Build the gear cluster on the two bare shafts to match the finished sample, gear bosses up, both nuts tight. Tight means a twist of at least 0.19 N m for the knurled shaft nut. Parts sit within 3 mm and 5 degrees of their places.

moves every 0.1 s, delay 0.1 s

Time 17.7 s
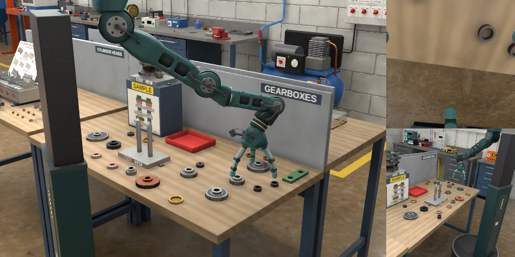C520 R554673619500600500591500542148t500416653i573542653m427542653e510591613

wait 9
R500500500500496500500
R501500500500477500500t500506500i495497500m505497500
R500500500500456500500t500512500i490494500m510494500
R499500501500446500500t500511500i490494500m510494500
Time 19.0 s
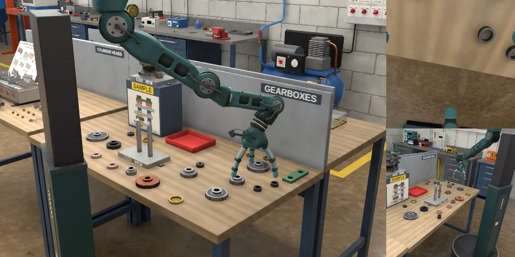C520 R555673619500600501579500562144t500420653i570540653m430540653e506596615

R498500501500444500500t500509500i491495500m509495500
R499500500499445499500t500506500i491495500m509495500
R499501499499445499500t500505500i491495500m509495500
R499501499500444500500t500505500i491495500m509495500
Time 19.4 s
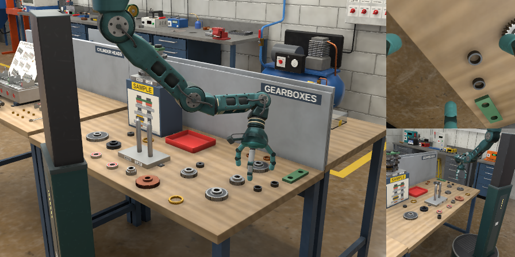C520 R554673619500600500508500600117t500432653i557533653m443533653e492609616

R499500499500448500500t500507500i491495500m509495500
R500496495499465499500t500508500i491495500m509495500
R501493489500483499500t500508500i490494500m510494500
R503489482500490500500t500508500i490494499m510494499
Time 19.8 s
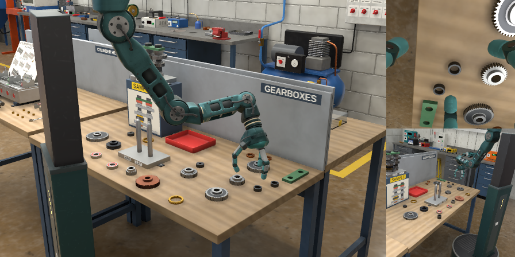C520 R554671617500600500448500585095t500440653i547527653m453527653e482616612

R504485476500489500500t500508499i490494494m510494494
R504484473500488500500t500508500i490494489m510494489
R504487474500489500500t500509500i490494486m510494486
R503495480500491500500t500512493i496498493m504498493
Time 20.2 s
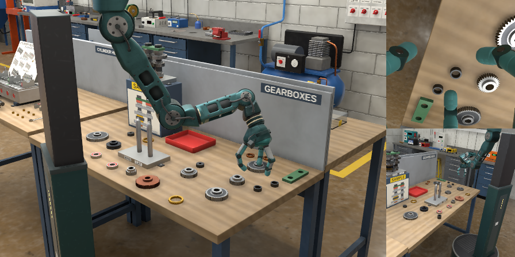C520 R556666607500600500435500576067t500450653i533519645m467519645e481618607

R502502487500494500500t500512489i496498494m504498494
R501504494t500511486
Rt500509494i496498497m504498497
Rt500508501i490494494m510494494
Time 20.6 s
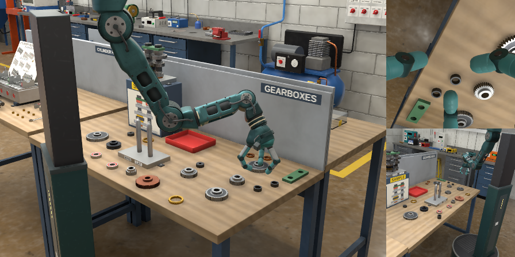C520 R557666602500600500429500571049t500466640i527516637m473516637e480618605

Rt500498502i501500500m499500500
Rt500499496 B500500501
B497500508
B492500520
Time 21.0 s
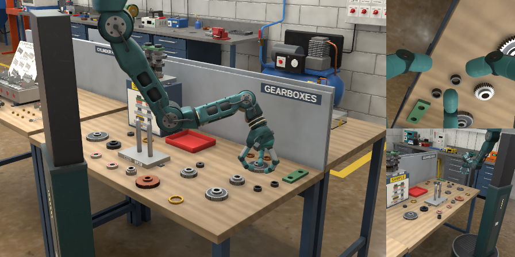C520 R557666603500600500429500571046t500468639i526515636m474515636e479618605

R499499501 B486500535
B481499549
R497498501500499499500 B476499561
B473498568
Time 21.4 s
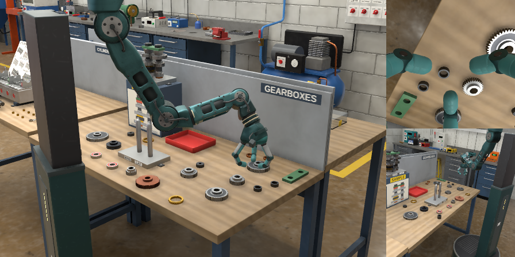C520 R549666615500600500421500562047t500468637i528516636m472516636e470618609

B472498572
B471498574
B471498571
B473498568
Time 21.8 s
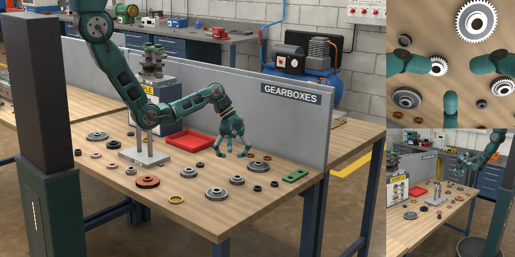C520 R529666636500600500410500543047t500468637i528516636m472516636e454618612

B476499560
B481499549
B485499537
R502501500 B491499524
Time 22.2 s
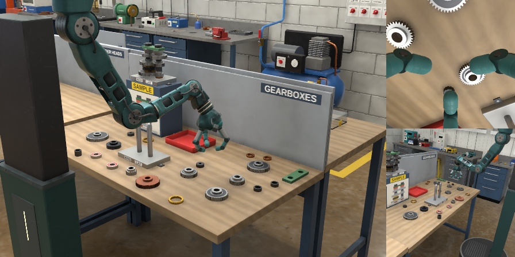C520 R512665648501600500404501527047t500468637i528516636m472516636e443618613

hold
R502501500 B507500499
B518500496
B530500495
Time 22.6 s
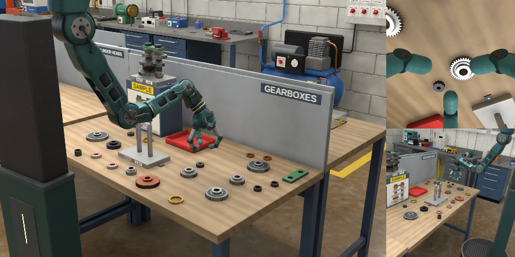C520 R510665650501600500403501525047t500468637i528516636m472516636e444618615

B540499494
B549499492
B557499492
B563499492
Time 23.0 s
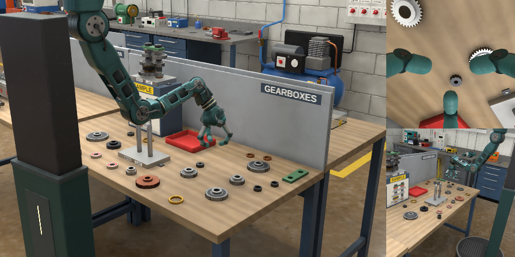C520 R523666663501600500404500527047t500468637i528516636m472516636e456618630

B566499491
B566499490
B565499489
B562499490
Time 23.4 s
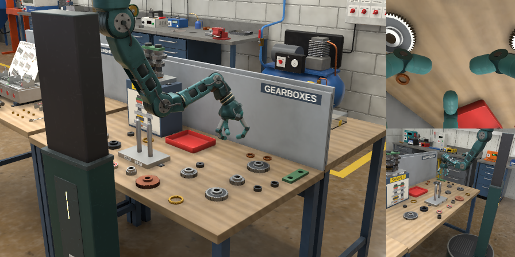C520 R543666682500600500405500530047t500468637i528516636m472516636e475618651

B557500491
B549500493
B540500493
B530500494
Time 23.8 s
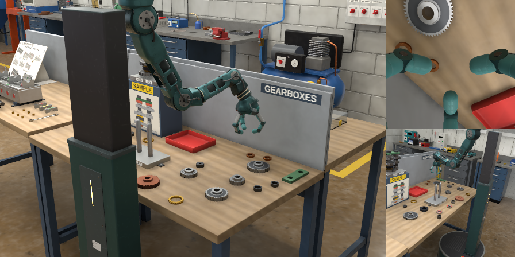C520 R559666698500600500405500532047t500468637i528516636m472516636e489618667

B519500496
hold
hold
hold
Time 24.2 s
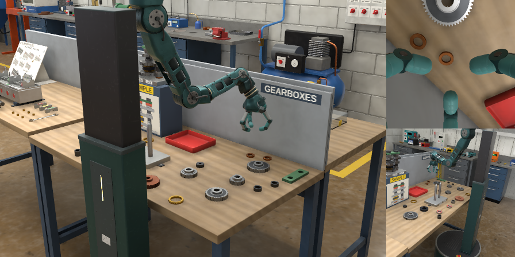C520 R564666702500600500406500533047t500468637i528516636m472516636e493618671

hold
hold
hold
hold
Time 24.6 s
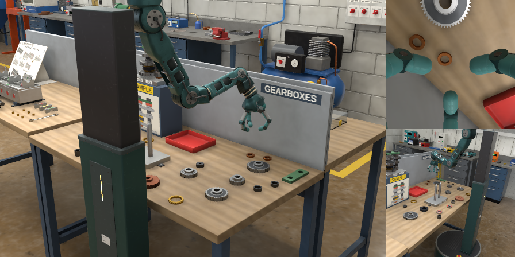C520 R564666701500600500406500533047t500468637i528516636m472516636e493618671

hold
hold
R505499502
R513500505
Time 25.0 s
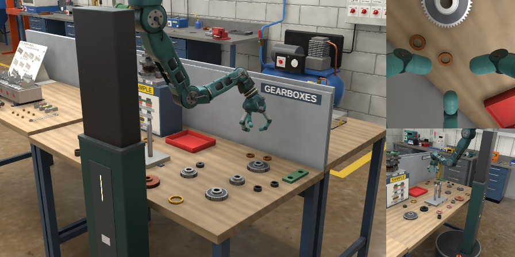C520 R564666701500600500406500533047t500468637i528516636m472516636e493618671

R523500509
R529500512500501500500
R531501512
R529503511
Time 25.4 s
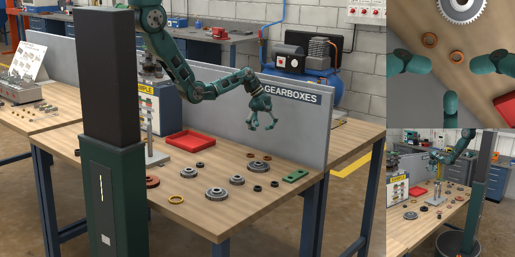C520 R574666705500600500406500534047t500468637i528516636m472516636e503611676

R521507508
R512509505
R505506502
hold
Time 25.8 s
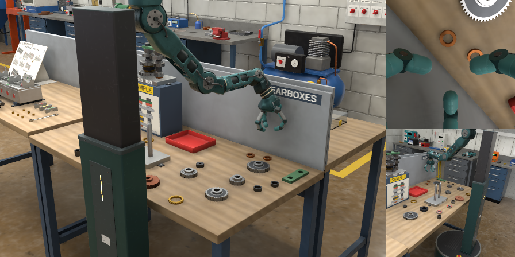C520 R582669708500600500406500534047t500468637i528516636m472516636e510605680

R500500500
hold
R500501500
R500505500e501504500
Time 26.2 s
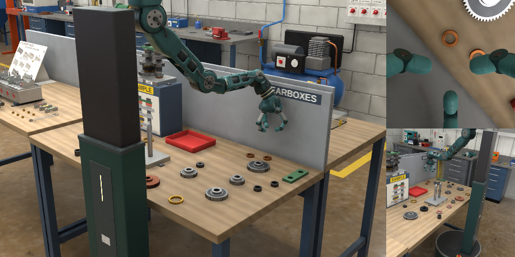C520 R582669708500600500406500534047t500468637i528516636m472516636e510605679

R500512500e501512500
R500520500e501518500
R500525500e501519501
R500523500e501519501
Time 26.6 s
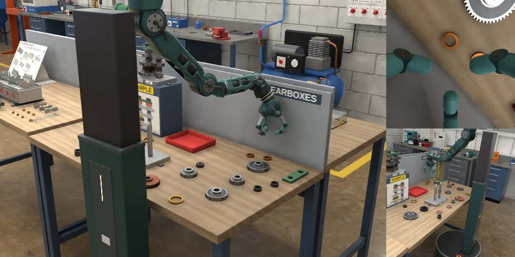C520 R582676708500600500406500534047t500468637i528516636m472516636e510612680

R500520500e500520500
R500519500e500520500
R500519500e500519500
R500516501e500519500
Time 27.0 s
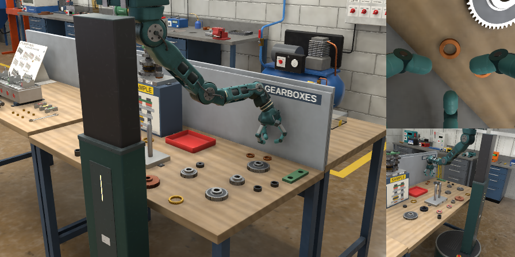C520 R582685708500600500406500534047t500468637i528516636m472516636e510620680

R500509501e500517500
R500502500
hold
hold
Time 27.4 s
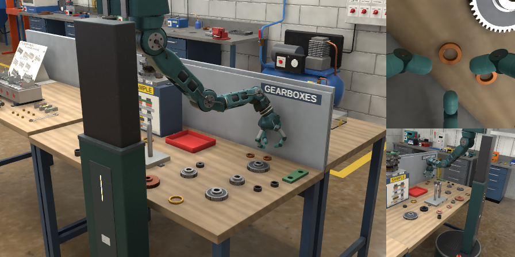C520 R582688708500600500406500534047t500468637i528516636m472516636e510624679

hold
R500510502
R500519503500501501500
R499523502
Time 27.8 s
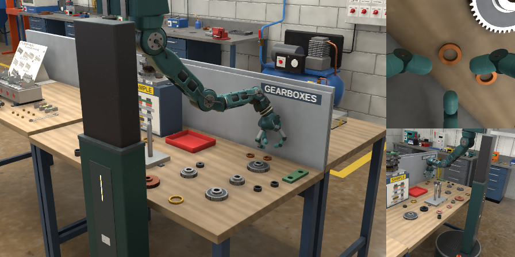C520 R582691709500600500406500534047t500468637i528516636m472516636e511623680

R500522501
R500523500t500501500i497498499m503498499
R501521500i498499500m502499500
R500516500t500504500i496498500m504498500
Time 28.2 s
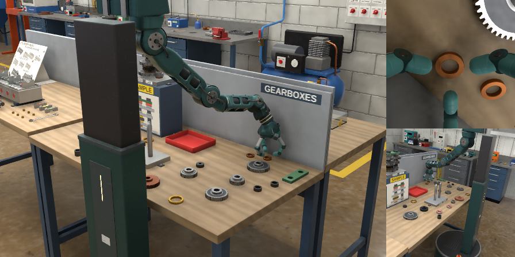C520 R582701709499600500406499535045t500469637i527515636m473515636e514618683

R500509501i496498501m504498501
R500504500t500504500i496498500m504498500
Rt500501499i499499499m501499499
Rt500503499i497498498m503498498
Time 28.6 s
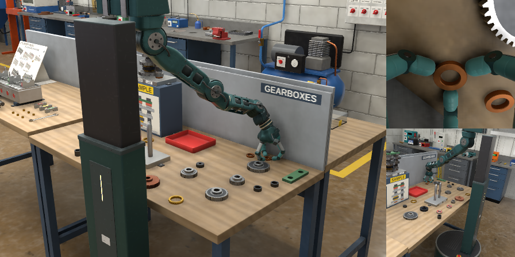C520 R582704709500600500406500535037t500473637i523513637m477513637e516616684

Rt500505498i494497497m506497497
Rt500505498i494496497m506496497
Rt500505498m506496497
R499499501i494497497
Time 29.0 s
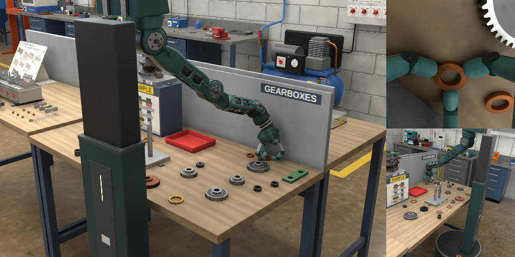C520 R582704709500600500406500535033t500475636i521512635m479512635e516616684

R497491501500499500500
R494483502500497499500
R482480505500494499500
R471481508500490500500
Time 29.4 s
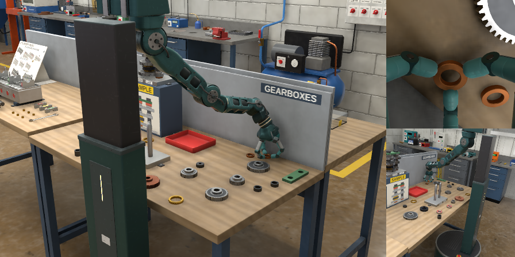C520 R580699710501600500405501532033t500475636i521512635m479512635e508625680

R462482510500487501500
R455483513500484501500
R450484515500482500500
R448484515500481500500
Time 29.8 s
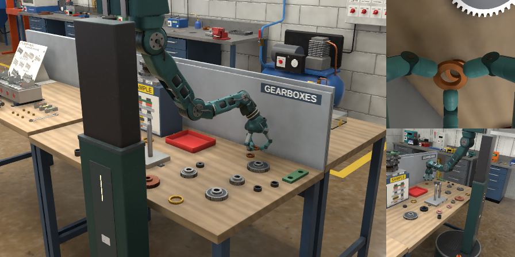C520 R563692715501600500401500512033t500475636i521512635m479512635e492636675

R448484515499481501500
R449484515499482501500
R450485515500482501500
R452487514500483501500
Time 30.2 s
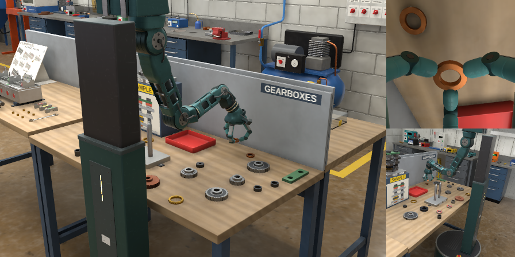C520 R541684721501600500401501485033t500475636i521512635m479512635e479642670

R459493512500486501500
R472502509500490501500
R484506506500494501500
hold
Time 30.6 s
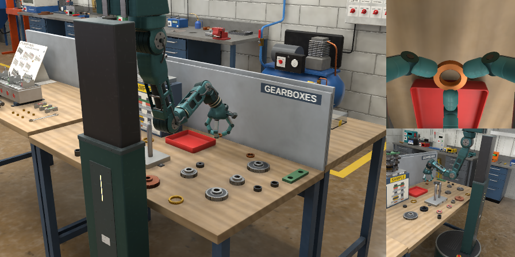C520 R526683725501600500406501467033t500475636i521512635m479512635e473644667

hold
R500500500500500501500
hold
hold
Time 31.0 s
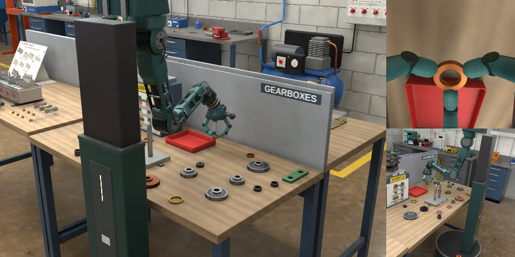C520 R525683726500600500406500466033t500475636i521512635m479512635e473644667

B500500498
B498500493
B496500485
B494500477
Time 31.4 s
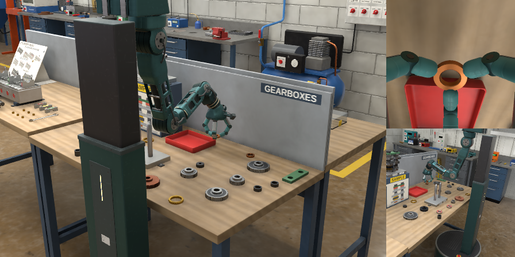C520 R526683724500600500406500467033t500475636i521512635m479512635e473644666

B493500469
R501500499 B491500461
R501500499 B489500454
B487501447
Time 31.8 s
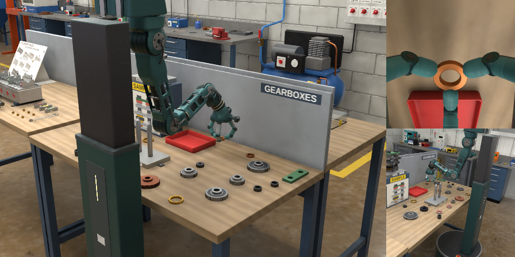C520 R532683713500600500403500476033t500475636i521512635m479512635e474644660

B486501441
B485501436
R500500499 B484501432
B482501427
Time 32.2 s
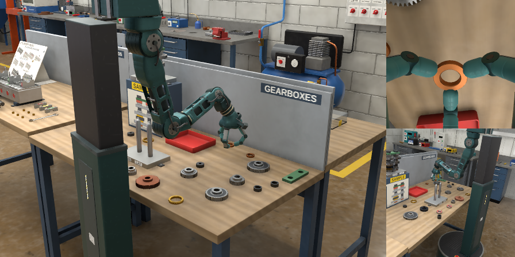C520 R541683692500600500400500494033t500475636i521512635m479512635e474644650

B481501423
B481502420
B481502417
R500499500 B480502417
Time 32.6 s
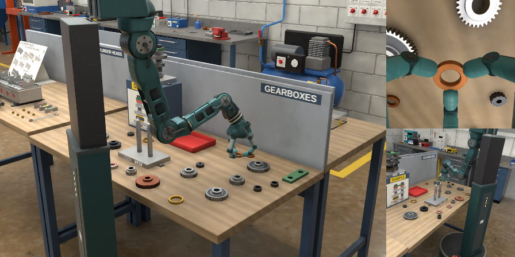C520 R546683663500600500402500518033t500475636i521512635m479512635e471644638

B480502418
B480502417
B480502418
Rt500505497i495497498m505497498 B480502420
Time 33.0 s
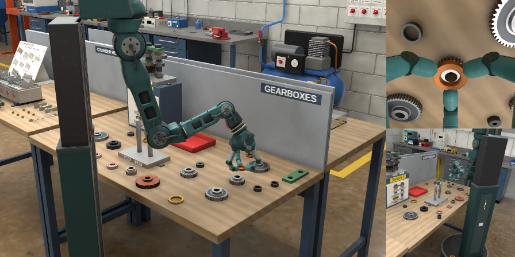C520 R544683632500600500409500542033t500475636i521512635m479512635e465644626

B481502423
B482502426
B483502429
B485501434
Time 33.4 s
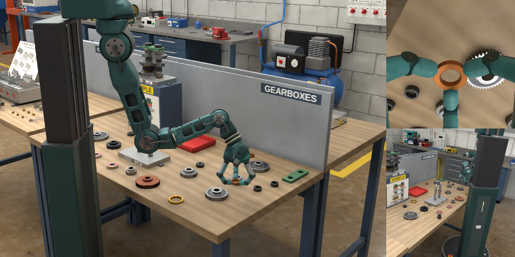C520 R535683604500600500421500562033t500475635i521512636m479512636e457644617

B486501440
B487501444
B488501449
R500500501 B490501457
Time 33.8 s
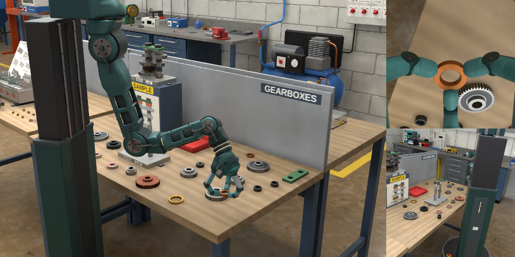C520 R524683584500600500434500575033t500475635i521512636m479512636e450644611

B492501465
B493501472
B495501480
B497501487
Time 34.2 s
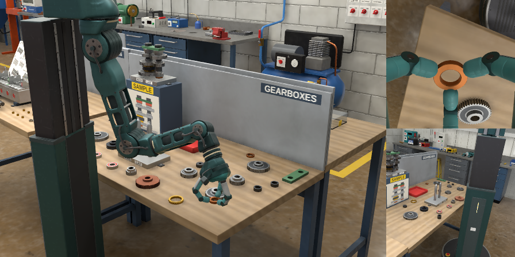C520 R516683575500600500441500581033t500475635i521512636m479512636e446644609

R501500501 B498501494
R501500501 B493501495
B482501492
B468501488
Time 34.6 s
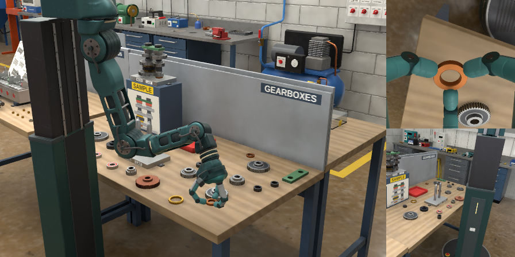C520 R514684573499600500444499583033t500475635i521512636m479512636e442644610

B456501487
B448501484
B442501480
B437501478
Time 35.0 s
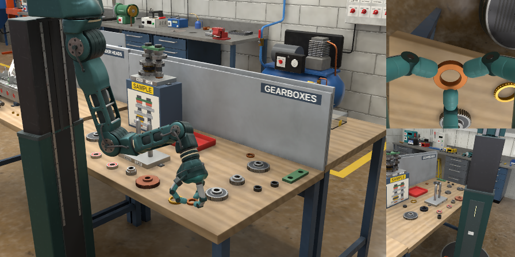C520 R492683576500600500449500586033t500475635i521512636m479512636e422644617

B435501476
B437501476
R499499500 B442501477
B449501480
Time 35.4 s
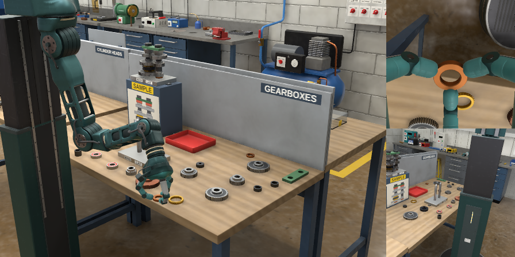C520 R464683582500600500455500589033t500475635i521512636m479512636e398644629

B458500484
B469500489
R503502499 B481500493
Ri494497496m506498497 B493500499
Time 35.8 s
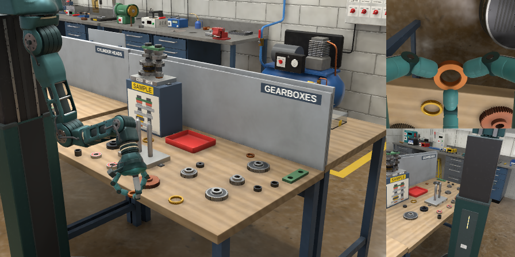C520 R447683587500600500460500591033t500475635i521512636m479512636e385644636

B500500510
B502500525
B501500541
R500499502 B500500555
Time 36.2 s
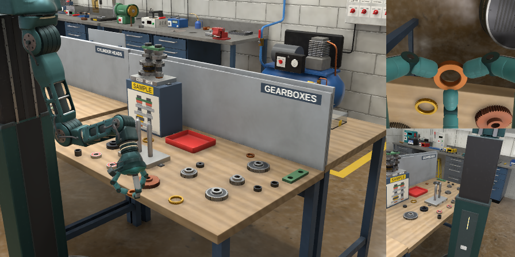C520 R451684592500600500455500589032t500475635i521512635m479512636e387644638

B499500564
B500500568
B500500567
B500500561
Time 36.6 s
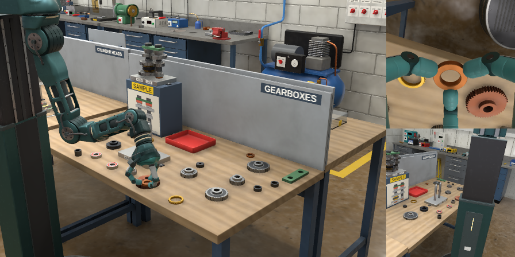C520 R461683613500600500439500579032t500475635i521512635m479512636e390644646

B499500550
Rt500504498i494497497m506498497 B500500536
Rm506498497 B500500520
Rm506498497
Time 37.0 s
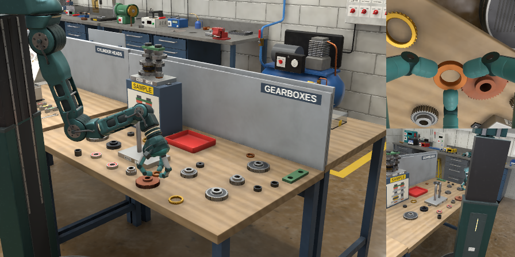C520 R466683629500600500428500570032t500475635i521512635m479512636e391644650

R500500498m506498497
Rm506498497
Rm506498497
Rm506498497
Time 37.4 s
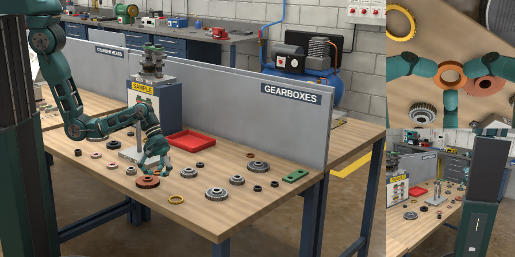C520 R466683629500600500428500570032t500475635i521512635m479512636e391644650

Rm506498497
Rm506498497
Rm506498497
Rm506498497
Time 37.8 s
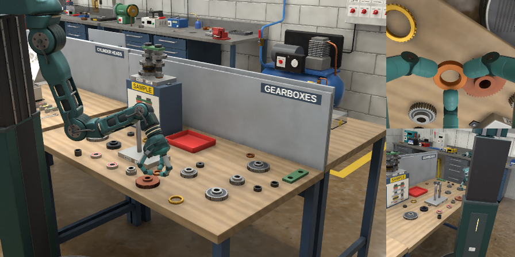C520 R466683629500600500428500570032t500475635i521512635m479512636e391644650

Rm506498497
R498498505500498500500m506498497
R496494512500496500500m506498497
R493489523500492500500m506498497
R490484534500487499500m506498497
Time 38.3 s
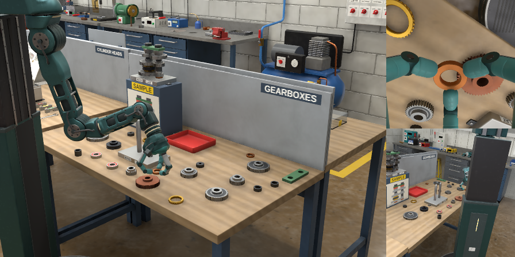C520 R465682632500600500425500567032t500475635i521512635m479512636e389644652

R486480543500484500500i494497498m506498497
R485478547501483500500m506498497
R485478548501483500500m506498497
R485478548500483501500i494497497m506498497
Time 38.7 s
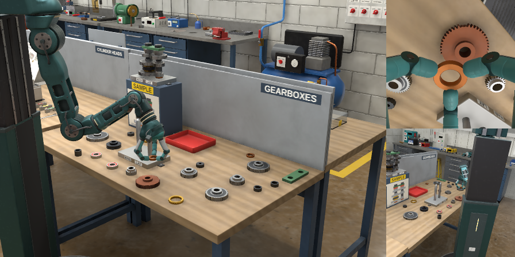C520 R459673651501600500412501547032t500475635i521512636m479512636e384645655

R485478548500483501500m506498497
R485478548501482501500m506498497
R485478548501482501500m506498497
R485477548501483501500m506498497
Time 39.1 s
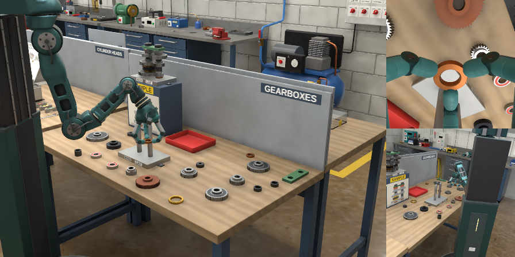C520 R453664671500600499403501523032t500475635i521512636m479512636e385645659

R485477549501483501500m506498497
R485477549501482500500m506498497
R486478549501482500500m506498497
R485478549501483501500m506498497
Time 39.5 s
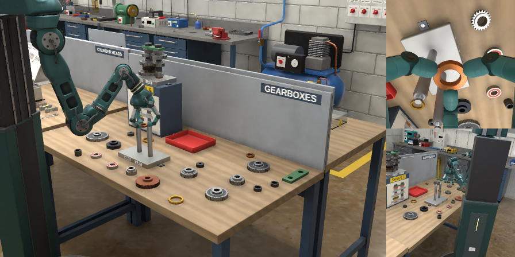C520 R446654692501600500400501497032t500475635i521512636m479512636e390643667

R486478547500483501500m506499497
R486480545500484501500m506499497
R488487538501487501500m506499497
R491497527501490500500i494497496m506499497
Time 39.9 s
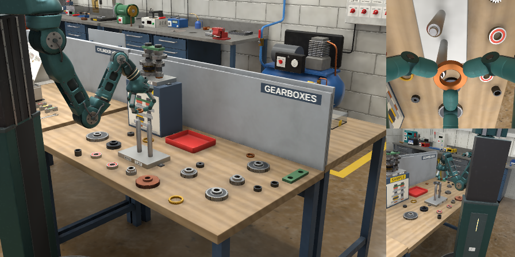C520 R440645712500600499404500473032t500475635i521512636m479512635e394639679

R495503515501494500500i494497496m506499497
R498503506m506499497
Rm506499498
Rm506499498
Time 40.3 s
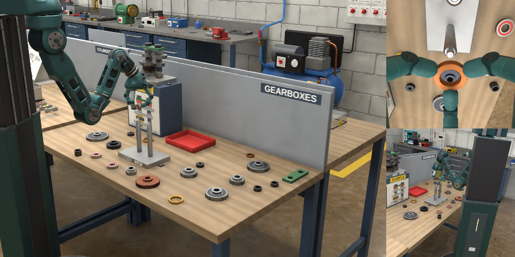C520 R438646718500600500406500466032t500475635i521512635m479512635e393639680

Rm506499498
R501505499m507498497
R501515499m507498497
R501521499m507498497
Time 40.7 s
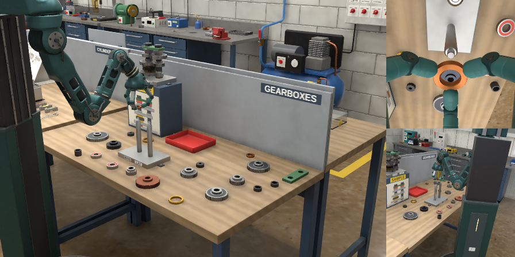C520 R438648718500600500406500466032t500475635i521512635m479512636e392640678

R500521499m506498497
R500517499m506499497
R500512500m506499497
R500510500m506498497
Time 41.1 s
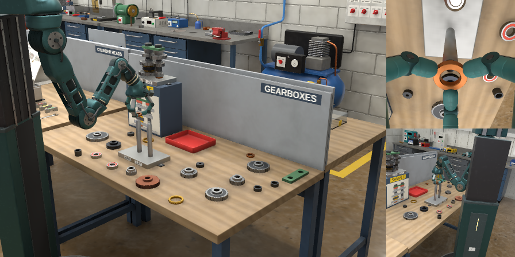C520 R439656717500600500406500466032t500475635i521512635m479512636e388642674

R500510500m506498497
R500511500m506499497
R500513500m506499497
R500518500m506499497
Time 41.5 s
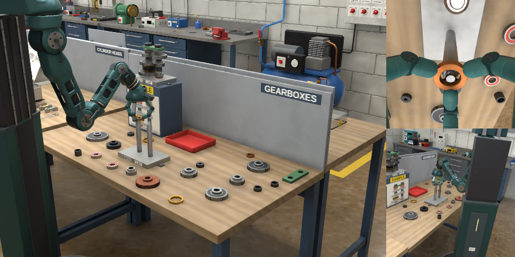C520 R439661717500600500406500466032t500475635i521512635m479512636e386643672

R500526500m506499497
R500532500m506498497
R500534499m506498497
R500528500m506499497
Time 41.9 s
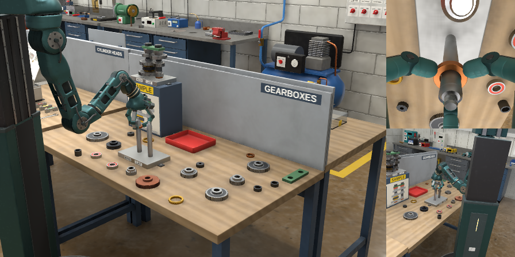C520 R438672717500600500406500466032t500475635i521512635m479512635e382644667

R500518500m506499497
R500509500t500502499i497498499m503499499
Rt500501500i499500500m500500501
Rt500499500i501500500m499500500
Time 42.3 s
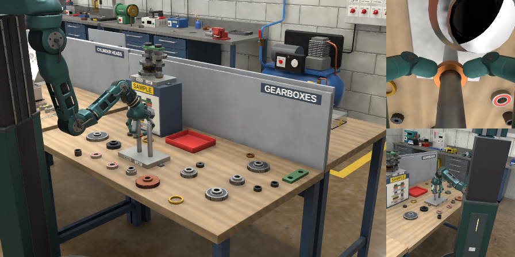C520 R438679717500600500406500466033t500475636i521512636m479512635e380645665

Rt500498500i501501500m499501500
Rt500498499i502501499m498501499
Rt500497499i502501499m498501499
Rt500496500i504503500m496502500
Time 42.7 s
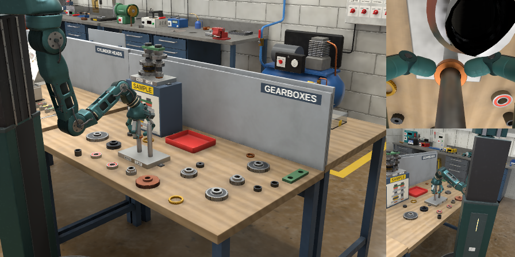C520 R438679717500600500406500466037t500472635i523513635m477513636e380645665

Rm496502501
Rt500498501i503502501
Rt500499501
hold
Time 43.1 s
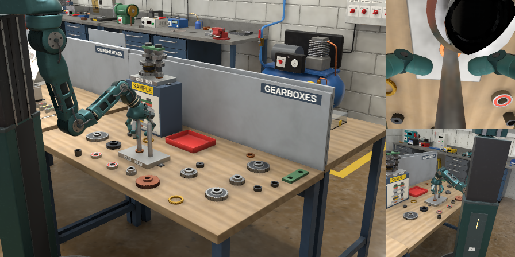C520 R438679717500600500406500466046t500468636i527516636m473516636e380645665

hold
R500491500
R500479500499500500500
R500466500
R500457502t500498503i503502504m497502504
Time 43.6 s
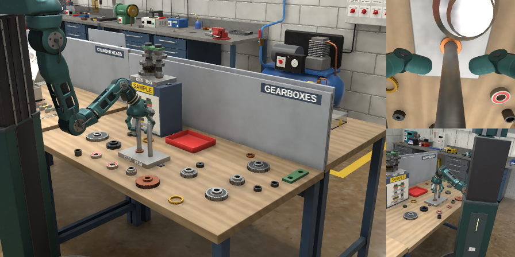C520 R438673717500600500406500466046t500468637i527516636m473516636e383644668

R501452508t500494508i507504510m493504510
R502453516500501500500t500492510i507504510m493504510
R503468531500503500500
R504488544499505501500
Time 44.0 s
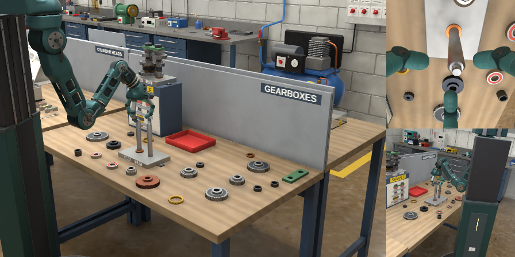C520 R439654722501600500405501467062t500461646i534520646m466520646e391639680

R504511547499505501500
R504527543500504500500
R504536540501504499500
R504538539501504499500
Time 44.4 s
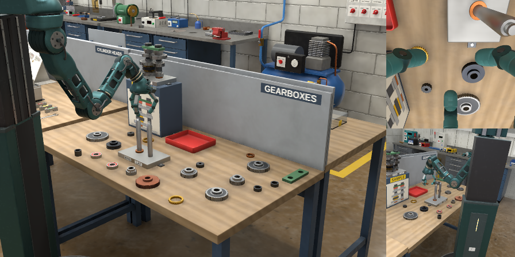C520 R441660741500600499403499474064t500460647i535520647m465520647e393635690

R504539539501504500500
R504539538501504500500
R503539536501504499500
R503537532501503499500
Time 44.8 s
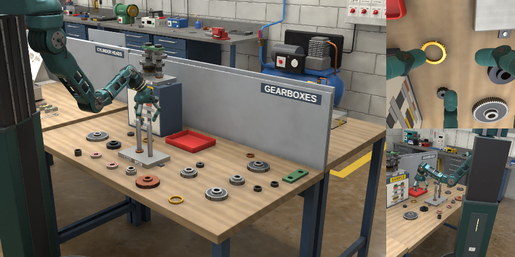C520 R442676758499600498402499480064t500460647i535520647m465520647e394629699

R502530522
R501522512502501499500
R500513504
hold
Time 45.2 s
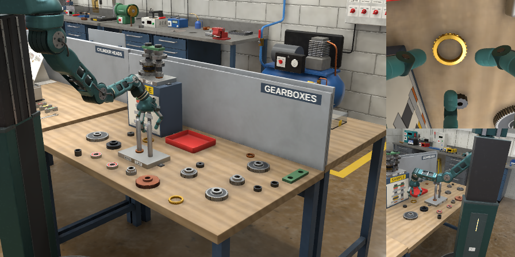C520 R443688766500600499402500482064t500460647i535520647m465520647e396624705

hold
hold
R501508499500501500500
R501516498
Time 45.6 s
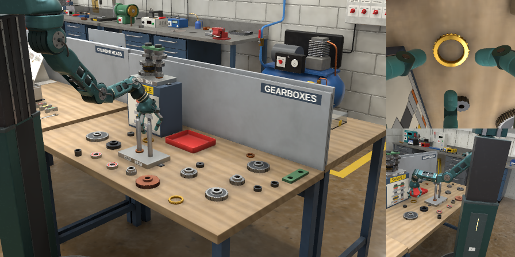C520 R443688766500600500402500482064t500460647i535520647m465520647e396624705

R501520498
R500519499t500501499i499500500
R500518500i499500499m501500499
R500518500t500501499i499500500m501500500
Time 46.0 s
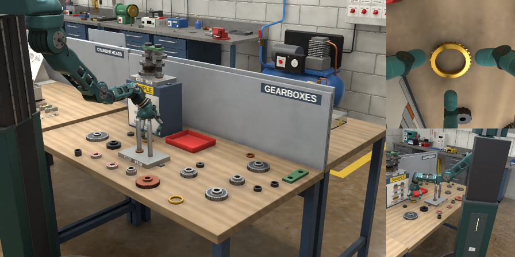C520 R443697766500600500401500483063t500461647i535520647m465520647e397623706

R500514500t500503499i496498499m504498499
R500508500t500501498i499499497m502499497
R500505500t500503497i500500499m501500500
R500506499t500502499i497498499m503498499
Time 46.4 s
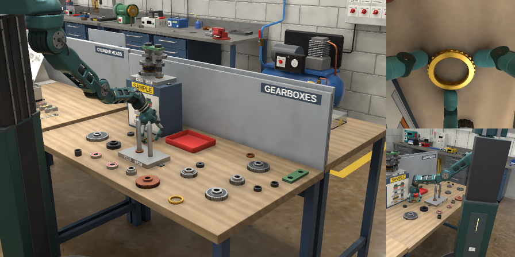C520 R443701766500600500401500483058t500463645i532519645m468518645e398620708

R500506499t500506499i492495498m508496498
R500507499t500508498i489493496m511494496
Rt500507497
hold
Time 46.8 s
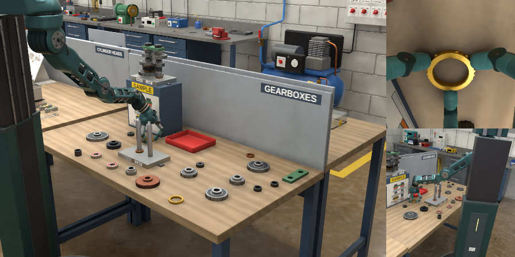C520 R444702766501600500401501483049t500467643i529516643m472516643e398619709

R498506498m507496497
hold
hold
hold
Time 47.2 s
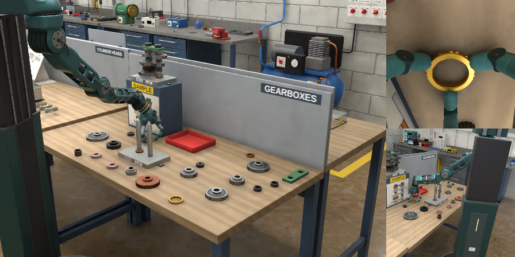C520 R444702766501600500401501483049t500467642i528516642m472516642e398619709

R496494497
R491483496499498502500
R480477495500494501500
R467478490500491500500
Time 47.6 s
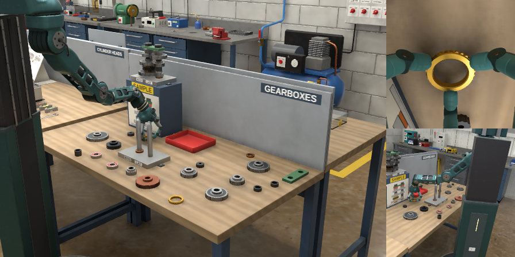C520 R440697765499600500402499479049t500467643i529516643m472516643e394626703

R455481486500488500500
R450484486500486501500
R447487488500484501500
R447487492499482501500
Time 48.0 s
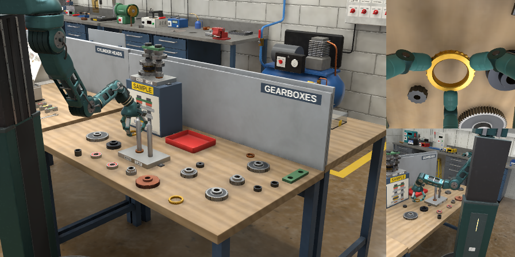C520 R419689759500600500408500461049t500467643i529516643m472516643e382637690

R447486498499481501500
R449487506500481501500
R450487515500481500500
R452487522500481501500
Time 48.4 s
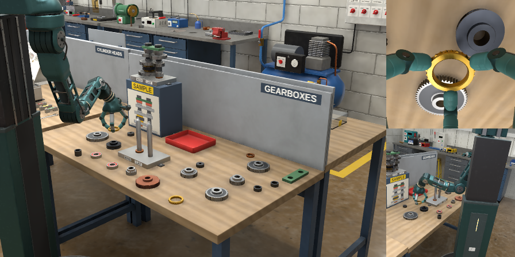C520 R397684761500600500423500436049t500467643i529516643m472516643e374640686

R456487527500482501500
R460489529500484501500
R470496524500488501500
R480505515500492501500
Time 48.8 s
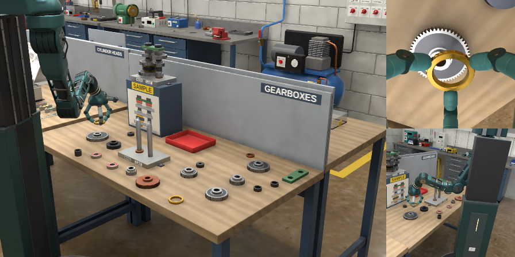C520 R380680773499600499440499420049t500467643i529516643m472516643e370636694

R490506507
R496502502
R500500500501500500500
hold
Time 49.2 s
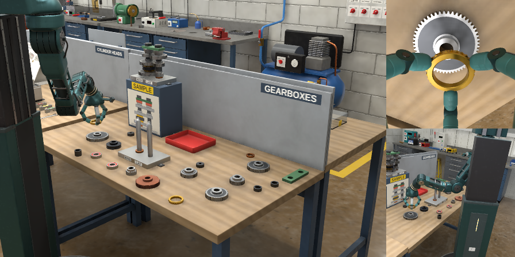C520 R378681775499600500442499418049t500467643i529516643m472516643e369635695

R501501500
R500508503
R501518505500500499500
R501523504
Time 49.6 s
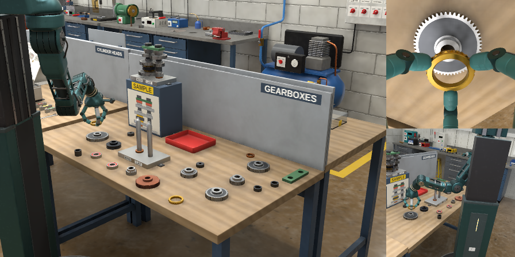C520 R378685776500600500442499418049t500467643i529516643m472516643e369635696

R500523502
R500519500
R500515499
R500511500
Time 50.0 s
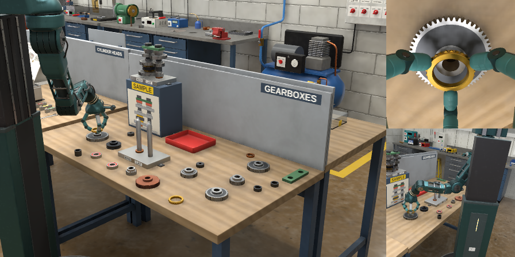C520 R378694776500600500442500418049t500467643i529516643m472516643e369635696

R500508500
R500506500
R500506500t500505498i493496497m506497498
R500504500t500502499i497498499m502499499
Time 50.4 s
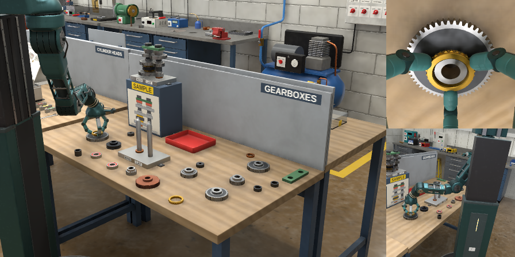C520 R378697776500600500442500418049t500467643i529516643m472516643e369635696

Rt500500501i500500501m500500501
Rt500499502i501501502m499500502
Rt500499502i501500502
Rt500499501m500500501
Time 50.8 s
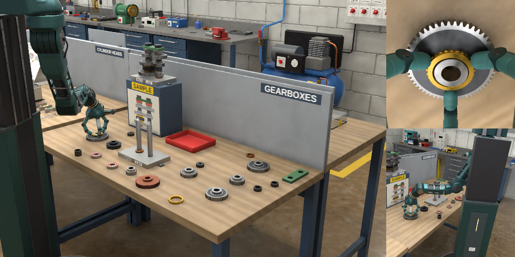C520 R378697776500600500442500418053t500466645i530517645m470517645e369635696

hold
Rt500499501i500500502m500500502
R500497499t500493507i506503508m495503507
R500492499t500494504i505503505m497502502
R500491499t500492506i511507507m493504505
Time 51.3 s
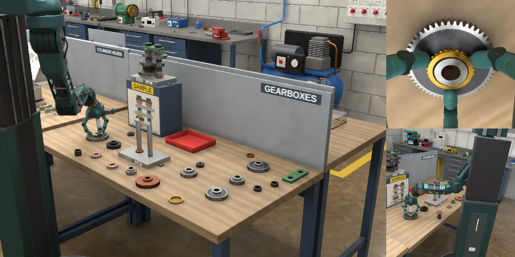C520 R378696776500600500442500418060t500461649i532519650m467519649e369635696

R500492500t500489503i513507503m489506503
Rt500485502i514508501m485509503
R500498500t500483500i514508499m484509501
R500500500t500483500i515509499m483510500
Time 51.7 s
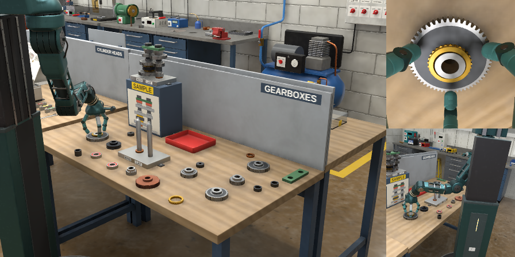C520 R378694776500600500442500418090t500447653i547527654m455526653e369635696

R500502500t500486500i512507499m487508500
R500504500
R500506500t500501500i499499500m501500500
R500508500t500501500i499499500m502499500
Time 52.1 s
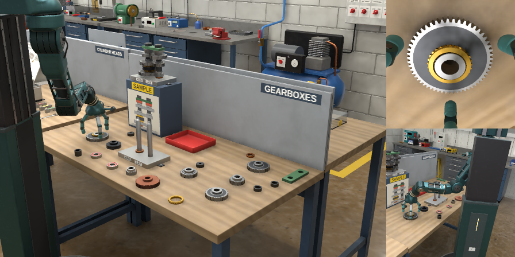C520 R378695776500600500442500418122t500431653i560535653m440535653e369635696

R500509500t500507500m501500500
R500508500i496498500m504498500
R500506500t500503500
R500504500i496498500
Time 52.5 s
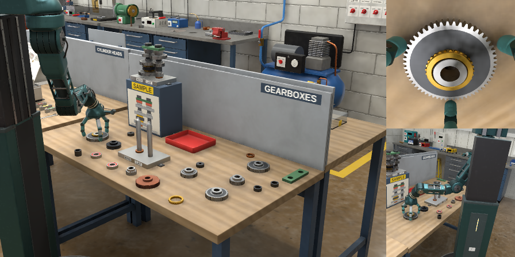C520 R378698776500600500442500418113t500438653i557533653m443533653e369635696

Rt500501500i496498500m504498500
Ri496498500m504498500
Rt500502500i496498500m504498500
Rt500503500i501500500m499500500
hold
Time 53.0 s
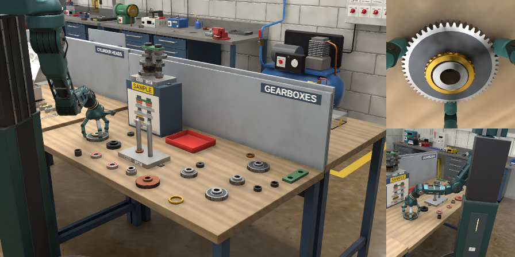C520 R378699776500600500442500418105t500440653i553530653m447530653e369635696

Rt500506500i490494500m510494500
Rt500517499i476486498m524486498
Rt500526497i465480493m535480493
Rt500526497
hold
R501494499
R502487497501501499500
R507477494501502499500
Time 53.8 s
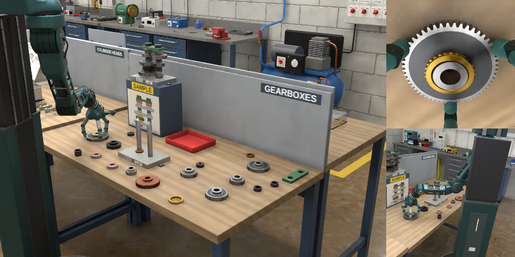C520 R378699775500600499442499418101t500441653i551529653m449530653e369636695

R513468488501504500500
R522460479501506500500
R528461472500508500500
R531464470500509500500
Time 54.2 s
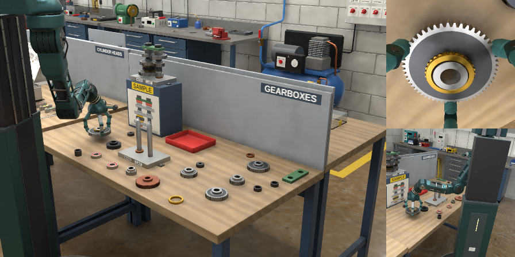C520 R385686769501600501437501423101t500441653i551529653m449530653e371639688

R532466469500509500500
R532466469500509500500
R531467469500509500500
R532467469500510500500
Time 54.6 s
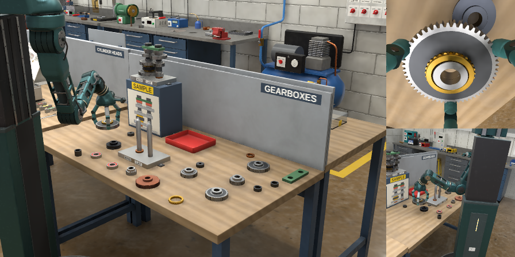C520 R399674756500600501427501432101t500441653i551529653m449530653e375641682

R532467468499510499500
R532467469499509499500
R532466469500509500500
R532466469500509500500
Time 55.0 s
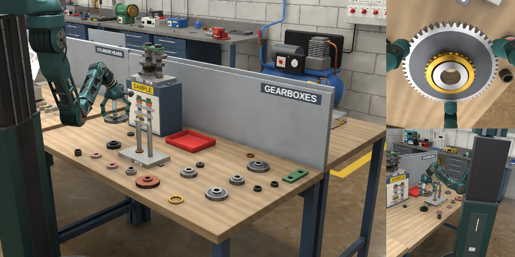C520 R412661742500600500418500443101t500441653i551529653m449530653e380641680

R532467468500510499500
R533470467500510499500
R534474467500510500500
R532482469499509500500
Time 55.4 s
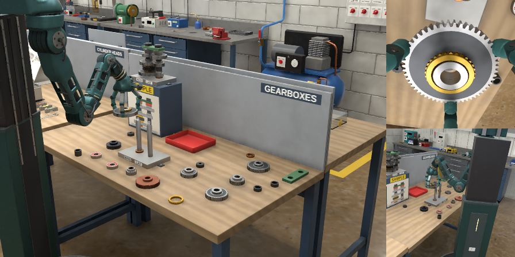C520 R426650728500600501411501455101t500441653i551529653m449530653e388640681

R529490472499508499500
R521498480500506499500i468480493m532480493
R512503487500504500500i468480493m532480493
R505503494i468480493m532480493
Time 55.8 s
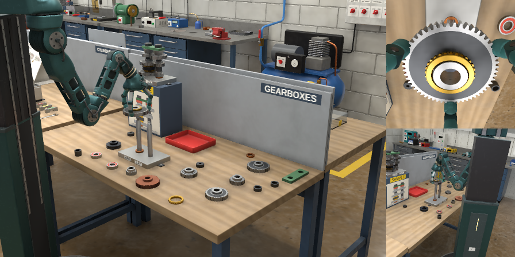C520 R437648718500600501406500465101t500441653i551529653m449530653e391640678

Ri468480493m532480493
R500496500500500499500i468480493m532480493
Ri468480493m532480493
R499496499i468480493m532480493
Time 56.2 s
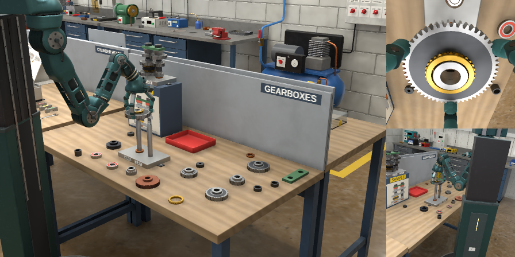C520 R438650717500600501406500466101t500441653i551529653m449530653e391640677

Ri468479493m532479493
R499498499i468479493m532479493
R499502500i468479493m532479493
R499506500499500500500i468479493m532479493
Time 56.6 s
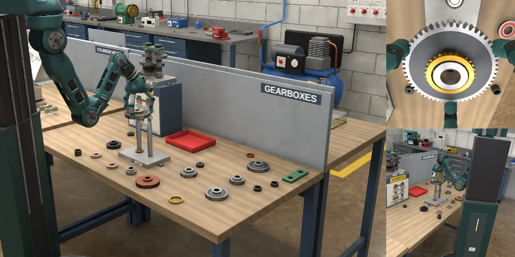C520 R438650717500600501406501466101t500441653i551529653m449530653e390641677

R499507500i468479493m532479493
R500507500i468479493m532479493
R499509499i468479493m532479493
R499512499i468479493m532479493
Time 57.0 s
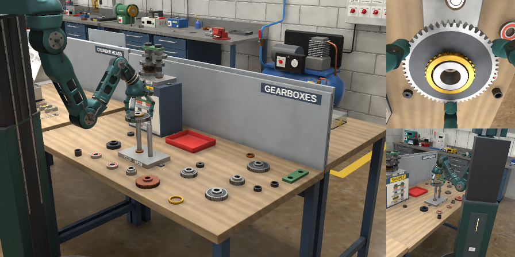C520 R438655717500600500406500466101t500441653i551529653m449530653e388642674

R499519499i468479493m532479493
R499525499i468479493m532479493
R499526499i468479493m532479493
R500526499i468479493m532479493
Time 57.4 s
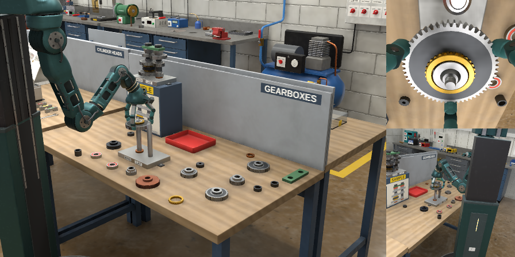C520 R438666717500600499406500466101t500441653i551529653m449530653e384644669

R499527499i468479493m532479493
R499524499i468479493m532479493
R499514499i468479493m532479493
R500508499t500515499i480487498m520487498
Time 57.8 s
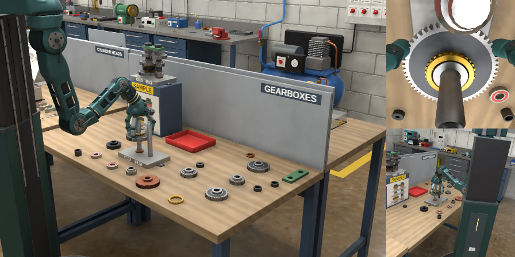C520 R438678717500600499406500466101t500441653i551529653m449530653e380645666

Rt500503500i497498500m503498500
R499498499t500499500i501500500m499500500
Rt500499500i501501500m499501500
Rt500494500i504502500m496502500
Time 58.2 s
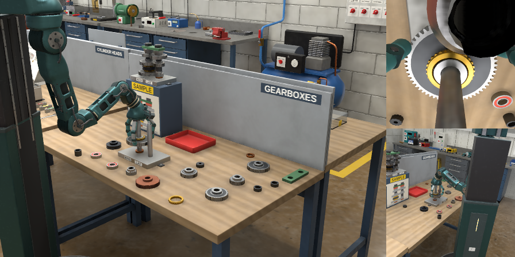C520 R438679717501600500406501466101t500442653i551529653m449530653e380645665

Rt500491500i508504500m493504500
hold
hold
hold
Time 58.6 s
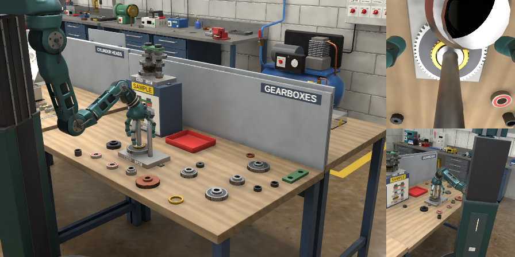C520 R438679717501600500406500466117t500433653i558533653m442533653e380645665

hold
hold
hold
hold
hold
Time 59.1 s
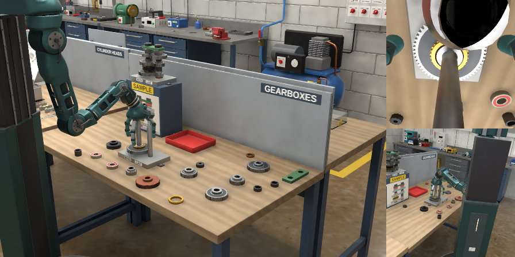C520 R438679717500600500406500466119t500432653i558534653m442534653e380645665

R500491500
R501480499t500504500i498499500m502499500
R502468498501501500500t500510500i493496500m507496500
R502459496t500512500i490494500m510494500
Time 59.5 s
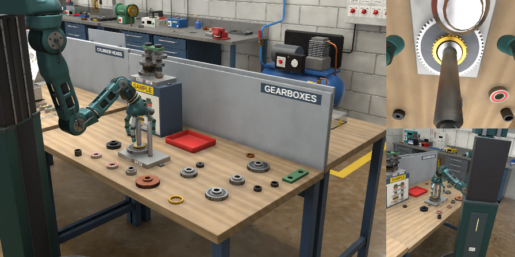C520 R438672717501600500406501466113t500436653i556533653m444532653e382644667

R503453492500503501500t500509500i490494500m510494500
R506453486499505501500t500505500i490494500m510494500
R512463474499508500500t500503500i490494500m510494500
R517477462499512500500t500504500i490494498m510494497
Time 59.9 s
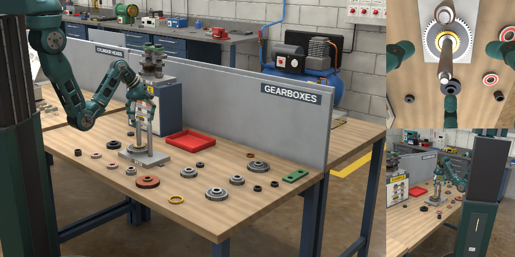C520 R441653710501600501404501473087t500446653i544525653m457525653e390642673

R520492454500514501500t500506499i491495494m507496496
R522503452500515501500t500509499i496498497
R521511452499515500500t500509496i498499499m502499499
R521515454499515500500t500506499i492495497m509495496
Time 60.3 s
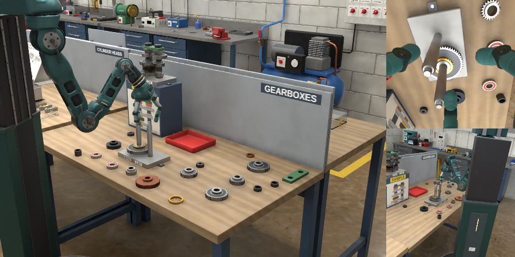C520 R450653690500600501400500495069t500455651i536521649m464521649e392642666

R520517455499515500500t500504497i499499498m501499498
R520518455499515499500t500506499i495497498m505497498
R520519455499514499500t500513496i490494496m511494496
R520520455499514500500t500500498i503502500m497502500
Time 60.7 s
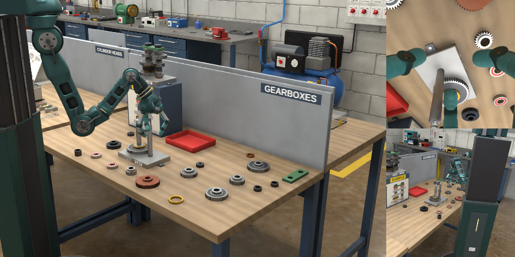C520 R459660671500600501401499517053t500464648i529517646m471517646e391643659

R520520455500515500500
R521519456499515499500
R521519456499514499500
R521519455499514499500
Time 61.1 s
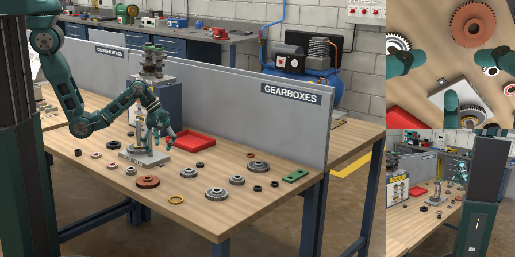C520 R467669651499600501407499538064t500460647i535520647m465520647e394643655

R520519455499514499500
R520519455499515499500
R521519456499515499500
R521520456499514499500
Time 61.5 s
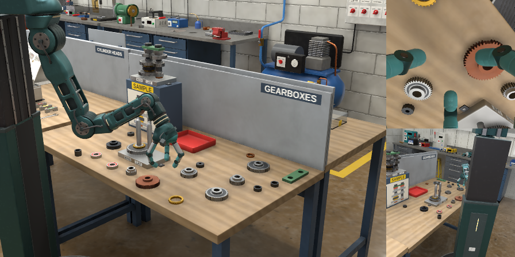C520 R476677632499600501418499557064t500460647i535520647m465520647e400641650

R519520459499513499500
R517520463499512499500
R513519474499508499500
R508516485499505500500
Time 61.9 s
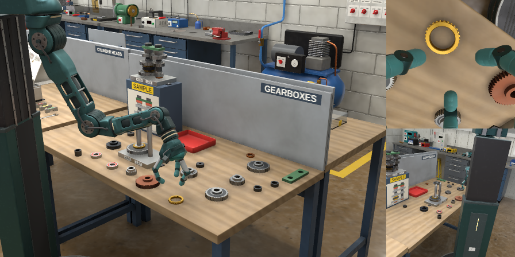C520 R483686616500600501428499570064t500460647i535520647m465520647e407637644

R503510495
hold
R500500501
hold
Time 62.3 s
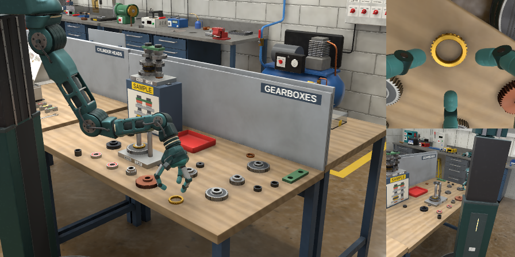C520 R484688615499600500430500571064t500460647i535520647m465520647e408637644

hold
hold
R500508498500500499500
R501516497
R500519498
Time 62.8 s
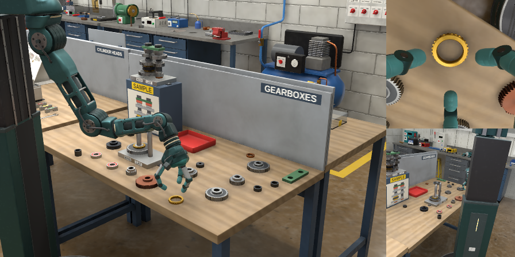C520 R484691615500600500430500571064t500460647i535520647m465520647e408637644

R501518499t500501499i499499499m501499499
R500519500500499500500
R500518500t500502499i499499500m501499500
R500513500t500501499i499500499m501500499
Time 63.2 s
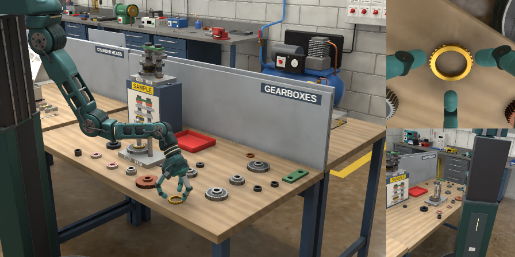C520 R484699614500600500429500571062t500461646i534520646m466520646e408637643

R500508500t500502497i498499496m502499496
R500505500t500503498i499499500m501499500
R500505500t500504499i495497499m505497499
R499505501t500507498i491495497m509495497
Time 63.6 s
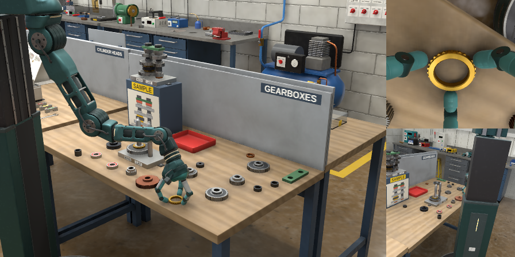C520 R484702614501600500429500571058t500463644i532519644m468519644e408636643

R499506500t500508498i489493496m512493496
R500506500
Rt500505498i492495497m508495497
hold
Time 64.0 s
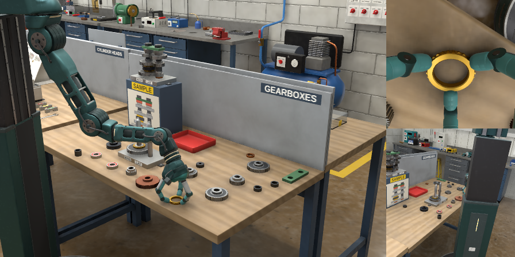C520 R484702614501600500429501571049t500467643i529516643m472516643e408636643

hold
Rm507496497
hold
R498503501
R497493503
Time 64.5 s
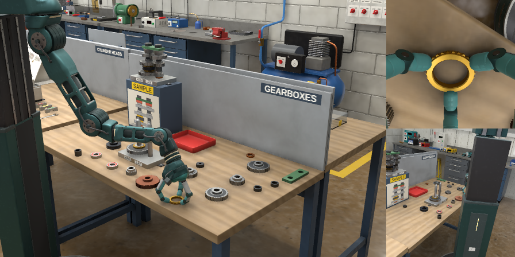C520 R484702614501600500429501570049t500467642i528516642m472516642e408637643

R495482507501499501500
R490474519500495500500
R482473531500492500500
R475476540500491501500
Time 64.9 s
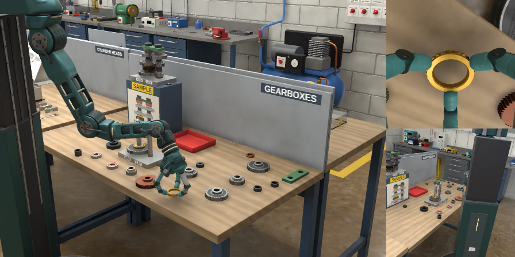C520 R480693622500600500425500566049t500467642i528516642m472516642e402640647

R473478544501490501500
R473480546501489501500
R473481545501488500500
R472481545500488500500
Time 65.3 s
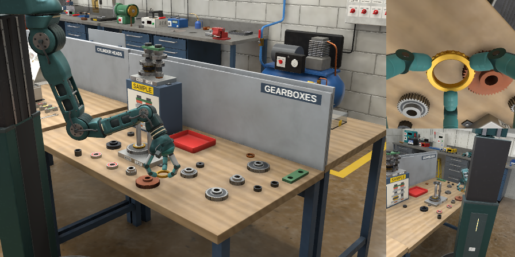C520 R468684641500600500415500553049t500467642i528516642m472516642e389644653

R472480545500489501500
R473480546501489501500
R473480546501489501500
R473480545501489501500
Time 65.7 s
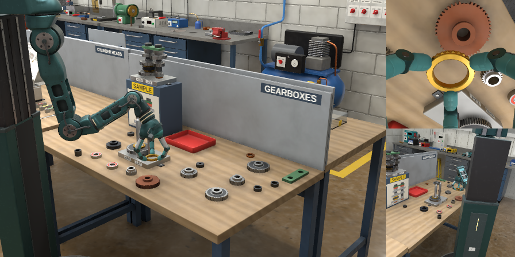C520 R456676660500600500408500539049t500467642i528516642m472516642e381646656

R473480546501489501500
R473480546501489501500
R473480545500489501500
R473480546500489501500
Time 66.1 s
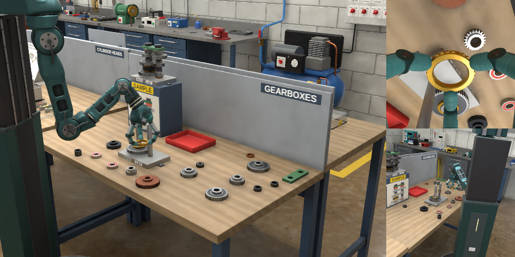C520 R445667679500600500403500523049t500467642i528516642m472516642e378646658

R473480547501489501500
R473480546501489501500
R473480546501489501500
R473480547501488500500
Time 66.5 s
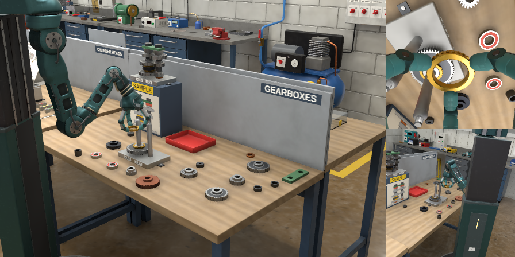C520 R433659699500600500400500507049t500467642i528516642m472516642e381645665

R473483547501488501500
R472494547500489501500
R472506546500489501500
R473518544501489500500
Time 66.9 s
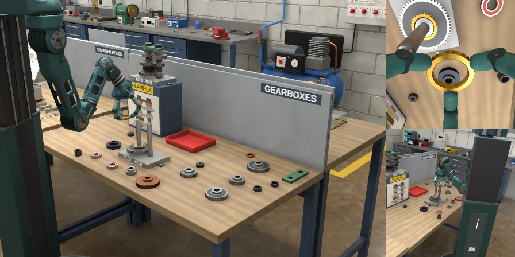C520 R421656718500600499401500490049t500467642i528516642m472516642e381643674

R476526542501490500500
R476531540501491501500
R477532540501491501500
R478532538501491500500
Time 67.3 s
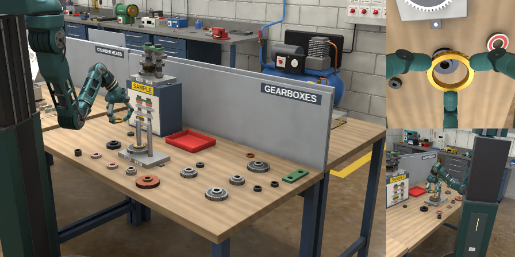C520 R410668736500600499403500476049t500467642i528516642m472516642e377643677

R480531534501491500500
R485527524501494500500
R492521514502497500500
R497512506
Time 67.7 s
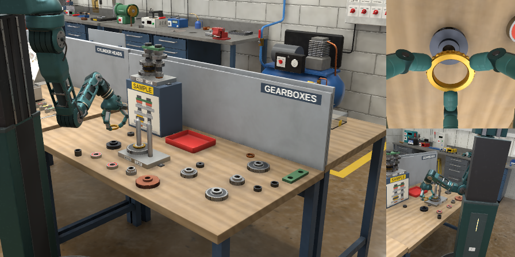C520 R404680747500600500406500467049t500467642i528516642m472516642e375642679

hold
R500500500
hold
R500502501
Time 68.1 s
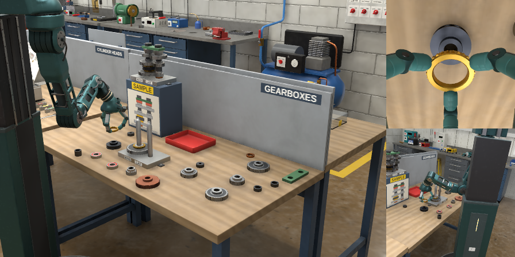C520 R404681747500600501406500467049t500467642i528516642m472516642e375642679

R500511501
R500521500499500500500
R500525499
R500523500
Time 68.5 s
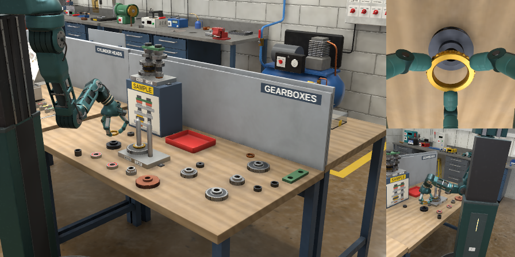C520 R404689747500600500406500467049t500467642i528516642m472516642e374643678

R500518500
R500514500
R500510500
R500507499
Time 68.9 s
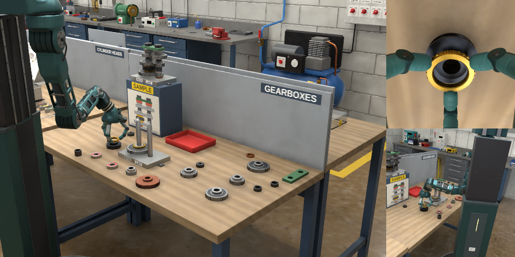C520 R404695747500600500406500467049t500467642i528516642m472516642e374643677

R500506500
R500506500t500505497i494496498m505497499
R500504500t500501500i498499500m502499500
Rt500499501i500500501m500500501
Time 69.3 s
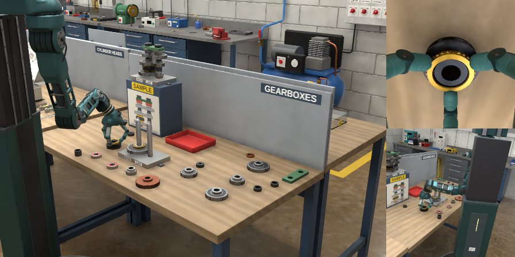C520 R404698747500600500406500467050t500467642i529517643m471517643e374643677

Rt500498502i501501502m499500502
Rt500499502i501500502
hold
Ri500500501m500500501
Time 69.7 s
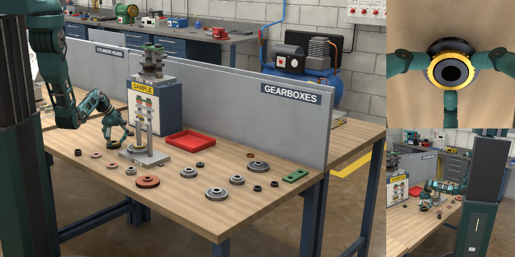C520 R404697747500600500406500467053t500466645i530517645m470517645e374643677

Ri500500501
Rt500499501
R500500500t500497503i502501505m498501504
R500497500t500494506i506503508m494503507
R500494499t500495503i507504506m494503505
R500495498t500492505i514508506m490506505
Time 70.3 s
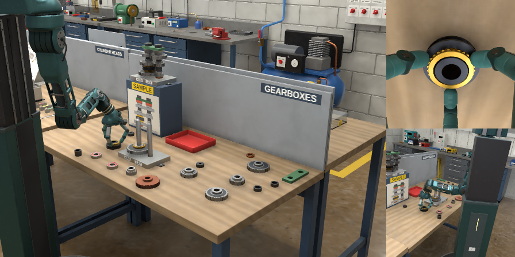C520 R404696747500600500406500466060t500461649i532518650m466519650e374643677

Rt500491503i513508503m492505502
R501501500t500492502i507504500
R501504500t500497500i500500498m499501499
R500506500t500499500m500500499
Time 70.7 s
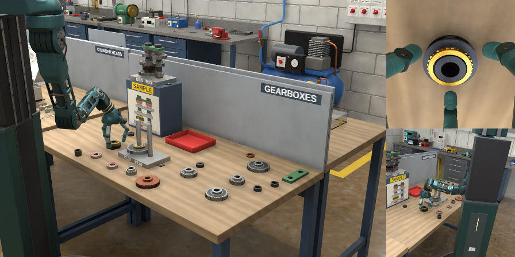C520 R404696747500600500406500467082t500452652i544526654m458524653e374643676

R500508500
R500508500
R500505500t500503500i498499500m502499500
R500503500i496498500m504498500
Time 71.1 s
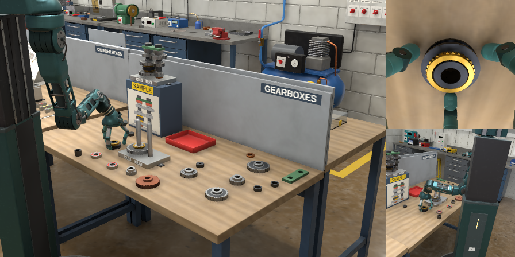C520 R404699747500600500406500467081t500451652i542524652m458524652e374643676

R500503500t500509499i489494499m511494499
R500503500t500504498i497498499m503498498
R500503500t500505494i496497494m504498493
Rt500501499i499500500m501500500
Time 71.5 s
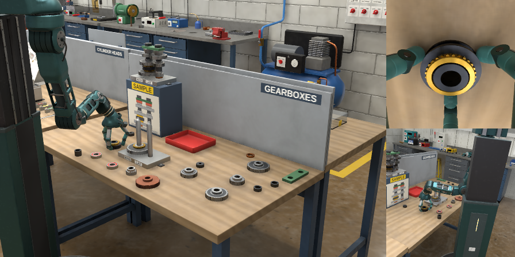C520 R404700747500600500406500467068t500458651i537521651m463521651e374643676

Rt500507500i491495499m510494499
Rt500514499i482490497m519489497
Rt500519496i476486493m525486493
hold
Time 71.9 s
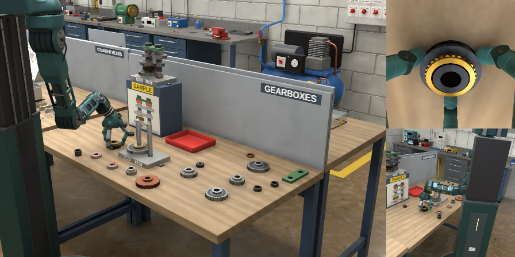C520 R404700747500600500406500466064t500460651i535520651m465520650e374643676

hold
R501492499
R503482497
R508469494i477487492
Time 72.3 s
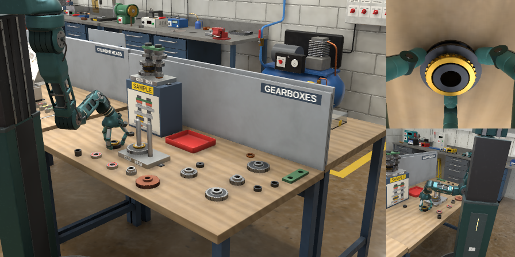C520 R404697746500600500406500466064t500460651i535520651m465520651e374643676

R514459489
R519454484
R522455481
R524456479
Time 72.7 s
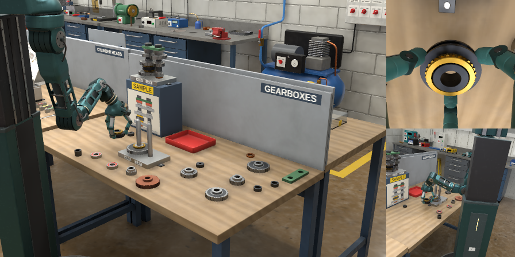C520 R412679740500600500406500467064t500460651i535520651m465520651e376643675

R524456480
R524456480
R524456480
R525457479
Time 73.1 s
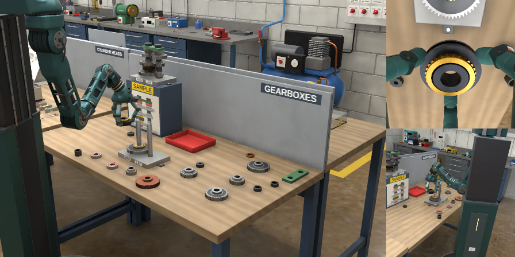C520 R422661731500600500406500467064t500460651i535520651m465520651e382642677

R526460478
R529470475
R530482474500499500500
R524495479
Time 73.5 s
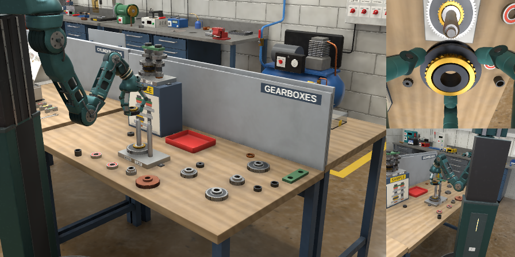C520 R434649721500600500406500466064t500460651i535520651m465520651e390640680

R515504487
R506505494
R501501498
hold
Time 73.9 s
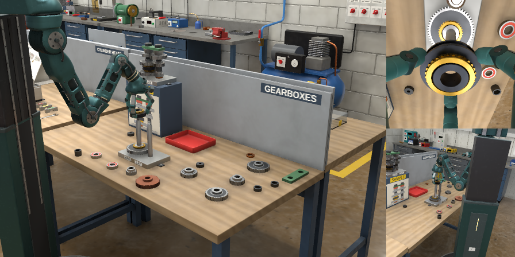C520 R438651717500600500406500466064t500460651i535520651m465520651e391640677

R500498500
R500499500
R500502499
R500506499499500499500
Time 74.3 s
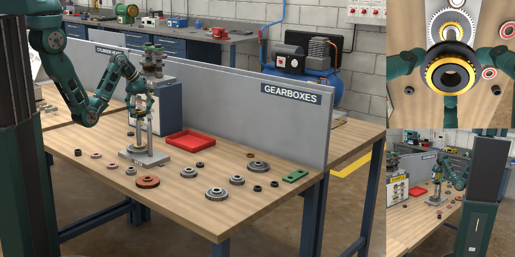C520 R439651717500600500406500466064t500460651i535520651m465520651e391640677

R500508499
R499509500
R499511500
R500513500
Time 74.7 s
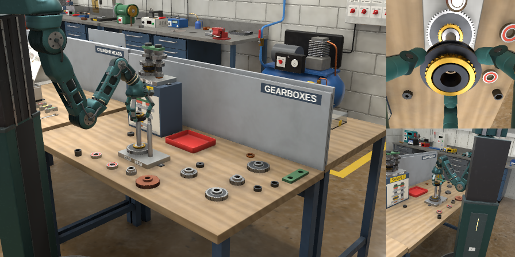C520 R439656717501600499406500466064t500460651i535520651m465520651e388642674

R500518500
R500525499
R501528499
R501528499
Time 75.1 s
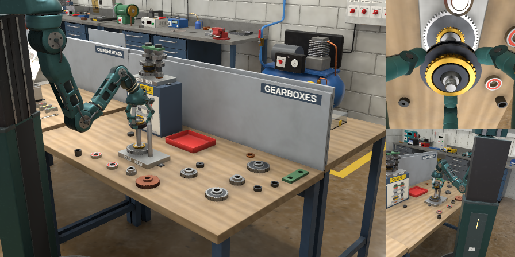C520 R439667717500600499406500466064t500460651i535520651m465520651e384644670

R500528499
R501527499
R501519499
R501511499t500513497i482491495m519490494
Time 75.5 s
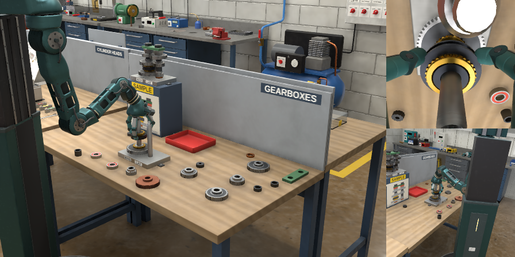C520 R439678717500600499406500466064t500460651i535520651m465520651e381645666

R500504499t500504499i494497499m507496499
Rt500500501i500500501m500500501
R501498499t500499501i501500501m499501501
Rt500498501i501501500m499501500
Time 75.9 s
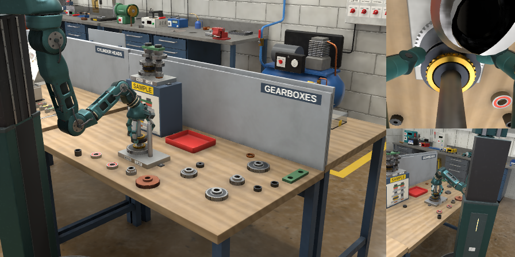C520 R439679717501600499406501466065t500460652i535520652m464521652e380645665

Rt500493500i506503500m495503500
Rt500493500i506504500m494503500
Rt500494500i506503500m495503500
hold
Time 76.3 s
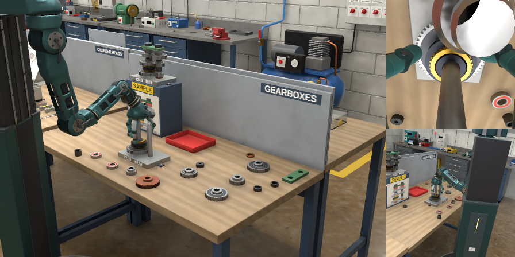C520 R439679717501600499406501466079t500452652i541524652m459524652e380645665

Rt500498500
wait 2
R500490500501500501500
R500479500t500503500i498499500m502499500
R501465500t500508496i493496495m507496495
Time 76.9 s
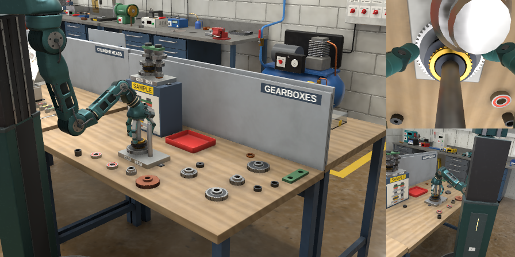C520 R439676717500600500406500466082t500451652i542524652m458524652e382645666

R501455499500501500500t500512491i490494490m510494490
R506449494500503500500t500511489i490494488m510494488
R512452486499506501500t500509489i495497493m504497493
R521463474499510501500t500503495i496498493m504498493
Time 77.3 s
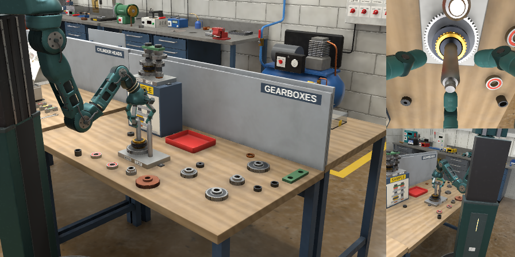C520 R440657715500600501405501468055t500464642i531518641m469518642e390641674

R529477464500514501500i497498496m503498496
R534489459500516500500
R536498456499517500500t500501499
R535507457499517500500t500502498
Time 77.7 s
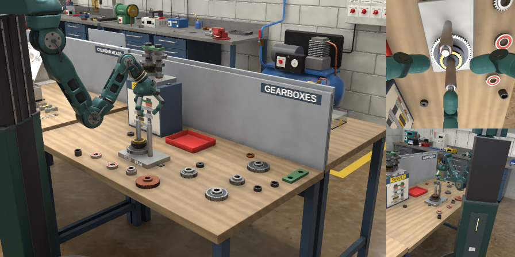C520 R453649700500600501401500489049t500466639i528516637m472516637e399639672

R533514459499516500500t500502501i496498498m504498498
R532522461499516499500t500500501i500500499m500500499
R531528463499515499500t500501499i501500500m499500500
R529532464500514499500
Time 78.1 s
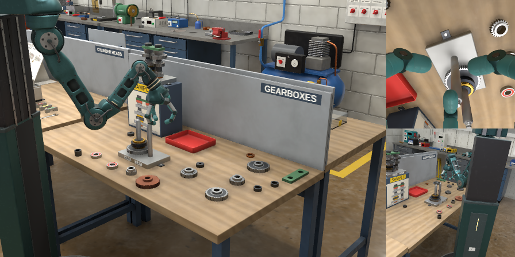C520 R467656682499600500401499513046t500467639i526515636m474515636e402639665

R529532464500514499500t500501498
R529532464499515499500
R530532465499515499500
R528532467500513499500
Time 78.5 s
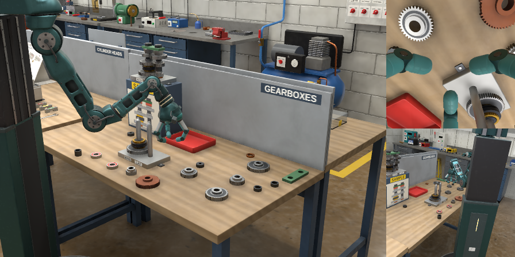C520 R480669667499600500406499534047t500468637i527516636m473516636e406638660

R525531470500512499500
R517527479499509499500
R510521489499505499500
R504513497
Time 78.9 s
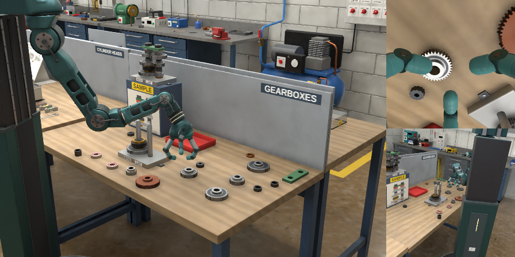C520 R489681655499600500413499548047t500468637i527516636m473516636e410636657

hold
hold
hold
B499500499
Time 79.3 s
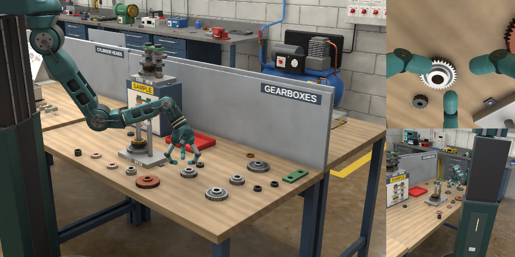C520 R489683655499600500413499549047t500468637i527516636m473516636e409636657

B492500490
R500500500 B478501473
R498498499 B464501454
B454502443
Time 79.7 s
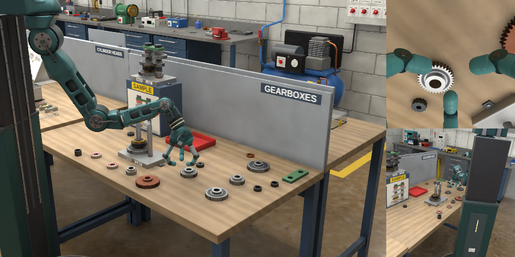C520 R484684649499600500416499554047t500468637i527516636m473516636e401636655

R495496499 B450503439
R498499500 B453503442
B463502454
B477501472
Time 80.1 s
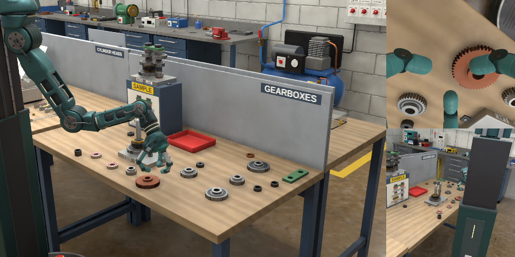C520 R460683633500600500426500567047t500468637i527516636m473516636e382637653

R505503500 B491500489
R504503500 B499500492
B501500483
R500500499 B500500469
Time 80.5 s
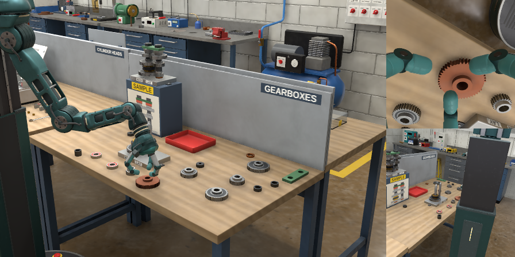C520 R456684629500600500429500571047t500468637i527516636m473516636e379636652

B500500457
B500500447
R499500499 B500500439
B500500433
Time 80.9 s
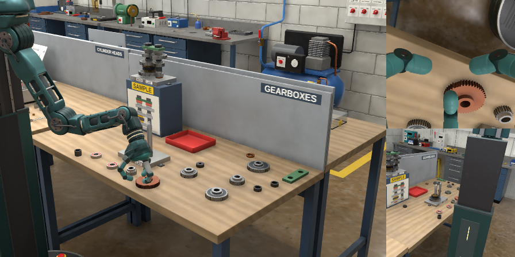C520 R449683611500600500439500579047t500468637i527516636m473516636e376636644

B500500427
B500500423
R499499499 B500500421
B500500421
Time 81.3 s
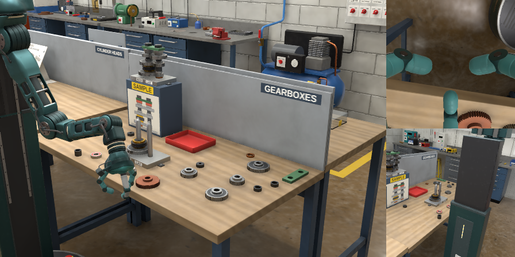C520 R433684585500600500458499591047t500468637i527516636m473516636e368636632

B500500422
B500500427
B500500432
R500500501 B500500439
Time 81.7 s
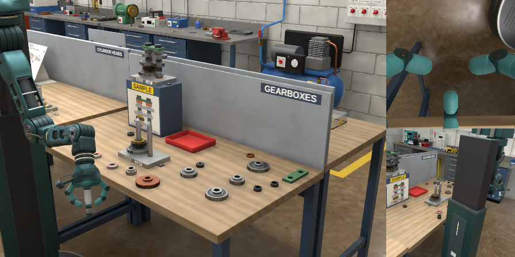C520 R411683562500600501480499598047t500468637i527516636m473516636e359636623

B500500447
R501500501 B500500457
B500500468
B500500480
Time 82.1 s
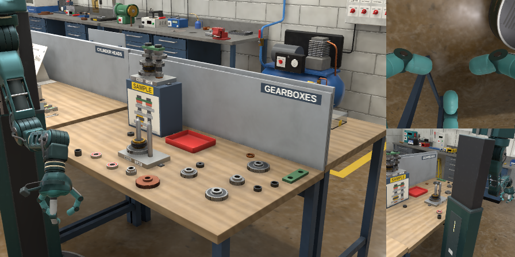C520 R394684550500600501494499600047t500468637i527516636m473516636e353636618

B500500491
R501500501 B502500501
B504500508
R501500500 B508501515
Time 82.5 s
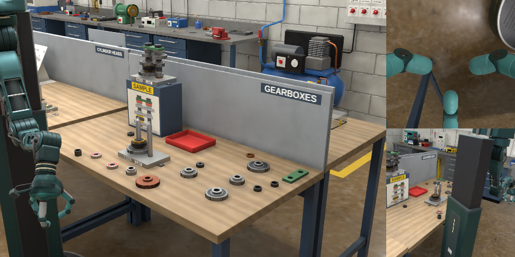C520 R392683548500600500497500600047t500468637i527516636m473516636e352636618

B511501521
B515501526
B518501532
R501500500 B521501537
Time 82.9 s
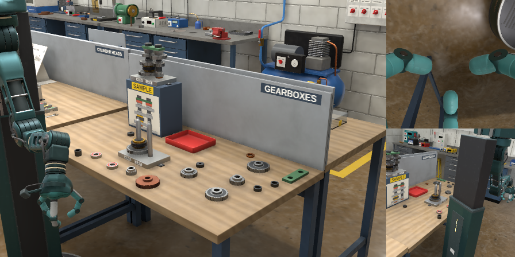C520 R402683548500600500490500599047t500468637i527516636m473516636e359636614

B523501542
B526502547
B529502553
B532502556
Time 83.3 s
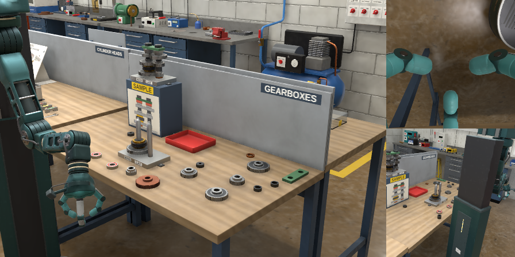C520 R421683551500600500476500597047t500468637i527516636m473516636e370636610

B535502560
R501501500 B537502565
B539503570
B540503574
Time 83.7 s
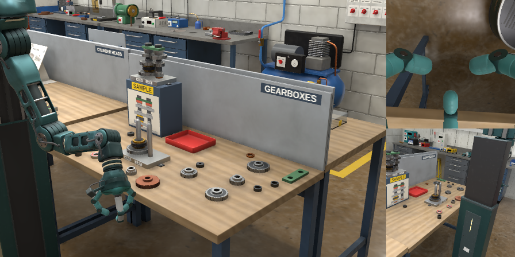C520 R448683557500600501459499591047t500468637i527516636m473516636e387636606

B542503576
B543503577
B545504581
B546504583
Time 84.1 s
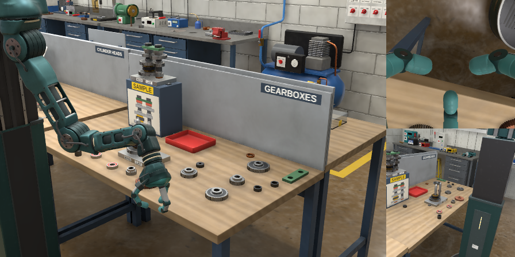C520 R478683572500600500439499579047t500468637i527516636m473516636e407636606

B547504584
R501500501 B547504584
B547504585
B547504585
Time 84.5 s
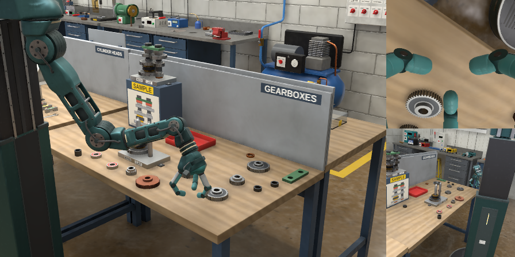C520 R506684597499600500420499561047t500468637i527516636m473516636e429636611

B547505585
B547505584
B546504581
B545504579
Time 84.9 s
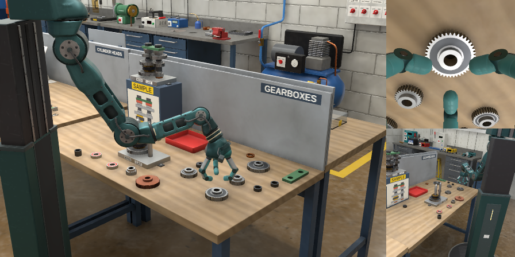C520 R526683628499600500408499538047t500468637i527516636m473516636e449636621

B544504579
B542504576
B540504572
B539504568
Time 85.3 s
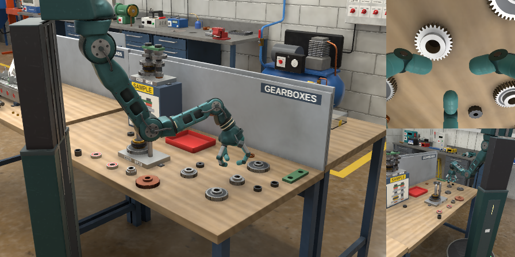C520 R538684660499600500401499515047t500468637i527516636m473516636e464636636

B537503563
B535503558
R500500499 B532503554
B530502549
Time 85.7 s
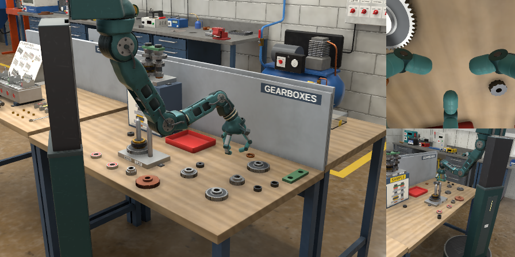C520 R541684690499600500400499494047t500468637i527516636m473516636e474636650

B527502543
B524502538
B521501533
B518501527
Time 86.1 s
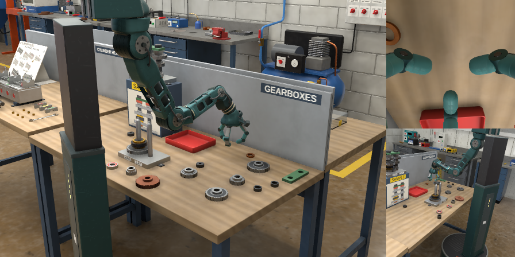C520 R540684710499600500402499480047t500468637i527516636m473516636e479636660

R500499499 B515501524
B511501519
B508501514
R500499499 B505501509
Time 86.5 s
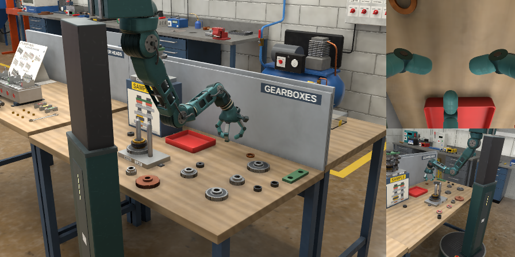C520 R540684720499600500404499473047t500468637i527516636m473516636e481636666

hold
hold
hold
hold
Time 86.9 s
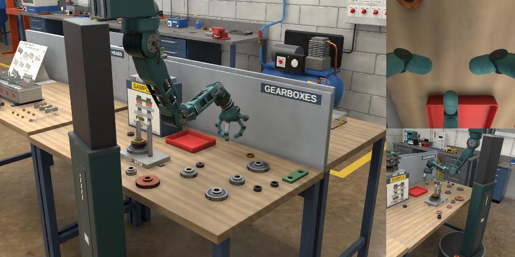C520 R540683721499600500404499473047t500468637i527516636m473516636e482636666

hold
hold
hold
hold
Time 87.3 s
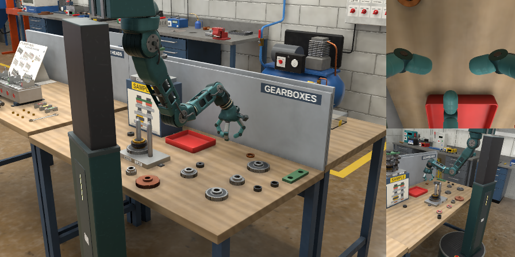C520 R539683722500600500404499472047t500468637i527516636m473516636e482636666

hold
R508500498 B500500500
R518501497
R529501495500501499500
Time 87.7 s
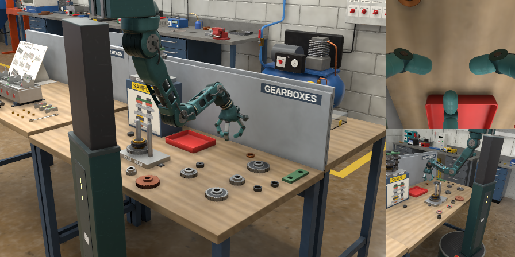C520 R541683721500600500404500472047t500468637i527516636m473516636e484635667

R538502493
R542503492500501500500
R540505492
R529508495501501500500
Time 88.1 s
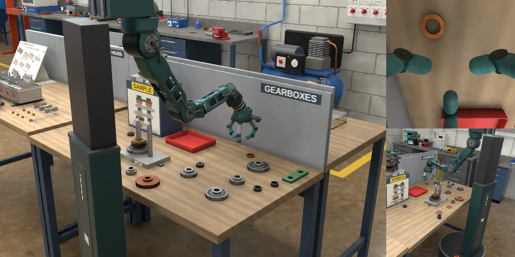C520 R557685718500600499404499473047t500468637i527516636m473516636e494630669

R517510497
R507507499
R501503499500500499500
hold
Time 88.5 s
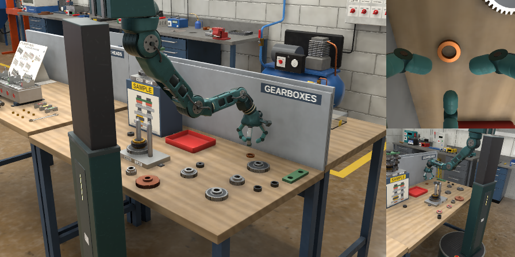C520 R564688717499600500403499474047t500468637i527516636m473516636e497628670

hold
R501509501
R501519501
R501522501
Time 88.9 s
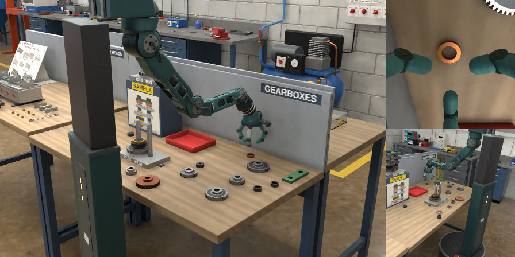C520 R564691717500600500403500474047t500468637i527516636m473516636e497627670

R501521501t500499500
R500522500t500501500
R499521499t500502500i498499500m502499500
R500515500t500504500i496498500m504498500
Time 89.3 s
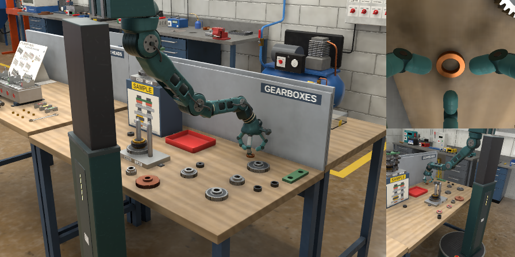C520 R564700717500600500403500474047t500469637i527516636m473516636e499625671

R501509501t500504500m504498500
R500504500t500505500i496498500m504498500
Rt500500499i499500500m501500500
Rt500502499i497498499m503498499
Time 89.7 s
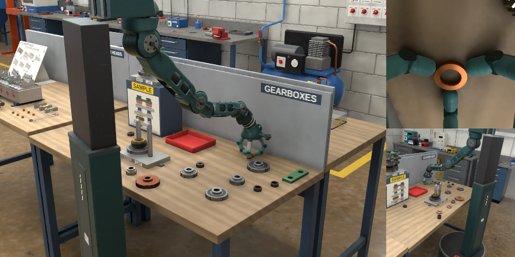C520 R564704717500600500403500474037t500474636i523513636m477513636e500624672

Rt500504498i494497497m506497497
R500501500t500505498i493496496m507496496
hold
Rt500504498m506497497
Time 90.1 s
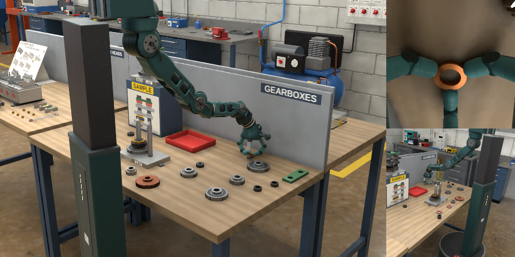C520 R564704717500600500403500474033t500475635i521512635m479512635e500624672

R500499500i494497498
R500495500e500496500
R500488500e500487500
R500479500e499481500
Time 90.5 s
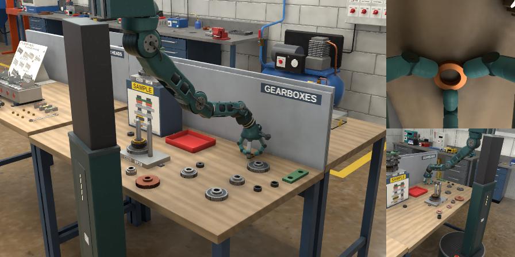C520 R564702717500600500403500474032t500475635i521512636m479512635e500622672

R500474500e498480499
R500474499e498481499
R500477500e499480500
R500479500e500480500
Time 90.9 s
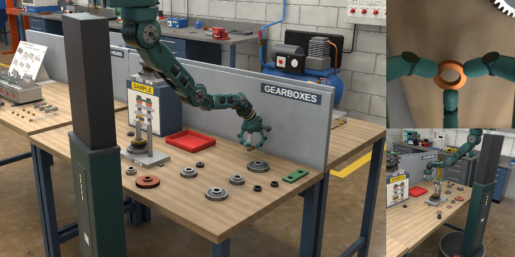C520 R564692717500600500403500474032t500475635i521512636m479512635e499614672

R500481500e500479501
R500486500e502476502
Re502485502
hold
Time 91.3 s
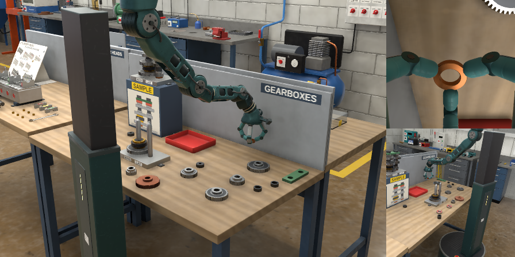C520 R564685717500600500403500474032t500475635i521512636m479512635e500605672

hold
hold
R500499500
R498498500
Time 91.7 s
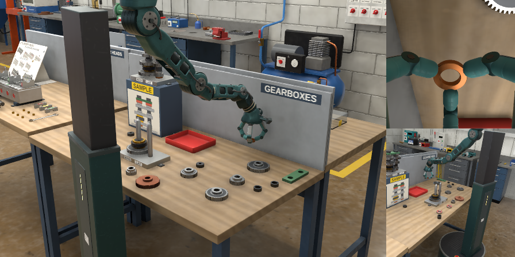C520 R564685718500600500403500474032t500475635i521512636m479512635e500606672

R491496499500498500500
R481493498500496500500
R469488496500493500500
R459484495500490500500
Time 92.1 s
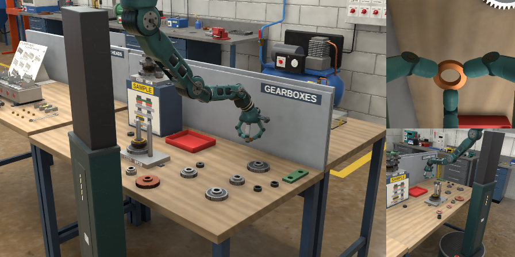C520 R559683717500600500405500470032t500475635i521512636m479512635e491613667

R453482494500488500500
R450481494500488501500
R450482494499488501500
R450482494499487501500
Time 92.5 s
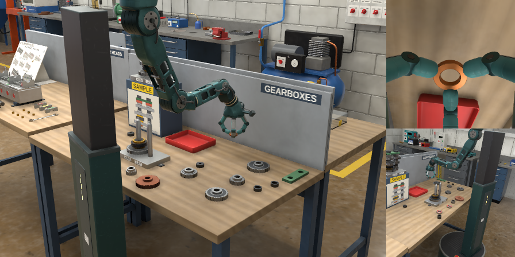C520 R539675714501600501411501455032t500475635i521512636m479512635e476623657

R451482495500487501500t500504498i494496496m505497498
R450481495500488501500
R450481494499488501500
R450481494499488501500
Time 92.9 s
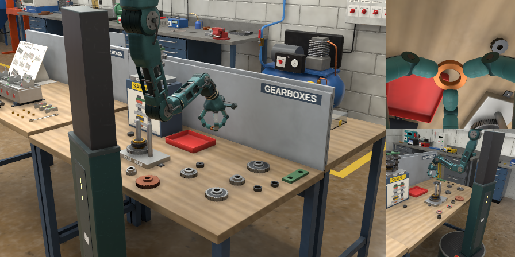C520 R517667712501600500421501439032t500475635i521512635m479512636e465626648

R451482495500488501500
R450482495500488501500
R450481494499488501500
R450481495499488501500
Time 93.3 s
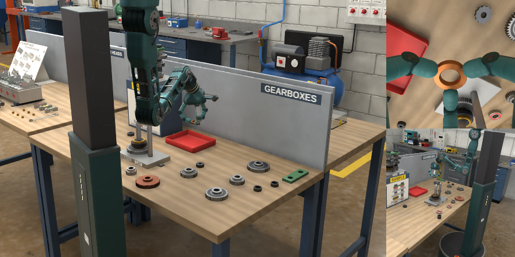C520 R496659709501600500433501426032t500475635i521512635m479512636e458628640

R450482495500488501500
R450482495500488501500
R450481495499488501500
R451482495499488501500
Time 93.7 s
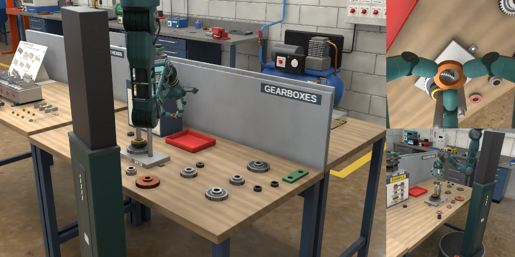C520 R474651707501600500448501415032t500475635i521512635m479512636e456628636

R453483496500488501500
R457487496500489501500
R467496497499492501500
R479504499499495501500
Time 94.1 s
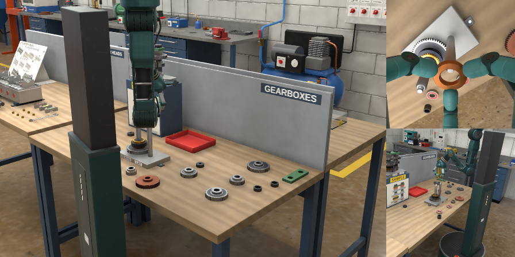C520 R455644704501600500463501407032t500475635i521512635m479512636e456628636

R490505500
hold
R500500500500500501500
hold
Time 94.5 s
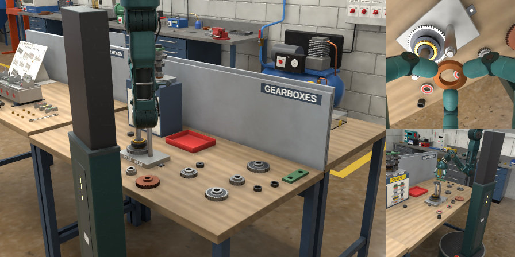C520 R451646704501600500465500406032t500475635i521512635m479512636e456628636

hold
R501510500
R501520500
R501523500
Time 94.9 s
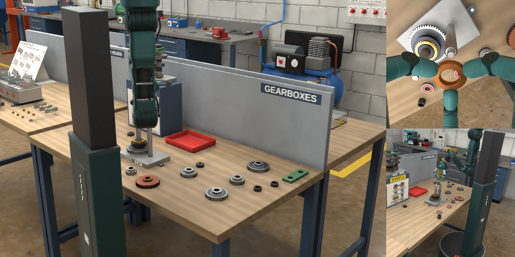C520 R452649704500600500465500406032t500475635i521512635m479512636e457628633

R500520500
R500515500
R500510500
R500509500
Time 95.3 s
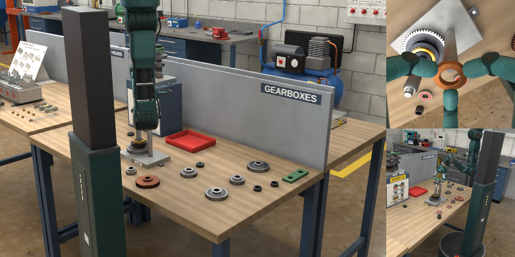C520 R452656704500600500465500406032t500475635i521512635m479512636e457627629

R500511500
R500512500
R500514500
R500522500
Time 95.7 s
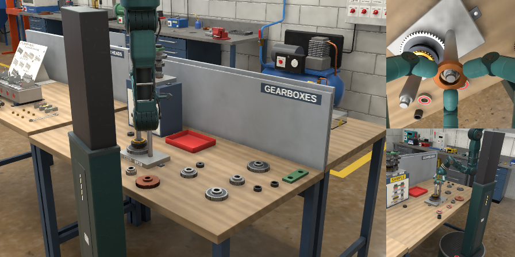C520 R452661704500600500465500406032t500475635i521512635m479512636e458627627

R500531500i496498498m504498499
R500534500501500500500
R500533500i495497498
R500523500m505497497
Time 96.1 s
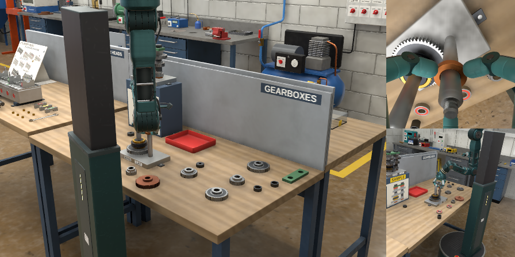C520 R452674704500600500466500406032t500476635i521512635m479512636e459627623

R500513500t500503498i496497498m504498498
R500505500t500501499i498499499m501499499
Rt500499500i501500500m499500500
Rt500498500i501501500m499501500
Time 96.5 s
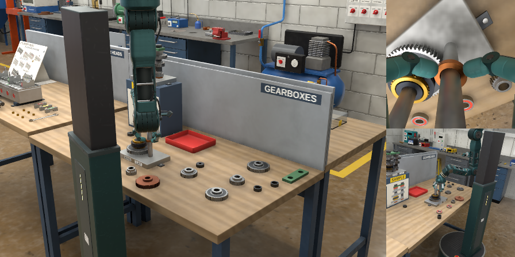C520 R452679704500600500466500406033t500476635i521512636m479512636e459627623

Rt500497500i502501500m498501500
Rt500497500i502501500m498501500
Rt500495500i504503500m495503500
Rt500496501
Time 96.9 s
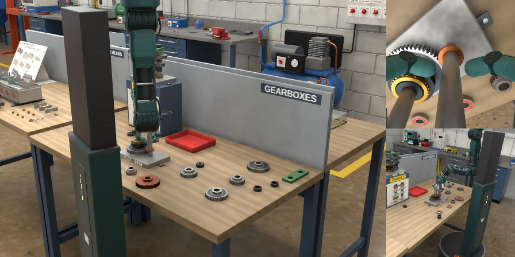C520 R452679704500600500466500406038t500472635i524514636m476514636e459627623

Rt500497501
Ri502501501
hold
hold
R500491500
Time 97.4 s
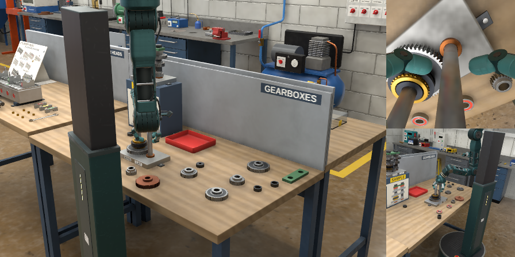C520 R452679704500600500466500406047t500469636i527516637m473516636e459627623

R500479500499500500500
R500465500
R499456499t500497503i502501503m498501503
R495452493500499500500
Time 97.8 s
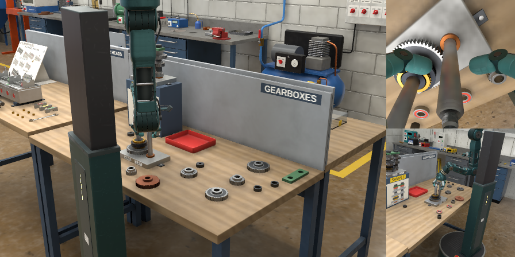C520 R452668704500600500465500406047t500468636i528516637m473516637e458627625

R491456483500497500500t500498502i502501502m498501502
R484475470499495500500
R479498459499494500500
R479520459499494500500
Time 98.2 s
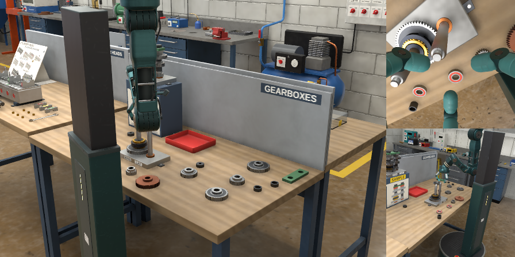C520 R447654695500600500470500404052t500466639i530517639m470517639e462626620

R482536465499494500500
R485544471499495500500
R486547474500496501500
R487546477500497501500
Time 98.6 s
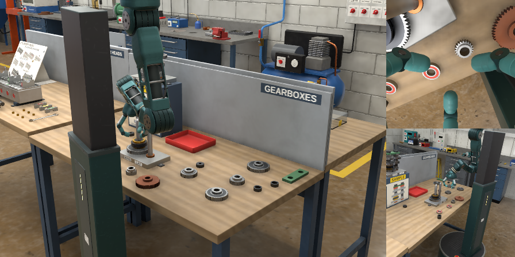C520 R439669680501600500478500402052t500466639i530517639m470517639e476622611

R489542480500497501500
R493534486
R496525491500499501500
R498513496500499500500
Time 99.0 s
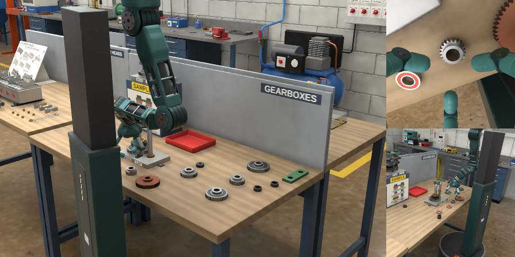C520 R435686673500600500481500402052t500466639i530517639m470517639e482621614

hold
hold
hold
R501508500
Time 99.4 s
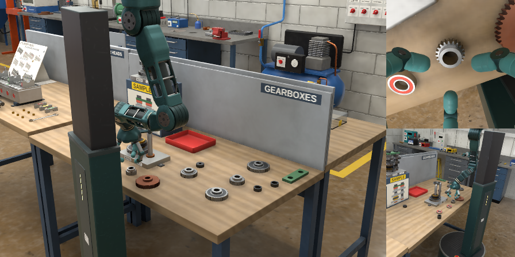C520 R435688672500600500482500402052t500466639i530517639m470517639e482621614

R501517500500500501500
R500521500
R500521500i500500499
R500520501
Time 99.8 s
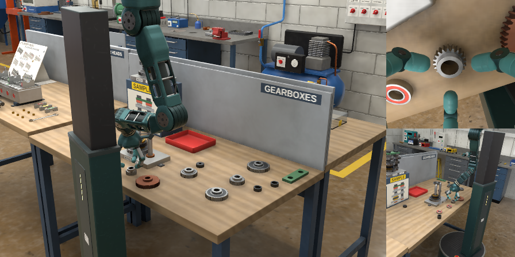C520 R435696672500600500482500402052t500466639i530517639m470517639e481621614

R500519501t500504497i498499497m502499497
R500514500t500505498i495497498m504498498
R500508500t500504498m504498498
Rm504498499
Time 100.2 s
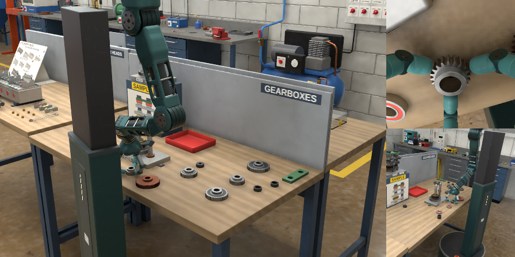C520 R435703672500600500482500402044t500470637i526515637m473515637e480622615

Ri495497500m505497500
Rt500501500
Rt500503500i495497500m500500499
Rt500505500i500500499m499500499
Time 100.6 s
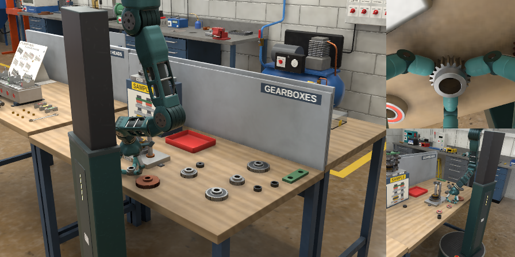C520 R435703672500600500482500402038t500472636i522513637m476514637e480622615

Rt500500499i499499499m502499499
Rt500503498i494497496m508495497
Rt500506497i489494494m513493494
R500499500t500506497m511494494
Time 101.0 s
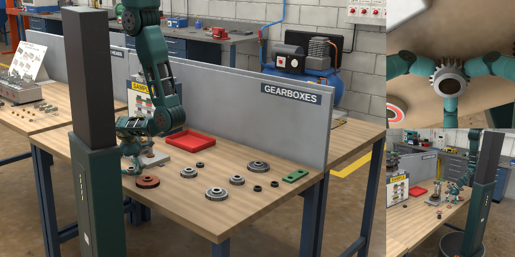C520 R435703672500600500482500402035t500473636i522512636m477513636e480622615

R500492500
R501482501500500499500m510495495
R503471505
R505463509500501500500t500506497i490494494
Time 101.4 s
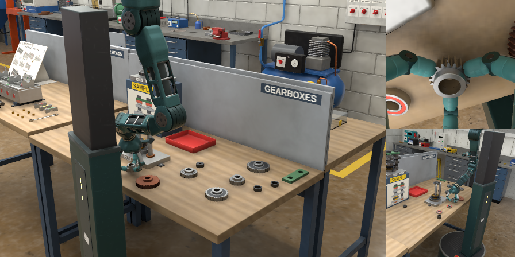C520 R436696673500600500482500402035t500473636i521512636m478513636e480621614

R506457513t500507497i489494494m512494494
R508455516500501500500t500508496i487493493m513493493
R509454518i487493492m514492492
R509454518500502500500i487493492
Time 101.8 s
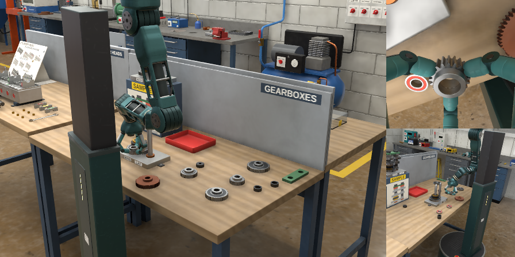C520 R439677680500600500481500402035t500474636i521512636m478513636e475622610

R509454519i487493492
R511456520499501499500
R513461525499502499500
R516467531500503500500
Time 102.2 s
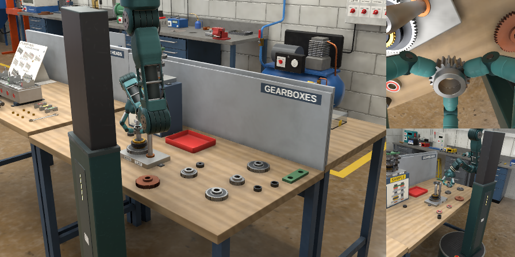C520 R444658689500600500478500402035t500474636i521512636m478513636e465625616

R518477534500503500500
R518486534500502499500
R514497526500502499500
R509504516
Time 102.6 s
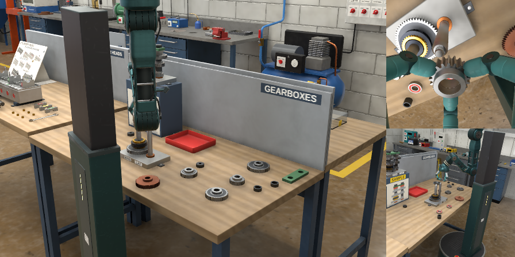C520 R451652702500600499474499403035t500474636i521512636m478513636e457627629

R504505507
hold
hold
R500499500
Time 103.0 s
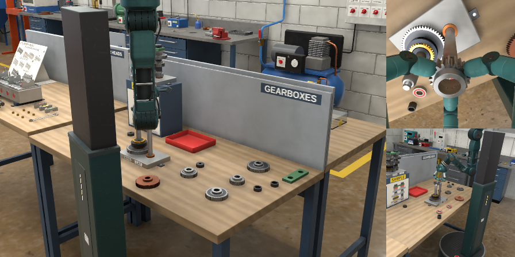C520 R452653704500600500474500403035t500474636i521512636m478513636e457628630

R500500500
R501505500
R501510500501500500500
R501511499
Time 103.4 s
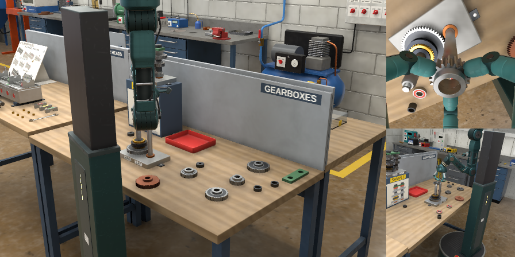C520 R452655704500600500474500403035t500474636i521512636m478513636e457627629

R500511499
R500512500
R500514500
R500518500
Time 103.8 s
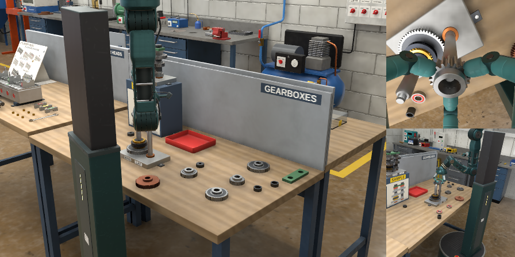C520 R452661704500600501474501403035t500474636i521512636m478513636e458627626

R500522500
R500524500
R500525500
R500525500
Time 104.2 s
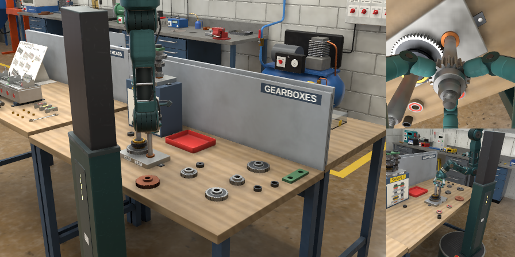C520 R452671704500600500474500403035t500474636i521512636m478513636e458627623

R500523500
R500517500
R501511500t500506496i490495494m511495494
Rt500502499i496498499m504498499
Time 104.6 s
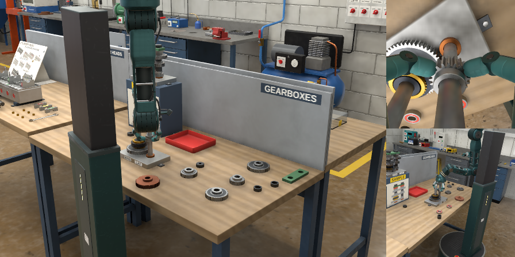C520 R452679704500600500474500403035t500474636i521512636m478513636e458627622

Rt500499500i501500500m500500501
Rt500499500m499501500
Rt500498500i501501499m499501499
R500500500t500497500i502501499m498501499
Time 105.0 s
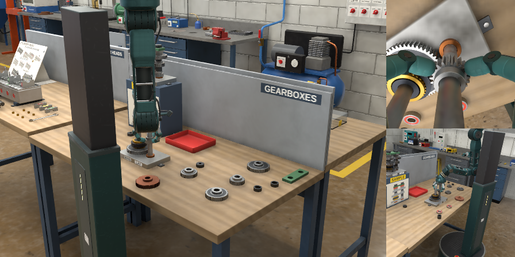C520 R452679704500600501474501403038t500472636i522513636m476514637e458627622

Rt500495502i506503501m495503501
Rt500494504i507504504m494503503
hold
hold
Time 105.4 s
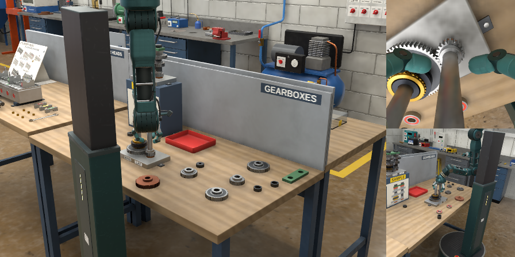C520 R452679704500600501474501403051t500466639i529517639m471517639e458627622

hold
hold
R500491500
R500481500499500501500t500503497i498499496m502499497
R500469501t500502498i499499499m502499499
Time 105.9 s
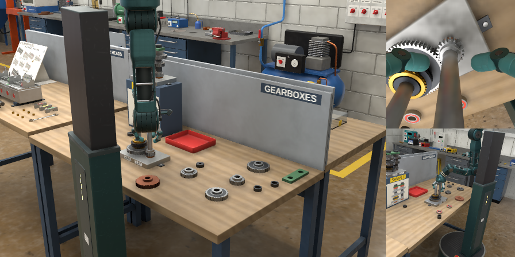C520 R452675704500600500474500403051t500466639i529517639m471517639e458627622

R499459501t500505497i494497498m506496498
R494454502500498500500t500502499i500500499m501500500
R486455503500496500500t500502500i495497497m504497497
R471468506499492499500i500500499m500500499
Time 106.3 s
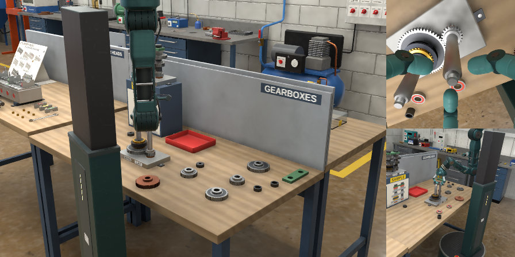C520 R449657705499600501477501403044t500470637i526515637m474515637e458627629

R457483509499488499500t500500499
R451499510499485500500t500500499
R450510510499485501500
R452517510500486501500
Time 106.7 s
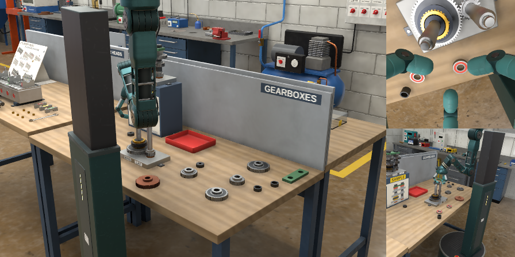C520 R430655709501600500497500400043t500470636i526515636m474515636e454628639

R454521510500486501500
R454522510500486501500
R453523510500486501500
R453523510500486501500
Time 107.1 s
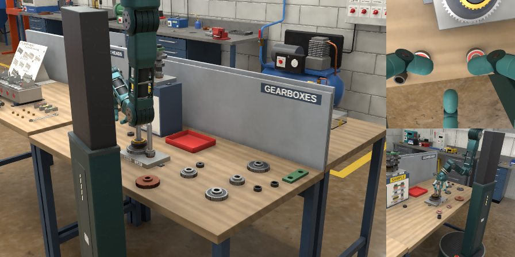C520 R410664713501600499517499402043t500470636i526515636m474515637e449627645

R454523509500487501500
R453523510501487501500
R454523510501486502500
R454523510500486502500
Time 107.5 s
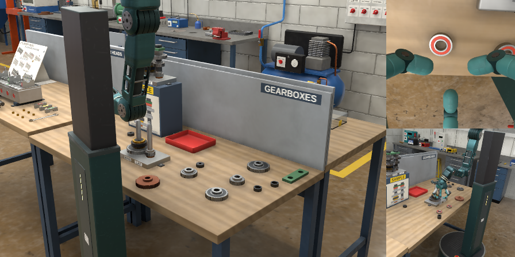C520 R390674717501600500537499407043t500470636i526515636m474515637e440624653

R455523510500487501500
R457523509501488501500
R462523508501489501500
R474521506500492501500
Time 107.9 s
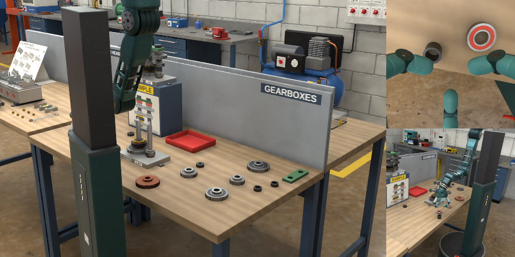C520 R371683721501600499553499415043t500470636i526515636m474515637e428619661

R486517503500495501500
R495511501
hold
hold
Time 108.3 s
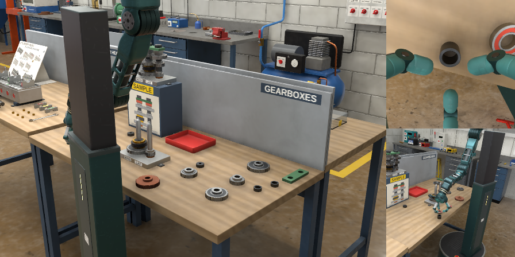C520 R367688721501600499557499418043t500470636i526515636m474515637e425616664

hold
R500508500501500501500
R499516501
R500519500
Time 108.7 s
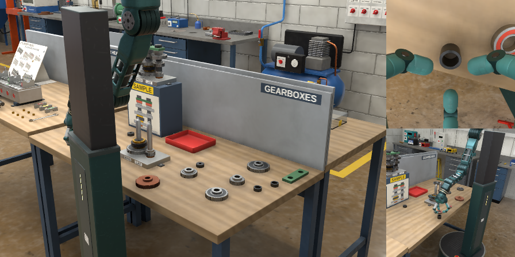C520 R367691721500600500557500418043t500470636i526515636m474515637e425616664

R500518500t500501500
R500518500t500503499i497498498m503498498
R500517500t500503500i498499500m502499500
R500513500t500505500i496498500m504498500
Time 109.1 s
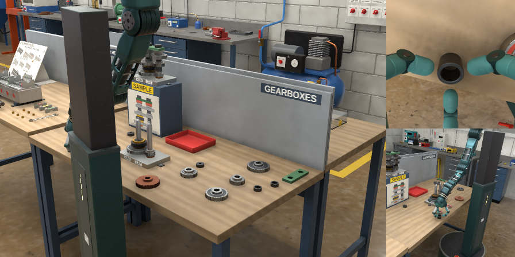C520 R367699722500600500557500418039t500472636i524514636m476514636e422614666

R500507500i497498501m503498501
R500502500t500503500i496498500m504498500
Rt500503500i496498500m504498500
Rt500503500i496498500m504498500
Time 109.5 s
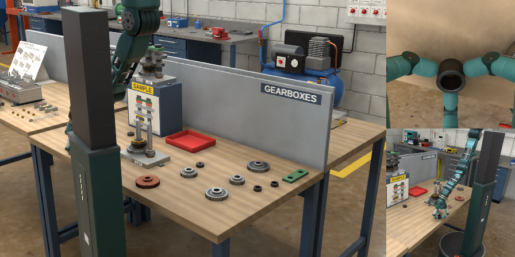C520 R367701722500600500557500418031t500476636i520512636m480512636e421613667

R500500500t500503500i496498500m502499500
Rt500500499i498499499m502499499
Rt500502498i495497497m505497497
R500499500i494497496m506496496
R502491500t500503498
R506481499500502500500
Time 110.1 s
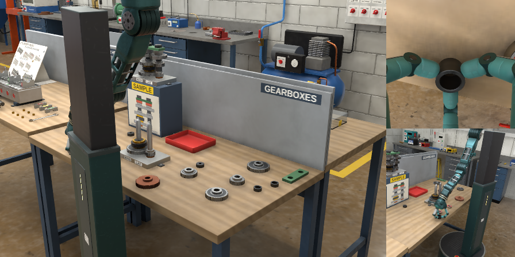C520 R367701722500600500557500418027t500477636i519511636m481511636e422614666

R518474496500505500500
R530470493500509500500t500503498i494496496m506496496
R540470491500512499500t500504498i493496496m507496496
R545470491500513499500i492495495m507495495
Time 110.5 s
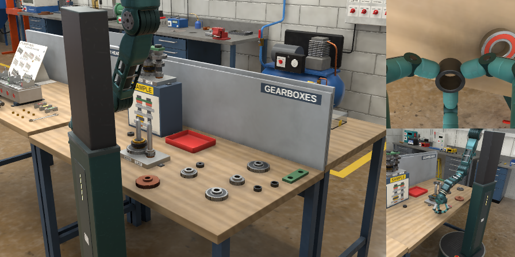C520 R376689720499600501549501413027t500478635i518511636m482511636e434622657

R547471491500514500500
R548472491499514500500
R548472490499514499500i493496495m507496496
R548471490499514499500
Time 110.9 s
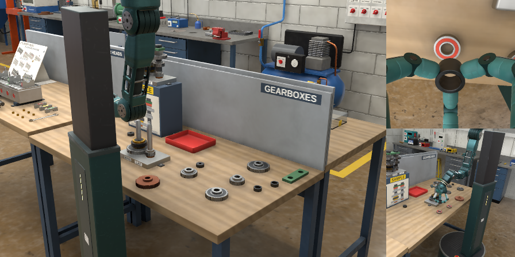C520 R397677716499600501531501405027t500478635i518511636m482510635e446626647

R547471490500514499500
R547472491500515499500
R548472491499515499500
R548471491499514499500
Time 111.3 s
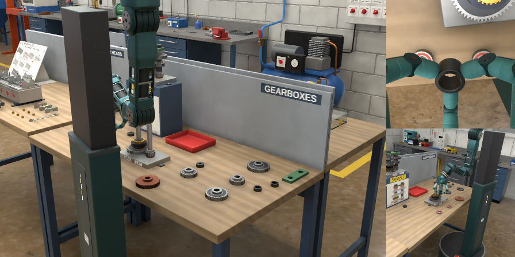C520 R417664711499600501510501400027t500478635i518511636m482510635e453628640

R548473490499514499500
R549475490500515499500
R549479490500515499500
R547485491499514499500
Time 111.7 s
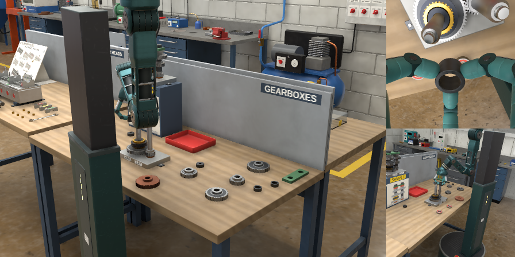C520 R437653707499600501488501401027t500478635i518511636m482510635e457628634

R537495493499511499500
R525504496500508499500
R513505499
hold
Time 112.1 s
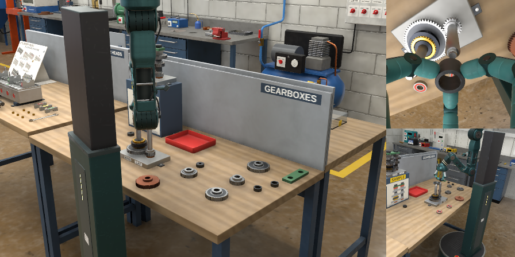C520 R451651704499600501474501403027t500478635i518511636m482510635e457628630

hold
R500500500
R500501500
R501505500499500499500
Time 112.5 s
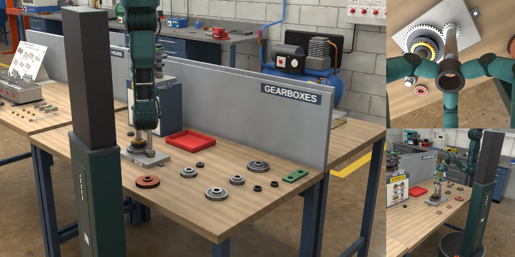C520 R452652704500600501474501403027t500478635i518511636m482510635e457628630

R502510500
R501512500i493495495m506495496
R500512499i493495495m506495496
R500512499i493495495m506495496
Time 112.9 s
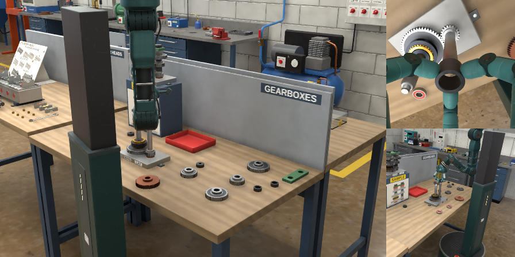C520 R452656704501600500474500403027t500478635i518511636m482511635e457627628

R500513500i493495495m506495496
R500519500i493495495m506495496
R500524500i493495495m506495496
R500526500i493494495m506495496
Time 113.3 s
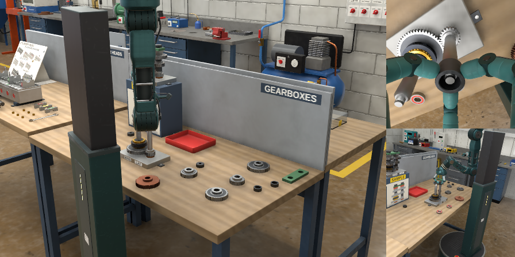C520 R452663704501600500474500403027t500478635i518511635m482511635e458627625

R500527500i493494496m506495497
R501527499i493494496m506495497
R501526500i493494495m506495496
R500519500i493494495m506495496
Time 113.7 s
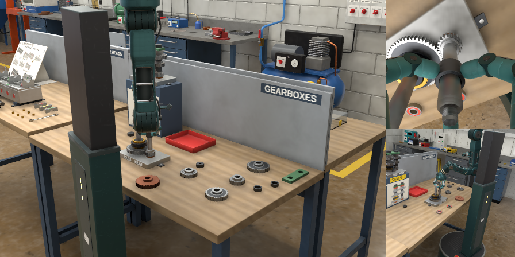C520 R452675704501600500474500403027t500478635i518510636m482511636e458627623

R500512500i495495496m505496497
R500505500t500501499i498498499m502498499
Rt500499500i501500500m499500500
R500500499
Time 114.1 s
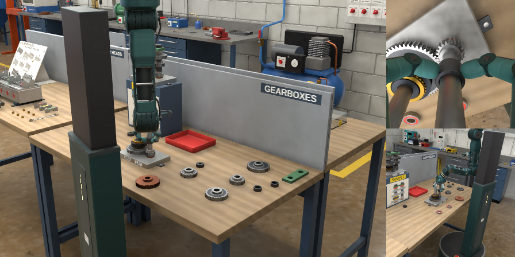C520 R452679704501600500474500403028t500477636i519511636m481511636e458627622

Rt500498500i501501500m498501500
Rt500497500i502501500m498501500
Rt500495500i505503500m495503500
Rt500495500i506503500m495503500
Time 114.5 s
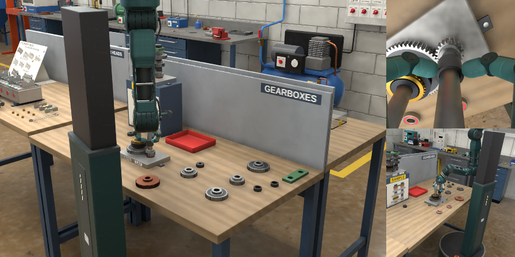C520 R452680704501600500474500403033t500474636i521512636m479512636e459627622

hold
Rt500498501
Rm499501500
hold
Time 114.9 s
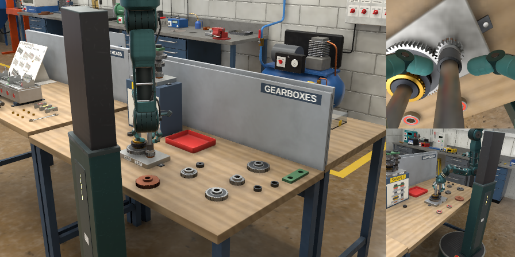C520 R452680704501600500474500403044t500470637i526515636m474515636e459627622

hold
R501491500
R501480500500500501500
R500467501
R501458500
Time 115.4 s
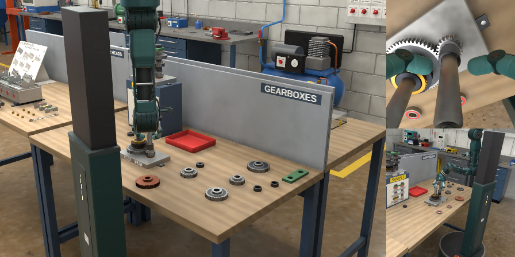C520 R452671704500600500474500403044t500470637i526515636m474515636e458627623

R505453499499502500500
R513453499499505500500t500498500i502501500m498501500
R527464497499510500500t500495505i507504508m493504508
R539478495500515500500t500489512i510506513m490506513
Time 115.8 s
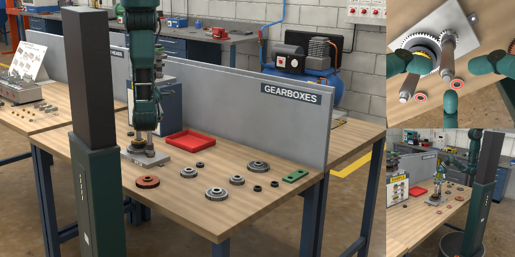C520 R458653703499600500467500406049t500467638i528516638m472516638e457627629

R545495492500518499500t500491512
R546508491499519499500
R546515489499519499500t500498502
R546517487500519499500t500498501m500500501
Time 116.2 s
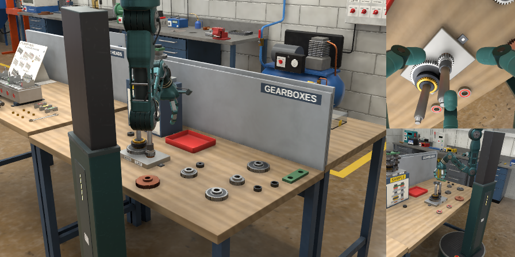C520 R477654699499600500443499418067t500459650i536521649m464521649e455627628

R546518485500518499500t500500499
R545519483500518499500t500500499
R545519481500519499500
R544519478500519499500t500499500
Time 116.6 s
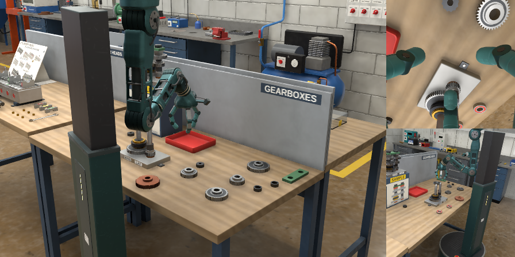C520 R496662692499600500423499436068t500458649i536521649m464521650e452627628

R544519475499519499500
R543519473499518499500
R542519471500518499500
R540519469500518498500
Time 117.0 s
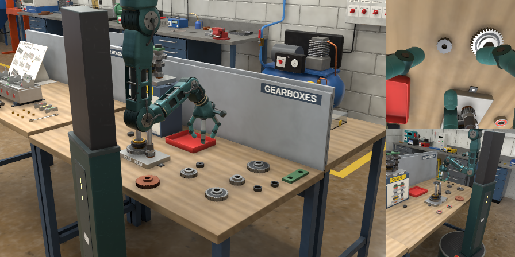C520 R515669681499600500409499459068t500457649i536521649m464521650e452627631

R539519467499517498500
R537519465499516499500
R536519463500516499500
R534520463500515499500
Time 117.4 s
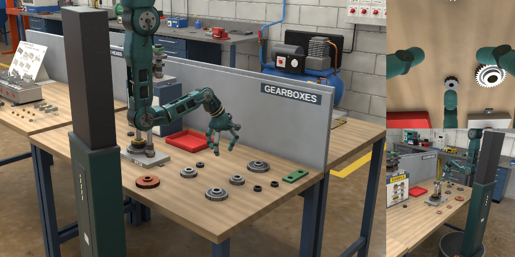C520 R530677666499600501402499482068t500457649i536521649m464521650e455628634

R531520465499513499500
R528520468499511499500
R520520476499508499500
R512518486499505499500
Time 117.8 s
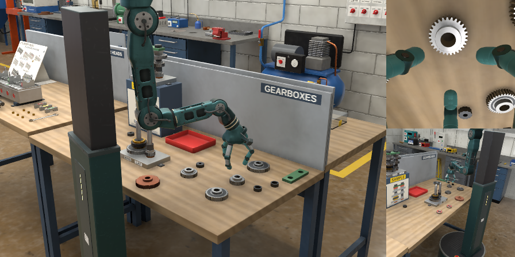C520 R542686653499600500400499499068t500457649i536521649m464521650e461628636

R505510494
hold
hold
hold
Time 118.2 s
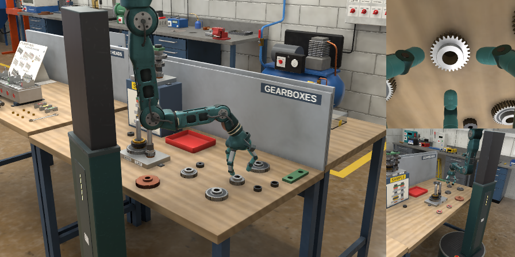C520 R543688652500600500400500500068t500457649i536521649m464521650e461628636

R500511500
R500522499t500501500i499499500
R500527499t500501499i499500499m501500498
R501525500
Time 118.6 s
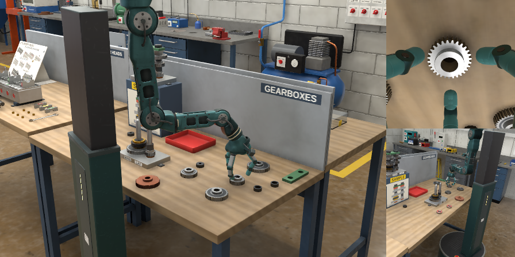C520 R543696652500600500400500500067t500458649i536521649m464521650e462627636

R500517500m500500499
R500508500t500502497i498499496m502499496
R500504500t500502500i497498499m503498499
R500504500t500507498i492495497m509495497
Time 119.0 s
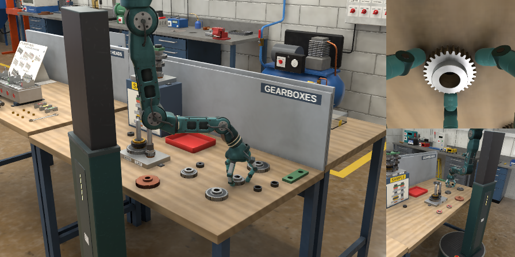C520 R543701652500600500400500500062t500460647i534519646m466520646e463627637

R500503500t500504496i497498494m503498494
R499504500t500504493
Ri504502501m496502501
Rt500502500i498499501m502499501
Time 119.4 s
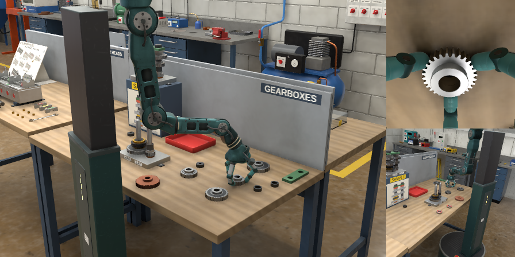C520 R543702652500600500400500500055t500464641i531518642m469518642e463627637

Rt500506502i491495499m509495499
Rt500511500i484491493m516490494
R500500500t500511498
Rt500511494i486492491m515492491
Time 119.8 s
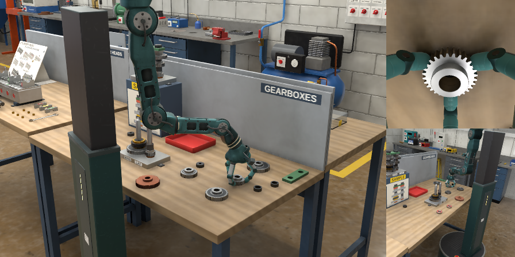C520 R543702652500600500400500500050t500466644i528516643m471517643e463627637

hold
hold
Ri487493493m514492493
hold
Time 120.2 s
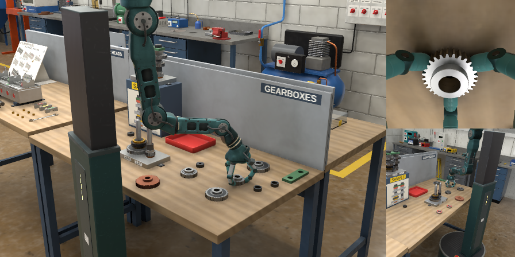C520 R543702652500600500400500500050t500466643i528516641m471517642e463627637

hold
hold
hold
R501498500
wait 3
R498490502501499500500
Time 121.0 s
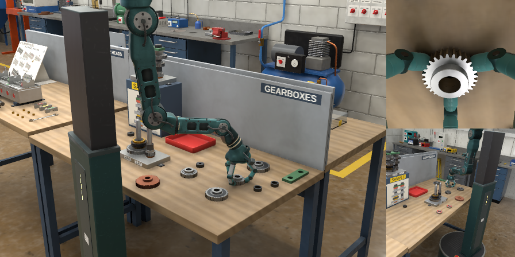C520 R543702652500600500400500500050t500466642i528516641m471517642e464627637

R495481505501497499500
R487475514500492499500
R479473524500487500500
R473473532500483500500
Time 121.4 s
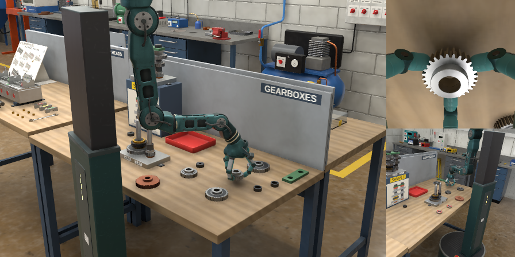C520 R540694656501600500400501492050t500466642i528516641m471517642e458628635

R468475535500482500500t500511495i488492494m513492493
R465477536500482501500
R465477535500483501500
R464477535501484501500
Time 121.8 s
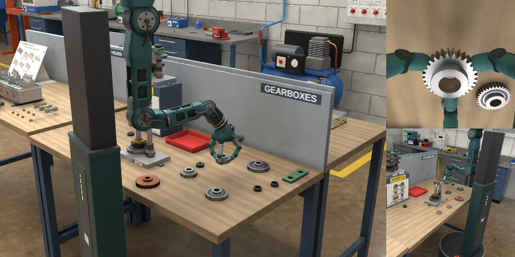C520 R526684671501600500406501467050t500466642i528516641m471517642e451627632

R462477533501485501500
R460477531500485501500
R459476529500485501500
R457477527501486501500t500512495i488492495m513491494
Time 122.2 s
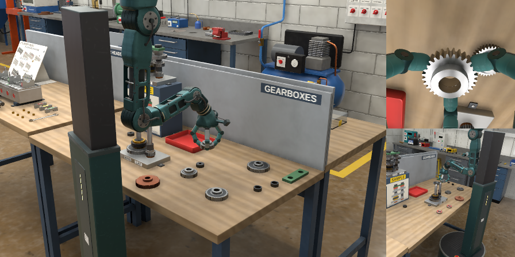C520 R510674684501600500416501446050t500466642i528516641m471517642e449627627

R456477524501486501500
R455477522500486501500i488492495m513491494
R454477520500486501500i488492494m513491494
R453476518500486501500i488492494m513491494
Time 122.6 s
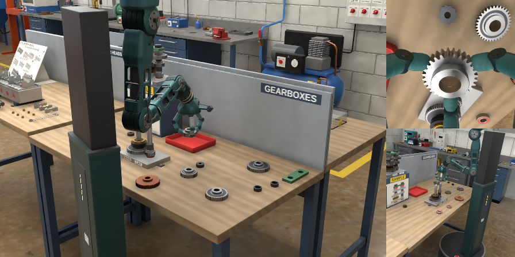C520 R491664694501600500429501430050t500467642i528516642m471517642e452627625

R453476516500486501500i488492494m513491494
R451477514501485501500i488492494m513491494
R451479511500485501500i488492494m513491494
R452482509500484501500i488492494m513491494
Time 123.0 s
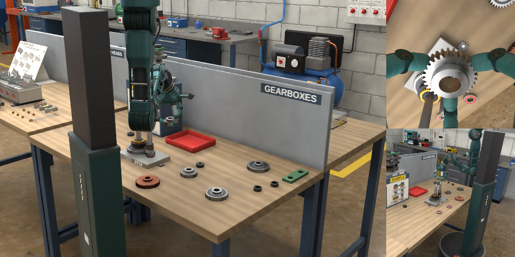C520 R470654700501600501446501416050t500467642i528516642m471517642e456627628

R455487508500484501500i488492494m512491494
R466497506500488501500i488492494m512491494
R478505504500492501500i488492494m512491494
R489506502t500512494i488492494m512491494
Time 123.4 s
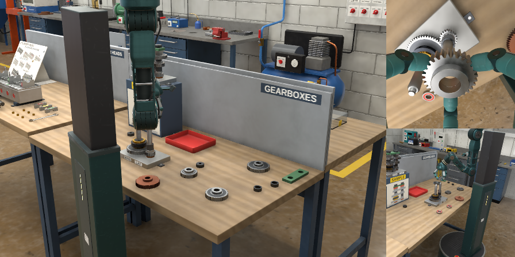C520 R453651703501600501464501407050t500467642i528516642m471517642e457628631

R497502500500499501500i488492494m512491494
Ri488492494m512491494
Ri488492494m512491494
Ri488492494m512491494
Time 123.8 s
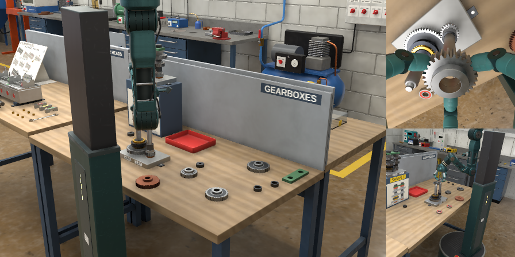C520 R452652704501600500466501406050t500467642i528516642m471517642e457628630

Ri488492494m512491494
R499499500i488492494m512491494
R499500500i489492494m512491494
Ri489492494m512491494
Ri489492494m512491494
Ri489492494m512491494
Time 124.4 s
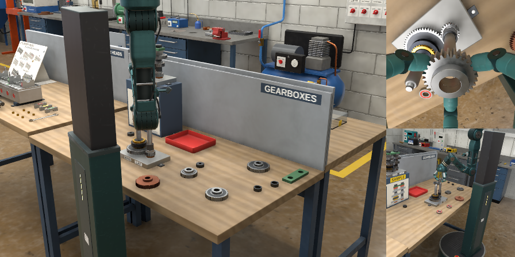C520 R452653704500600500466501406050t500467642i528516642m471517642e457628630

Ri489492494m512491494
R501501500i489492495m512491494
R502506501i489492495m512491494
R502510501i489492495m512491494
R500510501i489492495m512491494
R500511500i489492495m512491494
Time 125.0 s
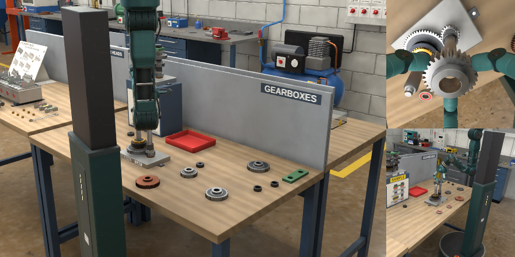C520 R452656704500600500465500406050t500467642i528516642m471517642e457627629

R500512500i489492495m512491495
R500515499i489492495m512491495
R500520499500500500500i489492495m512491495
R500524500i489492495m512491494
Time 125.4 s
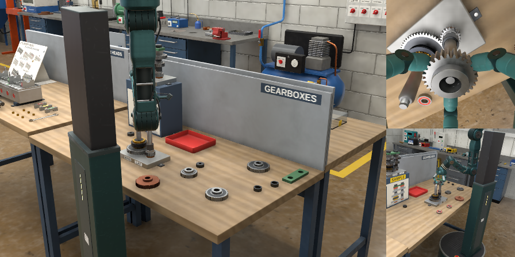C520 R452662704500600500466500406050t500467642i528516642m471517642e458627626

R501525500t500512494i489492495m512491494
R501525500i489492495m512491494
R500525499i489492495m513491494
R500521500i489492495m513491494
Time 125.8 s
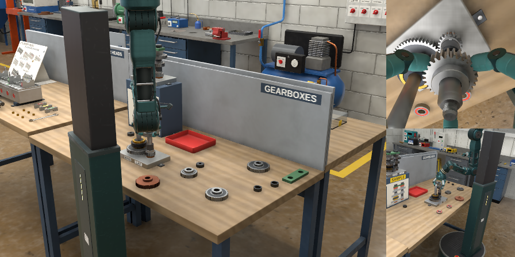C520 R452674704500600500466500406050t500467642i528516642m471517642e459627623

R500514500i489492495m512491494
R501507500t500506497i494496497m506495497
Rt500499500i499500500m501500500
Rt500499502i501500502m499500502
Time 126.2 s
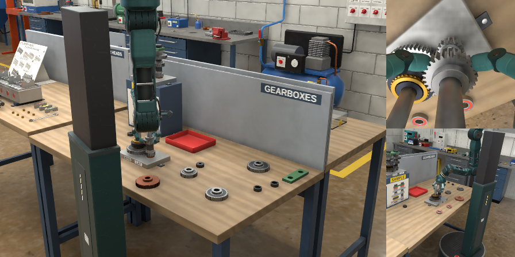C520 R452679704500600500466500406051t500466642i528516642m471517642e459627623

R500499500t500499502i501501503m499501503
Rt500498504i501501504m499501504
Ri502501504m499501504
Rt500496506i504503506m496502506
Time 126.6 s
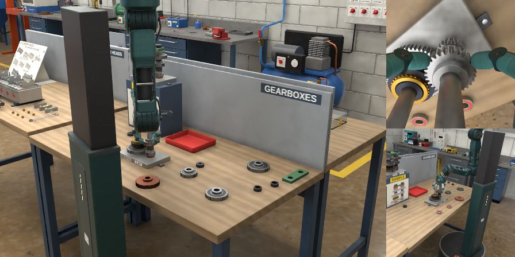C520 R452679704500600500466501406057t500463646i531518646m468519647e459627623

Rt500496503i504502503m496502503
Rt500497502i503502502
Rt500498500i502501500
Rt500498500i502501500
hold
Rm499500500
hold
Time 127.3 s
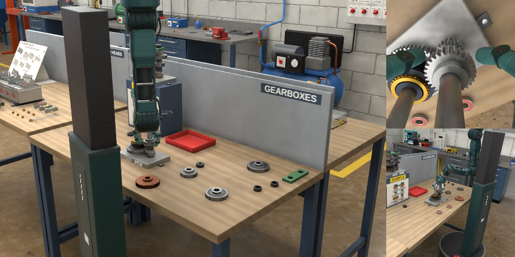C520 R452679704500600500466500406068t500458649i536521650m464521650e459627623

hold
R500491500
R500480500t500503497i498499496m502499496
R500468500t500507492i493496489m507496489
R501459500t500511489i492495490m508495490
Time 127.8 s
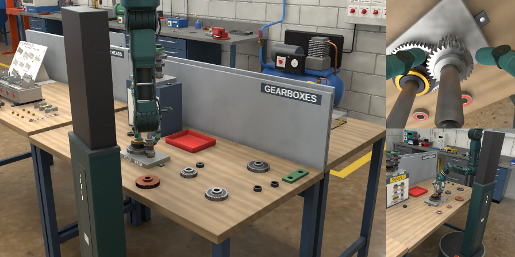C520 R452671704500600501466501406060t500461646i533519645m467519645e458627624

R506453498499502500500t500508496i496498499m504498499
R513453494499505500500t500497502i500500498m500500498
R525465488499510500500t500497499i498499496m502499496
R537480483499515500500t500499495m502499494
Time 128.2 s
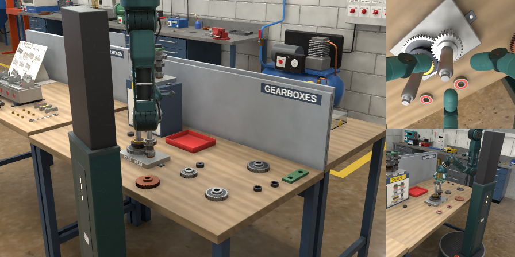C520 R458653701500600500459500409051t500465642i529516639m472516640e457627628

R542494480499518500500t500504494i498499497m502499497
R541503480500518500500t500503499i498499499m502499499
R540508482500518499500t500507497i493496496m507496496
R539509482499519499500t500502499i499500500m501500500
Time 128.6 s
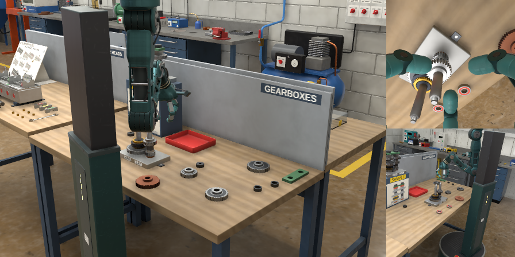C520 R475653693499600500436500423042t500470637i525514636m475514636e454627623

R538509482499519499500t500501499i496498498m504498498
R538509483500518499500t500498501i503502502m497502502
R539509482500518499500
R540508481500519499500t500499500
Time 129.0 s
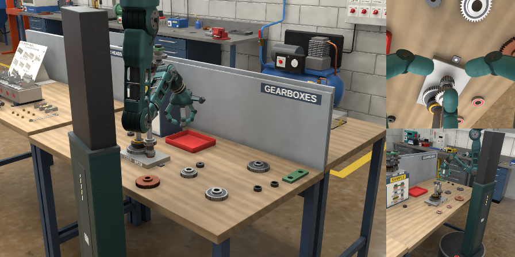C520 R491656685499600500418499443042t500470637i525514636m475514636e450627622

R542509481500519499500
R543510481499518499500
R546510479499518499500
R547510478499518499500
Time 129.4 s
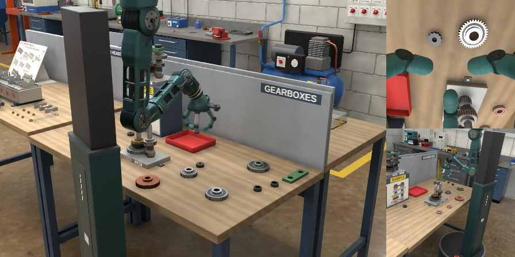C520 R510660677499600500405499467044t500470636i526515637m474515636e450627629

R548510478500517499500
R549510478500515499500
R549510477499514499500
R548511478499512499500
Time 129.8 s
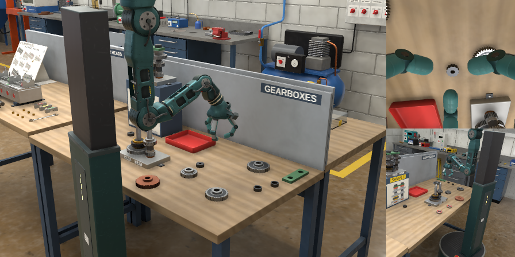C520 R530664667499600500401499490044t500470636i526515637m474515636e458628636

R548511478499511499500
R548510478499510499500
R549510477500509499500
R549510477500508499500
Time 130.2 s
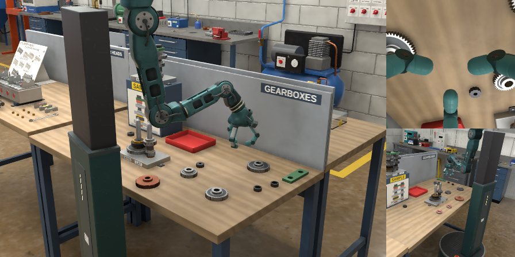C520 R550669658499600500400499505044t500470636i526515637m474515636e472626640

R548510478499507499500
R547510478499507498500
R545511479500506498500
R540512482500504499500
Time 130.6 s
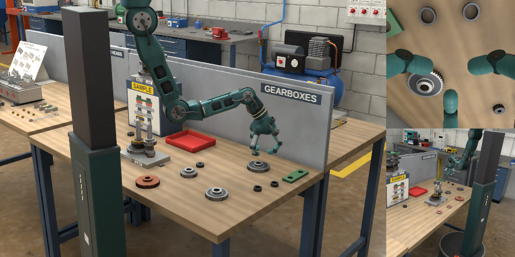C520 R570673648499600500401499515044t500470636i526515637m474515636e488621640

R529514487500503499500
R517514492
R508510497
hold
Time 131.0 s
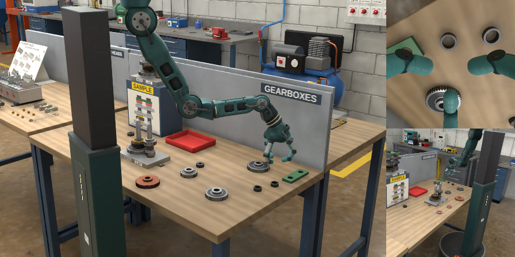C520 R579678645499600500402499517044t500470636i526515637m474515636e496618640

hold
hold
R500501500
R500505500e500505500
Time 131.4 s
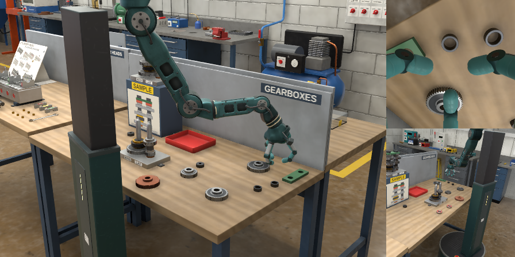C520 R579678645500600500401500517044t500470636i526515637m474515636e496618640

R500513500e500513500
R500520500e500519500
R500521500e500521500
R500517500e500519500
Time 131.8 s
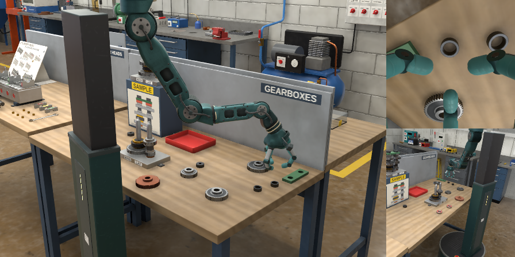C520 R579686645500600500402500517044t500470636i526515637m474515636e496625640

R500510500e500512500
hold
hold
hold
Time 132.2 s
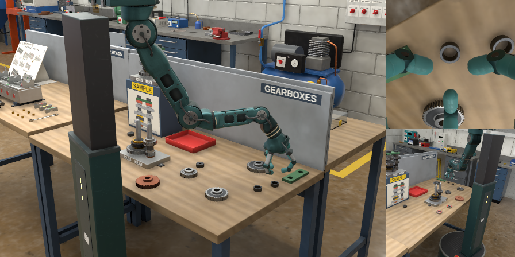C520 R579688645500600500401500517044t500470636i526515637m474515636e496628640

hold
R500509500
R501519500
R501522499500501500500
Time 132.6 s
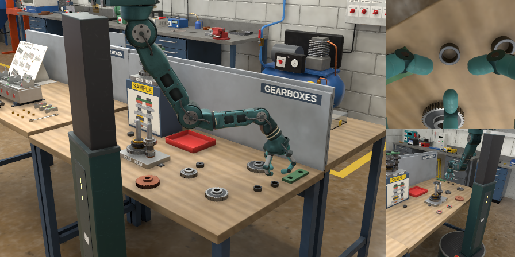C520 R579692645500600500401500517044t500470636i526515637m474515636e497627640

R500521499i499499500m501499500
R499522500t500499500i498499499m502499499
R499521500t500501500i495497498m505497498
R500515500t500503500i496498500m504498500
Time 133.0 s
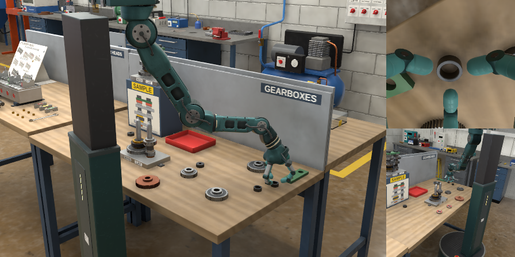C520 R579702644500600500402500518041t500469636i524514636m476514636e499626640

R501508500t500506500i496498501m503498501
Ri497498501m503498501
Rt500504500i496498500m504498500
R499500500t500503500i495497500m504497500
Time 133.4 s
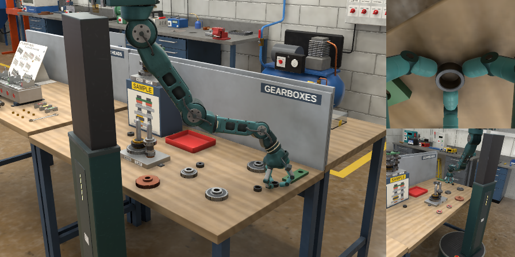C520 R579704644500600500402500518031t500475636i520511637m480512636e500626640

Rt500504500i499500500m501500500
Rt500500499i499499499m501499499
Rt500502498i495497497m505497497
R500500500t500504497i491495495m509495495
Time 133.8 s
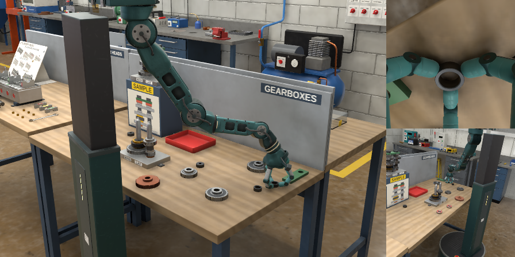C520 R579704644500600500402500518029t500476636i519511637m481511636e499626640

R500495500t500506497i491495494m509495494e501494500
R500487500m508495495e501486500
R500480500e501480500
R500478500i493496495e501478500
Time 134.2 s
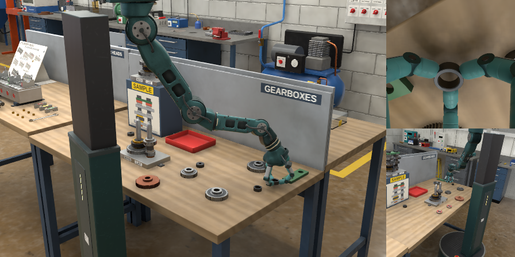C520 R579699644500600500402500518026t500477636i517510636m482510636e499621640

R500482500e501481500
R500489500t500505497e501489500
hold
hold
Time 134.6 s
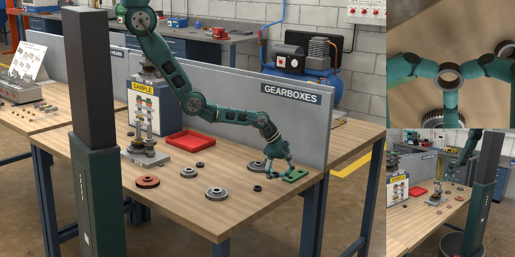C520 R579694644500600500402500518026t500477636i517510636m482510636e500615640

R499500501
R492497504500499500500
R483494508500498500500
R472490513500497500500
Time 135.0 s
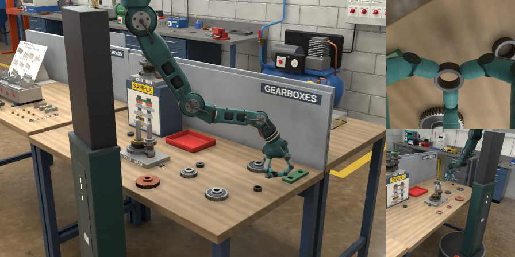C520 R576693646500600500401500517026t500477636i517510636m482510636e495618640

R463487517500496500500
R457486520500495500500
R454485521500494501500
R453484521500493501500
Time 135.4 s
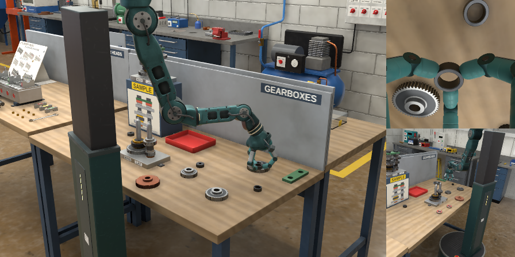C520 R558686654500600500400500510026t500477636i517510636m482510636e477625640

R454484522500492501500
R453485522500491501500
R454485522500491501500
R453485522500490501500
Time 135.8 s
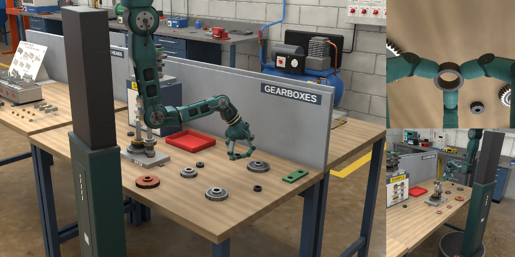C520 R538680663500600500400500497026t500477636i517510636m482510636e460627637

R454485522500488501500
R454485522500487501500
R454484522501486501500
R453484522501484501500
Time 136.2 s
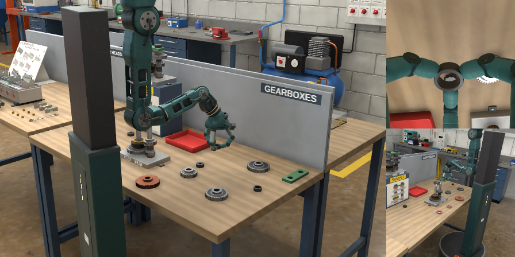C520 R518673673501600499402501479026t500477636i517510636m482510636e449627630

R453485522500483501500
R455486521500482501500
R456486521501482501500
R459486520501482501500
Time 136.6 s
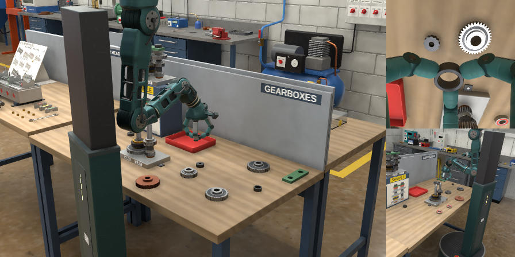C520 R499666681501600500411501454026t500477636i517510636m482510636e447626621

R460487519500481501500
R461487519500481501500
R461488519500481502500
R462488519500481502500
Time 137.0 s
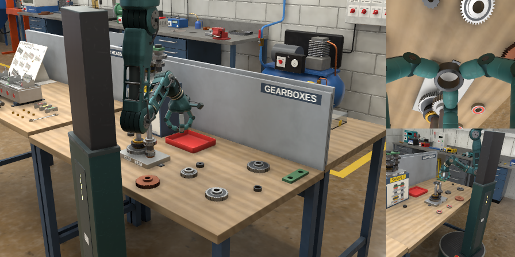C520 R482660689501600500427500432026t500477636i517510636m482510636e451626618

R462487519500481501500
R460487520500482501500
R459487520500482501500i493495496m508494495
R460487520500482501500
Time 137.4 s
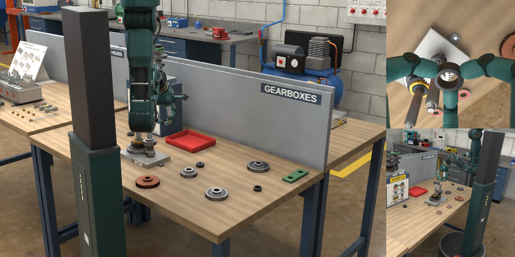C520 R465655697501600499448500414026t500477636i517510636m482510636e456627623

R462490519500484501500
R470498515500488501500
R480505510500492501500m508494495
R490505505m508494495
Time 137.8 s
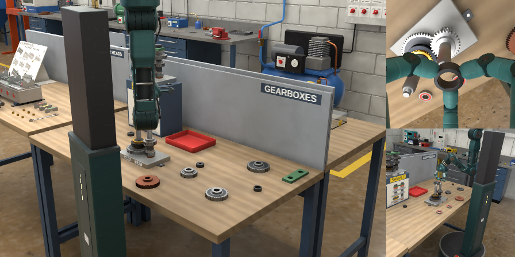C520 R452653703501600499465500406026t500477636i517510636m482510636e457627630

Rm508494495
R500500500m508494495
Rm508494495
R500501501i493495496m508494495
R501505501501500500500m508494495
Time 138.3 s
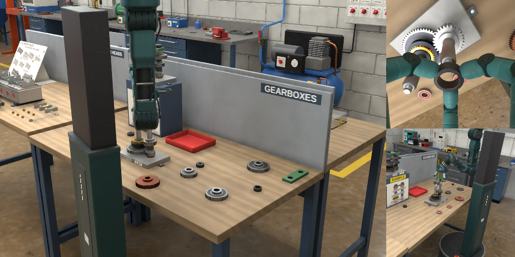C520 R452654703500600500466500406026t500477636i517510636m482510636e457627630

R502510501i493495496m508494495
R501513500i493495496m508494495
R500512500i493495496m508494495
R500512500i493495496m508494495
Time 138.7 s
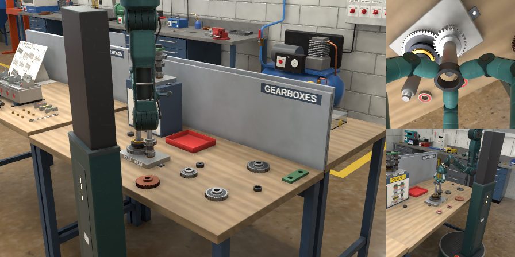C520 R452658704500600500466500406026t500477636i517510636m482510636e458627628

R500514500i493495496m508494495
R500520500m508494495
R501525500i493495496m508494495
R501527500i493495496m508494495
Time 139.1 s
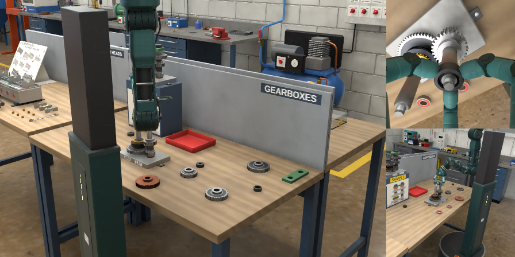C520 R452666704500600500466500406026t500477635i517510636m482511636e458627625

R501526500i493495496m508494494
R500519500i493495496m508494494
R500511500t500503499i495496497m506495496
R501505500t500501500i498499499m502498499
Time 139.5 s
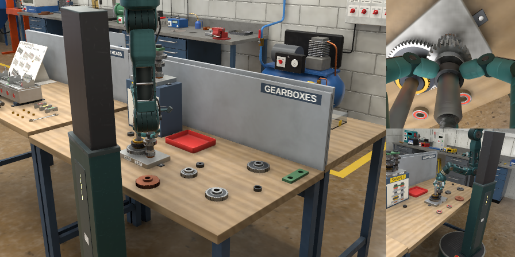C520 R452675704500600500466500406026t500477636i517510636m482510636e459627623

Rt500499500i501500500m499500500
hold
Rt500498500i502501500m499501500
Rt500498500i502501500m498501500
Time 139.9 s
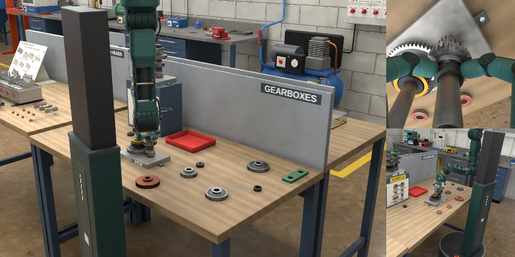C520 R452676704500600500466500406030t500475636i519511636m480511636e459627623

Rt500494500i506504500m495503500
Rt500495500i507504500m493504499
Rm495503500
Rm498501500
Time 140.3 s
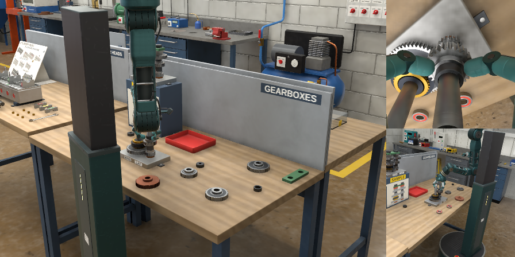C520 R452676704500600500466500406042t500470636i524514636m475515636e459627623

hold
hold
R500491500
R500480500
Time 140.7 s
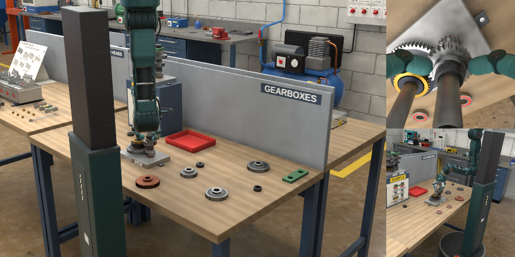C520 R452675704500600500466500406044t500469636i526515636m474515636e459627623

R500467500
R502458500t500497503i503502503m496502503
R513456499500503500500t500493508i508505510m492505510
R526460496499507500500t500488515i510506514m487507515
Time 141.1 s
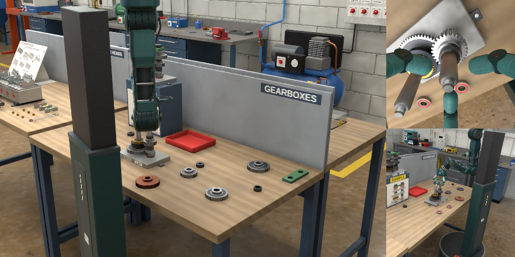C520 R454658704500600501464501407052t500466640i530517640m470517640e458627627

R539472494499510500500t500485513i511506511m487508512
R548485492499512500500t500483507i515509506m485509506
R551500492500513500500t500483502i516509503m486508502
R551511492500513499500
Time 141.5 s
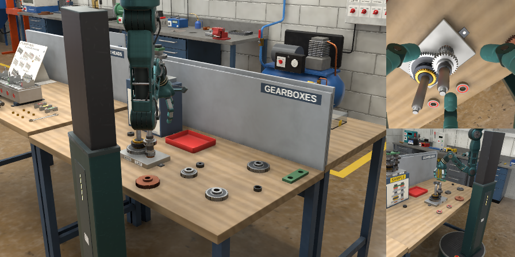C520 R473651701499600501449500414092t500446653i547527652m452528652e455627629

R551517492499513499500t500493500
R551518492499514499500
R551519493500514499500
R551519492500513499500
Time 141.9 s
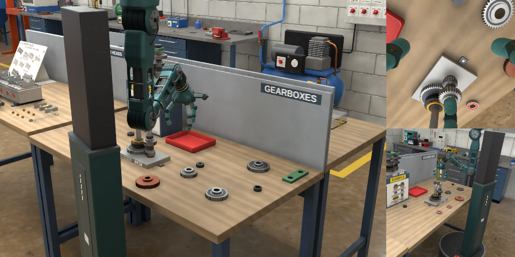C520 R495658697499600500433499426105t500439653i553530653m447530652e454627631

R551519492500513499500
R551519492500513499500
R551519492500513498500
R551519493500513498500
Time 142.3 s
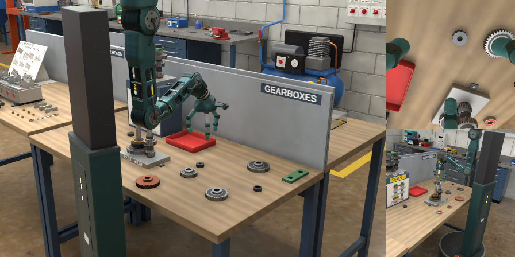C520 R517666693499600500420499440106t500439653i553531653m447530652e459627638

R551519493500513499500
R551518492500513499500
R551518492500513499500
R551519492500514499500
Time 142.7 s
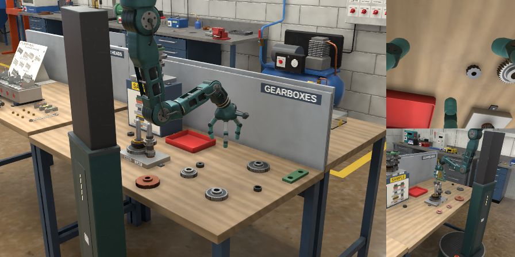C520 R538674690499600500410499456106t500439653i553531653m447530652e470626644

R550519492500514499500
R550519493500513499500
R548519493500512499500
R543520494500511499500
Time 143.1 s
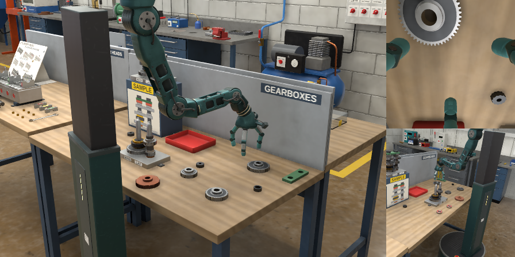C520 R560682687499600500403499475106t500439653i553531653m447530652e485621651

R530519496500508499500
R517517498500504499500
R507511499500502499500
hold
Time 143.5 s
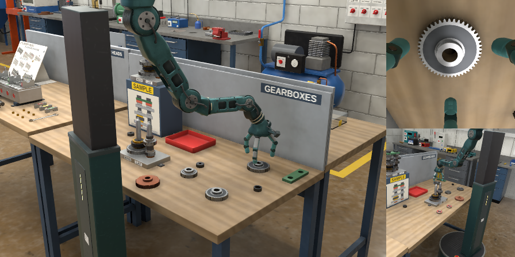C520 R569688685499600500402499482106t500439653i553531653m447530652e494616653

hold
hold
R500510500500500499500
R500519499499500499500t500502500i498499500m501499500
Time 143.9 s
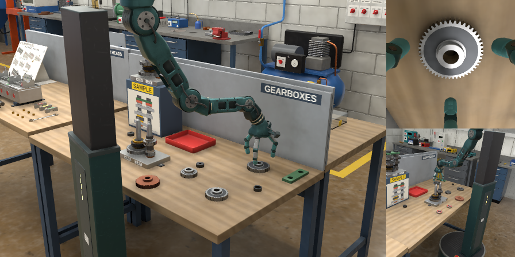C520 R569690685500600500402500483106t500439653i553531653m447530652e494616654

R500523499t500505500i496497500m505497500
R500521499t500503500i499499500m502499500
R500515500t500504500i496498500m504497500
R500508500t500502500i496498500m504497500
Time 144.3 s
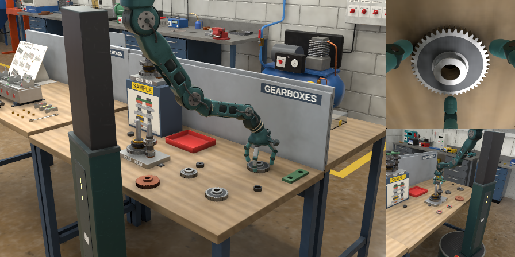C520 R569699685500600499402500483099t500443653i550529653m450529652e497614655

hold
Rt500502500i496498500m504497500
Rt500503500i496498500m504497500
Rt500503500i496498500m504497500
Rt500504500i501500500m499500500
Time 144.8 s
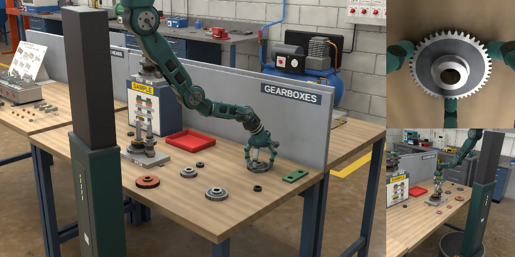C520 R569699685500600500402500483090t500447653i547527653m454526653e497614655

Rt500505499i493496499m507496499
Rt500513498i482489497m518489497
Rt500522496i471483493m529483493
R500500500t500523496i470483492m530483492
Rm530483492
Ri470483492
R500495500e499496499
R500488500e499489499
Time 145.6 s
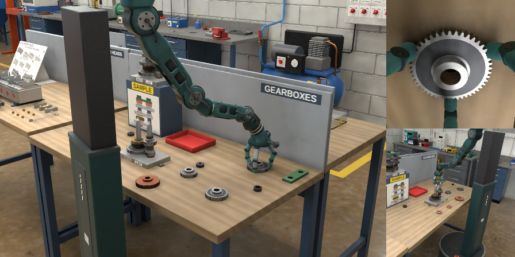C520 R568699685500600499402500483086t500449652i545526652m456525652e497614655

R501482500e500484500
R501482500e500485500
R500487500e500492500
Re499499500
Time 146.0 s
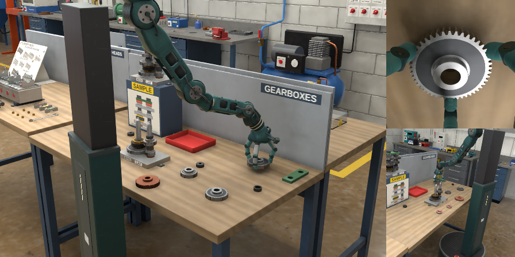C520 R569694685500600499402500483086t500449652i545526652m456525652e497608655

hold
R500497500
hold
R499496500
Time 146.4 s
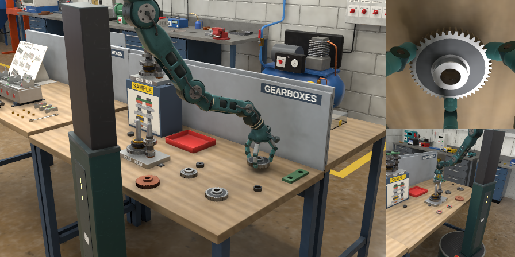C520 R569694685500600499402500483086t500449652i545526652m456525652e497609655

R493493502
R485490504501499500500
R474486506501497500500
R465482508500496500500
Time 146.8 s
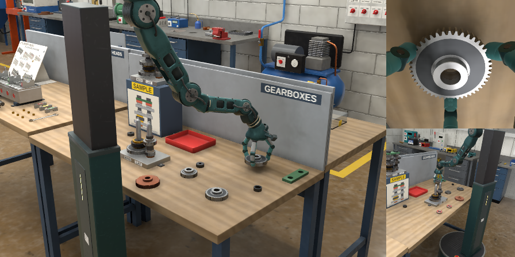C520 R563691686500600500402500481086t500449652i545526652m456525652e490613653

R457479510500496500500
R453476512500496500500
R450475512500495500500
R450475513500495500500
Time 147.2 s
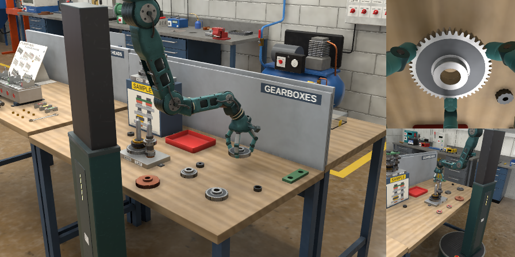C520 R543682691501600500403501474086t500449652i545526652m456525652e473619647

R450476512500495500500i470484492m530484492
R451476512500495501500i470484492m530484492
R450477512500495501500i470484492m530484492
R450477513500496501500i470484492m530484492
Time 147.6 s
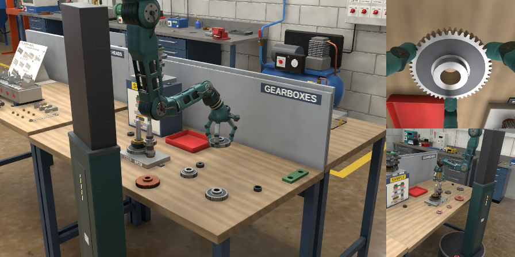C520 R522673696501600500406501467086t500449652i545526652m456525652e461621641

R450477513500496500500i470484492m530484492
R450476513501495500500i470484492m530484492
R450476513501495501500i470484492m530484492
R450476512500495501500i470484492m530484492
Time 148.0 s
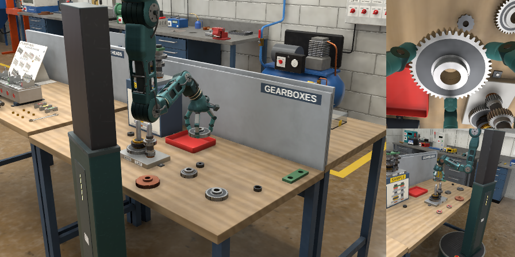C520 R501664702501600501408501461086t500449652i545526652m456525652e457622636

R450476513500495501500i469484492m530484492
R450477513500495501500i469484492m530484492
R450477513500496501500i469485492m531485492
R450477513500496501500i469485492m531485492
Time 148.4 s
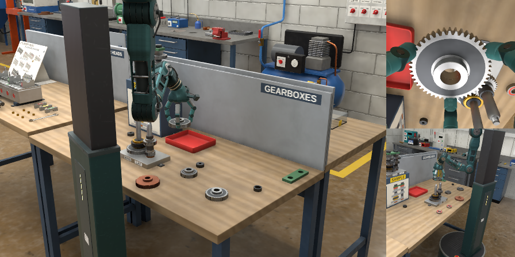C520 R479655707501600500411501454086t500449652i545526652m456525652e456622637

R449478513500495501500i469485492m531485491
R448481513500495501500i469485492m531485491
R447486514500495501500i469485492m531485492
R447491514500495500500i469485492m531485492
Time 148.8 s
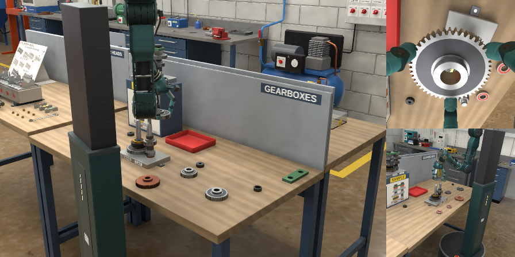C520 R457648712501600501415501448086t500449652i545526652m456525652e454621645

R452495513500495500500i469485492m531485491
R459498511500496501500i469485492m531485491
R472503507i469485492m531485491
R483506504500499501500i469485492m531485492
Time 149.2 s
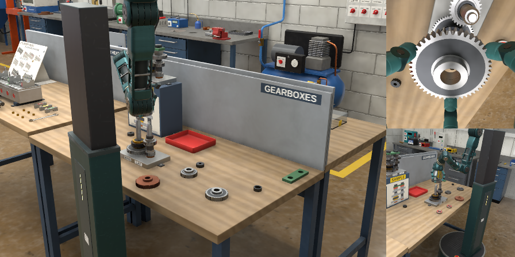C520 R440648717501600500418501443086t500449652i545526652m456525652e449620652

R493504502i469485492m531485492
Ri469485492m531485491
Ri469485492m531485491
Ri469485492m531485491
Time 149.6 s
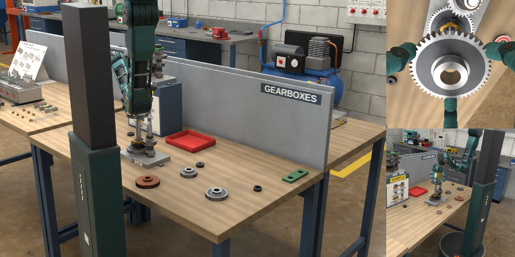C520 R438650717500600500418500443086t500449652i545526652m456525652e448619652

Ri469485492m531485491
Ri469485492m531485491
R500497499i469485492m531485491
Ri469485492m531485491
Ri469485492m531485491
R500497499i469486492m531485491
Ri469486492m531486491
Ri469486492m531486491
R501500499i469486492m531486491
R502504500i469486492m531486491
R502508500i469486492m531486491
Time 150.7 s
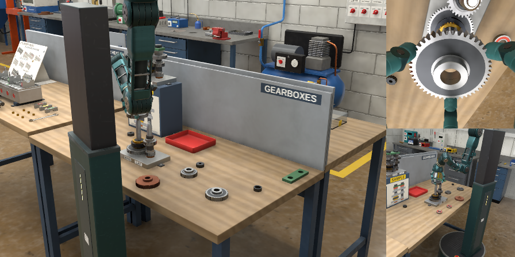C520 R438651717500600500418500443086t500449652i545526652m456525652e449620652

R500509500i469486492m531486491
R500509499i469486492m531486491
R500510499i469486492m531486491
R500514499i469486492m531486491
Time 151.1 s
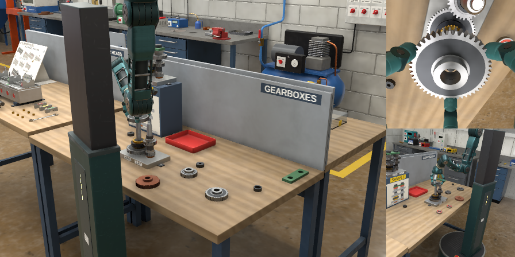C520 R438656717500600500418500443086t500449652i545526652m456525652e449620650

R501521499i469486492m531486491
R501524499i469486492m531486491
R501525499i469486492m531486491
R501526499i469486492m532486491
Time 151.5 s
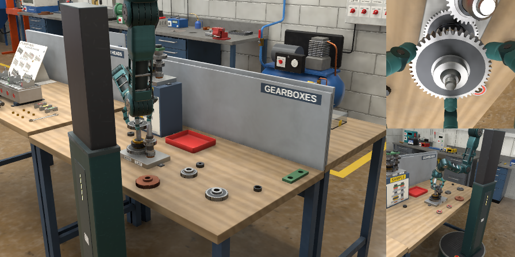C520 R438666717500600500418500443086t500449652i545526652m456525652e450620648

R501526499i468486492m532486491
R501522499i468486492m532486491
R501513499i468486492m532486491
R501507499t500511499i484493498m517493498
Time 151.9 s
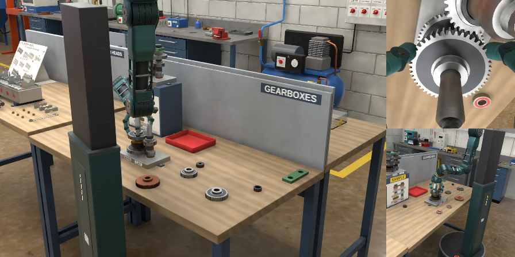C520 R438677717500600500418500443086t500449652i545526652m456525652e451621647

R501502499t500501500i500500501m500500501
R501499499t500499500i501500500m499500500
Rt500498500i501501500m499501500
Rt500498500i501501500
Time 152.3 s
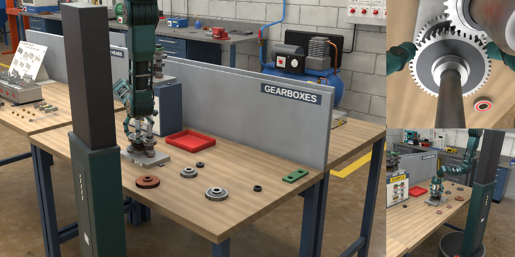C520 R438678717500600501418500443090t500447652i546527653m454527653e451621647

Rt500497500i502501500m499501500
Rt500494500i506503500m494503500
Ri505503500m493504500
Rm496503500
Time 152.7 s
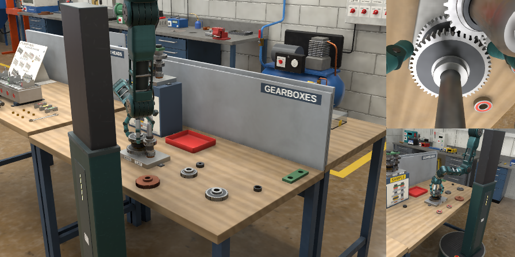C520 R439678717500600500418500443101t500441652i551529653m449529653e451621647

hold
hold
Rm501500500
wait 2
R500491500499500500500
R500480500t500503500i498499500m502499500
R500467501t500508500i494496500m506496500
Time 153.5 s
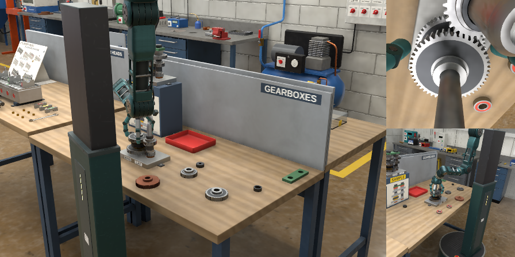C520 R438675717500600500418500443103t500441652i552530653m448530653e451621647

R501459499t500511500i490494500m510495500
R507454495500501500500t500509500i490494500m510494500
R515456490500503500500t500507500i490494497m510494498
R527465483499507500500t500509494i490494491m510494492
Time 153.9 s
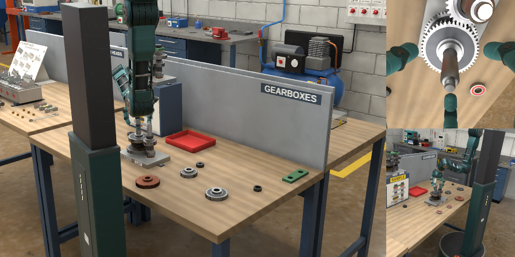C520 R440658716500600500417500444081t500452652i542524653m458524653e451620648

R537477476499509499500t500512489i490494487m510494487
R542489472499510499500t500511487i490494487m510494486
R544497470499511500500t500510492i498499499m502499499
R544503470500511500500t500506499i493496498m507496499
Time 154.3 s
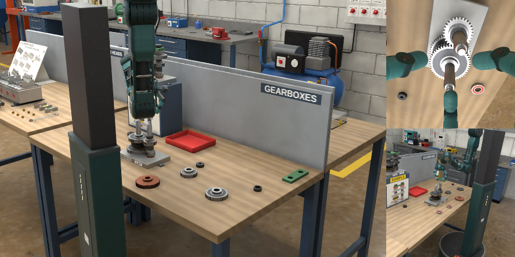C520 R456649706500600500410500456051t500465640i528516639m471517639e455621639

R544507471500510499500t500498502i498499497m503499497
R543510472500510499500t500498499m502499495
R543513472500511499500t500499496m499500497
R543515472500511499500t500502496
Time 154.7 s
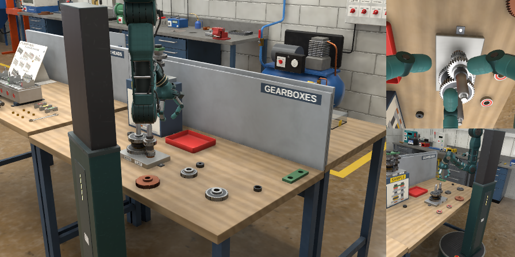C520 R475652693499600500405499470046t500467640i526515637m474515637e456621626

R542516472499510499500t500502499i498499499m503498498
R542516472499510499500t500505500i491495496m509495495
R543516472500510499500t500499500i499500500m501499499
R543516472500510498500t500500499i502501501m497502501
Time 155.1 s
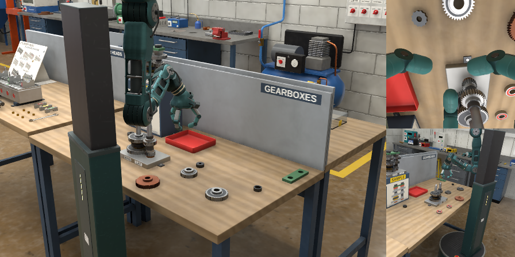C520 R493659681499600500401499485037t500471637i522513634m479512634e449620621

R543517472500511498500i505503502
R543517472500511499500
R543516472500510499500
R543515472499510499500
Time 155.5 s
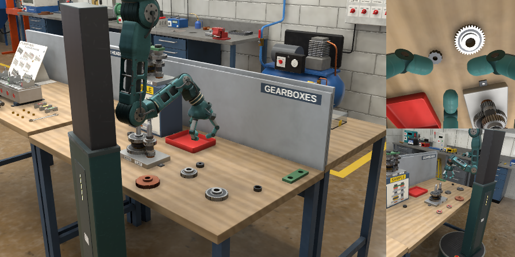C520 R511666669499600500400499501044t500470636i526515636m474515636e446621627

R544516473499510499500
R544516473500510498500
R543516472500510498500
R544515472499511499500
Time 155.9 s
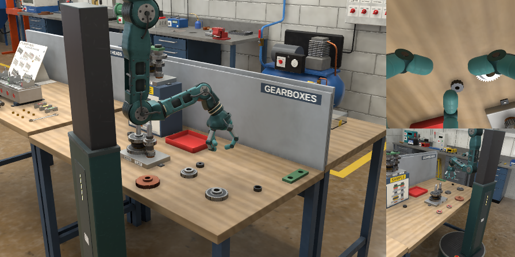C520 R529672657500600500401500516044t500469636i526515636m474515636e453622634

R544515472499511499500
R544516472499510499500
R543516473500510499500
R541516474500510499500
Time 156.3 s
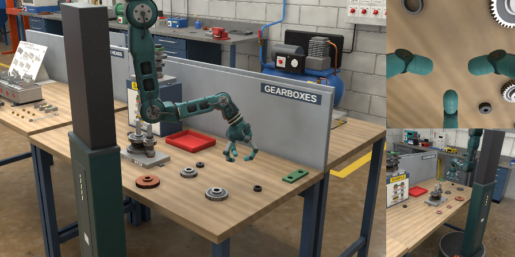C520 R548679645500600500405500531044t500469636i526515636m474515636e468621637

R536517477499509499500
R526517484499506499500
R516515491500503499500
R506509496
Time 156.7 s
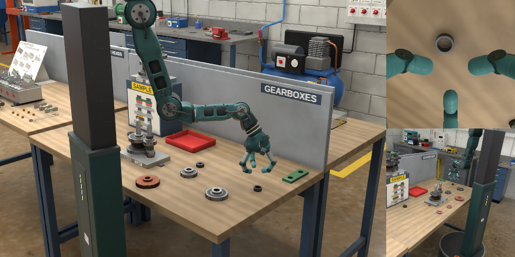C520 R561686636500600500409500541044t500469636i526515636m474515636e480618637

R502503499
hold
R500500501
R500502501500501500500
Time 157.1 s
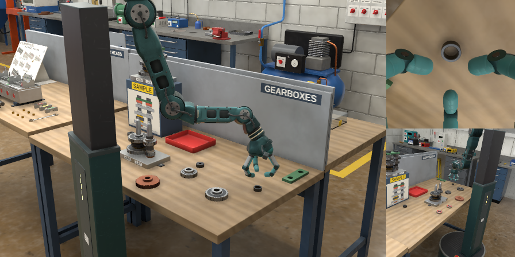C520 R562688636500600500409500542044t500469636i526515636m474515636e481618637

R499510499
R499518498
R499522499
R500523500i498499500m502499500
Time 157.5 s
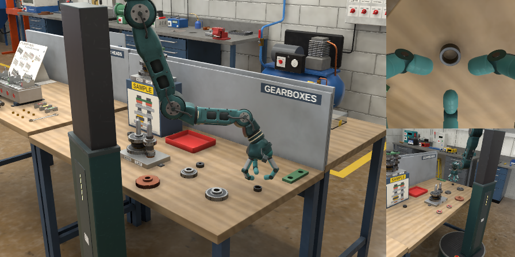C520 R561693635500600500409500542044t500469636i526515636m474515636e482617637

R501523500t500499500i499499500m501499500
R500522500t500503498i494497498m505497498
R500515500t500506500i497498500m503498500
R500508500i496498501m503498501
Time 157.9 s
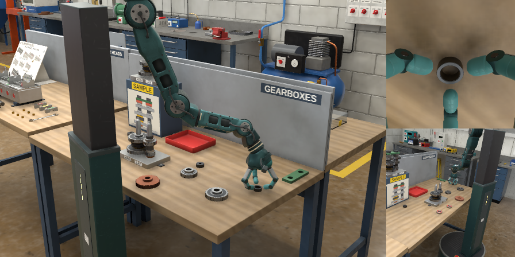C520 R562702635500600500409500542039t500471636i523513635m477513635e486616638

Ri497498501m503498501
Rt500503501i496498501m504498501
Rt500503500i496498500m504498500
Rt500504500i496497500m504498500
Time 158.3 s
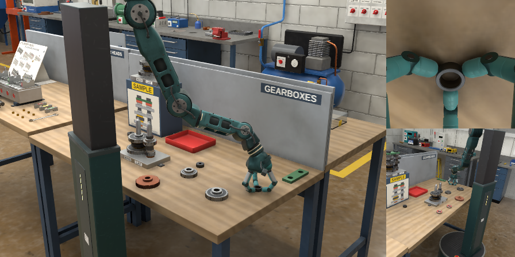C520 R562704635500600500409500542030t500476637i519511637m480511637e487616638

Rt500500499i498499499m502499499
Rt500502498i495497497m505497497
Rt500505496i492495494m508495494
Ri491495494m509495494
R499495501
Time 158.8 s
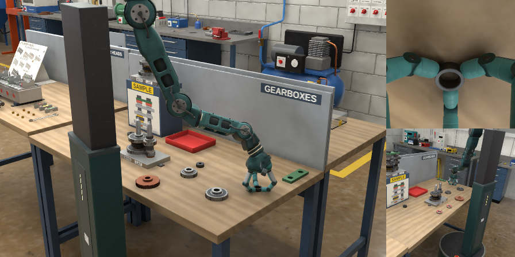C520 R562704635500600500409500542027t500477636i518510636m482511636e487616638

R497486502
R489479507499498501500i493496495
R476477516499495501500
R465477523500492500500
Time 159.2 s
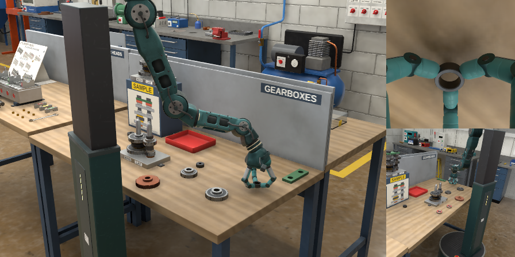C520 R558697637500600499409500541026t500477636i518510636m482511636e478619638

R459479527501491500500
R457481529500490501500
R457482530500490501500
R457482529500490501500
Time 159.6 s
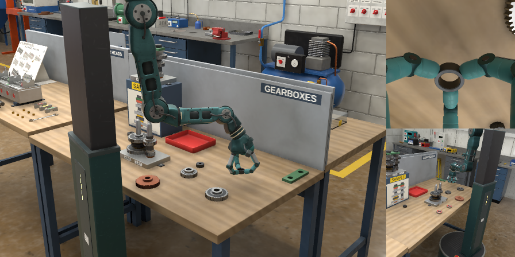C520 R541688649500600499404501528026t500477636i518510636m482511636e459622636

R457482529501490501500
R457482530501490501500
R456482530501491501500
R456482529500491501500
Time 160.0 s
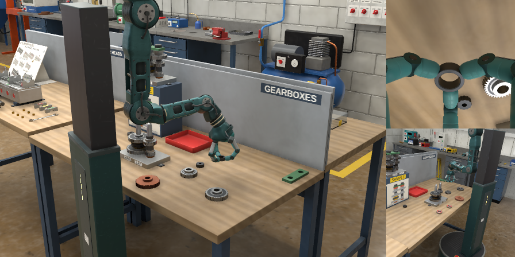C520 R523680662500600499401501514026t500477636i518510636m482511636e448621629

R457482530500490501500
R457482530501490501500
R457482530501490501500
R456482530500490501500
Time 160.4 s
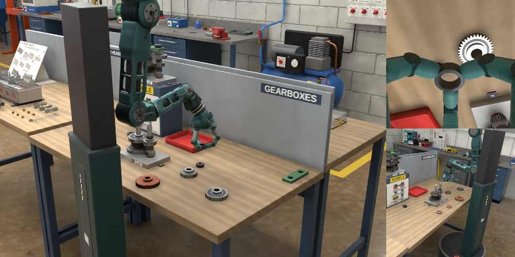C520 R504672674501600499400501499026t500477636i518510636m482511636e447620621

R457482530500490501500
R457482531501490501500
R457482531501491501500
R456481530500491502500
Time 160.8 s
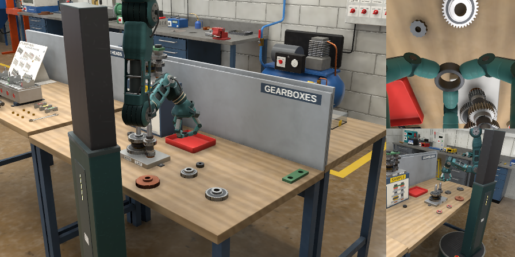C520 R485664686501600499401501485026t500477636i518510636m482511636e454621622

R457481530500490502500
R456482531500490501500
R456483531500490501500
R455484532500490501500
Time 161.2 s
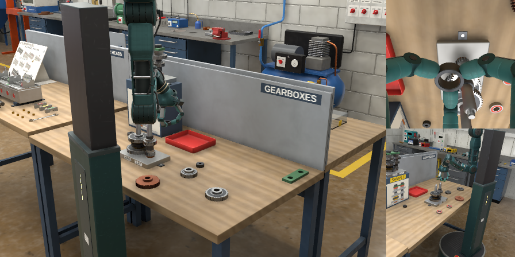C520 R467656699501600499404501471026t500477636i518510636m482511636e456622634

R455488532500490501500
R456492531500490501500
R457495529500490501500
R464500524500492501500
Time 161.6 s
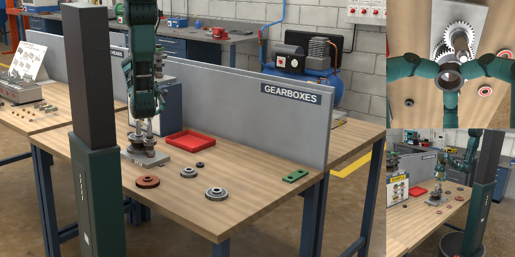C520 R448652712501600499410500457026t500477636i518510636m482511636e451620649

R476507517500495501500
R488509509501497501500
R496505503
hold
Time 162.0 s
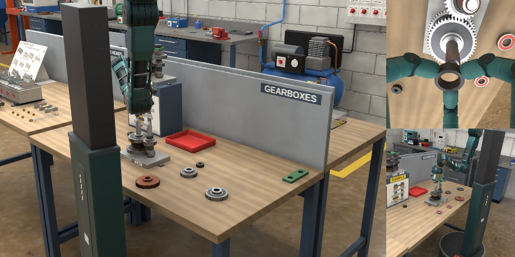C520 R439654718500600499413500451026t500477636i518510636m482511636e448619653

R500500499
hold
R499502499i493495496m508494495
R499507497i493495496m508494495
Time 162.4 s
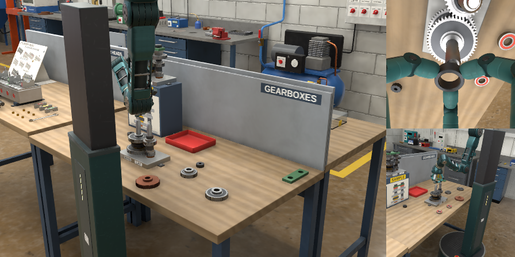C520 R439654718500600500413500451026t500477636i518510636m482511636e449619652

R499511496i493495496m508494495
R500512497i493495496m508494495
R500512499i493495496m508494495
R500513500i493495496m508494495
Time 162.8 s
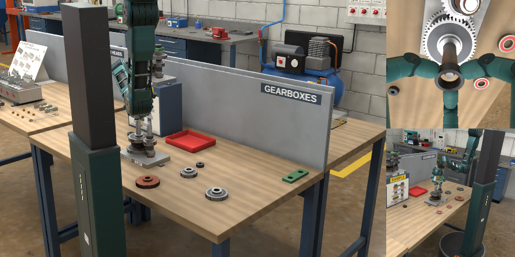C520 R439659717500600500413500451026t500477636i518510636m482511636e449620650

R500516501i493495496m508494495
R501523499i493495496m508494495
R501527499i493495496m508494494
R501527499i493495496m508494494
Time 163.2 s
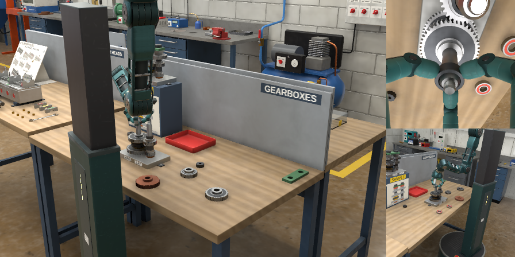C520 R438667717500600500413500450026t500477636i518510636m482511636e450620649

R501523499t500504498i493495496m508494494
R501516499i493495496m508494494
R501508499t500502499i497497498m504497497
R501503499t500501500i499500500m501500500
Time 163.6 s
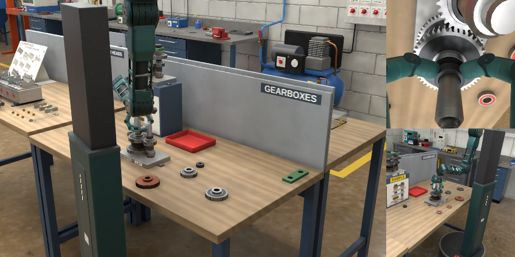C520 R438676717500600500413500451026t500477636i517510636m481511636e450620648

Rt500499500i501500500m499500500
Rt500498500i501501500m499501500
Rt500497500i502501500m499501500
Rt500497500i503502500m498501500
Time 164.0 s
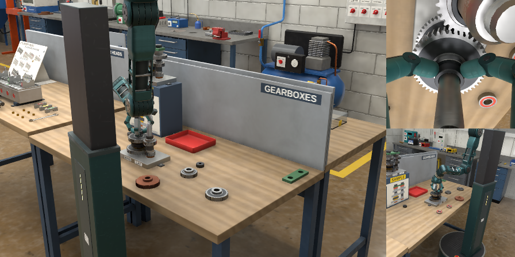C520 R438676717500600500413500451030t500476636i519511636m479512636e450620648

Rt500495500i507504500m494503500
Rm494504500
Rm496502500
hold
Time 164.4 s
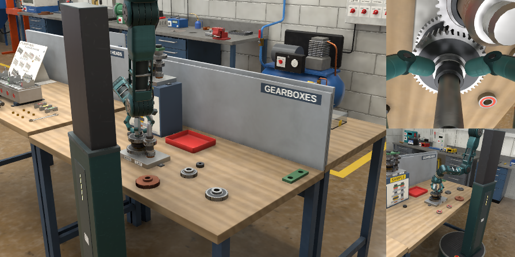C520 R438676717500600500413500451042t500471636i525514636m474515636e450620648

hold
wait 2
R500490500
R500479500500500499500
R500467500
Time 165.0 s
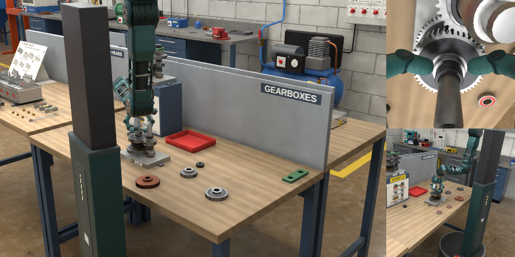C520 R438673717500600500413500451044t500470636i526515636m473515636e450620648

R502458499t500497501i502501501m498501501
R509454493500502500500t500494506i507504508m493504508
R518457485500504500500t500487515i508505513m492504513
R529470475499506500500t500485515i513507514m488507514
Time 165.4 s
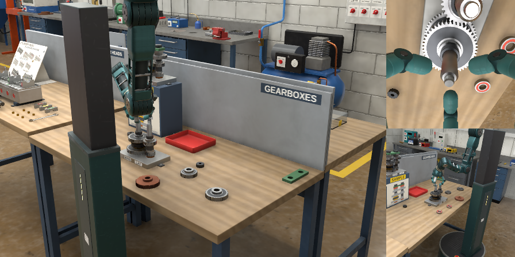C520 R441655715500600501412501452053t500466640i530517641m469518641e450620649

R537483468499509500500m491505508
R541493465499512500500i506503504
R541500465500513499500m498501501
R540510466500514499500
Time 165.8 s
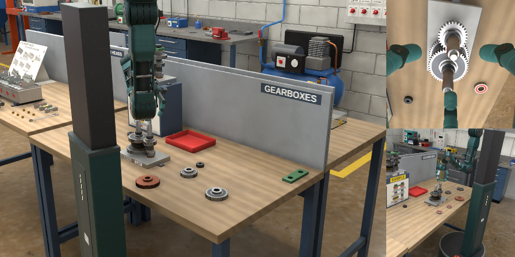C520 R456649702500600500406500465078t500453653i541524652m459524652e456622637

R538519468499516499500
R535527471499516499500
R532533473500516499500
R531536473500517499500
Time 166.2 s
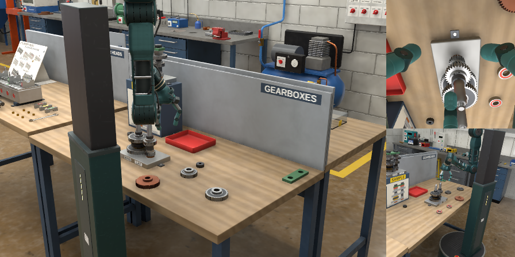C520 R472658688500600500401500487079t500452653i541524653m458524653e456621622

R531536474500518500500
R531536475500518499500
R529535475500518499500
R527535476500518499500
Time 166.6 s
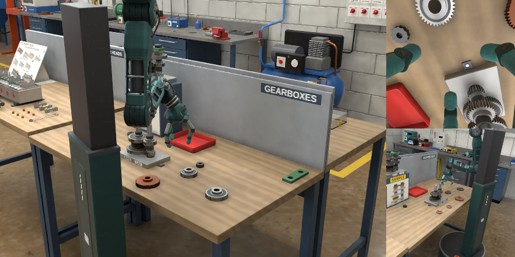C520 R486673677500600500401500514079t500452653i541524653m458524653e450619616

R525533480500516499500
R518528486500511499500
R510521492500506499500
R504512497
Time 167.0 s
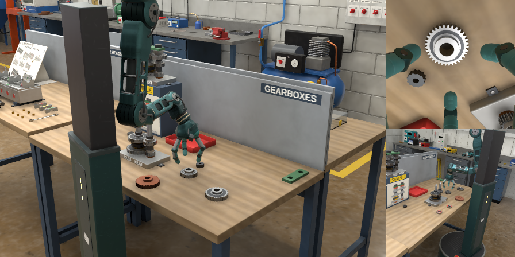C520 R494686669499600500406499534079t500452653i541524653m458524653e447619618

R502504500
hold
hold
hold
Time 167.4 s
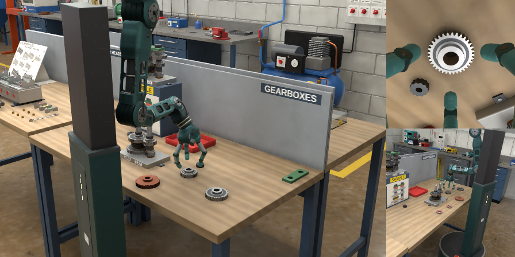C520 R495688669500600500406500534079t500452653i541524653m458524653e447619618

hold
hold
R500500501
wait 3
R499510500
R499520499t500501500i499499500m501499500
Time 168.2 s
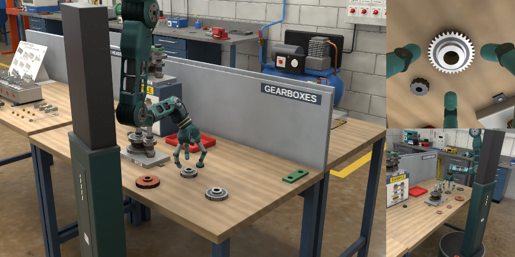C520 R495690669500600500406500534079t500452653i541524653m458524653e447620618

R499524499
R500522500
R500515500
R500508500t500503499i498499500m502499500
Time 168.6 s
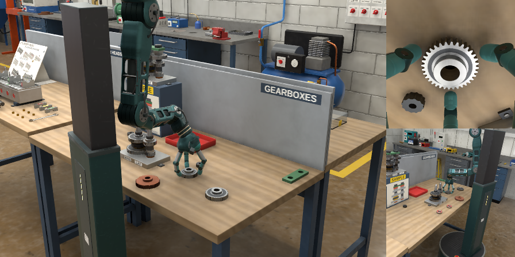C520 R495699669500600500406500534078t500453653i541523653m459524653e448620620

R500504500t500504499i496497499m504497499
R500502500t500509498i489493498m511493498
R500503500t500504496i496498496m503498497
R500503500t500503493i497498493m503498493
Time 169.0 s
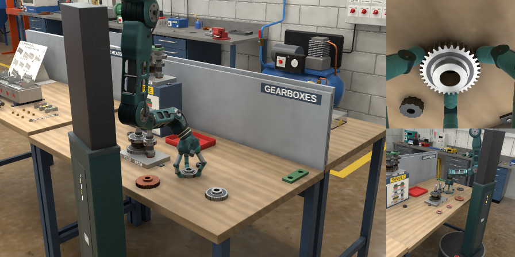C520 R495700669500600500406500534063t500460651i534520651m466520651e448620621

Rt500501500i499500500m501499500
Rt500508501i490494500m511494499
Rt500515500i481489497m519489497
Rt500517496i478487493m521488493
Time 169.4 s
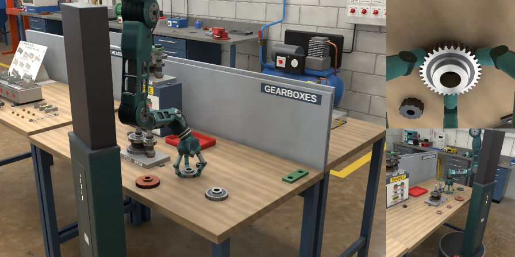C520 R495700669500600500406500534060t500461650i533519650m467519650e448620621

Rm521488493
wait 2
R499492501
R497481503500498501500
R491469509500494500500
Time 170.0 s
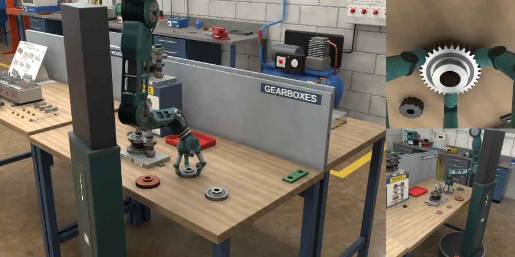C520 R495698669500600500406500534059t500462650i532519650m468519650e448620620

R483460514500489500500
R477457519500485500500
R474458522500483500500
R472459524500483501500
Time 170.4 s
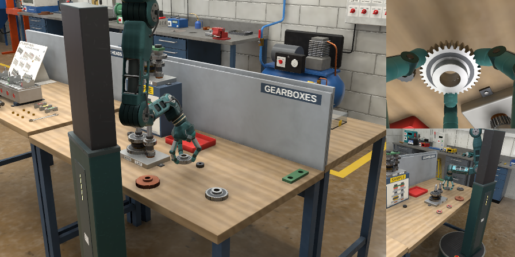C520 R487682676501600500401501517059t500462650i532519650m468519650e451619616

R472459525500483501500
R473458526500484501500
R472458525500484501500
R472459525500485501500
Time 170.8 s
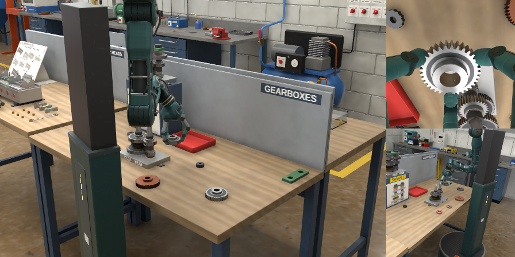C520 R475665686500600500400500493059t500462650i532519650m468519650e456621622

R471461526500485501500
R467469529500485501500
R463478532500485500500
R460486534500486500500
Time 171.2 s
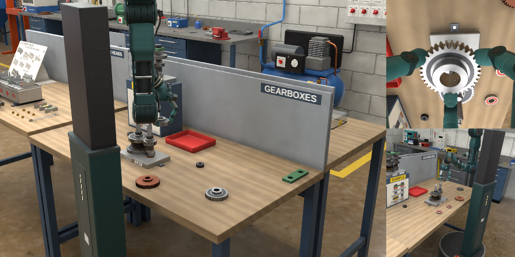C520 R462650698500600500404500471059t500462650i532519650m468519650e456622637

R460492534500488501500
R461496533500490501500
R465499530501491501500
R474504522501494501500
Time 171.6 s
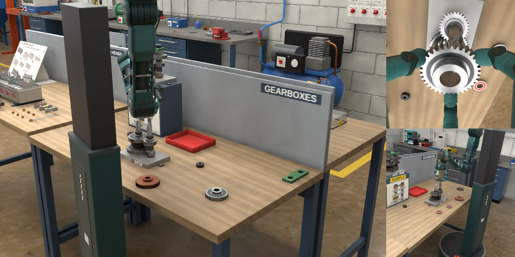C520 R445648712500600499411500454059t500462650i532519650m468519651e450620651

R485508513500497501500
R494506506
R498501501
R500498500501500500500
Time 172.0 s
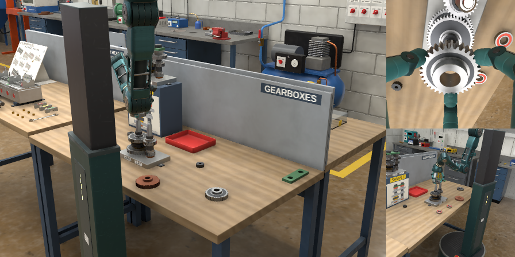C520 R439651718500600499413499451059t500462650i532519650m468519651e448619654

hold
R500499500
R500504499
R500508498501500500500
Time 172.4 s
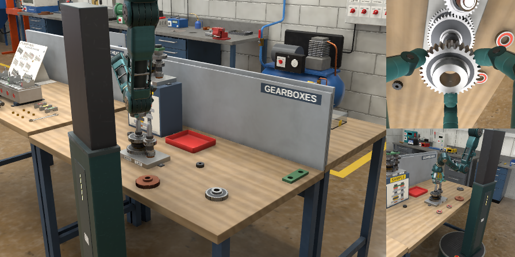C520 R439651718500600500413500451059t500462650i532519650m468519651e448619653

R500510498
R500511499
R500511500
R500512500
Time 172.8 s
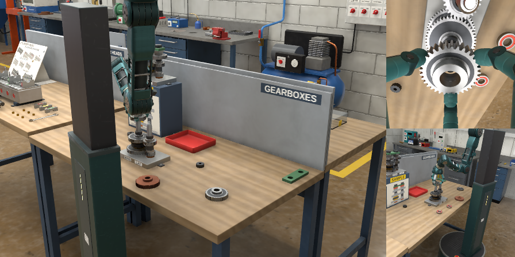C520 R439656717500600500413500451059t500462650i532519650m468519651e449620651

R500514500
R501518500
R501518500
R501517500
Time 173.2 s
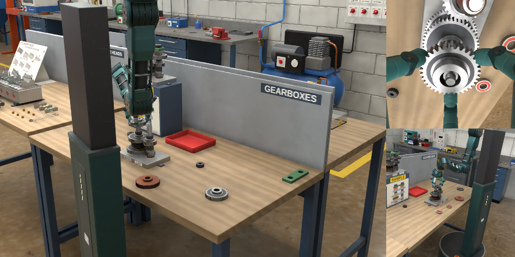C520 R438663717500600500413500451059t500462650i533519650m467519651e450620649

R501513500
R501510500t500512496i484491495m516491494
R501505500t500504499i495497499m506497499
Rt500500501i500500501m500500501
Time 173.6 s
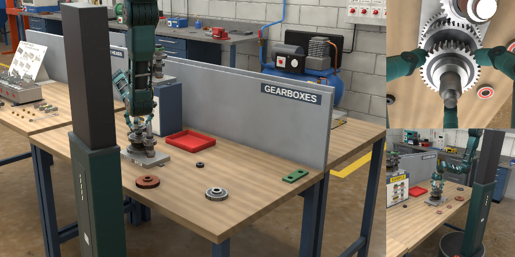C520 R438669717500600500413500451059t500462650i533519650m467519651e450620649

Rt500499502i501500502m499501502
Rt500498501i501501501m499501501
Rt500498501i501501501m499501501
Rt500497500i502501500m498501500
hold
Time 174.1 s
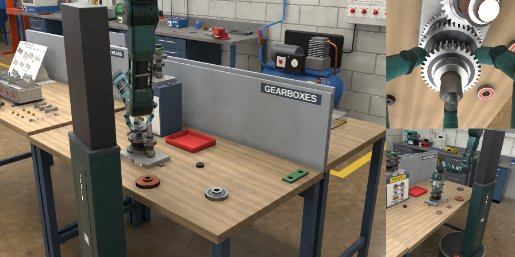C520 R439669717500600501413500451067t500458652i536521652m464521652e450620649

hold
Rt500497500i503502500m497501500
Rt500496500i504502500m497502500
Rm496502500
Ri503502500
Rt500498500
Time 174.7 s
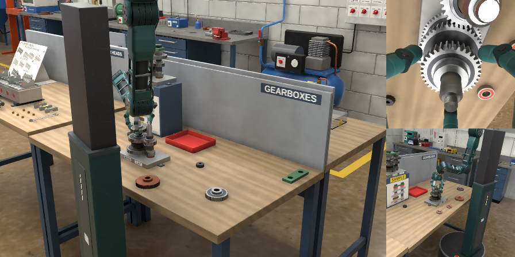C520 R439669717500600501413500451075t500454652i540523652m460523652e450620649

hold
hold
hold
R500491500
R498480500499499500500t500503500i498499500m502499500
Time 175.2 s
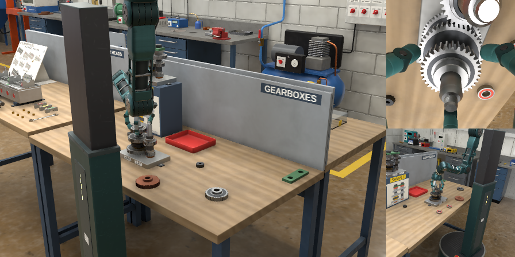C520 R439667717500600501413500451078t500452652i541524652m459523652e450620649

R493469500499497500500t500508494i496498498m504498497
R485465500500495500500t500509493
R470476499500490500500t500505495i495497494m505497494
R458493499500485500500t500503497i496498495
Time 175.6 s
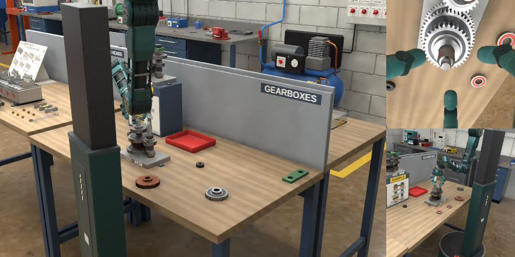C520 R432655717500600501418500443065t500461646i536521649m464521649e447619652

R455514499499484499500t500505498i494496499m506497499
R457528499499485500500t500501499i499499498m501499498
R458534499500485501500t500503500i495497498m505497498
R459535499500485501500t500507499i488493495m511493495
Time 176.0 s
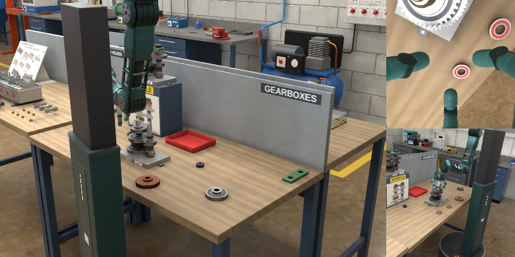C520 R413665717501600500433500426056t500464644i532518646m469518645e441618653

R459535499500485501500t500498499i501501498m499501498
R460535499500486501500t500500499i499500499m501500499
R462534499501487501500t500495500i507504500m493504500
R467532499501488501500m496502500
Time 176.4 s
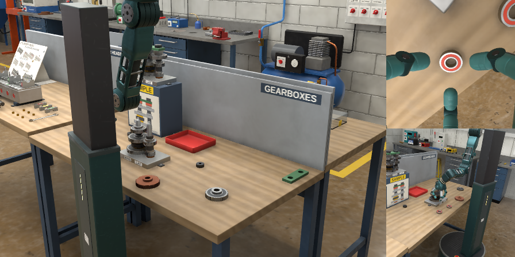C520 R396679716501600500450500413052t500465643i529517644m471517643e434616656

R477528499500492501500i504502500
R488521500500495501500
R496512500t500499500
R499504500
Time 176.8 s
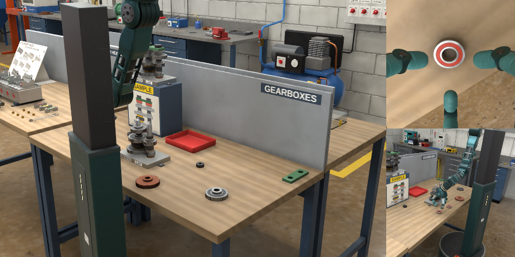C520 R389689716501600500458500409058t500463644i533519644m468519643e429614658

hold
hold
R500508501500500501500
R499516502500501501500
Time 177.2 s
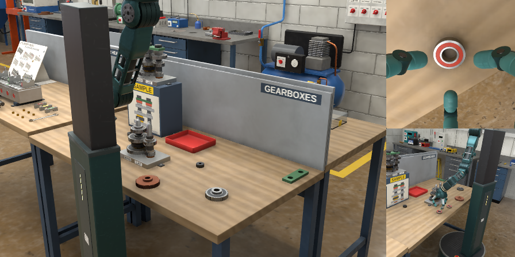C520 R389690716500600500458500409059t500462644i533519644m468519643e429614659

R499519502
R500519501t500501499
R500520500i499500499m500500499
R500519499
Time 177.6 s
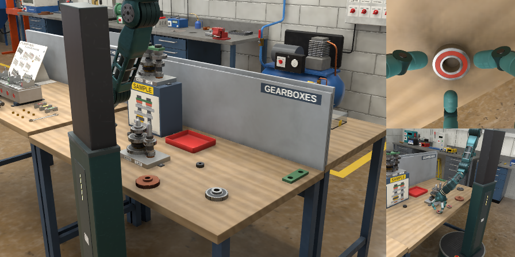C520 R389698717500600500457500410058t500463643i533519643m468519643e426611662

R500513500
R500507500t500502498i498499496m502499496
R500503500t500502499i498499499m502499499
R501503499t500504499i495497498m506497498
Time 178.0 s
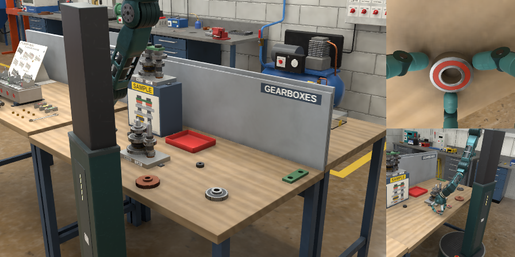C520 R389702717500600500457500410054t500465641i530518640m469518640e423609664

R501503499t500507498i491495497m509495497
R500504499t500509497i488493495m512493495
hold
R500502499t500506497i491495495m509495495
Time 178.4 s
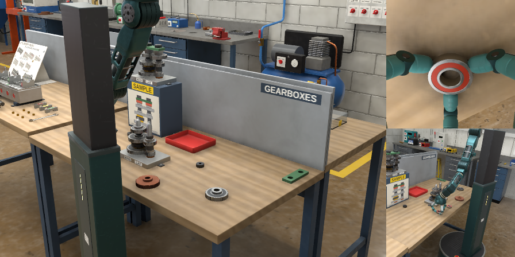C520 R389703717500600500457500410044t500469640i526515639m474515639e422609665

hold
hold
Rt500506498i492495496m508496496
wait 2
R502492499
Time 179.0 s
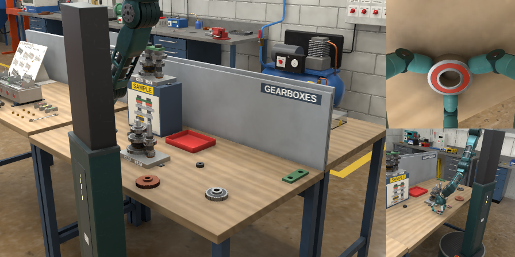C520 R389703717500600500457500410044t500469639i526515639m474515638e422609665

R504481500500501500500
R512470500500504500500
R522463500500507500500
R531460499500509500500
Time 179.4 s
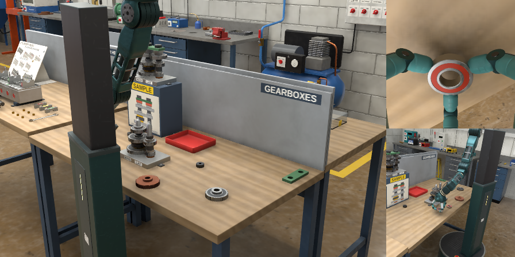C520 R392694717500600500454500411044t500469639i526515639m474515638e432615658

R535460500500510500500
R536461500500510500500
R536461501500511499500
R536461501499511499500
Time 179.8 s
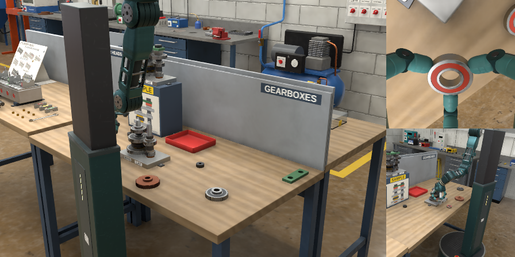C520 R407677717499600501441500419044t500469639i526515639m474515638e442619652

R537460501499511499500
R537461501500511499500
R537462501500511499500
R539468500499512500500
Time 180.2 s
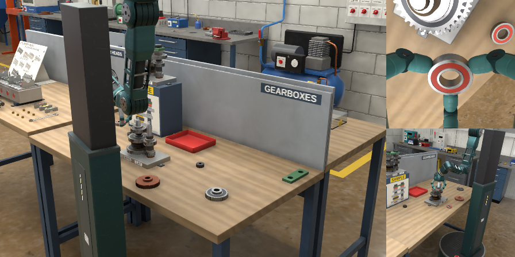C520 R422660717499600501429500430044t500469639i526515639m474515638e446619651

R539477501499512500500
R531491501500509499500
R521502501500506499500
R510504500500504499500
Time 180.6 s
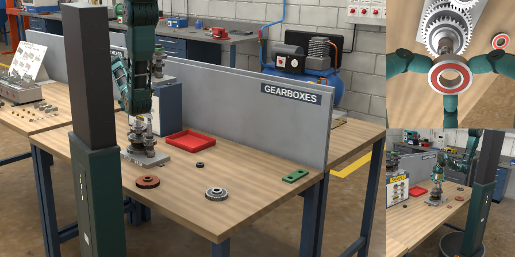C520 R437653717499600500419500441044t500469639i526515639m474515638e449620651

R503502500
hold
hold
R500504501
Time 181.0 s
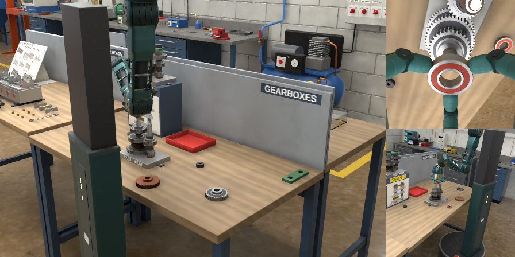C520 R438654717500600500418500443044t500469639i526515639m474515638e449620651

R500509501
R500512501
R500512500
R500512500
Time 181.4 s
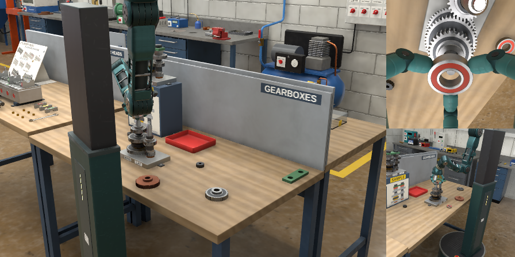C520 R438658718500600500418500443044t500469639i526515639m474515638e450620650

R500512500
R500511500
R500509500
R500508500
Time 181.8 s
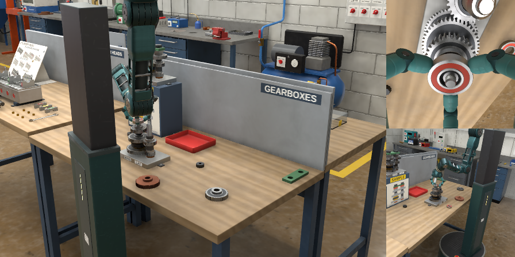C520 R438663717500600500418500443044t500469639i526515639m474515638e450620648

R501507500t500505497i494496498m506497498
R501505500t500502499i498499499m502499499
Rt500499500i500500501m499500500
Rt500498500i501500502
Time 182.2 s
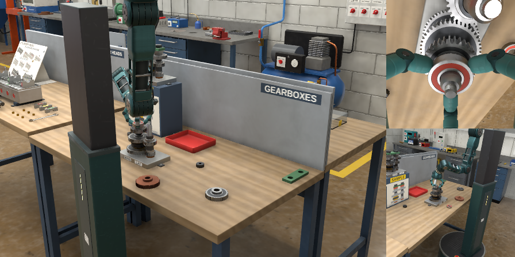C520 R438666717500600500418500443045t500469639i527516639m474515639e450620648

Rt500498500i501501504m499501500
R500500500t500497500i502501505m498501500
Rt500495502i505503508m494504504
Rt500494506i507504509m493504507
Rt500496505i505503504m495503505
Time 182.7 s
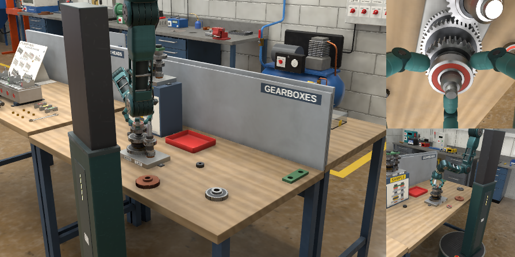C520 R438666718500600500418500443056t500464641i532518647m469518641e450620648

Ri501501499m499501502
Ri499499495
Rt500501500i498499495m501499500
hold
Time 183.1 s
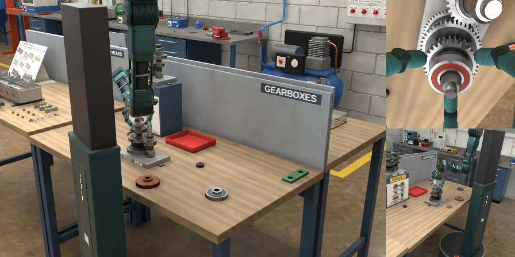C520 R438666717500600500418500443062t500461645i534519647m466520645e450620648

hold
R501490500499500499500
R503479500499501499500t500497504i503502504m498501504
R510471499500506500500t500491508i508505508m493504508
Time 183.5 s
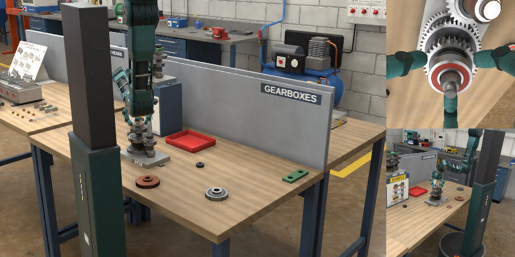C520 R439663717501600500418500443060t500462645i533519645m466519645e450620649

R520468497500512500500t500486506i512507507m488507507
R530473496500516500500t500486503i512507504m488507504
R537482494499519500500
R543493491499519500500
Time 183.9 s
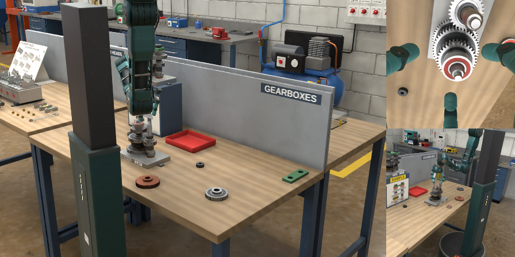C520 R448651716500600500409500459090t500446652i546526653m454527653e451620652

R547502488500519499500
R549510484500518499500
R549513481500517499500
R548515477500515499500
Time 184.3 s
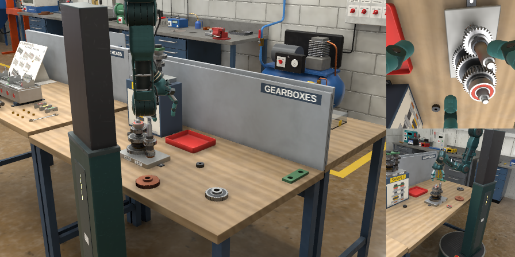C520 R469652710500600500401500486095t500444652i548528653m452528653e456621647

R547516474500514499500
R546516471500513499500
R544516469500512499500
R541516466500511499500
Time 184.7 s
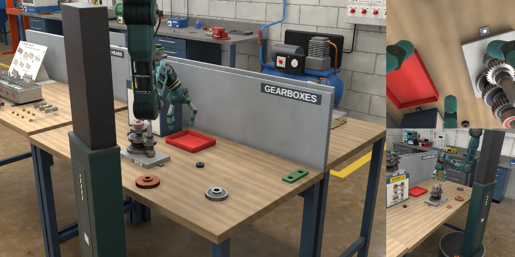C520 R489659699500600500400500507095t500444652i548528653m452528653e457622638

R539516463500511499500
R536515461500511499500
R534515458499511499500
R530516456499511499500
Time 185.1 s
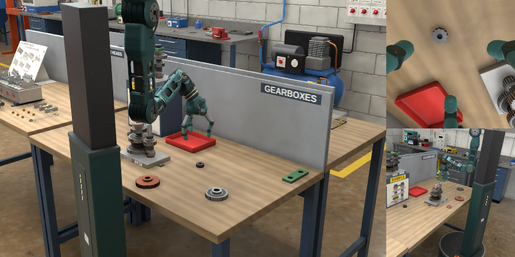C520 R505665683499600500403499523095t500444652i548528653m452528653e454621631

R528516454499511498500
R524516452500512498500
R520516451500512499500
R517516449499513499500
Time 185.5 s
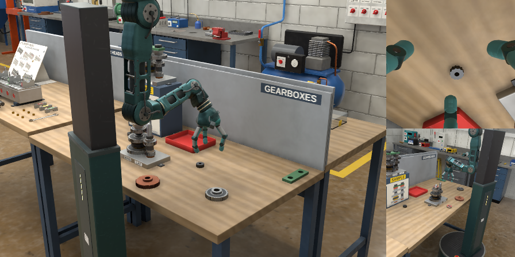C520 R516672663500600500408500540095t500444652i548528653m452528653e448621629

R514516448499514499500
R509516447499515499500
R506515448499517499500
R503516453499518499500
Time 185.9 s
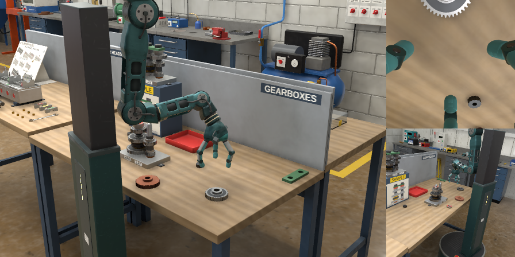C520 R522679640500600500419500559095t500444652i548528653m452528653e444621632

R501516459499516499500
R500517471499512500500
R500516483499508500500
R501510492499504499500
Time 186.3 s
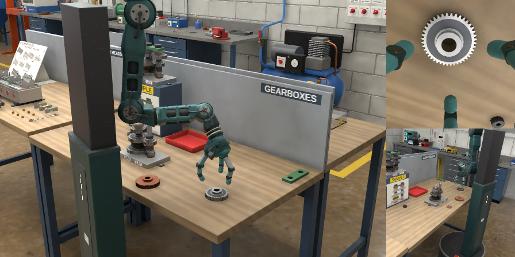C520 R522686625500600501434500575095t500444652i548528653m452528653e445621634

hold
hold
hold
R498510499500501501500
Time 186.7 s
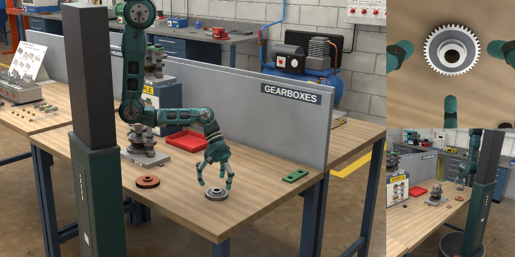C520 R522687624501600500435501576095t500444652i548528653m452528653e445621634

R497521499t500501500
R499525499t500505500i495497500m505497500
R500523500t500503500i498499500m502499500
R500516500t500505500i496498500m504498500
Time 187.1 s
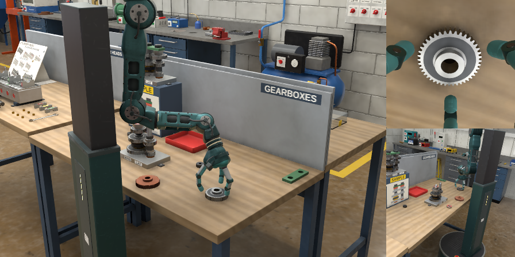C520 R522696623500600500436500577091t500447652i546527653m454527653e447621635

R500508500t500505500i496498500m504498500
R500503500t500505500
Rt500505500i496498500m504498500
Rt500505500i496497500m504497500
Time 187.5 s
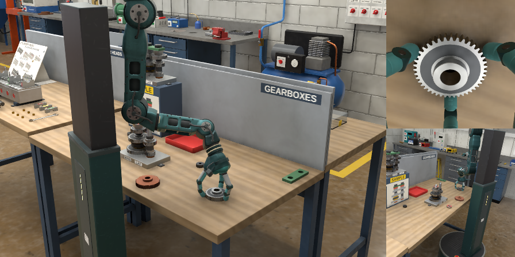C520 R522699623500600500436500577081t500452652i542524653m457525653e448621635

Rt500499500i496497499
Rt500504499i495497499m505497499
Rt500513498i484491497m516491497
Rt500523495i474485492m526485492
Rt500524494i471483490m529483490
Ri472484491
hold
R500498501
R500491502500498500500
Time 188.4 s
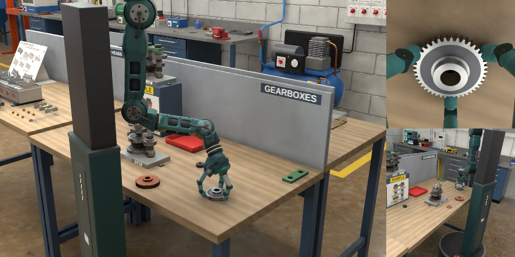C520 R522699623500600500436500577076t500454652i540523652m460523652e447621635

R501482506500495500500
R504478513500490500500
R504477519500486500500
R504480525500483500500
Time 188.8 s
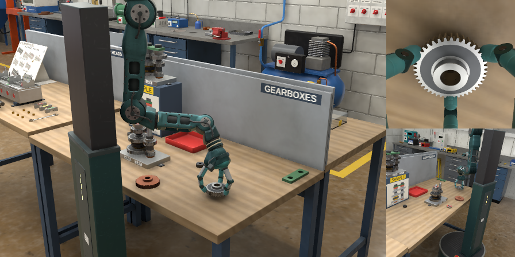C520 R522693627500600499428500570076t500454652i540523652m460523652e445621634

R504483529501481500500
R503485532501481500500
R501484535501481500500
R497483539501481500500
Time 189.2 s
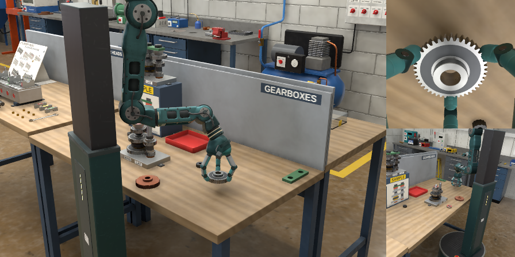C520 R524686640500600499412500547076t500454652i540523652m460523652e445621632

R495481542500481500500
R490480544500481500500
R487479547501481500500
R481478547501482501500
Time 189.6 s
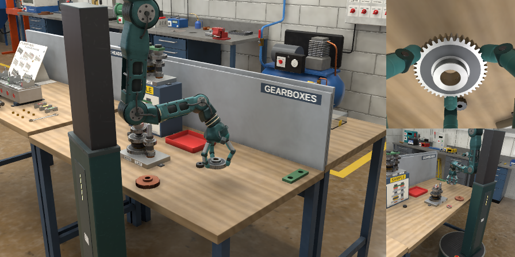C520 R521679658500600499402500520076t500454652i540523652m460523652e447621629

R478477546501483501500
R474478544501483500500
R471478542501483500500
R467478539501483501500
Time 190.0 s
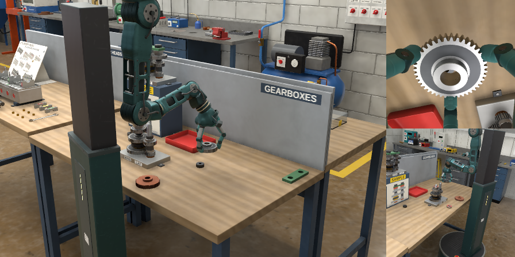C520 R511670678501600499400500494076t500454652i540523652m460523652e451621628

R464478536501483501500
R462478533501483501500
R459477531501482501500
R458478526501482501500
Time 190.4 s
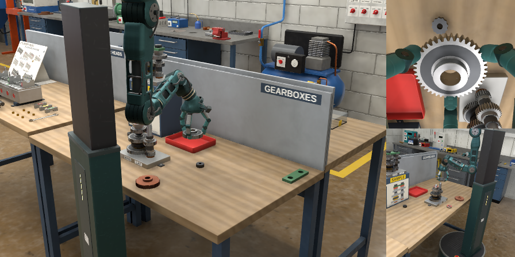C520 R495661693500600499405500469076t500454652i540523652m460523652e454621629

R457478522501482501500
R458480517500481501500
R460481514500481501500
R462483510500481501500
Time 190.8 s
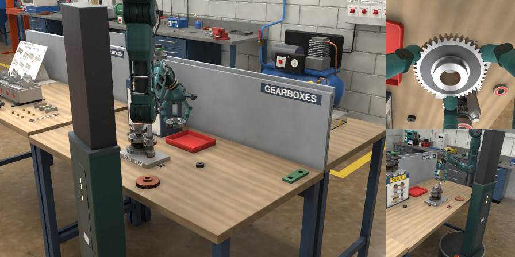C520 R477653702500600499418500443076t500454652i540523652m460523652e456622632

R465485506501481501500
R468487503501481501500
R470490501500482501500m528483491
R474494500500482501500
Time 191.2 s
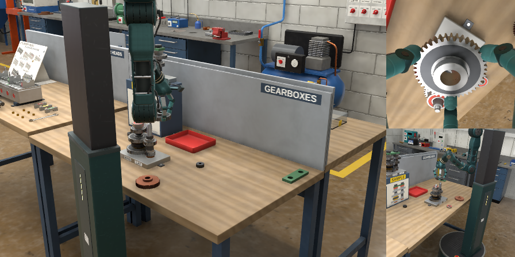C520 R462648705500600500437500422076t500454652i540523652m460523652e456622633

R478498499500483501500
R484503498500487501500
R489505499500492501500m528482491
R494504499500496501500m528482491
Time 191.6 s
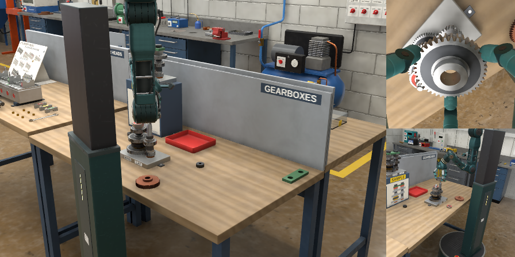C520 R453649704500600499455499411076t500454652i540523652m460523652e457622631

Rm528482491
Rm528482491
Rm528482491
Rm528482491
R501503499501500499500m528482491
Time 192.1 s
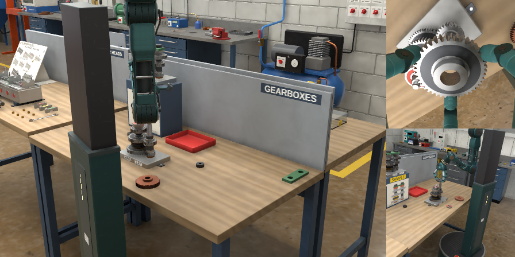C520 R452650704499600500457499410076t500454652i540523652m460523652e457621631

R501508499m528482491
R500510499m528482491
R500510500i472483491m528482491
R500511500i472483491m528482491
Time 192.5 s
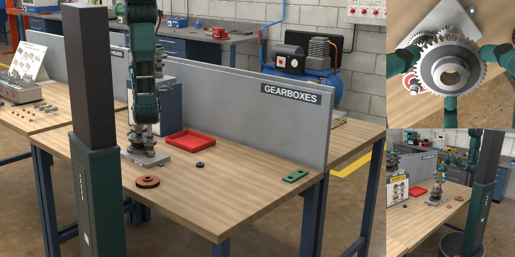C520 R452654704500600500457500410076t500454652i540523652m460523652e458621628

R500512500i472483491m528482491
R500513500i472483491m528482491
R501516500i472483491m528482491
R501517500i472483491m528482491
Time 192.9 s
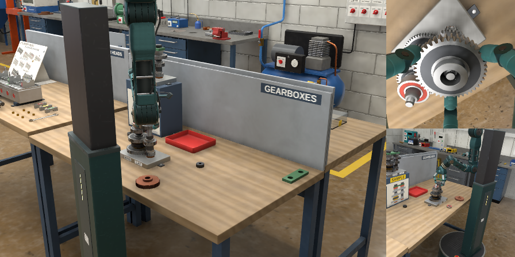C520 R452660704500600500457500410076t500454652i540523652m459523652e458621626

R501517499i472483491m528482491
R501513499i472483491m528482491
R501510500t500517496i479487494m521486494
Rt500506499i493496499m508495499
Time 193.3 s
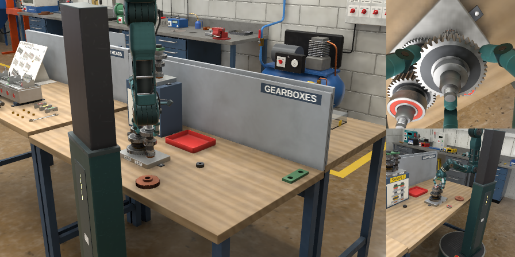C520 R452667704500600500457500409076t500454652i540523652m459523652e459621624

R501500500t500499500i501500500m499500500
hold
Rt500498500i501501500m499501500
Rt500498500i502501500m499501500
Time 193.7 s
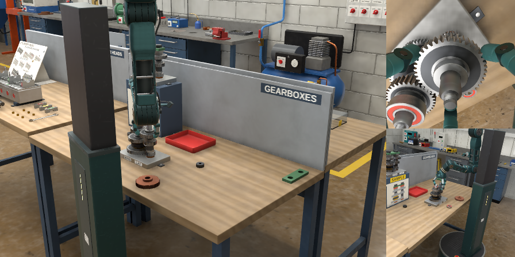C520 R452668704500600500457500410081t500452652i541524652m457525652e459621624

Rt500494500i505503500m496502500
Rt500493500i506504500m493504500
Ri504503500m495503500
Rm499501500
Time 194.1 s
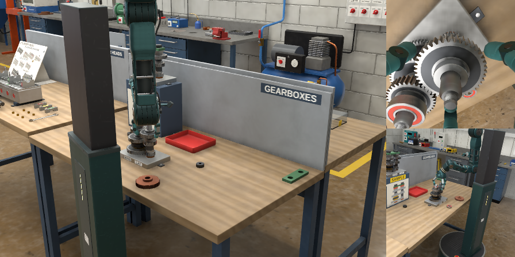C520 R452668704500600500457500410093t500446652i547527652m451528653e459621624

hold
hold
R499491499
R498481499t500503500i498499500m502499500
R492472497500498500500t500509500i493496500m507496500
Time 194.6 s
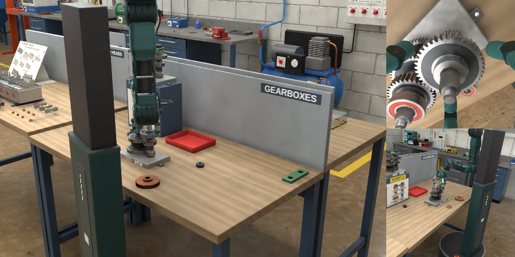C520 R452664704500600501457501410093t500445652i547527652m452528653e459621625

R484467494499497500500t500512497i490494497m510494498
R471473489499495500500t500512495i490494495m510494496
R459484484499492500500t500508494i493496494m508495494
R455501482500491500500t500507499i492495498m509495499
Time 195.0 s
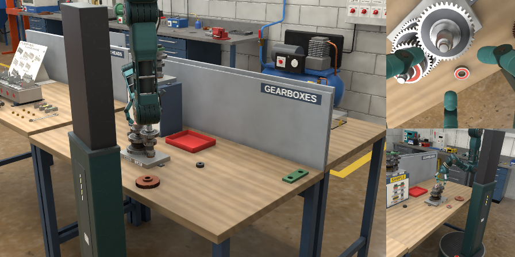C520 R441653699500600500465500406065t500460647i535520648m464521649e460621627

R456515482500492500500t500502498i498499498m502499498
R462529485499493500500t500503499i496498499m503498499
R469539488499494501500t500509496i489494496m511494495
R473544489499495501500t500499498i501500497m499501497
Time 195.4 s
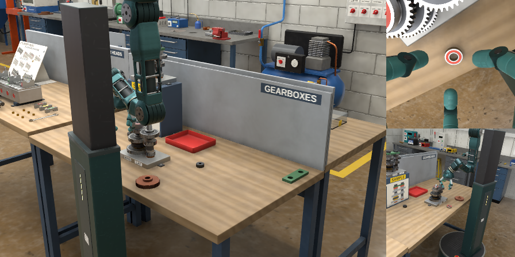C520 R424664693501600500475500403052t500465645i529517646m470517646e462621628

R475544490500495501500t500500499i499499499m501499499
R477542491500495501500t500505498i494497497m506496497
R481540492500496501500t500498500i504502500m497502499
R487532494t500496500
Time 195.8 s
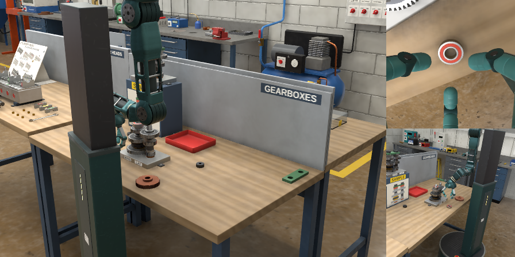C520 R414682689501600500481500402044t500468643i525515643m474515643e462621630

R493523496500499501500
R497512499
hold
hold
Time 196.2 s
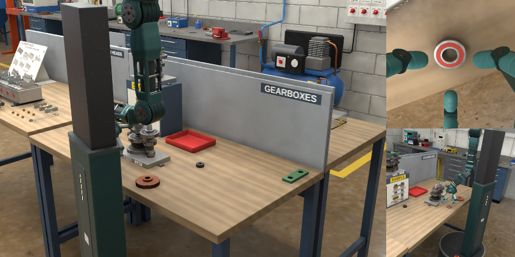C520 R412689688500600500482500402058t500463644i532519644m467519644e461621631

hold
R500508500
R500516500
R500519500
R500519500t500501499i499500499m501500499
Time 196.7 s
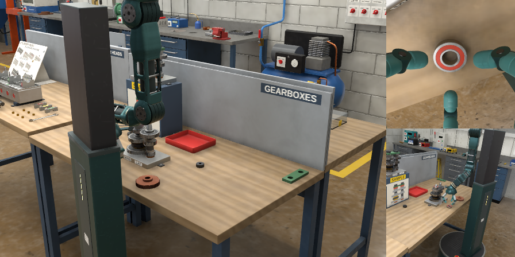C520 R412693688500600500482500402059t500463644i532519644m467519644e460621632

R500519500
R500518500
R500513500
R500507500t500501497i498499496m502499496
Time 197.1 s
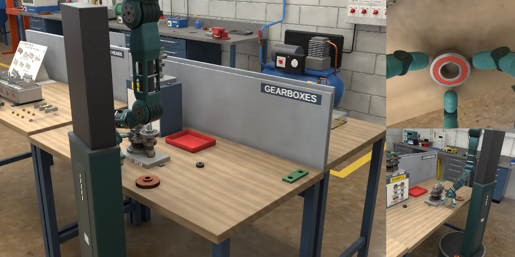C520 R412701688500600500482500402057t500464643i532518643m468518643e458622633

R500504500t500502499i498499499m502499499
R500503500t500504499i495497498m506497498
R500502500t500502497i497498496m503498496
R500503499t500502495
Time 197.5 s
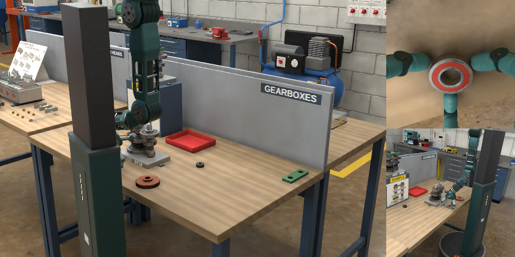C520 R412702688500600500482500402050t500466641i528516641m472516641e458622633

Rt500502496i503502501m497502501
hold
Rt500500503i499499499m501499499
Rt500502502i493496496m507496496
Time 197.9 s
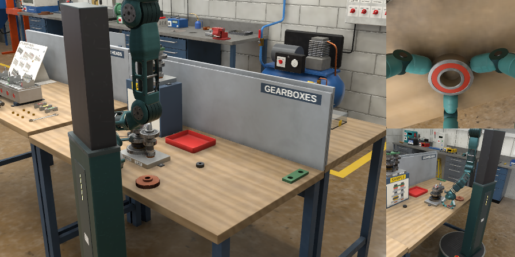C520 R412703688500600500482500402050t500468637i529517640m471517639e458622634

Rt500506499i489493493m511494493
Rt500507497i489494494m510494494
Ri491495495m509495495
Rm508495496
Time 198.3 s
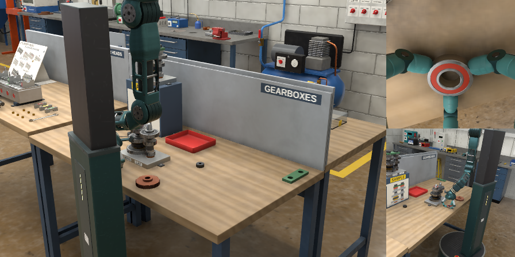C520 R412703688500600500482500402044t500469638i526515637m474515636e458622634

R501498500
R501491500
R502481501
R507470503
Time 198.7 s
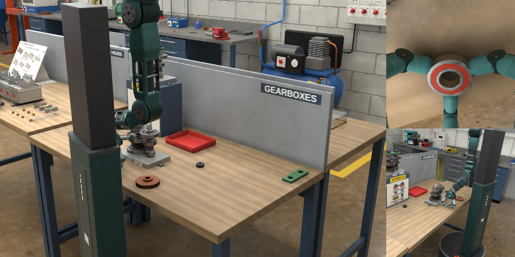C520 R413699688500600500482500402044t500469638i526515637m474515636e459622633

R512461505
R518456507500501500500
R521454508
R522454509500501500500
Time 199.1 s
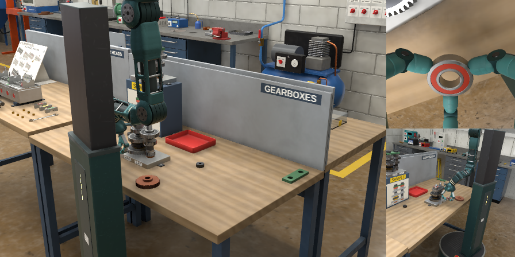C520 R420681691500600500481500402044t500469638i526515637m474515636e464621627

R522454509500502500500
R524455510500502500500
R528458511500502499500
R534464514500502499500
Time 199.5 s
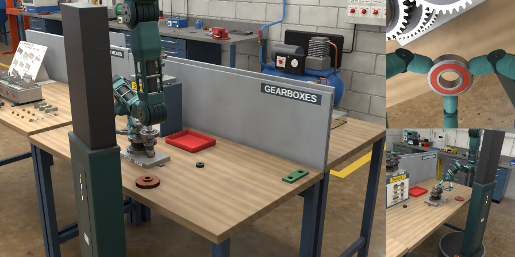C520 R430662695499600500479500402044t500469638i526515637m474515636e463621625

R538470516500502500500
R540478516500503500500
R538485515
R529496512500502499500
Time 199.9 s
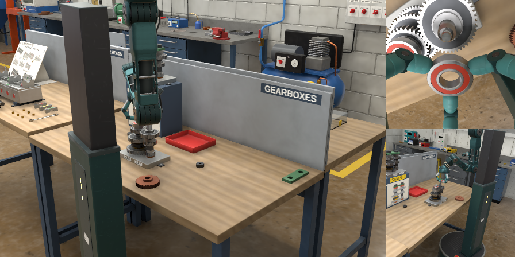C520 R447652702499600500475500403044t500469638i526515637m474515636e459621626

R518504508t500507497i492494497m507495497
R508505504
R503502501
hold
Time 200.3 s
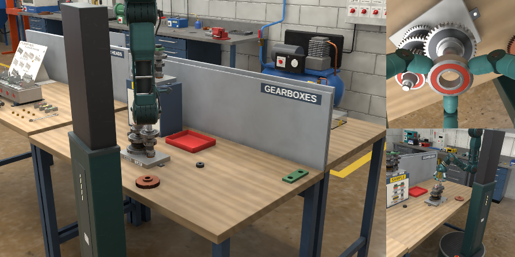C520 R452654704499600500474500403044t500469638i526515637m474515637e458621627

hold
R499505499500500499500
R499511499
R499513499
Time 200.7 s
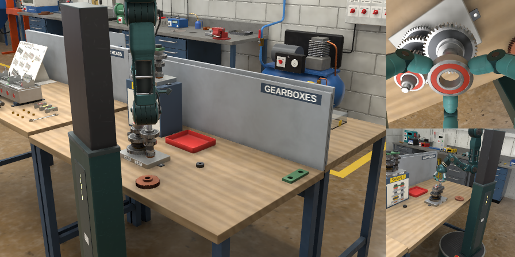C520 R452656704500600500474500403044t500469638i526515637m474515637e458621626

R500512500
R500512500
R500512499
R500511500
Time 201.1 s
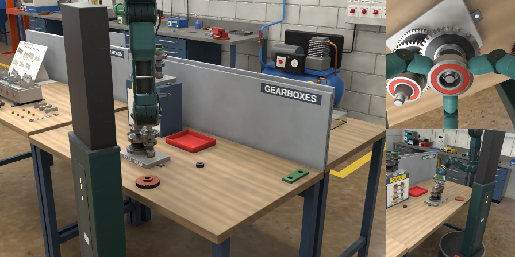C520 R452661704500600500474500403044t500469638i526515637m474515637e458621624

R500510500
R500508499i492494496m507495497
R500507499t500505498i494495497m505496498
Rt500502499i498498499m502499499
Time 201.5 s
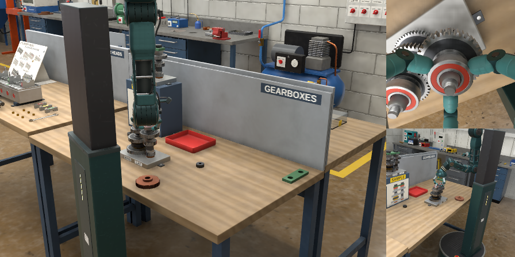C520 R452665704500600500474500403044t500469638i526515637m474515637e458621623

R500502500t500499500i501500500m499500500
Rt500499500i501501500
Rt500498500i502501500m499501500
Rt500498500i502501500m498501501
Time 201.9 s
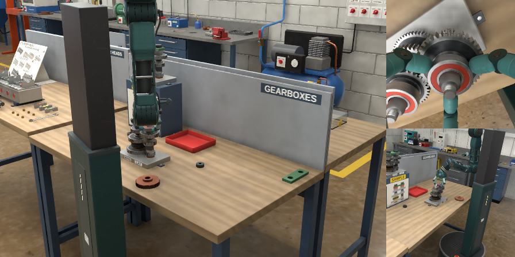C520 R452666704500600500474500403048t500467638i528516638m473516637e458621623

Rt500495504i505503505m495503506
Rt500494506i505503507m494503508
Rt500496505m496502506
Rt500499502
Rt500500501
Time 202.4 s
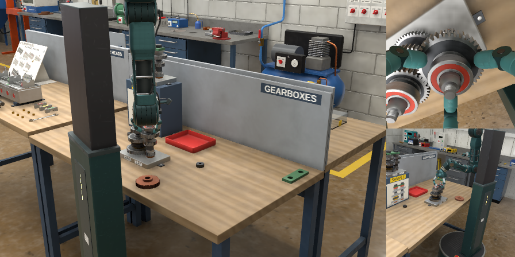C520 R452666704500600500474500403061t500461644i534519644m467519645e458621623

Rt500501500
hold
Rt500499500
Rt500499500
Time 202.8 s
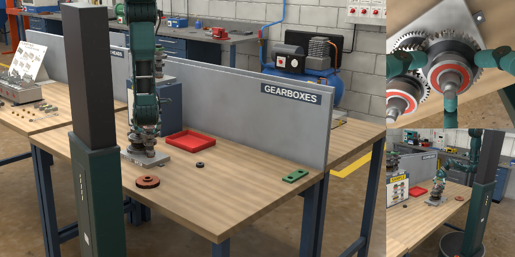C520 R452666704500600500474500403061t500461645i534519645m467519645e458621623

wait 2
R501490499
R503479499500501500500t500497504i502501504m498501504
R511470497500505500500t500492508i507504508m493504508
R521465495499509500500t500491507i509505507m491505507
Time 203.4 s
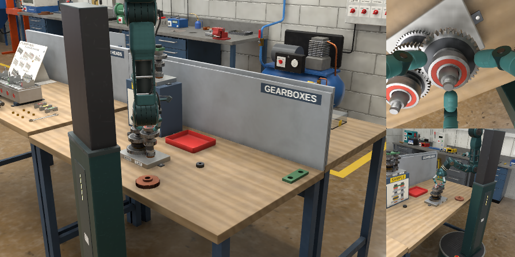C520 R453660704500600500473501404064t500459647i535520647m465520647e458621624

R534470492499513500500t500493504
R543478489500517500500
R547485487500519500500
R548489487499519500500
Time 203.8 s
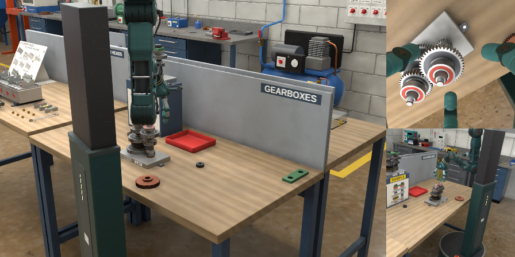C520 R468648700500600501453500412082t500451653i543525652m458524653e455621625

R548491488499519499500
R548491488500519499500
R547491488500519499500
R548491488499519499500
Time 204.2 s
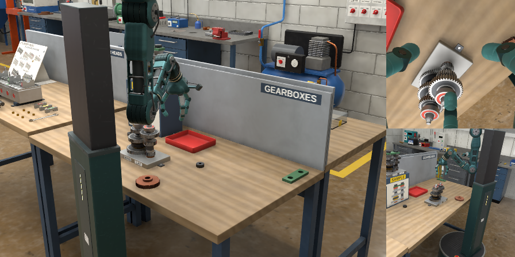C520 R488644694499600501431500428082t500451653i543525652m458524653e454621631

R548492488499520499500
R548491488499520499500
R548491488499519499500
R548491488500519499500
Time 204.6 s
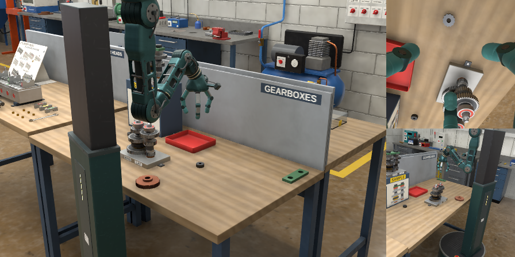C520 R508640689499600500413500451082t500451653i543525652m458524653e461621640

R548491488500519499500
R548491488499519499500
R547491488499519499500
R547490488500519499500
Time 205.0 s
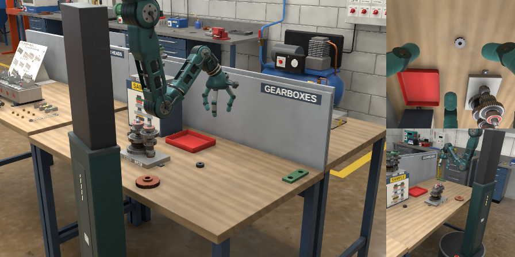C520 R529636684500600500403500477082t500451653i543525652m458524653e473619648

R547490488500519500500
R548491488499519500500
R548491488499519499500
R547490488500519499500
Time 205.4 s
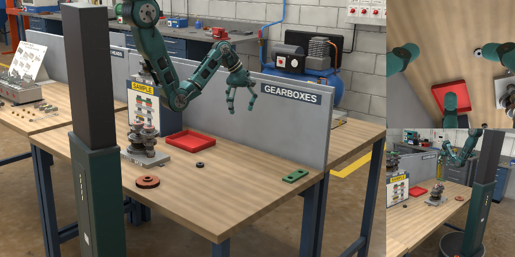C520 R549633679499600500400499506082t500451653i543525652m458524653e489613653

R547490487500519499500
R547490487500519499500
R546491488500519499500
R547491488499518499500
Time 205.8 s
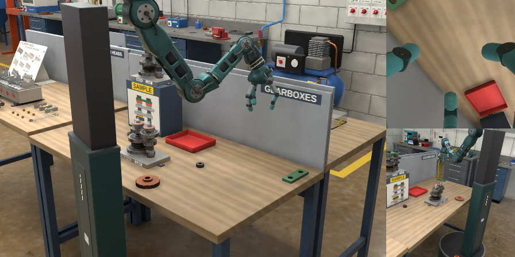C520 R570628673499600501406499534082t500451653i543525652m458524653e504604656

R547490488499518499500
R546490488500519499500
R545492489500518499500
R541495490500517499500
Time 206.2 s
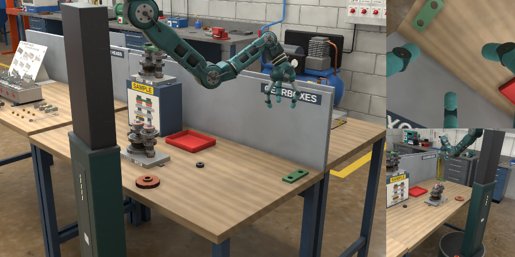C520 R590625668499600500419499558082t500451653i543525652m458524653e520589657

R531501492500512499500
R520507495500508499500
R509506499500504499500
R502502500
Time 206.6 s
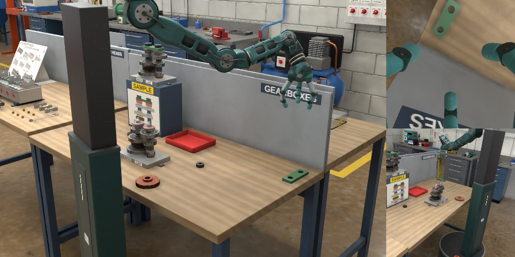C520 R602626665499600500429499571082t500451653i543525652m458524653e527578658

hold
hold
hold
hold
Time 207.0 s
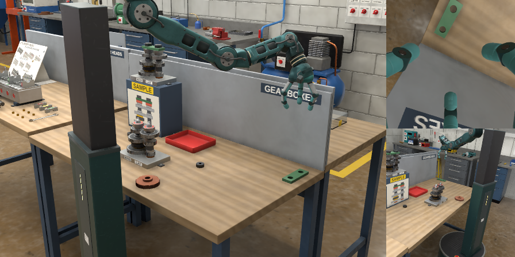C520 R602626665500600500430500571082t500451653i543525652m458524653e527578657

R500503500
R500507500e500506500
R500511500e500512500
R500516500e501517500
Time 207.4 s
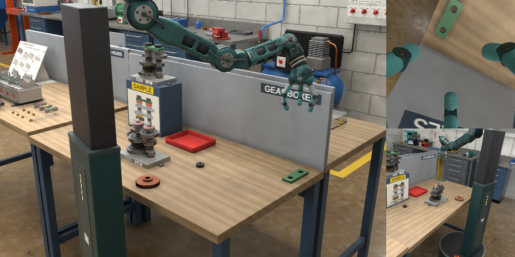C520 R602629665500600500429500571082t500451653i543525652m458524653e527581657

R500520500e500519500
R500524500e500520500
R500523500e500520500
R500522500e500521500
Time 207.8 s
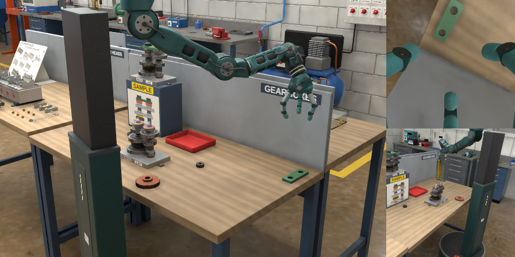C520 R602638665500600500430500571082t500451653i543525652m458524653e527589657

R500520500e500521500
R500520500e500521500
R500521500e500521500
R500522500e500521500
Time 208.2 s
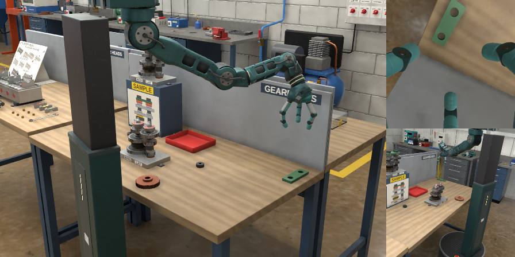C520 R602647665500600500430500571082t500451653i543525652m458524653e527599657

R500520500e500520500
R500519500e500520500
R500520500e500520500
R500520500e500520500
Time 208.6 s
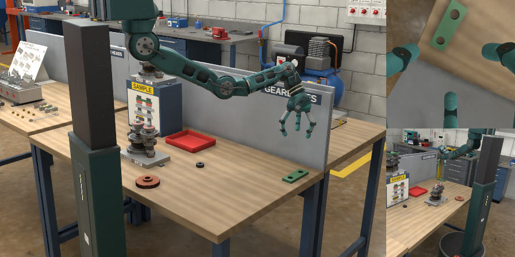C520 R602656665500600500430500571082t500451653i543525652m458524653e527607657

R500519500e500520500
R500520500e500521500
R500520500e500521500
R500520500e500521500
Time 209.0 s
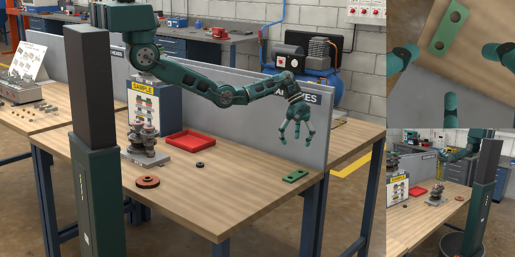C520 R602665665500600500430500571082t500451653i543525652m458524653e527616657

R500520500e500521500
R500522500e500521500
R500521500e500521500
R500521500e500521500
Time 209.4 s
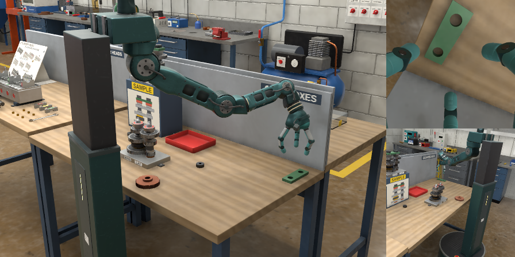C520 R602674665500600500430500571082t500451653i543525652m458524653e527625657

R500520500e500521500
R499521500e500521500
R499519500e500520500
R500518500e500519500
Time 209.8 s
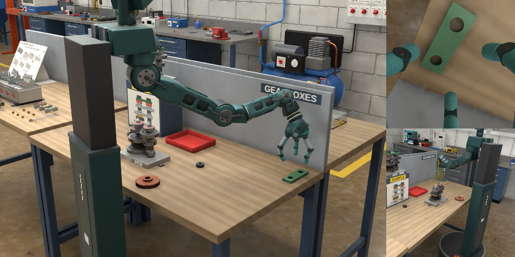C520 R602683665500600500430500571082t500451653i543525652m458524653e527634657

R500516500e501519501
R500512500e501517501
R500506500e501509501
hold
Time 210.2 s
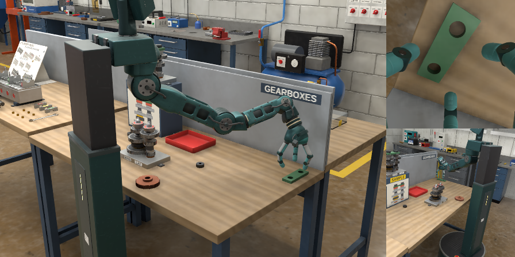C520 R602688665500600500430500571082t500451653i543525652m458524653e527641657

hold
R500501500
hold
hold
R500510500
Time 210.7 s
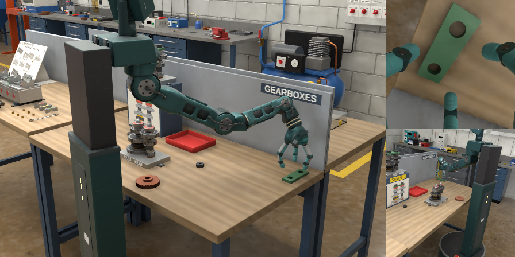C520 R602688665500600500429500571082t500451653i543525652m458524653e527640657

R499520500t500502500i498499500m501499500
R499525500t500505499i495497499m506497499
R500524500t500502500i498499500m502499500
R500517500t500503500i496498500m504498500
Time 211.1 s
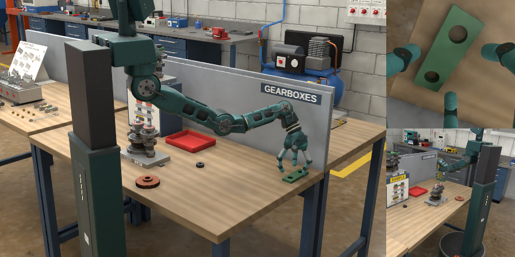C520 R602696665500600500429500571076t500454652i540523652m460523652e527642657

R500509500t500502499i498499499m502499499
R500504500t500503499i495497499m504498499
R500504500t500507499i489494496m509495498
R500504500t500512499i484491494m515491496
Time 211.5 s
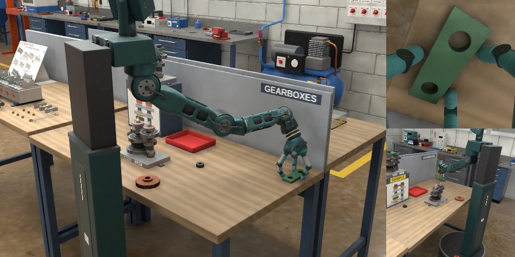C520 R602700665500600500429500571069t500457652i536521651m463521652e526642657

R500505500t500511498i487492494m514492496
R499506500t500513497i488493495m514492495
R499507500i490494496m510494496
Rt500513496i491494496m509494496
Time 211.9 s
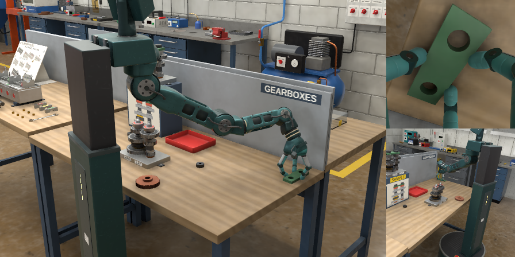C520 R602700665501600500430501571052t500460651i527516647m472516649e526642657

Ri492494496
Ri492494496m508494496
Ri493494496m507494496
R499506500i493494497m507494497
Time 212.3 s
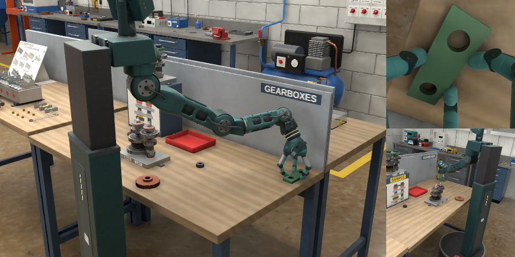C520 R602700665502600499430502571051t500460651i527515647m473516648e526642658

Ri493494497m507494497
Ri494493497m507494497
Ri494493497m507494497
Ri494493497m506493497
R499501500i494493497m506493497e501495499
R499493500i494492497m506493497e501487499
R499483500t500515496i495492497m506493497e501479499
R500473500i495492498m505493498e501476500
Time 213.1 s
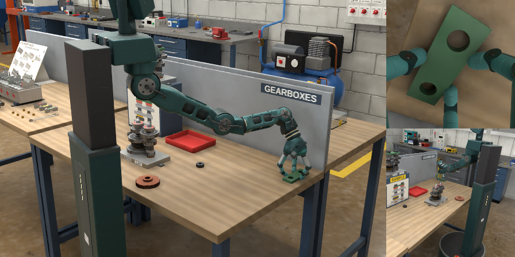C520 R602699665500600500430500571052t500460651i526515646m473516648e526637657

R499470500i495492498m505493498e501476500
R500472500i496491498m505492498e501477500
R500477500i496491497m505492498e500478500
R500481500i496491497m505492498e500478500
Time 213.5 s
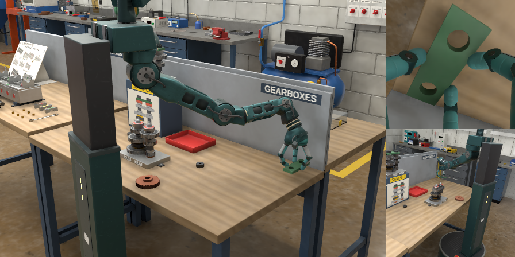C520 R602687665500600500429500571052t500460651i527515647m473516648e526628657

R500485500t500516495i496491497m505492497e500478500
Ri496491497m504492497
Ri496491497m504492497
Ri497491497m504492497
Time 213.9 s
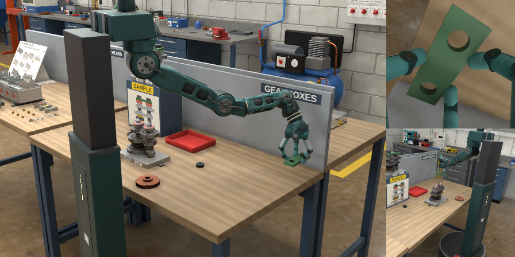C520 R602682665500600500430500571052t500460651i527515647m473516648e526622657

Ri497490498m504492498
Ri497490497m503492498
R499497500i497490497m503492498
R499489498499499500500i497490497m503492498
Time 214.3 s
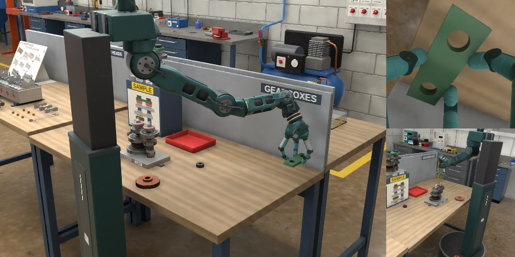C520 R602682665500600500430500571052t500460651i527515647m473516648e526622657

R497481495i497490498m503492498
R492472485500499500500i497490498m503492498
R486468473500498500500i498490498m502492498
R482467464500498500500i498490498m502491498
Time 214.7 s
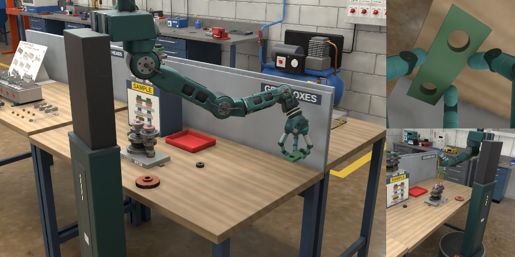C520 R600673660500600500428501570052t500460651i527515647m473516648e524628654

R479467460500497501500i498490498m502491498
R478468459500497501500t500516495i498490498m502491498
R478468459500497501500i498490498m502491498
R479468459500497501500i498490498m502491498
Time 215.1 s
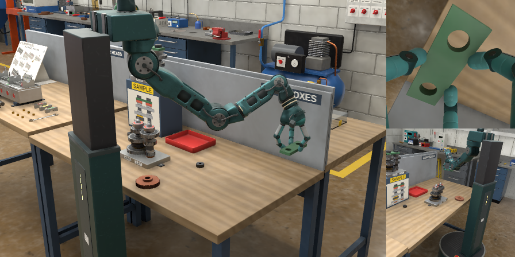C520 R591659644501600500426500567052t500460651i527515647m472516648e521634645

R479468459500497501500i498490498m502491498
R479470460499497501500i498490498m501491498
R481474463499497501500i498490498m501490498
R486485471i498490498m501490499
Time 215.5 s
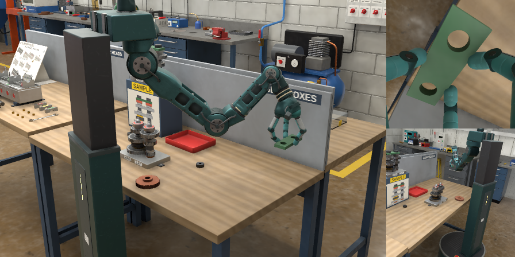C520 R582646627500600499423501563052t500460651i527515647m472516648e521634636

R490496480500499500500i498490498m501490499
R494501490i498490498m501490499
Ri498491498m501490498
Ri498491498m501490498
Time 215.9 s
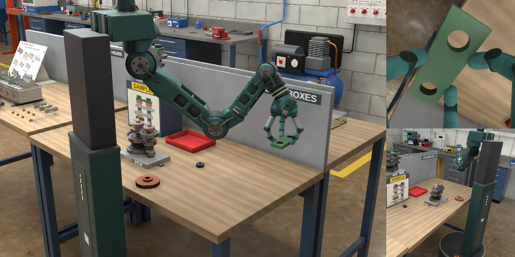C520 R578644619500600500422500562052t500460651i527515647m472516649e520636632

Ri498491498m501490498
Ri498491498m501490498
Ri498491498m501490498 B499500503
Ri498491498m501490498 B497500510
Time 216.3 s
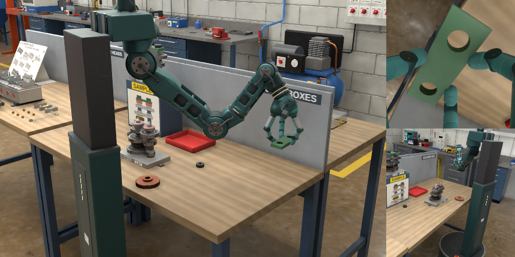C520 R578644620500600500422500562052t500460651i527516647m472516648e520635632

Ri498491498m501490498 B495500518
Ri498491498m501490498 B493500526
R499499501i498491498m501490498 B490500533
R500499501500499500500i498491498m501490498 B488500539
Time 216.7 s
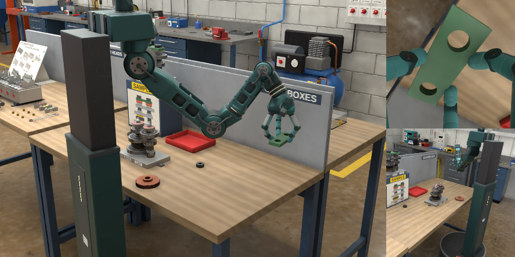C520 R576644628500600500417500556052t500460651i527516647m472516648e517635637

Ri498491498m501490498 B487499545
R499499500i498491498m501490498 B485499552
Ri498491498m501490498 B483499558
Ri498491498m501490498 B482499562
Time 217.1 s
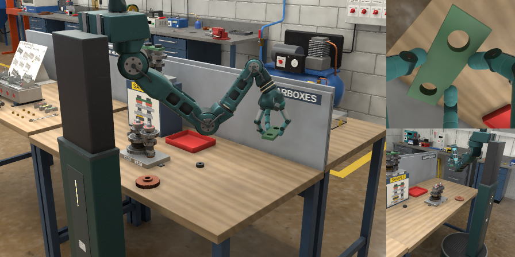C520 R569644645500600500409500542052t500460651i527516647m472516648e509635645

R499499500i498491498m501490499 B480499567
Ri498491498m501490499 B479499571
Ri498491498m501490498 B478498575
Ri498491498m501490498 B477498579
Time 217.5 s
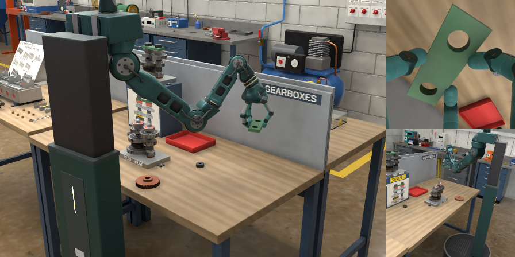C520 R554644667500600500402500522052t500460651i527516647m472516649e496635654

Ri498491498m501490498 B476498580
R500499500i498491498m501490498 B476498582
Ri498491498m501490498 B475498584
Ri498491498m501490498 B475498585
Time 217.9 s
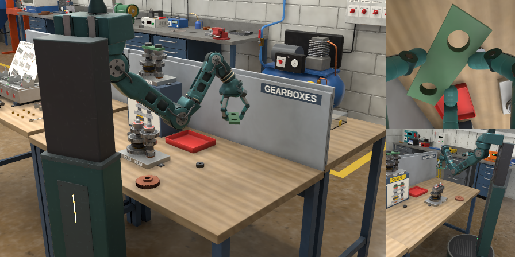C520 R532644687500600500400500498052t500460651i527516647m472516648e479635660

Ri498491498m501490498 B475498585
Ri498491498m501490498 B476498583
R500500500i498491498m501490498 B476498582
Ri498491498m501490498 B476498581
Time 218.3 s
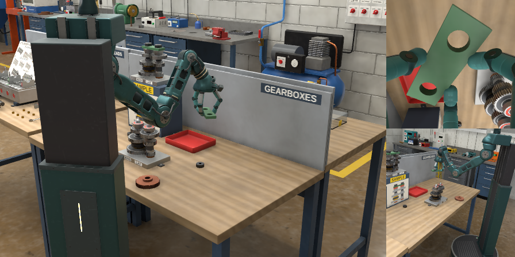C520 R505644702500600500404500472052t500460651i527516647m472516648e460635662

Ri498491498m501490498 B477498578
Ri498491498m501490498 B478498574
Ri498491498m501490499 B479498570
Ri498491498m501490499 B481498566
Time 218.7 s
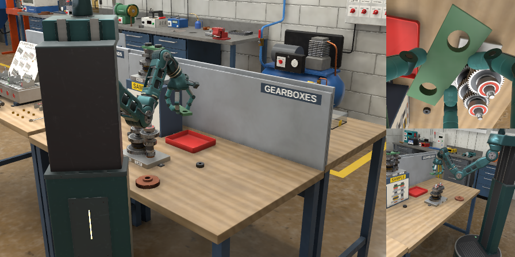C520 R478644709500600500413500452052t500460651i527516647m472516648e443635660

Ri498491498m501490499 B482498561
Ri498491498m501490498 B484498555
Ri498491498m501490498 B485499549
R501499499i498491498m501490498 B487499543
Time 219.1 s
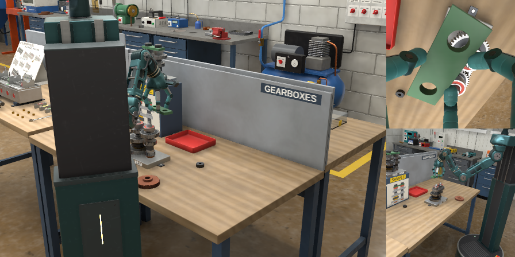C520 R457644710500600500422500437052t500460651i527516647m472516649e431635656

Ri498491498m501490498 B489499538
Ri498491498m501490498 B492499532
Ri498491498m501490498 B493499525
R500500501i498491498m501490498 B495499517
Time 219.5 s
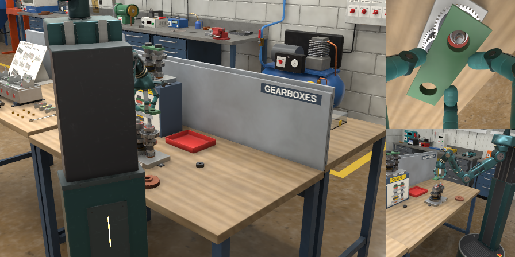C520 R446644709500600500428500430052t500460651i527516647m472516648e425635653

R501500500i498491498m501490498 B498499509
Ri498491498m501490498
Ri498491498m501490498
Ri498491498m501490498
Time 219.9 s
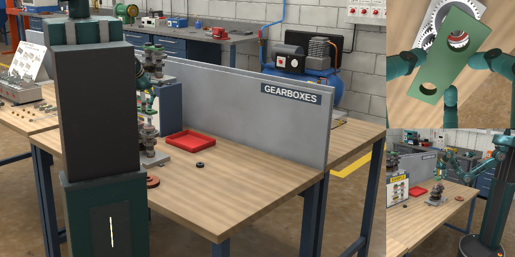C520 R444644709500600500429500429052t500460651i527516647m472516648e424636652

R500499500i498491498m501490498
Ri498491498m501490498
Ri498491498m501490498
Ri498491498m501490498
Ri498491498m501490498
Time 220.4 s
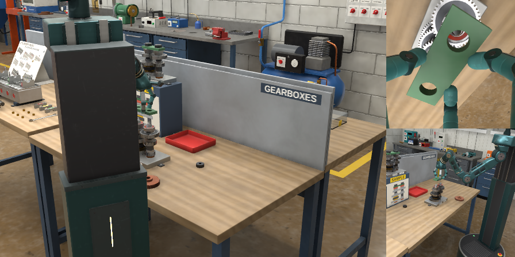C520 R444644709500600500430500429052t500460651i527516647m472516648e424635652

Ri498491498m501490498
Ri498491498m501490499
R500502499i498491498m501490499 B500500500
R499508499i498491498m501490499
R498513499i498491498m501490498
R497514499i498491498m501490498
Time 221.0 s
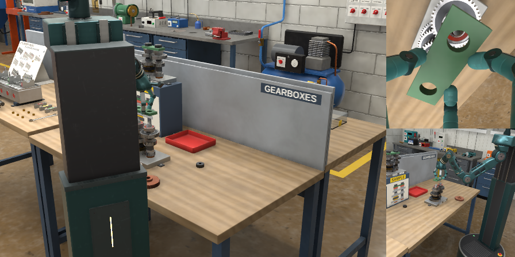C520 R444647708500600500430500429052t500460651i527516647m472516649e424637651

R498511500i498491498m501490498
R499506500i498491498m501490498
Ri498491498m501490498
Ri498491498m501490498
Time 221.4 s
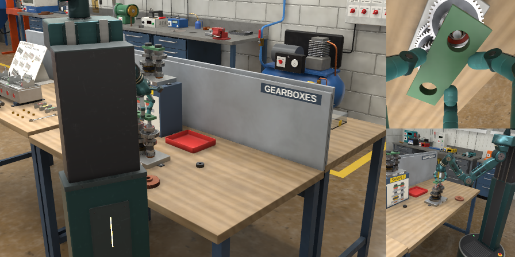C520 R443651708500600500430500429052t500460651i527516647m472516648e423639649

Ri498491498m501490498
R500501499i498491498m501490498
R500506499500499501500i498491498m501490498
R500510500i498491498m501490498
R501511500i498491498m501490498
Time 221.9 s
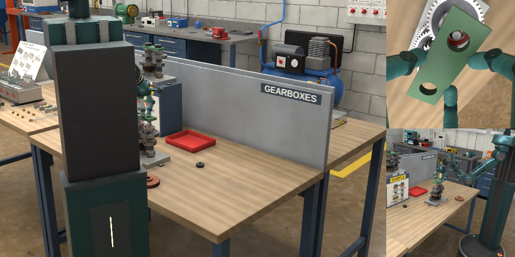C520 R443653708499600500430500428052t500460651i527516647m472516648e424640648

R500510500i498491498m501490498
R500508500i498491498m501490498
R499507500i498491498m501490498
R500507500i498491498m501490498
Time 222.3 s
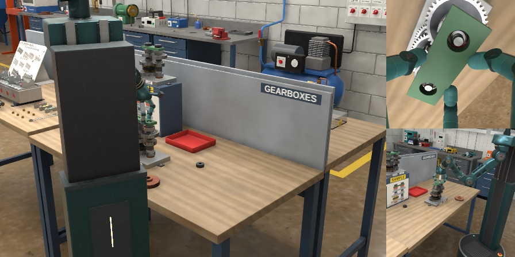C520 R443657708499600500430499428052t500460651i527516647m472516648e423642646

R500506499t500509497i498495499m501496499
R500503499t500501500i500499500m500499500
Rt500499501i501500501m499500501
Rt500499502i501501503m499501503
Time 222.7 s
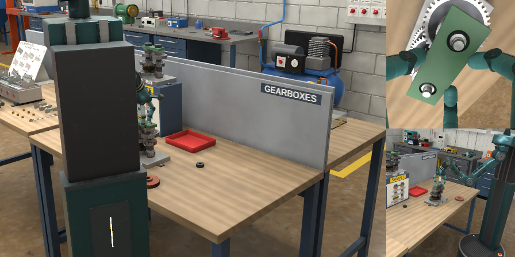C520 R443659708499600500430499428054t500459651i527516647m472516648e423643645

Rt500499501i502501504m498501503
hold
Ri501500502
hold
hold
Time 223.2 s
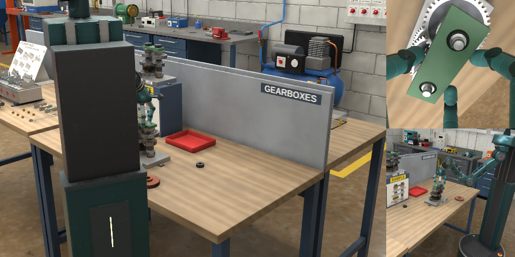C520 R443659708499600500430500428058t500457652i530517651m470518652e423643645

hold
R502492500500500499500
R506483498t500502496i506503497m495503497
R519480494501503499500t500506491i501501490m499500490
R533482491500506500500t500510487i497498486m503498486
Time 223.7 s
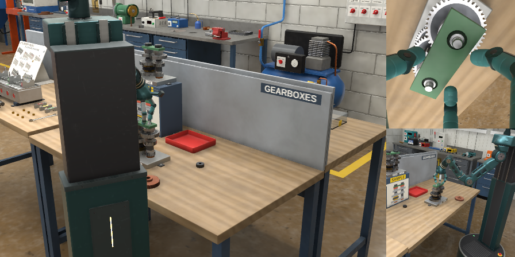C520 R447653707501600501429501430059t500460648i532518648m468518648e425641647

R545487488500507500500t500509492i501500500m499500500
R550494486500508500500t500506498i494497499m506497499
R550504485500508500500t500497501i499499495m502499495
R548514486500508500500t500497499i499500494m501499494
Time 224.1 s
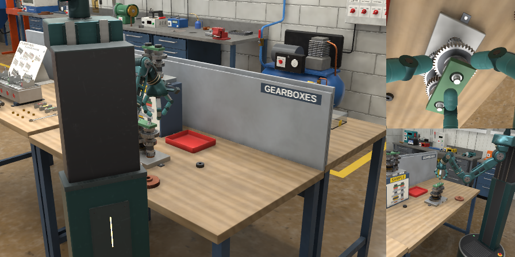C520 R467651702500600500421500438046t500468641i527515641m473515642e436639646

R544524487500507500500t500499496i501501495m499500495
R540531489500507500500t500503498i499500499m500500499
R539535489500507499500t500506498i493496497m507496497
R538537489500506499500t500501499i501500500m499500500
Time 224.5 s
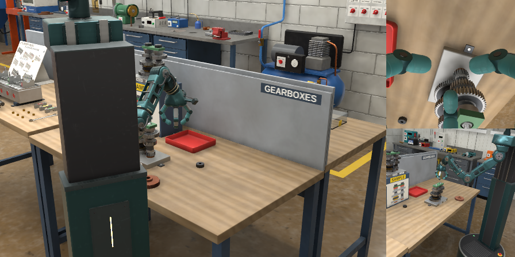C520 R485663696500600500415500447044t500469638i526515637m474515637e443642639

R537537490501506499500t500499499m499501499
R536537490501506499500t500498499i503502500m497502500
R534536490500506499500
R530534492500505499500
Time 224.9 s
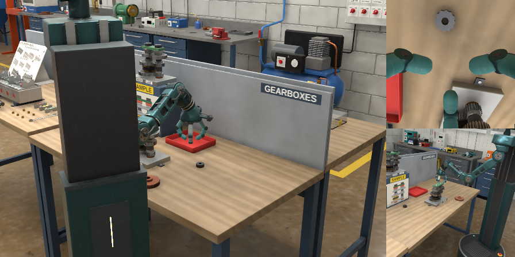C520 R501679692500600500411500455046t500468637i527516636m473516636e448643634

R521528495501503499500
R511520497501502499500
R504511499
hold
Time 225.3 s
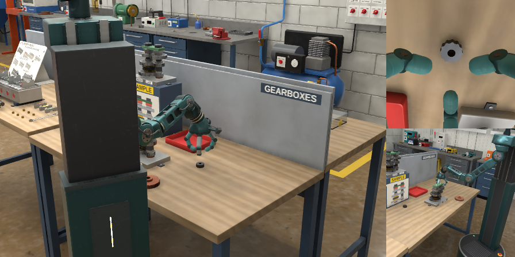C520 R507688690500600500409500458047t500468637i527516636m473516636e450643633

hold
hold
R499509499
R498518499500500501500
R498522499
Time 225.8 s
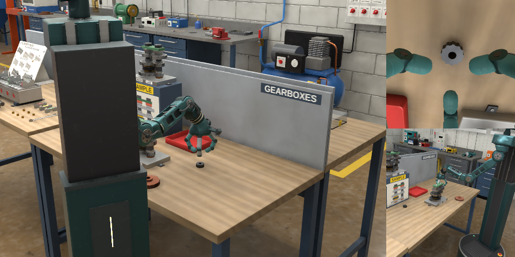C520 R507691690500600500409500458047t500468637i527516636m473516636e449644632

R500522500t500502500i499499500m501499500
R500522499t500501500i498499499m502499499
R500521499i498499500m502499500
R500515500t500505500i496498501m504498501
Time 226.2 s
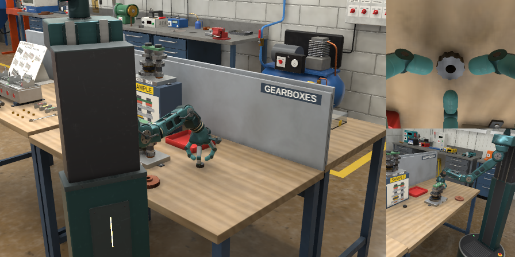C520 R507700690500600500409500458044t500470637i526515636m474515636e449644631

R500508500t500506500m504498501
Ri496498500m504498500
Rt500503500i495497500m505497500
Rt500498500i495497500m505497500
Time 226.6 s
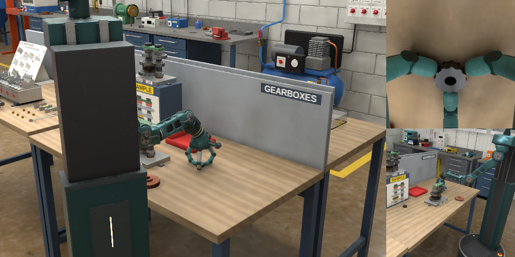C520 R507704690500600500409500458034t500475637i522513637m478513637e449644631

Rt500499499i499499499m502499499
Rt500502498i496498497m504497497
Rt500506497i493496494m508496494
Rt500506497i491495494m509495494
R500496500i492495495e500495501
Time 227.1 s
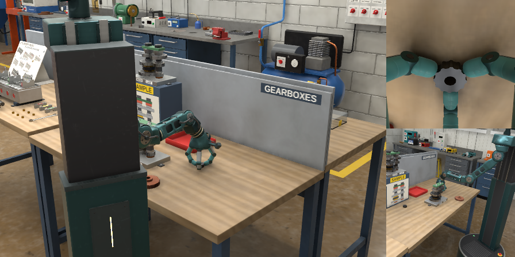C520 R507704690500600500409500458032t500475636i521512636m480512636e449645631

R500488500e500488501
R500480501e500481501
R500475500e500479501
R500472500e500479500
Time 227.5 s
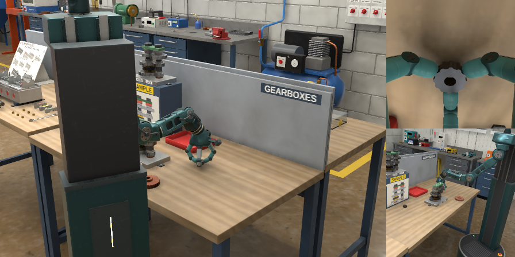C520 R507698690500600500409500458031t500475635i520512635m480512636e449638631

R500476500e500480500
R500480500e500480501
R499481500e500480500
R500480500e500479500
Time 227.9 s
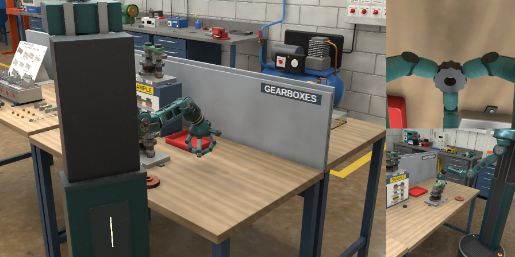C520 R507688690500600500409500458031t500475635i520512635m480512636e449629631

R500479500e500479500
R500479500e500479500
R500483500e500479500
R500490499e500483500
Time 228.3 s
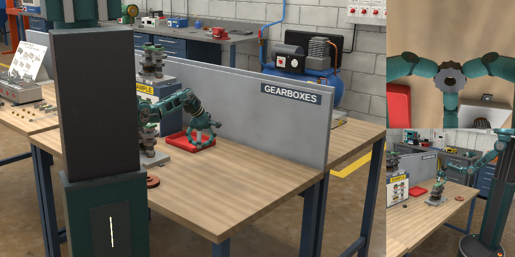C520 R507679690500600500409500458031t500475635i520512635m480512636e449620631

hold
R499499500i492496496m508496496
hold
hold
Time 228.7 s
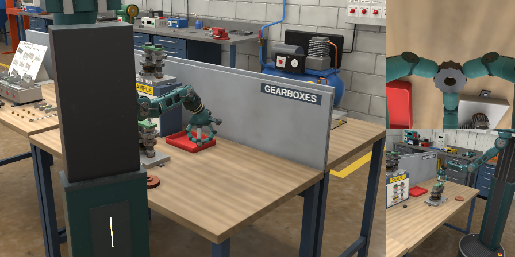C520 R507677690500600500409500458031t500475635i520512635m480512636e449618631

hold
R493495502499498499500
R485490505499496499500
R476485510500492500500
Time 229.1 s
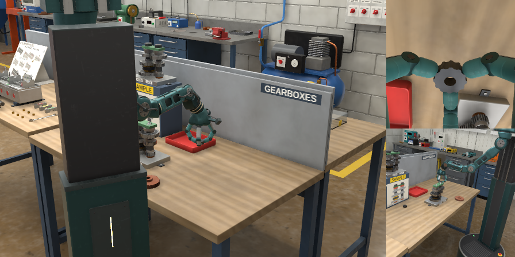C520 R505676691500600500410500456031t500475635i520512636m480512636e447619631

R468480513500490500500
R462477515500488500500
R460475516500487500500
R459475516499487501500
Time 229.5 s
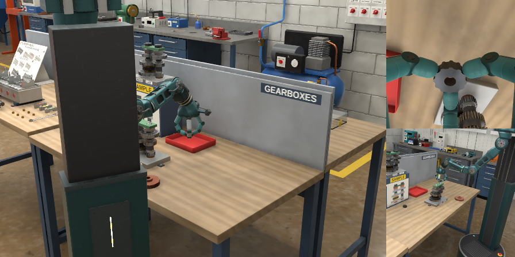C520 R491668697501600500418501443031t500475635i520512636m480512636e440622632

R459475516499487501500
R458477517500487501500
R457479517500486501500
R456481518500486500500t500505497i493497497m508497496
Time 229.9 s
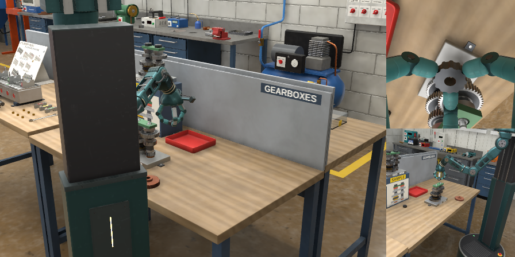C520 R473657704501600500431500428031t500475635i520512636m480512636e434622635

R456481518500486500500
R456482518500486501500
R457482517500486501500
R458484517500487501500i492496496m508497496
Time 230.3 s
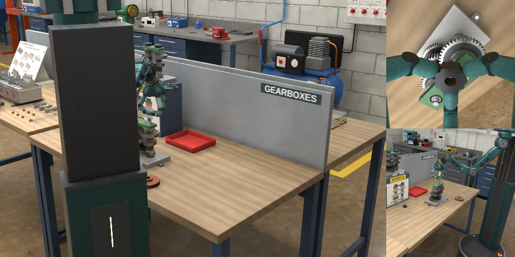C520 R454650711501600500448500415031t500476635i521512636m480512636e427620639

R463488515500488500500
R472497511500491500500
R482504507500495501500
R491504503500498501500i492497496m508497496
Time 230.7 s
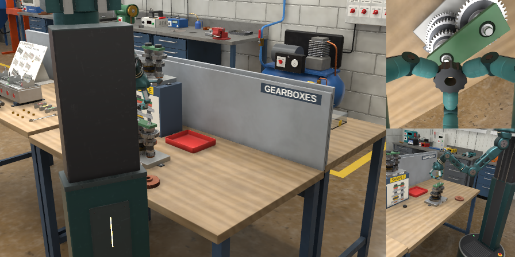C520 R439646717501600500462500408031t500476635i521512636m480512636e423619643

Ri492497496m508497496
Ri492497496m508497496
Ri492497496m508497496
R501501500i492497496m508497496
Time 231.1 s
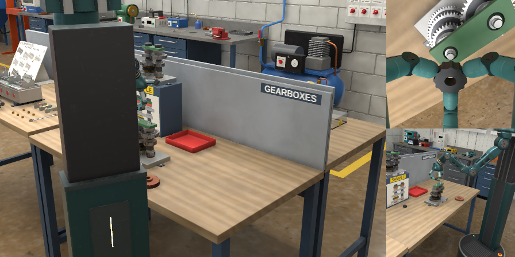C520 R438647717500600500463500407031t500476635i521512636m480512636e422619642

R501506500i492497496m508497496
R502512500i492497496m508497496
R502516500i492497496m508497496
R501517500i492497496m508497496
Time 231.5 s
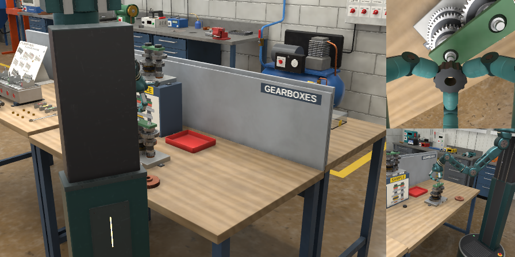C520 R439651718500600500463500407031t500476635i521512636m480512636e422620641

R500514500i492497496m508497496
R500509500i492497496m508497496
R500506500i492497496m508497496
R500505499i492497496m508498497
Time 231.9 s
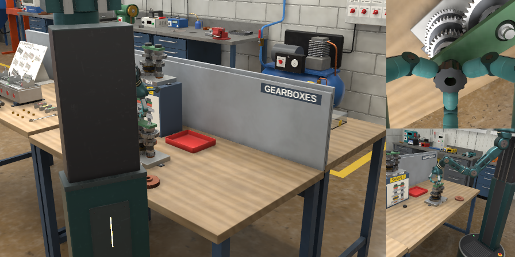C520 R439656718500600500463500407031t500476635i521512636m480512636e422621640

R500504499i492497496m508498497
R500502500i492497496m508498496
Ri492497496m508498496
Ri492497496m508498496
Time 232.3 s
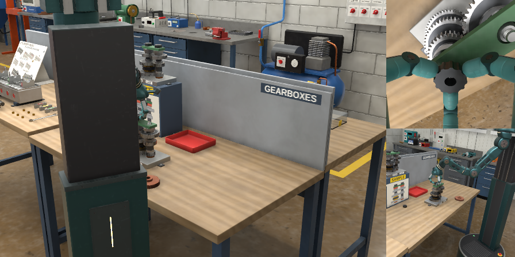C520 R439657717500600500463500407031t500476635i521512636m480512636e422621639

Ri492497496m508498496
Ri492497496m508498496
R500501500500503500500i492498496m507498497
R500501500500523500500t500504498i493498497m506499498
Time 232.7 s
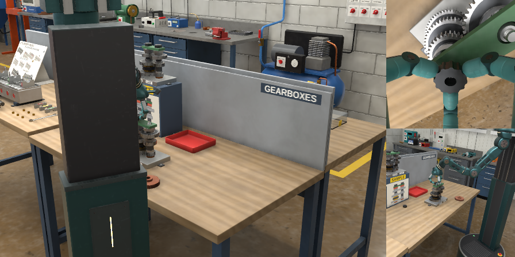C520 R439657717500600500462500407031t500476635i521512636m480512636e422621639

R499501500500544500500t500503498i494499498m505499498
R499501500500554500500i495499498m505499498
R499501501500556500500i495499498m505499498
R501500501500556499500t500502499i495499498m507499498
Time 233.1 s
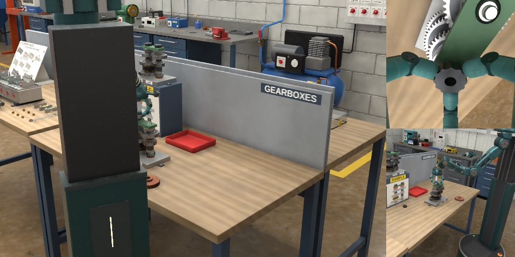C520 R438658717499600500415499448031t500476635i520512636m479512636e418616646

R501500501500556499500i496499498m505499498
R501500501499556500500t500501500i498500500m502500500
R501500501499549500500t500499500i501500500m499500500
R501500501499511500500t500498500m499501500
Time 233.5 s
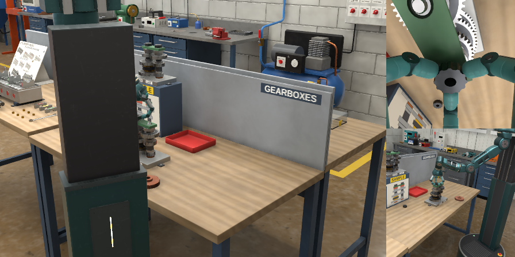C520 R438658717500600500404500527032t500476635i521512636m479512636e418604657

R501500501500469500500t500498500i501501500m498501500
R500500499500448500500t500498500m498501500
R500500498500443500500i500500499
R500500499500443500500
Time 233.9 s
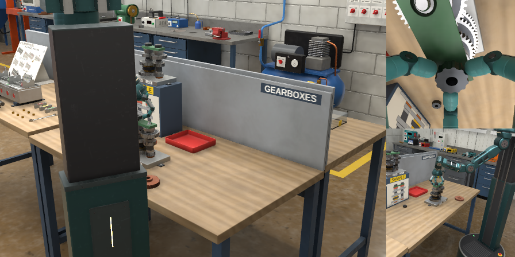C520 R438658717500600500401500484037t500474635i523513636m477513637e418614648

R501501500500444500500t500503502i498499500m503498500
R501501500500444500500t500503500i496498498m505497497
R500500500501451500500t500501501i499500501m502499500
R500500499501489500500t500502499i497498499m504498498
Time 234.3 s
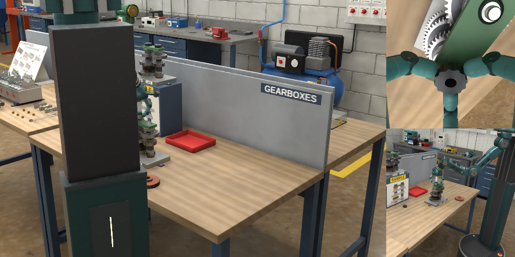C520 R439658717501600499445500417033t500475636i521512635m478513636e421621640

R500500499500532501500t500505497i492495495m509495495
R499500500500553501500t500509495i488493492m513492491
R500500501500557500500t500508496i491495494m511494493
R500499501500556499500t500506497i493496496m509495495
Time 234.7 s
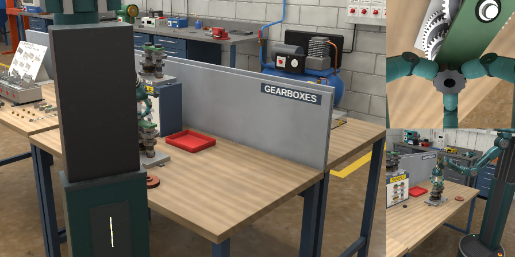C520 R438658717499600500415499448030t500476635i519511634m480512635e418616646

R500499501500556499500t500504499i495497498m506496497
R501499501500556500500t500501499i498499499m502499499
R501499500500549500500t500499500i500500499m499500500
R501499500499511500500t500498500i501500500
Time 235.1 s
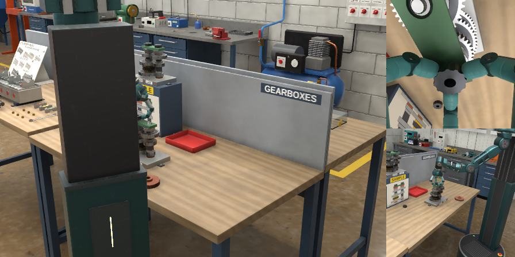C520 R438658717500600501404500527031t500476635i520512635m479512636e418604657

R501500500499468501500t500498500i501501500m499501500
R500500499499448501500
R500500499500444500500
R500500499501443500500i499500499
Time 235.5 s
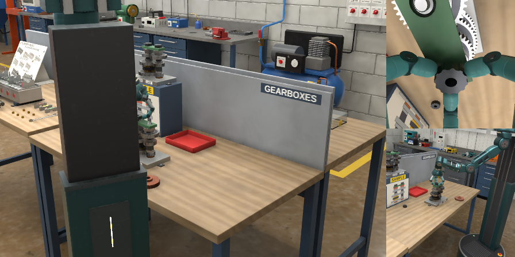C520 R438658717500600499401500484035t500474635i522513635m478513636e418614649

R500500499500444500500t500502501i499499501m502499500
R501500500500444500500t500504499i497498499m504498498
R501500500501452500500t500508497i491495496m510494495
R500500500501490500500t500511494i486492490m515491490
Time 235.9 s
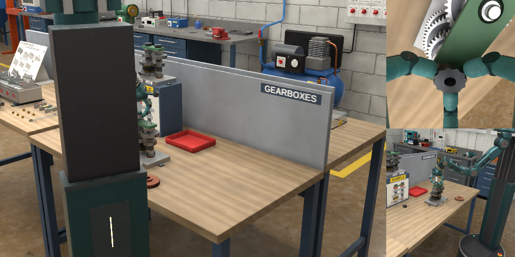C520 R438658717500600499445500417032t500476636i521512635m479512636e421621640

R500500499500531500500t500509495i488493492m513492492
R500500500500553501500t500507496i490494494m511494493
R500500500500557500500t500506497i492495495m509495495
R500500500500557500500t500505498i493496497m508496496
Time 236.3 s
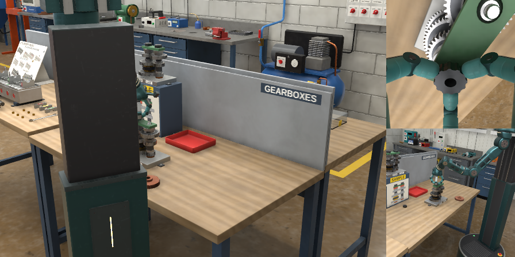C520 R438658717500600500415500448030t500477635i520512635m479512635e418616646

R500500500500557500500t500503498i495497497m505497497
R500500500499556500500t500501499i498499499m502499499
R500500500499549500500t500499500i501500500m499500500
R500500500499510500500t500499500
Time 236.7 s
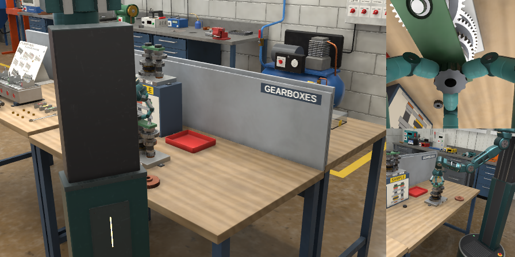C520 R438658717500600500404500527031t500476635i520512635m479512636e418604657

R500500500500468500500t500498500i501501500m498501500
R500500500500447500500
R500499499500443500500t500499500i501500500
R501499500500443500500
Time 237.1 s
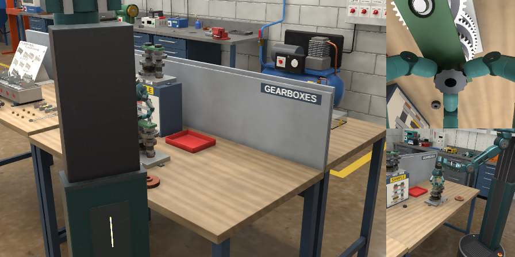C520 R438658717500600499401499484035t500474635i522513635m477513636e418614649

R501500500501444500500t500502501i499499501m502499501
R501501500501444500500t500502500i498499500m502499499
R500500500501452500500t500506498i492496496m508495496
R500500500501490500500t500510495i488493492m513493492
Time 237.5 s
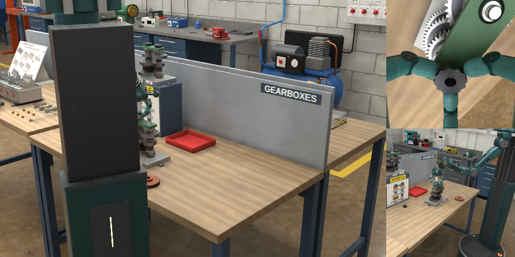C520 R438658717500600499445500417034t500475636i522512636m478513636e421621640

R500500499500532500500m512493493
R500499500500552500500t500507497i491495496m509495495
R500499500500556500500t500505498i494496497m507496497
R500499500500557500500i493496497
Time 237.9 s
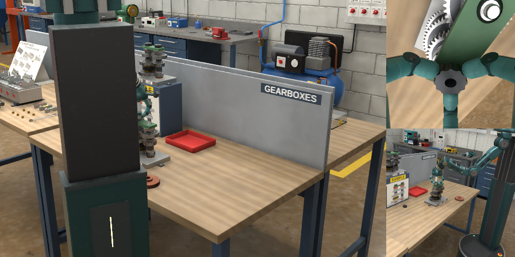C520 R438658717500600500415500447031t500477636i520512635m479512635e418616646

R500499500500557499500t500504498i495497497m505497497
R500500500499557499500t500501499i498499499m502499499
R500499500499549500500t500499500i500500499m500500499
R500499500500510500500t500499500i501500500m499501500
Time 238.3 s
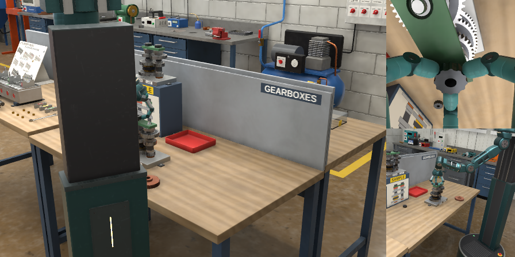C520 R438658717500600500404500527032t500476636i521512636m479512636e418604657

R500500500500468500500t500498500i501501500m499501500
R500500499500447500500m498501500
R500499499500444500500m499501500
R500500499500444500500t500499500i501501500
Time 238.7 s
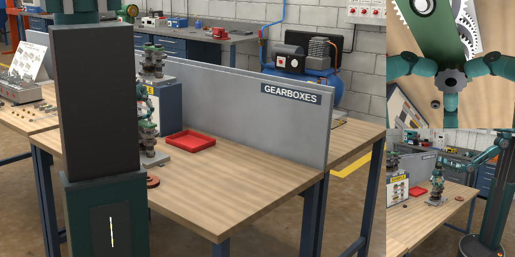C520 R438658717500600500401500484036t500474636i522513636m477513636e418614648

R501501500500444500500t500502501i498499501m502499501
R501501500500444500500t500503499i497498499m503498499
R501500500501452500500t500508496i490494494m510494494
R500500499501490500500t500512493i485491490m515491490
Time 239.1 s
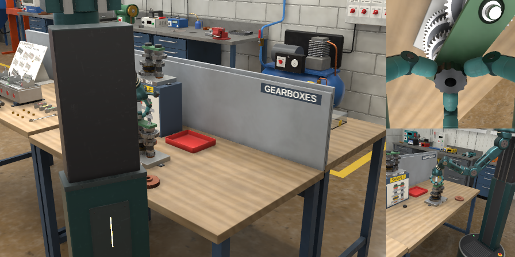C520 R438658717500600499445499416033t500475636i521512636m478512636e421621640

R500499499500532500500m513493492
R500499500500552500500t500507496i491495494m510494494
R500499500500557500500t500506497i492495495m508495495
R500499500500557499500i493496496m507496496
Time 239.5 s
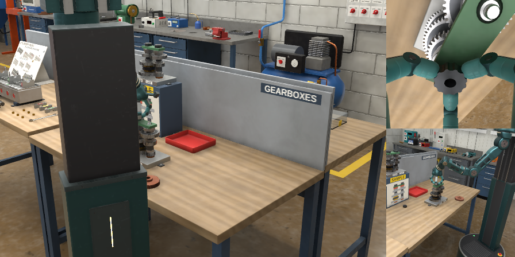C520 R438659717499600500415499447030t500477635i520511635m479512635e418617645

R500499500500557499500t500504498i495497497m505497497
R500499501500556500500t500501499i498499499m502499499
R500498500499549500500t500499500i501500500m499500500
R501498500499510500500t500499500
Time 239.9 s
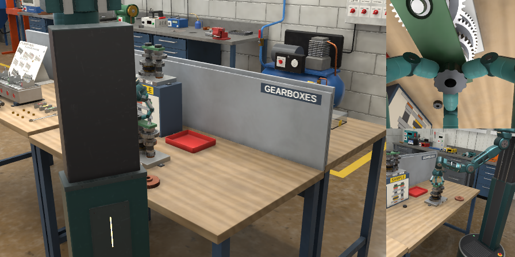C520 R438659717500600501404500527031t500476636i520512635m479512635e418604657

R501499500500468500500t500498500i501501500m499501500
R500500499500448500500m498501500
R500500499500444500500i500500499
R500500499500444500500
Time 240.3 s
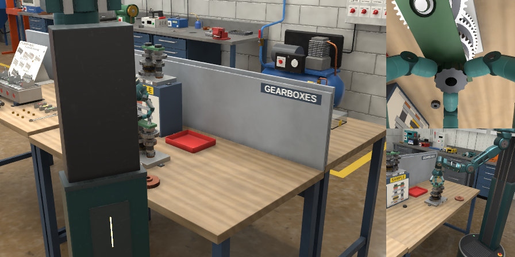C520 R438658717500600500401500484035t500474636i522513636m477513635e418614648

R501500500500444500500t500502501i499499501m501499501
R501501500501444500500t500503499i497499499m503498499
R500500500501447500500t500508496i490494495m510494495
R500500500501467500500t500512493i484491489m516491489
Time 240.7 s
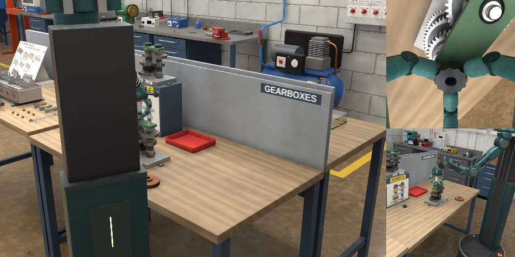C520 R438658717500600500445500416033t500476636i521512635m478513636e421621640

R500499500501488500500i485492491m514492491
Rt500509495i488493492m512493492
R500499500t500508496i489494494m510494494
Rt500506497i491495495m508495495
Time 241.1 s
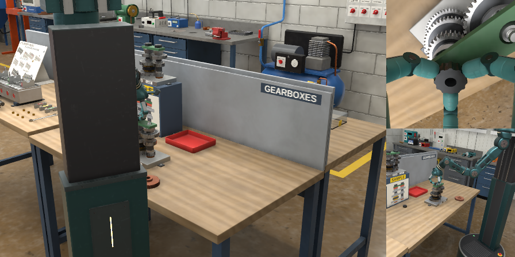C520 R438658717500600500463501407031t500477635i520512635m479512635e422621639

Rt500505497i493496496m507496496
R500499499t500504498i494496497m506497497
Rt500503498i495497497m505497497
Ri496497498m504498498
Rt500503499
Ri496498498m503498498
hold
R500499499499512500500t500503498i497498498
R500500499499534500500
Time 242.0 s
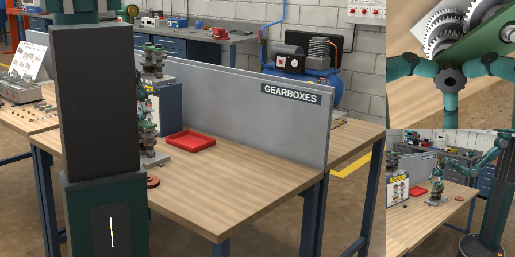C520 R438658717500600500457500410032t500476636i520512636m479512636e422621639

R500500499500550500500
R500499499500556500500
R500499500500557499500i496497497m505497497
R500499500500556499500t500504498
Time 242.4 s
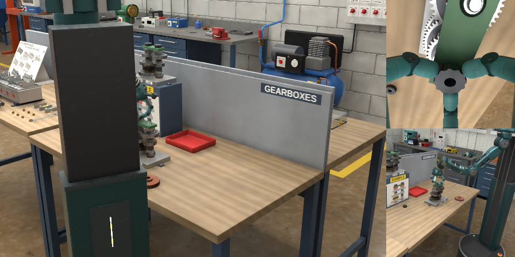C520 R438658717499600500406499467032t500476635i520512635m478512635e418615647

R500499500500556499500t500502499i498498499m503498499
R500499500500556500500t500499500i500500501m500500501
R500498500500531500500i501501500m499501500
R501499500500487500500t500498500i502501500m498501500
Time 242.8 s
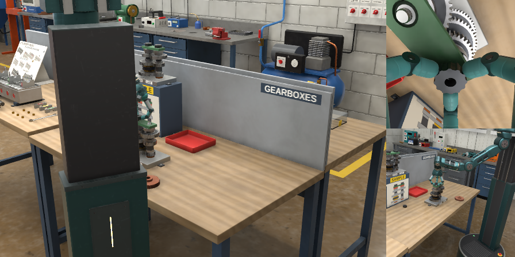C520 R438658717500600500406500535034t500475636i521512636m478513636e418604657

R500500500500455500500t500498500
R500500499500445500500
R500500499500444500500
R500500499500444500500t500499500i501501500
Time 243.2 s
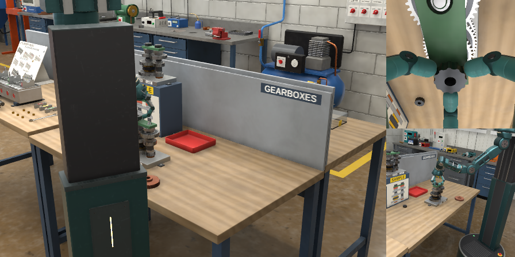C520 R438658717500600499407499463037t500474636i522513636m476514636e418615647

R500500500501444500500t500500501i501500501m501500501
R501500500501444500500t500504499i496497498m505497498
Rt500502501i499499501m501499501
R500500500500513500500t500502499i497498498m503498498
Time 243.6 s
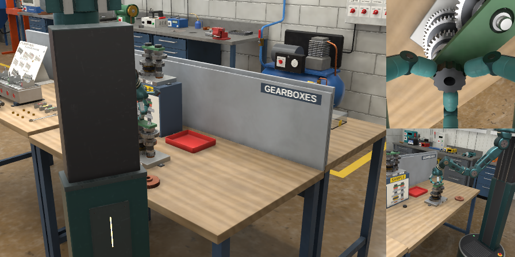C520 R439658717500600500452500412033t500475636i521512635m478513636e421621640

R500500499500545500500t500506497i493496496m509495495
R500500500500555500500t500510494i488493492m513492491
R500500500500556500500
R500499500500556500500i489494494m512493493
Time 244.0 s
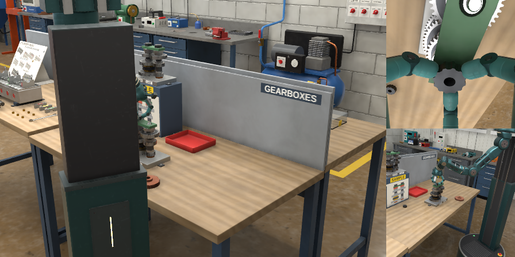C520 R438658717499600500406499466031t500476635i519511634m479512635e418615647

R501499500500557499500t500505498i494497497m506496497
R501499500500557499500t500499500i499500500m501500500
R501499500500532499500i501500500m499500500
R501499500499487500500t500498500i502501500m499501500
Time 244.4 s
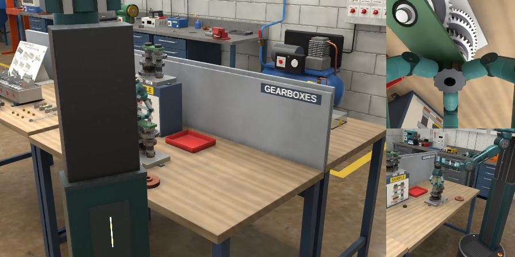C520 R438658717501600500406501535033t500475636i520512635m478513636e418604657

R501500500499455501500
R500500499500445501500t500499500
R500500499501443500500
R500500499501443500500
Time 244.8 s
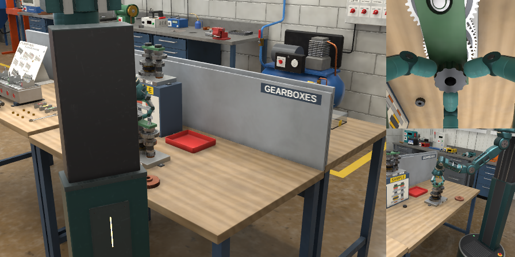C520 R438658717500600500407500464035t500474636i522513635m477513636e418615647

R500500500500443500500t500501500i501500501
R500500500500444501500t500505499i496498499m505497498
R501500500501469501500t500510496i489494494m512493493
R500500500501513500500t500514493i484491489m517490489
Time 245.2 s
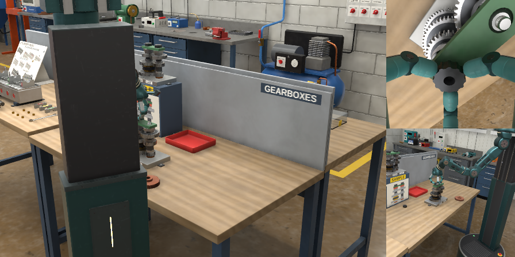C520 R439658717500600499452500412031t500476635i520511634m478512635e421621640

R500500499501545500500t500511494i487493492m515491490
R499500500500556500500t500509495i490494494m513492492
R500500500500556500500t500508495i491495495m511493493
R500500500500556500500t500507496i493496496m510494494
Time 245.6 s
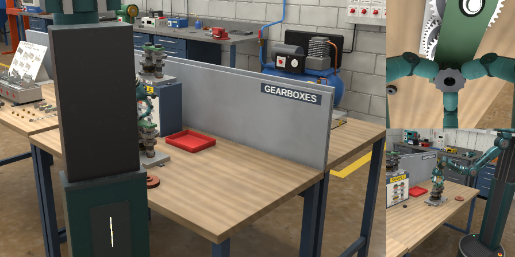C520 R438658717500600500406500467031t500476635i519511634m479512635e418615647

R500500500500556500500t500503498i496498498m505497497
R500500501500556500500t500500501i499500500m501500500
R501499500t500499500i501500500m499500500
R501499500500488500500t500498500i501501500m499501500
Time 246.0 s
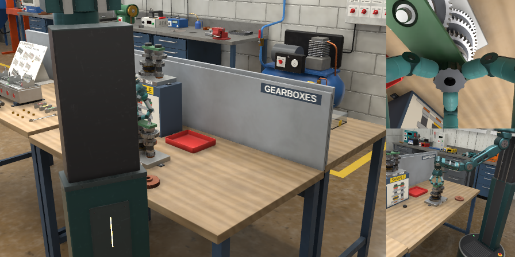C520 R438658717500600500406500535033t500476636i521512635m478513636e418604657

R501500500500455500500i501501500m499501500
R500500499500444500500t500498500
R500500499500443500500t500499500i500500499
R500500500500443500500
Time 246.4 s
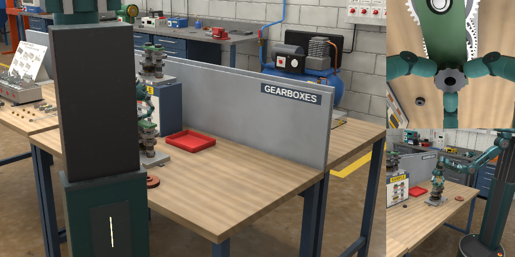C520 R438658717500600500407500463036t500473636i522512635m477513636e418616647

R501500500500444500500t500501501i501501502
R500500500500445500500t500506498i494497498m507496497
R500500500501469500500t500502501i500500502m501499501
R500500500501513500500t500503499i497498499m503498499
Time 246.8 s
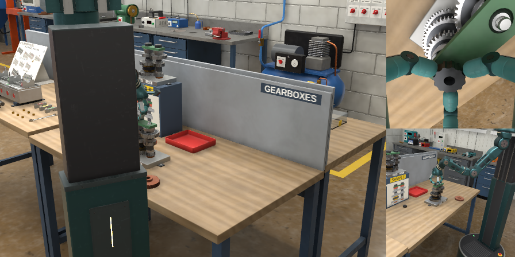C520 R439658717501600500452500412032t500475636i520512635m478513635e421621640

R500500499500544501500t500507496i492495495m509495495
R500501500500555500500t500512493i486492491m515491490
R500500500500557499500t500510494i489494493m512493492
R500500500500557499500t500508496i491495495m510494494
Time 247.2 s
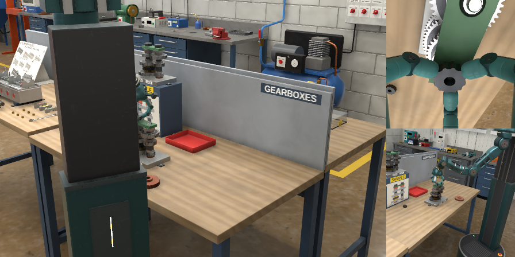C520 R438658717500600500406500467030t500476636i519511635m479512635e418615647

R500500500500556500500t500504498i496497498m505497497
R501499500500556500500t500500499i499500500m501500500
Rt500499500i501500500m499500500
R501500500500487500500t500498500i501501500m499501500
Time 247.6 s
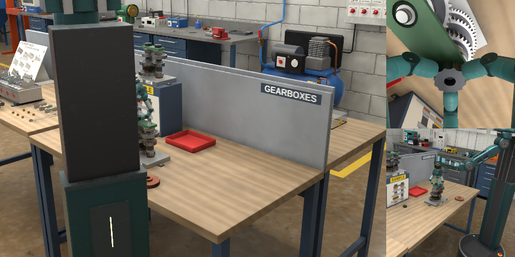C520 R438658717500600500407500536033t500475636i520512635m478513636e418604657

R501500500500455500500t500498500i501501500m499501500
R500499499500444500500
R500499500500443500500i500500499
R500500500501443500500
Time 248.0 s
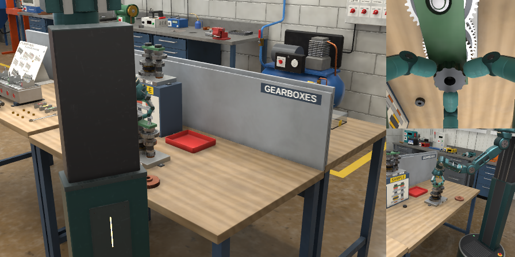C520 R438658717500600499407499464036t500473636i521512635m477513636e418615647

R501501500501444500500t500501501i501501501m500500501
R501500500501444500500t500505499i496497499m505497498
Rt500502501i500500502m501499501
R500500500501513500500t500503499i497498499m504498498
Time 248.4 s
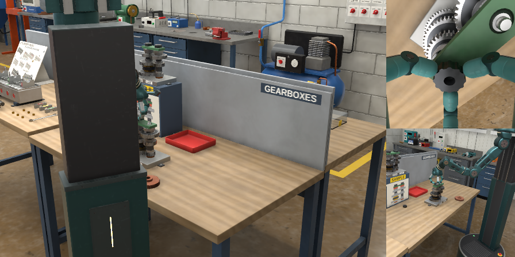C520 R439658717500600500452500412033t500475636i520512635m477513636e421621640

R499500499500545500500t500507496i491495495m511494494
R499500500500555500500t500511493i486492490m516491489
R500500500500556500500t500509494i490494493m512493492
R500499500500556500500t500507496i492496495m509495494
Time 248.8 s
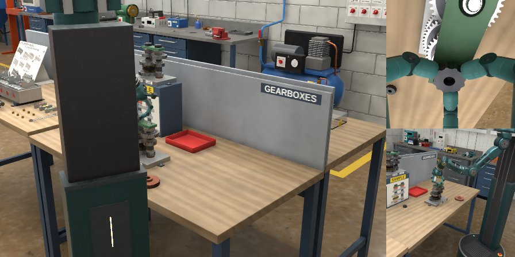C520 R438658717500600500406500466030t500476635i519511634m479512635e418616647

R501499500500557500500t500504498i496498498m505497497
R501499501500557500500t500500501i499500500m501500500
R501499500500531499500t500499500i501500500m499500500
R501499500500487500500t500498500i501501500m499501500
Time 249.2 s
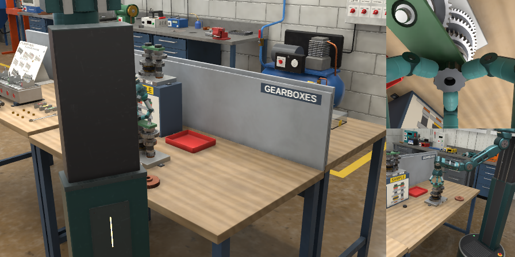C520 R438658717501600500406500535032t500475636i520512635m478513636e418604657

R501500500499455501500t500498499
R500500499500445500500m499501500
R500500499500443500500t500499500i500500499
R500500500500444500500
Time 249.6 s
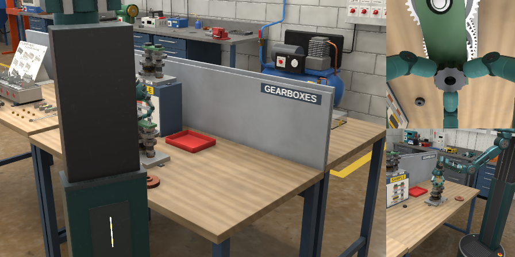C520 R438658717500600499407500463035t500474635i521512635m477513636e418615647

R501500500501444500500t500501501i501501501
R501500500501444500500t500506498i494497498m507496497
R501500500501456500500t500511495i487493493m514492492
R500500500501478500500t500514492i483490488m518490488
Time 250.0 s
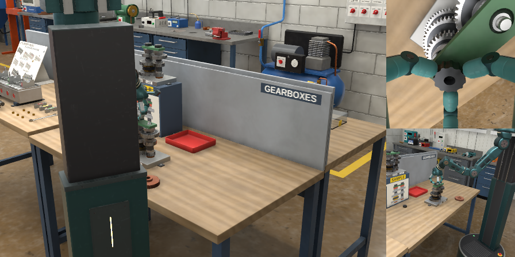C520 R439658717500600500458500409031t500476635i519511634m479512635e422621639

Rt500512494i486492491m515491491
Rt500510495i488493493m513492492
Rt500508495i489494493m511493493
Rt500507496i491495495m510494494
Rt500506497i493496496m508495496
Rt500505497i494496497m507496496
R499501499t500504498m506496497
Ri495497498m505497497
Rt500504498i496498498
hold
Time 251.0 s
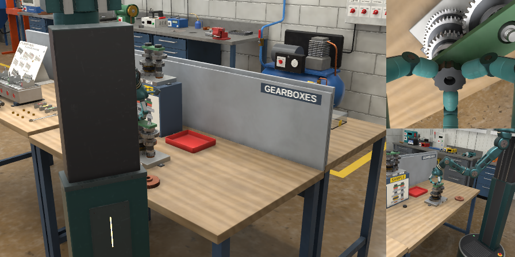C520 R439658717500600501463501407031t500476636i520511635m479512635e422622639

R499501499499504500500t500503498m504497498
R499501499499523500500
R499501499500544500500t500504498
R499501499500554500500t500505498i495497498m506496497
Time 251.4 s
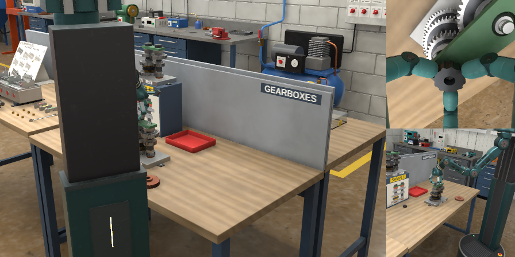C520 R438658717500600500435500424031t500475635i520511635m479512635e420620641

R499501500500556500500
R499501500500557499500i494497497
R500501500500557499500t500504498i496497498m505497497
R500501500499557499500t500501499i499499499m502499499
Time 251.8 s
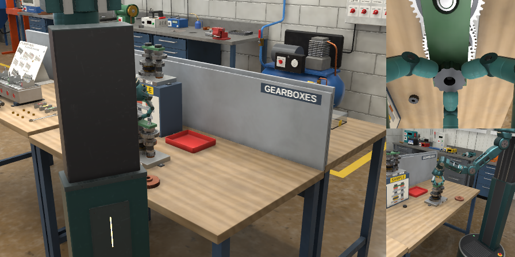C520 R438658717499600501400499497031t500476635i519511635m478512635e417611651

R500500500499549499500t500499500i501500500m499500500
R500500500499510500500t500498500i501501500
R501501500500469500500t500498500i502501500m499501500
R500500499500448500500
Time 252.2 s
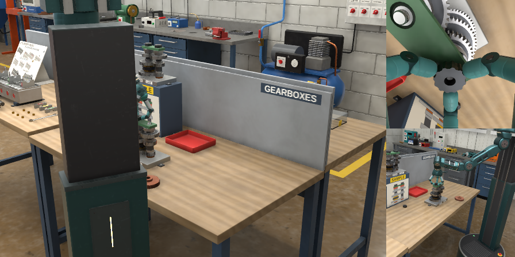C520 R438659717500600500401500515035t500474635i521512635m477513635e418608654

R500499499500443500500
R500499500501443500500
R500500500501444500500t500501501i499500502m501499501
R501501500500445500500t500503500i500500501m501499500
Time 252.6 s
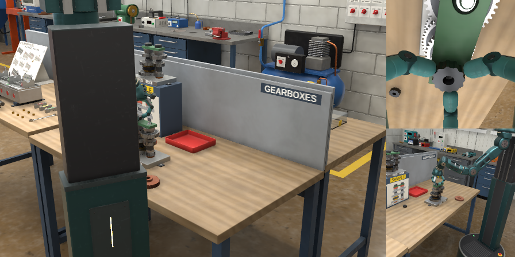C520 R438658717500600500423500436036t500473636i522513635m477513636e419619643

R501501500500452500500t500508497i493496497m508496496
R501500500501490500500t500512494i487492491m514492491
R500500499501532500500t500511494i487492491m514492491
R499499499500552500500t500509495i490494493m511494493
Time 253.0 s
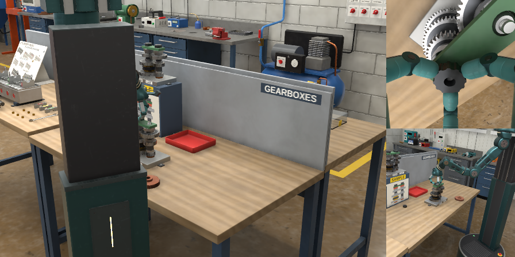C520 R438659717500600500435500424030t500476635i519511634m479512635e420620641

R499499500500556500500t500508496i491495495m510494495
R499499500500557500500t500507496i492495495m509495495
R499499500500557499500t500505498i494497497m506496497
R500499500499557499500t500502499i498499499m502499499
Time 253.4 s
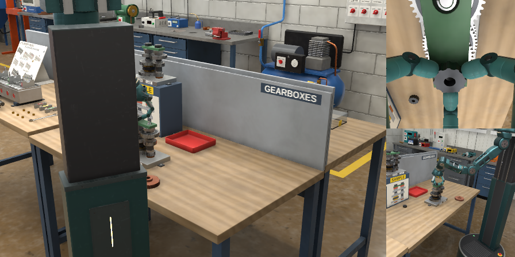C520 R438659717500600501400500497030t500476635i519511635m479512635e417611651

R500499500499549500500t500499500i501500500m500500499
R500499500499511500500t500498500m499501500
R500499500500468500500t500498500i501501500m499501500
R500500499500447500500
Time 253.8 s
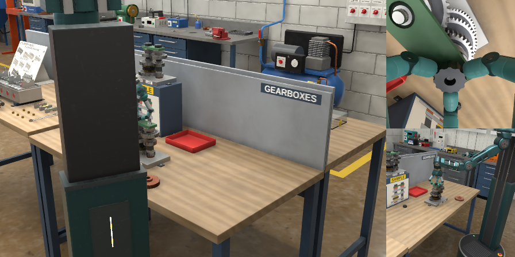C520 R438659717500600500401500515034t500474636i521512635m478513635e417608654

R500500498500443500500
R501500499500444500500t500500499
R501500500500444500500t500501500i499500501m501499501
R500500500501444500500t500504500i498499500m502499500
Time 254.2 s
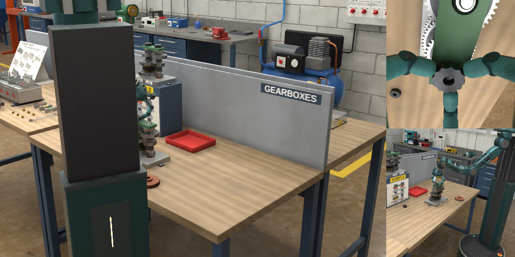C520 R438659717500600499423499437035t500473635i521512635m478513635e419618643

R500500500501451500500t500509497i492495496m509495496
R500500499501490500500t500513494i485492491m514492491
R500500499500532500500i486492490
R500500500500553500500t500510495i489494493m511494493
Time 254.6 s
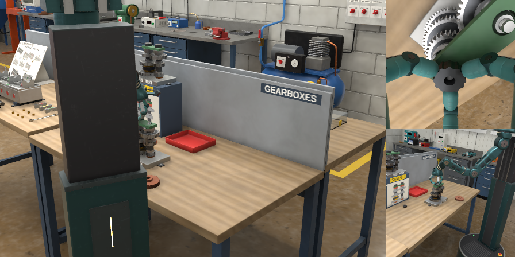C520 R438659717500600500435500424031t500476636i520511635m480512635e420620641

R500500500500557500500t500508495i491495494m509495494
R500500499500557500500t500507497i492496496m507496496
R500500500499557500500t500505497i495497497m505497497
R500500500499557500500t500502499i498499499m502499499
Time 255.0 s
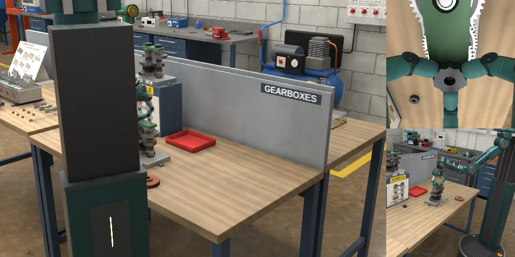C520 R438659717499600500400499497031t500476636i520511635m479512635e417611651

R500500499499548499500t500499500i501500500m501500500
R500499499500510499500t500499500m499500500
R500499499500468500500t500498500i501501500m499501500
R500500499500448500500t500498500i501501500
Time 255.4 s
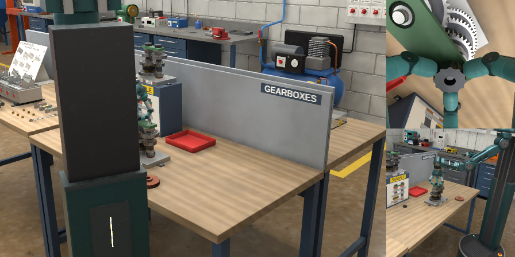C520 R438659717500600500401500515034t500474636i521512635m478513636e417608654

R500500499500444500500m499501500
R501500500500443500500
R501500500500443500500t500503501i499499501m502499501
R501500500501444500500t500504499i497498499m503498499
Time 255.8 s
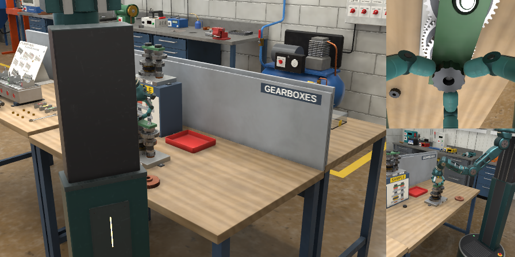C520 R438659717500600499423499436036t500473636i522513636m477513636e419619643

R500500500501452500500t500509496i490494495m510494495
R500500500501490500500t500513493i485491490m515491490
R500499500500531500500t500511493i487493491m513492491
R499499500500552500500t500509495i490494493m511494493
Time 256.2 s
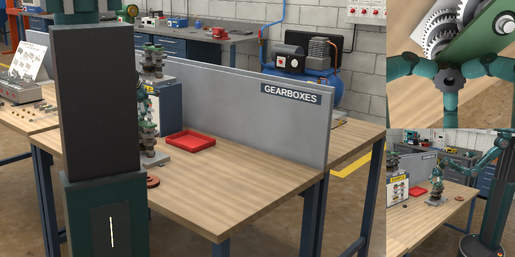C520 R438659717500600500435500424031t500476636i519511635m479512635e420620641

R499499500500557500500t500507496i492495495m509495495
R500499500500557500500t500506497i493496496m507496496
R500499500500557499500t500504498i495497497m505497497
R500499500500557499500t500501499i498499499m502499499
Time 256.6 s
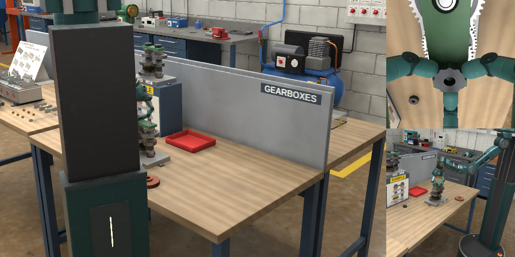C520 R438659717500600500400500497031t500476636i519511635m479512635e417611651

R500499500499549500500t500499500i501500500m500500499
R501499499499509500500t500499500m499500500
R501499499500468500500t500498500i501501500m499501500
R500499499500448500500i501501500m499501500
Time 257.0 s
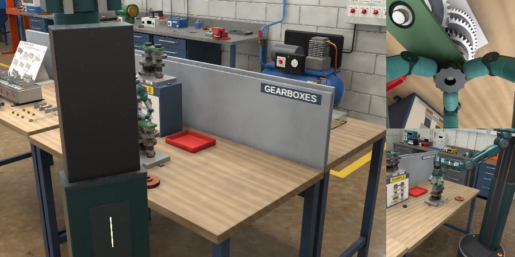C520 R438659717500600500401500515035t500474636i521512636m478513636e418608654

R500499499500443500500
R500500499500443500500i501501500
R501501500501444500500t500503500i499499501m502499501
R501501500501444500500t500504499i497498499m503498499
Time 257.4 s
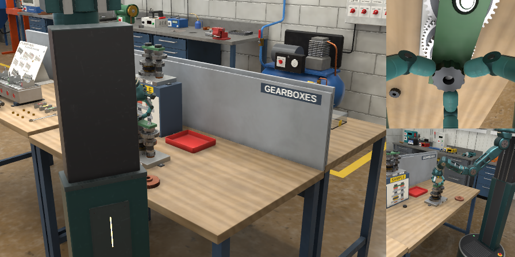C520 R438659717500600499423499436036t500473636i522513636m477513636e419619643

R500500500501452500500t500509496i490494494m510494495
R500500499500490500500t500513493i484491489m515491489
R500500499500532500500t500511494i486492491m513492491
R499499500500552500500t500509495i489494493m511494493
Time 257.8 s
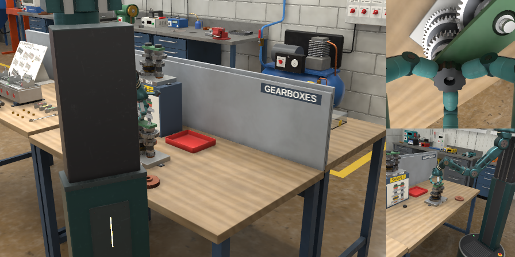C520 R438659717500600500435500424030t500476636i520511635m480512635e420620641

R499499500500557500500t500508496i491495495m509495495
R500499500500557500500t500507497i492495496m508495496
R500499500500557499500t500505498i495497497m505497497
R500499500499557499500t500501499i498499499m502499499
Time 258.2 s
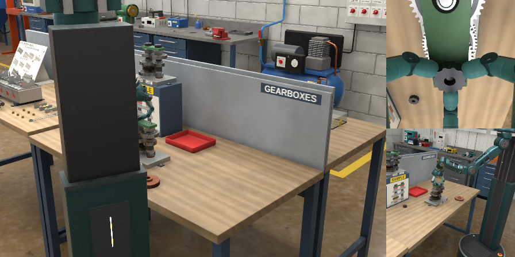C520 R438659717499600501400499497031t500476636i520511635m479512635e417611651

R500499499499549499500t500499500i500500499m500500499
R500499499500510500500t500499500i501500500m499501500
R500499499500468500500t500498500i501501500m499501500
R500499499500447500500i501501500
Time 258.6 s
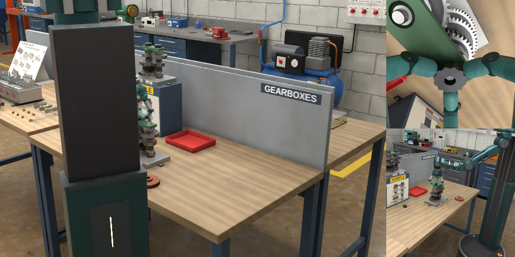C520 R438659717500600500401500515034t500474636i521512635m478513635e417608654

R500499499500444500500m499501500
R501500499500444500500
R501501500500444500500t500503500i499499501m502499501
R501501500500444500500t500504499i497498499m503498499
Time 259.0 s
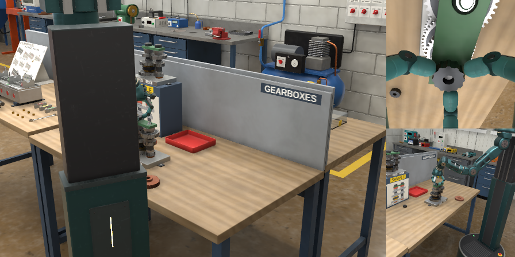C520 R438659717500600499422499437036t500473636i522513636m477513636e419619643

R500500500501447500500t500509496i491495495m510494495
R500499500501467500500t500512493i486492490m514492490
R500499500501488500500t500510495i487493492m512493492
Rt500508496i490494494m510494494
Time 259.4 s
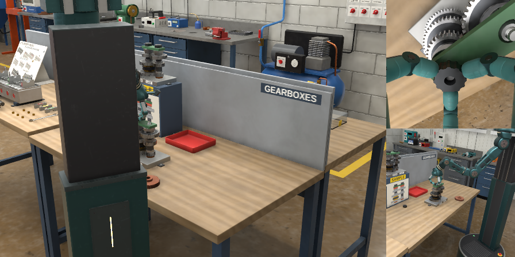C520 R438659717500600500463500407030t500476636i520511635m480512635e422622639

Rt500504498i494497497m506497497
Rt500503498i496498498m504498498
Rt500502499i497498499m503498499
Ri498499499m502499499
Rt500502499
R500499500t500501499i499499499m501499499
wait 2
R500499499500523500500
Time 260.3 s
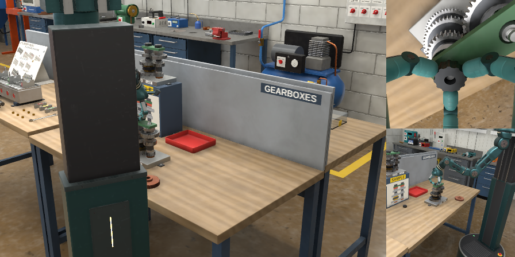C520 R438659717500600500463500407032t500475636i521512636m479512636e422622639

R500499499500546500500t500502499
R499500500500555500500t500504499i496498499m504498498
R499500500500556500500t500505498i496498498m505497497
R500499500500557500500t500505498i495497498m506497497
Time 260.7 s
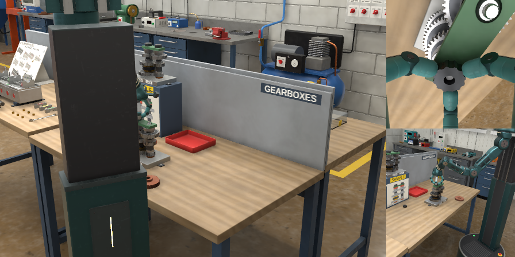C520 R438659717499600500415500448031t500475636i520511635m479512636e418617645

R500499500499557500500t500504498i496498498m505497498
R500499500499556500500t500501499i499499499m502499499
R500499500500548499500t500499500i501500500m499500500
R501499500500510499500t500498500i501501500m499501500
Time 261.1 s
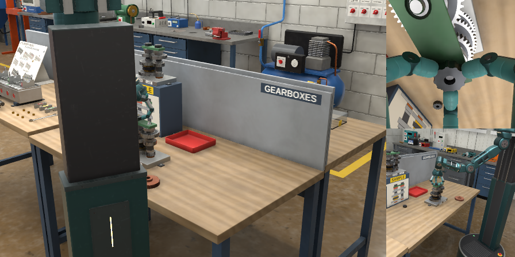C520 R438658717500600500404500527032t500475636i520512636m479512636e418604657

R501499500500469500500t500498500i502501500m498501500
R500500499500448500500t500498500
R500500499500443500500
R500500500500443500500i501501500
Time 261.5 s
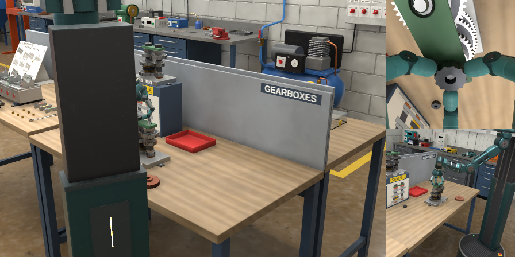C520 R438658717500600500401500484036t500473636i522513636m477513636e418614648

R500500500500444500500t500503500i499499501m502499500
R501501500500444500500t500503499i498499499m502499499
R501500500501451500500t500507497i492495496m508495496
R500500499501490500500t500510495i487493492m513493492
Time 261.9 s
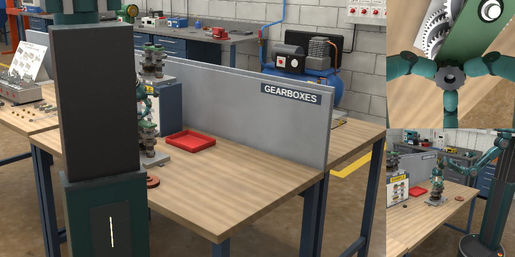C520 R438658717500600499445499417034t500475636i521512636m478513636e421621640

R500500499500532500500
R500500500500553500500i490494494
R500499500500556500500t500507497i491495495m509495495
R500499500500556500500t500506497i492496496m508495496
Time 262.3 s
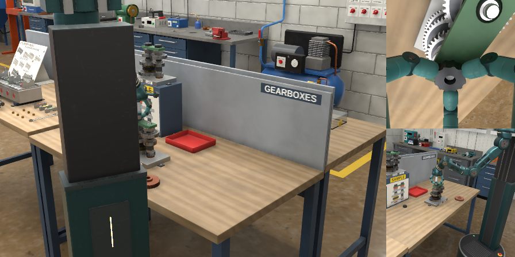C520 R438659717500600500415500448030t500476636i520511635m479512635e418616646

R500499500500557500500t500504498i495497497m506497497
R500499500500557499500t500501499i498499499m502499499
R500499500499549499500t500499500i501500500m500500499
R500499500499510500500t500499500m499501500
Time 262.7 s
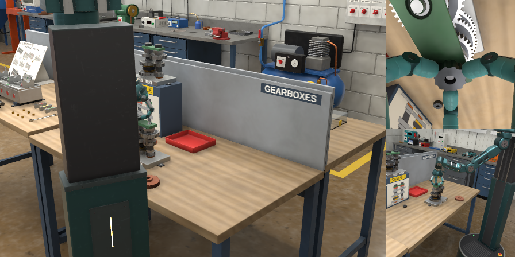C520 R438658717500600500404500527032t500476636i520512635m479512636e418604657

R501499500500468500500t500498500i501501500m499501500
R500500499501447500500
R500500499500443500500i501500499
R501500499500444500500
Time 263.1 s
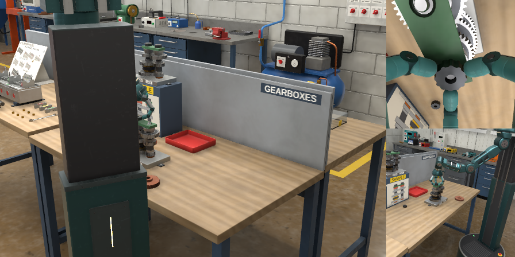C520 R438658717500600500401500483035t500473636i522513636m478513636e418614648

R501500500500444500500t500503501i499499501m501499501
R501501500500444500500t500503499i497498499m503498499
R500500500501452500500t500508497i491495496m510495495
R500500499501490500500t500512493i485492490m515491490
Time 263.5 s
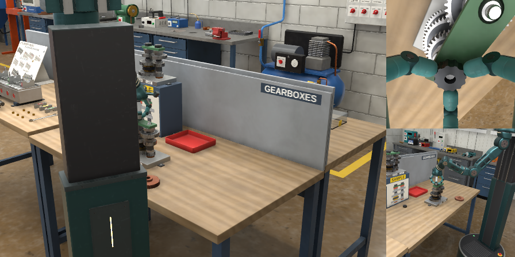C520 R438658717500600499445500416033t500475636i521512635m479512636e421621640

R500500499500532500500t500510495i487492492m513492492
R500499500500552500500t500508496i490494494m511494493
R500499500500557500500t500506497i492495496m509495495
R500499500500557500500t500505497i493496496m507496496
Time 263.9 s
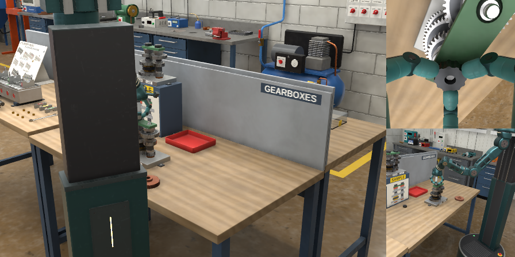C520 R438659717500600500415500447030t500477636i520511635m480512635e418616646

R500499500500557500500t500503498i496497497m505497497
R500499500500556500500t500501499i498499499m502499499
R500499500500549499500t500499500i501500500m499500500
R500499500500510499500t500499500
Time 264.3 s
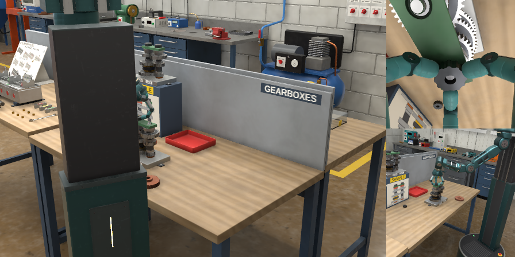C520 R438659717500600500404500527031t500476636i520512635m479512636e418604657

R500499500500468500500t500498500i501501500m499501500
R500500499500447500500t500498500i501501500m498501500
R500500499500444500500
R501500499500444500500
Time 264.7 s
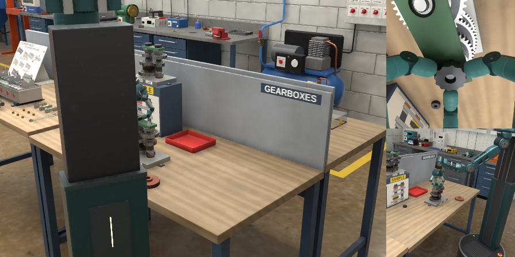C520 R438658717500600500401500484036t500474636i522513636m477513636e418614648

R501500500500444500500t500503501i498499501m502499501
R500500500500443500500t500503499i498499499m502499499
R500500500501451500500t500507497i492496496m508495496
R500500500501490500500t500509495i489494493m511494493
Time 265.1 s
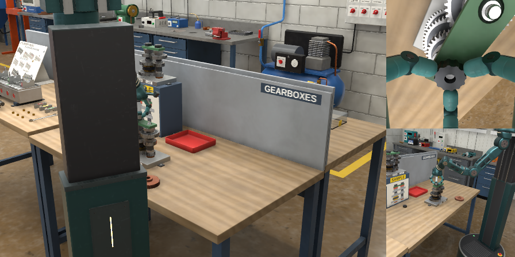C520 R438658717500600499445500416034t500475636i521512636m478513636e421621640

R500500499500532500500m511494494
R500500500500553500500t500506497i493496496m508495496
R500499500500557500500i492496496
R500499500500557500500
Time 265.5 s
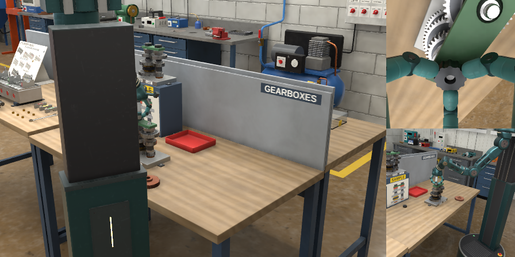C520 R438659717500600500415500447031t500476636i520512635m479512635e418617646

R500500500500557500500t500504498i495497497m505497497
R500499500499556499500t500501499i498499499m502499499
R500499500499549499500t500499500i501500500m499500500
R500499500499511499500t500499500
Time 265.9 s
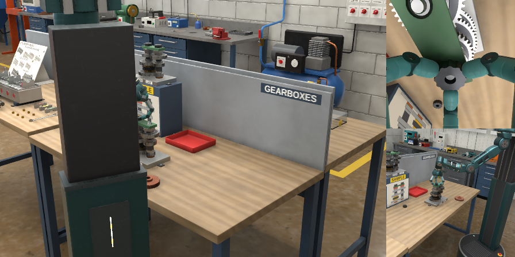C520 R438658717500600500404500527032t500476636i520512635m479512636e418604657

R500499500500468500500t500498500i501501500m499501500
R500500499500447501500
R500500498500444500500m499501500
R501500499500444500500i501500500
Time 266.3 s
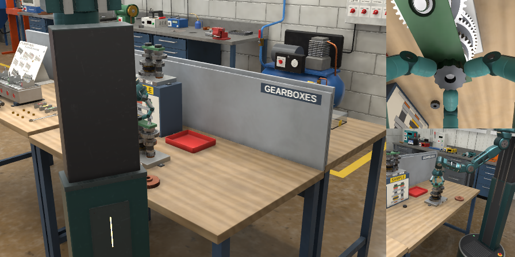C520 R438658717499600500401499483035t500473636i522513635m478513636e418614648

R501500500500444500500t500503501i499499501m502499501
R501500500501444500500t500505498i495497498m505497498
R500500500501451500500t500509496i489494494m512493494
R500500499501490500500t500512493i485491490m515491490
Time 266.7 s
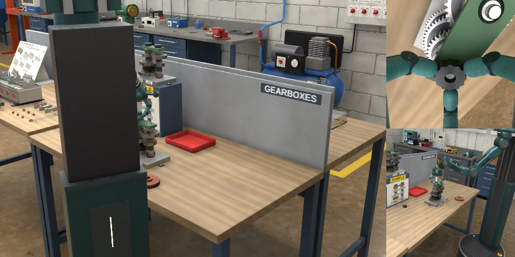C520 R438658717500600500445500416032t500475636i521512636m479512636e421621640

R500500499500532500500t500510495i488493492m512493492
R500500500500553500500t500508495i490494494m510494493
R500500500500557500500t500506497i492495496m508495495
R500500500500556500500t500505498i494496497m507496496
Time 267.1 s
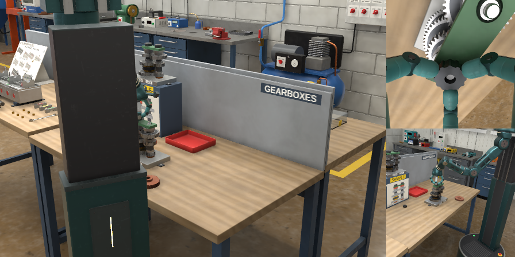C520 R438658717500600500415500448030t500476636i520512635m480512635e418617646

R500500500499556500500t500503498i496497498m505497497
R500500500499557500500t500501499i498499499m502499499
R500499500499549499500t500499500i501500500m499500500
R501499500500510499500t500499500
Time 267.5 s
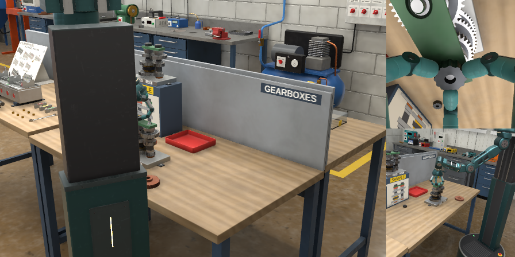C520 R438659717500600500404500527032t500475636i520512635m479512636e418604657

R500499500500468500500t500498500i501501500m499501500
R500500499500448500500i501501500
R500500499500443500500m499501500
R501500499500443500500
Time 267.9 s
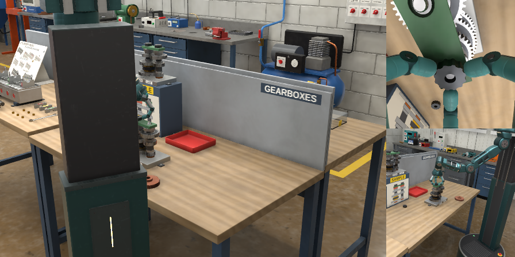C520 R438658717500600499401500484036t500473636i522513636m478513636e418614648

R501500500501443500500t500503501i498499501m502499501
R501500500501444500500t500505499i495497498m506497498
R500500500501448500500t500510496i488493493m512493493
R500500500501467500500t500512493i485491490m516491489
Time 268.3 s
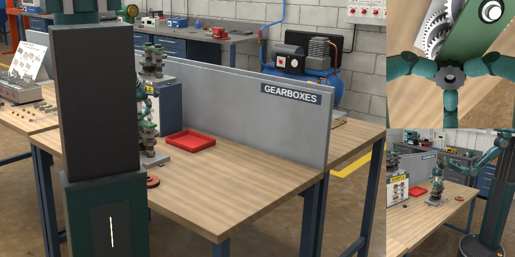C520 R438658717500600500445500416032t500475636i521512636m479512636e421621640

R500499500501488500500t500510494i488493492m513493491
R500499500500498500500t500507496i490494495m510494494
Rt500506496i492496495m508495495
R500499500500504500500t500504497i495497497m506497496
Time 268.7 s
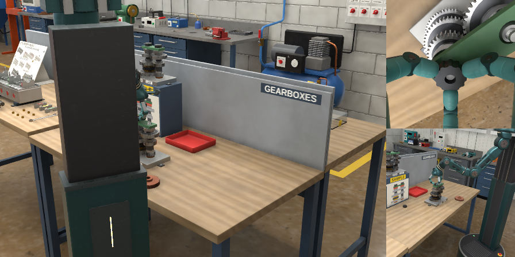C520 R438658717501600500463500407031t500476636i520512635m479512636e422622639

R500499499500523501500t500503498i496498498m505497498
R500499499500544501500t500502499i497498499m504498498
R500500500500555500500i498499499m503498498
R500500500499557499500
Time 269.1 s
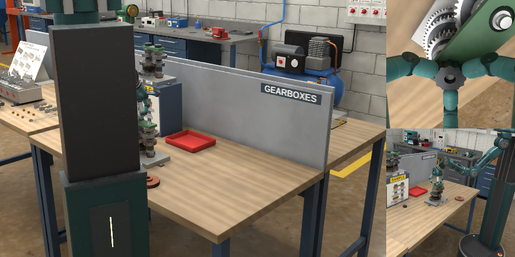C520 R438658717499600500427500431031t500476636i520512636m479512636e419619643

R500500500499556499500
R500500500500556500500t500502499i498499499m503498499
R500499500500556500500t500501500i499500500m501499500
R500499500500548499500t500499500i501500500m499500500
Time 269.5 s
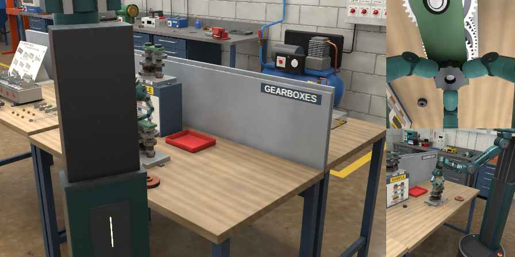C520 R438659717499600500400499508032t500476636i520512636m479512636e418607655

R500499500500510499500t500498500i501501500m499501500
R500500500500469500500t500498500i502501500m499501500
R500500499500447501500t500498500m499501500
R500499499500443500500
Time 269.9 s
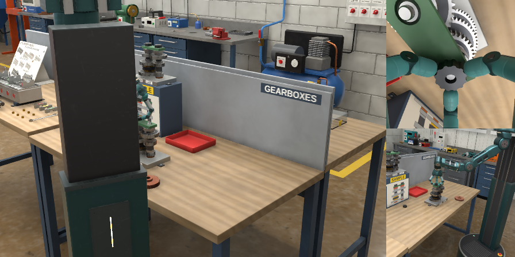C520 R438659717500600500400500505036t500474636i522513636m477513636e417611651

R501500500500444500500i501501500
R501501500500444500500t500503500i498499500m503499500
R501501500501444500500t500504499i496498498m505497498
R500500500501452500500t500502500i499499500m502499500
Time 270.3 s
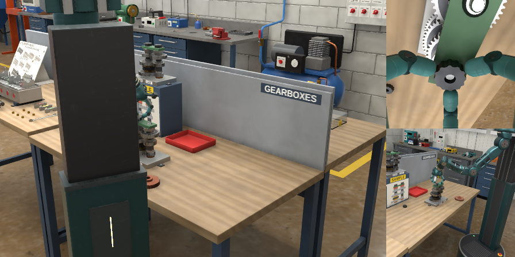C520 R438659717500600499430499429035t500474636i522513636m478513636e420620641

R500500499501490500500t500502499i496498498m504498498
R500500499500532500500t500507497i491495495m510494494
R500500500500552500500t500509495i488493493m513493492
R500500500500557500500t500506497i494497497m508495495
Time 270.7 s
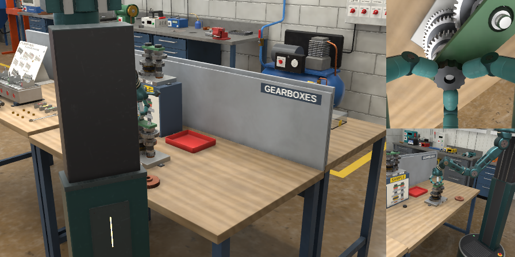C520 R438659717500600500427500431030t500476636i519511635m480512636e419618643

R500500500500557500500t500505497m507496496
R501499500500557500500t500504498i496498498m505497497
R501499500500557500500t500502499i498499499m502499499
R501499500500549499500t500499500i500500499m500500501
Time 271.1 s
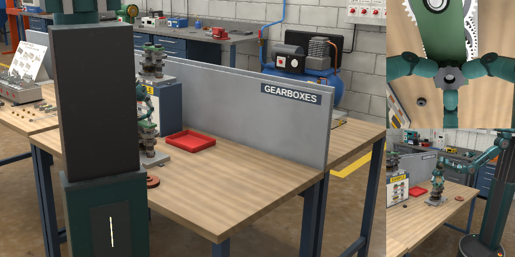C520 R438659717499600500400499507031t500476636i520511635m479512636e418608654

R501499500499510499500t500498500i501500500m499500500
R500500500500469500500t500498500i501501500m499500499
R500500500500448501500t500498500
R500499499500444500500
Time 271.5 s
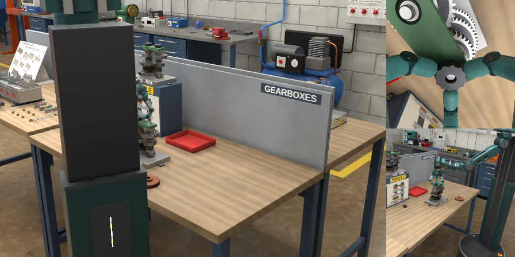C520 R438659717500600500400500505035t500474636i522513635m478513636e417611651

R501500499500444500500i501500500m499501500
R500501499500444500500t500503501i501501501m499500501
R500500500501443500500t500504499i497498499m504498499
R500500500501451500500t500508497i490494495m510494495
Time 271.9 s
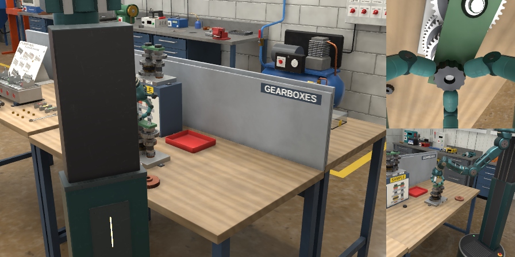C520 R438659717500600499430500429036t500474636i522513636m477513636e420620641

R500500500501490500500t500512493i484491490m516491490
R500500499500532500500t500509495i489494493m511493493
R500500500500552500500t500507496i491495495m510494494
R500500500500557500500t500507496i493496496m509495495
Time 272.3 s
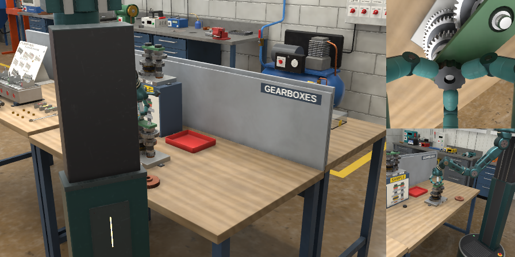C520 R438659717500600500428500431031t500476636i519511634m479512635e419619643

R500500500500558500500t500506497i494496497m508495496
R500500500500557500500t500504498i496498498m505497497
R501500500500557499500t500502499i498499499m502499499
R501499500499550499500t500499500i500500499m500500499
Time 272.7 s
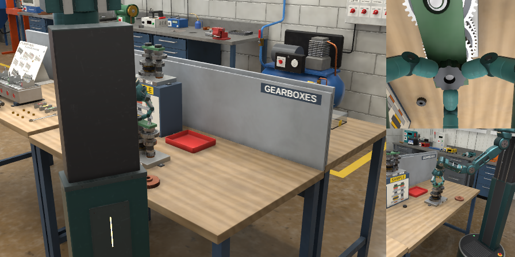C520 R438659717500600501400499507031t500476636i520511635m479512635e418608654

R501499500500511500500t500499500i501500500m499500500
R501499501500469501500t500498500i501501500
R500500500500448500500t500498500m499501500
R500499499500444500500
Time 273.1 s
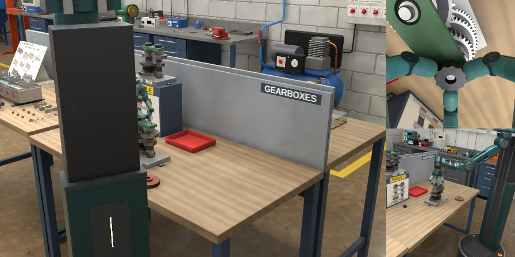C520 R438659717499600500400499504035t500474636i522513635m478513636e417611651

R500500499500444500500i500500499
R501500500501444500500t500503501i499499501m502499501
R501501500501444500500t500503500i499499500m502499500
R500500500501448500500t500507497i493496497m508496496
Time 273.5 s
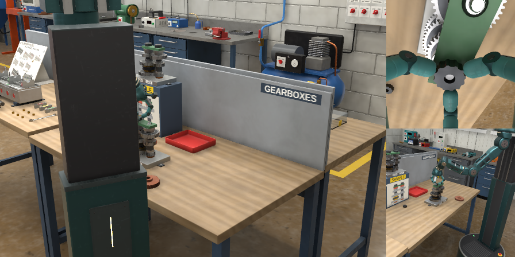C520 R438658717500600500430500429035t500474636i522512635m477513636e420620641

R500500500501467500500t500510494i487493492m513492491
R500500500501487500500t500510494
Rt500508496i490494494m511494494
Rt500509495i488493493m512493492
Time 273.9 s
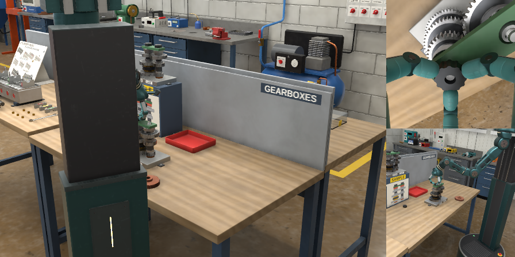C520 R438659717501600501463501407030t500477635i520511635m479512635e422622639

Rt500513492i483490488m517490488
R500499500499501500500m518490487
R500499500499506500500i482490487
R500499499500512500500
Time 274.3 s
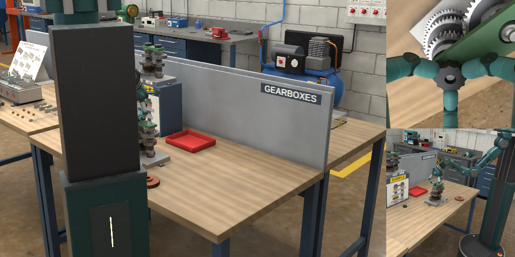C520 R438659717501600500459500409030t500477635i520511635m479512635e422621639

R500499499500516500500
R500499500500516500500
R500499500500517500500
R500499500500517500500
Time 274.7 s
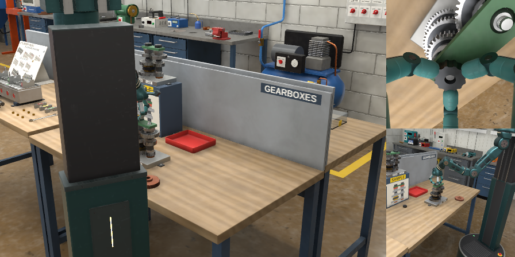C520 R438659717500600500440500420030t500477636i520511635m479512635e420620641

R500500500500494500500
hold
hold
hold
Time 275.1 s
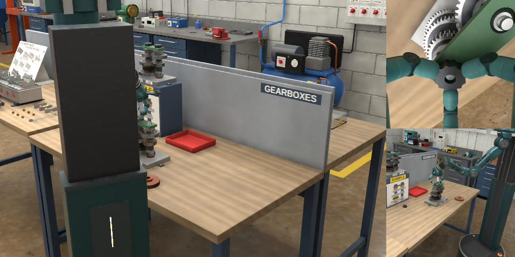C520 R438659717500600500445500417030t500477636i520511635m479512635e421621640

hold
R500500500500506500500
R500500500500512500500
R500500500500514500500
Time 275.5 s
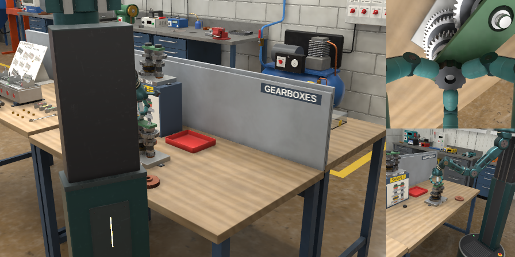C520 R438659717500600500438500421030t500477636i520511635m479512635e420620641

R500500500500514500500
R500500500500510500500
hold
hold
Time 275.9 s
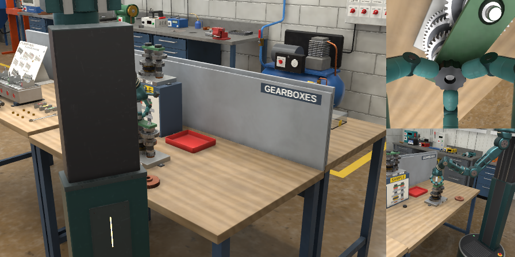C520 R438659717500600500430500429031t500476636i520511635m479512635e419619642

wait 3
R500501500
hold
hold
Rt500507495i490495494m510494494
Rt500501500i499500500m501500500
Rt500499500i501500500m499500500
R500501501t500498500i502501500m499501500
Rt500498500i502501500m499501500
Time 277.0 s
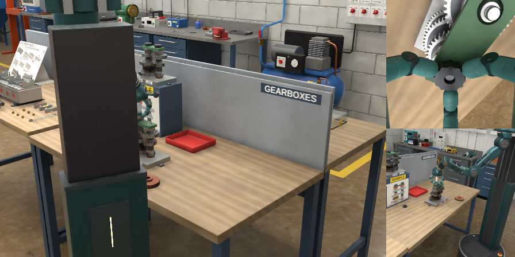C520 R438659717500600500429500430034t500475636i521512635m477513636e419619642

Rt500497500i502501500m498501500
Rt500494500i506503501m495503501
Ri506503501
hold
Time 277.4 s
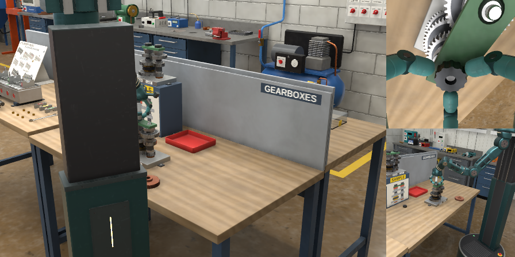C520 R438659717500600500428500430044t500469636i526515636m474515636e419619642

hold
Rt500500501
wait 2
R500493500
R500485500501500500500
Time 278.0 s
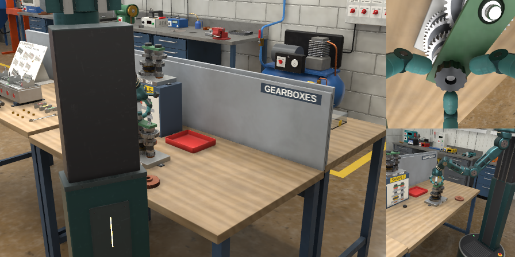C520 R438658717500600500428500430047t500468637i528516636m472516637e419619642

R500476500
R500471499
R500474500
R500482500
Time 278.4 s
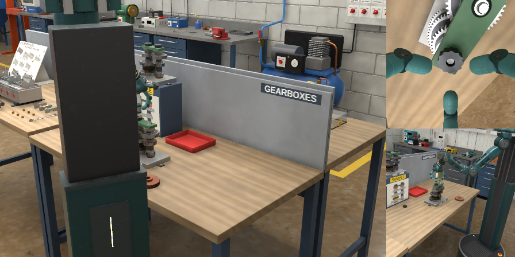C520 R438647717500600501428501430047t500468637i528516636m472516637e420617645

R500491500
R500496500
hold
R500500500
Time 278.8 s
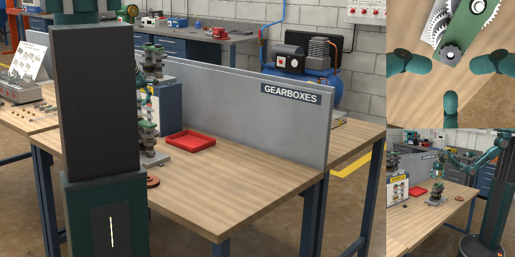C520 R438644717500600501428501430047t500468637i528516636m472516637e420616646

B501500501
B506500507
B516500518
B529501532
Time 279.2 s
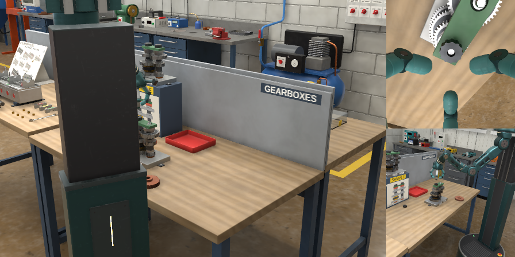C520 R435644719500600501430501429047t500468637i528516636m472516637e417616648

R497502504 B540502544
R495503505 B549502554
B556503561
R498500500 B563504569
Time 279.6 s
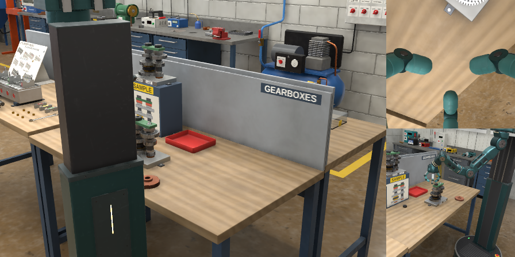C520 R401645738500600501442500419047t500468637i528516636m472516637e395616664

B566504573
B566504572
R498500500 B565504571
B561504567
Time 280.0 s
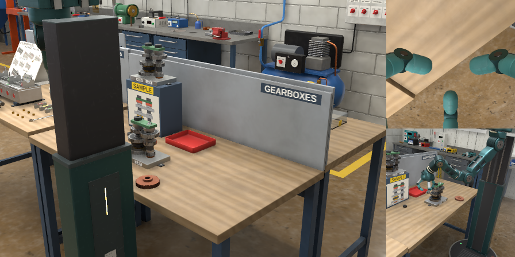C520 R351645754500600500461501408047t500468637i528516636m472516637e361616680

B554503560
B547503551
R503498497 B537502540
B526501527
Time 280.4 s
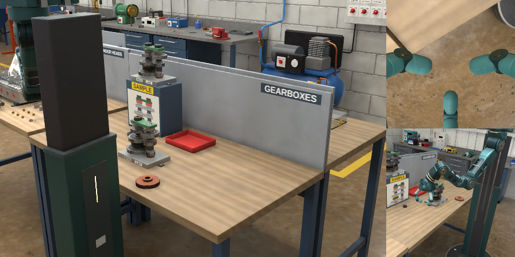C520 R312645758500600501476501403047t500468637i528516636m472516637e335616687

R504499499 B514501513
R505499500 B507501501
B510501488
B521500475
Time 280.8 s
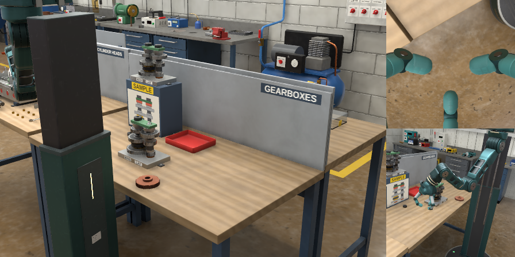C520 R308644760500600501477501403047t500468637i528516636m472516637e330616690

B534500461
R495503504 B545499449
R496503505 B553498438
B559497430
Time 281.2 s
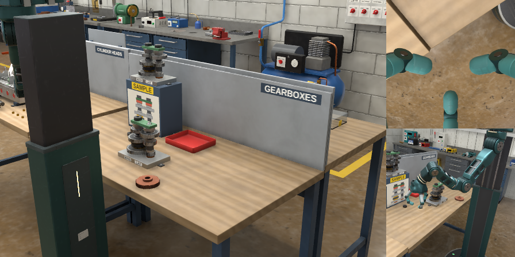C520 R311645778500600501464501407047t500468637i528516636m472516637e324616705

B564496425
B567495423
B566495423
R500501501 B564495427
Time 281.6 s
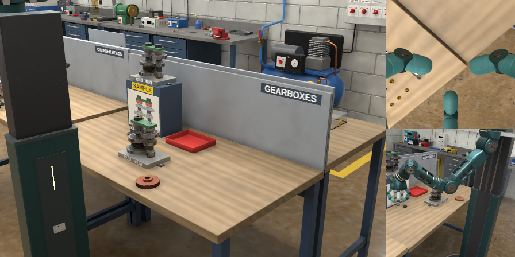C520 R324644805500600501445501417047t500468637i528516636m472516637e320616732

B559496433
B553496441
B544497450
R501498498 B534498463
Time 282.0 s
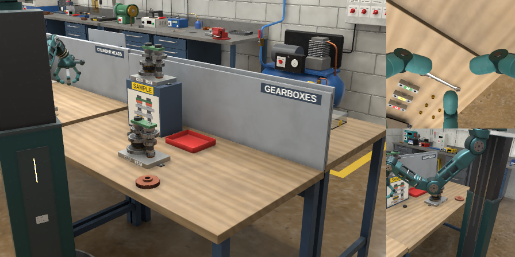C520 R339645826500600500431500428047t500468637i528516636m472516637e322616753

B522498477
R499498497 B511499490
R499499497
hold
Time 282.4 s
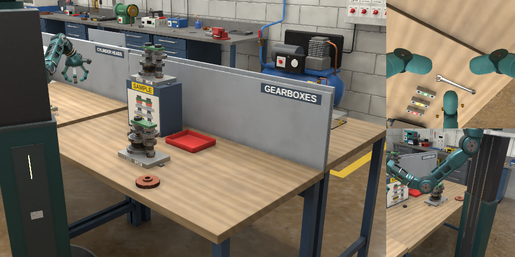C520 R342645831500600500427500431047t500468637i528516636m472516637e322616759

R500499498
hold
hold
hold
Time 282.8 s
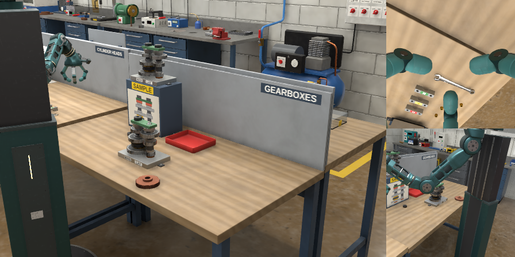C520 R342645830500600501428501431047t500468637i528516636m472516637e322616759

hold
hold
R507503495500501500500 B500500500
R516508491500503500500
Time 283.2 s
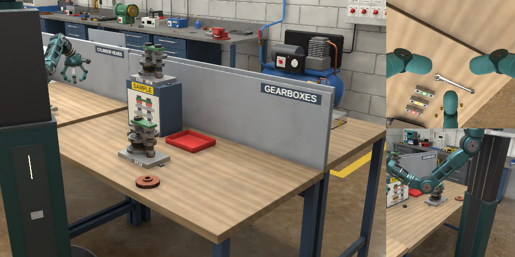C520 R343645829500600501427501431047t500468637i528516636m472516637e323617758

R526514486500505501500
R534518481500506501500
R540521477500507500500
R542521475500508500500
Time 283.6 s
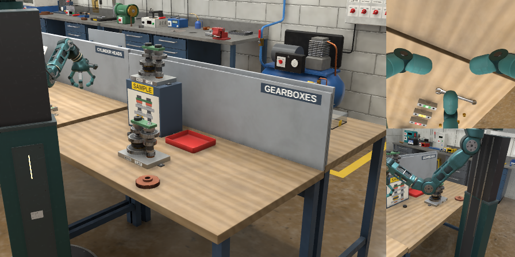C520 R356652822500600500422500438047t500468637i528516636m472516637e328621752

R542522475500509500500
R542522476500508499500
R543523476500508499500
R542522476500508500500
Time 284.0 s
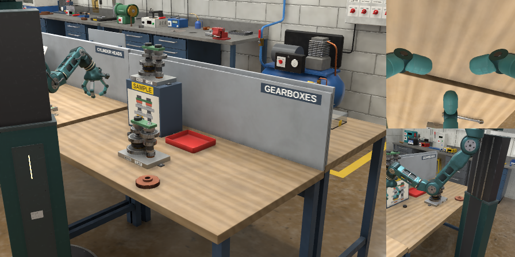C520 R375662811500600501415500448047t500468637i528516636m472516637e334624744

R542522475500508500500
R543521476500508499500
R543522476500508499500
R542522476500508499500
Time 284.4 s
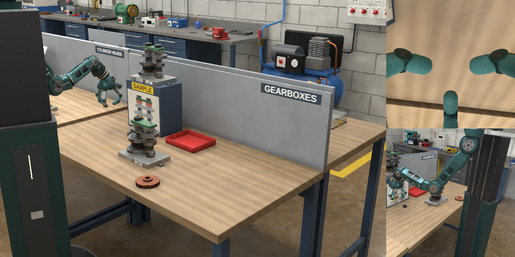C520 R393672801499600500409500459047t500468637i528516636m472516637e341625739

R542522476500508499500
R541521476500508500500
R539522477500507500500
R535522479500507499500
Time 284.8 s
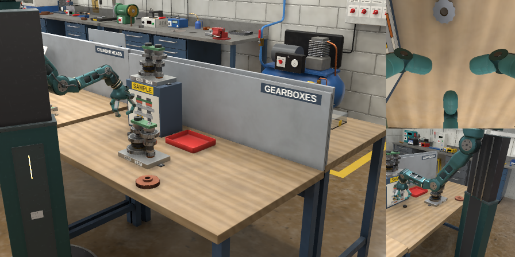C520 R411681791499600500405499470047t500468637i528516636m472516637e349623737

R525520486500505499500
R514517492
R505510497500501499500
hold
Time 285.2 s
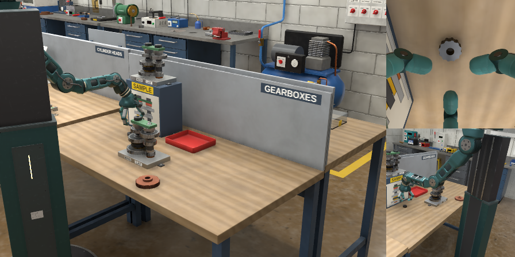C520 R418688786499600500403499474047t500468637i528516636m472516637e354620737

hold
hold
R501509500
R502518499
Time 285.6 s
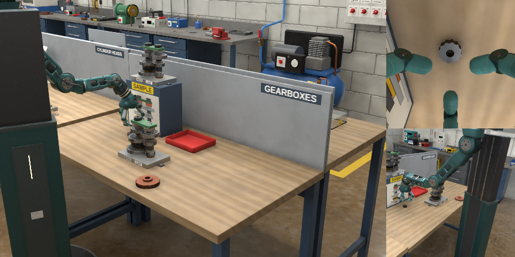C520 R418690786500600500403500474047t500468637i528516636m472516637e354620738

R502522499500500499500
R501521500t500502500i498499500m502499500
R500522500t500501499i498499499m503498499
R500520500t500501500i498499500m502499500
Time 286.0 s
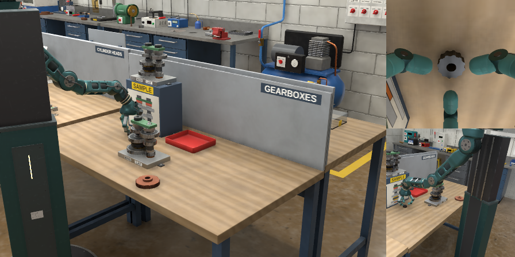C520 R419699786500600500403500474045t500470637i527515636m474515636e357618740

R500514500t500506500i496498500m504498500
R500508500m504498500
Rt500505500i496498500m504498500
Rt500503500i496498500m504498500
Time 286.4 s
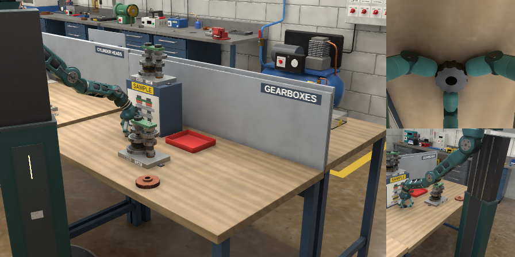C520 R419704786501600500403501474035t500475637i523513636m478513636e359615742

Rt500503500i496498500m504498500
Rt500499499i499500499m501499499
Rt500501498i496498498m504498497
Rt500504497i493496496m507496495
R500498500t500505497i492495495m508495495
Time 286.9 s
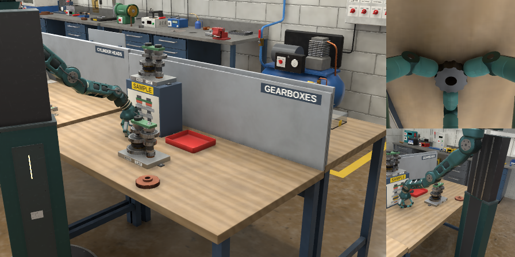C520 R419704786501600500403501474033t500475636i521512636m479512636e359615742

R501491498
R502482495500501501500
R505473485500502501500
R510467476500504500500
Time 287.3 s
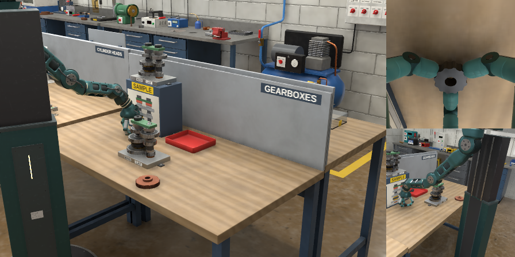C520 R420698785500600500403500475031t500476635i521512635m480512635e356620737

R513466467500505500500
R515466462500505501500
R516467461499506501500
R517467461499506500500
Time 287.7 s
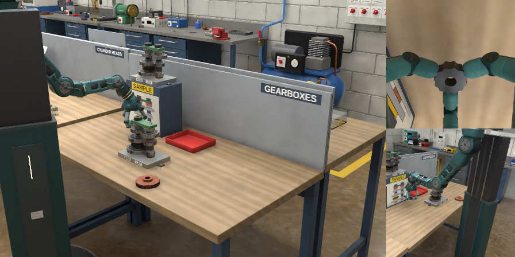C520 R425684770500600501402500482031t500476635i521512635m480512635e354624728

R516467461499506500500
R516466461500506500500
R517467461500506500500
R517467460499506500500
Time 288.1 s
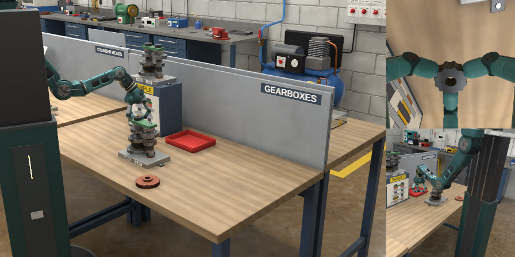C520 R432670753500600501400500491031t500476635i521512635m480512635e357625722

R517467460499506501500
R517467460500507501500
R517471459500507500500
R518476456499507500500
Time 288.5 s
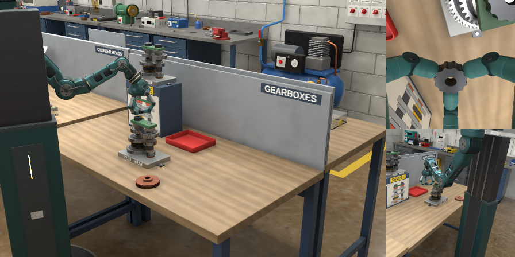C520 R440656736500600501400500501031t500476635i521512635m480512635e364621716

R518480454499507500500
R518482454500507500500
R518484455500507500500
R517488459499506500500i494495496m506495496
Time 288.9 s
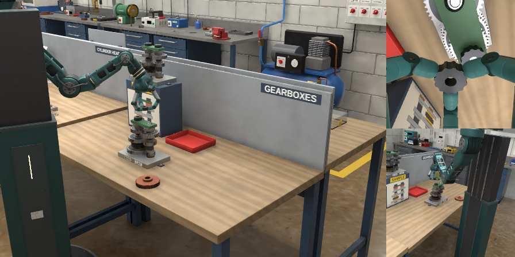C520 R448647716500600500401500512031t500476635i521512635m480512635e372617709

R513497469499505500500i494495496m506495496
R508504481500503500500i494495496m506495496
R503504491i494495496m506495496
R500502497i494495496m506495496
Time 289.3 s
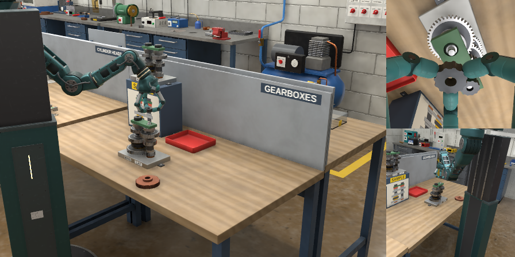C520 R452647704499600500402499518031t500476635i521512635m480512635e375614705

Ri494495496m506495496
Ri494495496m506495496
R500500500i494495496m506495496
R500506500500500499500i494495496m506495496
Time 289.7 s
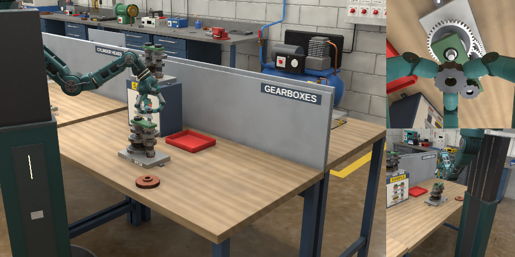C520 R452647704499600500402499517031t500476635i521512635m480512635e374615705

R499513499i494494496m506494496
R499517499i494494496m506494497
R500517499i494494496m506494497
R500514500i494494495m506494496
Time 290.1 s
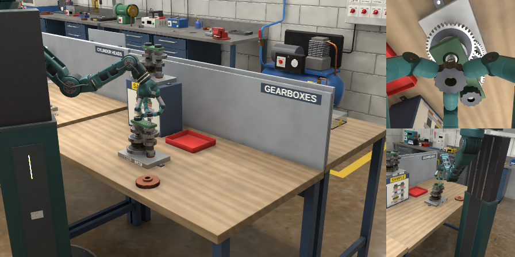C520 R452653704500600500402500517031t500476635i521512635m480512636e372617704

R500510500i494494496m506494496
R500507500i494494496m506494496
R499505500i494494496m506494496
R499503500i494494496m506494496
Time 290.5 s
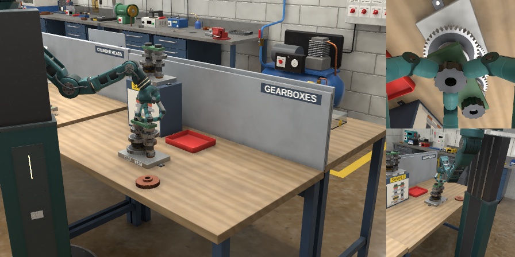C520 R452657704500600500402500517031t500476635i521512635m480512636e371617704

Ri494494496m506494496
R500501500i494494496m506494496
Ri494494496m506494496
Ri494494496m506494496
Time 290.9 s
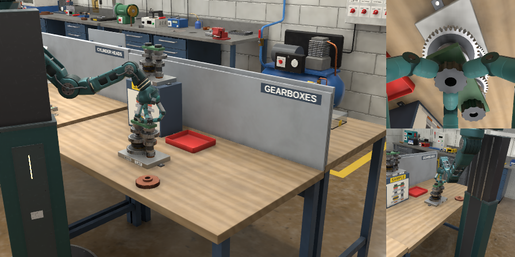C520 R452658704500600500402500517031t500476635i521512635m480512635e371618704

Ri494494496m506494496
R500500500500504500500t500503499i495494497m505494497
R500500500500523500500t500502499i496495497m504495497
R500501500500543500500i496495497m503495497
R500501501500553500500t500502499i497496498m503496498
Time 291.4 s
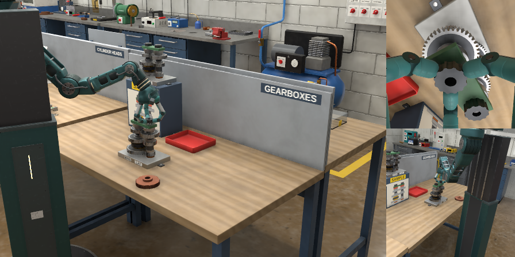C520 R452658704500600501408500539031t500476636i521512635m480512635e373616707

R500501501499555500500i497496498m503496498
R501499500499556500500i497496498m504495498
R501500500500555500500i498497498m503496498
R501500499500551500500t500501500i499499500m501499500
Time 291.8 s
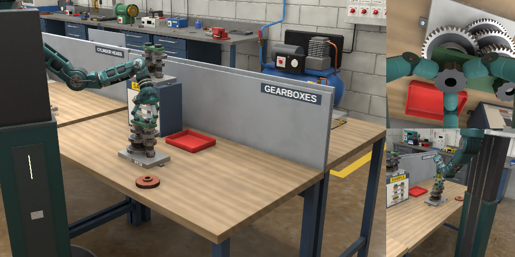C520 R452658704501600500466500594031t500476635i521512635m479512636e382606712

R501499500500546500500t500499500i501500500m499500500
R501499500500527501500t500498500m499501500
R501500499500493501500t500498500i501501500m498501500
R500500500501468500500t500498500
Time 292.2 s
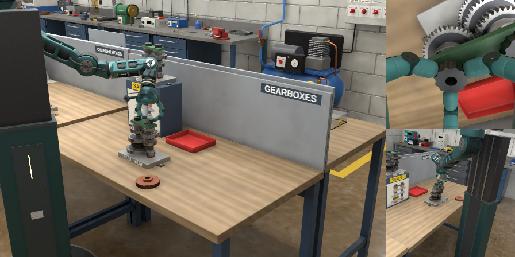C520 R452658704500600499514500599034t500475635i522513636m478513636e388597713

R498500500500454500500i500500499
R498500500500448500500
R499501499500445500500
R500501499500445500500t500502501i500500501m501500501
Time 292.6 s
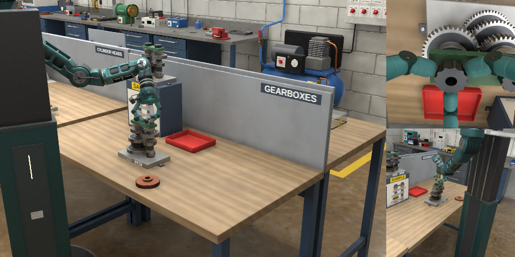C520 R452658704500600500448500585037t500473635i523513635m477513636e377612710

R500501500500445500500t500501501i500500501m501499500
R500500500500448500500t500506498i494496497m507496496
R500500499500482499500t500502500i498499500m502499500
R499500499500524499500t500503498i495497497m505497497
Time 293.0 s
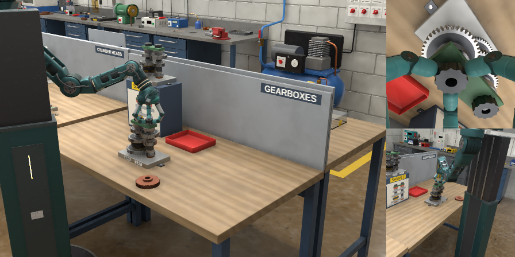C520 R452658704500600500404500528033t500476636i522513635m479512635e371617706

R499500500500549500500t500507497i490494495m511494494
R500500500500555500500t500509495i488493493m514492491
R501500500500556500500t500508496i491495495m512493493
R501499500500555500500t500506497i493496496m509495495
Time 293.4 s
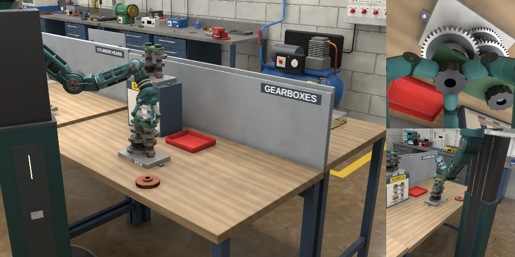C520 R452658704501600500444500583030t500477635i520511634m480512635e378610711

R501499500500552500500t500502499i497498499m504498498
R501500500500547500500t500499500i500500501m499500500
R501499499500531500500i501500500
R500499499500498501500t500498500i501501500m498501500
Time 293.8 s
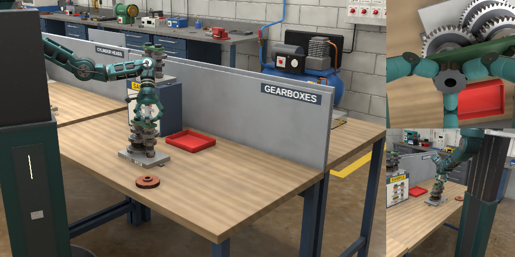C520 R452658704501600500512500599032t500476636i521512635m479512636e389596713

R500500500500469501500
R499501500500453501500i500500499
R499500500500447500500
R499500499500445500500
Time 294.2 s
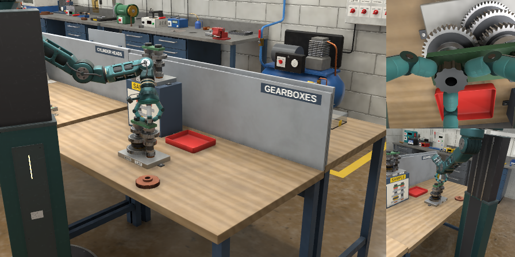C520 R452658704500600500467500594035t500474636i522513635m477513636e380609711

R499500499500444500500t500502501i500500501m501500501
R500500499500445500500t500502500i499499501m502499500
R500500499500448500500t500507497i492495496m509495495
R500501500500481499500t500512494i485491491m515491490
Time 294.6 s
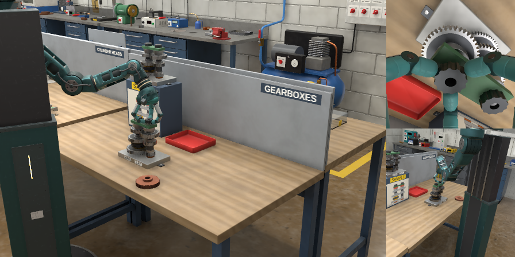C520 R452658704500600499408500540034t500475636i522513636m478513636e372617706

R499501500501525499500t500511494m515491490
R499500500501549500500t500508495i489494493m513493492
R499500500500555501500t500505498i494496497m508495496
R500500500500556500500t500504498
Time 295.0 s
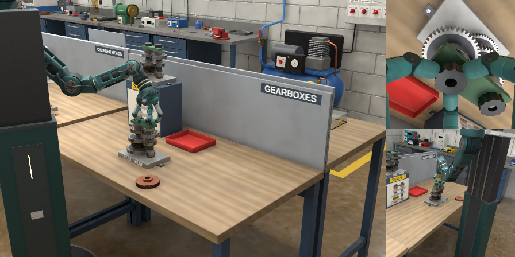C520 R452658704500600500428500569031t500477635i520512635m479512635e376613710

R500500500500556500500i495497497m507496496
R500500500500552500500t500502499i497499499m503498499
R500500500500548500500t500499500i499500500m499500500
R500500500500532500500t500499500i501500500
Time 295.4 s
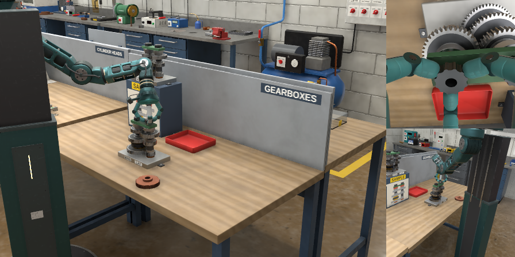C520 R452658704501600500499500600031t500477635i521512635m479512636e387599712

R500500500500497501500t500498500i501501500m498501500
R500500500500468501500
R499500500500453500500
R499500500500447500500
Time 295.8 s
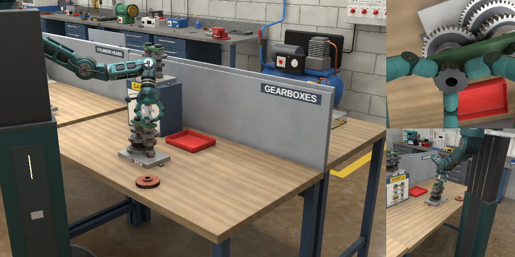C520 R452658704500600500486500599036t500475636i523513635m477513636e382605712

R499500499500445500500
R500500499499445500500t500502501i500500501m501500501
R500500500500445500500m501499500
R500500500500448500500t500506498i494496498m507496497
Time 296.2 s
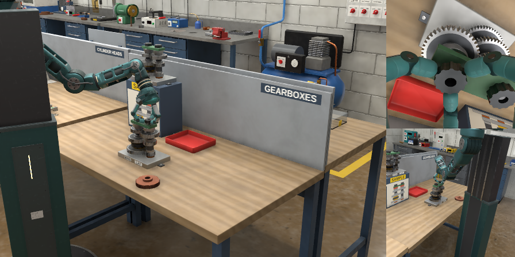C520 R452658704500600500418500557035t500475636i523513636m477513636e373616707

R500500499500482499500t500510494i487493492m513493492
R499500500500525499500t500510493i486492491m513492491
R499500500500549500500t500508495i490494494m511494493
R499499500500555500500t500506497i492495496m509495495
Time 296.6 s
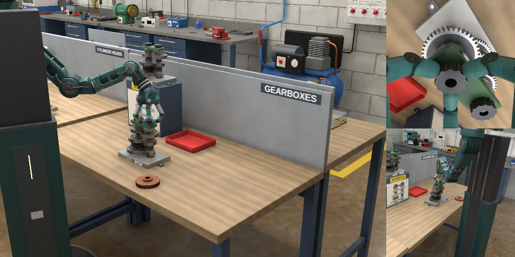C520 R452658704500600500415500553030t500477635i520512635m479512635e374615708

R500499500500556500500t500505497i493496496m508495496
R500499500500556500500t500504498i495497497m506496497
R500499500500553500500t500502499i498499499m503498499
R501499500500548500500t500499500i499500500m499500500
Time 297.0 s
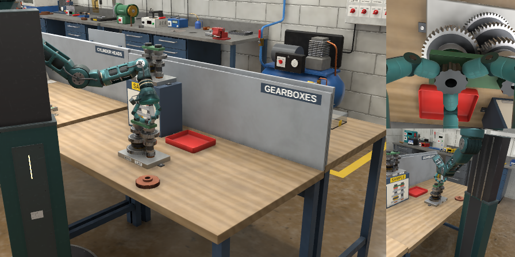C520 R452658704501600500480500598031t500477636i520512635m479512635e384603712

R501499500499532501500t500499500i501500500
R500499500499498501500t500498500i501501500m498501500
R500499500500468501500t500498500m498501500
R499500500500453500500i500500499m499501500
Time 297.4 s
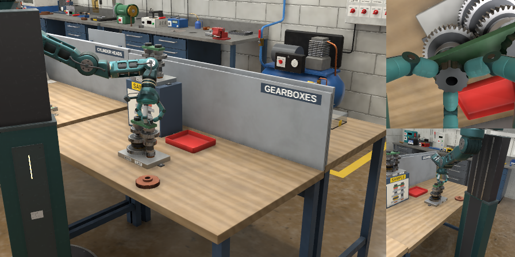C520 R452658704500600500503500600035t500475636i523513636m478513636e386601712

R499500500500447500500
R498500499500445500500
R499500499500445500500t500502501i500500501m501500501
R500501499499445500500t500502500i499499500m501499500
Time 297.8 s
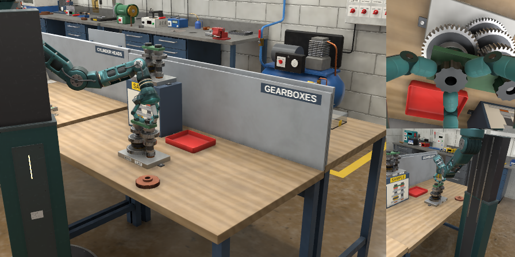C520 R452658704500600500431500573036t500474636i523513635m477513636e375614709

R500500499499448499500t500507497i491495496m509495496
R499500500500482499500t500512493i485491491m516491490
R499500499501525500500t500512493i485491491m515491490
R499500500501549500500t500509495i488493493m512493492
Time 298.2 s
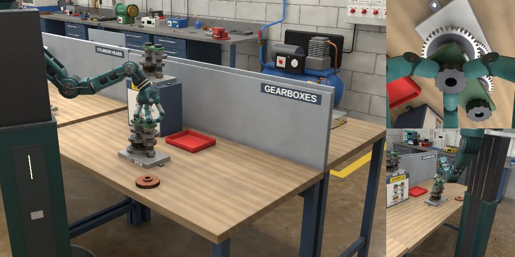C520 R452658704501600500407501537030t500477635i520512635m479512635e372617707

R500500500500555500500t500507496i491495495m510494494
R500500500500556500500t500506497i492496496m509495495
R500500500500556500500t500504498i494497497m507496496
R500499500500552501500t500502499i497498499m503498499
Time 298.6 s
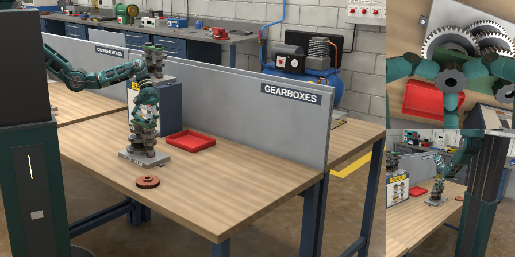C520 R452658704501600501462500592030t500477636i520512635m479512635e381607712

R500500500500547501500t500499500i499500500m499500500
R500499500500531500500t500499500i501500500
R500499500499498500500t500498500i501501500m498501500
R500500500500469500500
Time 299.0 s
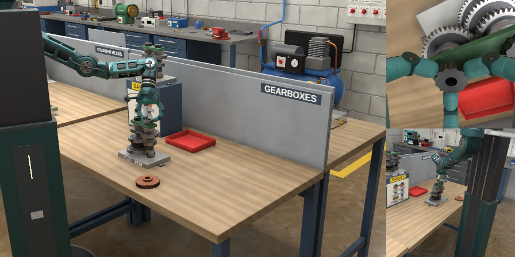C520 R452658704501600500515500599033t500476636i522513635m478513636e388597713

R499500500500453500500
R499500499500447500500t500499500i501500500
R500500499499445500500i501500499
R500500499499445500500t500502501i500500501m501500501
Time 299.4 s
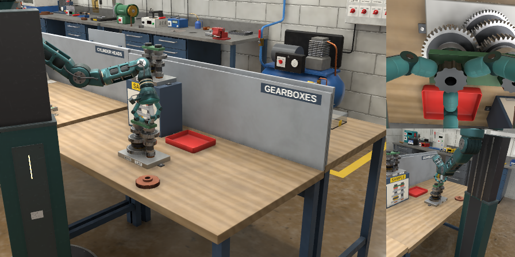C520 R452658704500600500448500585036t500474636i523513635m477513636e377612710

R499500500500445500500t500502500i498499500m502499500
R499500499500447500500t500507497i491495496m509495495
R500500499500463499500t500512493i485491490m515491489
R500500499500484499500i486492491m515491490
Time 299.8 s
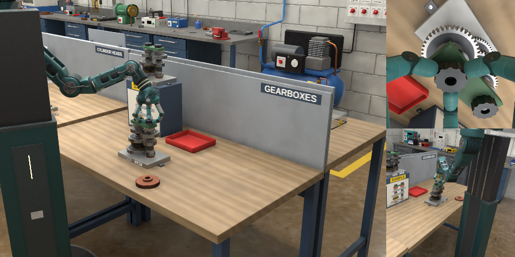C520 R452658704500600500403500524031t500476636i520512635m479512635e371618705

Rt500509495i489493493m512493493
Rt500508496i490494495m511494494
Rt500506496i492495496m509495495
Rt500503498i496498498m504497498
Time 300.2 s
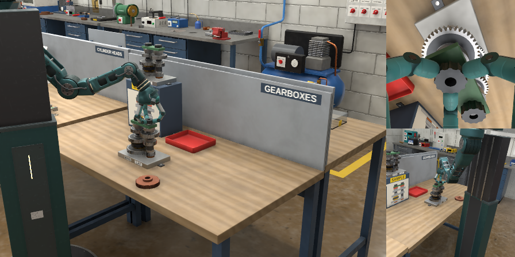C520 R452658704501600500402501517031t500476636i521512635m479512636e370618705

Rt500502499i497499499m503498499
Ri498499499
Rt500502499
R499500499i498499499m503498498
Rm502498498
Rm503498498
R500500499500509500500i497498499m504497498
R499500499500530501500t500504498i496498498m505496497
R499500499500547500500m506496497
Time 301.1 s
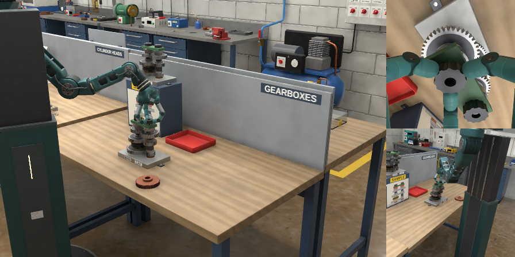C520 R452658704500600500407500536031t500476636i520512635m478512636e371617706

R500500500500554500500m505496497
R500500500500556500500m505496497
R500500499500556500500
R500499499500553500500t500502499i498499499m503498499
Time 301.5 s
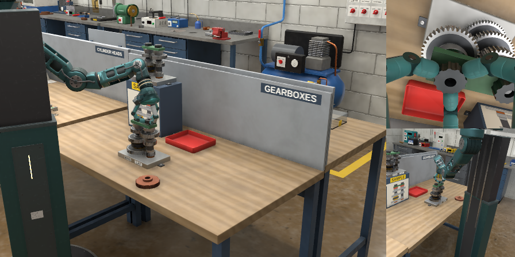C520 R452658704500600500462500593031t500477635i520512635m479512635e380608711

R500499499500549500500t500501500i499500500m501500500
R501499499500543500500t500499500i501500500m499500500
R500499499500515500500t500498500i501501500m499501500
R500500500500481500500t500497500i501501500m498501500
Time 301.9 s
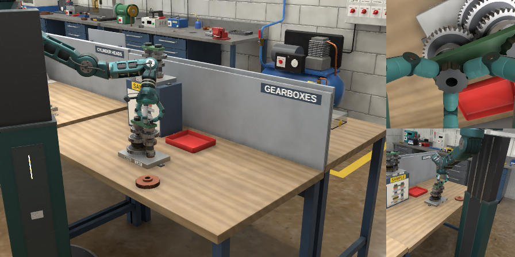C520 R452658704500600500515500599034t500476636i522513636m478513636e389596712

R500501501500459500500i500500499
R499500500500449500500
R499500500500446500500m500500499
R499500499500445500500t500499500m501500500
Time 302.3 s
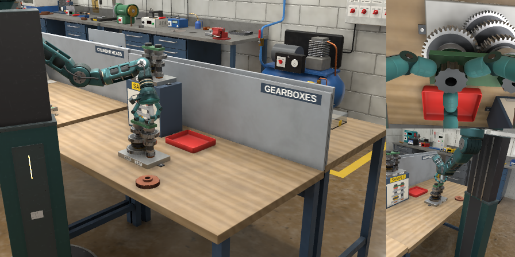C520 R452658704500600500448500585037t500474636i522513635m476514636e378610710

R500500499500445499500t500503501i498499502m503498501
R500500499500445499500t500503499i497498499m503498499
R500500499500461499500t500509496i491495495m510494494
R499500499500503500500t500511494i487493491m514492490
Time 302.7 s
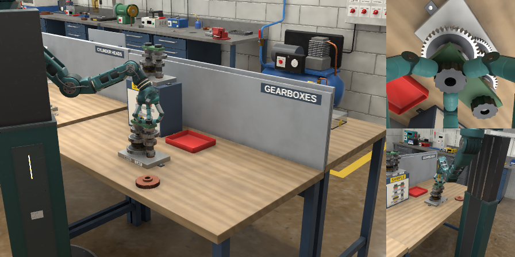C520 R452658704501600500404501529032t500476635i520512635m478513636e371618705

R499500500501540500500t500507496i492495495m511494493
R499500500501554500500t500506497i493496496m510494494
R500500500500556500500
R500500500500556500500t500505498i494497497m508495495
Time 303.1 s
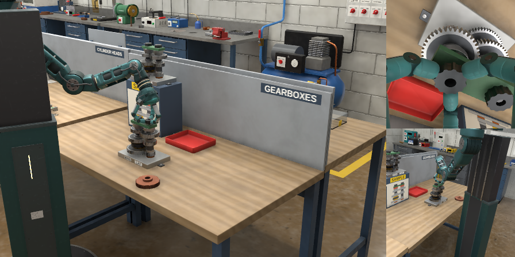C520 R452658704501600501444500583031t500477635i520511634m478512635e377612710

R500500500500554500500t500503498i496498498m505497497
R501499500500550500500t500501500i499499500m501499500
R501499499500543500500t500499500i501500500m499500500
R501499499500515500500t500498500m499501500
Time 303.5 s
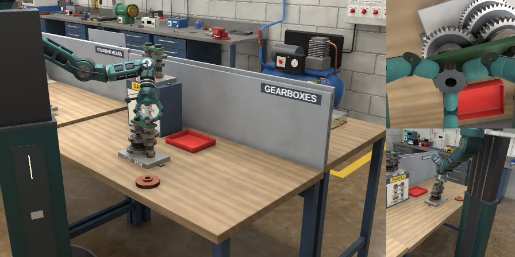C520 R452658704501600500514500599032t500477635i521512635m478513636e388597712

R501500499500480501500t500498500i501500500m498501500
R500500500500459501500i500500499
R499500500500450500500m500500499
R499500500500446499500m501500500
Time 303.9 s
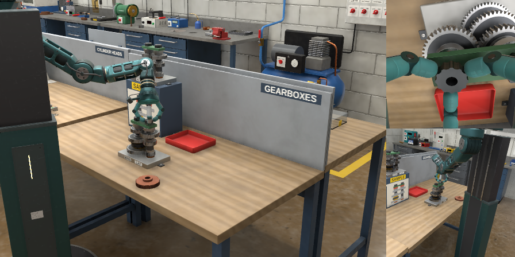C520 R452658704500600500467500594036t500475635i522513635m476514636e381607711

R499500499500444499500
R499500499500445500500t500502501i499499502m503498501
R500500499499445500500t500503500i498499500m503498499
R500500499500461499500t500509496i490494495m511494493
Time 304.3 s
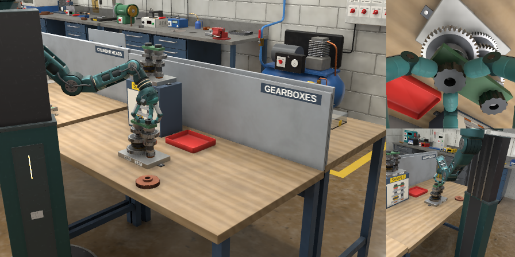C520 R452658704500600500408500540033t500476636i521512635m478513636e372617706

R499501499500503500500t500513492i484491488m517490487
R499500500501540500500t500510494i487493491m515492490
R499500500501554500500t500508495i490494494m512493493
R499500500500557500500t500507496i492495495m510494494
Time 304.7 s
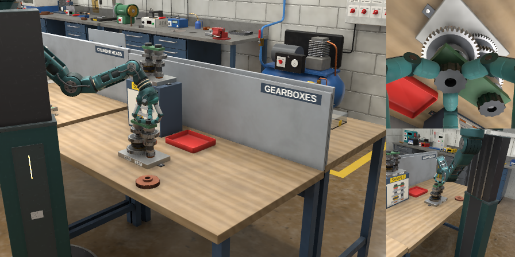C520 R452658704501600501428500569030t500477635i520511634m478512635e374614709

R500500500500557501500t500505497i493496496m509495495
R500499500500554500500t500503498i496498498m506497497
R501499500500549500500t500501500i499499500m501499500
R501499499500544500500t500499500i501500500m499500500
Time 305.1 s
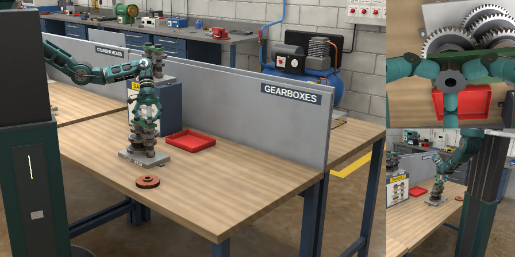C520 R452658704501600500498500600031t500477635i520512634m478512635e386601712

R500499499500515500500t500498500m499501500
R500500500500480500500t500498500i501500500m498501500
R500500500500459501500i500500499
R500500499500450501500t500499500
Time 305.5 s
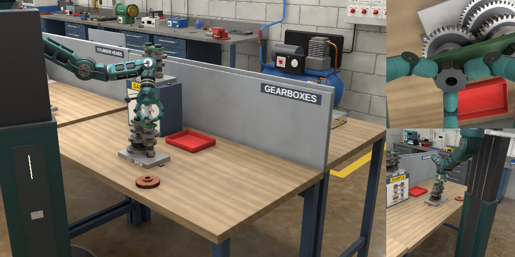C520 R452658704500600500486500599035t500475635i522513635m476514636e384603712

R499500499500446500500m501500500
R499500500500444499500
R500500500500444499500t500501501i502501502m503498501
R500500499500444500500t500504499i496498499m505497497
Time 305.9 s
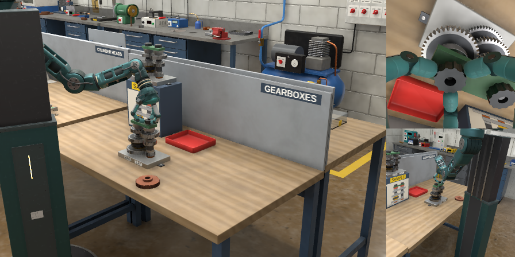C520 R452658704500600500418500557035t500475635i522513635m477513636e373615708

R500500499500462500500t500510496i488493494m513493492
R499501499500504499500t500514492i482490488m518490487
R499500499500540500500t500511493i486492491m516491489
R499500500500554500500t500508496i490494494m512493493
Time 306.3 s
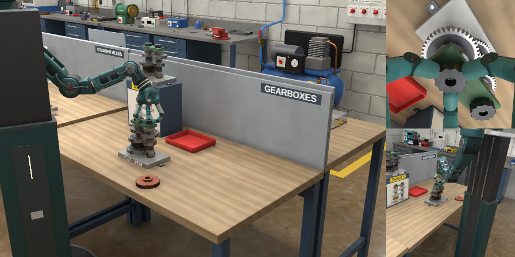C520 R452658704500600500415500553030t500477635i520511634m479512635e373616708

R499500500500556500500
R500500500501556500500t500506497i492495496m510494495
R500500500500554500500t500504498i495497498m506496497
R500500500500549500500t500501500i499499500m501499500
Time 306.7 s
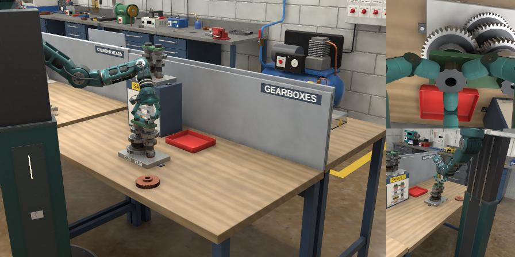C520 R452658704501600500481500598030t500478635i520511634m478512636e383605712

R501500500500543500500t500499500i501500500m499500500
R501500499500515500500t500498500i501501500
R500500499500481500500t500498500i501501500m499501500
R500500500500459500500i500500499m499501499
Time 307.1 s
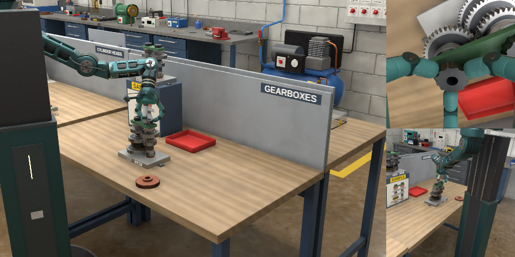C520 R452658704500600500503500600034t500476635i522513635m477513636e387600712

R499500500500450500500
R499500500500446500500
R500500499500444500500t500499500m501500500
R500500499500444500500t500501501i499499502m503498501
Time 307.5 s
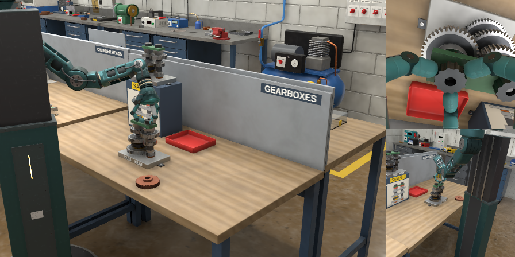C520 R452658704500600500432500573036t500475635i522513634m476514635e376613709

R499500499500445499500t500504499i497498500m505497499
R500500500500462499500t500510495i489494494m512493493
R499500499500503500500t500514492i484491489m517490488
R499500499501539500500t500511494i487493491m514492490
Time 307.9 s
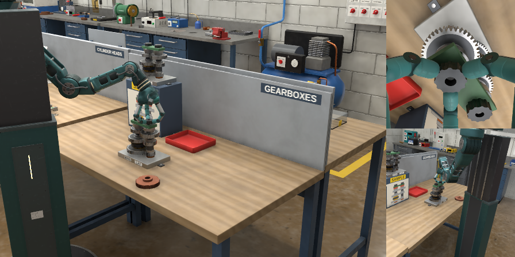C520 R452658704500600500407500536030t500477635i520511634m479512635e371617706

R499500500500554500500t500508495i491495494m511494493
R499500500500557500500t500507496i492495495m510494494
R500499500500556500500t500506497i493496496m508495495
R500499500500554500500t500504498i496498498m505497497
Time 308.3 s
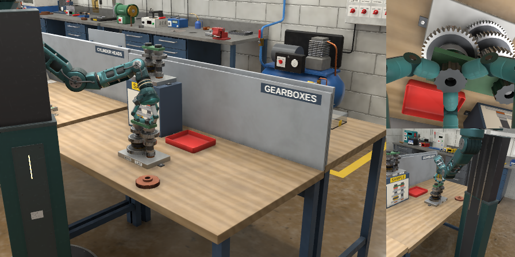C520 R452658704501600500462500592030t500477635i520511634m479512635e380609711

R500499499500550500500t500501500i499499500m501499500
R501499499500544500500t500499500i501500500m499500500
R501499499500515500500t500498500m499501500
R500499500500480500500t500497500i501501500m498501500
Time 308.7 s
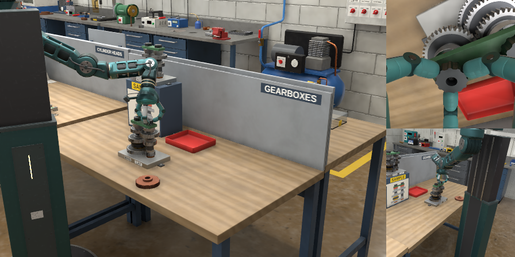C520 R452658704501600500515500599034t500476635i522513635m478513636e389596712

R500500500500458501500t500498500i500500499
R499500499500450501500m500500499
R499500500500446500500m501500500
R499501500500444499500
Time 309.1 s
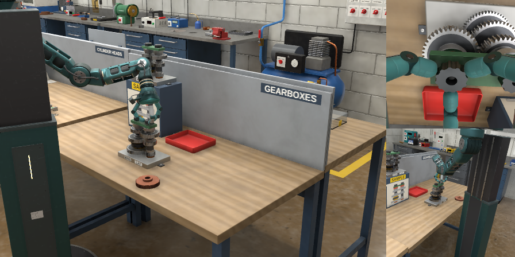C520 R452658704500600500448500586036t500474635i522513634m477513635e378610710

R500501499500444499500t500502501i498499502m503498501
R500500499500445500500t500504499i496498499m505497498
R500499499500454500500t500510495i488493493m513493492
R500500499500474499500t500513492i484491488m517490487
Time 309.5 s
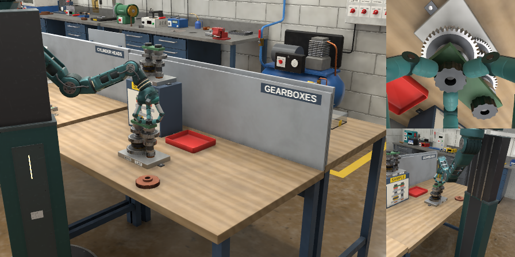C520 R452658704500600499403500525031t500477635i520511634m478512636e371618705

Rt500510494i488493492m514492490
Rt500508495i490494494m512493492
Rt500507496i492495495m510494494
R499500500501509501500t500504498i496498498m506496497
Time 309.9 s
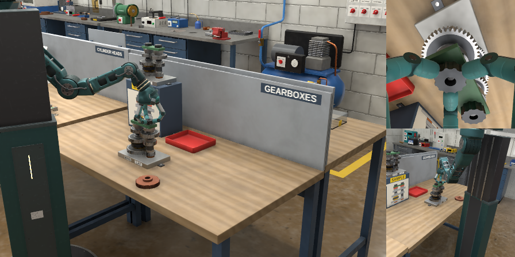C520 R452658704501600499402501518030t500477635i520511634m479512635e370618705

R499500500501530501500t500502499i498499499m504498498
R499500500500547500500i498499500
R499500500500554500500i498499499
R499500500500556500500i497498499m505497497
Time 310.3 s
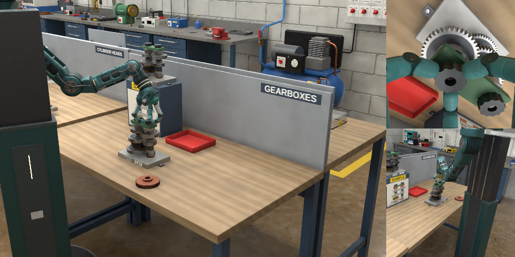C520 R452658704500600500428500569031t500477635i520512635m478513636e375614709

R500500500500556500500t500504498i496498498m506496496
R500500500500554500500t500502499i498499499m504498498
R500499500500549500500t500501500i499500500m501500500
R501499500500543500500t500499500i501500500m499500500
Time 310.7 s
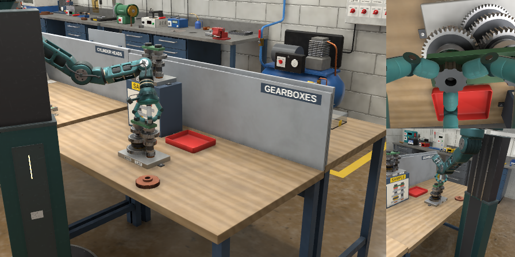C520 R452658704500600500498500600032t500477635i520512635m478513636e386601712

R501500499500515500500t500498500i501501500m499501500
R500500500500480500500t500498500i502501500m498501500
R499500500500459500500t500498500
R499500500500450500500m499500500
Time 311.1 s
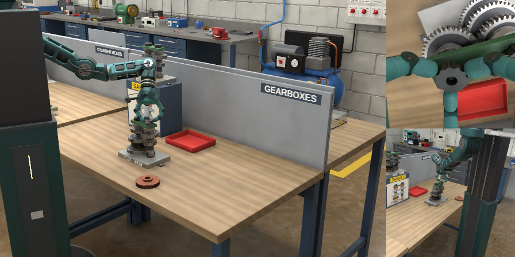C520 R452658704500600500486500599036t500475635i523513635m476514636e384604712

R499500500500446500500m501500500
R500500500500445500500t500499500
R500500499500444499500t500502501i498499501m503498500
R500501499500444499500t500503500i497498500m503498499
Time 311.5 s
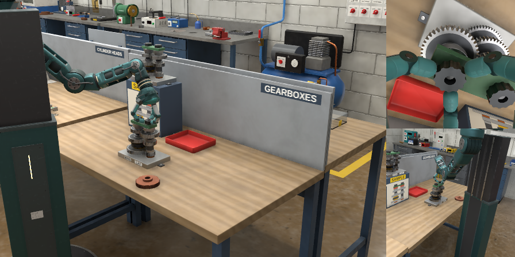C520 R452658704500600500418500557036t500474636i523513635m477513636e373615708

R499500499500462499500t500508496i490494495m510494494
R499500499500504500500t500511494i487492491m514492491
R499500500500539500500t500509495i489494493m513493492
R499500500500554500500t500509496i490494494m512493493
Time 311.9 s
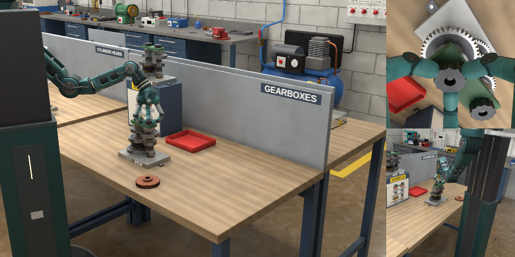C520 R452658704500600500415500553030t500477635i519511635m479512635e373616708

R500500500500557500500i491495495m511494494
R500500500500556500500t500507497i492496496m510494495
R500500500500554500500t500504498i495497497m506496497
R500500500500549500500t500501500i499499500m501499500
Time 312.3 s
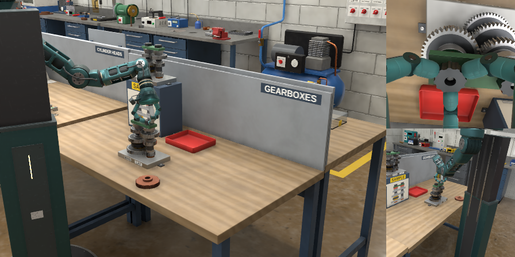C520 R452659704501600500481500598030t500477635i520511635m479512635e383605712

R500500500500543500500t500499500i501500500m499500500
R500499499500515500500t500498500i501501500m499501500
R500499499500481500500t500498500i501501500m498501500
R500500500500459500500
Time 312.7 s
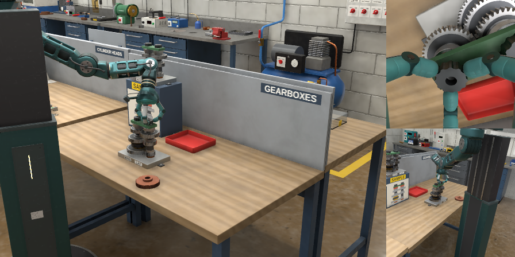C520 R452658704501600500503500600035t500475636i522513635m477513636e386600712

R499500500500449500500i500500499
R499500500500445500500m501500499
R499500499500445500500t500499500
R500500499500445500500t500500501i499499502m503498501
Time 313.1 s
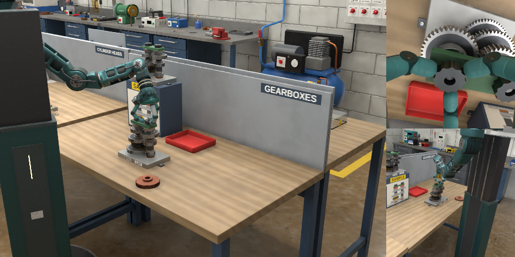C520 R452658704500600500432500573036t500474636i522513635m477513635e375613709

R500500499500445500500t500504499i496498499m505497498
R500500499499462499500t500511495i488493493m512493493
R499500499500504499500t500514492i483490488m517490488
R499500500501539500500t500511494i487493492m514492491
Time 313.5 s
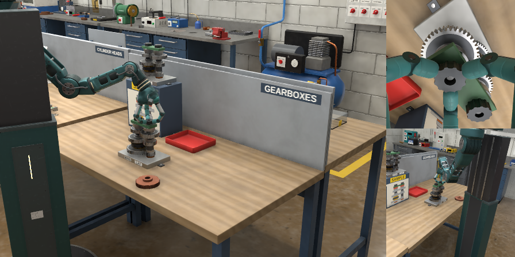C520 R452658704501600500407501536030t500477635i519511634m479512635e371617706

R499500500501554500500t500508495i490495494m511494493
R500500500500556500500t500507496i491495495m510494494
R500500500500556500500t500506497i493496496m508495495
R500499500500554500500t500503498i496498498m505497497
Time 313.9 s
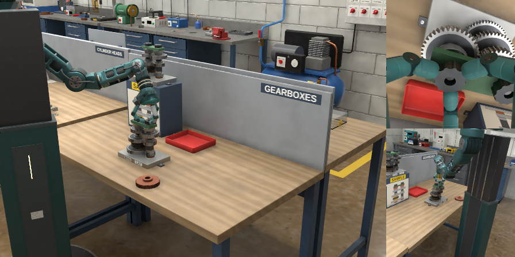C520 R452659704501600500462500592030t500477635i519511634m479512635e380609711

R500499500500550500500t500501500i499499500m501499500
R501499499500543500500t500499500i501500500m499500500
R500499499500515500500t500498500m499501500
R500500499500480500500t500498500i501501500m498501500
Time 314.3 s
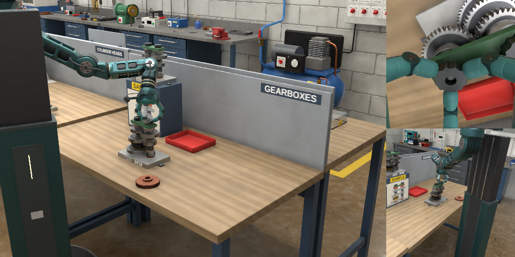C520 R452658704501600500515500599034t500475635i521512635m478513636e389596712

R500500500500459500500
R499500500500450500500i500500499
R499500500500446500500m501500500
R500500499499444500500
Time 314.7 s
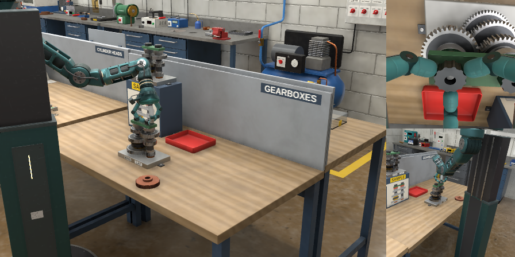C520 R452658704500600500448500586035t500474635i522512635m477514636e378611710

R500500499499444500500t500502501i499499502m503498501
R499500499500445500500t500504499i496498499m505497498
R500500499500462499500t500510495i489493494m512493493
R500500499501504499500t500513493i485491490m516491489
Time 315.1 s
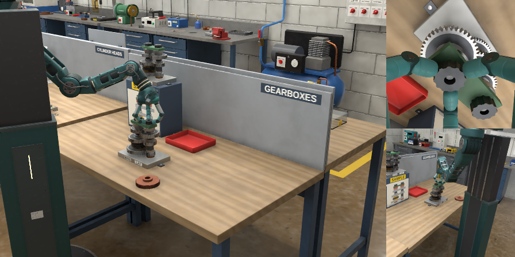C520 R452658704500600499404501529031t500476636i520511635m479512636e371618706

R499500500501540500500t500510494i488493492m513492491
R499500500500554500500t500507496i492495495m509495494
R500500500500556500500t500506497i493496496
R500499500500555500500t500505498i494497497m507496496
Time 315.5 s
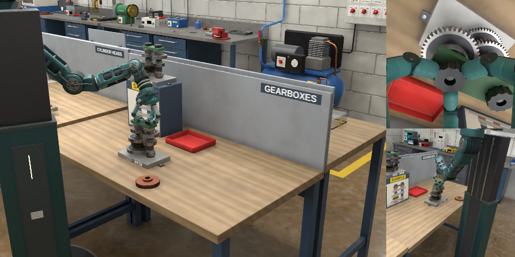C520 R452659704501600500444500583030t500477635i519511634m479512635e377612710

R500499500500553500500t500503498i496498498m505497497
R500499500500550500500t500501500i499499500m501499500
R501499499500544500500t500499500i501500500m499500500
R500499499500515500500t500498500i501501500m499501500
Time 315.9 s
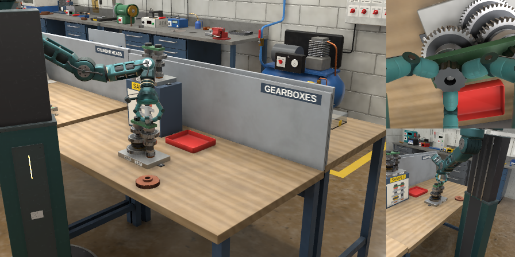C520 R452658704500600500514500599032t500476636i521512635m478513636e389596713

R500500499500480500500t500498500i501501500m498501500
R499501500500459500500t500498500i500500499
R499500500500450500500
R499500500500446500500
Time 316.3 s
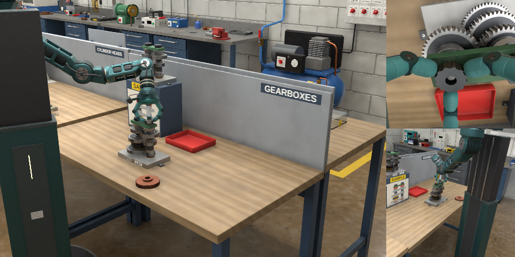C520 R452658704500600500467500594036t500474636i522513635m476514636e381607712

R500500499500444500500t500499500i501501500
R500500499500444500500t500502501i499499502m503498501
R500500500500445500500t500505499i496497499m506497498
R500500500500462499500t500501500i501500501m501500500
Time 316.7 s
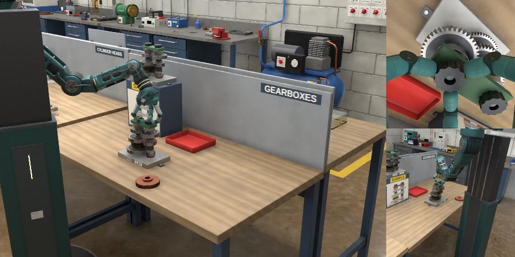C520 R452658704500600500408500540033t500475636i521512636m478513637e372617707

R499500499500504499500t500502499i497498499m504498498
R499500500501539500500t500506496i491495495m510494494
R500500500501554500500t500508496i489494494m512493493
R500500500500556500500t500509496m512493493
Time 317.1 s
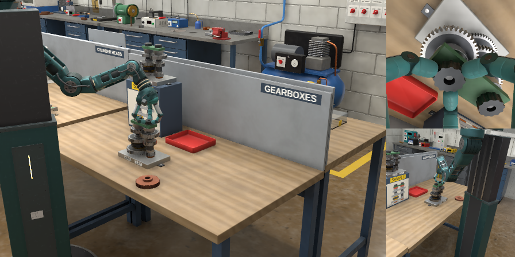C520 R452659704500600501428500570031t500476635i519511635m479512636e374614709

R500499500499556500500m511494494
R501499500500554500500t500505498i495497497m507496496
R501499499500549500500t500501500i499499500m501499500
R501499499500543500500t500499500i501500500m499500500
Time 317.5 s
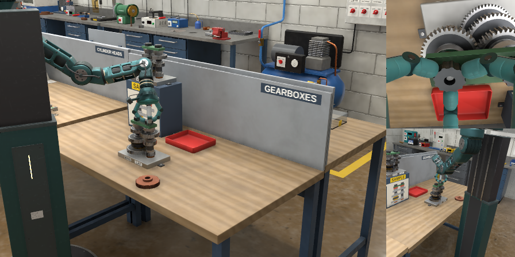C520 R452658704501600500498500600031t500476636i520511635m478512636e385601712

R501500499500515500500t500498500i501501500m499501500
R500500499500481500500t500497499i501501499m499501499
R499500500500459501500i500500499
R499500500500450501500t500499500
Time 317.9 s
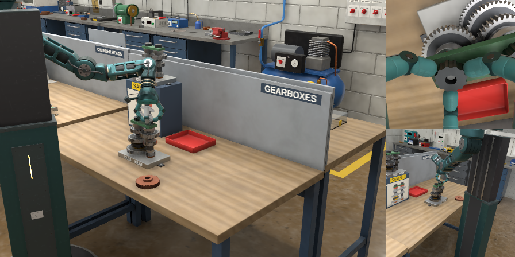C520 R452658704500600500486500599036t500473635i522513635m477513636e384604712

R499500500500446500500
R500500499500445500500t500501500
R500500499500444500500t500504501i499499502m503498501
R500500499500444500500t500504499i497498499m504498498
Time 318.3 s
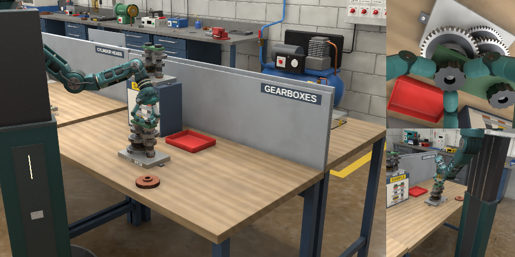C520 R452658704500600500418500557035t500474636i522512635m477513636e373615708

R500500499500453499500t500508496i490494494m510494494
R500500499500474499500t500512493i485491489m516491489
Rt500510495i488493492m513492492
Rt500507496i490494494m511494493
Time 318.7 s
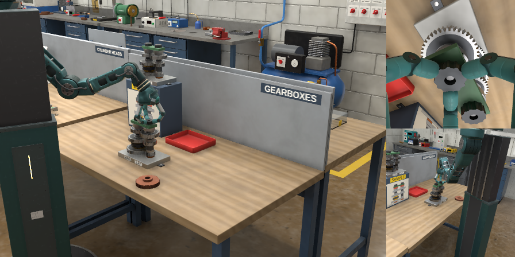C520 R452658704501600499402501517030t500477635i519511635m479512635e370618705

Rt500504498i495497497m506496497
R499499500501509500500t500502499i496498499m505497498
R499500500501530501500i497498499m504498498
R499500500500547501500t500502499i498499499m503498498
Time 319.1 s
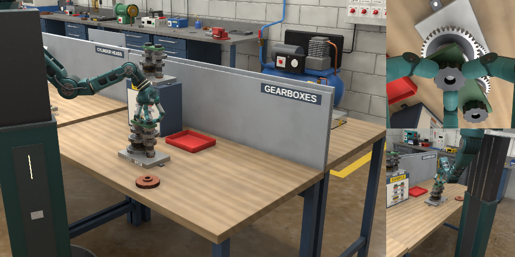C520 R452658704500600500407500536031t500476635i520511635m479512636e371617706

R499500500500554500500t500502499
R500500500500555500500
R500500500500556500500i497498499m504497498
R500500500499554500500t500501499i498499499m503498499
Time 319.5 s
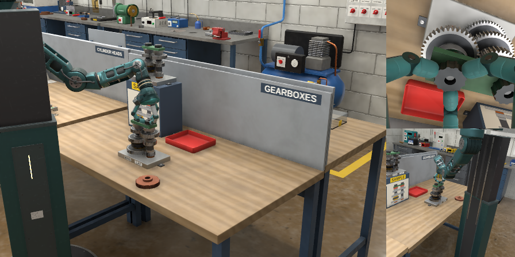C520 R452659704500600501462500593031t500476635i520511635m478512635e380609711

R500500500499550500500t500501500i499500500m501500500
R500500500500544500500t500499500i501500500m499500500
R500500499500515500500t500498500i501501500m498501500
R500500499500480500500t500497500i502501500m498501500
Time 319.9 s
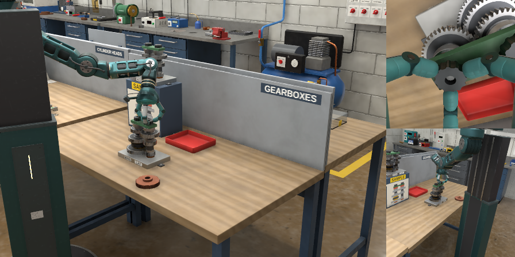C520 R452658704500600499515500599034t500475635i521512636m477513636e389596713

R500500500500458500500t500498500
R499499500500449500500
R499500500500446500500m501500500
R499501499500445500500i501501500
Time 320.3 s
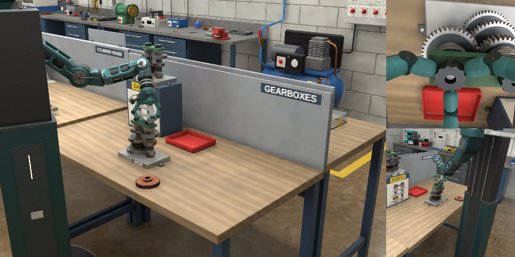C520 R452658704500600500448500585037t500473635i522513635m476514636e378611711

R500500499500445500500t500503501i498499501m503498501
R500500499500445500500t500503500i497498499m503498499
R500500500500461499500t500500501i500500501m500500501
R499500500500504499500t500502499i497499499m504498498
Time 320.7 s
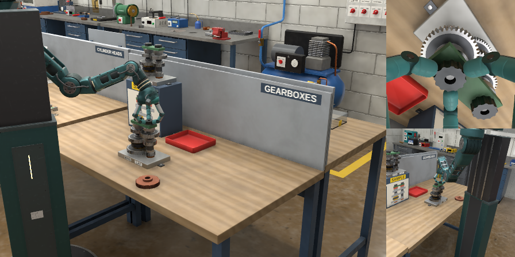C520 R452658704500600500404500529034t500475636i521512636m478513636e371618706

R499501500501539500500t500506497i492496496m509495495
R500501500500554500500t500510495i488493493m513492492
R500500500500556500500
R500500500500556500500t500507496i492495495m511494494
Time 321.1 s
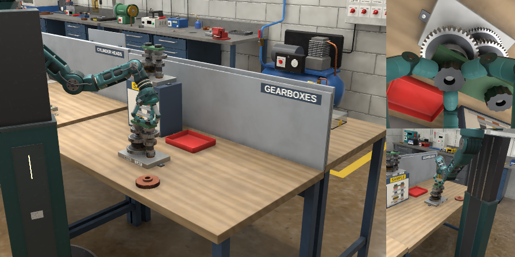C520 R452659704501600500444500583031t500476636i519511635m479512636e377612710

R500499500500554500500t500504498i495497497m507496496
R501499499500550500500t500501500i499499500m501499500
R501499499500544500500t500499500i501500500m499500500
R500499499500515500500t500498500i501501500m499501500
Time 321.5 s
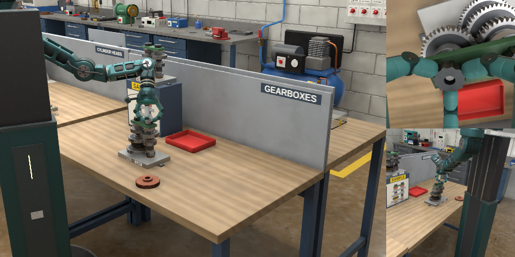C520 R452659704501600500514500599033t500475636i520512636m478513636e388597713

R500500499500480500500t500498500i501501500m499501500
R500500499500458501500
R499500500500450500500
R499500500500446500500i500500499
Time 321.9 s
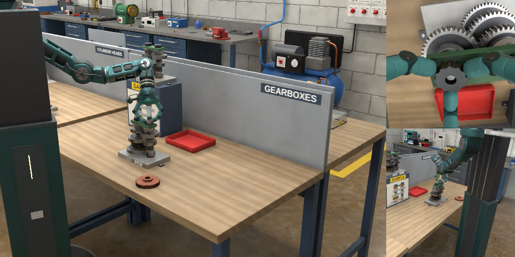C520 R452658704500600500467500594036t500473636i522513636m477513636e381607712

R499500499500445500500
R500500499500445500500t500501501i500500501m501500500
R500501499500444500500t500505498i496497498m506497497
R500500500500461499500t500510495i489494494m512493493
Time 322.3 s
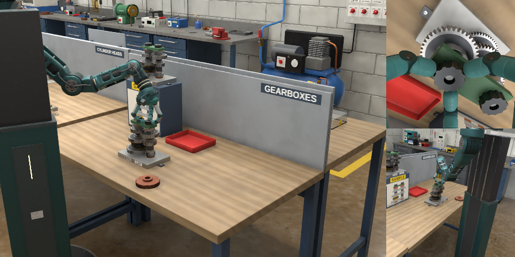C520 R452659704499600500408500540034t500474636i521512635m478513636e372617706

R500500500500504499500t500513493i484491490m516490489
R499500500501540500500t500510495i487493492m514492491
R499499500501554500500t500506497i493496496m509495495
R500499500500556500500
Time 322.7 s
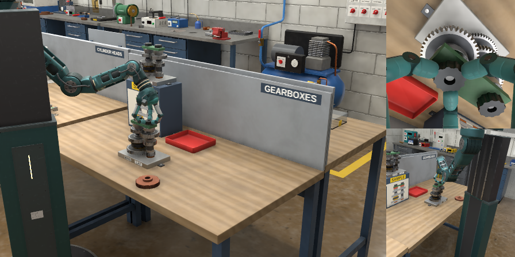C520 R452659704500600501428500570030t500476635i519511635m479512635e374614709

R500499500500556500500i494496497m508495496
R500499500500554500500t500503498i496498498m505497497
R500499499500550500500t500501500i499499500m501499500
R500499499500543500500t500499500i501500500m499500500
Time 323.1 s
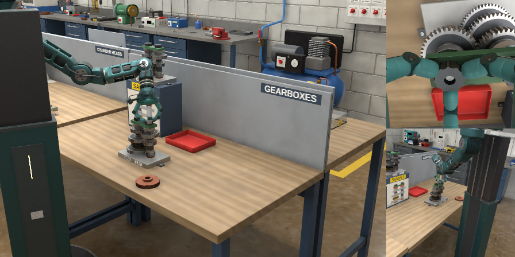C520 R452659704501600500499500600031t500476635i520511635m479512636e386601712

R500499499500514500500t500498500m499501500
R500499499500480500500t500497500i501501500m499501500
R500500500500459500500m499501499
R499500500499450500500i500500499
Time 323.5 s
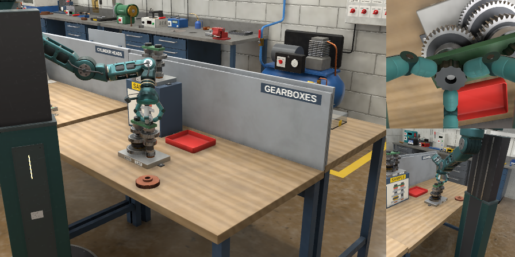C520 R452659704500600500485500599036t500473636i522513636m477513636e384604712

R499500500499446500500i500500499
R499500499500445500500
R500500499500445500500t500503501i499499502m503498501
R500501499500444500500t500504499i497499500m503498499
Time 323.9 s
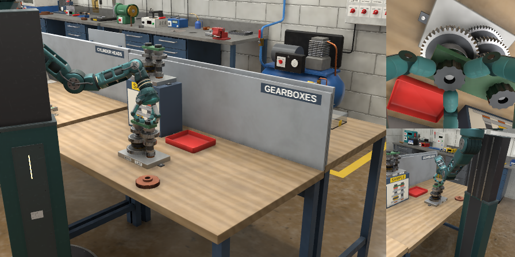C520 R452658704500600500418500558036t500473636i522512635m477513635e373616708

R500500499500462499500t500501500i501500501m500500501
R499500500500504499500t500503498i497498498m503498498
R499500500501539500500t500506497i492495495m509495495
R500501501501553500500t500508497i490494495m511494494
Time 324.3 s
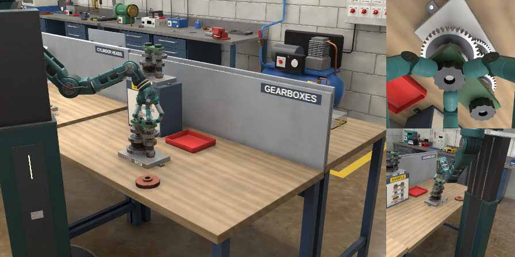C520 R452659704501600500415500553032t500475636i520511635m479512635e372616707

R500500500500556500500t500508496i491495495
R500499500500556500500m510494494
R500500500500554501500t500504498i494497497m506496497
R500499499500549501500t500501500i499499500m501499500
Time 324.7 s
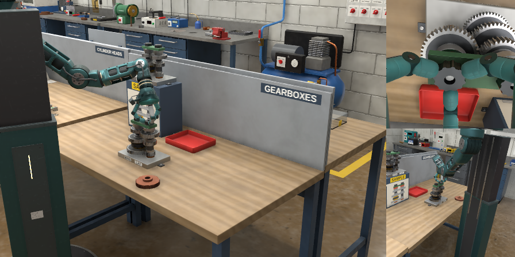C520 R452659704501600500481500598031t500476635i519511635m479512635e383605712

R501499499500544500500t500499500i501500500m499500500
R500500499500515500500t500498500i501501500m499501500
R500500499500480500500i501501499m499501499
R500500500500459500500
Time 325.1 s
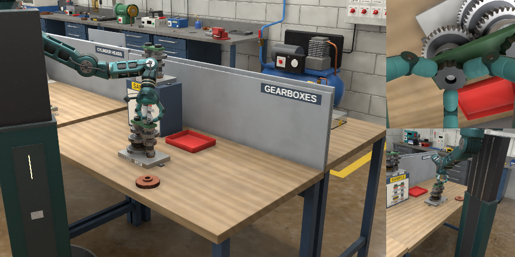C520 R452659704501600500502500600035t500474636i521512635m477513636e386600712

R499499500500450500500
R499500500500446500500
R499501499499444500500
R500500499499445500500t500502501i499499502m502499501
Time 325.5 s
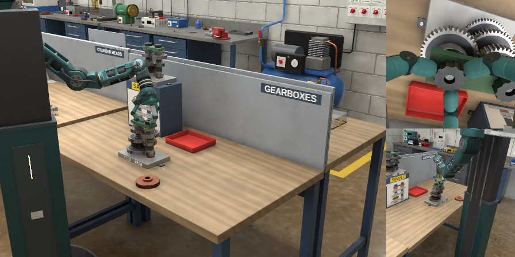C520 R452659704500600500431500573035t500474636i522512635m477513635e375613709

R500500499500445500500t500505499i496498499m504497499
R500500500500462499500t500510495i489494494m511493494
R499500500500504499500t500513493i485491490m516491490
R499500500501539500500t500510494i488493492m513493491
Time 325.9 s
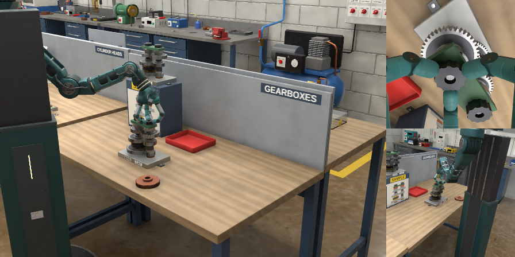C520 R452659704501600499407501537030t500477636i519511635m479512635e371617706

R499500500501553500500t500509496i491495495m510494494
R499500500500556500500t500507497i492496496m509495495
R500499500500556500500t500506497i494497497m507496496
R500499500500555500500t500503498i496498498m504497498
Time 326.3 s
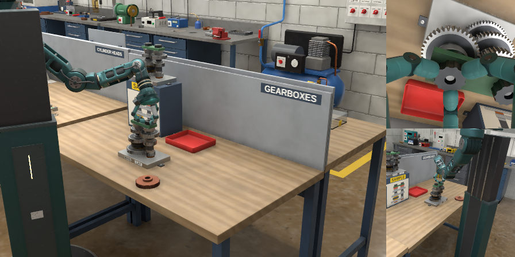C520 R452659704501600501461500592030t500477636i520511635m479512635e379609711

R500499500500551500500t500501500i499499500m501499500
R500500500500545500500t500499500i500500499m501500500
R500499499500516501500t500498500i501500500m499500500
R500499500500480501500t500498499i501501499m498501499
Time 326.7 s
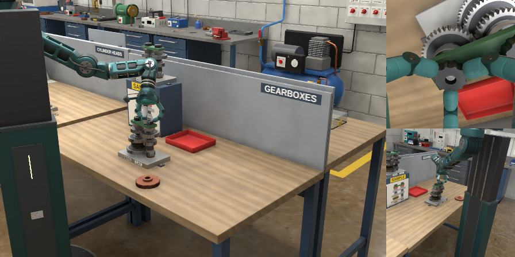C520 R452659704501600500515500599033t500475636i521512635m478513636e389596712

R500500500500459500500
R498500500500450500500t500499500m499500500
R499499499499446500500
R500500499499444499500
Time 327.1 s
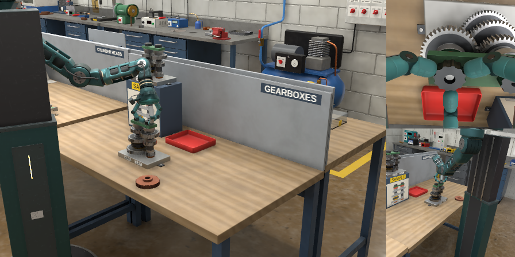C520 R452658704500600500448500585036t500474636i522513635m477513635e378611711

R500501499500445499500t500502501i499499502m502499501
R499501500500445500500t500503499i498499500m503498499
R500499499500453500500t500501501i501500502m500500501
R500499499500474499500t500502499i498499499m502499499
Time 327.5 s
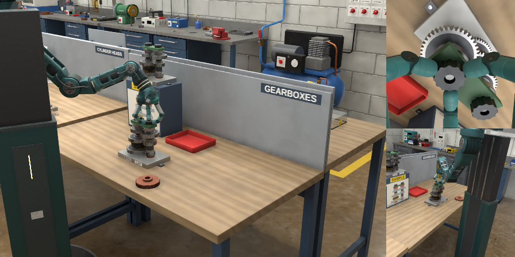C520 R452658704500600500403500524034t500475636i521512636m478513636e371618705

Rt500507496i491495495m509495495
Rt500510494i487492491m514492491
Rt500507497i492495496m509495495
Rt500506497i493496496
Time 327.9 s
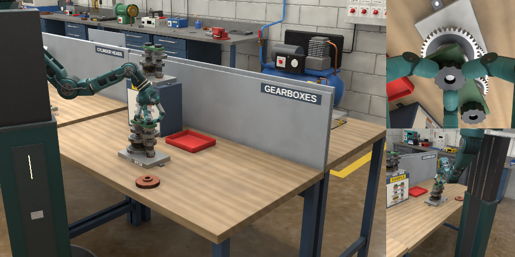C520 R452659704501600500402501518031t500476636i520511635m479512635e370618705

hold
Rm508496496
R499499501t500505497i494497497m507496496
Rt500504498i495497498m506496497
Ri496498498m505497497
Rt500503498
R499500501500501500500i497498498m504498498
R499500500500518501500
R499500500500540501500
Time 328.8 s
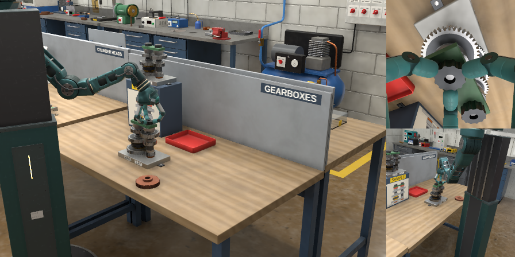C520 R452658704500600500404500527032t500475636i520512635m479512635e371618705

R499500501500553500500i496498498
R500500500500556499500t500505498m505497497
R500500500500556500500
R500499500500556500500t500504498m504497498
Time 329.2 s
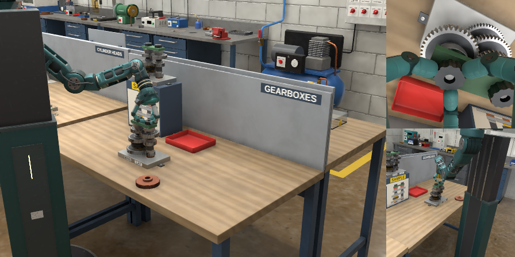C520 R452659704501600501452500588031t500476636i520511635m479512635e378610711

R500499500499553500500t500501499i499499499m502499499
R500500500499549500500t500499500i501500500m500500501
R500499499500529500500t500498500m499500500
R499499499500493500500t500498500i502501500m498501500
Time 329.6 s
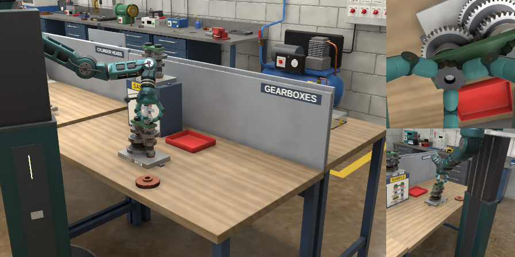C520 R452658704501600500515500599034t500474636i521512635m478513636e389596713

R499500500500465501500t500498500
R499500500500452501500
R499499500500447500500
R499500499500444499500i501501500
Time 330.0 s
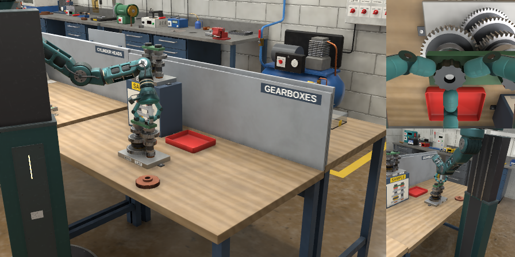C520 R452658704500600500453500588037t500473636i522513635m477513636e379610711

R500501499500445499500t500504501i499499501m502499501
R500501499500445500500t500503500i499499500m502499500
R500500499500448500500t500507497i492495496m508495496
R500499500500467499500t500511493i486492491m513492491
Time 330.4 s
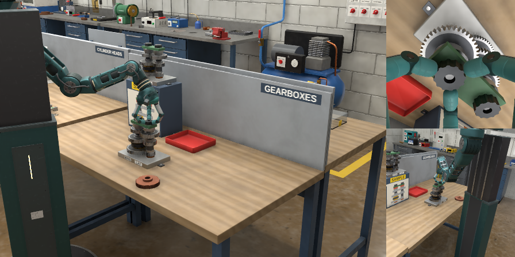C520 R452658704500600500404500528033t500475636i521512635m478512636e371618705

Rt500510494i488493493
Rt500510495i489494494m512493493
Rt500511495i488493493m513492492
Rt500515491i483490488m518490487
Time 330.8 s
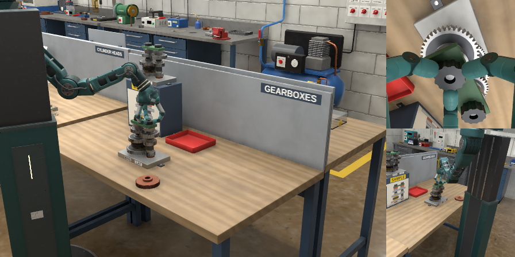C520 R452658704501600500402501518030t500476636i520511635m479512635e370618705

R499499500500501500500i482490487m519489486
R499500500500506500500
R499500500500512500500
R499499500500516500500
R499499500500517500500
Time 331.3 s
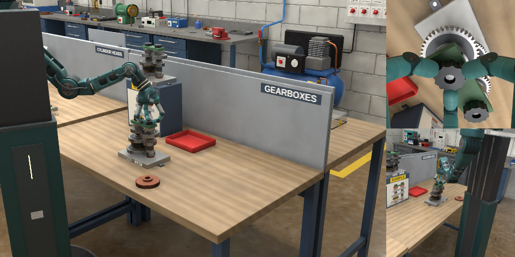C520 R452658704501600500404501529031t500476636i520511635m479512635e371618706

R500500500500496500500
hold
hold
hold
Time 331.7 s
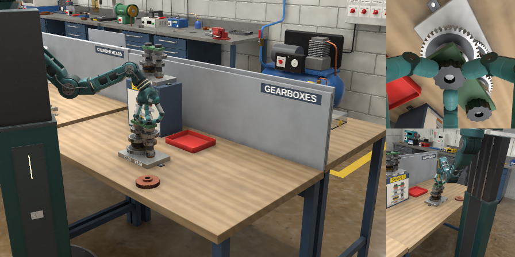C520 R452658704501600500404501529031t500476636i520511635m479512635e371618706

hold
R500500500500505500500
R500500500500511500500
R500500500500514500500
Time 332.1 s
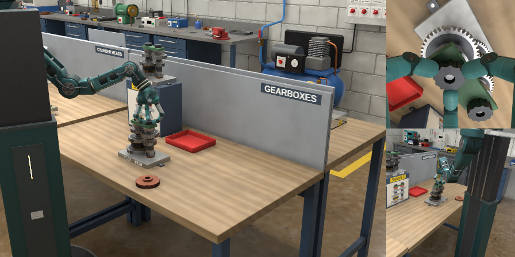C520 R452658704501600500407501536030t500476636i520511635m479512635e371617706

R500500500500514500500
R500500500500509500500
hold
hold
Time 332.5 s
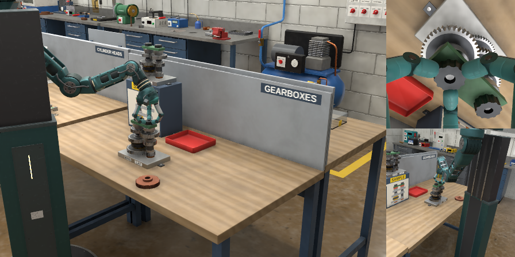C520 R452658704501600500412501547030t500476636i520511635m480512635e372617707

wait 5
Rt500508496i490494495m510494494
Rt500499500i499500500m501500500
Ri501500500m499500500
Rt500498500i502501500m499501500
Rt500498500i502501500m499501500
Rt500497500i502501500m498501500
Rt500494500i506503501m494503500
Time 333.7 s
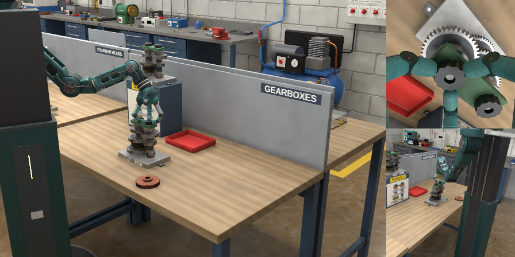C520 R452659704501600500412501548036t500473636i522513635m477513636e372617707

hold
R500500500
hold
R499496500
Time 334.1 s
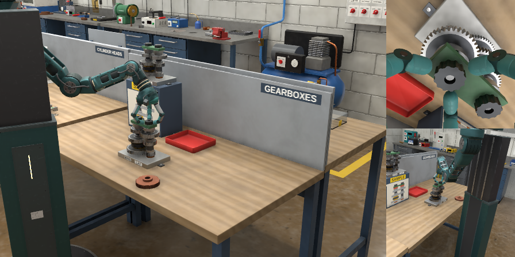C520 R452659704501600500412501548047t500468636i527515636m472516636e372617707

R498488500
R492479500
R481472500
R470471500
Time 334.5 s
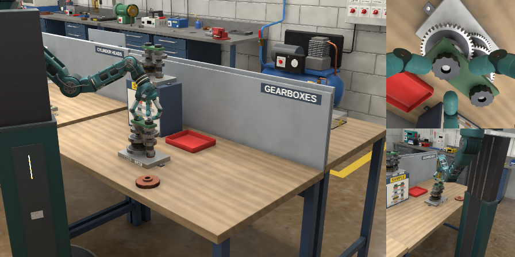C520 R448650704501600500412501548047t500468636i527515636m472516636e371618707

R461472500
R458475500
R459478500
R466485500
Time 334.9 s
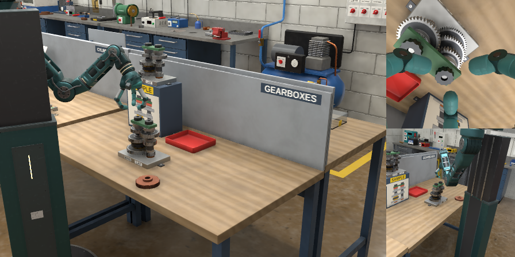C520 R431639704502600500412502548047t500468636i527515636m472516636e363623707

R476496500
R486503500
hold
hold
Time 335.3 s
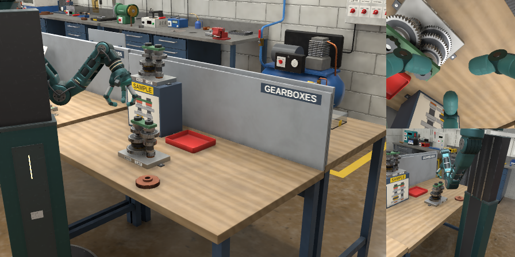C520 R424639704501600500412501548047t500468636i527516636m472516636e360626707

R500500500
hold
hold
hold
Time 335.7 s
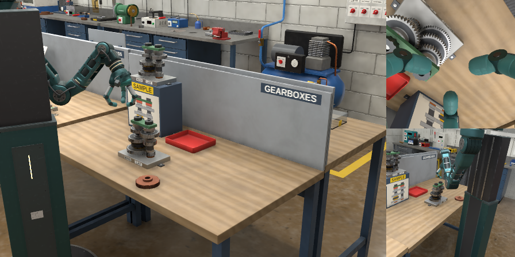C520 R424639704501600500412501548047t500468636i527516636m472516636e360625707

hold
hold
hold
hold
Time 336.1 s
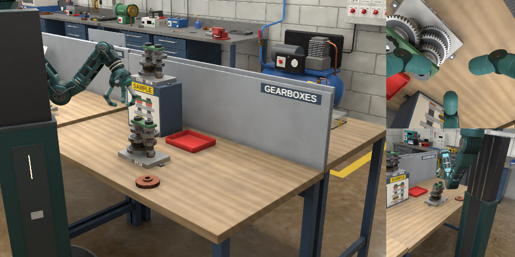C520 R424639704501600500412501548047t500468636i527516636m472516636e360625707

done
